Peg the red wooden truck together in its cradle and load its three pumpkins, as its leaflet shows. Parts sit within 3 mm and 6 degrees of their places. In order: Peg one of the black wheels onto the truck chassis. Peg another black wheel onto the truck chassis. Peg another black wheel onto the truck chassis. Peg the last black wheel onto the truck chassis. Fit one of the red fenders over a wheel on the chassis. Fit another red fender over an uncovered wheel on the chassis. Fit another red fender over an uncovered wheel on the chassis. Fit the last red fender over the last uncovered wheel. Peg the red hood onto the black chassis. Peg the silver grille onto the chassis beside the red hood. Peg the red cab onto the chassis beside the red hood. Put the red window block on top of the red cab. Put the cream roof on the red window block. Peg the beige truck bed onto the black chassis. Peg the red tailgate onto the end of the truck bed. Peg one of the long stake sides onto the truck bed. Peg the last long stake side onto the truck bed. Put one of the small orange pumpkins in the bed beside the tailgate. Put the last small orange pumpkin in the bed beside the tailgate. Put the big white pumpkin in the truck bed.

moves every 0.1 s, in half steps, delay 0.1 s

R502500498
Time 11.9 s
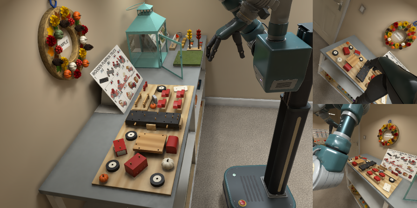C533 R555598468501600500400501502096t515488623i521606624m504606625r487607622l472604602e568552551

R502494498
R502480498e500482500
R504464500e500464500
R504452500e500454500
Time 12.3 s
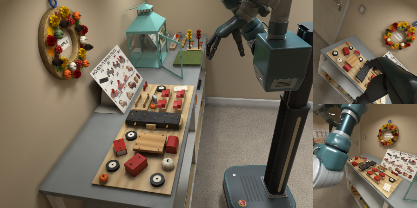C533 R555594468501600500400501502096t515488623i521606624m504606625r487607622l472604602e568548551

R502450498e500456500
R502452498e500458500
R502462498e498460500
R502476498e496466500
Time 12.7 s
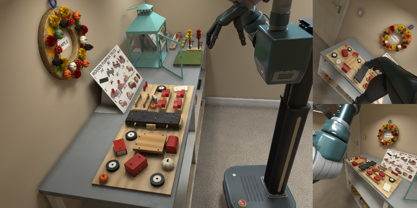C533 R555584468501600500400501502096t515488623i521606624m504606625r487607622l472604602e568539551

hold
hold
hold
hold
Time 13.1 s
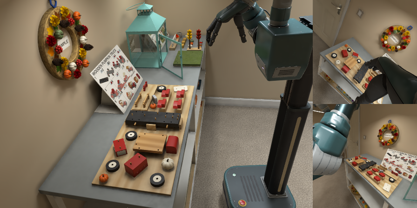C533 R555583468501600500400501502096t515488623i521606624m504606625r487607622l472604602e568537550

R504498500
B500501500
B502506500
B505514501
B508524501
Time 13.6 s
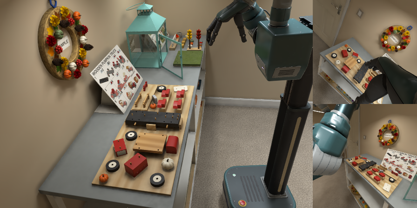C533 R555582468501600500400501502096t515488623i521606624m504606625r487607622l472604602e567537548

B510532502
B512538502
B514544502
B516550502
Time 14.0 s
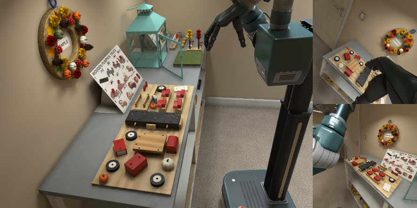C533 R550583452501600500400501502096t515488623i521606624m504606625r487607622l472604602e561537532

B518554502
B519558503
B520561503
B520563503
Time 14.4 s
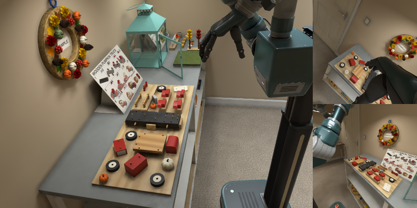C533 R542583429501600500400501501096t515488623i521606624m504606625r487607622l472604602e553537508

B520564503
B520563503
B520562503
B519559503
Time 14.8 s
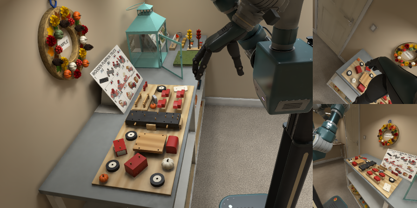C533 R533583401501600500400501500096t515488623i521606624m504606625r487607622l472604602e543537480

B518556503
B517551502
B515545502
B513539502
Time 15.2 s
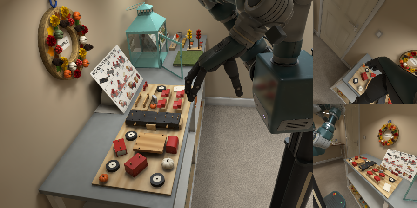C533 R526583377501600500400501500096t515488623i521606624m504606625r487607622l472604602e536537458

B510533502
B508525501
B506517501
B503509500
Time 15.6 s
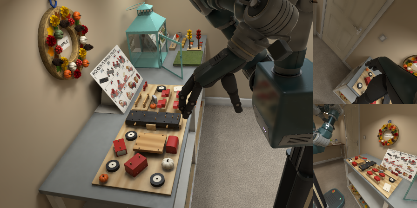C533 R522583363501600500400501499096t515488623i521606624m504606625r487607622l472604602e532537446

hold
hold
hold
hold
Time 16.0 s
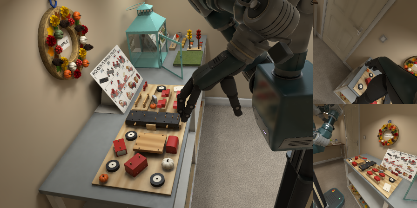C533 R522582363501600500400501499096t515488623i521606624m504606625r487607622l472604602e532537445

hold
hold
hold
hold
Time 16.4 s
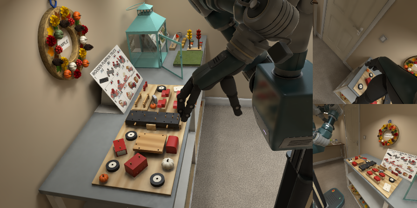C533 R521583363501600500400501499096t515488623i521606624m504606625r487607622l472604602e532537445

hold
Ri499500500m500493500r500499500
Ri497500500m500467494r500480501l501492504
Ri495500500m501444473r501448487l503463506
Ri495500500m502448457r502437457l507439486
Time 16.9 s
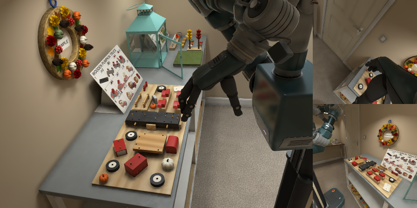C533 R522583363501600500400501499086t515488623i518605624m505572618r488583622l473592608e532537445

Rm501471460r502457447l506445457
Rm501491478r502485460l504473453
Rm501497492r501498486l501496471
Rm501500494r500500498l500501491
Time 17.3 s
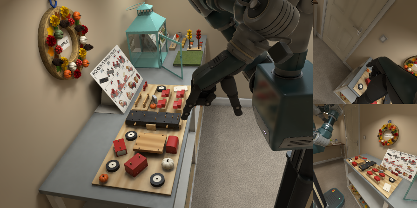C533 R522583363501600500400501499072t515488623i515605624m506543579r490540569l478539562e532537445

R502502500t500502501i500492502r500500497l501500497
R495514509502500500500t500507502i500490502m500501497
R485530522504498500500t500512501i500491501
R476554535508498501500t500512501i500495500
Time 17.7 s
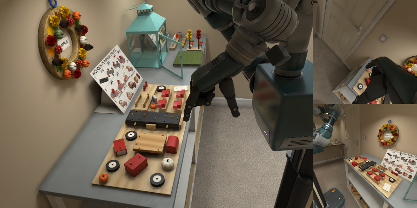C533 R520586365501600501400501499062t515493624i515596626m506544574r490540567l479539560e530538447

R470574545512498501500t500503500i500497500
R470588547516496502500i500498500
R470590545518496504500t500498498e474522515
R473590543522496505500t500502499e477520505
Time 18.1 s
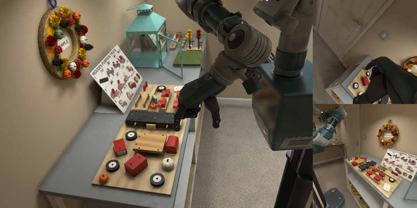C533 R513603375499599512400500496056t515497625i515593625m506544574r490540566l479539559e524543452

R473590541524496505500t500502500e478522497
R473592541528494503500t500506501i500493501m500500499r500500499e476524485
R471592541532492504500t500502500i499500500m499500500e477524475
R473590539536492506500t500501500i500501500m500499500e476528465
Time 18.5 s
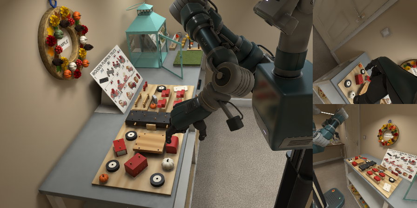C533 R506623385496595531400498491049t515503625i515589626m506544574r490540566l479539559e519548449

R475588537537492507500m500500501e460554463
R476586535537492507500e441582469
R474586535536492506500e436602476
R476588535536492506500e440610481
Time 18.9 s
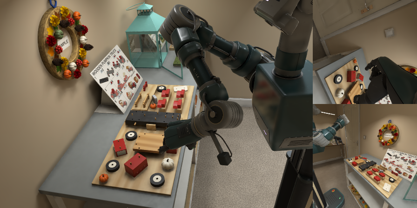C533 R500641394489583555401497485052t515502625i515592626m506544575r490540566l479539559e508563443

R477588538536490506500e450616484
R477592538536490506500e457618491
R475594539536492506500e469610492
R473596541532494506500e481590492
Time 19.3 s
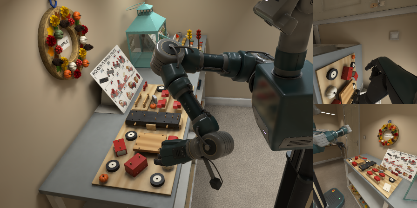C533 R494660403482566573403498478052t515501625i515592626m506544575r490540566l479539559e499587440

R473596541528494505500e489580493
R475596541524494503500e492580499
R475596541520494502500e493582509
R475596541516494502500
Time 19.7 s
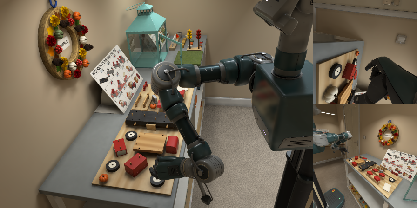C533 R488680412478551583403500474052t515501625i515592626m506544575r490540566l479539559e497605440

R477594540512496501500e500590532
R482578532510498503500e506594537
R487562525508498503500e508576531
R495534511e506540517
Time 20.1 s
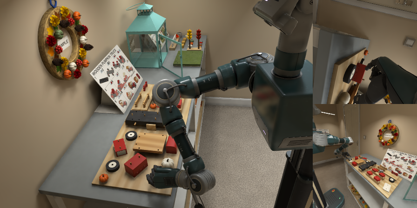C533 R483695419476544586404501473052t515501625i515592626m506544575r490540566l479539559e497619445

R500512502
hold
hold
R502500498
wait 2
R504500498
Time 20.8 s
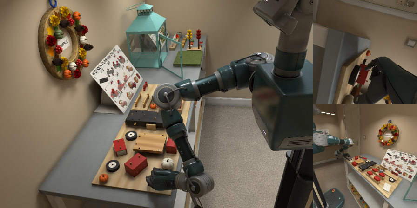C533 R483698420475544586404501472052t515501625i515592626m506544575r490540566l479539559e498624447

hold
hold
hold
R495508495e502510504
R489520495498500502500e507530509
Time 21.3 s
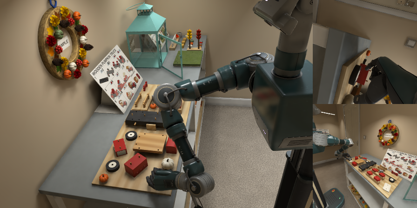C533 R483698420475544586404501472052t515501625i515592626m506544575r490540566l479539559e498625447

R493530495
R498532498
R502520498
hold
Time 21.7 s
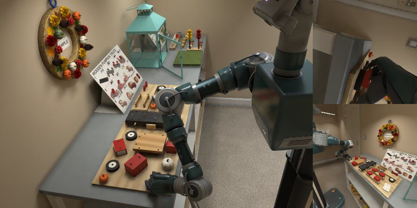C533 R481705419475544586404500472052t515501625i515592626m506544575r490540566l479539559e500631447

hold
R500500500t500502500i500498500
R500500500t500508500i500493500
Rt500511500i500489500
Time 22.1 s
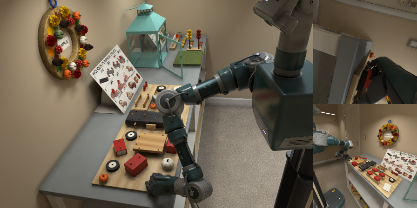C533 R481705419475544586404500472050t515502625i515591626m506544575r490540566l479539559e500631447

Rt500511500i500489500
Rt500505500i500495500
Rt500510499i500489499m500500498l500500499
Rt501527495i502473495m500500497r500500497l500500498
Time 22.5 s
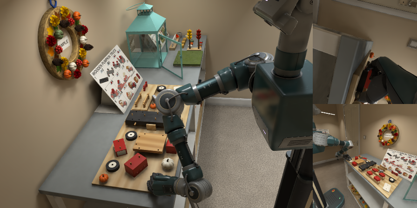C533 R481705419475544586404500472037t515511625i515582626m506544574r490540566l479539559e500631447

Rt503542488i505459487m500500497l501500497
R502496498t503542488i505459487m500500497r500500497
R502486498t504544486i505455485m500500497r500500497l501501497
R502478498m500500497r500500497
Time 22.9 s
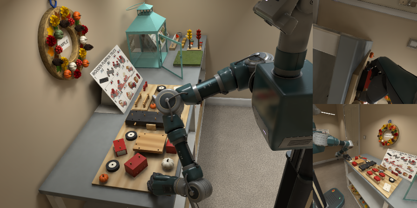C533 R481704419475544586404500472034t515514625i513581625m506544570r490540562l479539556e500630447

R502470500t504541487i507459487m500500497r500500497l500500498
R502472500t502535490i506464490m500500497r500500497l500500498e492472499
R502482498t501530493i505469493m500500497l500500498
Rt500525495i504474495m500500497r500501498l500501498
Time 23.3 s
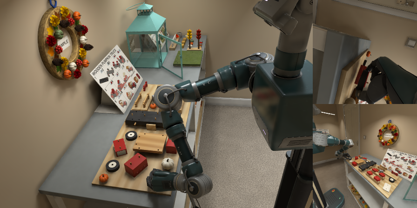C533 R481699419474544586404500471034t516513624i514581625m506544567r491540559l479540553e498626447

R502498498t500522496i503477496m500500497
Rt500521497i502478497r500501499l500501499
Ri502478496m500501498r499501499l500501499
Rt502528494i503472494
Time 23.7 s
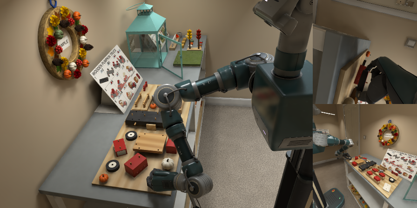C533 R481699419475544586404500472035t514512624i515581625m506544564r490541557l479541552e498626447

R503490508500502500500t503536491i504465491r499501499l500501499
R505474525496502500500t504540489i505462489r500501499e493470523
R510462550490504501500t504542487i505459487r500502499e490454553
R517460579484504500500t504541488e494450586
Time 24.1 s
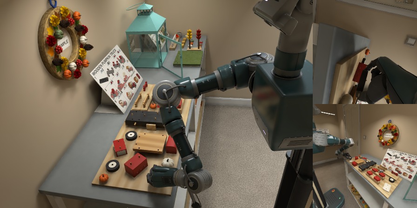C533 R482694424476547585404499473034t513514624i525580626m506545563r490542556l478542551e497620453

R520462599480506500500t506541488i495459486
R519466609474510499500t515541486i482460484
R519470607470512498500t521541486i482459483e533454645
R518474599466512498500t522539488i490458485e547448643
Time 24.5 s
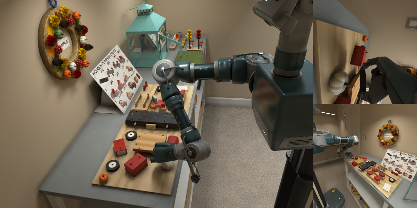C533 R486688447481563576402495480033t511515624i520581626m506545563r490543556l478542551e501610481

R518478589464512500500t516535490i499463489
R518482581464512500500t505530493i499468493e589478648
R517484577464512498500t498526495i498473494e615498649
R515488574464512498500t495522496i501478496e638512644
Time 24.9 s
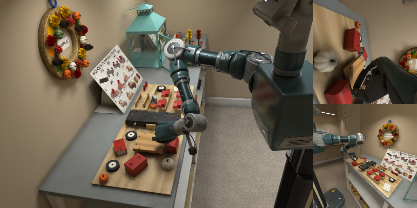C533 R489685464488581557401492490034t527514624i513580625m506545563r490543556l478542551e519605511

R513488572464512500500t493518498i502483498
R513488572464514500500t493516498i502485498
R513488572462514499500t495522496i503480497
R513490572462512499500t498531493i504472494
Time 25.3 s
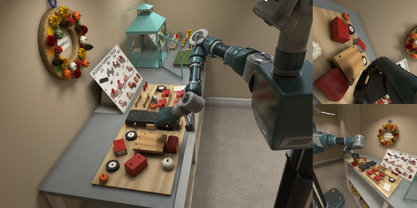C533 R492683479493594534400492502035t520513625i513581625m506545563r490543556l478542551e551606533

R515490576464512502500t501538490i506464491
R517492579464512502500t501541488i507461488e662518524
R518494585462512499500t500540488e646512508
R517494593462512499500t500539489e632508494
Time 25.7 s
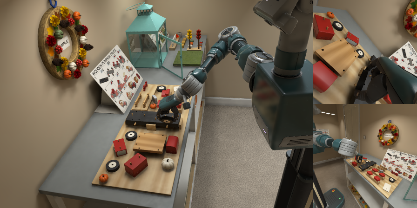C533 R495681495495600508401494512035t518514624i519581626m506545563r490543556l478542551e584609538

R520496603466512500500i500461488
R521498607468510500500t504537490i499462489
R523504610472508499500t505536490i500464490
R519508609478508501500t503531493i504469493e537492490
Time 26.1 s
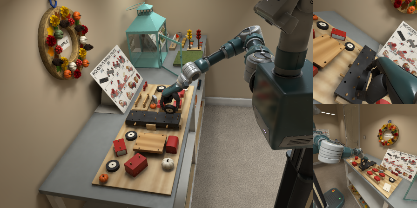C533 R499681517495599484402499521035t518513625i515580625m506545563r490543556l478542551e603608535

R515518590484506502500t501527494i503473494e521502494
R511530558490504501500t500525495i504476496e500504500
R507540527t499522496i504478497
R503546506498500500500
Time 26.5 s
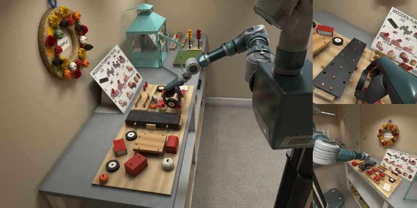C533 R502687532494597476403500524035t518513624i515581625m506545563r490543556l478542551e604608535

R502546496t499525495i503474495
R501544492t500531493i503468493
R501532492t501537490i504463489
R501514494t502539489i505461488
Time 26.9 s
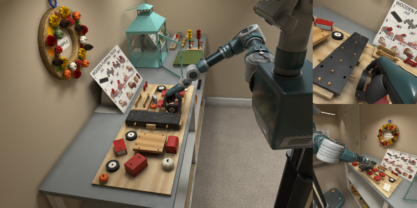C533 R502696531494597475403500524035t516513624i515581625m506545563r490543556l478542551e600608536

R500502496t502538489
Ri504463490
Rt503536491i501464490
hold
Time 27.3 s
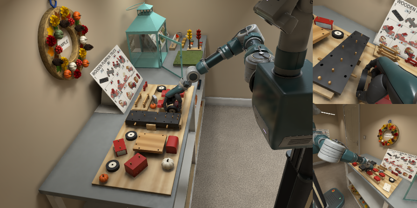C533 R502697531494597475403500524034t514514624i518581626m506545563r490543556l478542551e599608536

Rt505533492i501467491
R501496494t505530493i503470493
Rt503526495i503474495
Rt501524496i503476496
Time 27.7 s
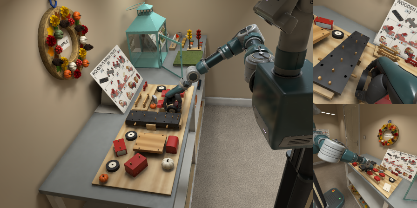C533 R502697531494597475403500524035t517513624i515581625m506545563r490543556l478542551e599608536

Rt500523496i502477496
hold
R499498494t501529494i503472494
R495502489500496498500t502534492i504468492
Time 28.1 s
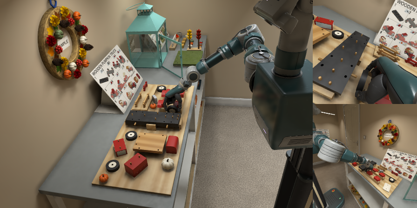C533 R501697531494597475403500524035t516513624i514581625m506545563r490543556l478542551e599608536

R492506485500494498500t502538490i505464490
R494506485498496500500i505463490
R497502488494498501500
R499500490490500503500
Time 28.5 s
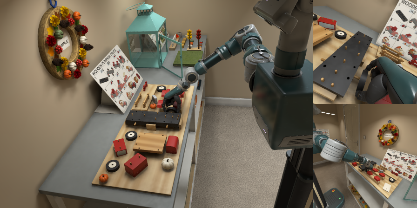C533 R500698529495596473402501521035t515513624i517580625m506545563r490543556l478542551e597608537

R499500488485500504500t503536490i502465490
R498500486485500504500t504535491i502466491
R498500486487500505500t504533492i502467492
R498500486492500503500t504532493i502468493
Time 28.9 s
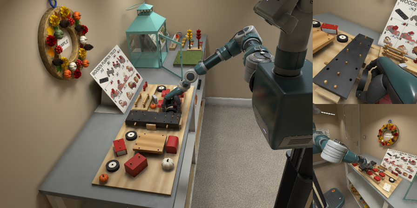C533 R500698526493593464402500521035t515513624i517581625m506545563r490543556l478542551e597610537

R498498486494500501500t504531493i501470493
R498498484t503530493
R498498486t502529494i502471494
R499498490t502528494i503472494
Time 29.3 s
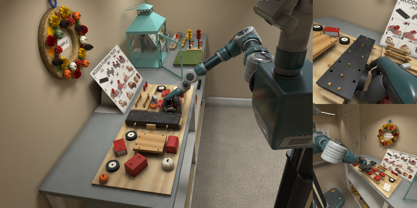C533 R499698524492592461402500521035t516513624i515581625m506545563r490543556l478542551e597610537

hold
Rt502527495i504473495
Rt501527495
Rt501521497i502479497
Rt500507499i500493499
R502498496t500499500i500501500
Ri500502500
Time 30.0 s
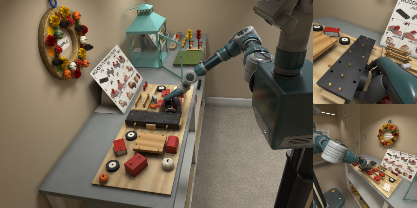C533 R499698524492592461402500521037t516512624i514582625m506545563r490543556l478542551e596610537

Rt500499500
Rt500498500i500502500
Rt500494500i500505500m500500502r500499501l500499501
R500498498t500490500i501510500m500499506r500497503
Rt500493500i501507500m500498507r500498506l501498505
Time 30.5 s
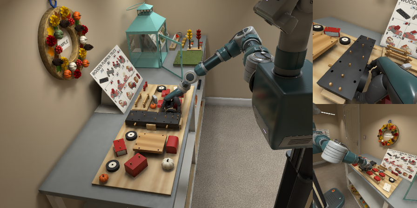C533 R499698524492592461402500521046t516505625i514588625m506544565r490541557l478541552e596610537

Rt499497500i500502500m500499507l501499504
R503484504t499501500i500499500m500500505r500500503l501498504
R506464515t499499500i500501500m500500504r500500502l501498503
R500450514500498500500r500500502l500499503
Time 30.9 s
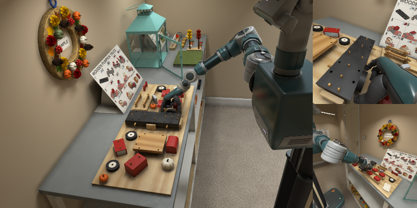C533 R499695526492592461402500521050t515502624i515591625m506543573r490540562l479539556e599610536

R487446505498496500500r500500502l500500502
R461452485498490500500r500500502
R438462466498486500500r500500502l500501501
R419474450496478500500
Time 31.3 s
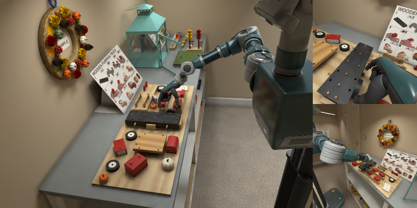C533 R492685524495591459401501514052t515501624i515592625m506543574r490540565l479539559e595609537

R414486443496472500500
R418496444496468500500
R426500449496466500500
R429504451496464500500
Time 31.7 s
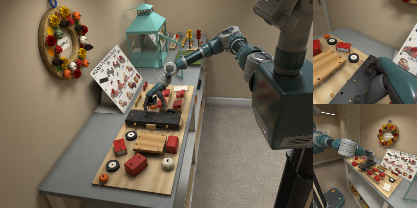C533 R475684512505590456400502491052t515501624i515592625m506543574r490540566l478539559e572607538

R432508449496464502500
R428514445494466501500
R422518442496468500500e392546459
R423526440496474500500e403564452
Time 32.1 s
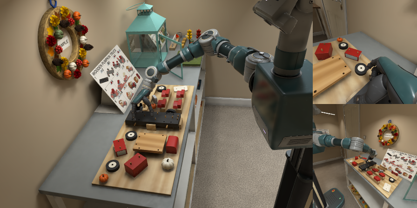C533 R459687501517588456406501466052t515501624i515592625m506543574r490540566l478539559e548611531

R430536445498480500500e414570445
R449538458498488502500e433560452
R471540470500492500500e456550460
R488524486e477532475
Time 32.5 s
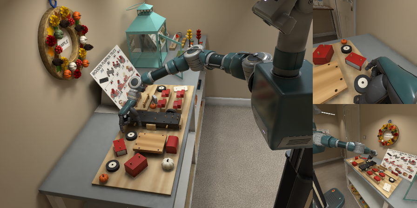C533 R448695492522587456410500456052t515501624i515592625m506543574r490540566l478539559e534623522

hold
hold
R502498498
hold
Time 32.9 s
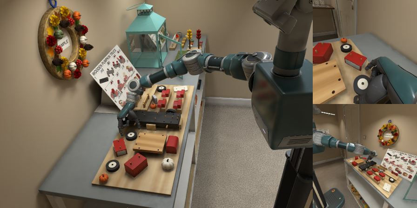C533 R447696492522587456411501455052t515501624i515592625m506543574r490540566l478539559e533625520

R500510498500500502500
R502522500
R502532500
R502534500
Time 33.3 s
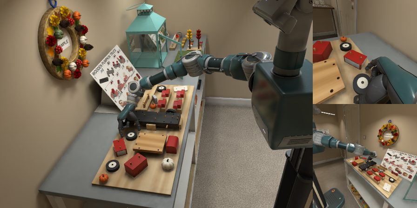C533 R447701492522587456411500455052t515501624i515592625m506543574r490540566l478539559e532628519

R502524498
hold
hold
Rt500501500i500498500
Rt500507500i500492500
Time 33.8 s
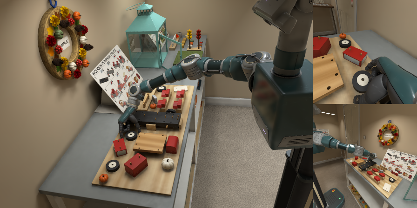C533 R447704492522587456411500455052t515501624i515592625m506543574r490540566l478539559e531629518

Rt500512500i500488500
Ri500487500
Rt500511500i500489500
Rt499503500i500499500
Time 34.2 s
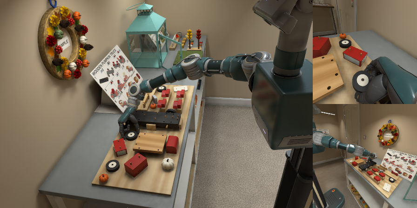C533 R447704492522587456411500455038t516510625i515582625m506543574r490540566l478539559e531629518

Rt500512499i501488499m500500499r500500499
Rt501529495i503471494m500500497r500500497l501500498
Rt503543488i505457486
R502492496m500500497r500500497l501501497
R502480496t503545486i505456484m500500497r500500497
R502468498m500500497l500500498
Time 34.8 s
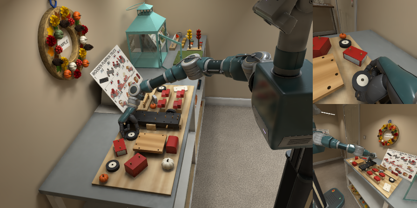C533 R447703492522587456411500455034t515513625i517580625m506543570r490540562l479540556e532629518

R504466498t504542487i504458485m500500497r500500497l500500498
R504478498t503537490i504461489m500500497l500500498
R502490498t502531493i505467492m500500497r500501497l500501498
Rt500525495i505474495m500500497r500501497l500501498
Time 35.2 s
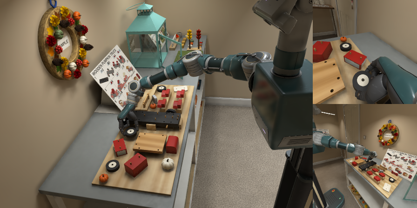C533 R447698492522587456411500455034t517513625i513580625m506543567r490540559l479540554e533626520

Rt499520497i504479497l500501498
Rt499517498i503482498m500501498r500501498l500501498
Rt500518497i502480497
Rt502527495i503473494m500501499r499502499
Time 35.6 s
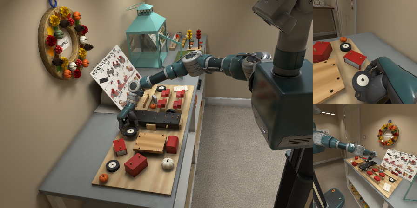C533 R447698492522587456411500455036t515511624i515580625m506544564r490542556l478541551e533626520

R504496498t503537491i504464490
Rt504544487i506457485
Rm500501500
R502498498t503542488i507459487
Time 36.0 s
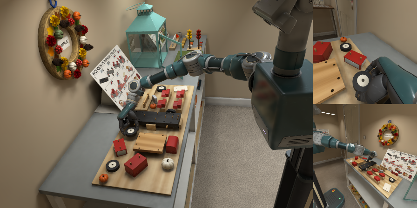C533 R447698493522587456411500455035t515512624i513580625m506545563r490543556l478542551e533626520

Rt503539489i507461488
R502496498504500500500t501532493i505467492
R502490496510502499500t502528494i501471493
R504484497519502496500t504527495i499472493
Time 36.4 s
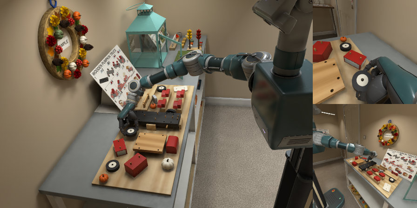C533 R447697493522589459410501456036t514512624i516580625m506545563r490543556l478542551e534625521

R504480497529502495500t504525496i502474495
R504480498535504496500t503524496i502476495
R502482496537504496500
R502484496539504495500t502528495i503473494
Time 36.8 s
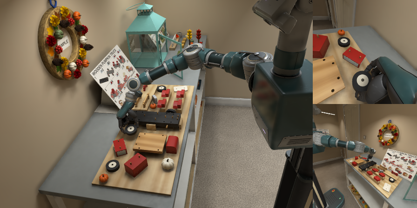C533 R447695493524594477410513459036t516512624i515580625m506545563r490543556l478542551e534619523

R502488496539502493500t502533493i504467492
R502490496539502493500t502537491i504464490
R503490494539504495500
R503490494539504495500
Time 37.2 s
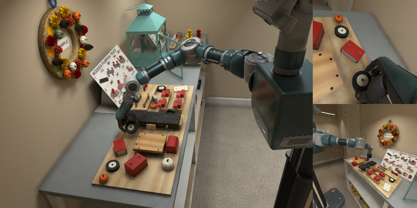C533 R448692494529596507410529468036t516512624i514579625m506545563r490543556l478542551e530610521

R502490496539502495500t502535492i506466491
R502492496539502495500t501533493i505468492
R500492496539504495500t501531494i504470493
R502492496539504495500
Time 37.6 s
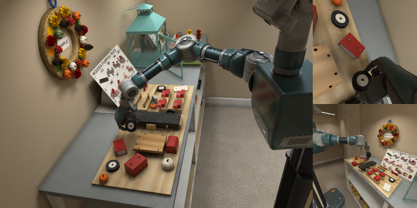C533 R448691495533589532411540480036t516512624i514579625m506545563r490543556l478542551e524606516

R502492496539504495500t502530494i504471493e462484461
R502494496539502495500e459488457
R502492496539502495500t501529494
R504494498539504495500t502531494i503470493
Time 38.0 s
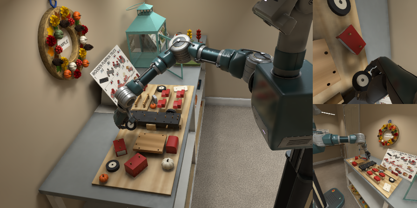C533 R448689495537575555412547495036t516512624i516580625m506545563r490543556l478542551e516603508

R504494500539504495500t502532493i503469492
R504492502539504495500e469518458
R503490504539504493500e473522460
R505498505535502494500
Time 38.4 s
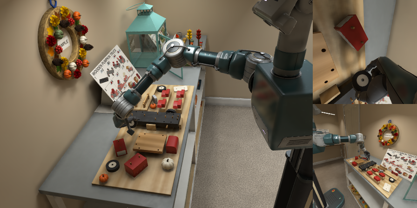C533 R449687497542555572414550512036t516512624i516579625m506545563r490543556l478542551e510605499

R504510502527502497500
R506528503516500498500e488536478
R506540501e493546487
R506544501
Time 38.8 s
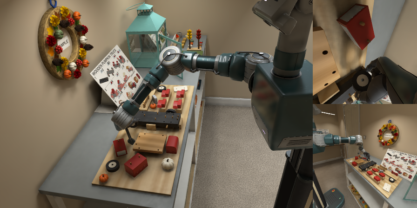C533 R449692498544544578415550519036t516512624i516579625m506545563r490543556l478542551e507611494

R505540505
R505532507
R503516504
hold
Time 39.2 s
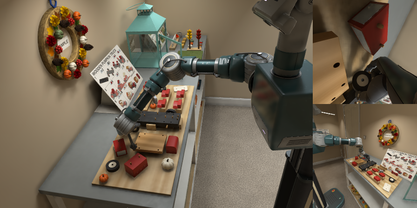C533 R450699499544545578415550519036t516512624i516579625m506545563r490543556l478542551e507616494

hold
R502498502504502498500
R500498504506502499500
R501498506
R503496508502500500500
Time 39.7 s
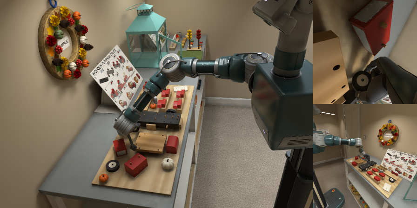C533 R450699500544543579416550520036t516512624i516579625m506545563r490543556l478542551e506617493

R505496511
R507498511t503532493
R507498513
R507498513
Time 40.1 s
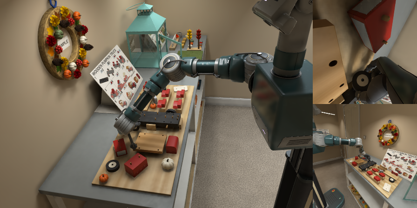C533 R450699503544542579416550521036t516512624i516580625m506545563r490543556l478542551e508616494

R505498513
R505498511
R505498507
R504498502
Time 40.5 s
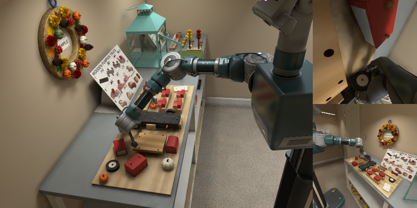C533 R451699506544542579416550521036t516512624i516580625m506545563r490543556l478542551e508616496

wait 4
R502500500
hold
hold
Rt502524496i501476495
R502498498t500508499i500492499
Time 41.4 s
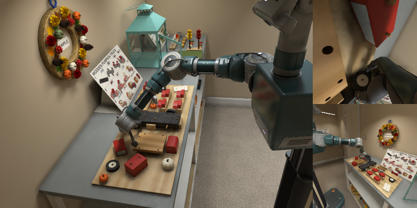C533 R451699506544542579416550521036t516512624i515579625m506545563r490543556l478542551e508616496

Rt500499500i500501500
R502498498t500499500i501501500
Rt500499500i501502500
Rt500498500i501502500
Rt500495500i500505500m500499502r500499501l500499501
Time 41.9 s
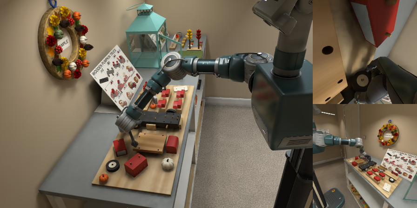C533 R451699506544542579416550521040t516509624i516582625m506545563r490543556l478542551e508616496

Rt499492500i499509500m500499505r500499502l500500503
Rt499495500i499507500m500498507r500498506l500499503
Rm500499507r500499504l501498506
R502498496m500500506r500499507
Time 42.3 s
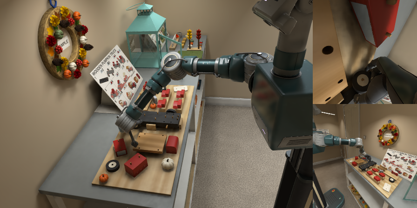C533 R451699506544542579416550521050t516502624i515590625m506543569r490541560l478541554e508616496

R501498494t500501500l500500503
Rr500499503l500500502
Rt500501500m500500501r500500502
hold
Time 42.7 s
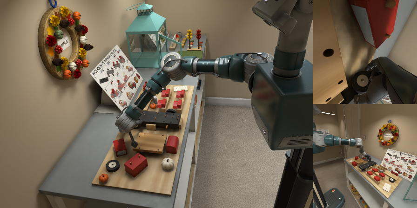C533 R451699505544542579416550521049t515503624i515590625m506544574r490540566l478539559e508616496

Rl501500501
R501488494
R498468482
R496456469t500498500i500502500
R495456461502500502500
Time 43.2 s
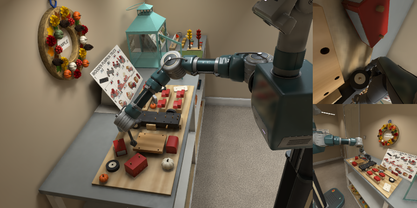C533 R450694502544542579416550521050t515503624i515591625m506544574r490540566l479539560e508614495

R488464446501500506500e481486472
R481474425503500510500e473494452
R473482408504500515500e471504438
R472488400507500523500e470508428
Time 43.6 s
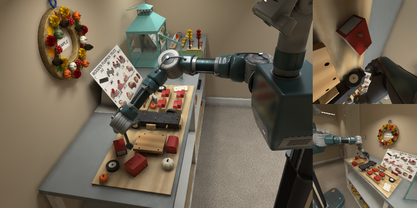C533 R446688488541544580412543521052t515502624i515592625m506544574r490540566l479539560e503612487

R472494398509500529500
R474498400510500533500
R474502402510498533500
R474504400510498533500
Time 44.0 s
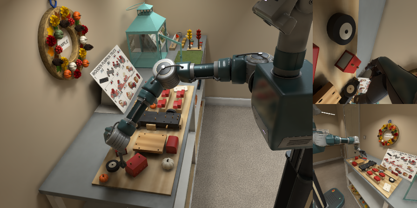C533 R439688467531546583405521524052t515502624i515592625m506544574r490540566l479539560e498615471

R472508400509498529500e490532396
R472512400505498523500
R474516412504498517500
R482524433503500512500e516558415
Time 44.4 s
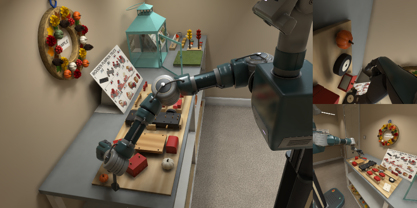C533 R432691447522547585403503524052t515502624i515592625m506544574r490540566l479539560e498623449

R491522461e517548444
R500510486502498502500e509526477
R502500498
hold
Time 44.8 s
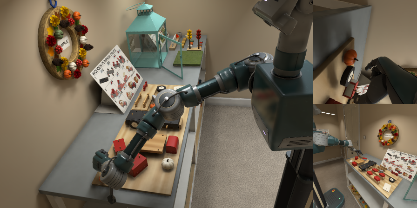C533 R431694442521547586403500523052t515502624i515592625m506544574r490540566l479539560e500629443

hold
hold
R502514498
R504530498e512538481
R504538497500502500500e521548474
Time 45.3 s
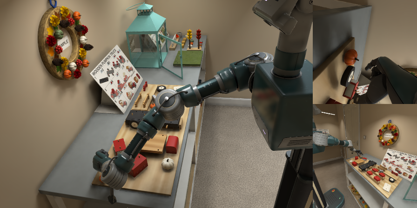C533 R431696442521547586403500523052t515502624i515592625m506544574r490540566l479539560e501632441

R504536498e524546471
R504532498e522538470
R504528500e521532472
R504516500
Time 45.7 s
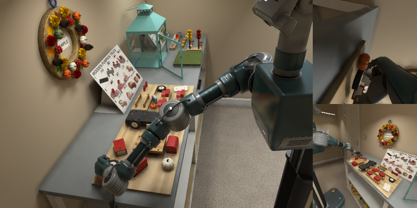C533 R431704442522547585403500525052t515502624i515592625m506544574r490540566l479539560e505640436

hold
hold
Rt500503500i500497500
Rt500509500i500491500
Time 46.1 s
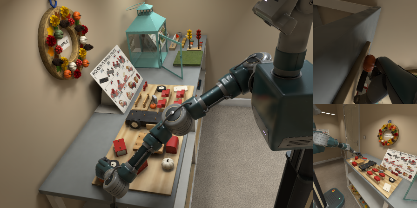C533 R431705442522547586403500524051t515502624i515592625m506544574r490540566l479539560e506641435

Rt500513500i500488500
Rt500512500i500488500
Rt500505500i500495500
Rt501518498i502482498m500500498r500500498l500500498
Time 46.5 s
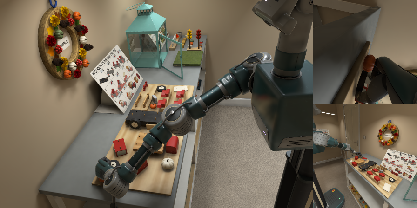C533 R431705442522547586403500524036t515512624i515582625m506544574r490540566l479539559e506641435

R504498498t503534492i504466492m500500497r500500497
Rt504543487i505458486m500500497l501500497
R504496498m500500497r500500497
R504480498t504544486i505456485m500500497r500500497l501501498
R504462498m500500497l501500498e488486537
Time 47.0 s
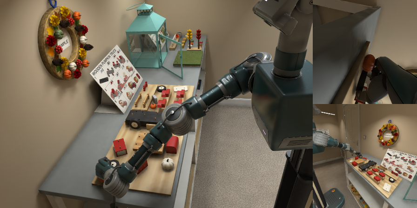C533 R431704441521547586403500524034t515514624i516581625m506544570r490540562l479540556e505640437

R502452502t503540488i504459487m500500497r500500497l500500498e489486541
R504454502t502534491i506465491m500500497l500500498e490488533
R504468500t500527494i505472494m500500497r500501497l500500498e494492515
Rt500522496i505477496m500500497r500501497l500501498
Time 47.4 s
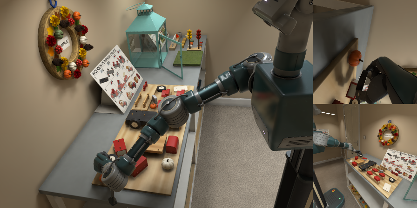C533 R431695442521547585403500524034t516513625i514581625m506544566r490540559l479540553e502637445

Rt499519497i503480497m500500497l500501498
Rt500518497i502481497m500501498r500501498
Rt501524496i502476496l500501499
Rt502533492i503467492r500501499
Rt503541489i504460488r500501499
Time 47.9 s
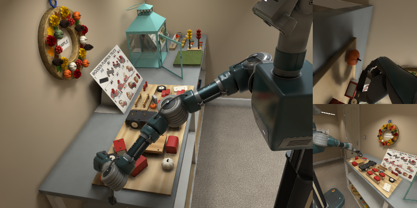C533 R431695442521547586403500524035t515513624i515581625m506545563r490542557l478541551e502637445

Rt504543487i505458486
Ri507459487
Rt503540489i507462489
Rt503536491i501464490r499501500
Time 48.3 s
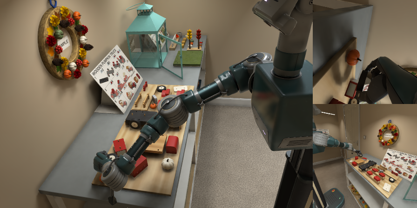C533 R431695442522547586403500524034t514514624i522580626m506545563r490542556l478542551e502638445

Rt507535491
R505492509498500502500t509534491i497465490
R511480527496500502500t507532493i501468492
R518468553490504503500t504529494i503472494
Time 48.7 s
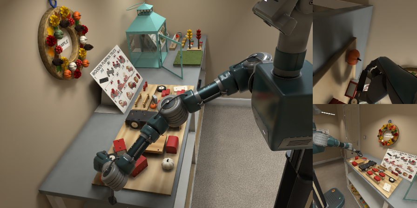C533 R432695443521548585403500524035t516513624i514580625m506545563r489543556l478542551e502636450

R525464578486506502500t501526495i504475495
R529466594479506504500t499523496i503478496
R530468598473508505500t499522496
R529470594469510506500t499525496i503476496e533474625
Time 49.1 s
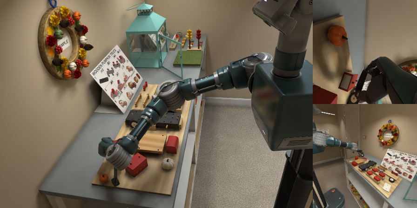C533 R436688460522559578404500527035t517513624i514580625m506545563r489543556l478542551e504632478

R528474588467510506500t500530494i504471494e539474611
R525476580467510506500t501534492i505467492
R523480573467510506500t502537490i504464490
R522484569465510506500i504464490
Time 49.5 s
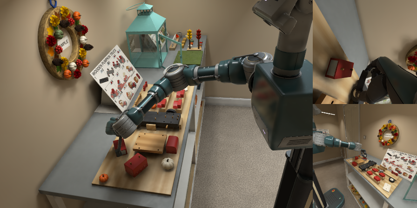C533 R442683478523577560406503533035t516513624i515580625m506545563r489543556l478542551e514627500

R520486567465510508500t502537490
R520484565465510508500t502536491i506465491
R521486563465510506500t502533492i506467492
R521488563467510506500t501530493i505470493e560482558
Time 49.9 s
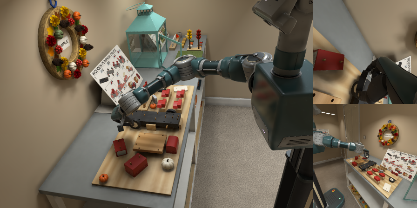C533 R445681491523590536408507539035t516513624i514580625m506545563r489543556l478542551e526625515

R521488563467510508500t501528494i503472494
R522488567465510508500t501527495i502473495
R524492569465508508500
R525492576465510508500
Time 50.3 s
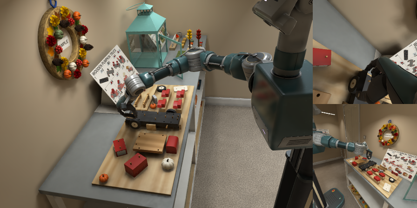C533 R449679505519598511410513543035t515513624i516581626m506545563r489543556l478542551e540621526

R526492582465510508500t502528494i502472494
R527496592467510506500t503532493i502469493
R530500598471508507500t504535492i503466491
R532508599475506507500t504537490i503463489
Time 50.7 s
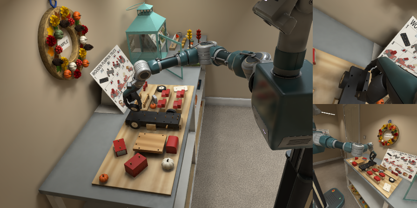C533 R454679522514598485413520545035t515513624i516581626m506545563r489543556l478542551e553618532

R531518594479506506500
R525530574483506504500i504464490
R515540544490504503500t503535491i506466491
R508546517t502533492i505468492
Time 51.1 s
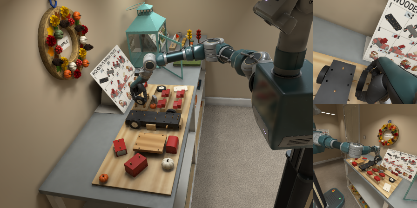C533 R460684540510595470414523545035t516513624i515580625m506545563r489543556l478542551e558618534

R504546502t501531493i502469493
R504544498t501530493i502470493e487510494
R502540496500500500500t501529494i503472494
R500530496t501528494
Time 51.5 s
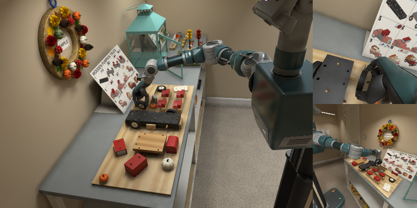C533 R460694541510595469414524545035t515513624i514580625m506545563r489543556l478542551e556621533

Rt501527495i503473495
hold
hold
Rt502528494i503472494
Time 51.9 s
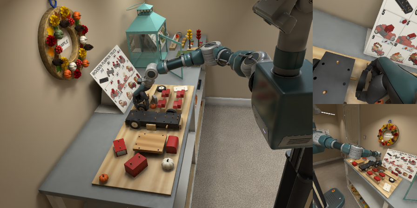C533 R460697541510595469414524545035t515513624i514580625m506545563r489543556l478542551e556622533

hold
Rt502531493i504470493
Rt502534492i504467492
hold
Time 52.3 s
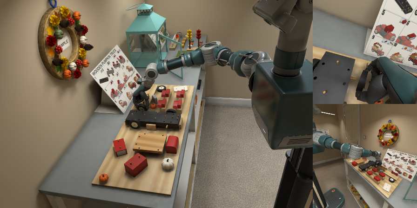C533 R460697541510595469414524545035t515513624i515580625m506545563r489543556l478542551e556622533

Rt502535491i504466491
hold
Rt502533492i504467492
R502496496500494500500
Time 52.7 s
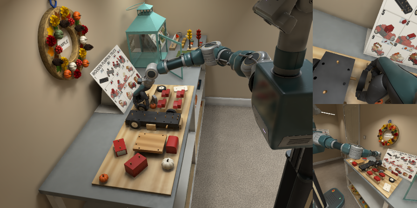C533 R460697541510595469414524545035t515513624i515580625m506545563r489543556l478542551e556622533

R501496494500488498500
R499498494500484498500t502531493i504469493
R499498494500480498500i504470493
R499498494498482500500t501530493
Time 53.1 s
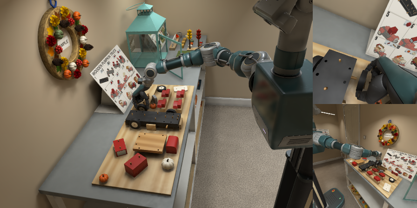C533 R460697540514594470410525535035t515513624i516581626m506545563r489543556l478542551e554623532

R501496494498486500500
R503496494500492500500t503532493i502468492
hold
R502498498
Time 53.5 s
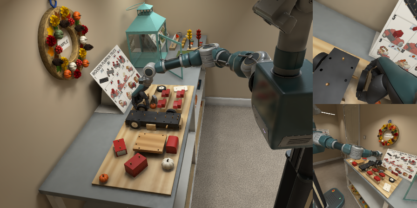C533 R459696540516594471407525529035t514513624i515581625m506545563r489543556l478542551e553623531

hold
Rt503531493i503469493
R500502496494502501500
R501506494490506503500
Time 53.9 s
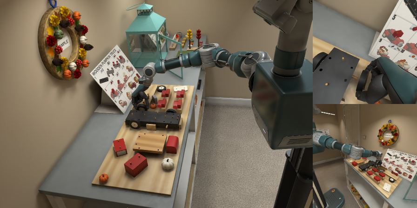C533 R459697540516594469408525529035t515513624i514580625m506545563r489543556l478542551e553623531

R501506492490504503500t502530494i504471494
R501502492490502503500
R501500490487500505500t502529494
R501500488485500504500
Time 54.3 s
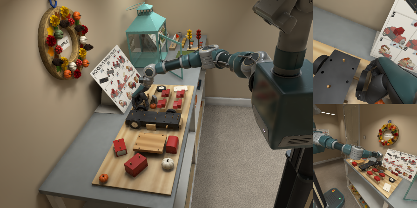C533 R459698538513591461408526528035t515513624i516581626m506545563r489543556l478542551e553625531

R499500488485500504500t502532493i502469492
R499500488488500503500
R499500488492500503500t503533492i503468492
R500500484494500501500t502532493i504469493
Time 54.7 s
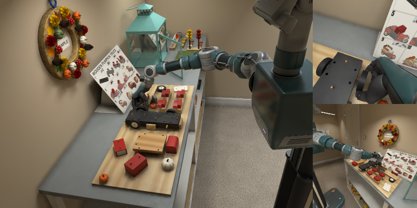C533 R458698536511587453407526526035t515513624i514580625m506545563r489543556l478542551e552627530

R500500484t502531493i504471493
R500498486t502530494i504471494
R501498490
hold
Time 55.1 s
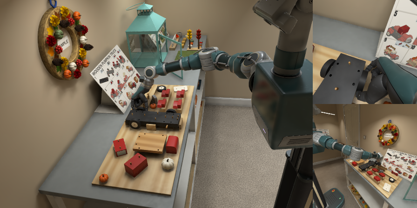C533 R458698534511587452407526525035t514513624i515580625m506545563r489543556l478542551e552627530

hold
R502498498t503525495i502475495
Rt501510499i500490499
R502498498t500499500i500501500
Rt500499500i500501500
Rt500499500i500502500
Rt500498500i500502500
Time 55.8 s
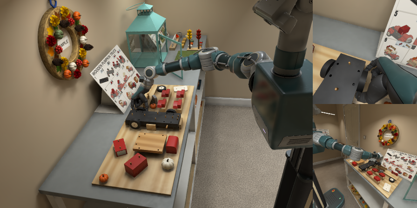C533 R458698534511587451407526525039t514510624i515583625m506545563r489543556l478542551e552627530

Rt500495500i500505500m500500501r500499501l500500501
Rt500490500i500509500m500499505r500498503l501498503
Rt501493500i500506500m500498507r500499503l501497504
R505482507t501497500m500499508r500499506l500499503
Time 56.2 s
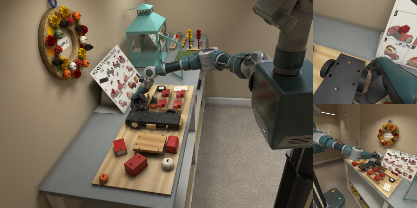C533 R458698534511587452407526526050t514502624i515591626m506543567r490541559l478540554e552627530

R508464519t501499500i500502500m500500506l500500502
R512448532500504502500t500499500m500501504l501500502
R518444538500510504500r500500502l501500502
R528450556501520506500r500500502
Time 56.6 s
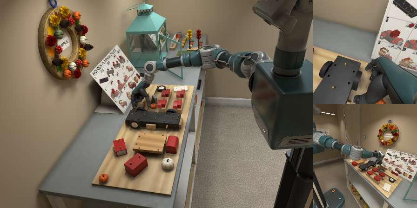C533 R460689540508587451408525529052t515501624i515592626m506544573r490541563l479539557e556623532

R538466571503528506500m500500501l500500502
R540480571503532506500r500500502
R535490563503534508500r500499501l500500502
R530494552503536508500
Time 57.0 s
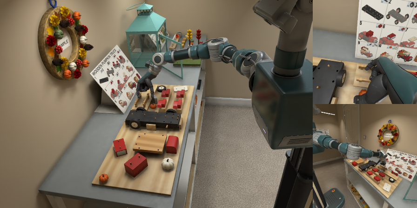C533 R466685555493588453415520549052t515501624i515592626m506544574r490541566l478539559e566617536

R529498546503536508500
R527500540503536508500
R526502537503534508500
R524504535503534508500
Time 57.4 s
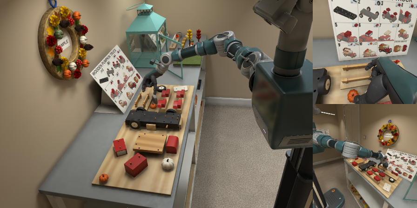C533 R471685565476588458430514570052t515501624i515592626m506544574r490540566l478539559e573611537

R522504535505536509500
R522504533505536507500
R522504533503536508500
R524506533503536508500
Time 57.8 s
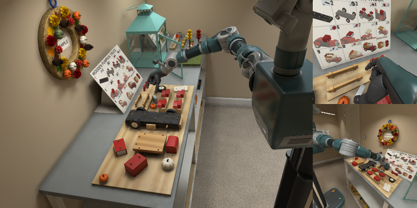C533 R475686574462587469450509586052t515501624i515592626m506544574r490540566l478539559e577608538

R524506533503536508500
R524508535503536508500
R524508537503536508500
R525510541503536508500
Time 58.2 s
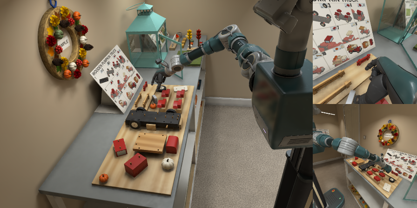C533 R479688582450585482473505596052t515501624i515592626m506544574r490540566l478539559e578607538

R530514548503536508500
R535522559503534508500
R536528567503532508500
R533532558503526506500
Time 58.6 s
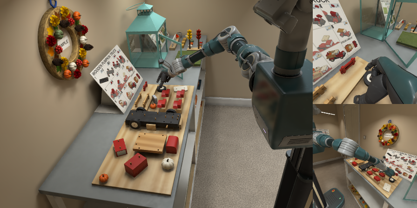C533 R485693596443582497498502600052t515501624i515592626m506544574r490540566l478539559e576610538

R525532543502518504500
R515520522502510502500
hold
R504498497
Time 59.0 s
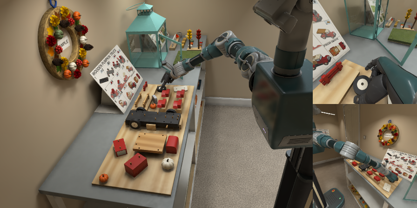C533 R489698602441581503506501600052t515501624i515592626m506544574r490540566l478539559e574613537

R502498496
hold
R500508496
R499520494
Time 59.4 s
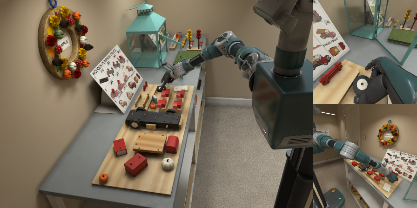C533 R489698602441581503506501600052t515501624i515592626m506544574r490540566l478539559e574614537

R499530492498502500500
R501534494
R502524496500500500500
R504508497
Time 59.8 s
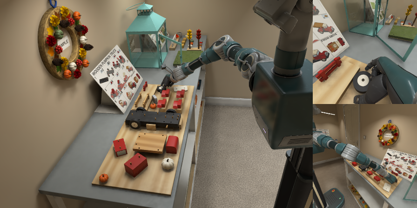C533 R488705602441581503507502600052t515501624i515592626m506544574r490540566l478539559e572619537

hold
Rt500502500i499499500
Rt499507500i499493500
Rt499512500i499488500
Rt500512500
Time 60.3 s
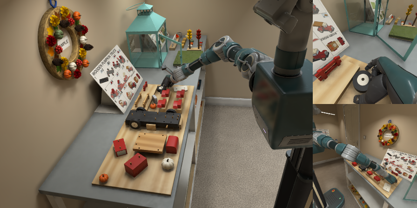C533 R488705602441581503507502600048t515504624i515591625m506544574r490540566l478539559e572619537

Rt500511500i500489500
Rt500511499i500488499m500500499
Rt501526495i502472495m500500497r500500497l501500498
Rt503540488i504458488
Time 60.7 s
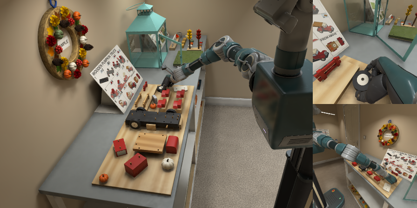C533 R488705602441581503507501600035t516513624i515583625m506544574r490540566l478539559e572619537

Rt503540488i505458487m500500497l501501497
R503490494t504542486i507454485m500500497r500500497
R503478494t503542486m500500497l501500498
R502462496t503540487i505457487m500500497r500500497l500500498
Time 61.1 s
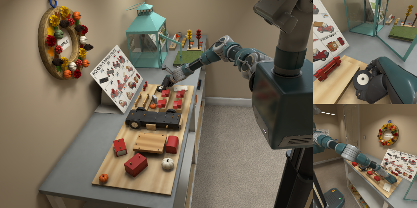C533 R488704602442581503507502600033t516516624i513583625m506544570r490540562l479540556e572617537

R505462495t502536489i507460489m500500497r500500497l500500498
R504472497t501531492i504465492m500500497l500500498
Rt505529493i495467492m500500497r500501497l500501498
Rt507528494i499468493m500500497l500501498
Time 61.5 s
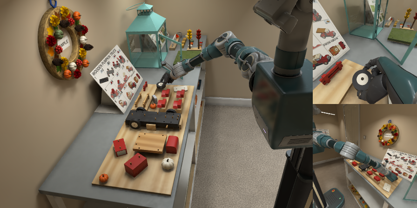C533 R488697602442581503507502600033t512515624i518583626m506544566r490540559l478540554e574614537

Rt506527494i501470494l500501498
Rt504526494i502471494m500501498r500501499
Ri502472495l500501499
Rt502529493i503469493r500501499
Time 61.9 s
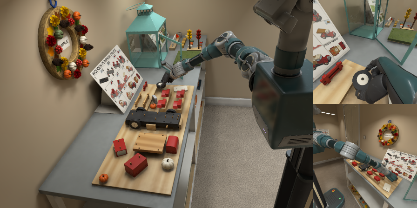C533 R488698602441581503507502600034t517515624i515582625m506544563r490541557l478541551e574614537

R503498494t501532492i503466492r500501499
Rt502534491i504464491r500502499
hold
Rt501533492i504465492
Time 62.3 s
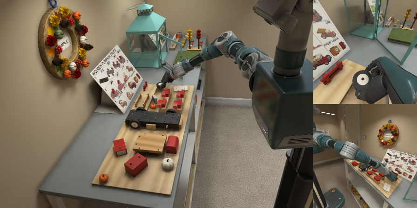C533 R488698602441581503507502600034t517515624i515582625m506545563r490543556l478542551e574614537

hold
R503490492
R504474482503498494500t502531493i505467493
R504458466505494489500t501530493i505469493
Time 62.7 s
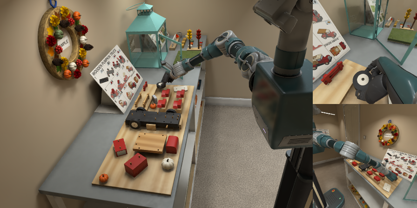C533 R488696600443582503506501600034t516514624i514582625m506545563r490543556l478542551e575612538

R501452438506490481500t501529494i505470494
R500456415509486473500i503470494
R501464411510482469500t501529493
R500472419510482467500t502531493i503468493
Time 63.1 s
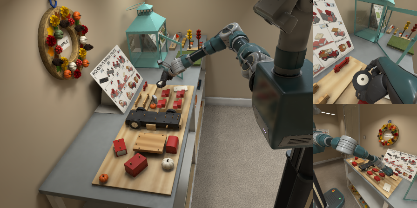C533 R489687585458591504496494600035t515514624i515582625m506545563r490543556l478542551e580603538

R499480427508482467500e502502500
R498486435508482469500t502534492i504466492e500508502
R499488439508480469500t502535491i503465491e494512501
R499488443510478469500i503464491
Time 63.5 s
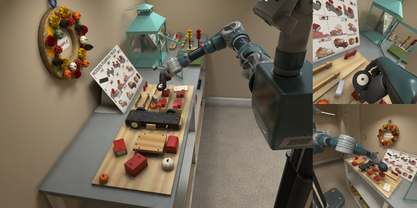C533 R489684572479598506481490598034t515514624i516582625m506545563r490543556l478542551e580603538

R499492445510478469500
R498492447510480469500i504465491
R498492449508478469500
R498492449508478471500t503533492i504466492
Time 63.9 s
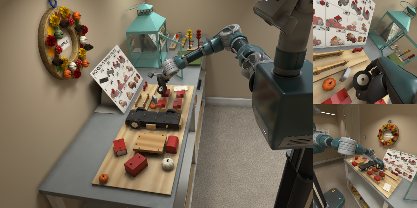C533 R489682561501599511463490592034t515514624i515582625m506545563r490543556l478542551e577607538

R500494450509476473500
R500494450511476473500t503532492i504468492
R500496450511476473500
R498496447511474475500
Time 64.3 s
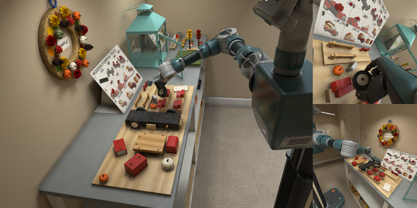C533 R489681551518596520446493584035t515514624i516581625m506545563r490543556l478542551e573611538

R500496448511474475500t503533492i502467492
R502496446511472475500
R501498444513472477500
R501498440515472480500e476514495
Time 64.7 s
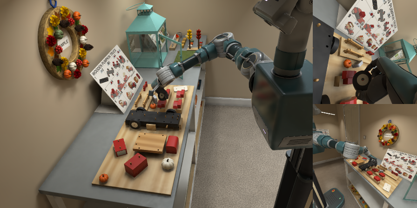C533 R490680541529590533429497570035t516514624i515581625m506545563r490543556l478542551e569615537

R504498436516472482500t502532492i504468493
R504498434518470484500t502531492i504469493
R505502428518470484500t502531493
R505502424520472486500
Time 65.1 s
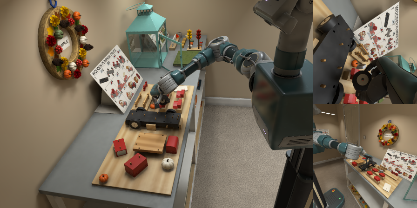C533 R490680527530581551415499553035t516514624i516581625m506545563r490543556l478542551e564619535

R506502416522472488500
R505504406522472488500
R506508396522474488500
R506510402519480492500
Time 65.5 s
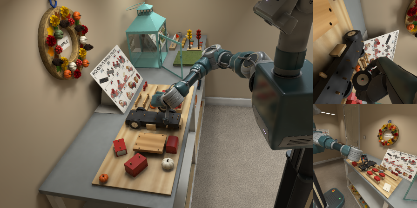C533 R491681509524569568406499534035t516514624i516581625m506545563r490543556l478542551e554629530

R504508430513488495500
R503506458508494497500e468510482
R504506470504496498500e465486488
R502508466502496498500e451464488
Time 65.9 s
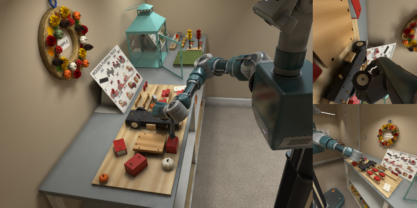C533 R491682498521563575404499528035t516514624i516581625m506545563r490543556l478542551e545633525

R502508466502496498500e435440484
R504506470504498498500e434436480
R505508474504498498500e445450475
R505520474504496498500e455478470
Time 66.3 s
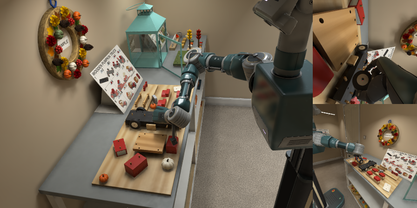C533 R491684492520561577403500525035t516514624i516581625m506545563r490543556l478542551e535624522

R503534476504496498500e463500469
R502544484e477514477
R503546492
R504544500
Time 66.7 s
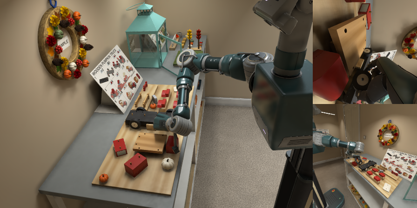C533 R491691489519559579403500523035t516514624i516581625m506545563r490543556l478542551e526623516

R504538502
R504522500
hold
hold
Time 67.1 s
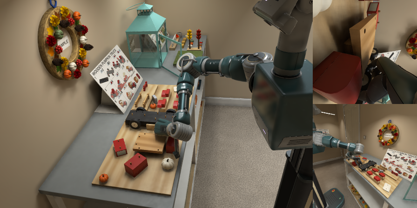C533 R492698489519559578403500523035t516514624i516581625m506545563r490543556l478542551e526627515

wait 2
R500498500502500500500
hold
R500500500
hold
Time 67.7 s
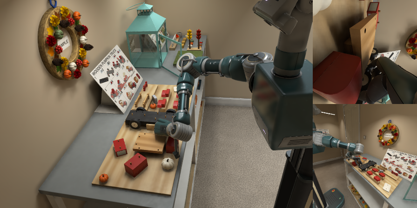C533 R491698490519559579403500523035t516514624i516581625m506545563r490543556l478542551e526627514

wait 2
R504500500500502500500
R503500504
R505500507
R505498509
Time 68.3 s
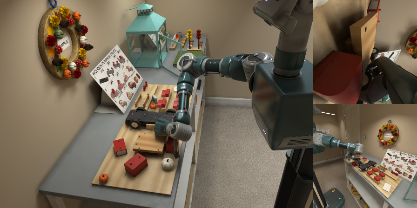C533 R492698491520559579403500524035t516514624i516581625m506545563r490543556l478542551e527627515

R505498511
R505498511
R507500513
R507500513
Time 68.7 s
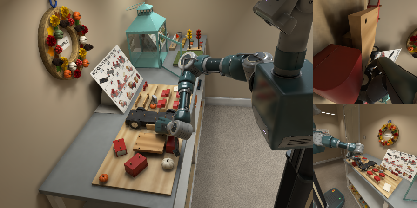C533 R493698494520559579403500524035t516514624i516581625m506545563r490543556l478542551e529626517

R505498513
R505498511
hold
hold
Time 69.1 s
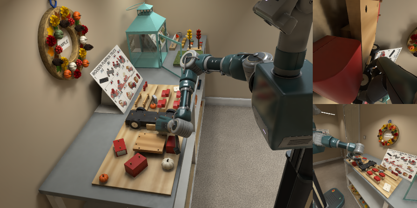C533 R493698496519559579403500524035t516514624i516581625m506545563r490543556l478542551e531625519

R502500500
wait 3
R502498498t501516498i501484498
Rt500501500i500499500
Rt500499500i500501500
Rt500499500i500502500
R500500496t500498500i500502500
Rt500498500i500502500
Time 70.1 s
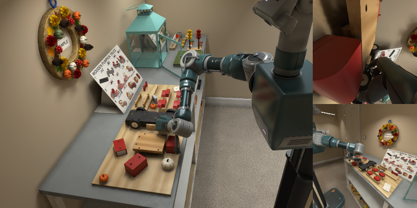C533 R493698496520559579403500524039t516511625i516584625m506545563r490543556l478542551e531625519

Rt500490499i500508500m500499504r500498504l501498502
R502498498m500499506r500499503l500499503
R502496498t499494500i499504500m500500506r500498507l501498505
R499480488m500500506r500500504l500499503
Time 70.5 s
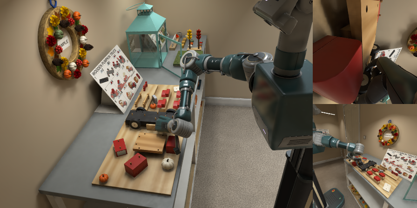C533 R493698496520559579403500524051t516502624i515591625m506544568r490542560l478541554e531625519

R496464479m500500505r500500504
R498458482498500502500t500501500i500499500m500499504r500500502l500500502e496480502
R502462496496502502500t500501500m500500503r500500502
R513466528490502503500
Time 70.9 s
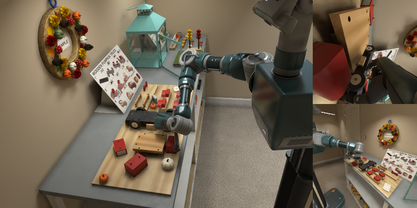C533 R492691493519560578403500524049t515503624i515590625m506543573r490541564l478540557e530622519

R523470557481500504500r500500502l500500502
R530474570473500507500r500499501
R528480570467500508500
R523486561465498508500r500499501l501499501
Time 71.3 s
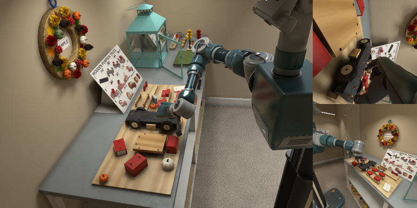C533 R497686506517574565403500525049t515503624i515590625m506544574r490541565l478540559e553614533

R522488555465498508500
R518488549465500510500
R518492549465500510500
R518492549465500510500
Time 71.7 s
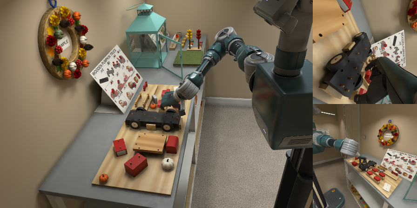C533 R500685516512588547403500524049t515503624i515590625m506544574r490540566l479539560e573609538

R520494551465500510500
R522494553465500510500e600490490
R523496557465500508500e590496485
R526500568465500508500
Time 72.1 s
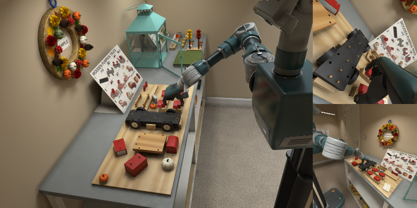C533 R505684528506598520403501524049t515503624i515590625m506544574r490540566l479539560e600605536

R527504578467500508500
R524510571475500507500
R518516554485500506500
R511514527494500503500
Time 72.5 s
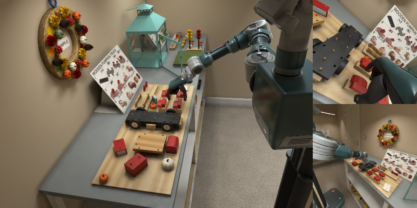C533 R509686542501600501403501524049t515503624i515590625m506544574r490540566l479539560e608602534

R503506506498500502500
R500500496
hold
hold
hold
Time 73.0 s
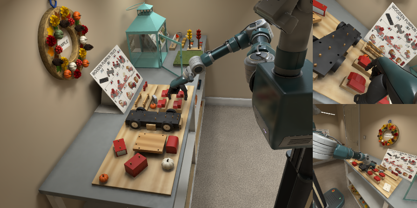C533 R510687543500600500403500524049t515503624i515590625m506544574r490540566l479539560e608601534

hold
R498500496
hold
R500500496
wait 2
Ri500501500
Rt500497500i502504500m499500509
Rt500491500i505510500m499508529
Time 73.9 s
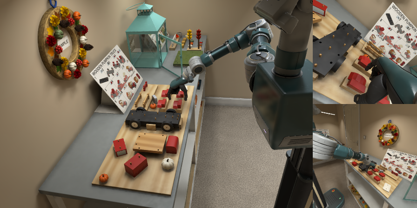C533 R510687543500600500403500524050t515503624i515591625m506544576r490540566l479539560e608602534

Rt500487499i506510500m499536546
Rt500488499i506511499m501558540
Ri502506499m501547521
Ri503504499m501528503
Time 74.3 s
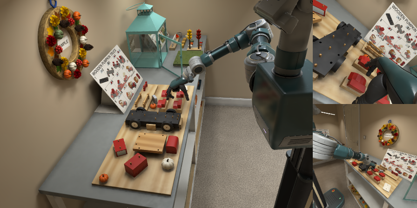C533 R510687543500600500403500524096t515488623i522605624m506594626r490540566l479539560e608602534

Rm500513500
Rm500508500
hold
Rt500507501i500497501m500496500
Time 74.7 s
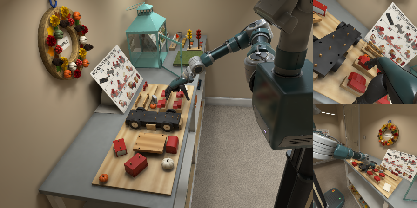C533 R510687543500600500403500524096t515488623i524606624m506606625r490540566l479539560e608602534

R500500498t500513501i500492501m500490500
R500502498t500515501i500489501m500488500
R500504498t500513500i500488500m500488500
R500504498t500506500i500489500m500488500
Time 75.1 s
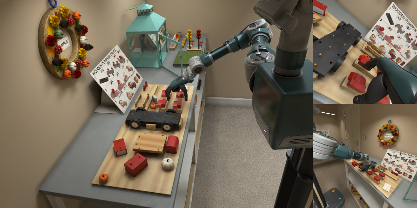C533 R510688543500600500403500523076t515504624i524594625m506594625r490540566l479539560e607602534

Rt500506500i500490500m500494500
R500502496t500515499i500495500m500495499r500500499l500500499
R500504496t500503500i500499500m500498500r499500500l500501500
R500504498t500504500i500497500m500497500
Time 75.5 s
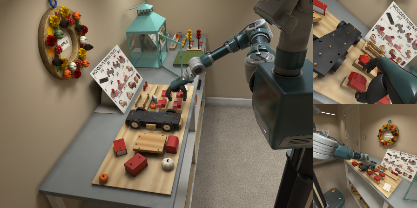C533 R510689543500600500403500523056t515515624i524586625m506586625r490540566l479539559e607602534

Rt500495500i500498500l500500501
R500502498500500498500t500497500
R500504498
R500504498r501500500
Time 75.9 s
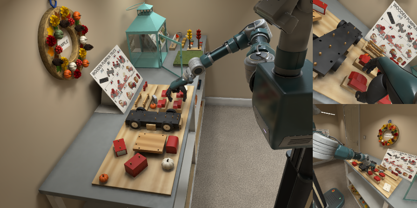C533 R510689543501600500403501523059t515511624i524584625m506584625r490540566l478539560e606602534

hold
R502504498
R502514496
R500524496
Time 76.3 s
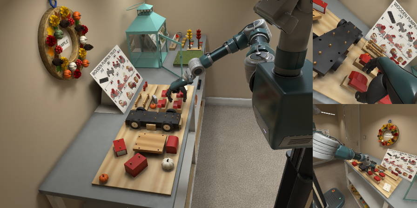C533 R510691543501600500403501524059t515510624i524584625m506584625r490540566l479539560e605602534

R500518496
hold
hold
Rt500503500i500497500m500497500
Rt500509500i500492500m500492500
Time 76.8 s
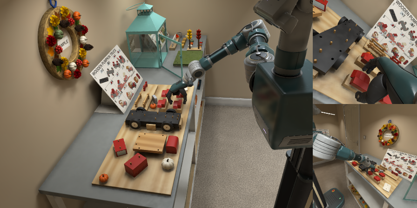C533 R510693543501600500403501523059t515510624i524584625m506584625r491540566l479539560e604602535

Rt500512500i500488500m500488500
Rt500511500i500488500m500488500
Rt500502500i500498500m500498500l500500499
Rt501517496i499492498m500493497r500500498l500500498
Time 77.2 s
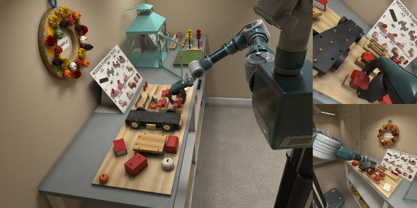C533 R510693543501600500403501523040t515519625i524574626m506574626r491540566l479539560e604602535

Rt503533489i498485496m500486494r500500497l501500497
Rt504541484i498480494m500481492
R500498498t504539485i498480494r500500497l501501497
R500490498t504540484i498476493m499478492r500500497
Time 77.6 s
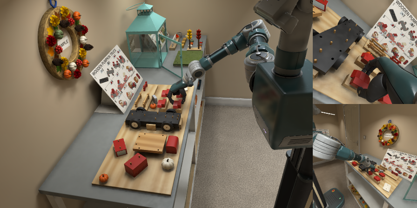C533 R510693543501600500403501523037t515522624i524573625m507574625r491540563l479539557e604602535

R500482498l500500498e510504497
R500478496t505541483r499500497l500500498e510500497
R500478496e510500497
R500474498t505541483i497478494m499479493r500500497l500501498e508496497
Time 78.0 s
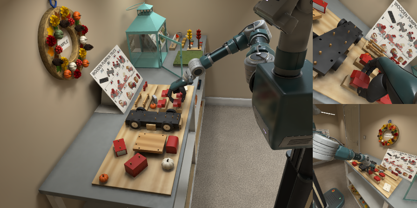C533 R510689543501600500403501523037t515522624i525573625m506573625r490540560l479540554e607602534

R500474498t505540484m499480493r500501497l500501498
R500482498t504539485i497479494l500501498
Rt504538485m499480493l500501498
Rt504537486i497479494m499481493r500501499
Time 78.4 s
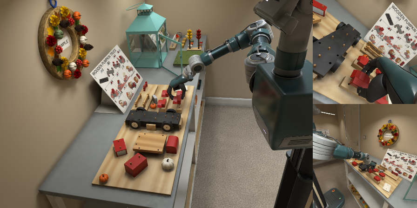C533 R510686544501600500403501523037t515522624i524573625m506573625r490541557l478541552e608602534

R500500496
R500498496t504536487i498480495r500502499
R499490492500506500500
R497480488498516500500
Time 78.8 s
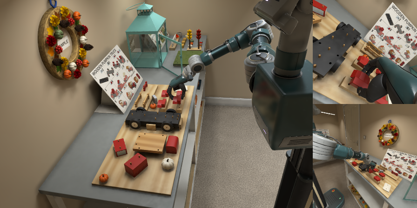C533 R510685543501600500403501525037t515522624i524573625m506573625r490543556l478542551e608602534

R494476481498526500500
R490478479500532500500
R488484478500536500500
R490488479500538500500
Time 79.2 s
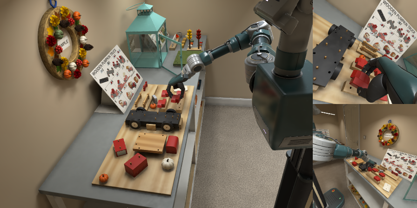C533 R508681539501600498411501546037t515522624i524573625m506573625r490543556l478542551e608604534

R492490481500538500500
R492492483500536500500
R492494483500536498500
R492494483500538498500
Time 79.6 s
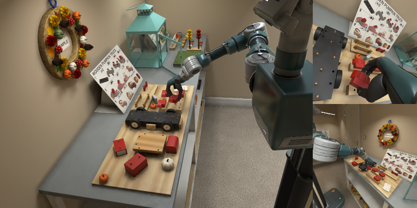C533 R506680536501600498427502568037t515522624i524573625m506573625r490543556l478542551e603605535

R494494483500538500500
R494494485500538500500
R494496485498536500500
R494496485498536500500t504535487m500482494
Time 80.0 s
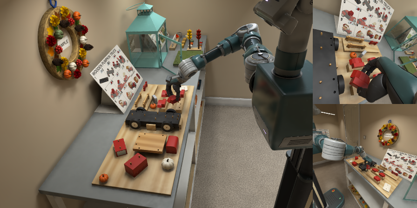C533 R505679533500600497448503586037t515522624i524573625m506573625r490543556l478542551e595606537

R496496485500536498500
R496496483500538498500
R494498483500538500500
R494498483500536500500
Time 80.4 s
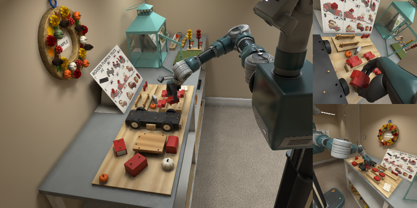C533 R503678530500600497474503596037t515522624i524573625m507574625r490543556l478542551e585607538

R494498483500536498500
R494498481498538498500
R493500477498538500500
R491502475500536500500
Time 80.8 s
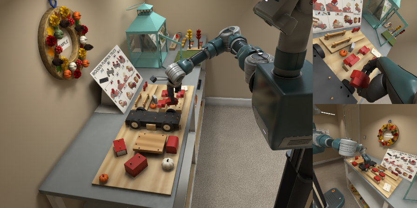C533 R501678527499600496501504600037t515522624i524573625m507574625r490543556l478542551e574608538

R491508473500534498500e444498495
R491514475500532498500e446498494
R492522483500522500500e463500493
R499528492500512500500
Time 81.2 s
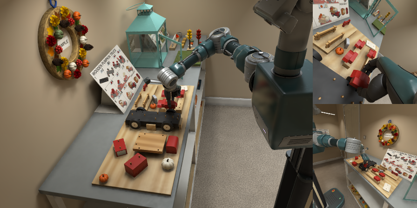C533 R499682522499600496523504597037t515522624i524573625m507574625r490543556l478542551e564608536

R502518496
R502506496
hold
hold
hold
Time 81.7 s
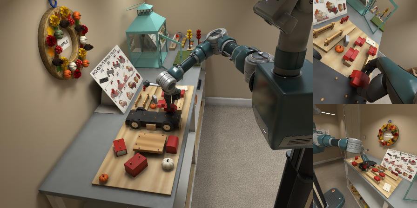C533 R499684522499600496525504597037t515522624i524573625m507574625r490543556l478542551e562608536

R502500496
R502506496
R502512496
R502514498
R502514500t505534488i497481495
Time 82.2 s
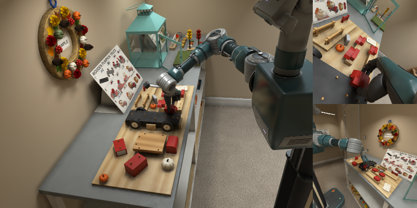C533 R499686521499600496525504597037t515522624i524573625m507574625r490543556l478542551e562609536

R502516498500500502500
R502514498
R502508498t504535487
hold
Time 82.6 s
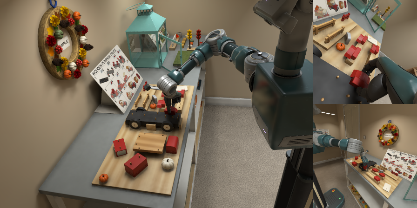C533 R499689522498600496525504597037t516522624i524573625m507573625r490543556l478542551e561609536

Rt504536487i498480495
Rt504537486i498479495m498481494
Rt503529491i499484497m499485496
R502500498t501510498i499494499m500495499
R502498498t500499500i500501500m501500500
Rt500499500m501501500
Rt500499500i500502500m500502500
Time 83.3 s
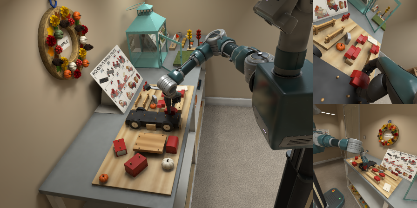C533 R499689522498600496525504597041t516519624i524575626m507575625r490543556l478542551e561609536

Rt500499500i500502500m500502500
Rt500494500i500506500m500506500r500499501l500499501
Rt500491500i500507500m500507500r500497503
Rt500494500i500505500m500505500r500498506l501498505
Ri500501500m499500500r500499504
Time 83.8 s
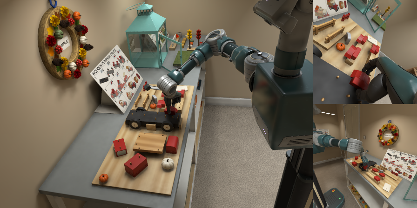C533 R499689522498600496525504597054t516513624i524582626m507582626r490541558l478541552e561609536

Rt499501500i500499500r500500503
R502496498r500500502l500500502
Rl500500502
Rr500500502
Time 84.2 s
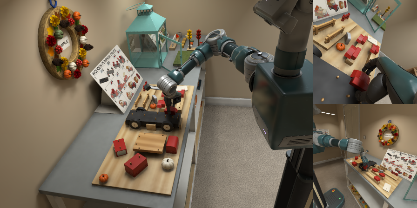C533 R499689522498600496525504597054t515512624i524581626m506581626r490540562l479539556e562609536

Rr500500502l500500502
Rr500500502
Rr500500502l500500502
R502486500
R502466500500498500500
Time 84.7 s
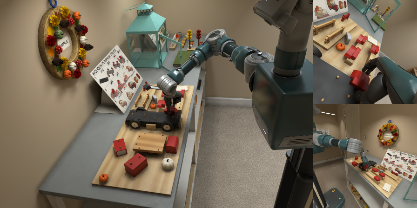C533 R499688522498600496525504597054t515513624i524581626m506581626r490540565l478539559e562609536

R499456506502490500500t500497500i500502500m500503500
R494464517502478500500
R491476527502468500500
R490488529500464500500
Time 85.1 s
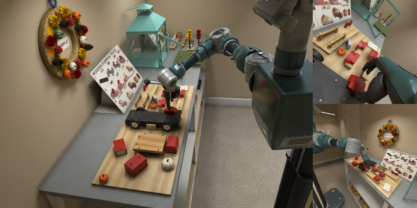C533 R498681526499600497511504599058t515510624i524583626m506583626r490540566l478539560e567608537

R491494525500464500500
R491496521502462500500
R492498517502462502500
R494498515502462502500
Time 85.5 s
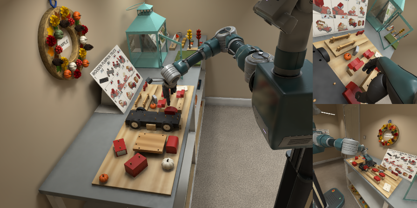C533 R496680531500600497483503599059t515510624i524583626m506583626r490540566l478539560e575607538

R494498515502464500500
R494500515502464500500
R496500514500462502500
R496500514500462502500
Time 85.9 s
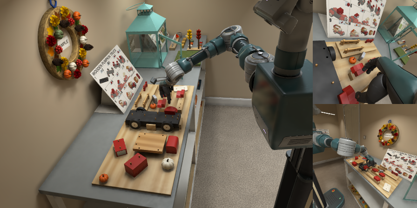C533 R494680534500600497457502590059t515510624i524583626m506583626r490540566l478539560e581607538

R496500514502464502500
R494502513502464500500e531502498
R494502513500462500500e529504495
R496502514500462502500e527500495
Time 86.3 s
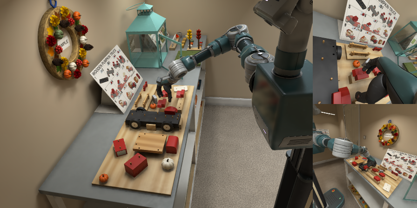C533 R492681538501600498434502575059t515510624i524583626m506583626r490540566l478539560e587607538

R496502514500464502500e523498497
R496504516502464500500e516500498
R494504517502464500500
R492506517500462500500
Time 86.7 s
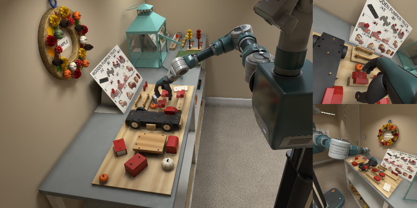C533 R491682541501600499418501557059t515510624i524583626m506583626r490540566l478539560e590607538

R491508521500462500500
R491512525502464502500
R491518523502468502500
R494522517502474502500
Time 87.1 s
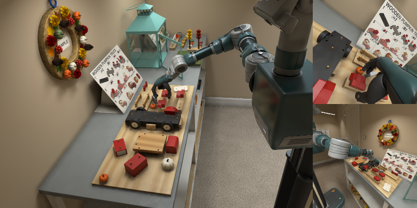C533 R489685547500600500405501531059t515510624i524583626m506583626r490540566l478539560e590606538

R497516510500484500500
R500508504500494500500
hold
R502498496
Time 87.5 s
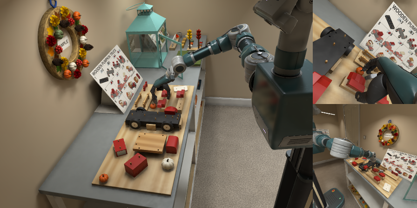C533 R488687549500600500403500524059t515510624i524583626m506583626r490540566l478539560e588606538

hold
hold
hold
R503498494
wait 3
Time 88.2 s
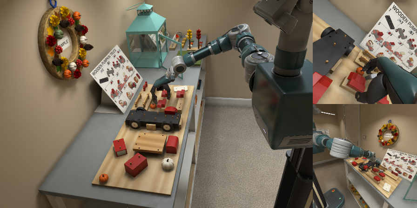C533 R488687548500600500403500524059t515510624i524583626m506583626r490540566l478539560e588606538

R502510498
R502522498502498500500
R500528498
R500528496
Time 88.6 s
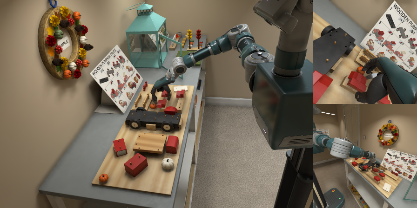C533 R488690548500600500403500523059t515510624i524583626m506583626r490540566l478539560e586607538

R502518496
hold
hold
Rt500503500i500498500m500497500
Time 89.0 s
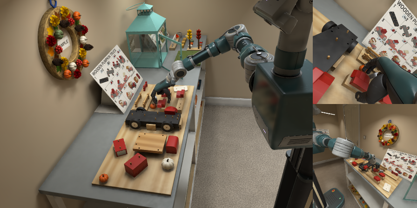C533 R488693548500600501403500523059t515510624i524583626m506583626r490540566l478539560e585607538

Rt500509500i500492500m500491500
Rt500512500i500489500m500488500
Rt500511500i500488500m500488500
Rt500509500i500494500m500499500
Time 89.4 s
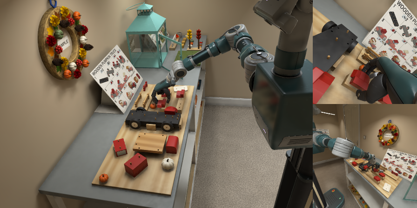C533 R488693548500600501403500523041t515519625i524575626m506575626r490540566l478539560e585607538

R502500496t501506499i499495499m500496498
Rt502523494i498488497m500488495r500500498l501500498
Rt504537486i498480494m499480492r500500497
R502498498t505541483i498478493m499479492l501500497
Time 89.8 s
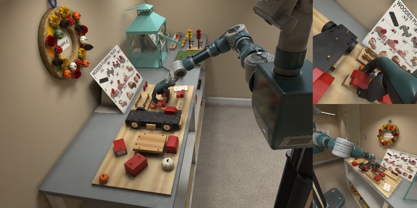C533 R488693548500600501403500523038t515521624i523573626m506573625r490540565l479539559e585607538

R502490498t505542483i498476493m499477492r500500497
R502482496r500500497l501500497
R502478496
R502476496t504540484m500478492r500500497l500500498
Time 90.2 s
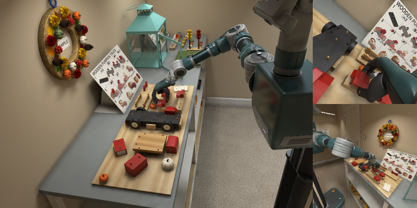C533 R488691548500600501403500523037t515521624i524573626m506573625r491540561l479539555e587606538

R502474496t504538486i497479494m500480493l500500498
R500472498t503535487i497480494m500481493r499501497l500500498
R500480498t503533489i498482495m499482494l500501498
Rt503532489m499483494
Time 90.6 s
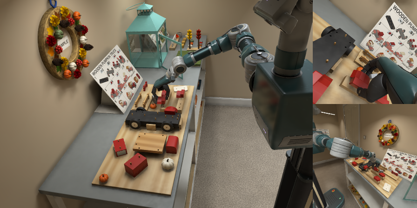C533 R488686549500600501403500523037t515521624i523572625m507573625r490540558l479539553e588606538

Rt503531490i498483496r500501499l500501499
Rm499484495l500501499
R502498496500502500500i498483496r500501499
R495488493500508500500t503532489m499483494r500501499l500501499
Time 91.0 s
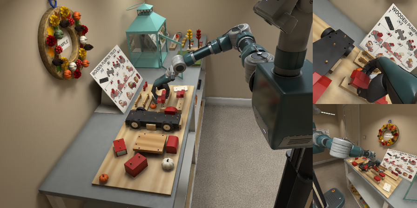C533 R488686548500600501403500523037t515521624i523573626m506573625r490541557l478541552e588606538

R487476488500516500500
R476474483500526500500t503533489i498481495m499482494r500501499
R470478478500532500500t504535488
R470484480500536500500i498480495
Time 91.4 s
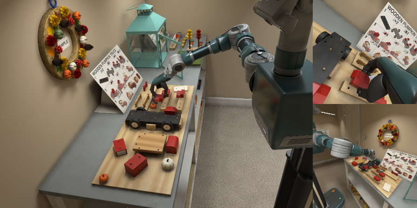C533 R484682546500600500407500537037t515521624i524572626m506572625r490542556l478542551e585606538

R476488483500538498500
R478490485500538498500i498481495
R480490485500538500500
R483492488500538500500
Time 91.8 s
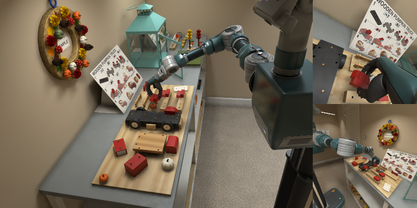C533 R478680543501600499421501561037t515521624i524572626m506572625r490543556l478542551e577607538

R485494488500536500500t503534489
R483494488500536500500
R483494488500538498500
R485494488500538498500
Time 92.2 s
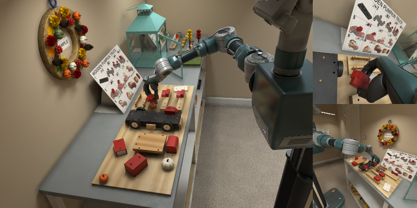C533 R475679541501600498440502580037t515521624i524572626m506572625r490543556l478542551e568608537

R485496488500536500500e451498492
R485496488500536500500t503533489i498482495m500483494e451494490
R483496488498536498500
R483498488498538498500
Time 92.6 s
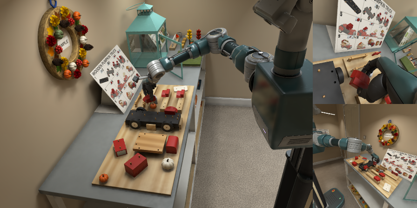C533 R471678539501600498464503593037t515520624i524572626m506572625r490543556l478542551e558607535

R483496488500538498500
R484496486500536498500
R482498486500536500500
R476500485500538500500
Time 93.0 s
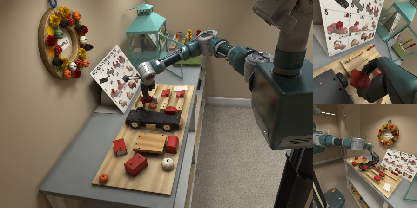C533 R467678536502600496491504599037t515520624i524572626m506572625r490543556l478542551e547608531

R472500483500538498500
R468506478500534498500
R468514478500530500500
R478522483500520500500
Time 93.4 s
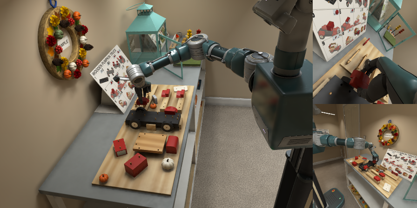C533 R460680533502600495517504598037t515520624i524572626m506572625r490543556l478542551e534610524

R491526491500512500500e474510481
R500520496e489506491
Re495502495
hold
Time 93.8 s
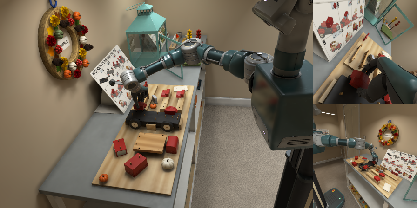C533 R458684531501600495525505597037t515520624i524572626m506572625r490543556l478542551e531612521

hold
R502500498504498500500
R502502498506496501500
R502506498
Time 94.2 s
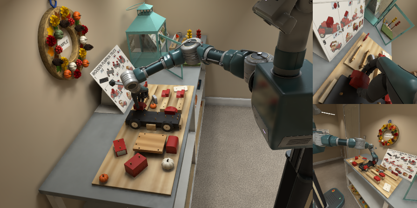C533 R458685531501600497524503597037t515520624i524572626m506572625r490543556l478542551e531612521

R502510498
R502514498
R502514498
R502514498
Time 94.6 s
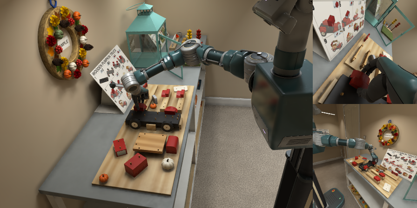C533 R458687531501600497524502597037t515520624i524572626m506572625r490543556l478542551e530613521

R502512500
R502508498
R502502498
Rt504534489
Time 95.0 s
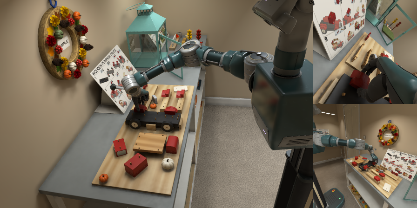C533 R458689532501600497524502597037t515520624i524572626m506572625r490543556l478542551e530614521

hold
Rt503526493i498486497m499487496
R502500498t501509498i499495499m500495499
R502498498t500499500i500501500m500501500
Rt500499500i500501500
Rt500499500i500502500m500502500
Rt500499500i500502500m500502500
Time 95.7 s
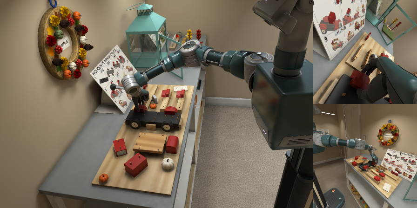C533 R458689532501600497524502597042t514518624i524574626m506574626r490543556l478542551e530614521

Rt500495500i500506500m500506500r500499502l500499501
Rt501493500i500507500m500508500r500497503
Rt501495500i500505500m500505500r500498506l501498505
R502494498t501499500r500499504l501499504
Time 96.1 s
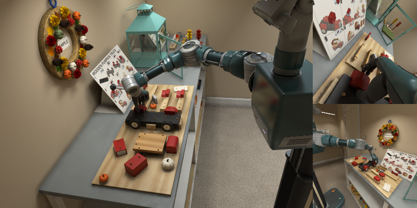C533 R458689532501600497524502597053t515512624i524580626m506581626r490540558l478541552e530614521

R502478498t500501500r500500503
R504460500500498500500t500499500i500502500m500501500r500501504l501499503
R516458514500490500500t500497500i500503500m500502500
R531468530500482500500l500499503
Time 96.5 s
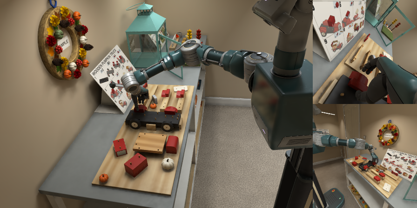C533 R458684532501600497522502598055t515512624i524582626m506582626r490540563l479539557e533611523

R541480543500474502500r500500502
R543490545500466502500
R539494543500462500500l500501501
R534496534500462500500
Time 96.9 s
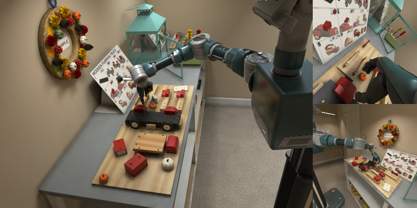C533 R466681542501600498501502600059t515510624i524584626m506583626r490541566l479539559e548609531

R531496530502462500500
R527498527502462502500
R525500525500462502500
R523500523500462500500
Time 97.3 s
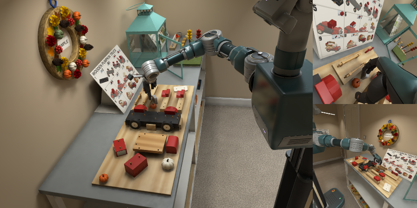C533 R472680548501600499473501596059t515509624i524584626m506583626r490541566l479539560e560608535

R523500523500462500500
R524500521500464502500
R524500521500464502500
R522500521500462502500
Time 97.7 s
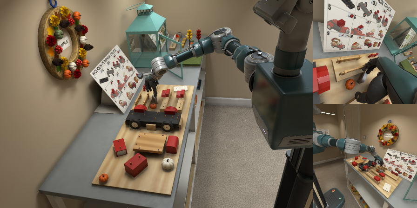C533 R476681554501600499448501585059t515509624i524584626m506583626r490541566l479539560e571608537

R521500523500462502500
R523500523500462500500
R525500525500462500500
R527502527500462502500
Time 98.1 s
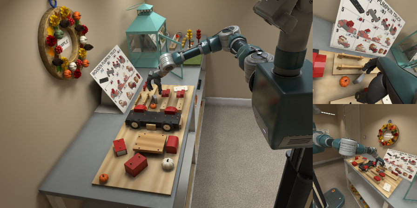C533 R481681559501600499426501567059t515509624i524584626m506583626r490541566l479539560e580607538

R529504528500462502500
R531506530500462500500e524502499
R538508539500462500500e520504498
R541512545500464500500
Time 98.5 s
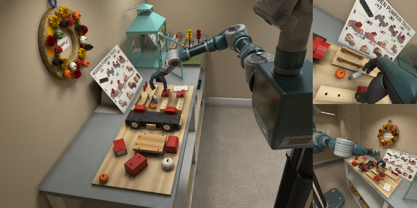C533 R486682566501600499410501544059t515509624i524584626m506583626r490541566l479539560e586607538

R541518543500470500500
R534524534500476502500
R520518519500486502500
R508506503502494500500
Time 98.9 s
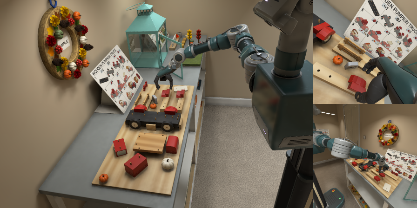C533 R494687575500600499403500525059t515509624i524584626m506583626r490541566l479539560e587607538

hold
hold
R502506496
R502516496
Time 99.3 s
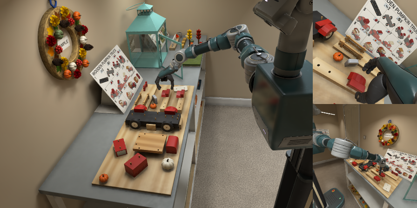C533 R494687575500600500403500524059t515509624i524584626m506583626r490541566l479539560e586607538

R502526496
R502528496
R502516496
R502504496500500500500
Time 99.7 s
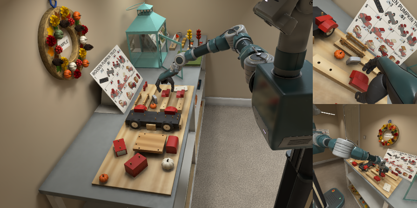C533 R494693575500600500403500524059t515509624i524584626m506583626r490541566l479539560e584607538

hold
Rt500503500i500498500m500497500
Rt500509500i500493500m500491500
Rt500512500i500489500m500487500
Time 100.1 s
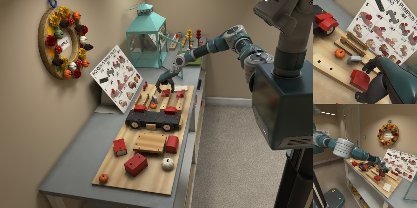C533 R494693575500600499403500524057t515511624i524583626m506582626r490541566l479539560e584608538

Rt500512500i500488500m500488500
Rt500509500i500494499m500499499
Rt500505499i499496499m500495498
Rt502521494i499488497m499487495r500500498l500500498
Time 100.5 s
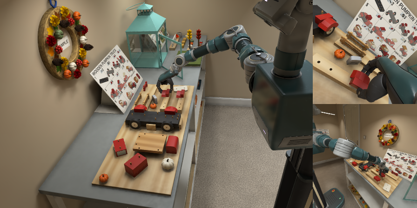C533 R494693575500600499403500524040t515519625i524574626m506574626r490541566l479539560e584608538

Rt504536487i498480495m499479493r500500497
R502496496t504541484i498478494m499478492l501500497
R502488496t504541484i497477493m499476491r500500497
R502480496i497477493r500500497l501501498
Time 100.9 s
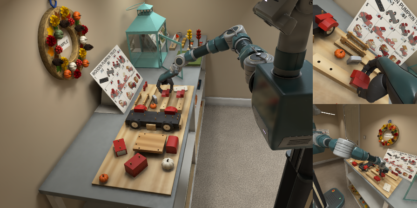C533 R494693575500600499403500524037t515521624i524573625m506573625r490541563l479539557e584607538

R502476496l500500498
R502476496m500477491r499500497l500500498
R502472496t504540484i498478494m500478492l500500498
R500472496t504538485i498479494m500480492r500501497l500501498
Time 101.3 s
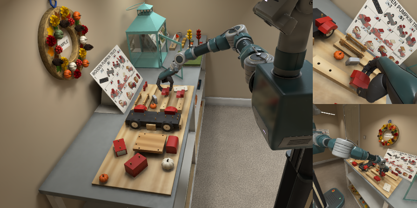C533 R494689575500600499403500524037t515521624i523572625m506572625r490541560l479540555e586607538

R500480496t503537487i498480495m499480493l500501498
Rt503535487i498481495m499481493r500501498l500501498
Rt503535488l500501498
Rt503534488i499482495r499501499
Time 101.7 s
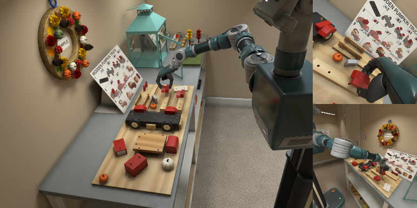C533 R494686575500600500403500524037t515521624i523572625m506572625r490542557l478541552e587607538

R501496492500498500500t502533489m500482494
R501484476500494500500r500501499
R501472456500488500500t502532489r500501499
R502468432500478500500
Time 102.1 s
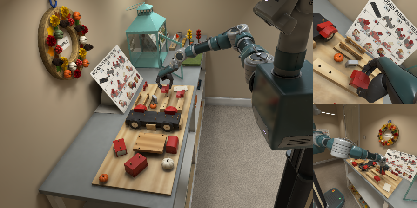C533 R494684572500600499402500521037t515520624i524572625m507573626r490542556l478542551e589606538

R500472413500468498500t503531490i498484496m499483494
R500478415500464498500t503533489i498483496m499482494
R499484425500462498500t503535488i498482495
R501490438498462498500
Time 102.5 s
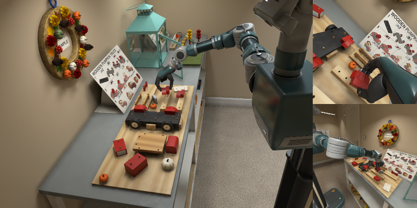C533 R494679556501600501400501498037t515520624i524572625m507572626r490543556l478542551e593605537

R501490444498462498500
R500492448498462500500
R500492450500460500500
R500492452500460498500
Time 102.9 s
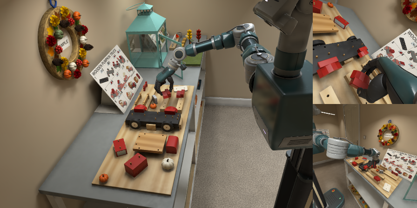C533 R494677545502600500405502470037t514520624i524572625m507573626r490543556l478542551e592606537

R500492454500462498500t504534489
R501494456500462498500
R501496456500462498500
R502496454498462498500
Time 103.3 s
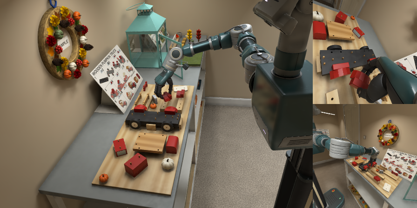C533 R494676536503600502417504444037t515520624i524572625m507572626r490543556l478542551e588606538

R502494454498462498500
R502494452500462498500
R500496448500462498500
R501498446500462498500
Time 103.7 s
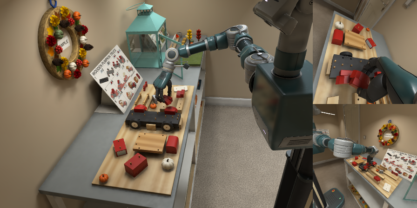C533 R493676526503600503436504423037t515520624i524572625m507572626r490543556l478542551e583607538

R501498442500462500500
R502500432500462500500
R501504422500462498500
R500514415500466498500
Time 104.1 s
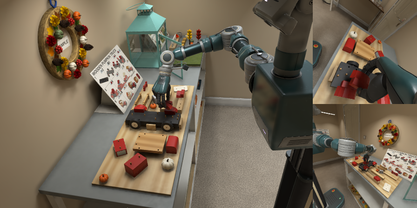C533 R493676515503600504457505410037t515520624i524572625m507572626r490543556l478542551e579607538

R500524417500472498500
R503532442500482500500
R503536472500492500500
R503524492
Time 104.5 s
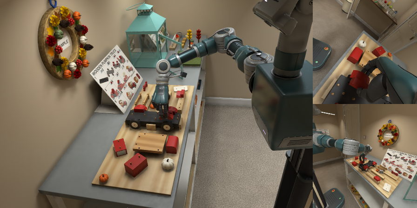C533 R493682499503600505477506403037t515520624i524572625m507572626r490543556l478542551e570609537

hold
hold
hold
Rt505534489i497483496
hold
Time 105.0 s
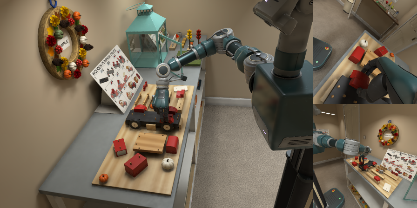C533 R493684498503600505477505403037t515520624i524572625m507572626r490543556l478542551e569609537

R502498500500498500500
hold
hold
hold
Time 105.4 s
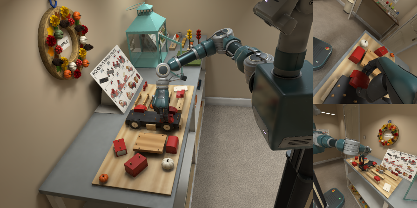C533 R493684499503600505478505403037t517520624i523572626m506572626r490543556l478542551e569609537

R502500498500498502500t502533489m499483494
R502502498500496504500
R502508498
R502512496t501534489i499482495
R500516496
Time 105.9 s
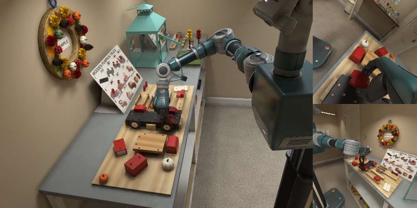C533 R493685499502600505480505402037t517520624i523572626m506572626r490543556l478542551e569610537

R500516496
R502514496
R502514496
R502508496500500502500
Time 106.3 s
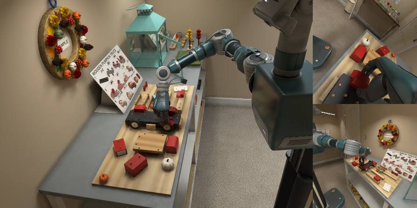C533 R493688499502600504480505402037t516520624i524572625m506572626r490543556l478542551e568610537

hold
hold
R500500498t501526493i499487497m500487496
R500498498t500509498i499496499m500495499
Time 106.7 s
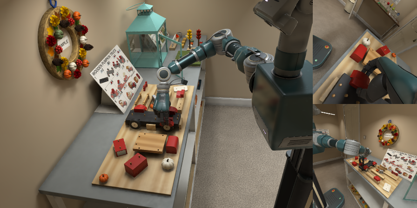C533 R493689498501600504480504402037t516520624i524572625m506572626r490543556l478542551e568610537

Rt500499500i500501500m500501500
Rt500499500
Rt500499500i500502500m500502500
Rt500499500i500502500m500502500
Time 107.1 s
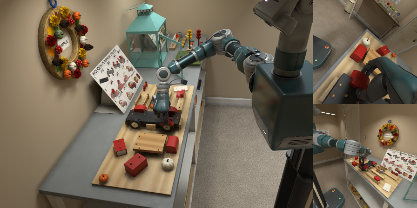C533 R493689498501600504480504402042t516517624i524574626m506573626r490543556l478542551e568610537

Rt500495500i500506500m500506500r500499501l500499501
Rt499493500i500507500m500507500r500499502
R502496498t499496500i500505500r500498506l501498505
R504480498t499499500r500499504l501499504
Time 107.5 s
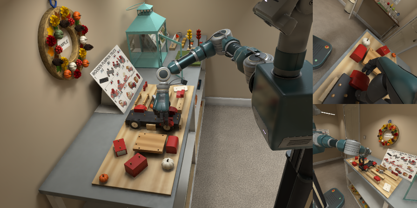C533 R493689498501600504480504402054t516511624i524580626m506580626r490541558l478540553e568610537

R504462500t499500500i500501500m500502499r500497504
R508460515500506500500t500498500i500503500m500503499r500498503l501499503
R514470536500512500500t500498500r500499503
R523480559500522500500r500500502l500499503
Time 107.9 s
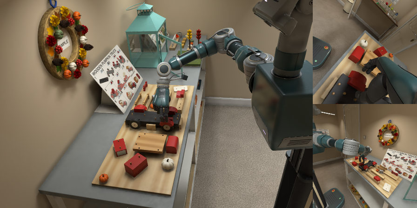C533 R494682502501600504476504403058t515510624i524583626m506583625r490539563l479539557e573609538

R527486574500530500500r500501502l500500502
R527492574498534500500
R523496563498536502500
R518498553500538502500r500501501
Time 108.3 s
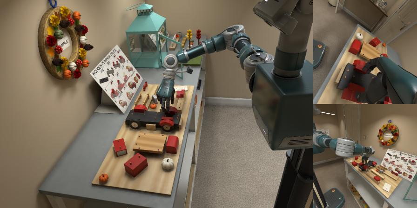C533 R499680516502600503456503410059t515510624i524583626m506584625r490540565l479539559e582607538

R517498546500538500500
R517498542500536500500
R517500540502536502500
R516500536502536502500
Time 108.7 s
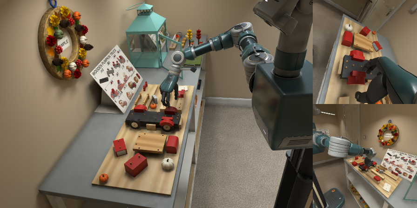C533 R502680526502600502433503425059t515510624i524583626m506584625r490540566l479539559e590604538

R514500534500538500500
R514500534500538500500
R514500536500536502500
R512500536500536502500
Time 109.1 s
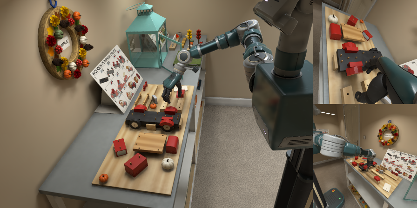C533 R505680535502600501414502449059t515510624i524583626m506584625r490540566l479539559e599601536

R514500536500538502500e535524494
R514502536500536502500
R514500536500536502500
R515504540500538500500
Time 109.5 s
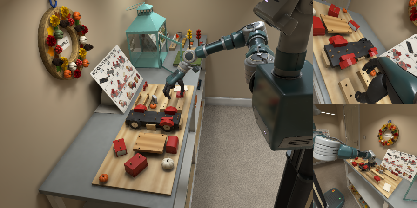C533 R508681544501600500403501475059t515510624i524583626m506584625r490540566l479539559e605603535

R515502542500538500500
R516504548502536500500
R520506555502536500500
R524510565500536500500
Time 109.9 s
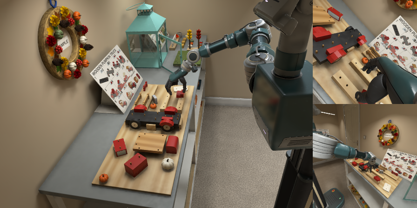C533 R511682555501600500400501502059t515510624i524583626m506584625r490540566l479539559e607600534

R527514576500534502500
R524520567500528500500
R518524551502520500500
R509518525502510500500
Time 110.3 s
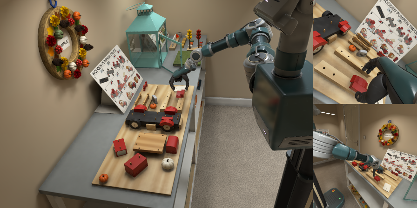C533 R515686568500600499402501521059t515510624i524583626m506584625r490540566l479539559e607600534

hold
R500498498
hold
hold
R500506496
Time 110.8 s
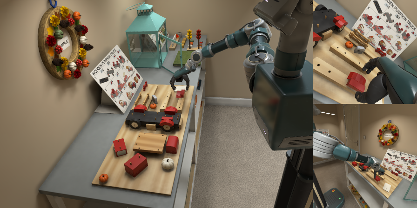C533 R516687570500600499403500524059t515510624i524583626m506584625r490540566l479539559e606601534

R500516496
R498526496
R498530496
R498520496
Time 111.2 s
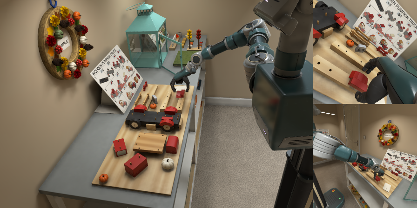C533 R516692570500600499403500524059t515510624i524583626m506584625r490540566l479539559e604602535

hold
hold
Rt500503500i500498500m500498500
Rt500508500i500492500m500493500
Rt500512500i500488500m500488500
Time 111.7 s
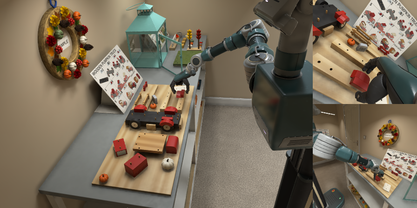C533 R516693570500600499403500524054t515513624i524581626m506582625r490540566l479539559e603602535

Rt500511500i500488500m500488500
Rt500501500i500498500m500498500
Rt501513497i499493498m500495498r500500498l500501499
Rt503530491i498486496m499488495r500500497l500500498
Rt504541484i498479494m499482493l501500497
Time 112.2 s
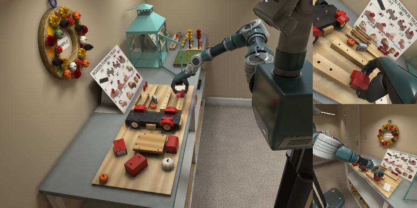C533 R516693570500600499403500524039t515520624i524574625m506574625r490541565l479539559e603602535

Rt504539485r500500497l501501497
R500490496t504541484i497476493m500479493r500500497l501501497
R500482496t504540484
R500478496r500500497l500500498
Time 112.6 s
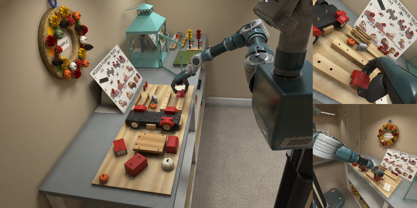C533 R516692570500600499403500524037t515522624i524573625m506573624r490540561l479540555e604602535

R500476496
R500474496r500501497l500500498
R500472498
R500480498i498478494m499481493r500501498l500501498
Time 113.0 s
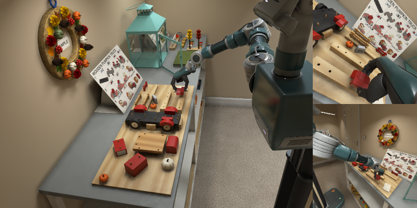C533 R516688570500600499403500524037t515521624i523573625m507573625r490541558l479540553e606600534

hold
Rt504540484r499501499
hold
hold
Rt504539485r500501499l500501500
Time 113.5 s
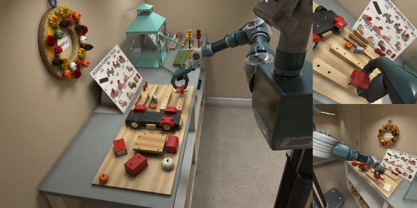C533 R516686570500600499403500524037t515521624i523573625m507573625r490543556l478542551e606600534

R498498496
hold
R498498496t504538485i499479494
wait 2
R486486482500494500500
R470474466500488498500t503538486i497480495m499482494e492506503
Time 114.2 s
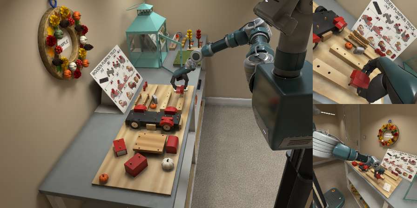C533 R515686570500600499403500523037t515521624i525573625m507573625r490543556l478542551e606600534

R448470445500480498500t503537486e477510507
R431472433500472500500e467516510
R430480431500466500500t504536487
R437482440500462500500
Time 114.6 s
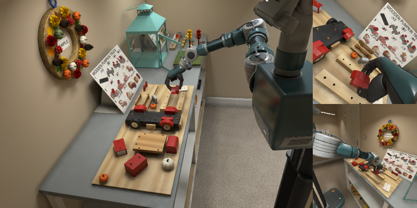C533 R506681560501600499400501510037t515521624i524573626m507573625r490543556l478542551e602602535

R448488447500462498500
R453488452500462500500t504535488i498481495m499483494
R459490455500462500500
R461492459500462500500
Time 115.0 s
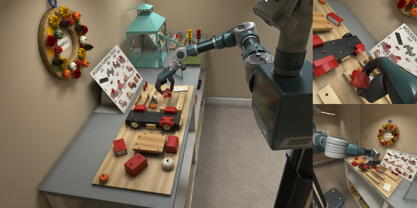C533 R492678548501600500402501478037t515521624i524573626m507573625r490543556l478542551e590605538

R465494459500460500500
R464492461500460500500t504534488
R464492463500462498500
R466494464500462498500
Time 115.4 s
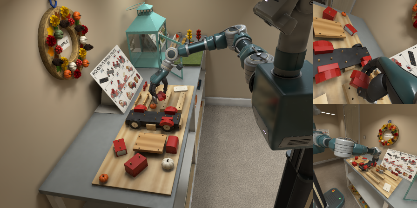C533 R484676540502600501413502451037t515521624i524573626m506573625r490543556l478542551e580607538

R466496462500462500500t504535488
R466496462500462500500
R465496459500462498500
R461496459500462498500
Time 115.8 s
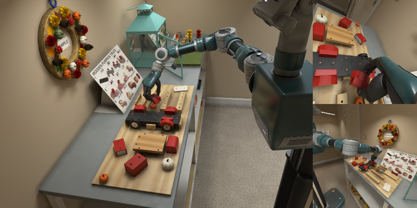C533 R477676532502600501430503429037t515521624i524573626m506573625r490543556l478542551e567609537

R457496455500462500500
R454498450500462500500
R445500441500462498500
R435504434502462498500e400508458
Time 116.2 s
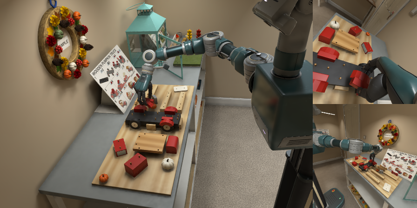C533 R467676523502600502453503412037t515521624i524573626m506573625r490543556l478542551e551611532

R434512432502468500500e403510452
R439520438502476500500e411516449
R463532457500484500500e439524458
R484534480500492500500e465520474
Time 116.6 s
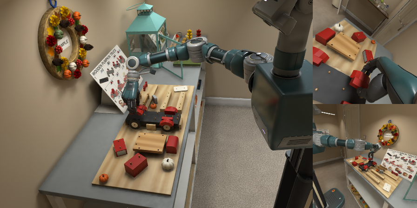C533 R454679511502600503472504404037t515521624i524573626m506573625r490543556l478542551e536613525

R499524494
hold
R502496496500500502500
hold
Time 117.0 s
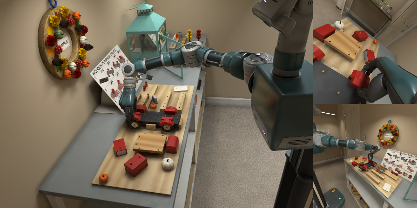C533 R452684508502600503475503403037t515521624i524573626m506573625r490543556l478542551e532615522

R502498498
R502500500498500500500
R504502500496500502500
R504506500
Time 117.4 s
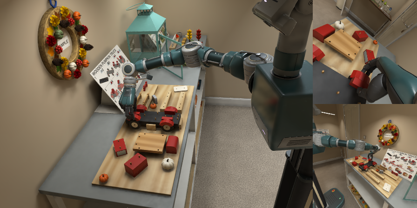C533 R451684509502600502475502403037t515521624i524573626m506573625r490543556l478542551e532616522

R504512500
R502514496
R502514496
R502514496
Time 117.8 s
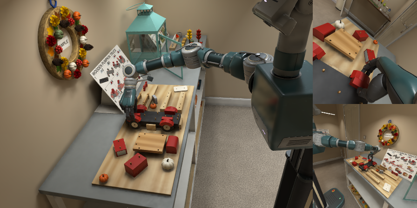C533 R452687509501600501475501403037t515521624i524573626m506573625r490543556l478542551e531617521

R502514496
hold
hold
Rt504527492i498485496m499487496
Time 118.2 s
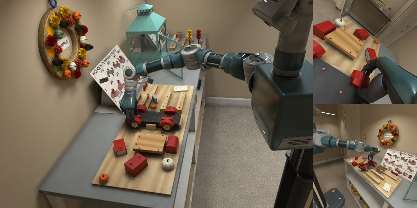C533 R452689509501600501475501403037t515521624i525573625m506573625r490543556l478542551e531618521

R502498498t501509498i499495499m500495499
R502496498t500499500i500501500m500501500
Ri500501500
Rt500499500i500502500m500502500
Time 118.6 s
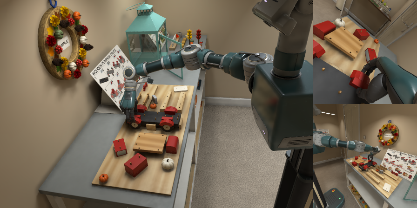C533 R451689509501600501475501403041t516518624i524574626m507574625r490543556l478542551e531618521

Rt500499500i500502500m500502500
Rt500494500i500506500m500506500r500499501l500499501
Rt499492500i500507500m500508500r500497503l500500503
Rt499495500i500504500m500505500r500498506l500499504
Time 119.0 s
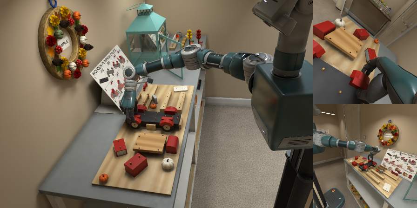C533 R451689509501600501475501403051t515514624i524580626m507580625r490541557l478541552e531618521

Ri499501500m500501500r500500505l501497504
R506498499t500501500r500500503l501498505
Rr500500502
Rr500500502
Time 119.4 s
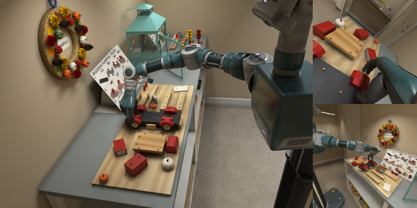C533 R452689509501600501475501403054t515512624i524581626m507581625r490540562l479539558e532618521

Rr500500502l500500502
Rr500500502
Rr500500502
R504488497
R504470497
R509460491t500494500i500506500m500505500
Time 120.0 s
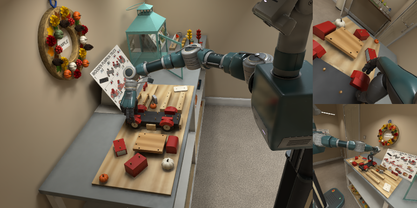C533 R452687509501600501475501403054t515513624i523581626m507581625r490541566l478539560e532617522

R522466481t500489500i500511500m500511500
R541476465t500484500i500516500m500516500
R561486447e554482535
R572492434e560482533
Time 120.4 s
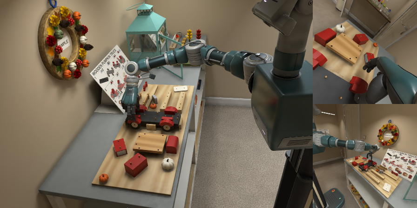C533 R458681504501600501475501403080t515500625i524594626m507594625r490541566l478539560e541613528

R577498429
R577502429498498502500t500499500i500501500
R577508431
R577510431
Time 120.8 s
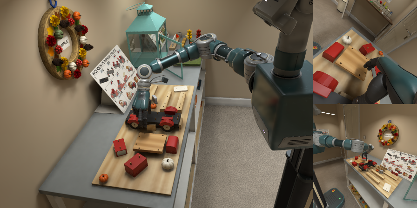C533 R474681489500600501476501403088t515495624i524598626m507598625r490541566l478539560e554611533

R577512431498498500500
R575516430
R573520432
R563524441500500502500
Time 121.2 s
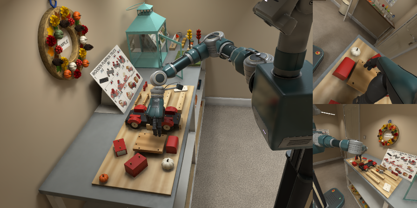C533 R488684477500600500477501403088t515495624i524598626m507598625r490541566l478539560e560611535

R550526456
R529522473
R514510488498500500500
hold
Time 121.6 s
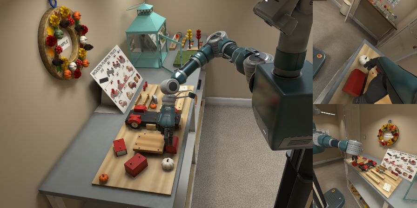C533 R498689467500600500477500403088t515495624i524598626m507598625r490541566l478539560e563612536

hold
hold
hold
R500500498
R498500498
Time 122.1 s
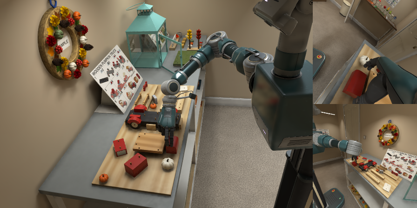C533 R498689467500600500477500403088t515495624i524598626m507598625r490541566l478539560e563612536

R500500498
hold
R502500498
hold
R502504498
R504512497502498500500
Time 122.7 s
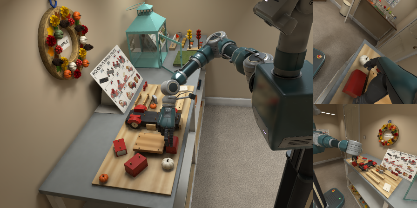C533 R498690467500600500477500403088t515495624i524598626m507598625r490541566l478539560e562612536

R504522497
R502526496
R502530498
R502530498e488504497
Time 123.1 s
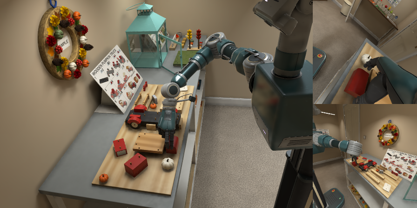C533 R498694467500600500477500403088t515495624i524598626m507598625r490541566l478539560e561614535

R502524498e488500497
R502510498
hold
hold
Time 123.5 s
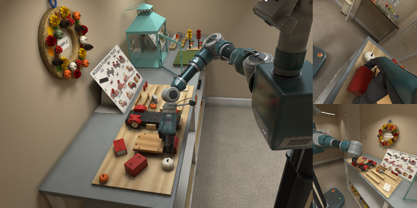C533 R498699467500600500477500403088t515495624i524598626m507598625r490541566l478539560e559614535

Rt500506500i500495500m500494500
Rt500511500i500490500m500488500
Rt500512500i500489500m500488500
Rt500511500i500490500m500494500
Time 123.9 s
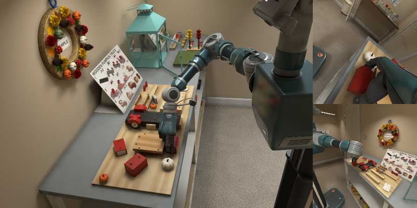C533 R498699467500600500477500403073t515503624i524591626m507590625r490541566l478539560e559614535

Rt500506500i500499500l501500499
Rt501524499i499492501m499489499r500500498l501500498
Rt503540494i499484500m499481497r500500497l501500497
Rt503544491i499480499m499479496
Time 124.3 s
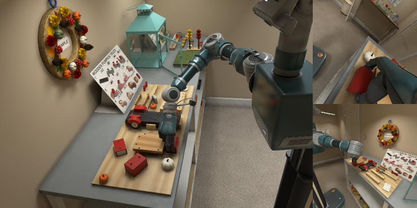C533 R498698467500600500477500403067t515507625i523588626m506588625r490541564l479539558e559614535

R500490496t503544490i499478498m500476495r500500497l501500497
R500476496t503544489i499477497r500500497
R502460498l500500498
R502450498r500500497l500500498
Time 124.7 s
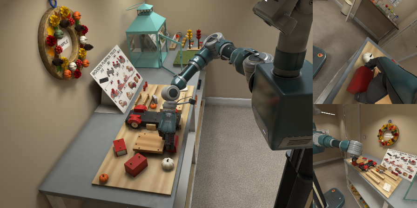C533 R498694467500600500478500403066t515507625i524588626m507588625r490540561l479539555e561613535

R502450498
R500456496t503541491i498480498m499478495r500501497l500501498
R500468498t502536493i498482499m499480496l500501498
R502484498t502532495i498485499m499483497
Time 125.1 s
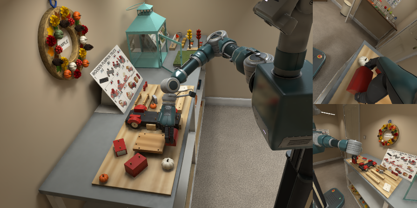C533 R498686467499600501478500403066t515507625i524588625m507588625r490541558l479540553e563611536

Rt501529496i499486500m500484498r499501499l500501499
Rt501528497i499487500r499501499l500501499
hold
R502490504500504500500t501532495i499484499m499482497r500501499l500501499
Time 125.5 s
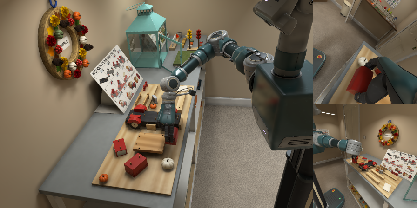C533 R498685467500600500478500403067t515507625i523588626m507588625r490542557l478541551e564611536

R500478514502512500500t502542491i499480498m499478495
R501470528502522502500t503544490i499479498m499477495r500501499
R501470538504530502500t503545489i499479498
R501476540504534502500
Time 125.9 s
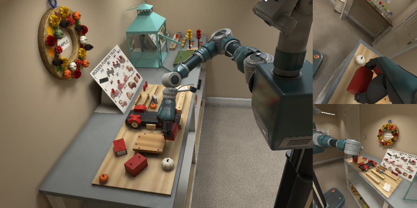C533 R498680473499600502464501407066t515507625i524588626m506588625r490543556l478542551e571609537

R500482534504536502500
R500488530504536502500t503543490
R501490526506536503500t502539492i499481499m500479496
R501490524506536503500t502535494i499483499m500482497
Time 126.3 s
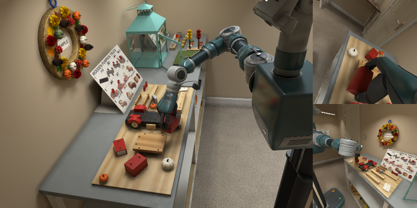C533 R498677480498600505443503418066t515507625i524588626m506588625r490543556l478542551e578607538

R499490522506536503500t501531495i499486499m500484497
R502492520504538502500t501529496i499487500
R502492520504538502500
R502492520506536503500i499486500
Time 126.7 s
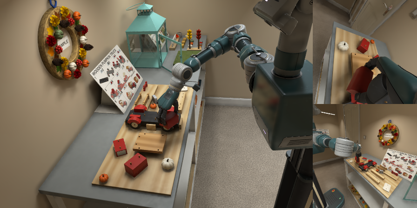C533 R497676486499600509421504439066t515507625i524588626m506588625r490543556l478542551e585606538

R500492520506536503500t502533495i499484499m500482497
R500494520506536503500t502541492i499480499m500478496e516504502
R500494520504536502500t503544490i498479498m499477495e514504502
R502494520504538502500i498479498e510502501
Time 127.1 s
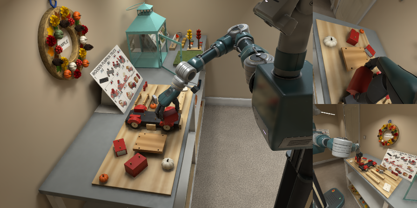C533 R497675491500599512407505462066t515507625i524588626m507588625r490543556l478542551e587606538

R501494522506538503500e506498501
R501494524506536503500e504500502
R499494526506536503500t503541491i499480498m500478495e502500502
R498496530506536503500t502539492i499481499m500479496e500500502
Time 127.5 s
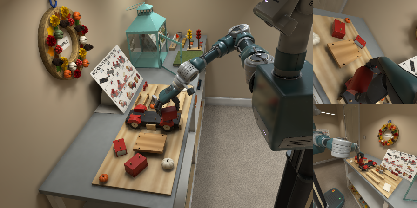C533 R497674497502599515401504489066t515507625i523588626m506588625r490543556l478542551e587606538

R500496534504536502500t502537493i499482499m500481496e500500502
R501498542504536502500t502535494i499484499m500482497e504500502
R500504548504532500500t502534494e502500500
R499514542504524500500t502533495e498500500
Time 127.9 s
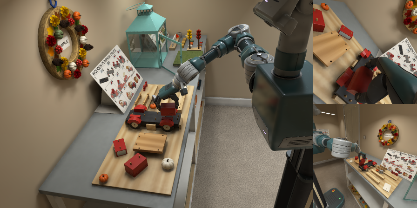C533 R496674506505598517401502515066t515507625i524588626m507588625r490543556l478542551e587606538

R499526524504516500500i499485499e494502499
R501524506
R502512498
hold
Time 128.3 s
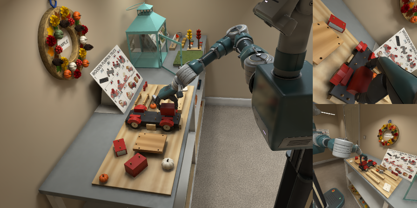C533 R496678510506598518402502522066t515507625i524588625m507588625r490543556l478542551e586607538

Rt502537493i498483499m499481496
Rt503539492i498482499m499480496
R502500498500502502500
R502502498502504502500t503539492i499481499m500479496
R504506497
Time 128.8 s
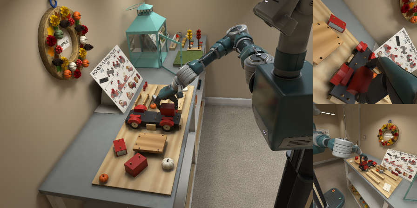C533 R496679510505598518403501523066t515507625i523588625m506588625r490543556l478542551e586607538

R502510496t502538493i499482499m500480496
R503510494t502536493m499481496
R501506494
R501500494494500501500t502534494i499484499m499482497
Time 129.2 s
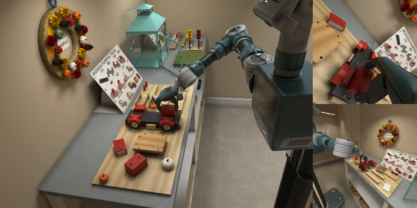C533 R496681509506598519403501524066t515507625i523588626m506588625r490543556l478542551e584607538

R502500500485500504500m500482497
R503502506479500506500t502533495
R505504509477500505500
R505506507483500506500
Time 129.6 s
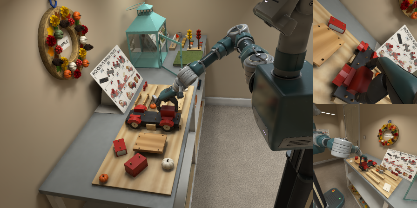C533 R496682509503600508403501523066t515507625i524588625m506588625r490543556l478542551e590606538

R503508504492500503500
R502512500
R502514498t502537493i499483499m500481496
R502516498t502538493i499482499m500480496
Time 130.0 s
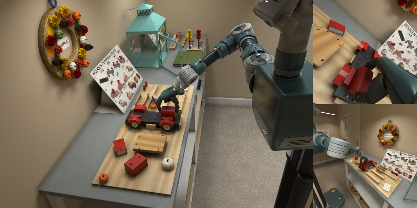C533 R497684510501600502403501523066t515507625i524588625m507588625r490543556l478542551e590606538

R502518498
R502514498m499480496
hold
hold
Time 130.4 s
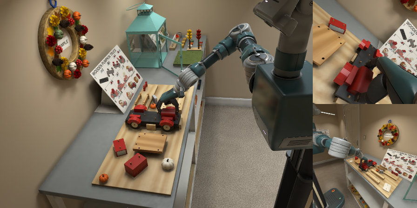C533 R497687510501600502403501523066t515507625i524588625m507588625r490543556l478542551e589606538

R502502498t502529496i499486500m500485498
R502500498t500510500i500495500m500495500
Rt500499500i500501500m500501500
Rt500499500i500501500m500501500
Rt500499500i500502500m500502500
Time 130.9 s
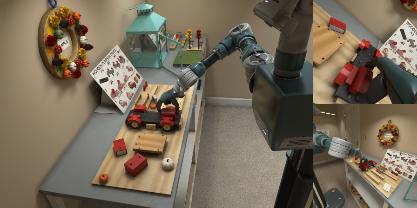C533 R497687510501600502403501523071t515504624i524590625m507590625r490543556l478542551e590606538

Rt500498500i500502500m500502500
Rt500494500i500506500m500505500r500499501l500499501
Rt500492500i500508500m500507500r500499502
R500496498t500495500i500505500m500505500r500498506l501498505
R500478498i499500500m499501500r500499505l501499503
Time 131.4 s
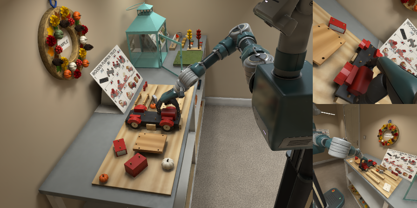C533 R497687510501600502403501523085t515497624i524598626m507596625r490541558l478541552e589606538

R502456498t500501500l501499506
R500448504500502500500i500498500r500500502e522500499
R497456512500504500500r500500502l500499504e518504500
R488472537500510500500r500500502l500500502
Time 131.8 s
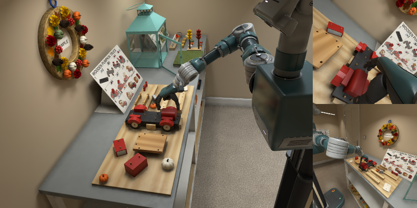C533 R496677512501600502403501525083t515498624i524595626m506596625r490541563l479539558e593606537

R478488564500518500500r500500502
R475500578500526500500r500500502l501500501
R472504579500534502500r500500502
R475506570500538502500
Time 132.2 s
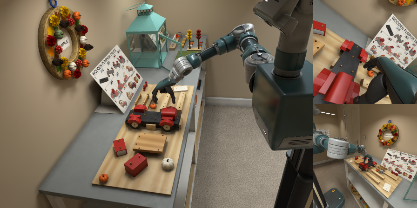C533 R491677527501600501409501542083t515498624i524595626m506596625r490541565l479539560e591606538

R481508560500538502500
R482508552502538502500
R484508550502538500500
R484508550502538500500
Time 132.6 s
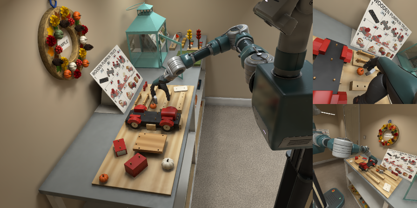C533 R486679540501600500424501565083t515498624i524595626m506596625r490541566l479539560e584607538

R484510550500538500500
R481512554500538502500
R481516560500536502500
R477522570502536500500
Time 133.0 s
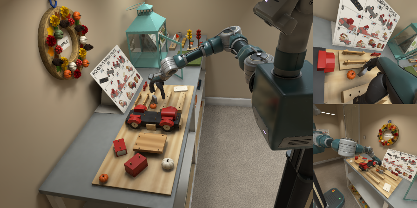C533 R482682552500600499445501584083t515498624i524595626m506596625r490541566l479539560e576608538

R475526578502534500500
R478530568502524500500
R484530548500514502500
R493518525502508502500
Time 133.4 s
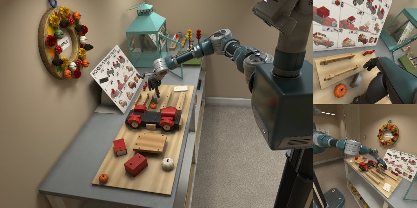C533 R477689566500600499462501592083t515498624i524595626m506596625r490541566l479539560e566611537

R501506508
hold
hold
hold
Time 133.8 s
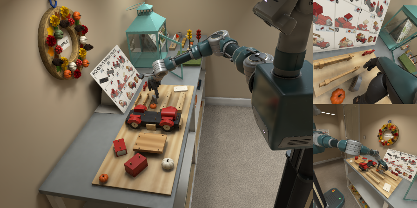C533 R477690567500600499463500593083t515498624i524595626m506596625r490541566l479539560e565611536

Ri499502500m500495499
Rt500496500i496505500m499477493
Rt500493499i493508499m499455474
Rt501491498i493508498m500457458
Rm501473462
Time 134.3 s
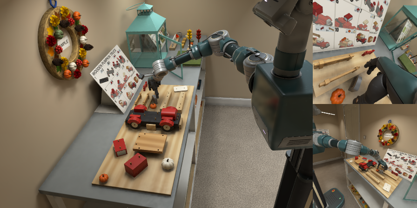C533 R477690567500600499463500593073t515493624i519602625m504560610r490541566l479539560e565611536

Rm501491478
Rt500498500i499501500
Rm500499494
hold
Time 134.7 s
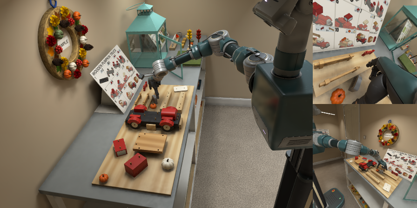C533 R477690567500600499463500593072t515488623i516606624m506544579r490541566l479539560e565611536

hold
R502500498t500509501i500496501
R500502496t500512502i500490502
R500504496t500513501i500487501
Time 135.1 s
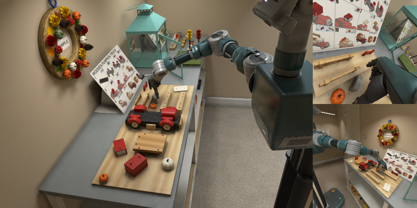C533 R477690567500600499463500593066t515492624i515603624m506543575r490541566l479539560e565611536

R502502498500498500500t500512500i500486500
R502502498t500503501i500496501
R502502498t501520499i501482500m501500498r500500498l500500498
R502504496t500501500i500498500m501500500r500499500l500500499e488496501
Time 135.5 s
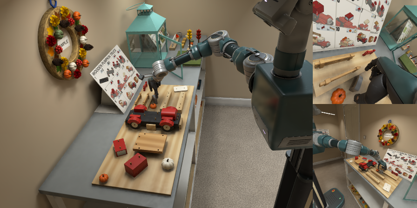C533 R477691567500600499463501593047t515504625i515589625m506543575r490541566l479539560e565611536

Rt501517498i501483498m500500498r500500499l500500499
R500500496500500500500t499495499i499505499m500500501r500500502l500500501
R502504496t499495500i499505500r500500501
R502504498t499491500
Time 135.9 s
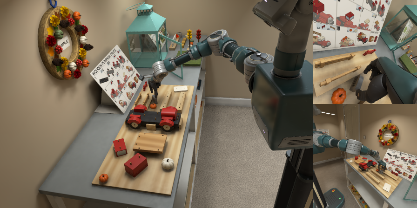C533 R476692567500600499462501593033t515514624i516580625m506543574r490540565l479539559e564610536

R502506498
R502516496500498500500
R502528496
R502534498500500500500
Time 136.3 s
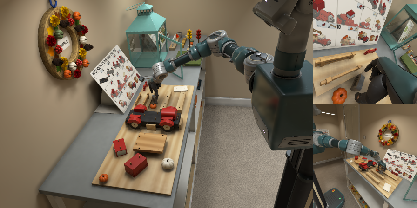C533 R477695567500600499462501592043t515508624i515586626m506543574r490540566l479539560e562611536

R502532498
R502518498
hold
R504502498
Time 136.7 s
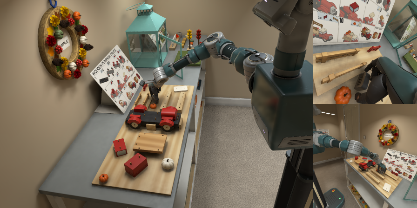C533 R476700567500600499462501593043t515507624i515586626m506543574r490540566l479539560e560613535

Rt500504500i500498500
Rt500509500i500493500
Rt500513500i500489500
Rt500511500i500488500
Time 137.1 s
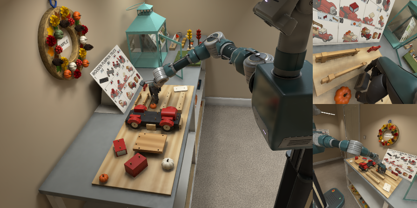C533 R476700567500600500462500593034t515515624i515584626m506543574r490540566l479539560e560613535

Rt500508500i500489500
Rt500497500i500493500
Rt501512498i502484498m500500498r500500499l500500499
Rt503528492i504469492m500500497r500500497l501500497
R503500494t504542484i506459485m500500497
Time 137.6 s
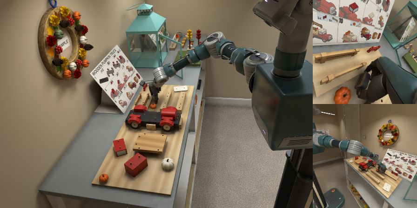C533 R476700567500600500462500593027t515519624i515577626m506543573r490540565l478539559e561613535

R502484496m500500497r500500497
R502466496t505543483i506457483m500500497r500500497l501500497
R502456498m500500497
R502458496m500500497r500500497
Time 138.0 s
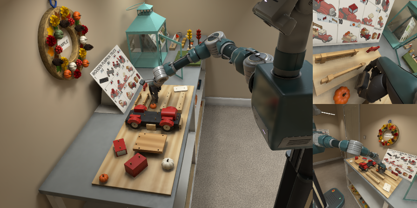C533 R477696567500600499462501593024t514521624i517577626m506543569r490540561l479539556e563611536

R502474498t507541484i505458484m500500497r500500497l500500498
Rt506538485i505460485m500500497l500500498
R500496498t505536487i505463487m500500497r500501498
Rt503533489i505466489l500501498
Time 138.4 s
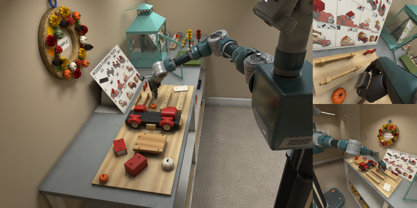C533 R477692567500600499462501593025t516521624i514576625m506543566r491540558l479539553e564611536

R505494495t502531490i504468490m500501498r499501499
R512482481500502500500r499501499
R520468464500506500500t502530491i505469491l500501499
R531458439500512500500i504469491m500501499r500501499
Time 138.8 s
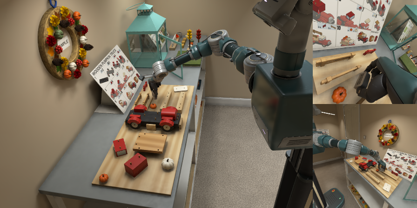C533 R478690565500600499463501593025t516520624i515577626m506544563r490541557l479540551e567610537

R542458420500516500500t502531490r500501499
R547460409500522500500t502534488i503466489l500501500
R549464407498528498500t502535488i504465489r500502499
R547468407498534498500
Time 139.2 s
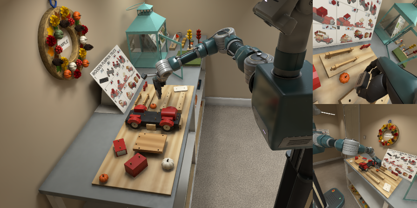C533 R486681548500600499476501597026t516520624i514577625m506545563r490542556l478541551e573608538

R547470407500538498500t502534489
R548472405500538498500
R550476403498534498500
R552478402498528498500
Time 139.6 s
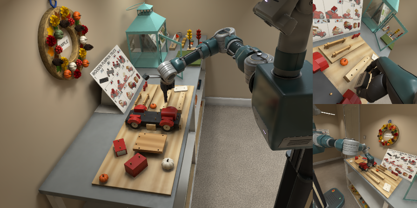C533 R496675529500600499502501600026t516520624i515577625m506545563r490543556l478542551e570608537

R552482404498524498500t502533489i504467489
R545492415498516498500e470498496
R534504432498510498500
R521522458500506498500
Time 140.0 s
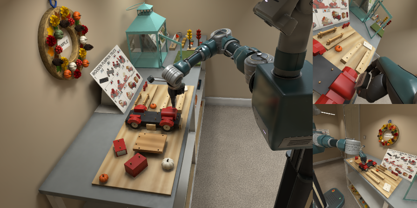C533 R506672511500600499517501599026t516520624i513576625m506545563r490543556l478542551e564608536

R510540481
R505550495
R502550498
R502530498i506466490
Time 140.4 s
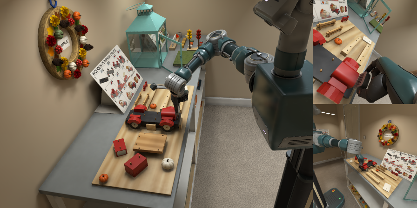C533 R508681507501600499519501598026t516520624i513576625m506545563r490543556l478542551e561611536

R502508496
hold
Rt502534488
R500500498t502537487i504463487
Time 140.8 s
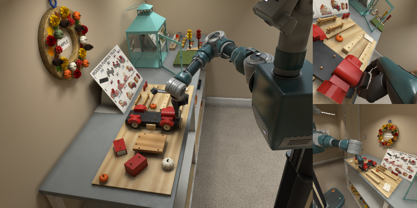C533 R508683507501600499519501598026t515520624i516577626m506545563r490543556l478542551e561611535

R498500498500504500500t503538486i504462486
R498502498500506498500t504538486
R498506498t504536487i504463487
R498510500t507540485i500459485
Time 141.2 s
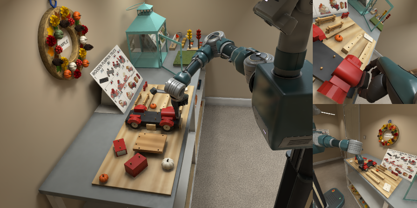C533 R508684507502600499521501598025t511521624i521576626m506545563r490543556l478542551e559612535

R500514500t509542483i503458483
R502514498t507540485i507461486
R502520498t506537487i506463488
R502524498t507535488i506464489
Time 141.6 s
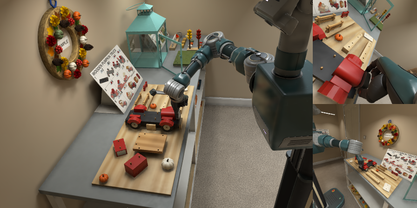C533 R508685507502600499521501598025t513521624i514577625m506545563r490543556l478542551e559612535

R502516498t504535488i504465489
hold
Rt504538486i503462487
Rt503536487i506464488
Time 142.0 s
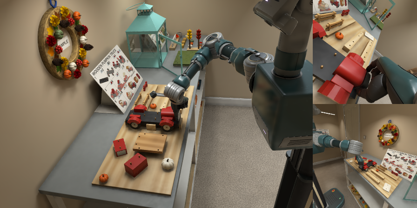C533 R507688507502600499521501598026t516520624i513576625m506545563r490543556l478542551e558613535

Rt502527492i504473493
R502500498t501509499i501491499
R502498496t500499500i500501500
Rt500499500i500501500
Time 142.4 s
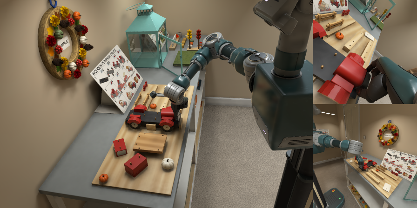C533 R507688507502600499521500598027t516519625i514577625m506545563r490543556l478542551e558613535

R502498496t500499500i500502500
Rt500498500i500502500
Rt500494500i500505500m500499502r500499501l500499501
Rt499491500i501508500m500499505r500500503l500500503
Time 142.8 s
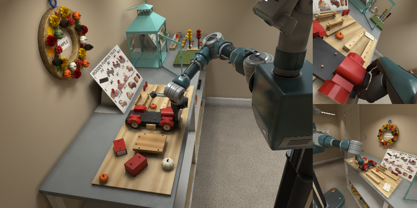C533 R508688507502600499521501598032t516516625i513581625m506545563r490543556l478542551e558613535

Rt499493500i501505500m500500506r500499504l501498505
R502494498t499497500i501501500m500500506r500498507l500499503
R502474500i501497500m500500506l501498505
R500454496m500499505r500500503
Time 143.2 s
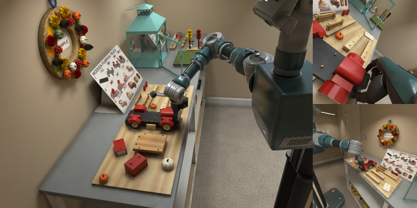C533 R507686507502600499521501598040t515510625i515585625m506544571r490541563l478540556e559612535

R492450483500492500500r500500502l501499503
R480458467500480500500r500500502l500500502e482490496
R466470450500470500500m500500501e463492489
R459482441500464500500r500499501e455496487
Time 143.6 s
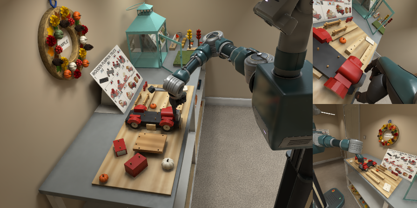C533 R503677501502600499509501600039t515510625i515583625m506544574r490541565l479539559e555610534

R463490443500462500500r500499501
R468494452500462502500
R473496458500462502500
R476498463500462502500
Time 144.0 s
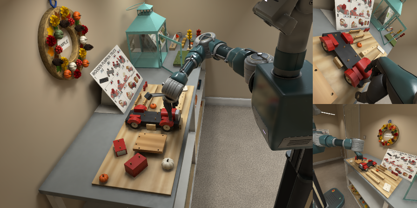C533 R496676491502600499481501598039t515510625i515583625m506544574r490540566l478539560e547610531

R478500465500460502500
R480500467500460500500
R482500470500462500500
R482500470500462502500
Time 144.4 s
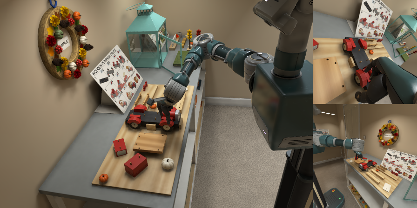C533 R491676484502600500453501588039t515510625i515583625m506544574r490540566l478539560e545611530

R483500472500462502500
R485500472500462500500e505492505
R485500474498460500500e508488503
R483500474498460502500e511492505
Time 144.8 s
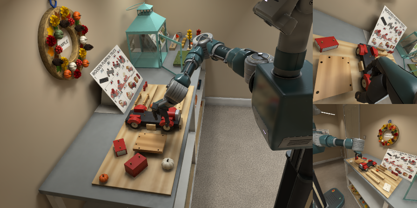C533 R487676479502600500430501571039t515510625i515583625m506544574r490540566l478539560e545609530

R485500476500462502500e513502506
R487500474500462500500e511502505
R487500474500462500500e511500505
R485502476500462502500e511498505
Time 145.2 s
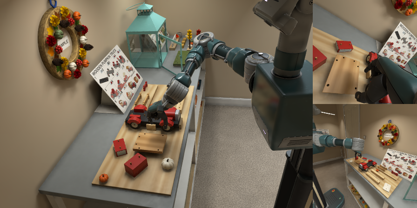C533 R483677474502600501413501549039t515510625i515583625m506544574r490540566l478539560e547609531

R485502476498462502500
R485500476498462500500
R485500474500462500500
R485502474500460502500
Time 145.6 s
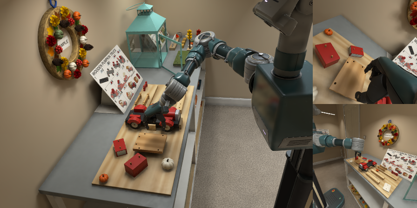C533 R480677470502600500403501526039t515510625i515583625m506544574r490540566l478539560e548609531

R485502474498460502500
R483502474498462502500
R483502472500462500500
R483502472500462500500
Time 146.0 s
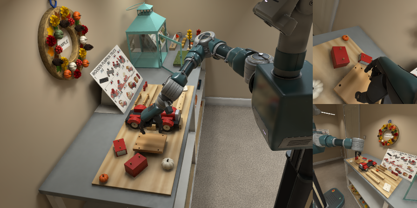C533 R476678463501600500400501493039t515510625i515583625m506544574r490540566l478539560e547609531

R482502470500462502500
R482504470500462502500e485492494
R480506467498462500500e477492489
R476506465498460500500e471490486
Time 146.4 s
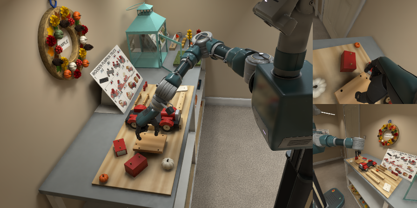C533 R471679457501600500406501465039t515510625i515583625m506544574r490540566l478539560e543608529

R473508460500460500500e464494482
R471508456500462500500
R466512448500462502500
R461516441500464502500
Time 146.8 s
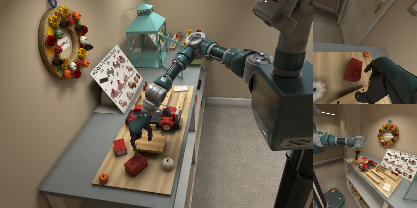C533 R465681450501600500418501443039t515510625i515583625m506544574r490540566l478539560e536607525

R464524445500468500500
R471526456500476500500
R487516476500486502500
R499504490
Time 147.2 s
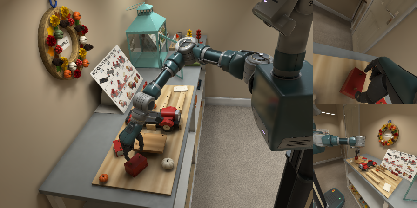C533 R458686439501600500432501427039t515510625i515583625m506544574r490540566l478539560e525609517

hold
hold
hold
R500500498t500498500i501504501m500500504
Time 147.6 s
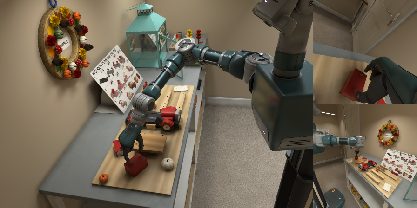C533 R458686439500600500432500426039t515510625i515583625m506544574r490540566l478539560e524609516

Rt500491500i503511501m499505522
Rt500483500i505518500m498528544
Rt500481498i506517498m498552544
Rt500486498i506511498m498551528
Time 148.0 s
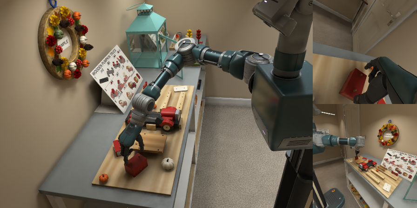C533 R458686439500600500432500426075t515494625i520602626m504567617r490540566l478539560e524609516

Rm503538508
Rm502518500
hold
R502500498t500502501i500499501m501501500
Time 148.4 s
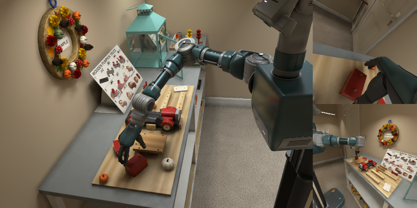C533 R458686439500600500432500426096t515487623i524605624m506605625r490540566l478539560e524609516

R502510498t500505502i500497501m500496501r500500499
R504520498500502498500t500502500i500499500m500499500r499500500
R504530498r499500500
R502536496500500500500t500498500r500500501e491512491
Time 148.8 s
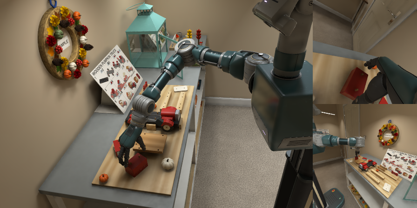C533 R458690439501600500432500427096t515491624i524603625m506604625r490540566l478539560e524611516

R502538496
R502534498
R504522498
hold
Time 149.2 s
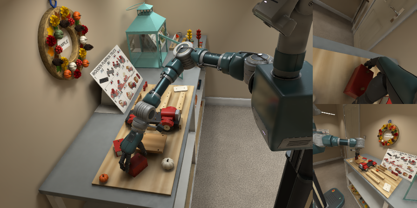C533 R458697439501600500432500427096t515489623i524604625m506605625r490540567l478539560e522614514

hold
Rt500506501i500494501m500497500
Rt500512501i500489501m500491500
Rt500514500i500486500m500488500
Rt500510500i500490500m500488500
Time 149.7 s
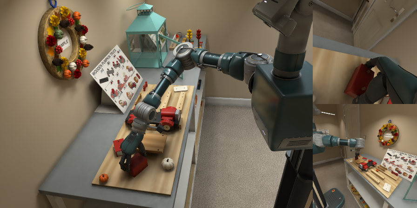C533 R458697439500600500432500427082t515499624i524595625m506597625r490540567l478539560e522614514

Rt500506502i500498501m500498501r500500499
R502498498t501524501i499490502m500492500r500500497l501500498
Rt502543497i498482501m500484499
Rt502546494i498478500m500481498r500500497l501500497
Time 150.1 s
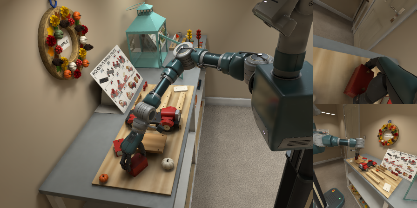C533 R458697439500600500432500427078t515502625i524594626m506595626r490540564l479539558e522614514

R502498498t502546493i498476499m500478497r500500497
R502488498i499475499r500500497l501500497
R502476498r500500497
R502468496r500500497l500500498
R502468496t503545493l500500498
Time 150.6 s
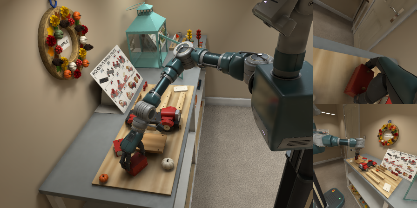C533 R458695439500600500432500427078t515502625i524594625m506595626r490540561l479539555e523613515

R502478496r500501497l500500498
hold
Rl500501498
hold
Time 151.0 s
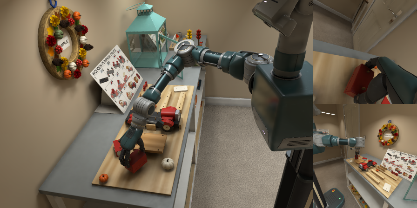C533 R458691439500600500432500427078t515502625i524594625m507595626r490540558l479540552e523611515

R502496498i498475500r499501499
R505480505500498500500
R508460517500496500500t504545493r500501499l500501499
R515444544500494500500
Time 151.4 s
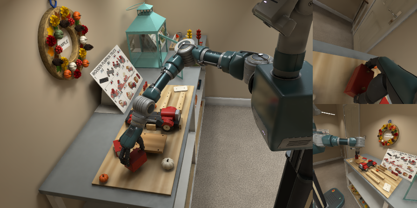C533 R458687441500600500433500426078t515502625i524594626m507595626r490541557l478541551e525609517

R524442569500492500500
R530448588500486500500t503544493m499478497r499502499l500501500e568484551
R531456594500482500500e571492547
R530464598500478500500e568500540
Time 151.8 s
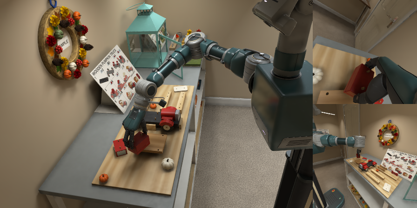C533 R463676459500600500440500420078t516502625i524595626m506595625r490543556l478542551e539606527

R532470601502474498500e565502532
R532474603502472498500e557502525
R532478603500472498500e550502520
R534482605500474498500
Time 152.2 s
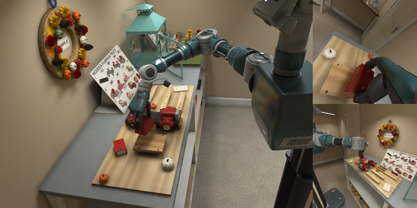C533 R470670481500600500457500410078t516502625i524595626m506595625r489543556l478542551e552607533

R534484605500476498500
R534488605502480500500
R532492603502484500500t501544493
R529502594500490498500
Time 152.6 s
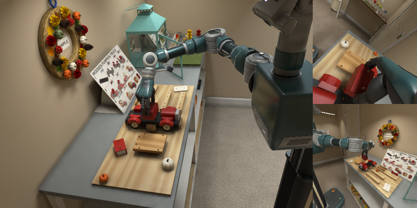C533 R476668503499600500471500404078t516502625i524595626m506595625r489543556l478542551e561607536

R525510578500492498500
R517526544
R508538515
R502546500
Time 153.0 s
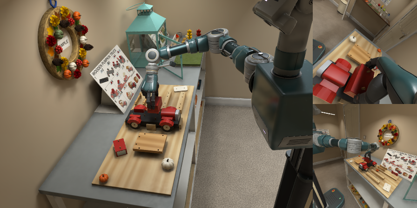C533 R480673514500600500474500403078t516502625i524594626m506595625r489543556l478542551e562608536

R500548498
R502530498502500500500
R502510498
hold
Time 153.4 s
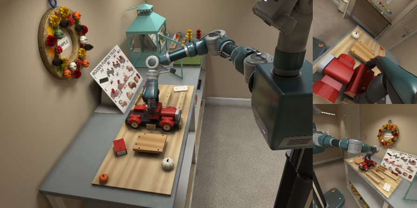C533 R479680514500600501474500403078t516502625i524594626m506595625r489543556l478542551e561610536

hold
hold
R502496498
hold
R502494498
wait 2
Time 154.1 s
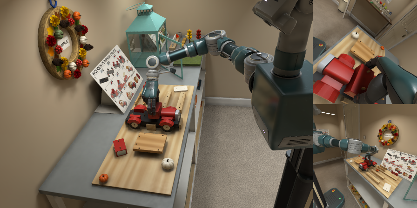C533 R479680514500600501474501403078t516502625i524594626m506595625r489543556l478542551e561610536

hold
R506500497500498500500
R508504497
R508508497
R504510497
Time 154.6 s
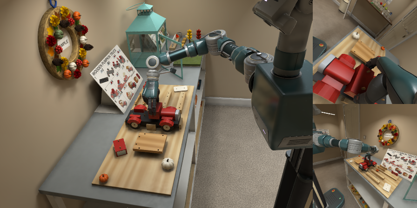C533 R480681514500600501475501403078t516502625i524594626m506595625r489543556l478542551e561610536

R502512496
R502514498
R502514498e492498499
R502510496
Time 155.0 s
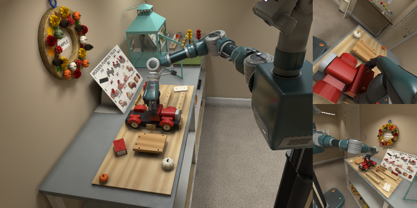C533 R480684514500600501475501403078t515502625i524594626m506595625r489543556l478542551e560610535

R502504496
hold
R502502498500498500500
hold
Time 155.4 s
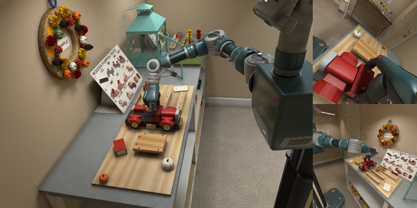C533 R480685514499600500475500403078t515502625i524594626m506595625r489543556l478542551e560610535

hold
Rt500534497i499481501m500484499
R504498498t500512501i500494501m500494500
Rt500499500i500501500m500501500
Rt500499500i500501500m500501500
R502498496t500499500i500502500m500502500
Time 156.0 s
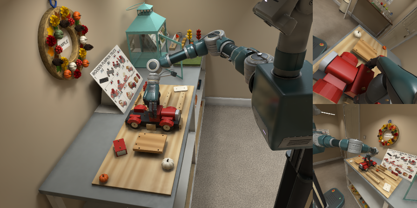C533 R480685514500600500476500403082t515500625i524596626m506596625r489543556l478542551e560610535

Rt500499500i500502500m500502500
Rt500495500i500504500m500505500r500499501l500499501
Rt500494500m500504500r500499502
Rr500498506l500499504
Rr500499504l501498506
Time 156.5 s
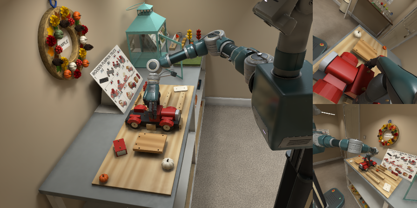C533 R480685514500600500476500403094t515493625i524601625m506601625r490542558l478541552e560610535

R502486498r500498507
R502466498r500499505l501500503
R500452496500502500500l501500502
R499452492r500500502
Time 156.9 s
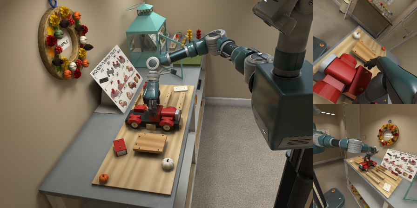C533 R480679514500600500475500403094t515493624i524601625m506601625r490540565l478540558e561609536

R486464480500506500500t500505500i500495500m500495500l500499502
R464482461500512500500t500510500i500489500m500489500
R448496445500520500500t500511500i500489500m500488500
R441504438500530500500t500503500i500499500m500498500
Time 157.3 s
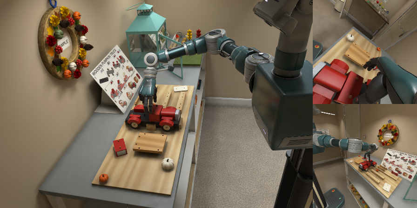C533 R473674507500600500467500406075t515502625i524591626m506592625r490540566l478539560e558608535

R445508441500534500500t501518500i499492500m500491499r500501498l501500498e467496490
R454508448500536502500t500502500i500498500m500498500r500501500l501500500
R461508455500538502500t500514499i500493500m500492499r500500499l501500499
R467510460500538502500t499494499i500502499m500502500r500500501l500500501
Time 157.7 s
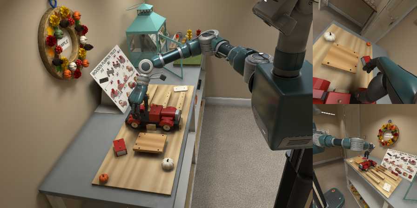C533 R462676496501600500444500417061t515510625i524587626m506587625r490541565l479539559e551608533

R466510462502536502500
R466510462502536502500t500492500i500503500r500500501
R466510462500536500500
R466510462500536500500e465490486
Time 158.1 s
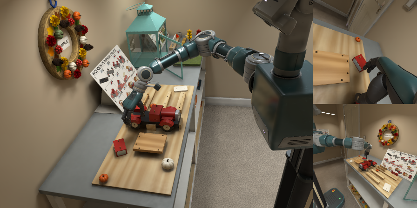C533 R456679490500600500426500433068t515506624i523589625m506588625r490540566l478539559e548608531

R463512457500536502500e462488481
R459514453500536502500e455488474
R454522448500536500500
R445526441500534500500
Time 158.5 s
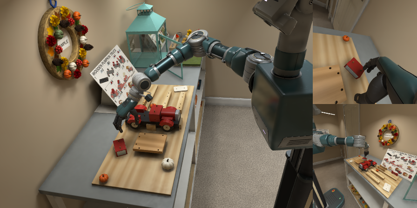C533 R446683479501600500410501457069t515505625i524589626m506588625r490540566l478539559e536605525

R446532443500528502500
R461536455500520502500
R479528473500512500500
R493512487
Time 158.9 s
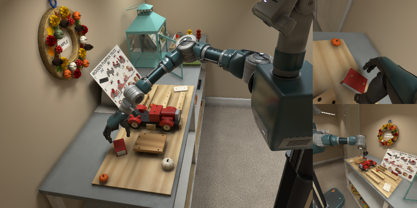C533 R436690470501600499404501471069t515505625i524589626m506588625r490540566l478539559e525607517

R500500496
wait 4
R502500498
hold
R502500498
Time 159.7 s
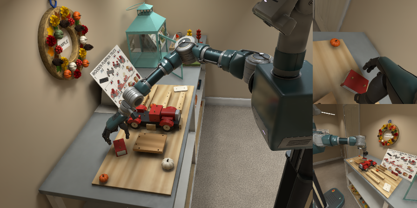C533 R436690470501600499404501472069t515505625i524589626m506588625r490540566l478539559e524608516

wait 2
R504510497
R504520497502500502500
R502528496
R502532498e491510491
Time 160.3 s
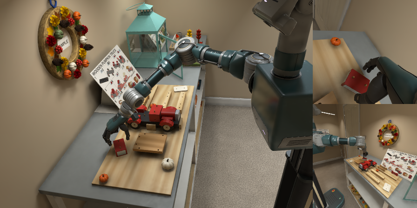C533 R436693470500600500404500472069t515505625i524589626m506588625r490540566l478539559e524610516

R502534498
R502532498
R504520497
R502504498
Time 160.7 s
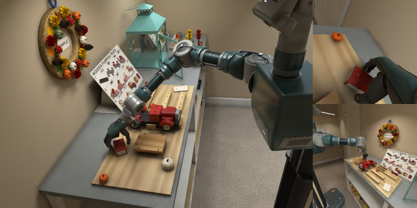C533 R436700470500600500404500472069t515505625i524589626m506588625r490540566l478539559e522612514

R502498498
Rt500503500i500498500m500497500
Rt500508500i500493500m500492500
Rt500512500i500489500m500488500
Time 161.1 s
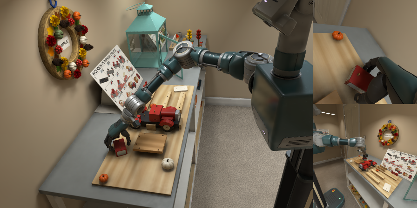C533 R436701470500600500404500472063t515508625i523586626m506585625r490540566l478539559e522612514

Rt500511500i500489500m500488500
Rt500501500i500497500m500497500
Rt501509499i500497499m500497499r500500499l501500499
Rt502526494i499490498m500489497r500500497l501500498
Rt504541487i498481496m500481494l501500497
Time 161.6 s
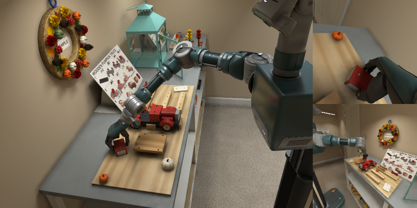C533 R436701470500600500404500472048t515516624i524579625m506579625r490540565l479539559e522612514

R502496496r500500497
R502486496t504542485i498476495m499476492r500500497l501500497
R502474498r500500497
R502466498r500500497l500500498
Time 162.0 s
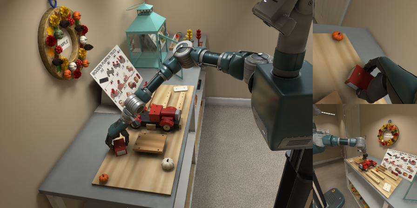C533 R436699470500600500404500472046t516517624i523578625m505578625r490540561l479539555e523611515

R502466496t503542485i499477495m500477493r500500497l500500498
R502478496t503540486i499479495m500479493l500500498
Rt502537488i499481496m500481494r500501497l500501498
Rt502534490i498483497m500482495
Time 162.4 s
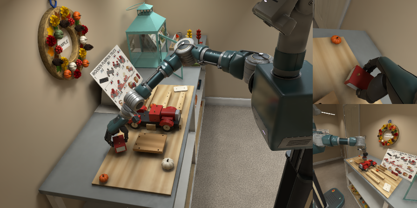C533 R436694470500600500404500472046t515517625i524578625m506578625r490540558l479540552e524609516

Rt501532491i498484497m500483495l500501499
R504494498500502500500t501530492i498485497m500484496r500501499l500501499
R510478503t501529492l500501499
R518460514500504500500r500501499l500501499
R536448533500508500500r499501499
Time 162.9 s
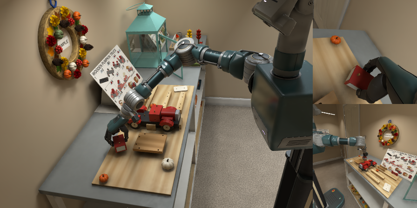C533 R437692471500600500404500473046t515517624i523578625m507578625r490541557l478541551e526608518

R555444549500514500500t502533491i499483497m499482495r499502499l500501500
R565446560500520500500t503536489i499482496m499481494e573478549
R569450565500524500500
R571456565500530498500
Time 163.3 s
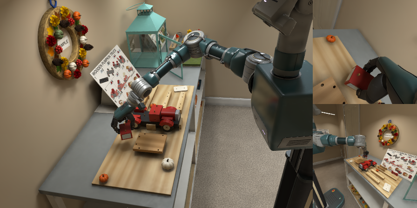C533 R448681482499600500401499485046t515517624i524577625m506578625r490543556l478542551e542603528

R571460565500534498500
R572462567500534498500
R572466569500532498500
R574470569500526498500
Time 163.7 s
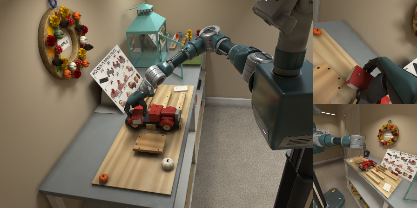C533 R463672497500600500400500508046t515517624i524577625m506578625r490543556l478542551e561604536

R572474569500522498500
R567484562500516498500
R556496551500510498500
R537510531t503535490i498483497e546514502
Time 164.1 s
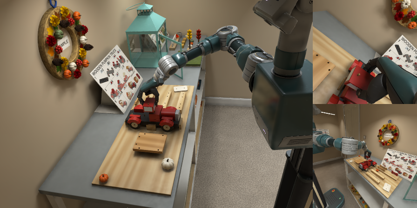C533 R477668511501600500403501523046t515517624i524577625m506578625r490543556l478542551e579607538

R516522514502502500500e520510498
R506518503e504506500
hold
hold
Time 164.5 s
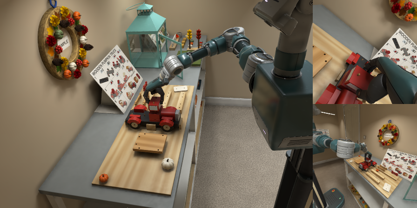C533 R481672515501600500403500524046t515517624i523577625m506578625r490543556l478542551e581609538

hold
hold
R500500498
R500504496502500500500
R500508496
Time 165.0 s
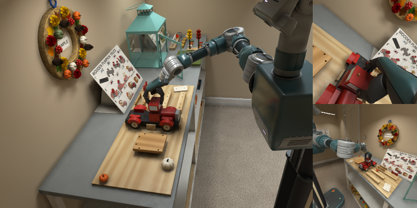C533 R480672515501600501403500524046t515517624i523577625m506578625r490543556l478542551e581609538

R502510496
R502510498
R502512498
R502512498
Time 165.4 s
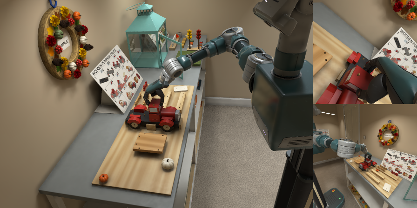C533 R480675514501600501403500524046t515517624i523577625m506578625r490543556l478542551e580609538

R502512498
hold
hold
R502504498500500500500
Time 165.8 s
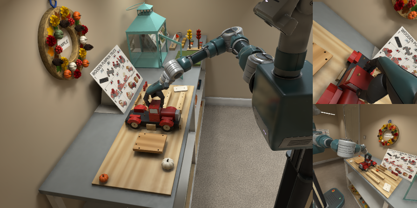C533 R480676514500600501403500524046t515516624i523577625m506577625r490543556l478542551e580608538

hold
Rt503527494i499487498m500486496
Rt501509499i500496500m500495499
R502500498t500499500i500501500m500501500
Rt500499500i500501500
Rt500499500i500502500m500502500
Rt500499500i500502500m500502500
Rt500494500i500506500m500506500r500499501l500499501
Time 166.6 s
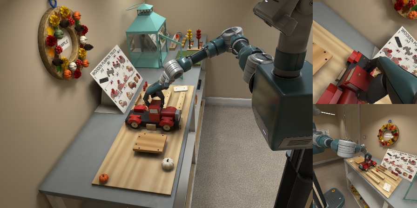C533 R480677515500600501403500524052t515513625i524580625m506580625r490543556l478542551e580609538

Rt500491499i500507500m500507500r500499502l500500503
Rt500494500i500505500m500505500r500498506l500499504
R502494498t500499500i500501500m500501500r500499504l501498506
R502476498r500499507l501499503
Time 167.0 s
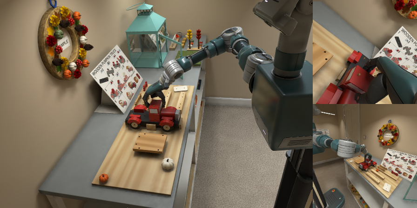C533 R480676515500600501403500524065t515506624i524586626m506586625r490541561l478541555e580609538

R502458498r500499505l501500502
R502448496l500500502
R502450496
R502466498r500500501
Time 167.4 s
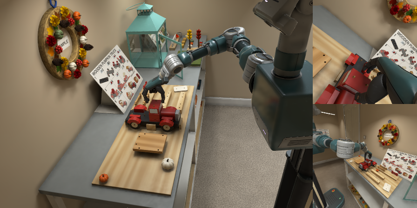C533 R480667515500600501403500524063t515508624i524585626m506585625r490540566l478540558e582608538

hold
R502498498l501499501
hold
B500499500
B499494500
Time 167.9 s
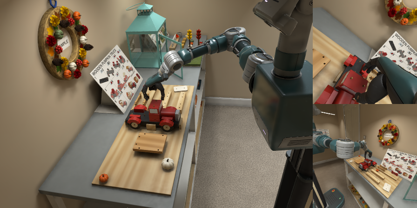C533 R480665515500600501403500524063t515508624i524585626m506585625r490540566l479539559e582608538

B497486501
B494475502
B493467502
B492461502
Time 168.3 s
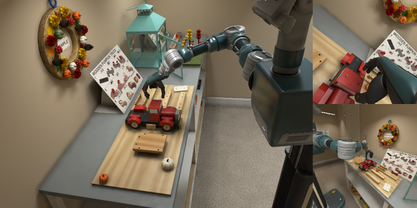C533 R482665523500600501403500524063t515508624i524585626m506585625r490540566l479539559e584609547

B491459502
B491459503
B492463503
B494470502
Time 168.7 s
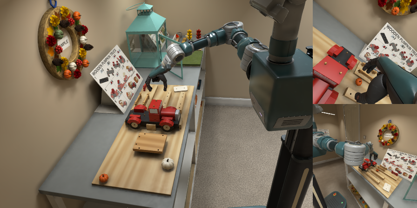C533 R485665540500600501403500523063t515508624i524585626m506585625r490540566l479539559e586608564

B495479501
B498490501
hold
hold
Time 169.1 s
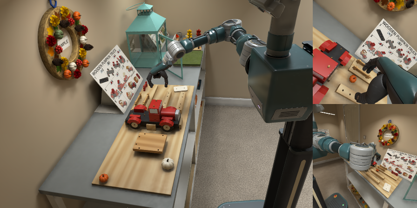C533 R486665545500600501403500523063t515508624i524585626m506585625r490540566l479539559e586608570

hold
hold
hold
hold
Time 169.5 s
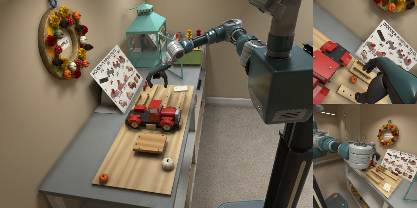C533 R485665545500600501403500523063t515508624i524585626m506585625r490540566l479539559e587608570

hold
hold
R511496511t500497500i500504500m500504500
R521496529500498500500t500491500i500509500m500509500
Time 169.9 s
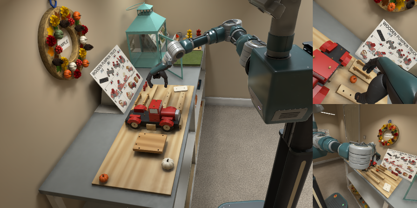C533 R486665545500600501403500523063t515508624i524585626m506585625r490540566l479539559e587608570

R532508548t500486500i500513500m500514500
R541520563500496500500t500484499i500512500m500516500
R548532572500492500500
R549538574500490500500i500506499
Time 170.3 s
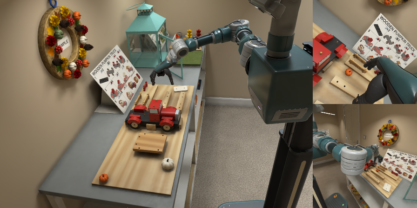C533 R494669559500600501402500519096t515490624i524601626m506603626r490540566l479539559e599610569

R549542574500488500500e552510490
R547542574500486502500e541510491
R547544574500486502500e531510492
R547548574500486500500
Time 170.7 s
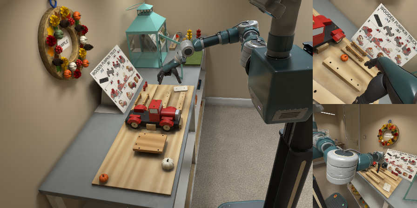C533 R504679575500600501400500510096t515489623i524605625m506605625r490540566l479539559e608612567

R546548572500486500500
R546550570500488500500
R542552568500490500500
R541552563500492500500e494526499
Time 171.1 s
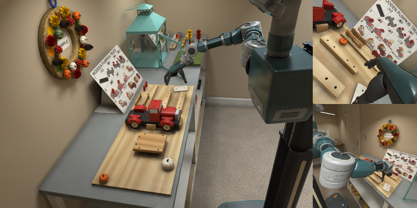C533 R513689591500600500400500501096t515489623i524605625m506605625r490540566l479539559e610614566

R530548548502494500500e492528499
R522540531
R510522513
hold
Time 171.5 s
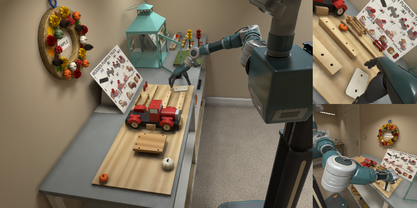C533 R518698599500600500400500499096t515489623i524605625m506605625r490540566l479539559e609618566

hold
hold
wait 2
R501498494
hold
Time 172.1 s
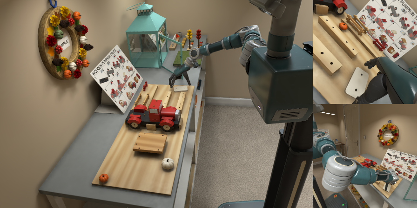C533 R518698599500600501400500498096t515489623i524605625m506605625r490540566l479539559e609618566

R500498496
hold
hold
R500508498
R500518500498498500500
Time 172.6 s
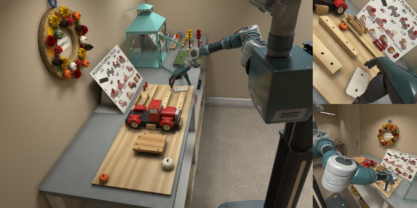C533 R518698599500600501400500498096t515489623i524605625m506605625r490540566l479539559e609618566

R502526500
R500528498
R500518496
hold
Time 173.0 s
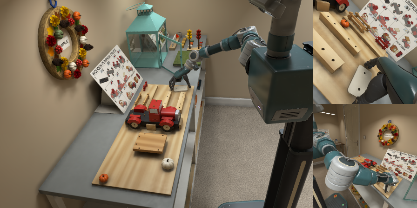C533 R517704599499600500400499498096t515489623i524605625m506604625r490540566l479539559e606619567

hold
R502502496500500498500t500506501i500498501m500497500
Rt500511501i500492501m500491500
Rt500514501i500488501m500487501
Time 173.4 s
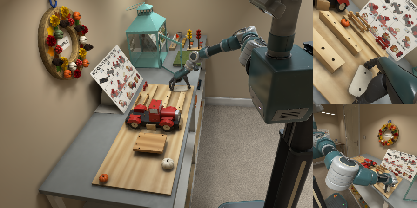C533 R517704599499600500400499498096t515492624i524603625m506604625r490540566l479539559e606619567

Rm500487501
Rt500506501i500499500m500497501
Rt501523501i499494502m500490500r500500497l500500498
Rt503540497i498484503m500482499l501500497
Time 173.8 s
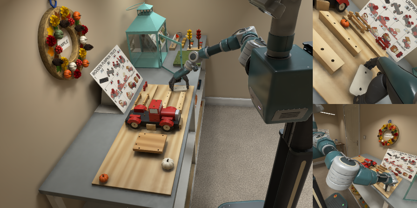C533 R517704599499600500400499498084t515500625i524598626m506599625r490540566l479539559e606619567

Rt503544494i498478503m500477498r500500497
R504500498t503544493i498475502m500476498r500500497l501501497
R504490498m500476498r500500497
R504478498l500500498
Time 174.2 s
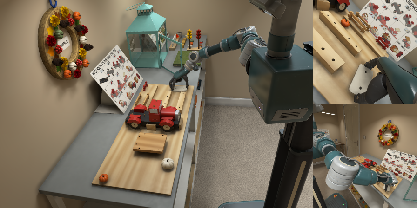C533 R517703599500600500400500497080t515503625i524598626m506598625r490540562l479540556e607619567

R502468496r500500497l500500498
R500470496
R500480496r500501497l500501498
hold
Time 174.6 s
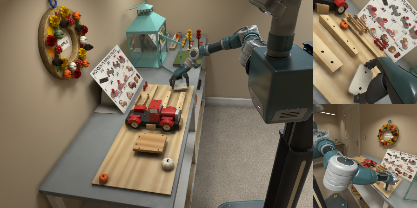C533 R518698599500600500400500498080t515502625i523597627m506597625r490540559l479540553e609618566

hold
Rr500501498l500501499
R499494494
R492480479500496500500
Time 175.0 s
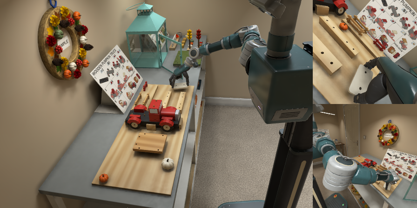C533 R518698599500600500400500498080t515502625i523597627m506597625r490541557l478541552e609618566

R484464462500492500500r500502499l500501499
R473452438500484500500
R467448420500478500500
R462448411500472500500
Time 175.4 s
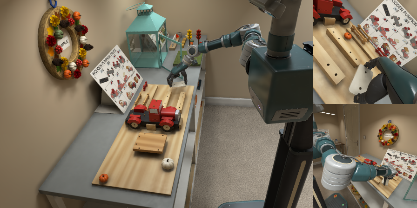C533 R512689587500600500401500487080t515502625i523597627m506597625r490543556l478542551e610615566

R462452411498466498500
R463460419498462498500
R468464428498460500500
R472468434498460500500e467502506
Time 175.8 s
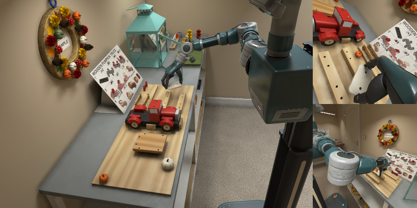C533 R505680570501600500408501461080t515502625i523597627m506597625r490543556l478542551e604613568

R475470437498462500500
R475472441498462500500
R477474441498462498500
R475474443498462498500
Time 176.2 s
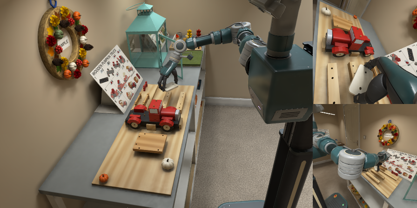C533 R499675558502600499423501437080t515502625i523597627m506597625r490543556l478542551e596612569

R475476441498462500500
R475474439498462500500
R474474434498462500500
R469472426498460500500
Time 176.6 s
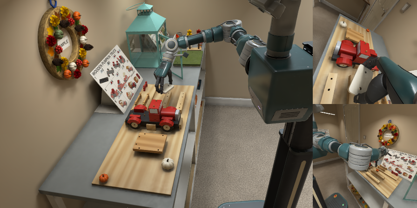C533 R493669545503600499444500417080t515502625i523597627m506597625r490543556l478542551e584608570

R466472417500462500500
R463470409500466498500
R461474405498470498500
R463484407498476500500e422474479
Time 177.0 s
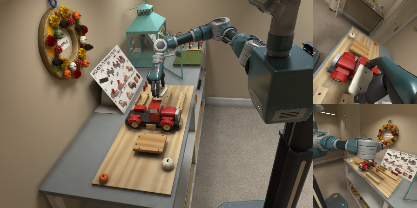C533 R485664526504600499467501406080t515502625i523597627m506597625r490543556l478542551e567603567

R467496420500482502500
R480512449500490502500
R495526475498496500500
R503522494
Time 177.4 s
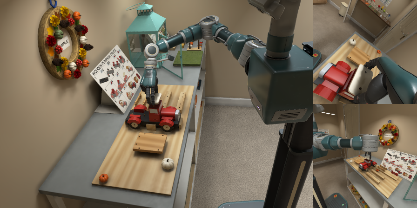C533 R480666515504600499476500403080t515502625i523597627m506597625r490543556l478542551e557601564

R502508498
hold
hold
R502500496502498500500
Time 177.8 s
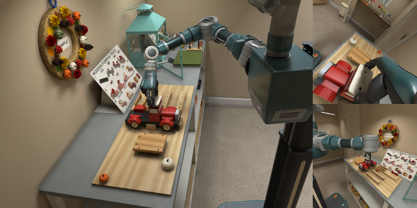C533 R480668515504600499475500403080t515502625i523597627m506597625r490543556l478542551e557601564

R504502497
R504508498
R502514498
R502516498
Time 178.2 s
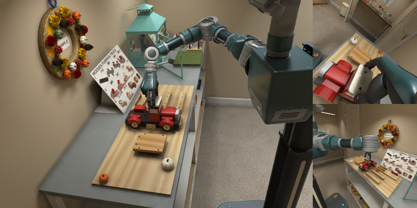C533 R480669515504600499476500403080t515502625i523597627m506597625r490543556l478542551e556602564

R502514498502500502500
R502508498
hold
hold
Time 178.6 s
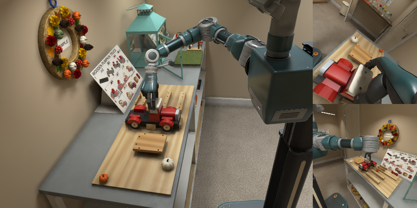C533 R480671515503600500476501403080t515502625i523597627m506597625r490543556l478542551e556602564

Rt501523500i500488502m500489500
R502498498t499500500i500499500m500499500
Rt500499500i500501500m500501500
Rt500499500i500502500m500502500
Rt500499500i500502500m500502500
Rt500499500i500502499m500503500
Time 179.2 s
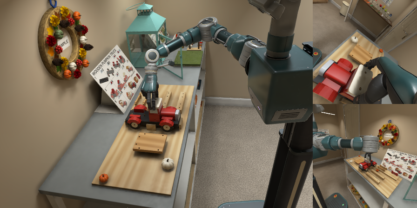C533 R480671515503600500476501403086t515499625i524600626m506599625r490543556l478542551e556602564

R502498496t500498500
hold
R502494496t500496500i500502500m500501500r500499502l500500502
R502474498t500495500r500498506l501498505
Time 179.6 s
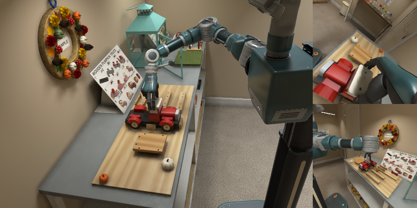C533 R480671514503600500476501403090t515497625i524601625m506601625r490543556l478542551e556602564

R501454492r500498504l501497506
R497450471i500499500r500497504l500499503
R493462445t500498500r500498504l500500502e477482489
R488484416l500500502e460480481
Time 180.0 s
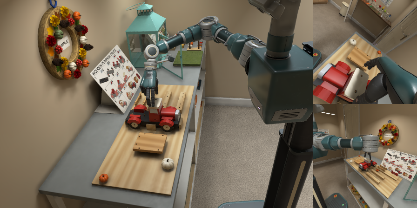C533 R480663511503600500476501403095t515492624i524602625m506602625r490540561l478540556e555599563

R484506397500500502500i500501500e447484473
R485526391r500500502
R484540395500500504500r500501501l500500501
R486552402r500501501
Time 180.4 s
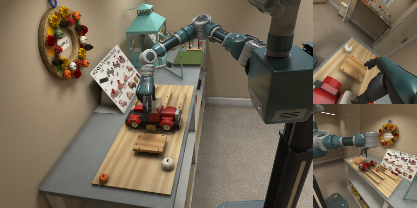C533 R476666490503600500476501403096t515491624i524603625m506602625r490539565l478540558e542597556

R489564410500500504500r500501501l501499501e437510456
R491578426500500504500l501499501e443516457
R493584445
R498574468
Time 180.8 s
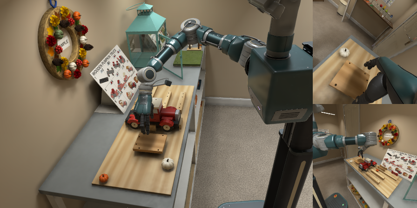C533 R473680472501600500477500403096t515491624i524603625m506602625r490540566l479539559e529601547

R502554486500500502500
R502528496
hold
hold
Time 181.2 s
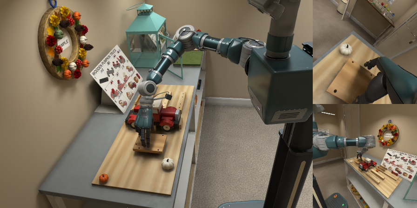C533 R473690470500600500477500403096t515491624i524603625m506602625r490540566l479539559e527605545

hold
Rt500499500i500501499m500501500
Rt500493497i499509496m500506498r499499505l500500501
Rt500483492i498519490m499515493r498509529l500500515
Rt501477486i498525484m498521488r495544548l496520540
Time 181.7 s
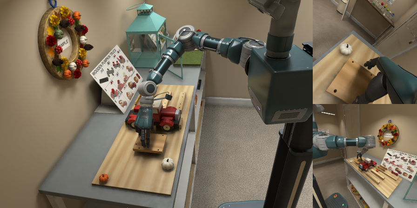C533 R473690470500600500477500403096t515487622i523607623m506605624r490539569l479539560e527605545

Rt500480486i498516488m498521487r497583534l492561539
Ri499510490m498514489r499575513l488583510
Rt498495495m499508494r501550491l494564488
Rt497498498r501520491
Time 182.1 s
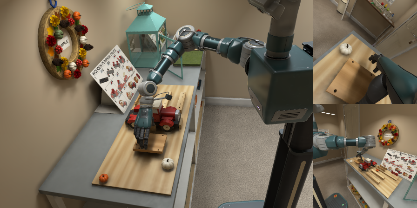C533 R473690470500600500477500403096t515465608i521628608m504628610r487618611l469608599e527605545

Rt498499499l501509490
R502502498t502505504i500495505m500494505r500496504l503497503
R502508498t503511509i500490510m500489509r500495505l502497503
R502512498t502509507i500497502m500498501r500495504l501498503
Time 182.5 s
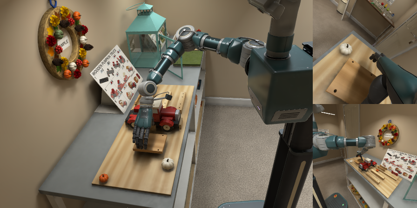C533 R473690470500600500477500403096t514466609i521627609m504628611r487627608l471621588e527605545

R502514498t500499499i500499501m500499501r500498501l500500501
R504514498500502502500t500500499i500496502m500497502r500495504l501497503
R504516497i500496504m500495504
R502520498t500502502i500495504
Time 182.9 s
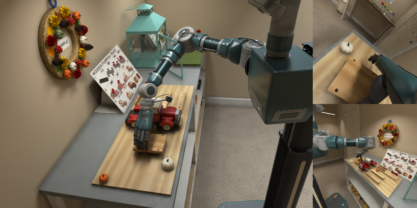C533 R473694470500600500476500403096t515470612i521622614m504623615r487622612l472617593e527607545

R502526498t500502501m500498501
R502522498t500501501
R502512496t500501501
hold
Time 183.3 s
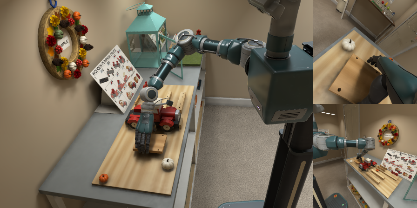C533 R473698470500600500476500403096t515473614i521619617m504620617r487620614l472615594e526610544

R502498498t500501501
Rt500505503i500495503m500494504r500494503l499497503
Rt500511507i500489507m500489508r500488507l500491507
Rt500511506i500488507m500489507r500487507l500489508
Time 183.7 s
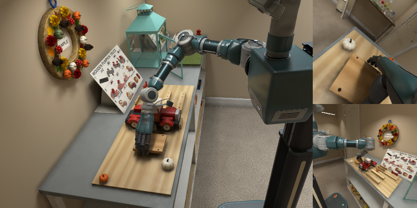C533 R473698470499600500476500403096t515476616i521616618m504617619r487617615l472613596e526610544

Rt500509505i500487506m500488505r500488505l500491506
Rt500510504i500493503m500498500r500499500
Rt500528507i499487504m500496500r500499500
Rt501547506i499479505m500492500r500498501
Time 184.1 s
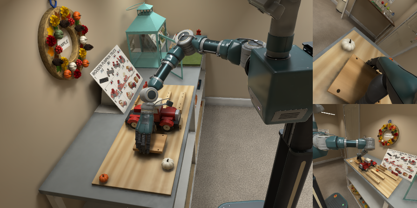C533 R473698469499600499476499403096t515481620i521611622m504609624r487609620l472602603e527610545

Rt501554504i499473506m500488501r501496501
R502498496t501551503m500487501r501494502e495494495
R502488496i499472506m500486502r501493502e500490500
R502476496
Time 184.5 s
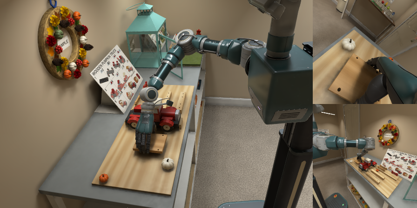C533 R473698470500600500476500403096t515485622i521611622m504610623r487610620l472602603e526608544

R502466498
R502470498
R502482498
hold
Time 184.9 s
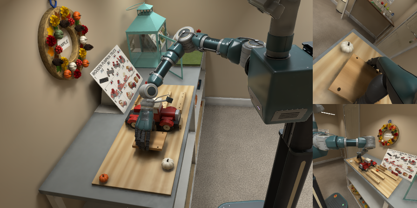C533 R473692470499600500476500403096t515486622i521611622m504610624r487610620l472602603e527606545

hold
hold
hold
hold
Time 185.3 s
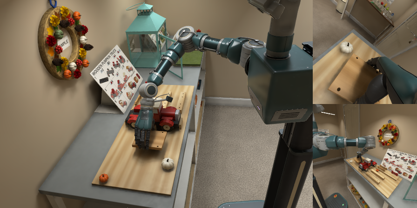C533 R473692470499600500476500403096t515486622i521611622m504610624r487610620l472602603e527606545

R504498498
Rt500548503i500471507m501485502
Rt500475498i501508498m500500501r500495500l500497501
Rm500503500
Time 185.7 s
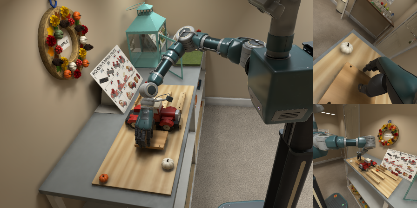C533 R473692470499600500476500403050t515527626i521586628m504596626r488603622l472601604e528606546

Rt500468498l500498501
Rl501498501
Rt500495499i500502500m500501500r499501500l501499501
R502496500t500493499i500506499m500506500r499506500l500504498
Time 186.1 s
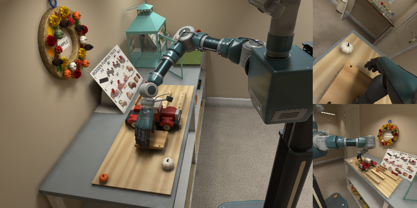C533 R473692470499600500476500403090t515495624i521600625m504599625r488600622l473598605e527606546

R502492500t500488496i500511496m500512497r500512497l499511494
R504490502t500485493i500515492m500516493r500514495l499515490
R503492504t499486492i500514492m500514492r500510495l500512492
R505494507t497491495r500509494
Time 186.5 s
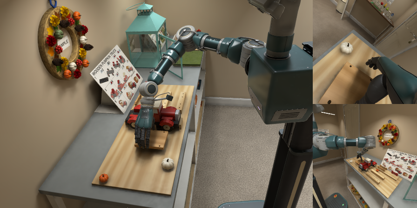C533 R473691471499600500476500403096t515479618i521614618m504615620r487614617l472612597e528605546

R505494507t499495497l500504496
R503496508t501498499
R503496508
R505498509
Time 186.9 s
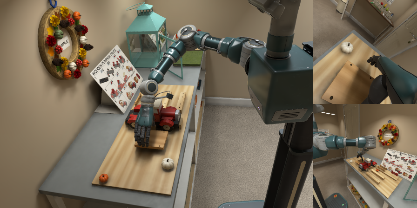C533 R473690473499600500476500403096t514475616i521619616m504619617r487620613l472616593e530605548

R505498507
R505500507
R503500506
R503504506
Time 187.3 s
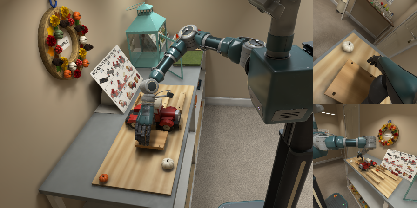C533 R474690475499600500476500403096t515475616i521619616m504619617r487620613l472616593e531605549

R503506506
hold
hold
hold
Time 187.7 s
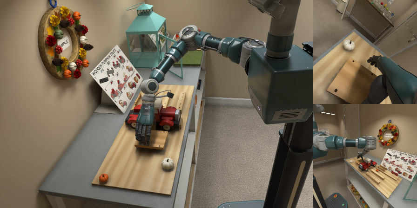C533 R474691476499600500476500403096t515475616i521619616m504619617r487620613l472616593e532606550

R502512498
R502524498502500498500
R502534496
R502534496500500500500
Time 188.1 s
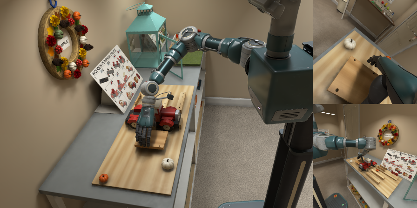C533 R474696476500600500476501403096t515475616i521619616m504619617r487620613l472616593e531608548

R504522498e498510498
R504508498
hold
Rt500502501i500497502m500498502r500499502l500500501
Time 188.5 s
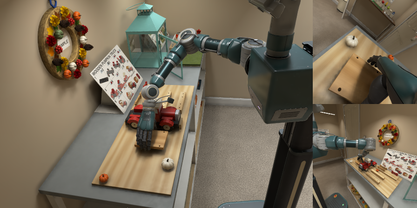C533 R474699476500600500476500403096t515475616i521619616m504619617r487620613l472616593e530610548

Rt500509505i500492505m500492505r500493505l500495505
Rt500512507i500488507m500489507r500489507l500490508
Ri500488507m500488506r500487506l500489508
Rt500504503i500495503m500489504r500488504l501490507
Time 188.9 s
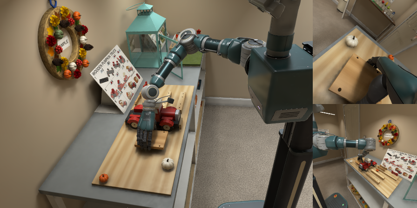C533 R474698476500600500476500403096t514481621i521612621m504610623r488610620l472608600e530609548

Rt501513504i499495501m500500499r500501500l500497502
Rt501533507i499488503m500498499r500501500l500499501
Rt501550505i499480504m500493500r500499500
R502498498t501552503i500476505m500488501r501494502
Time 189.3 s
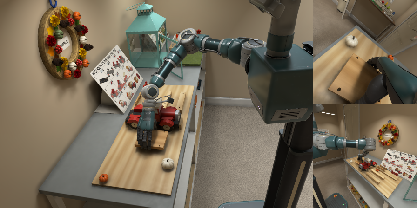C533 R474698476500600500476500403096t515485622i521611621m504611623r487611620l472604602e530609548

R502490496t501549503i500475506m500486502r501493502
R501480494i500474506
R500468496t500547502r500492502
R502466498
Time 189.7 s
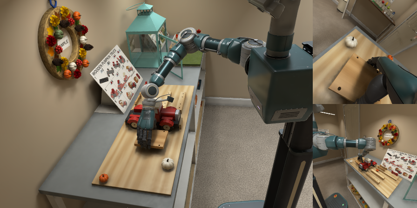C533 R474695476500600500476500403096t515486622i521612621m504611623r488611619l472604602e531608549

R504476498
R502488498
hold
hold
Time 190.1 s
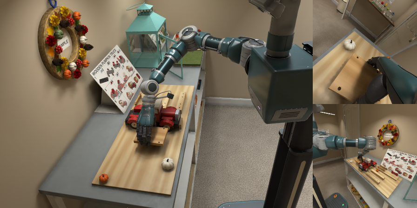C533 R474692476500600500476500403096t515487622i521612621m504611623r487611619l472604602e531607549

R502480498
R500460502
R497434512e513472510
R491416521t499547502m501485502r501493502e520466515
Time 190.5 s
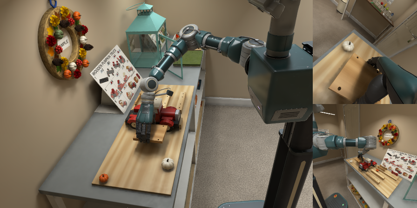C533 R474685477500600500476500403096t515487622i521612621m504611623r487611619l472604602e533603551

R483406538e528470519
R479410554e526478517
R472420569502500498500e522486515
R468432579e517488510
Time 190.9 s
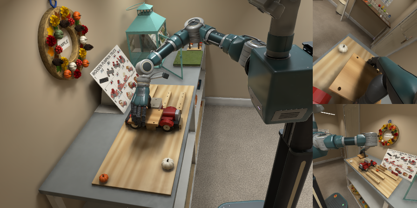C533 R469667489500600501476500403096t515487622i522612621m504611623r488611619l472604602e539598554

R463446586500498498500e509492505
R461460592500498498500t499546503i499473506
R460482596
R462502594502500498500
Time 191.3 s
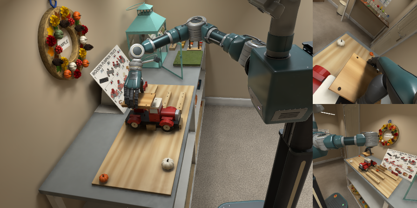C533 R460658509501600500477500403096t515486622i521611621m504611623r488611619l472604602e540598555

R471528573
R482550548e481522488
R493562521e483524490
R499562506e483524490
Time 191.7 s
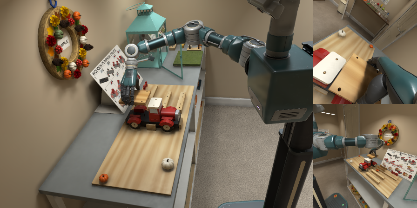C533 R455668521502600501477501403096t514486622i521611621m504611623r488611619l472604602e536602553

R502558496
R502550496
R502528498
hold
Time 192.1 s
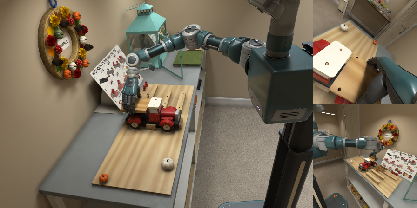C533 R455679521502600501477501403096t514486622i521611621m504611623r488611619l472604602e535606552

Rt501546503r500493502
R504496497
hold
R507498495
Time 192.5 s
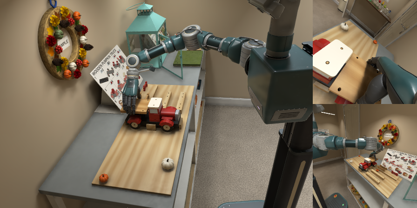C533 R455679520502600501477501403096t514486622i521611621m504611623r488611619l472604602e535607552

R507500495502502500500
R507504495
R504510497
R504514498
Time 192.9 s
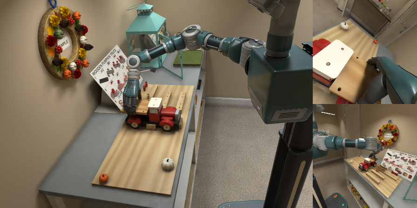C533 R456680520502600502476502403096t514486622i521611621m504611623r488611619l472604602e535607552

R502514498
R502512498t502545503m500485502
R502514498
R502514498
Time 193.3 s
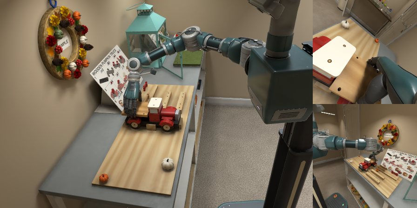C533 R456684520502600502476502403096t515486622i521611621m504611623r488611619l472604602e535609552

R502514496
R502506496
hold
hold
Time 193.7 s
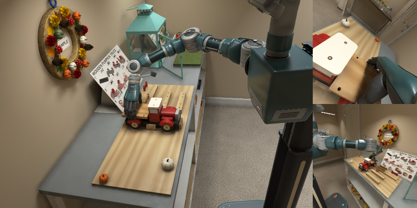C533 R456686520502600502476502403096t515485622i521611621m504610623r487611620l472604602e534610552

hold
Rt500533505i500480505m500489502r500495502
Rt500511503i500493502m500496501r500498501
Rt500500499i500501500m500501500r500501500
Rt500500499i500502499m500502499r500502499l500501499
Rt500499499i500502499m500502498r500502498l500502498
Rt500498499i500502498m500503498r500503498l500503498
Rt500494497i500505497m500505497r500505497l499509494
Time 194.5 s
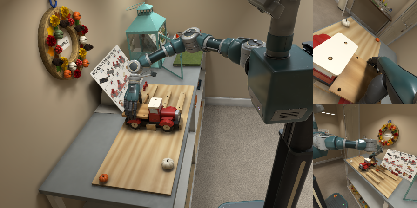C533 R456686520502600502476502403096t515483620i521614620m504613621r487613618l472603603e534610552

R502498498t500494497i500504497m500504498r500504498l500508494
R502496498t500496498i500501499m500502499
R502482498i500499501l500504497
R502466498e502484502
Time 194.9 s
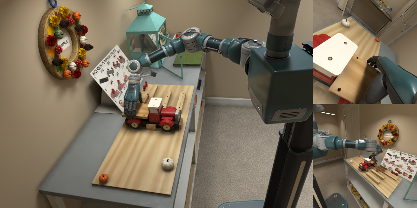C533 R456685520502600502476502403096t515477618i521617618m504617619r487617616l473609599e535609552

R502458498e502478502
R502458498l500502498
R502472498
hold
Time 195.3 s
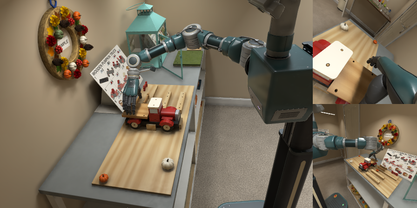C533 R456677520501600502476502403096t515477618i521616618m504617619r487617616l472612597e536605553

hold
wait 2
Rt500501501i499499501m500494501r500499500
Rt500504502i497496502m500473500r500482503l499497502
Rt500507504i495492504m501439481r501443493l502466509
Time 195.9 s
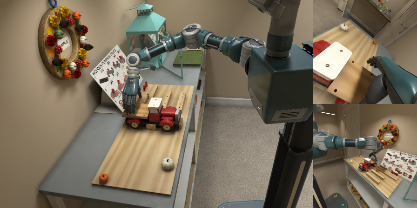C533 R456677520502600502476502403096t515478618i521616619m504613620r487616616l473611598e536605553

Rt500509504i495491504m502437460r502428466l505437494
Rt500507503i497493503m502458460r502446450l506435464
Rr502478462l504463454
Rl502490470
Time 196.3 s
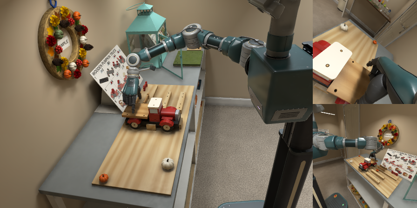C533 R456677520502600502476502403074t515487622i515606623m506545582r489541578l478541582e536605553

Rm501499494
R504498498t500506502i499494502r500500495l500501496
R505492513500504500500t500514502i499486502
R505484529500508500500t501517502i500483502l500501497
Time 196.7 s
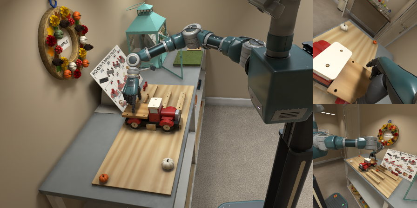C533 R456677520502600502476502403068t515490623i515603625m506544574r490540569l479539561e536605553

R505484543500512502500t500513500
R506492551500514500500t500510500i500491500
R507496555500518500500t500511500i500490500
R507498557500520500500t500513500i500490500
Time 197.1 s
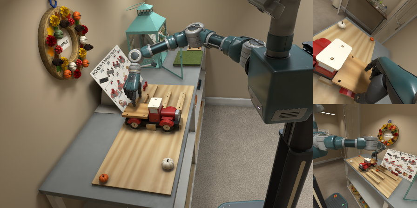C533 R457675530502600501467502406042t515507625i515586626m507544574r490540567l479539560e540605556

R507500557500524500500t500511500i500490500
R505502555500528500500t500509500i500488500
R505500555502532502500t500509500
R507500555502534502500t500508500i500492500
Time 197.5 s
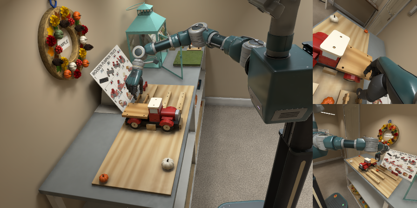C533 R457675543502600501450501414022t515521625i515572626m507544574r490540567l479539560e546606559

R508502551500536500500t500504499
R506504549500538500500i500495499
R504504547502538502500t500501500i500499500
R505504545502538502500
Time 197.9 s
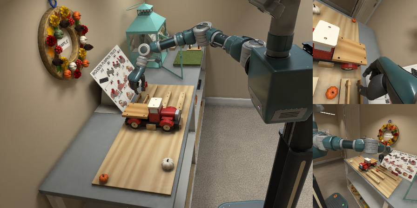C533 R458676554502600500428502430013t515526624i515565626m507543574r490540567l479539560e552607562

R507502543500538500500i500501500
R507502543500538500500t500501500
R505504543502538502500
R505504543502538502500
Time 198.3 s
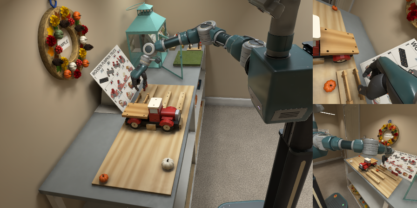C533 R459677564502600500412501453013t515527625i515566626m507544574r490540567l479539560e557607564

R507504545500538500500
R507506545500538500500
R506506549502538502500
R506506551502536502500
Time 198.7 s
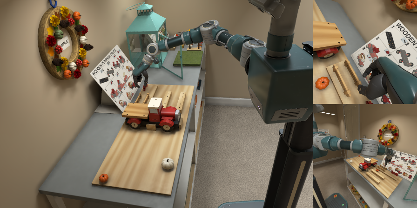C533 R460679574501600499402501480012t515527624i515566626m507544574r490540567l479539560e560607565

R506508553502534500500
R506510553502532500500
R506510553500528500500
R508508553500524500500
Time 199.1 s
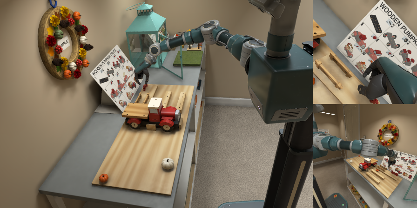C533 R460681587501600499400501504012t515527624i515566626m507544574r490540567l479539560e559607565

R508510553502520500500
R508512551502516500500e473498491
R506518547502514500500
R503518541502512502500
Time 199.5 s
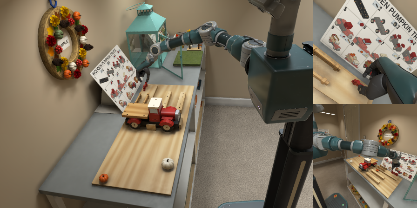C533 R461684599501600499402501518012t515527624i515566626m507544574r490540567l479539560e555608564

R505518523
R505504507500504500500
hold
hold
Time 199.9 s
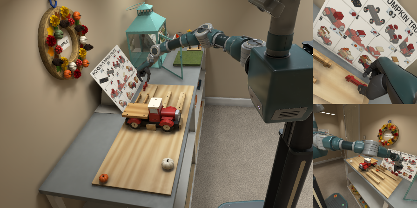C533 R461688603501600499403501523012t515527624i515566626m507544574r490540567l479539560e553609563

hold
R502498496
R502502496
R502514496502500500500
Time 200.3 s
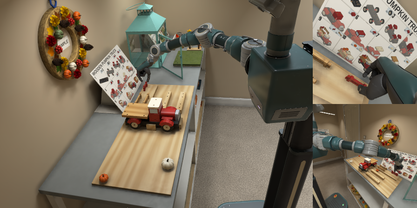C533 R461688603501600499403501523012t515527624i515566626m507544574r490540567l479539560e553610563

R504524497
R505534495
R505530495
R502516496
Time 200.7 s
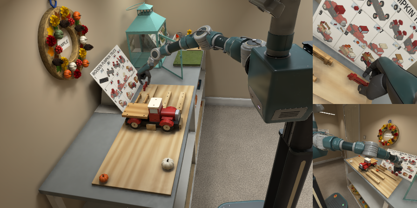C533 R461695603501600500403501523012t515527624i515566626m507544574r490540567l479539560e551613562

hold
hold
Rt500505500i500495500
hold
Rt500505500i500494500
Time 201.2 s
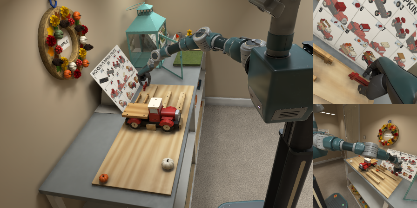C533 R461695603501600500403501523009t515530624i515564626m507544574r490540567l479539560e551614561

Rt500505500i501494500
Rt500505500i501494500
Rt500505500i501494500
Rt500505500i501494500
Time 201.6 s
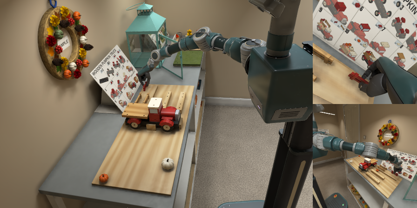C533 R461695603501600500403501523000t515536625i516557626m507544574r490540567l479539560e551614561

Rt500505500
Rt500504499i501495498r500500499
Rt500508497i501491496m500500498r500500497l500500498
Rt501511495i502487494m500500497l501500497
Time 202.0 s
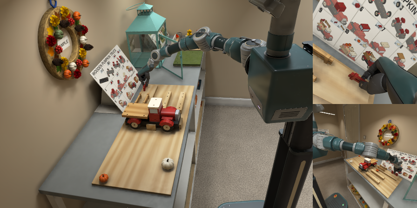C533 R461695603501600500403501523000t515537625i517555626m507544574r490540566l479539560e551614561

Ri502488495m500500497r500500497
R505492495t501512496i502488496m500500497r500500497l501501497
R505486495m500500497r500500497
R504480497m500500497r500500497l500500498
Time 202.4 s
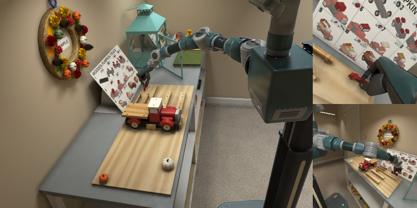C533 R461695603501600500403501523000t515538624i516554626m507544570r490540562l479540556e551613562

R504476497m500500497r500500497l500500498
R502474496
R502472496t502512496i502487495m500500497r500501497l500501498
R503472494
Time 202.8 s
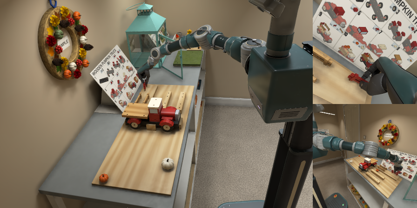C533 R461691603501600500403501523000t515538624i516554626m507544567r490540559l479540553e553611562

R505482495m500500497l500501498
hold
Rm500501498r500501499l500501499
hold
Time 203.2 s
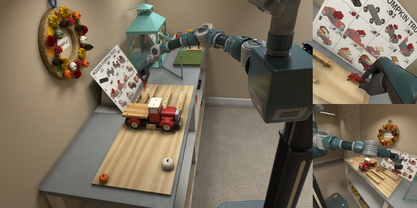C533 R461688603501600500403501523000t515538624i516554626m507544563r490541557l478541551e554610563

hold
Rr499502499
R505494495
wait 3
R499482478500500502500
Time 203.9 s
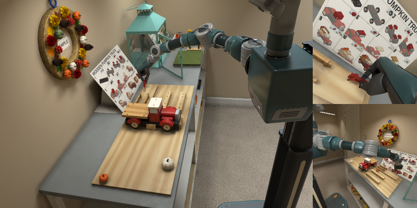C533 R462688603501600500403501523000t515538624i516554626m507545563r490543556l478542551e554610563

R493468455
R487462428
R481462409500502500500
R478464399500504500500e510488503
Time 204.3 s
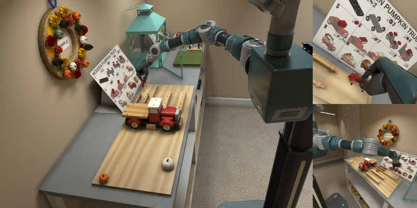C533 R459682593500600500403500523000t515538624i516554626m507545563r490543556l478542551e558605565

R476466396500504502500e500492500
R478470397502504502500e494490497
R476472394502504502500e483482492
R477476392500504502500
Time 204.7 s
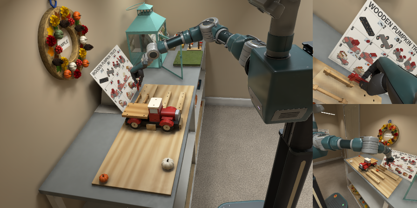C533 R454675571499600501403498526000t515538624i516554626m507545563r490543556l478542551e557602564

R477476392500504502500
R478478395500504502500
R476478394500502504500
R476482394500502502500e451482474
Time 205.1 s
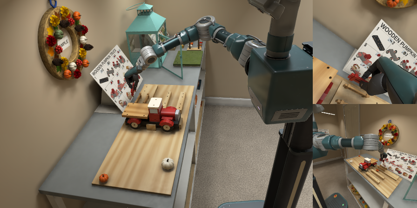C533 R448670549497600501404497529000t515538624i516554626m507545563r490543556l478542551e551599561

R476486396
R477490403500502502500
R482500415
R490514446
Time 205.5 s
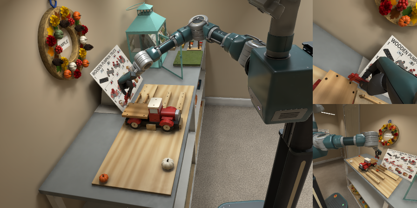C533 R443668528496600501405496530000t515538624i516554626m507545563r490543556l478542551e540597555

R497522473
R501518492
hold
hold
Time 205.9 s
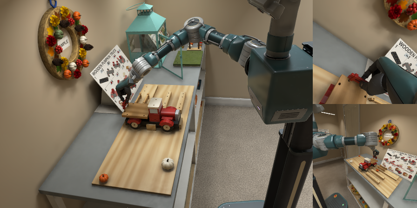C533 R442672523496600501405496530000t515538624i516554626m507545563r490543556l478542551e538598554

hold
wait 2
R502500500502500500500t503512496
hold
hold
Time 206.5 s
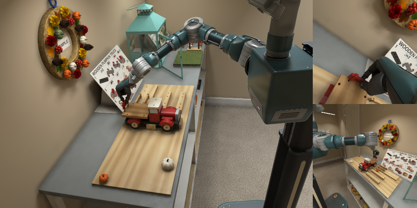C533 R442672523496600502405495530000t515538624i516554626m507545563r490543556l478542551e538598553

hold
R502500498
R502504500500498500500
R502508500
R502512500e496502498
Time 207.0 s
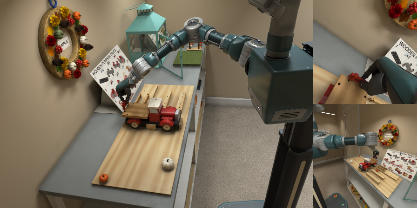C533 R441673524496600502404495529000t515538624i516554626m507545563r490543556l478542551e538599553

R502512498e493500495
R502510496
R502512496
R502512498
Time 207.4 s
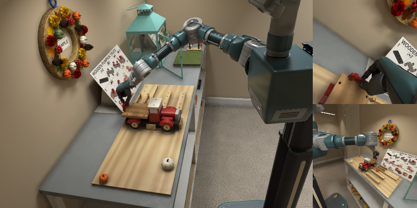C533 R441675524496600502404495529000t515538624i516554626m507545563r490543556l478542551e537598553

R502506498
hold
hold
hold
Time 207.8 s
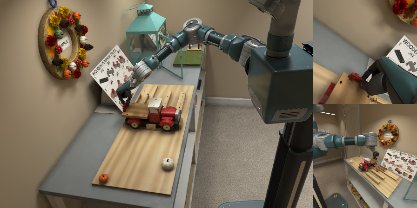C533 R441677524496600501404495529000t515538624i516554626m507545563r490543556l478542551e536599553

R502500498t501506498i501494498
R502498498t500501500i500500501
Rt500499500i500501500
Rt500498500i500501500
Rt500498500i500502499
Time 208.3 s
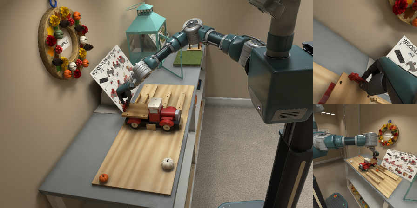C533 R441677524496600502404496529000t515536625i516555626m507545563r490543556l478542551e536599553

Rt500497500i499503500
Rt500492500i499509500m500499504r500500503l501498502
Rt500494500i499508500r500499504l500499503
R502494496m500499508r500498507l501498506
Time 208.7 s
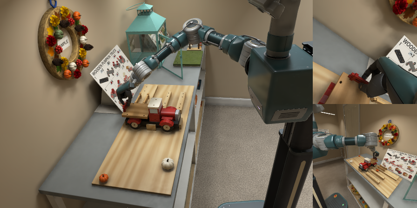C533 R441677524496600502404495529008t515530625i515562626m507544566r490542558l478541553e537599553

R502478498l500500504
R502460500m499501504r500501503l500500502
R508460519t500499500i500501500m499500502r500500502l500500502
R515476542m500500502r500500502
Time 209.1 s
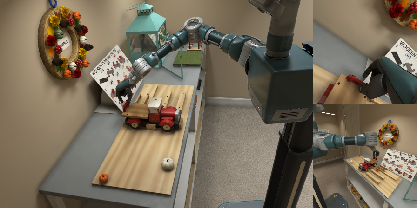C533 R441672524495600501404495529011t515529625i515565626m506544571r490542563l478540557e538598553

R523496573498498498500t500499500m500500502
R529510594498496496500m500500502l500500501e549510530
R532524603498494496500r500499501e543510525
R530532600498494496500e544524523
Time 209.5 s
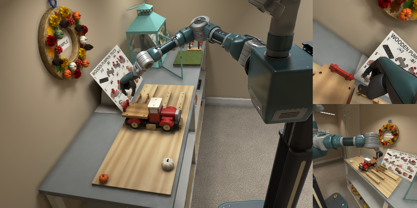C533 R447673544498600500404498527012t515528624i515566626m506543574r490541565l478540559e548599560

R529544594l501499501
R528552588500496498500
R521552563
R514548536
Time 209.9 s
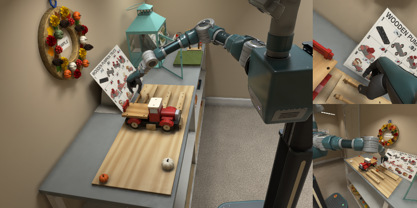C533 R452683562500600500403500524012t515528624i515566626m506543574r490540566l479539560e554605563

R507530513500500500500
R504510502
hold
hold
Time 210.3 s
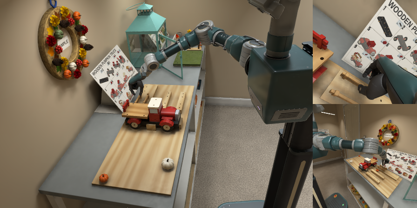C533 R452687564500600499403500524012t515528624i515566626m506543574r490540566l479539560e553606563

hold
R502510496
R504524497500500498500
R504534497
R502534496
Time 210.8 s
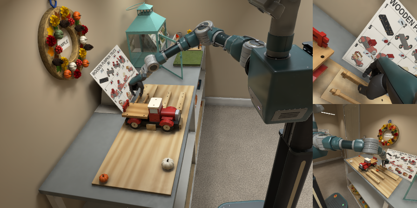C533 R453691564501600499403501524012t515528624i515566626m506543574r490540566l479539560e552607562

R502522498
hold
hold
Rt500503500i500496500
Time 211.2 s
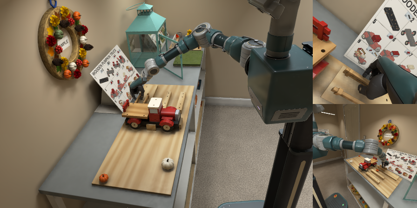C533 R453695564501600499403501524012t515528624i515566626m506543574r490540566l479539560e551608562

Rt500505500i500494500
Rt500505500i500494500
Rt500505500i501493500
Rt500505500i501494500
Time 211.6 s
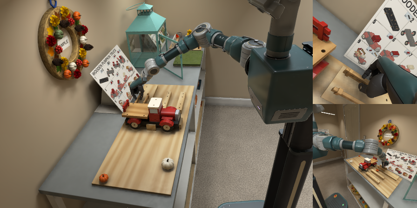C533 R453695564501600499403501524003t515533625i516559626m506543574r490540566l479539560e551608562

Rt500505500i501493500
Rt500505500i501493499
Rt500503500i500497499
Rt500505498i501494498
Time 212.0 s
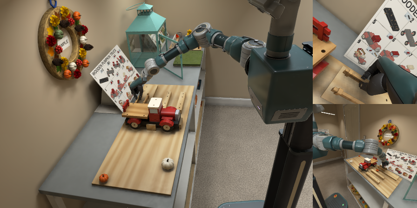C533 R453695564501600499403501524000t515536625i516554626m506543574r490540566l479539560e551608562

Rt501509496i502490496m500500497r500501498l500500498
Rt501512495i502487495r500500497l501500497
R502490496m500500497
R504482497m500500497r500500497l501501497
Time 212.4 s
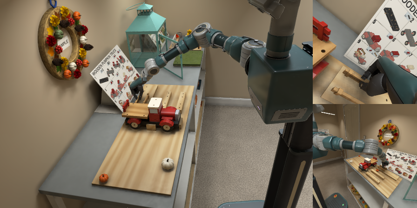C533 R453695564501600499403501524000t515537624i516553626m506544571r490540563l479539557e551608562

R504478497m500500497r500500497
R504478498m500500497l500500498
R502474498m500500497r500500497l500500498
R500470496
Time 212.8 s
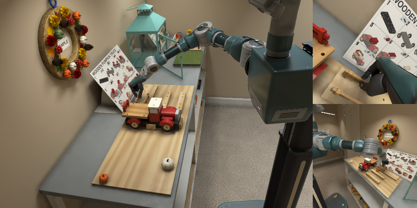C533 R453690564501600500403501524000t515538624i516553626m506544568r490540560l479539554e553607563

R500478496m500500497r500501497l500501498
hold
Rm500500497r500501498l500501498
hold
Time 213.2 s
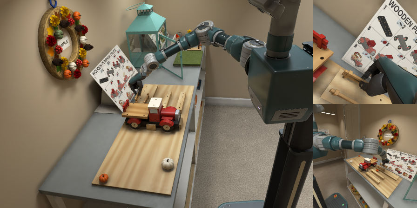C533 R453687564501600499403501524000t515538624i516553626m506544564r490541557l478541552e553607563

R505496495500498500500
R506482487500492502500m500501499r500501499l500501499
R507468479500482502500
R508462471500472502500e514490504
R508466465500466500500t502511497r499501499e512492503
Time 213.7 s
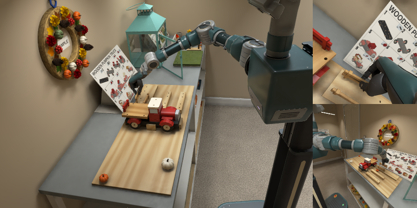C533 R453683562500600499401500515000t515538624i516553626m506545563r490542556l478542551e556605564

R510472465500462500500e510498503
R510478469498462500500e508504503
R507480473498462502500e502504500
R507482475498462502500e498504500
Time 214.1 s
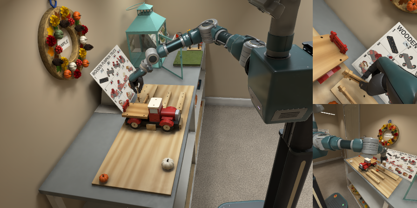C533 R455678555499600499401499487000t515537624i516553626m506545563r489543556l478542551e558605565

R507484477500460502500
R507486477500460502500
R507486477500460500500
R507486477498462500500
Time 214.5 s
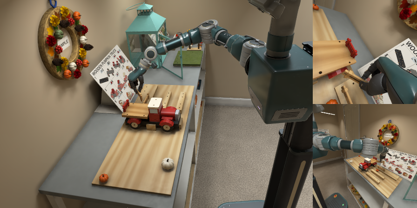C533 R456675551499600498409498460000t515537624i516553626m506545563r489543556l478542551e557606564

R507488479498462502500
R509488479500460502500
R509488477500460500500
R507486475500462500500
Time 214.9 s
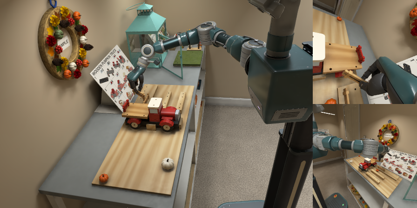C533 R457673546498600497424497435000t515537624i516553626m506545563r489543556l478542551e553607563

R507486473500462502500
R508486471500462502500e471498488
R510486469498462500500
R511484463498462500500
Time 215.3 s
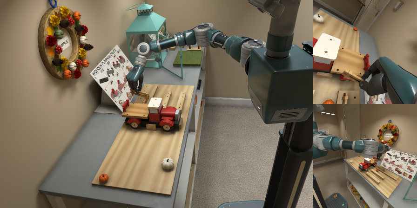C533 R458670541498600496445496417000t515537624i516553626m506545563r489543556l478542551e549607561

R511490455500464500500
R512496453500470502500
R510510465500480500500
R506522483500488500500
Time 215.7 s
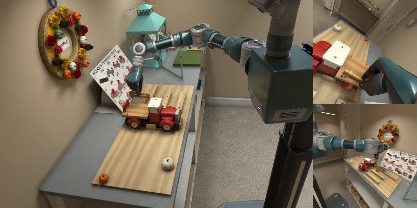C533 R459669532498600495467495406000t515537624i516553626m506545563r489543556l478542551e545608559

R503518494
R502508496
hold
hold
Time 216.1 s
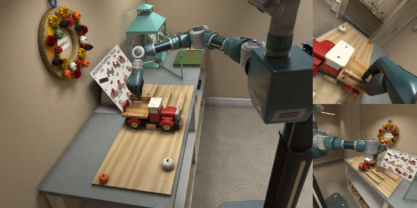C533 R460672531499600495470495405000t515537624i516553626m506545563r489543556l478542551e544609558

R502498498502500500500
R502500498504498498500
R502506496
R502510496t503512496i502489496r500501500
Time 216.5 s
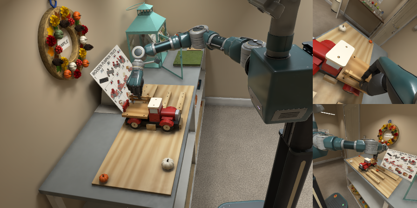C533 R460673531499600497471497404000t515537624i516553626m506545563r489543556l478542551e544609558

R502512498
R502512498
R504512498
R504512498
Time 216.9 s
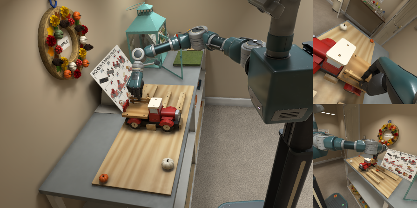C533 R460676531499600497471497404000t516538624i516554626m506545563r490543556l478542551e543610558

R502506498
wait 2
Rt501508497i501491497
R502498496t500503499i500497499
Rt500499500i500501500
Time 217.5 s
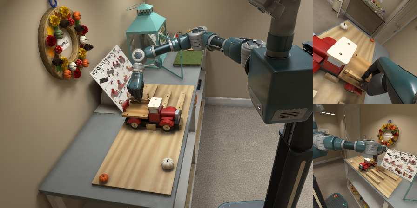C533 R460677531499600497471497404000t515538624i516554626m506545563r490543556l478542551e543611558

R502498498t500499500
Rt500498500i500502500
Rt501498500i500502500
Rt500494500i499508500m500500502r500499501l500499501
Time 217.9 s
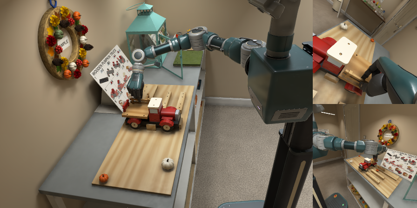C533 R460677531500600497471497404000t515535624i516556626m506545563r490543556l478542551e543611558

Rt500493500i499509499r500500503
R502494498t500496500m500499507r500499505l501498505
R502478498500502500500t500498500i499503500m500499504r501497505l501499504e500486500
R504460498t500498500i500502500m500499507r500498506l501499506
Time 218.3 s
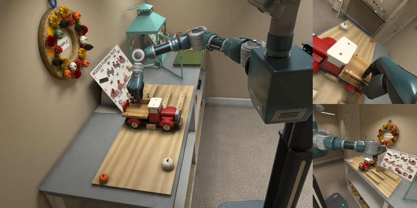C533 R460676531500600497471497404010t515529624i516564625m506544567r490542560l478540554e544609558

R505460511500510500500i500501500m500500505
R509476527500520500500m500500505r500501503l500499504
R510490537500528500500r500500502l500500502
R509500539500534500500
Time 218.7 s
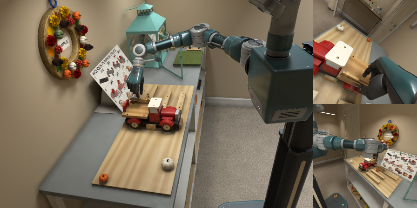C533 R461670535499600497461497408012t515528624i515566625m506543573r490541565l478539559e549607561

R508504531500536500500
R507506527502536500500
R505506523502536500500
R506506521500536500500
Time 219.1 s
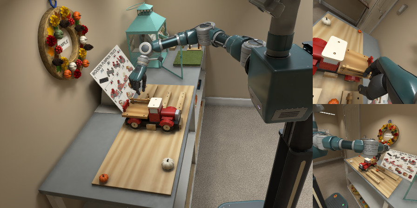C533 R462671543499600498438497421012t515528624i515566625m506543574r490540566l478539560e556607564

R506508519500536500500
R506508519500536500500
R506506517500536500500
R506506515502538500500
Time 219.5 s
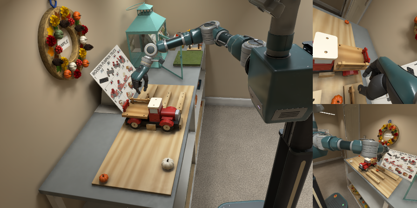C533 R462673547499600497420498440012t515528624i515566625m506543574r490540566l478539560e561607566

R506508515502538500500
R506508515500536500500
R506508517500536498500
R504508517502536498500
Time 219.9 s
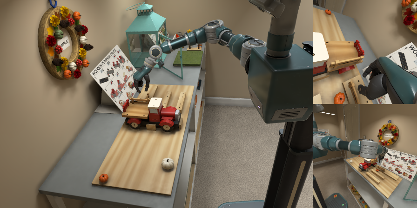C533 R463675551499600498407498464012t515528624i515566625m506543574r490540566l478539560e566607567

R504510515502536500500
R506512517500538500500
R508516519500538500500
R506518519502536500500
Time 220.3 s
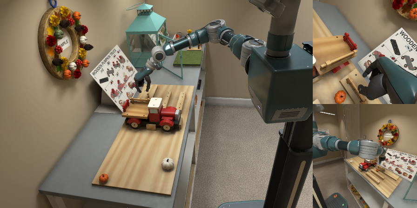C533 R464677555499600499400499491012t515528624i515566625m506543574r490540566l478539560e568607568

R506524521502536500500
R505530523500534498500
R506534517500528498500
R505534509502522500500
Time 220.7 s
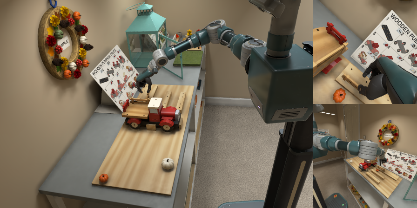C533 R464684560500600499401500516012t515528624i515566625m506543574r490540566l478539560e567608567

R504520502
R504506500500504500500
hold
hold
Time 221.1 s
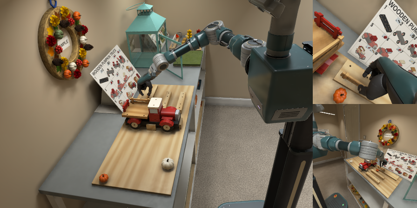C533 R465687561500600499403500523012t515528624i515566625m506543574r490540566l478539560e566609567

R502506496
R502514496
R502518496
R502520496
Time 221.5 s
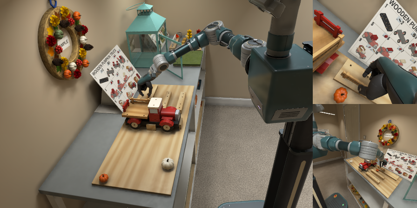C533 R465690561500600499403500524012t515528624i515566625m506543574r490540566l478539560e565609567

R502524496
R502524498
R502514498
R502504498
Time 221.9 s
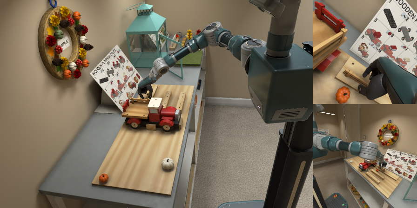C533 R465695561500600499403500524012t515528624i515566625m506543574r490540566l478539560e563610566

hold
Rt500503500i500498500
Rt500505500i500496500
hold
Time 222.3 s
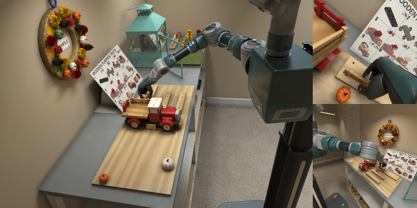C533 R465695561500600499403500524009t515530624i516564625m506543574r490540566l478539560e563610566

Rt500504500i500496500
Rt500504500i500496500
Rt500504500i500496500
Rt500504500i501496500
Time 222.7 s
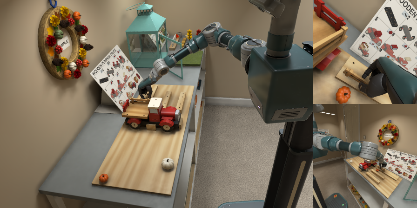C533 R465695561500600499403500524002t515535624i516559625m506543574r490540566l478539560e563610566

Rt500504500i501496500
Rt500504500i501496500
Rt500504500i500496500
Rt500502499i500498499
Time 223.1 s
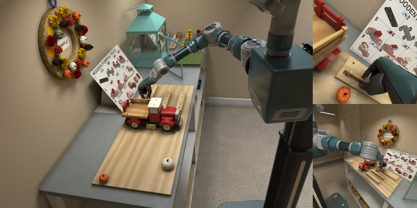C533 R465695561500600499403500524000t515538625i516557626m506543574r490540566l478539560e563610566

Rt500506497i500494497m500500499r500500499l501500499
Rt501510496i502490496m500500497r500500497l501500497
Ri502489496
R502496496m500500497r500500497
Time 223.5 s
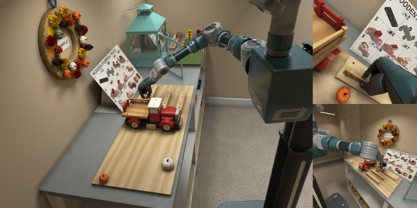C533 R465695561500600499403500524000t515539624i517555625m506544572r490540563l479539557e563610566

R502490496m500500497r500500497l501500498
R502482498t501510497m500500497l501500498
R502478498m500500497r500500497l500500498
R502476498m500500497r500500497l500500498
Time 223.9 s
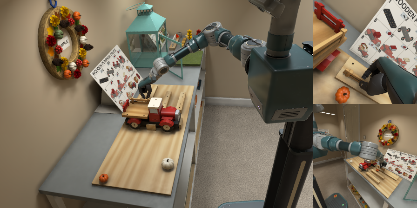C533 R465692561500600499403500524000t515539624i516555625m507544568r490540560l479540555e565610567

R502472498
R502472496m500500497r500501497l500501498
R502482496
hold
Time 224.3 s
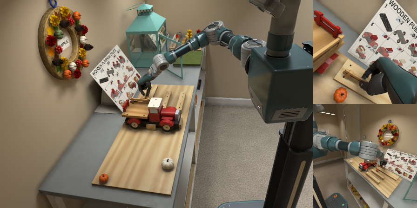C533 R465687561500600499403500524000t515539624i516555625m507544565r490541557l479540552e566609567

Rm500501498r500501499l500501499
hold
R502494496
R502480496500496500500r499501499l500501499
R501462494500490502500
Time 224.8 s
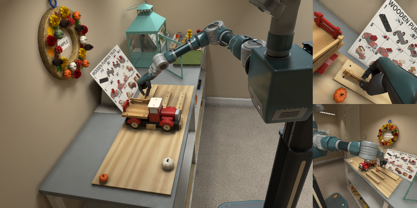C533 R465687561500600499403500523000t515539624i516555625m507545563r490542556l478541552e567609567

R500442484500480502500
R497430471500472500500
R494432463500466500500
R493444459500464500500
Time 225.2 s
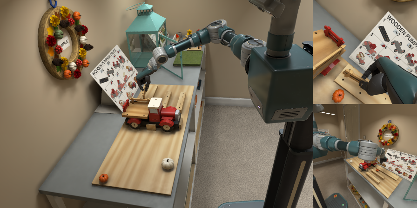C533 R464674558500600499400500507000t515539624i516555625m507545563r490542556l478542551e569607568

R495458459500462500500
R495466459500462500500
R495472461500462500500
R495476461500462500500
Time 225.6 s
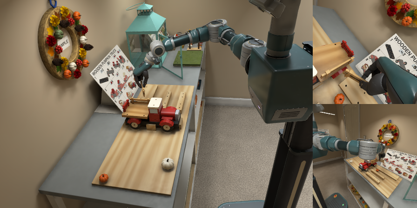C533 R463666549499600500402499480000t515539624i516555625m507545563r490542556l478542551e567606567

R495480461500462502500
R496482463498462502500
R496484463498460500500
R494486463500460500500
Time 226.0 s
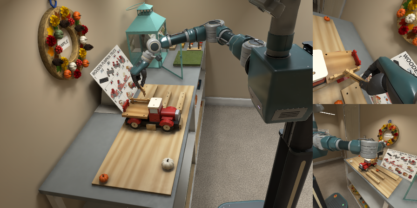C533 R461662542499600499412498453000t515539624i516555625m507545563r490542556l478542551e562606566

R495486461500462500500
R495488459500462500500
R495490457500462500500
R495490457500462500500
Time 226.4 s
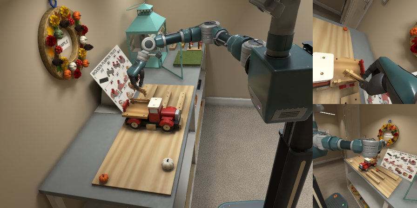C533 R459660534499600498429498430000t515539624i516555625m507545563r490542556l478542551e555607564

R494490453500462500500
R492494447500462500500
R490496436500462502500
R489500428500464502500
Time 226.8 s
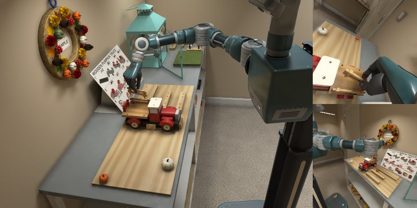C533 R457658524499600498451498413000t515539624i516555625m507545563r490542556l478542551e546607559

R487508422500468500500e445488469
R489518426500474500500e450488468
R492530453500484500500
R500544482500494500500
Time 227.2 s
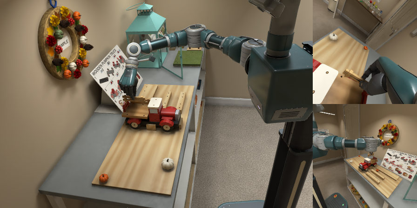C533 R454661508499600498472498404000t515539624i516555625m507545563r490542556l478542551e537607553

R504550498
R504548498
R502530496
R500510496
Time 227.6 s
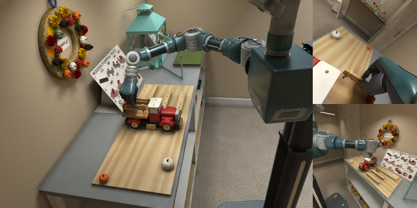C533 R454672508499600498472498404000t515539624i516555625m507545563r490542556l478542551e536611553

hold
hold
R504500498502500500500
R504502498
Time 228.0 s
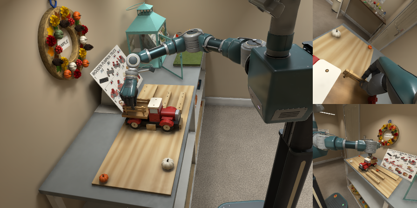C533 R454672508499600498472498404000t515539624i516555625m507545563r490542556l478542551e536611553

R504506498
R502510498
R502512498
R502512498
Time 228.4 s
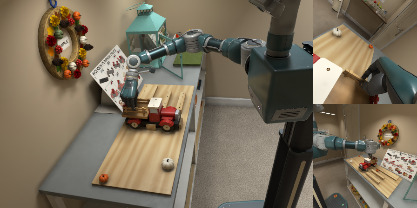C533 R454674508499600498473498404000t515539624i516555625m507545563r490542556l478542551e536612553

R502512498
R502510498
R502506498
hold
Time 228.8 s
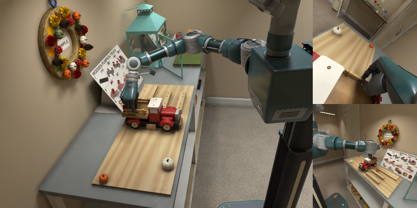C533 R454677508499600498472498404000t515539624i516555625m507545563r490542556l478542551e536613552

hold
Rt501505498i501495498
R502498498t500499500i500499500
Ri500501500
Rt500498500i500502500
Rt500498500i500502500
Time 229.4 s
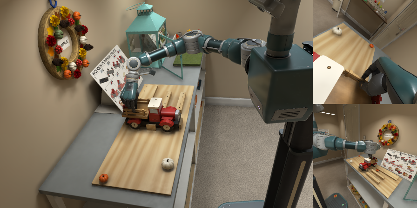C533 R454677508499600498472498404000t515537624i516556625m507545563r490542556l478542551e536613552

Rt500497500i499503500
Rt500494500i499506500m500498503r500500503l501498502
Rt500494500m500497505r500499503l500499502
Ri499504500m500499507r500498507l500499504
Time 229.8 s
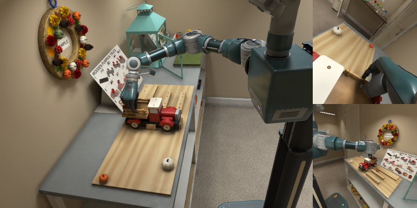C533 R454677508499600498472498404005t515533624i516561625m507544565r490542557l478541552e536613552

R502490496l500499503
R502478496i500501500m500500504l501498504e498486500
R502470498m500500502r500500502l501498503
R502468498m500500502r500500502l501499504
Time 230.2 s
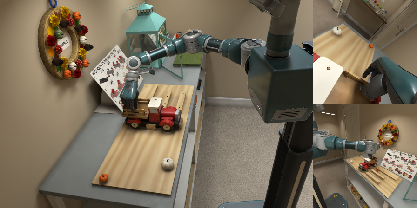C533 R454674508499600498473498404009t515530624i515564625m507543571r490540563l478539556e536610553

R504478498m499500502r500500502l501500502
R502488498r500500502
Rm500501502l500500501
hold
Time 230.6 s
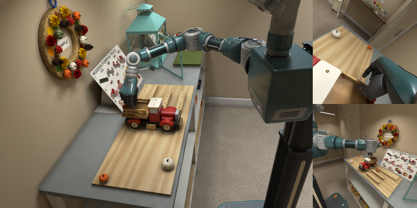C533 R454670508499600498472498404009t515530624i516564625m506542573r490540565l479539559e536609553

Rm500501501
Rt500497501i499503501
Rt500487502i499515502
Rt500473502i499529501
Rt500465499i500535498
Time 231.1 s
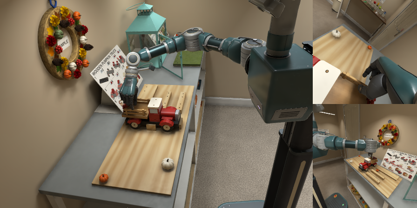C533 R454670508499600498472498404021t515523626i515573627m506544574r490540566l478539560e536609553

Rt500470497i501527496
Ri501514497
hold
hold
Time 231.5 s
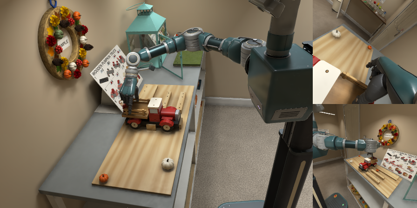C533 R454670508499600498473498404071t515489623i515605624m506544574r490540566l478539560e536609553

R507490507500502500500t500501500i500494502
R512480520500506500500t500506501i500488502
R517480528500508500500t500511501
R518488532500510500500t500513500i500489497
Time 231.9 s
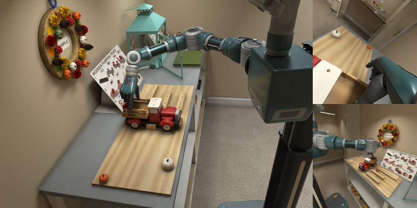C533 R456668511499600498470498405063t515492624i515597626m506544574r490540566l478539560e540608555

R518492534500510500500t500512496i500490492
R518496534500510500500t500512489i500488486
R518498534500512500500t501513484i501489485
R518500534502516500500t501510486i501490489
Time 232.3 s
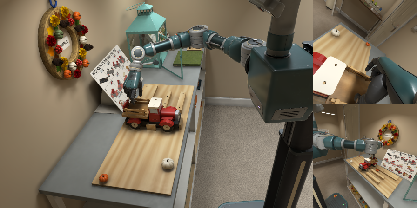C533 R459667519499600498463498407039t515509618i516581615m506544574r490540566l478539560e546608559

R518502532502518500500t501511492i501490496
R518504534500518500500t501510497i501490499
R518506534500520500500t501511499i501488500
R518508534500522500500t501509500i501495500
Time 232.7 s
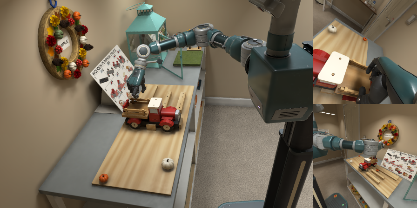C533 R462668526499600499451498413019t517522607i517569608m506544574r490540566l478539560e553608563

R518508532500524500500i500495500
R518510532500526500500t500504500i500498500
R516510532500526500500t499495499i500497499
R517512530500526500500t500498498i501495498m500500498r500500498l501501498
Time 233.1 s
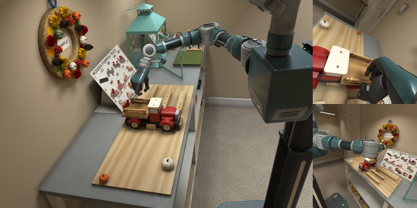C533 R466670534499600499436499423008t518530607i518563608m506543574r490540566l478539560e560608565

R517514530502526500500t500501500i500499500m500500501r501500500l501500500
R518518530502528500500m500500501r500500501
R517518528500526500500t500504501r500500501l500500501
R517520528500526500500t500501499i500499499m500501500
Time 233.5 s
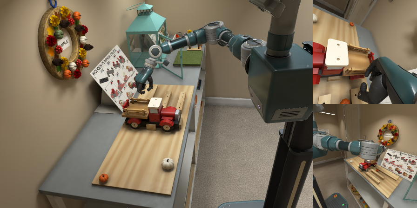C533 R469674541499600500422499437008t517530607i518562608m506543574r490540566l479539559e567608567

R515522526500524500500t500501500i500501500
R515524524500522500500
R513526524502520500500i500501500
R512528522502520500500
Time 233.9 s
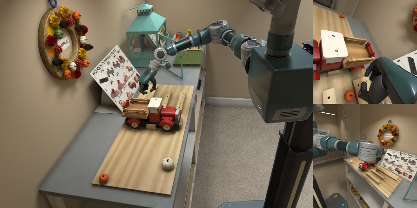C533 R471679547499600499412499452007t517531607i518563608m506544574r490540566l479539559e571609568

R512530520500518500500
R512532518500516500500
R510532515502512500500
R509534511502510500500
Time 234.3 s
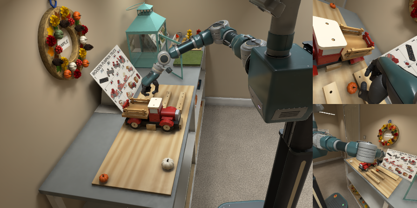C533 R473686552500600500407499463007t517532607i518563607m506544574r490540566l479539559e572609568

R505536507500510500500
R505536505500510500500
R504534502500508500500
R504530500500506500500
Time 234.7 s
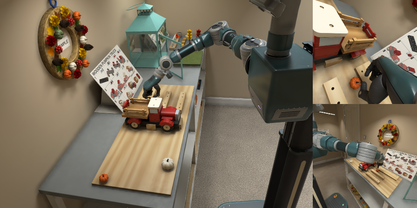C533 R474694554500600500405500470007t517532607i518563607m506544574r490540566l479539559e571611568

R504518497
R502504496
hold
hold
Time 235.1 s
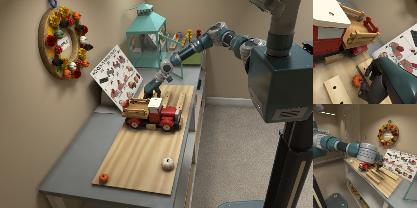C533 R474697554500600500404500472007t517532607i518563607m506544574r490540566l479539559e570611568

R502506496502500500500
R502514496
R502518498
R502516498
R502514496
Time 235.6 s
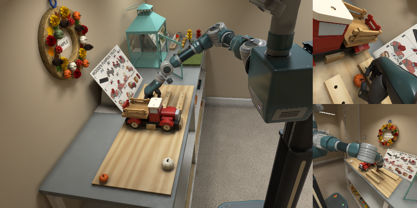C533 R474700554500600500404500472007t517532607i518563607m506544574r490540566l479539559e569612568

R502514496
hold
hold
R502498496i500500501
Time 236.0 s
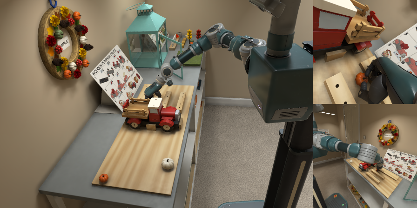C533 R474703554500600500404500472007t517532607i518562607m506544574r490540566l479539559e568613567

Rt500505500i500496501
hold
Ri500495500
Ri501495500
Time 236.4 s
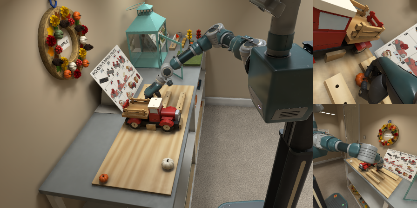C533 R474703554500600500404500472001t517536607i518559608m506544574r490540566l479539559e568613567

Ri501495500
Rt500501500i500495501
Rt500502500i499501501
Rt500503500
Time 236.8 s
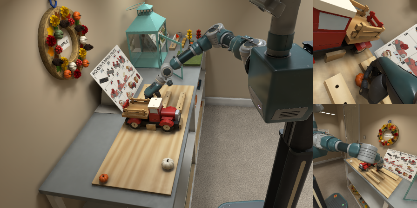C533 R474703554500600500404500472000t517537607i519554608m506544574r490540566l479539559e568613567

Rt500500499i500498499
Rt501501498i501495498m500499497r500500498l500500498
R502496496m500500497r500500497
R502488498t501503498m500500497l501500497
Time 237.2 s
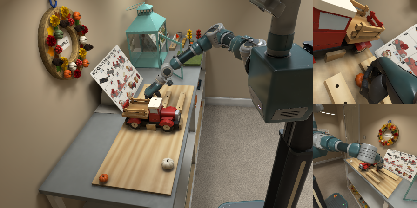C533 R474703554500600500404500472000t518537606i519554607m506544573r490540565l479539559e568613567

R502480498m500500497r500500497
R500478496m500500497r500500497l501501497
R503476494t500503499m500500497
R502470496m500500497r500500497l500500498
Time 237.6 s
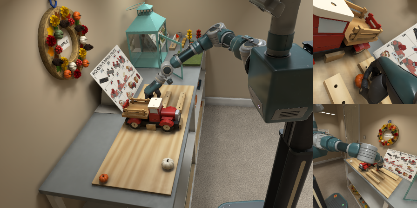C533 R474699554500600500404500472000t518537606i519553607m506544569r490540561l479540555e570612568

R502472498i500497499m500500497l500500498
hold
Rm500501498r500501498l500501499
hold
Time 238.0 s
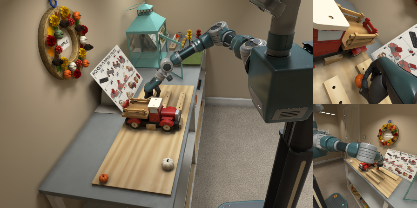C533 R474695554500600500404500472000t518537606i519553608m507544565r490540559l479540553e571611568

R502498496
Rt500504498r500502499l500501499
hold
R503496494
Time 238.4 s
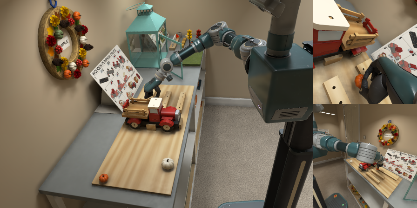C533 R474695554500600500404500472000t517538606i519553608m507545565r490542557l478541552e571611568

hold
R502498496
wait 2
R500482496500504500500
R501464494500508500500
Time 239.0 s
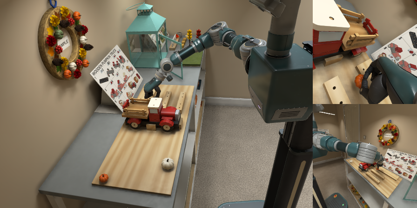C533 R475695554500600500404500472000t517538606i519553608m507545565r490543557l478541552e572611568

R497444488500514500500
R492430481500520500500
R483428472500526500500
R480436465500532500500
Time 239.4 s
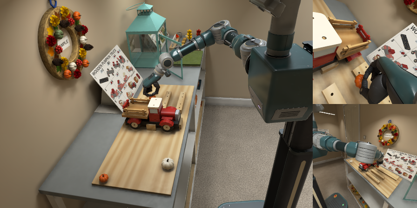C533 R473683551500600500401500484000t517538606i519553608m507545565r490543557l478541552e574608569

R476448463500536500500t501503499i501496498
R476458463500536500500
R476464463500536500500
R477470461500536500500
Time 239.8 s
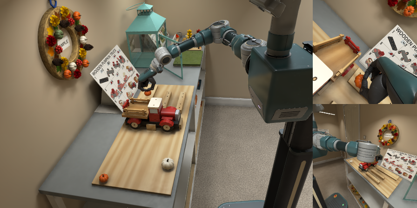C533 R468673544500600500400500509000t518537606i519552608m507545565r490543557l478541552e569608568

R475476461500536500500e451498488
R473478458500536500500e442496483
R471480456502536500500e436496478
R470484450502536500500
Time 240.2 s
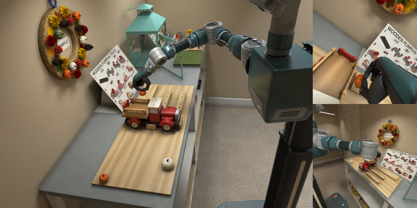C533 R462668536500600500406501535000t518537606i519552608m507545565r490543557l478541552e557608564

R463488443500536500500
R457494436500534500500
R456504434500526500500
R461516441500518500500
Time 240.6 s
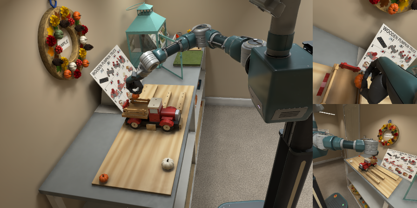C533 R453666524501600500418501558000t518537606i519552608m507545565r490543557l478541552e541609556

R477528461500512500500
R492538483
R502544496
R504544498e493512493
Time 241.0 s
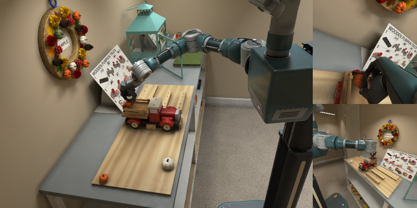C533 R448673517501600499423501563000t518537606i519552608m507545565r490543557l478541552e535612551

R502528496
R500510496
hold
hold
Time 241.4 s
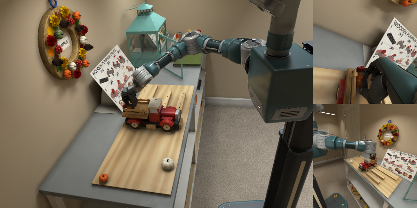C533 R448678517501600499423501563000t518537606i519552608m507545565r490543557l478541552e534613551

hold
hold
hold
R502498500
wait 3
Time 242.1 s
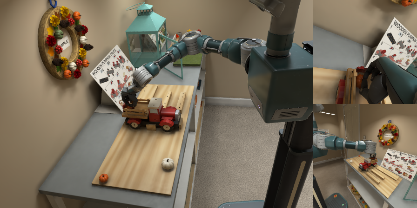C533 R448678517501600499423501563000t518537606i519552608m507545565r490543557l478541552e534613551

hold
R502500500
R502508500
R502512498
R502510496
hold
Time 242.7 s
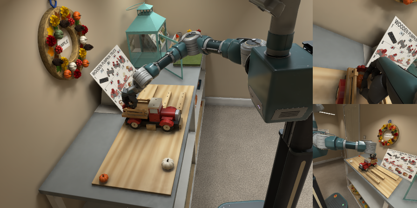C533 R448680518501600499423501563000t518537606i519552608m507545565r490543557l478541552e534614551

hold
hold
hold
hold
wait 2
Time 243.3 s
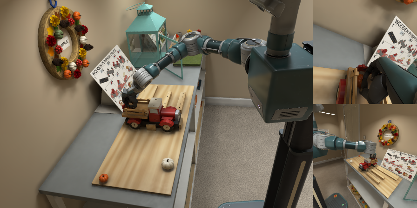C533 R448680518501600499422501563000t518537606i519552608m507545565r490543557l478541552e534614551

Rt500502500i500498499
Rt500500501i500499500
Rt500499500i500501500
Rt500498500i500502500
Rt500497500i500503500
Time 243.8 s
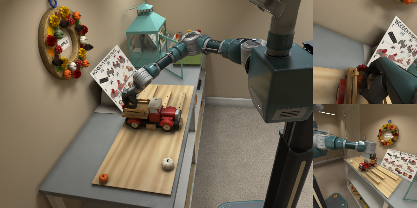C533 R448680518501600499423501563000t517536606i519553608m507545565r490543557l478541552e534614551

Rt500497500i500503500
Rt500494501i499507500m500499504r500499502l500499502
Rt501494501i499507500m500499505r500500504l500500503
Rt500495500i498507500m500500506r500499504l500499504
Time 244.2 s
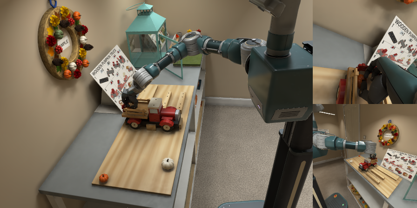C533 R449680517501600499422501563006t517531607i519559607m507544568r490542559l478541553e534614551

Rt500499500i499505501m500500505l500499503
Rt500503500i499505501m500500502r499500502
Rm500500502r499500502l500500502
Rm500500502r500500502
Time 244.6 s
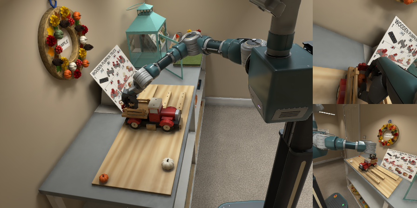C533 R449680517501600499422501563007t518531607i518562607m507544572r490542562l478540557e534614551

Ri499503501r500500502
Rr500500502l501500501
Ri499502501
Rr500499501
R500488500r500499501l500499501
R500468500
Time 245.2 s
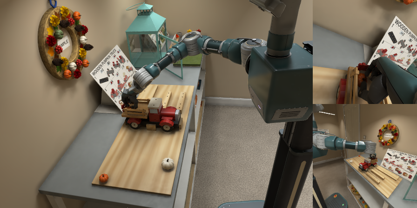C533 R449680517501600499422501563006t518532607i518563608m507544574r490541565l479540558e534614551

R497458488
R496462469500498500500i500499500
R489478444500496500500
R481492421502494500500i500498499e453498458
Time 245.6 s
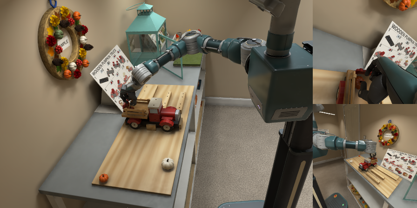C533 R447673514501600499422501562007t518532607i518564608m507544574r490541566l478539559e531612549

R477504405502492500500e446504447
R476510398500490500500e450508446
R478516399500488500500e453512442
R478518401500484500500e453512438
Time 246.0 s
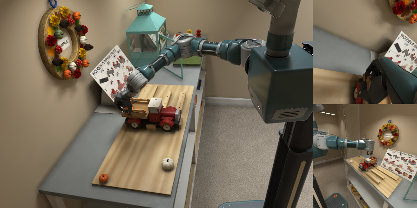C533 R442675494501600500418501557007t518532607i518563608m507544574r490541566l478539559e520613537

R476520402500482500500
R476522402500480502500
R477524403500480502500
R477526403500480500500e468516430
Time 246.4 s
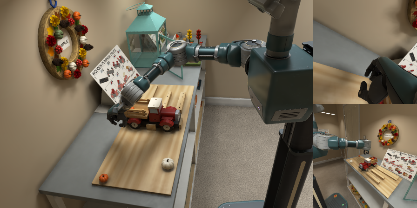C533 R437679473501600500411501546007t518532607i518563608m507544574r490541566l478539559e512617523

R477526403500480500500e471514426
R477528403500482502500e475516424
R479532403500484502500
R479532405500486500500
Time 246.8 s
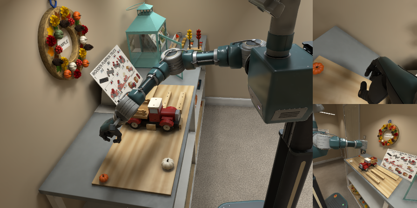C533 R431686453501600500406501533007t518532607i518563608m507544574r490541566l478539559e506620507

R477532407500488500500
R479536407500492502500
R484536419500494502500
R487534440500496502500
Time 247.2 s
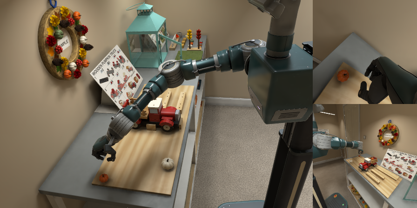C533 R427693433502600500403502526007t518532607i518563608m507544574r490541566l478539559e504626487

R492526465
R500512486500498502500
hold
R502498500
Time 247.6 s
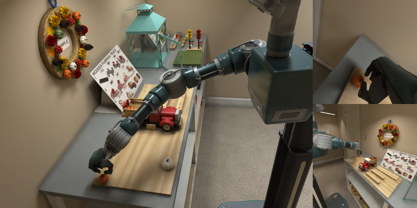C533 R425698427501600500403501524007t518532607i518563608m507544574r490541566l478539559e505628481

hold
hold
hold
R502506500e501498492
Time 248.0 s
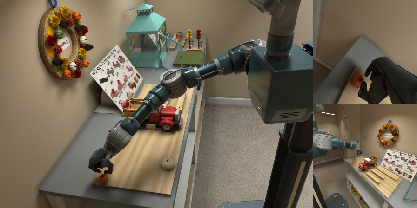C533 R425698427501600500403501524007t518532607i518563608m507544574r490541566l478539559e505628480

R502512500498500500500
R502516500
R502516500
R502516498
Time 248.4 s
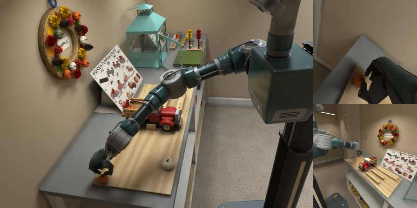C533 R425701427501600499403502524007t518532607i518563608m507544574r490541566l478539559e505629480

R504514498
R504510500
hold
Ri500500501
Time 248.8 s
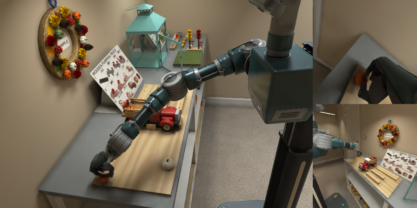C533 R425703427501600499403501524007t518532607i518562607m507544574r490541566l478539559e506631479

Rt499502500i500498501
Rt500504500i501496501
hold
Rt500503499i500495500
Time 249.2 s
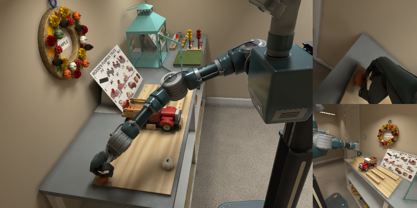C533 R425703427501600499403501524002t518535607i519559608m507544574r490541566l478539559e506630479

Ri500495500
Rt500502500
Ri500496501
Rt500502500i500501501
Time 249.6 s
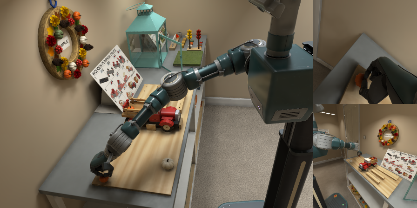C533 R425703427501600499403501524000t518537606i519555607m507544574r490541566l478539559e506630479

Rt500503500
Rt500500499i500499499
Rt500501498i500496498m500500498r500500498l501500498
Ri501495498m500500497r500500497
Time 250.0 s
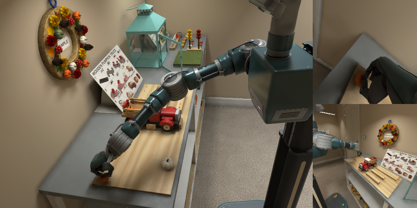C533 R425703427501600499403501524000t517538606i519555607m507544574r490541565l478539559e506631479

R504500498i501496499m500500497l501501497
R504492498m500500497r500500497
R504486498t501503499i500498500m500500497r500500497l501500498
R502480498m500500497l500500498
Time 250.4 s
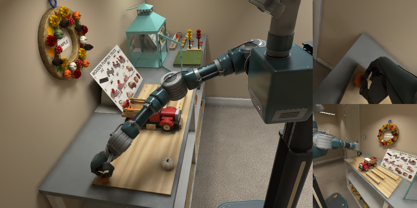C533 R425702427501600499403501524000t517537605i519553607m507544569r490540562l479540556e506630480

R502478500i500498499m500500497r500500497l500500498
R502472498i500497499m500500497l500501498
R502470498m500500497r500501498l500501498
R502478498
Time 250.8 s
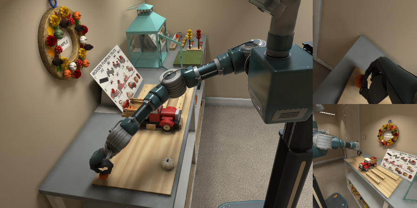C533 R425697427501600499403501524000t518537605i519553607m507544566r490541559l479541553e505628481

hold
Rt500504499r500501499
hold
R504496500
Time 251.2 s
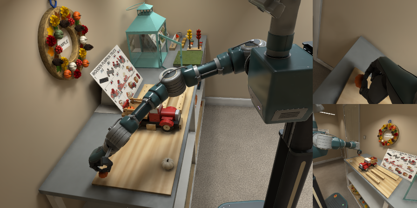C533 R425696427501600499403501524000t518538606i519553608m507544565r490542558l478541552e505627482

R507482513
R509464529
R514456550500498500500i501496498e496472566
R520456567500496500500e500468585
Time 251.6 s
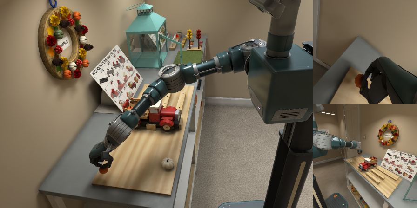C533 R426690433501600499403501523000t517538606i519553608m507544565r490542558l478541552e504623490

R523460577500494500500
R523464577500494500500
R523466577500494498500
R523468579500492498500
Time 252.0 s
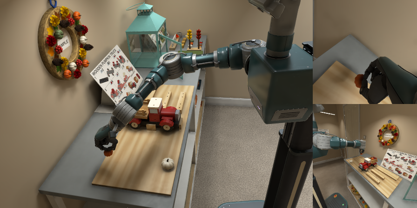C533 R431682450501600499402501519000t517538606i519553608m507544565r490542558l478541552e507619510

R522470581500490500500e528478582
R522472581500490500500e533476578
R523474579500488498500
R523476579500488498500
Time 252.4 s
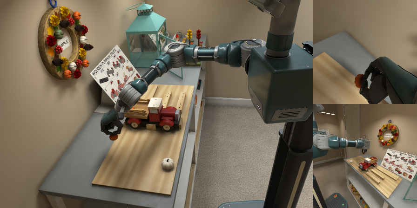C533 R435676467501600499401501511000t517538606i519553608m507544565r490542558l478541552e514614528

R522476581500488500500
R524476582500488500500
R524478582500488500500e551484563
R522478581500488500500e553482559
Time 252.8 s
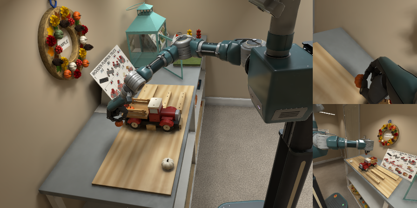C533 R439672485500600499400500502000t517538606i519553608m507544565r490542558l478541552e525611542

R522480583500490500500
R524482583500490500500
R524482583500492498500
R524484583500492498500
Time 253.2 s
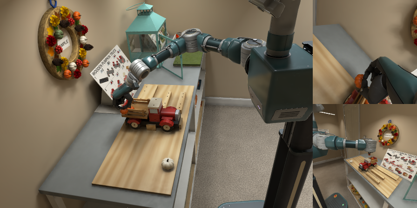C533 R444668503500600499400500495000t517538606i519553608m507544565r490542558l478541552e536609553

R522488583500494500500
R524494583500496500500
R523500579502496500500
R522510571e538496521
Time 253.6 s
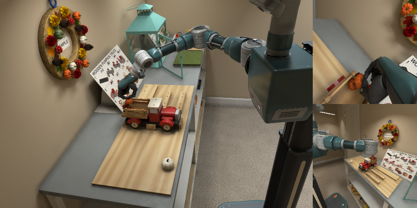C533 R448667522500600500400500491000t517538606i519553608m507544565r490542558l478541552e547609560

R515524544500498500500
R506536519t501503499i500496497
R502546500
R502546498
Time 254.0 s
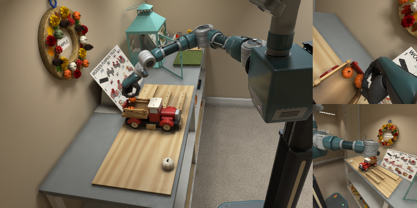C533 R450674528501600500400500490000t518538606i519553608m507544565r490542558l478541552e550610561

R502530498
R504510498
hold
hold
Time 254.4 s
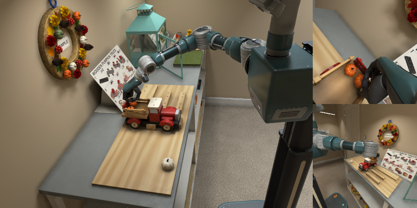C533 R450678528500600500400500490000t518537606i519552607m507544565r490542558l478541552e550611561

hold
hold
R500498496
R500496496
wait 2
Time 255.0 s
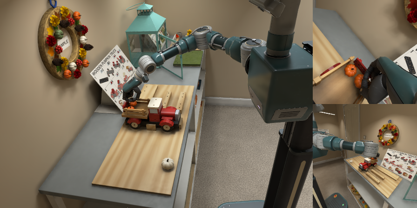C533 R450678528500600500400500490000t518537606i519552607m507544565r490542558l478541552e549611561

hold
R502500500
R502504500
R502510500
R502512498
R504508498
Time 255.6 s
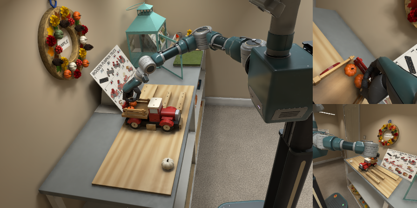C533 R450679528500600500400500490000t518537606i519552607m507544565r490542558l478541552e549612561

hold
hold
hold
Rt501503499i501497498
Rt500501500i500499500
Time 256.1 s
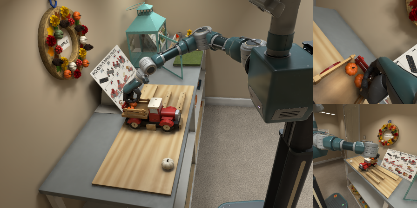C533 R450680528500600500400500490000t518537606i519552607m507544565r490542558l478541552e549612561

Rt500499500i500501500
Rt500498500
Rt500498500i500502500
Rt500497500i499503500
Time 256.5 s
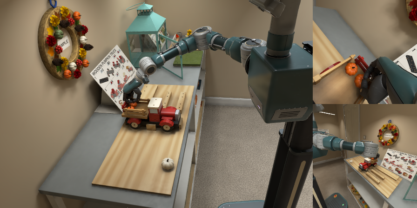C533 R450680528500600500400500490000t518536607i519553608m507544565r490542558l478541552e549612561

Rt500495501i499507500m500500502r500500501l500500501
Rt500496500i499508500r500499504l500500503
R500498498t500499500i499509501m500497504l500499503
Ri499507501m499499507l500499503
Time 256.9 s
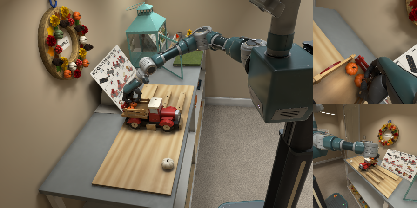C533 R450680528500600500400500490005t518531607i519558606m507544566r490541560l478541554e549612561

Ri499507502m499500506r500500502
Rm500502505r500500502l500500502
Rm500501502r500500502
Ri499503501r500500502l501500502
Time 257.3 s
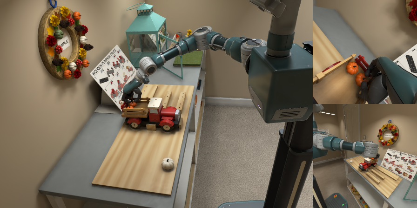C533 R450680528500600500400500490006t518532607i518563607m506543573r490541563l478540557e549612561

Rr500500502
Ri499502501
Rr500499502l500499501
R500496498
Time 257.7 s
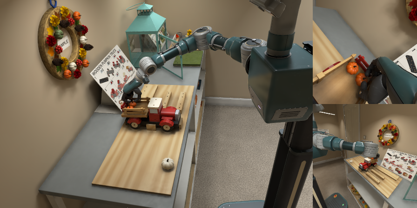C533 R450680528500600500400500490006t518532607i518563608m506543574r490541565l479540559e549612561

R500476498i499501501m500500501
R502456496t500498500i499503501
R508454483500496500500
R518464466500492500500i500500499
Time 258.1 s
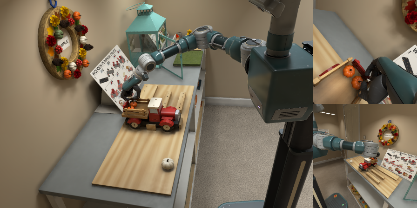C533 R450673527500600499401500489009t518531607i517565609m506543574r490540566l478539559e550610561

R529478441500488500500i500498499
R538492420502484500500e498492500
R543502409500478500500
R545508407500472500500
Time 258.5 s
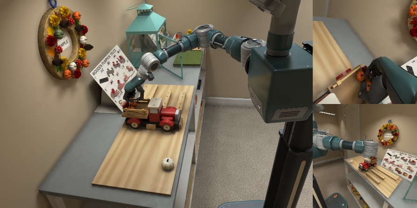C533 R457671512500600500403500478009t518530607i518564608m506543574r490540566l478539559e551609562

R545514411500468500500
R540514416500464500500
R535514424498464500500
R532514431498464500500
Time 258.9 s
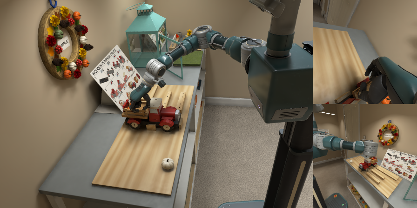C533 R465674495500600500411500454009t518530607i518564608m506543574r490540566l478539559e548611560

R532514435500464498500
R531512439500464498500e481502490
R530514439500464500500e477498487
R530514439500464500500e476504485
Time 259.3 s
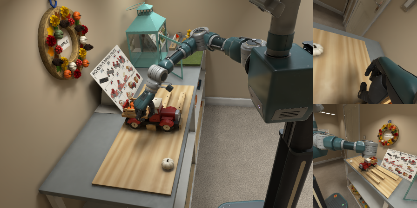C533 R472677482500600500426500432009t518530607i518564608m506543574r490540566l478539559e544611558

R530516437500464500500e474512483
R532518435500464500500e472514481
R534520432500464500500e470514478
R537522426500464500500e463512471
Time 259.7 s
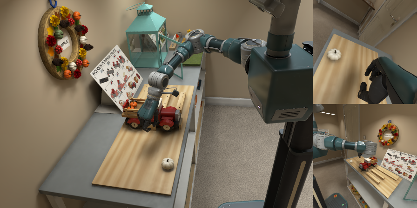C533 R478681469500600501447500415009t518530607i518564608m506543574r490540566l478539559e538614553

R540526418498466500500
R541528412500468500500
R543534411500472500500
R543536414500478500500
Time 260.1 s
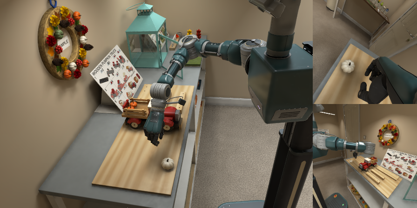C533 R486687451500600500469500405009t518530607i518564608m506543574r490540566l478539559e528618545

R536536432500486500500
R526530453500490500500
R513518475
R505506491
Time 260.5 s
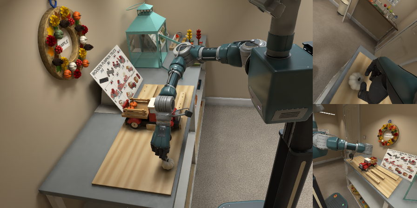C533 R492694440500600501477501403009t518530607i518564608m506543574r490540566l478539559e523623538

hold
hold
R502508498498500500500
R502518498e502506500
R504520498e500504498
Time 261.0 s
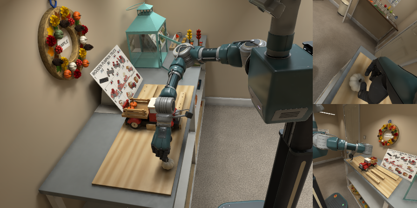C533 R492695440500600500476500403009t518530607i518564608m506543574r490540566l478539559e523624538

R504518498500500502500
R502520498
R502518498
R502510498
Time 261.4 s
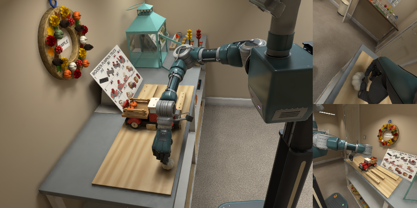C533 R492699440500600499476499403009t518530607i518564608m506543574r490540566l478539559e523626537

hold
hold
R502500498t500505500i501495500
hold
Ri501495500
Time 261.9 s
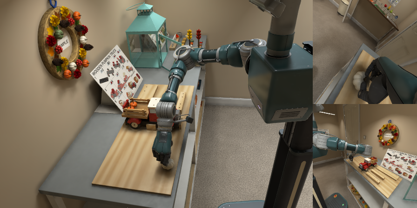C533 R492700440500600499476499403008t518531607i518563608m506543574r490540566l478539559e523626537

Ri500495500
Ri500495500
Rt500501499i500495500
Rt500502499i500501500
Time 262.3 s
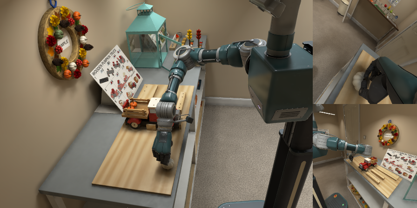C533 R492700440500600499476499403000t518535607i519556608m506543574r490540566l478539559e523626537

Rt500503500
Rt500500499i500499500
Rt500501499i501495499m500500498r500501498l501501499
Rt500502498i501494498m500500497r500500497l501500497
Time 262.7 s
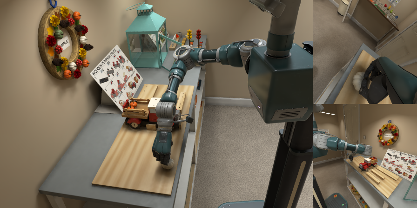C533 R492700440500600499476499403000t518537606i519557608m506543575r490540566l478539559e523626537

Rm500500497
R502496498t500504498m500500497r500500497l501500497
R500488498m500500497r500500497
R500482498m500500497r500500497l500500498
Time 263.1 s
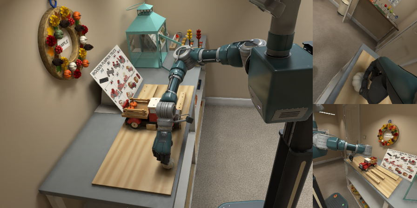C533 R492700440500600499476499403000t518536606i519555608m506544571r490540563l479539556e523625537

R502482498t501504498i501496498m500500497r500500497l500500498
R502478498
R502470496m500500497r500501497l500501498
R502472496
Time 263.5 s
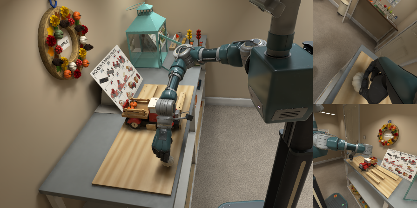C533 R492695440500600499476499403000t518537606i519555608m506544567r491540559l479539554e523623538

Rm500500497l500501498
R502496498r499501498
hold
Ri500495498m500501498r499501499l500501499
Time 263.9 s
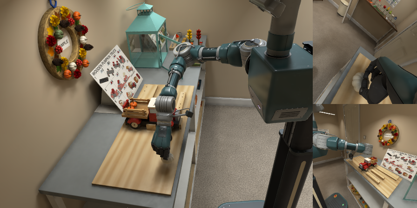C533 R492693440500600499476499403000t518537606i519555608m506544564r490541557l479541552e523623538

hold
hold
R502500498m500501500r500502499
hold
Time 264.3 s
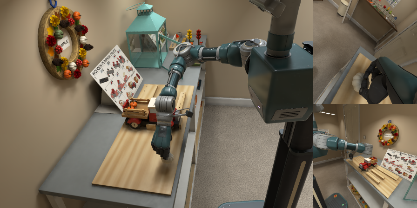C533 R492693440500600499476499403000t518536606i519554608m506545563r490543556l478541551e523623538

hold
R499480510500502500500
R493458525500504500500
R487440541500506500500
R484436550500506500500
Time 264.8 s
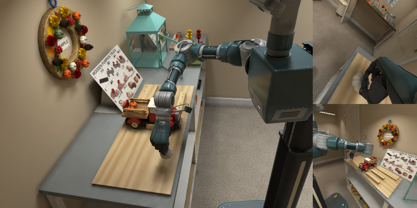C533 R490685445500600499474499404000t518536606i519554608m506545563r490543556l478541551e526619543

R481434558500508500500e534462538
R479436560500510500500e536460539
R476438562500512498500
R478442562502514498500
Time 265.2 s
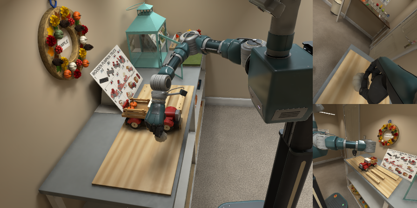C533 R485672458500600499467499406000t518536606i519554608m506545563r490543556l478541551e534611551

R478442564502516500500
R478444566500518500500
R476446568500520500500
R476450568502520500500
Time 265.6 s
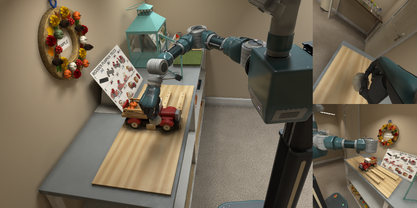C533 R480660473500600499455499411000t518536606i519554608m506545563r490543556l478541551e543607557

R475452570502522500500
R475456572500522498500
R473460575500522500500e534484516
R473466577502520500500
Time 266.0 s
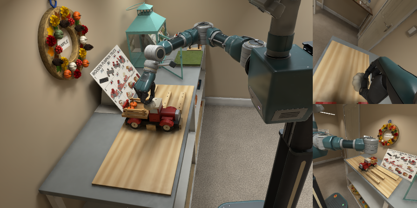C533 R474651489500600499441499419000t518536606i519554608m506545563r490543556l478541551e550604561

R472476579502518500500
R472488579500518500500
R473508577500516500500
R475528574502514500500
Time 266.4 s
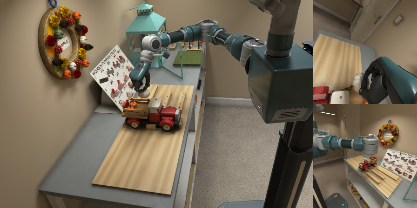C533 R468649506500600499431499427000t518536606i519554608m506545563r490543556l478541551e555604564

R479550560502512500500
R485568544502510500500
R491580527500508500500
R496584516500508500500e500514500
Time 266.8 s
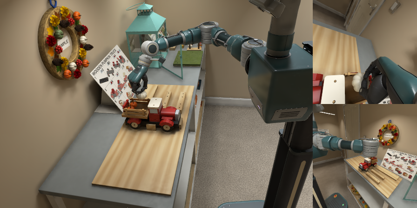C533 R463662517500600499426500433000t518536606i519554608m506545563r490543556l478541551e556608564

R501576506
R502560500502502502500
R502534498
R502510498t500504499i501495496
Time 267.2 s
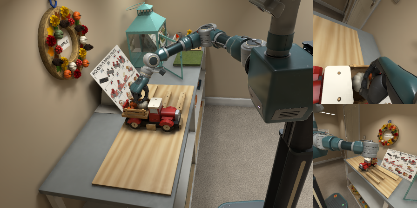C533 R463675518500600500424500435000t518536606i519554608m506545563r490543556l478541551e555610564

hold
R502498496
hold
Rt501503499i501497499m500500501r500500501l500500501
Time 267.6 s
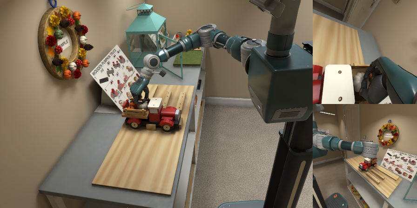C533 R463676518500600500424500435000t518536607i519554607m506545563r490543556l478541551e555610564

Rt500502499i500498499m500499502r500499502l500500502
R500496496m500499503r500499503l501499503
Rm500499503r500499503
Rm500500503l501499502
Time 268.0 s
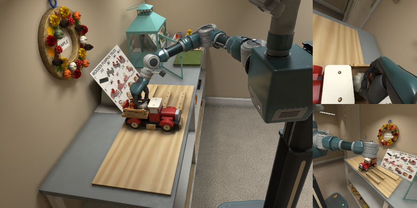C533 R463675518500600500424500435000t518536607i519554608m506544565r490542559l479541553e555610563

hold
hold
R504500498
hold
R504506497
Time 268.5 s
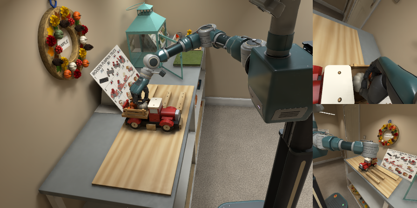C533 R463676518500600500424500435000t518536607i519554608m506544567r490542560l479540554e555610564

R502512496
R502510496
hold
hold
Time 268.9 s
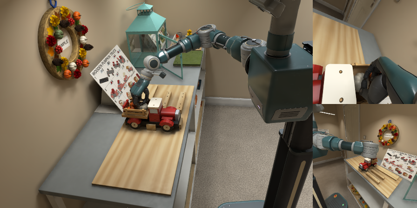C533 R463677517500600500424500435000t518536607i519554608m506544567r490542560l479540554e555611563

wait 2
Rr500500501
Rt500501500i500499500r500500501
R502498498t500499500i500501500r500500499
Rt500498500i500502500r500500499
Rt500497500i500502500
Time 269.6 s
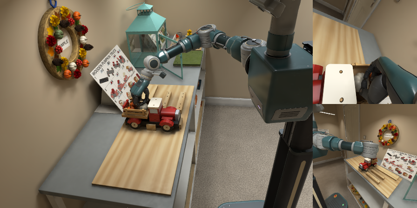C533 R463677518500600500424500435000t518536607i519554608m506544567r490542560l479540554e555611563

Rt500497500i499503500
Rt500495500i499507500m500500501r500500501l500500501
Rt500498500m500499503r500499503l500500502
Rm500498504r500498503
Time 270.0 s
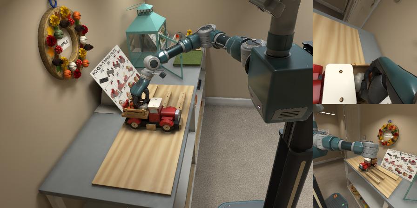C533 R463677518500600500424500435006t518531607i518560608m506544568r490542560l479540555e555611563

Rm500499504r500499504l500500502
Rr500499503l500500502
Rm500500502
Rm500501502r500500502l500500502
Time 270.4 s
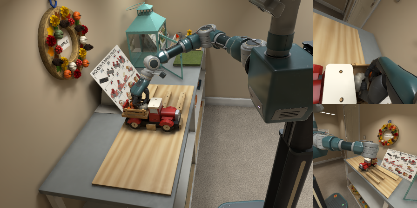C533 R463677518500600500424500435007t518531607i518563608m506543572r490540564l478540557e555611563

hold
hold
R502474498l501499501
R506450501t500497500i500503500
R519432512t499492500i499508500
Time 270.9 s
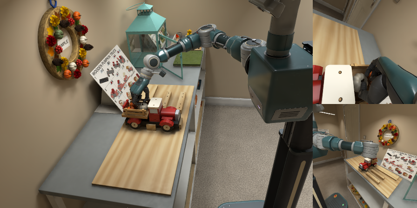C533 R463672518500600500424500434008t518531607i518563608m506544574r490540566l479539560e556609564

R537428527500502500500t499490499i499511500
R555436543t499491500i499509500
R566452552
R561468548
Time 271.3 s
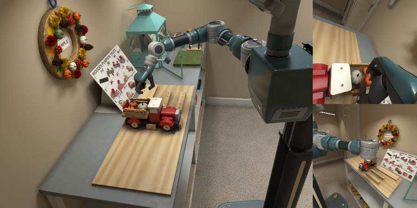C533 R474660527499600500424499435024t517520606i517574608m506544574r490540566l479539560e569607568

R544482536
R524494519
hold
hold
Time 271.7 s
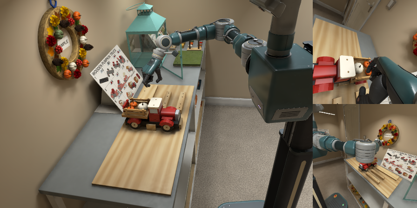C533 R480657532499600500424500435025t517519607i517575608m506544574r490540566l479539560e576606569

R502498496
hold
hold
hold
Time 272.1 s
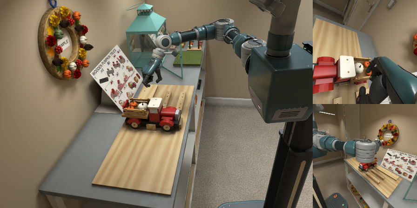C533 R480657532500600500424500435025t517519607i517575608m506544574r490540566l479539560e576606569

hold
hold
hold
hold
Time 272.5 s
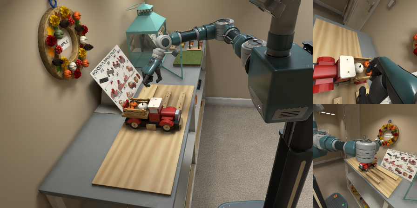C533 R480657532500600500424500435025t517519607i517575608m506544574r490540566l479539560e576606569

hold
hold
hold
hold
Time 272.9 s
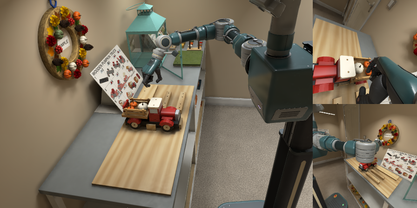C533 R480657532500600500424500435025t517519607i517575608m506544574r490540566l479539560e576606569

done
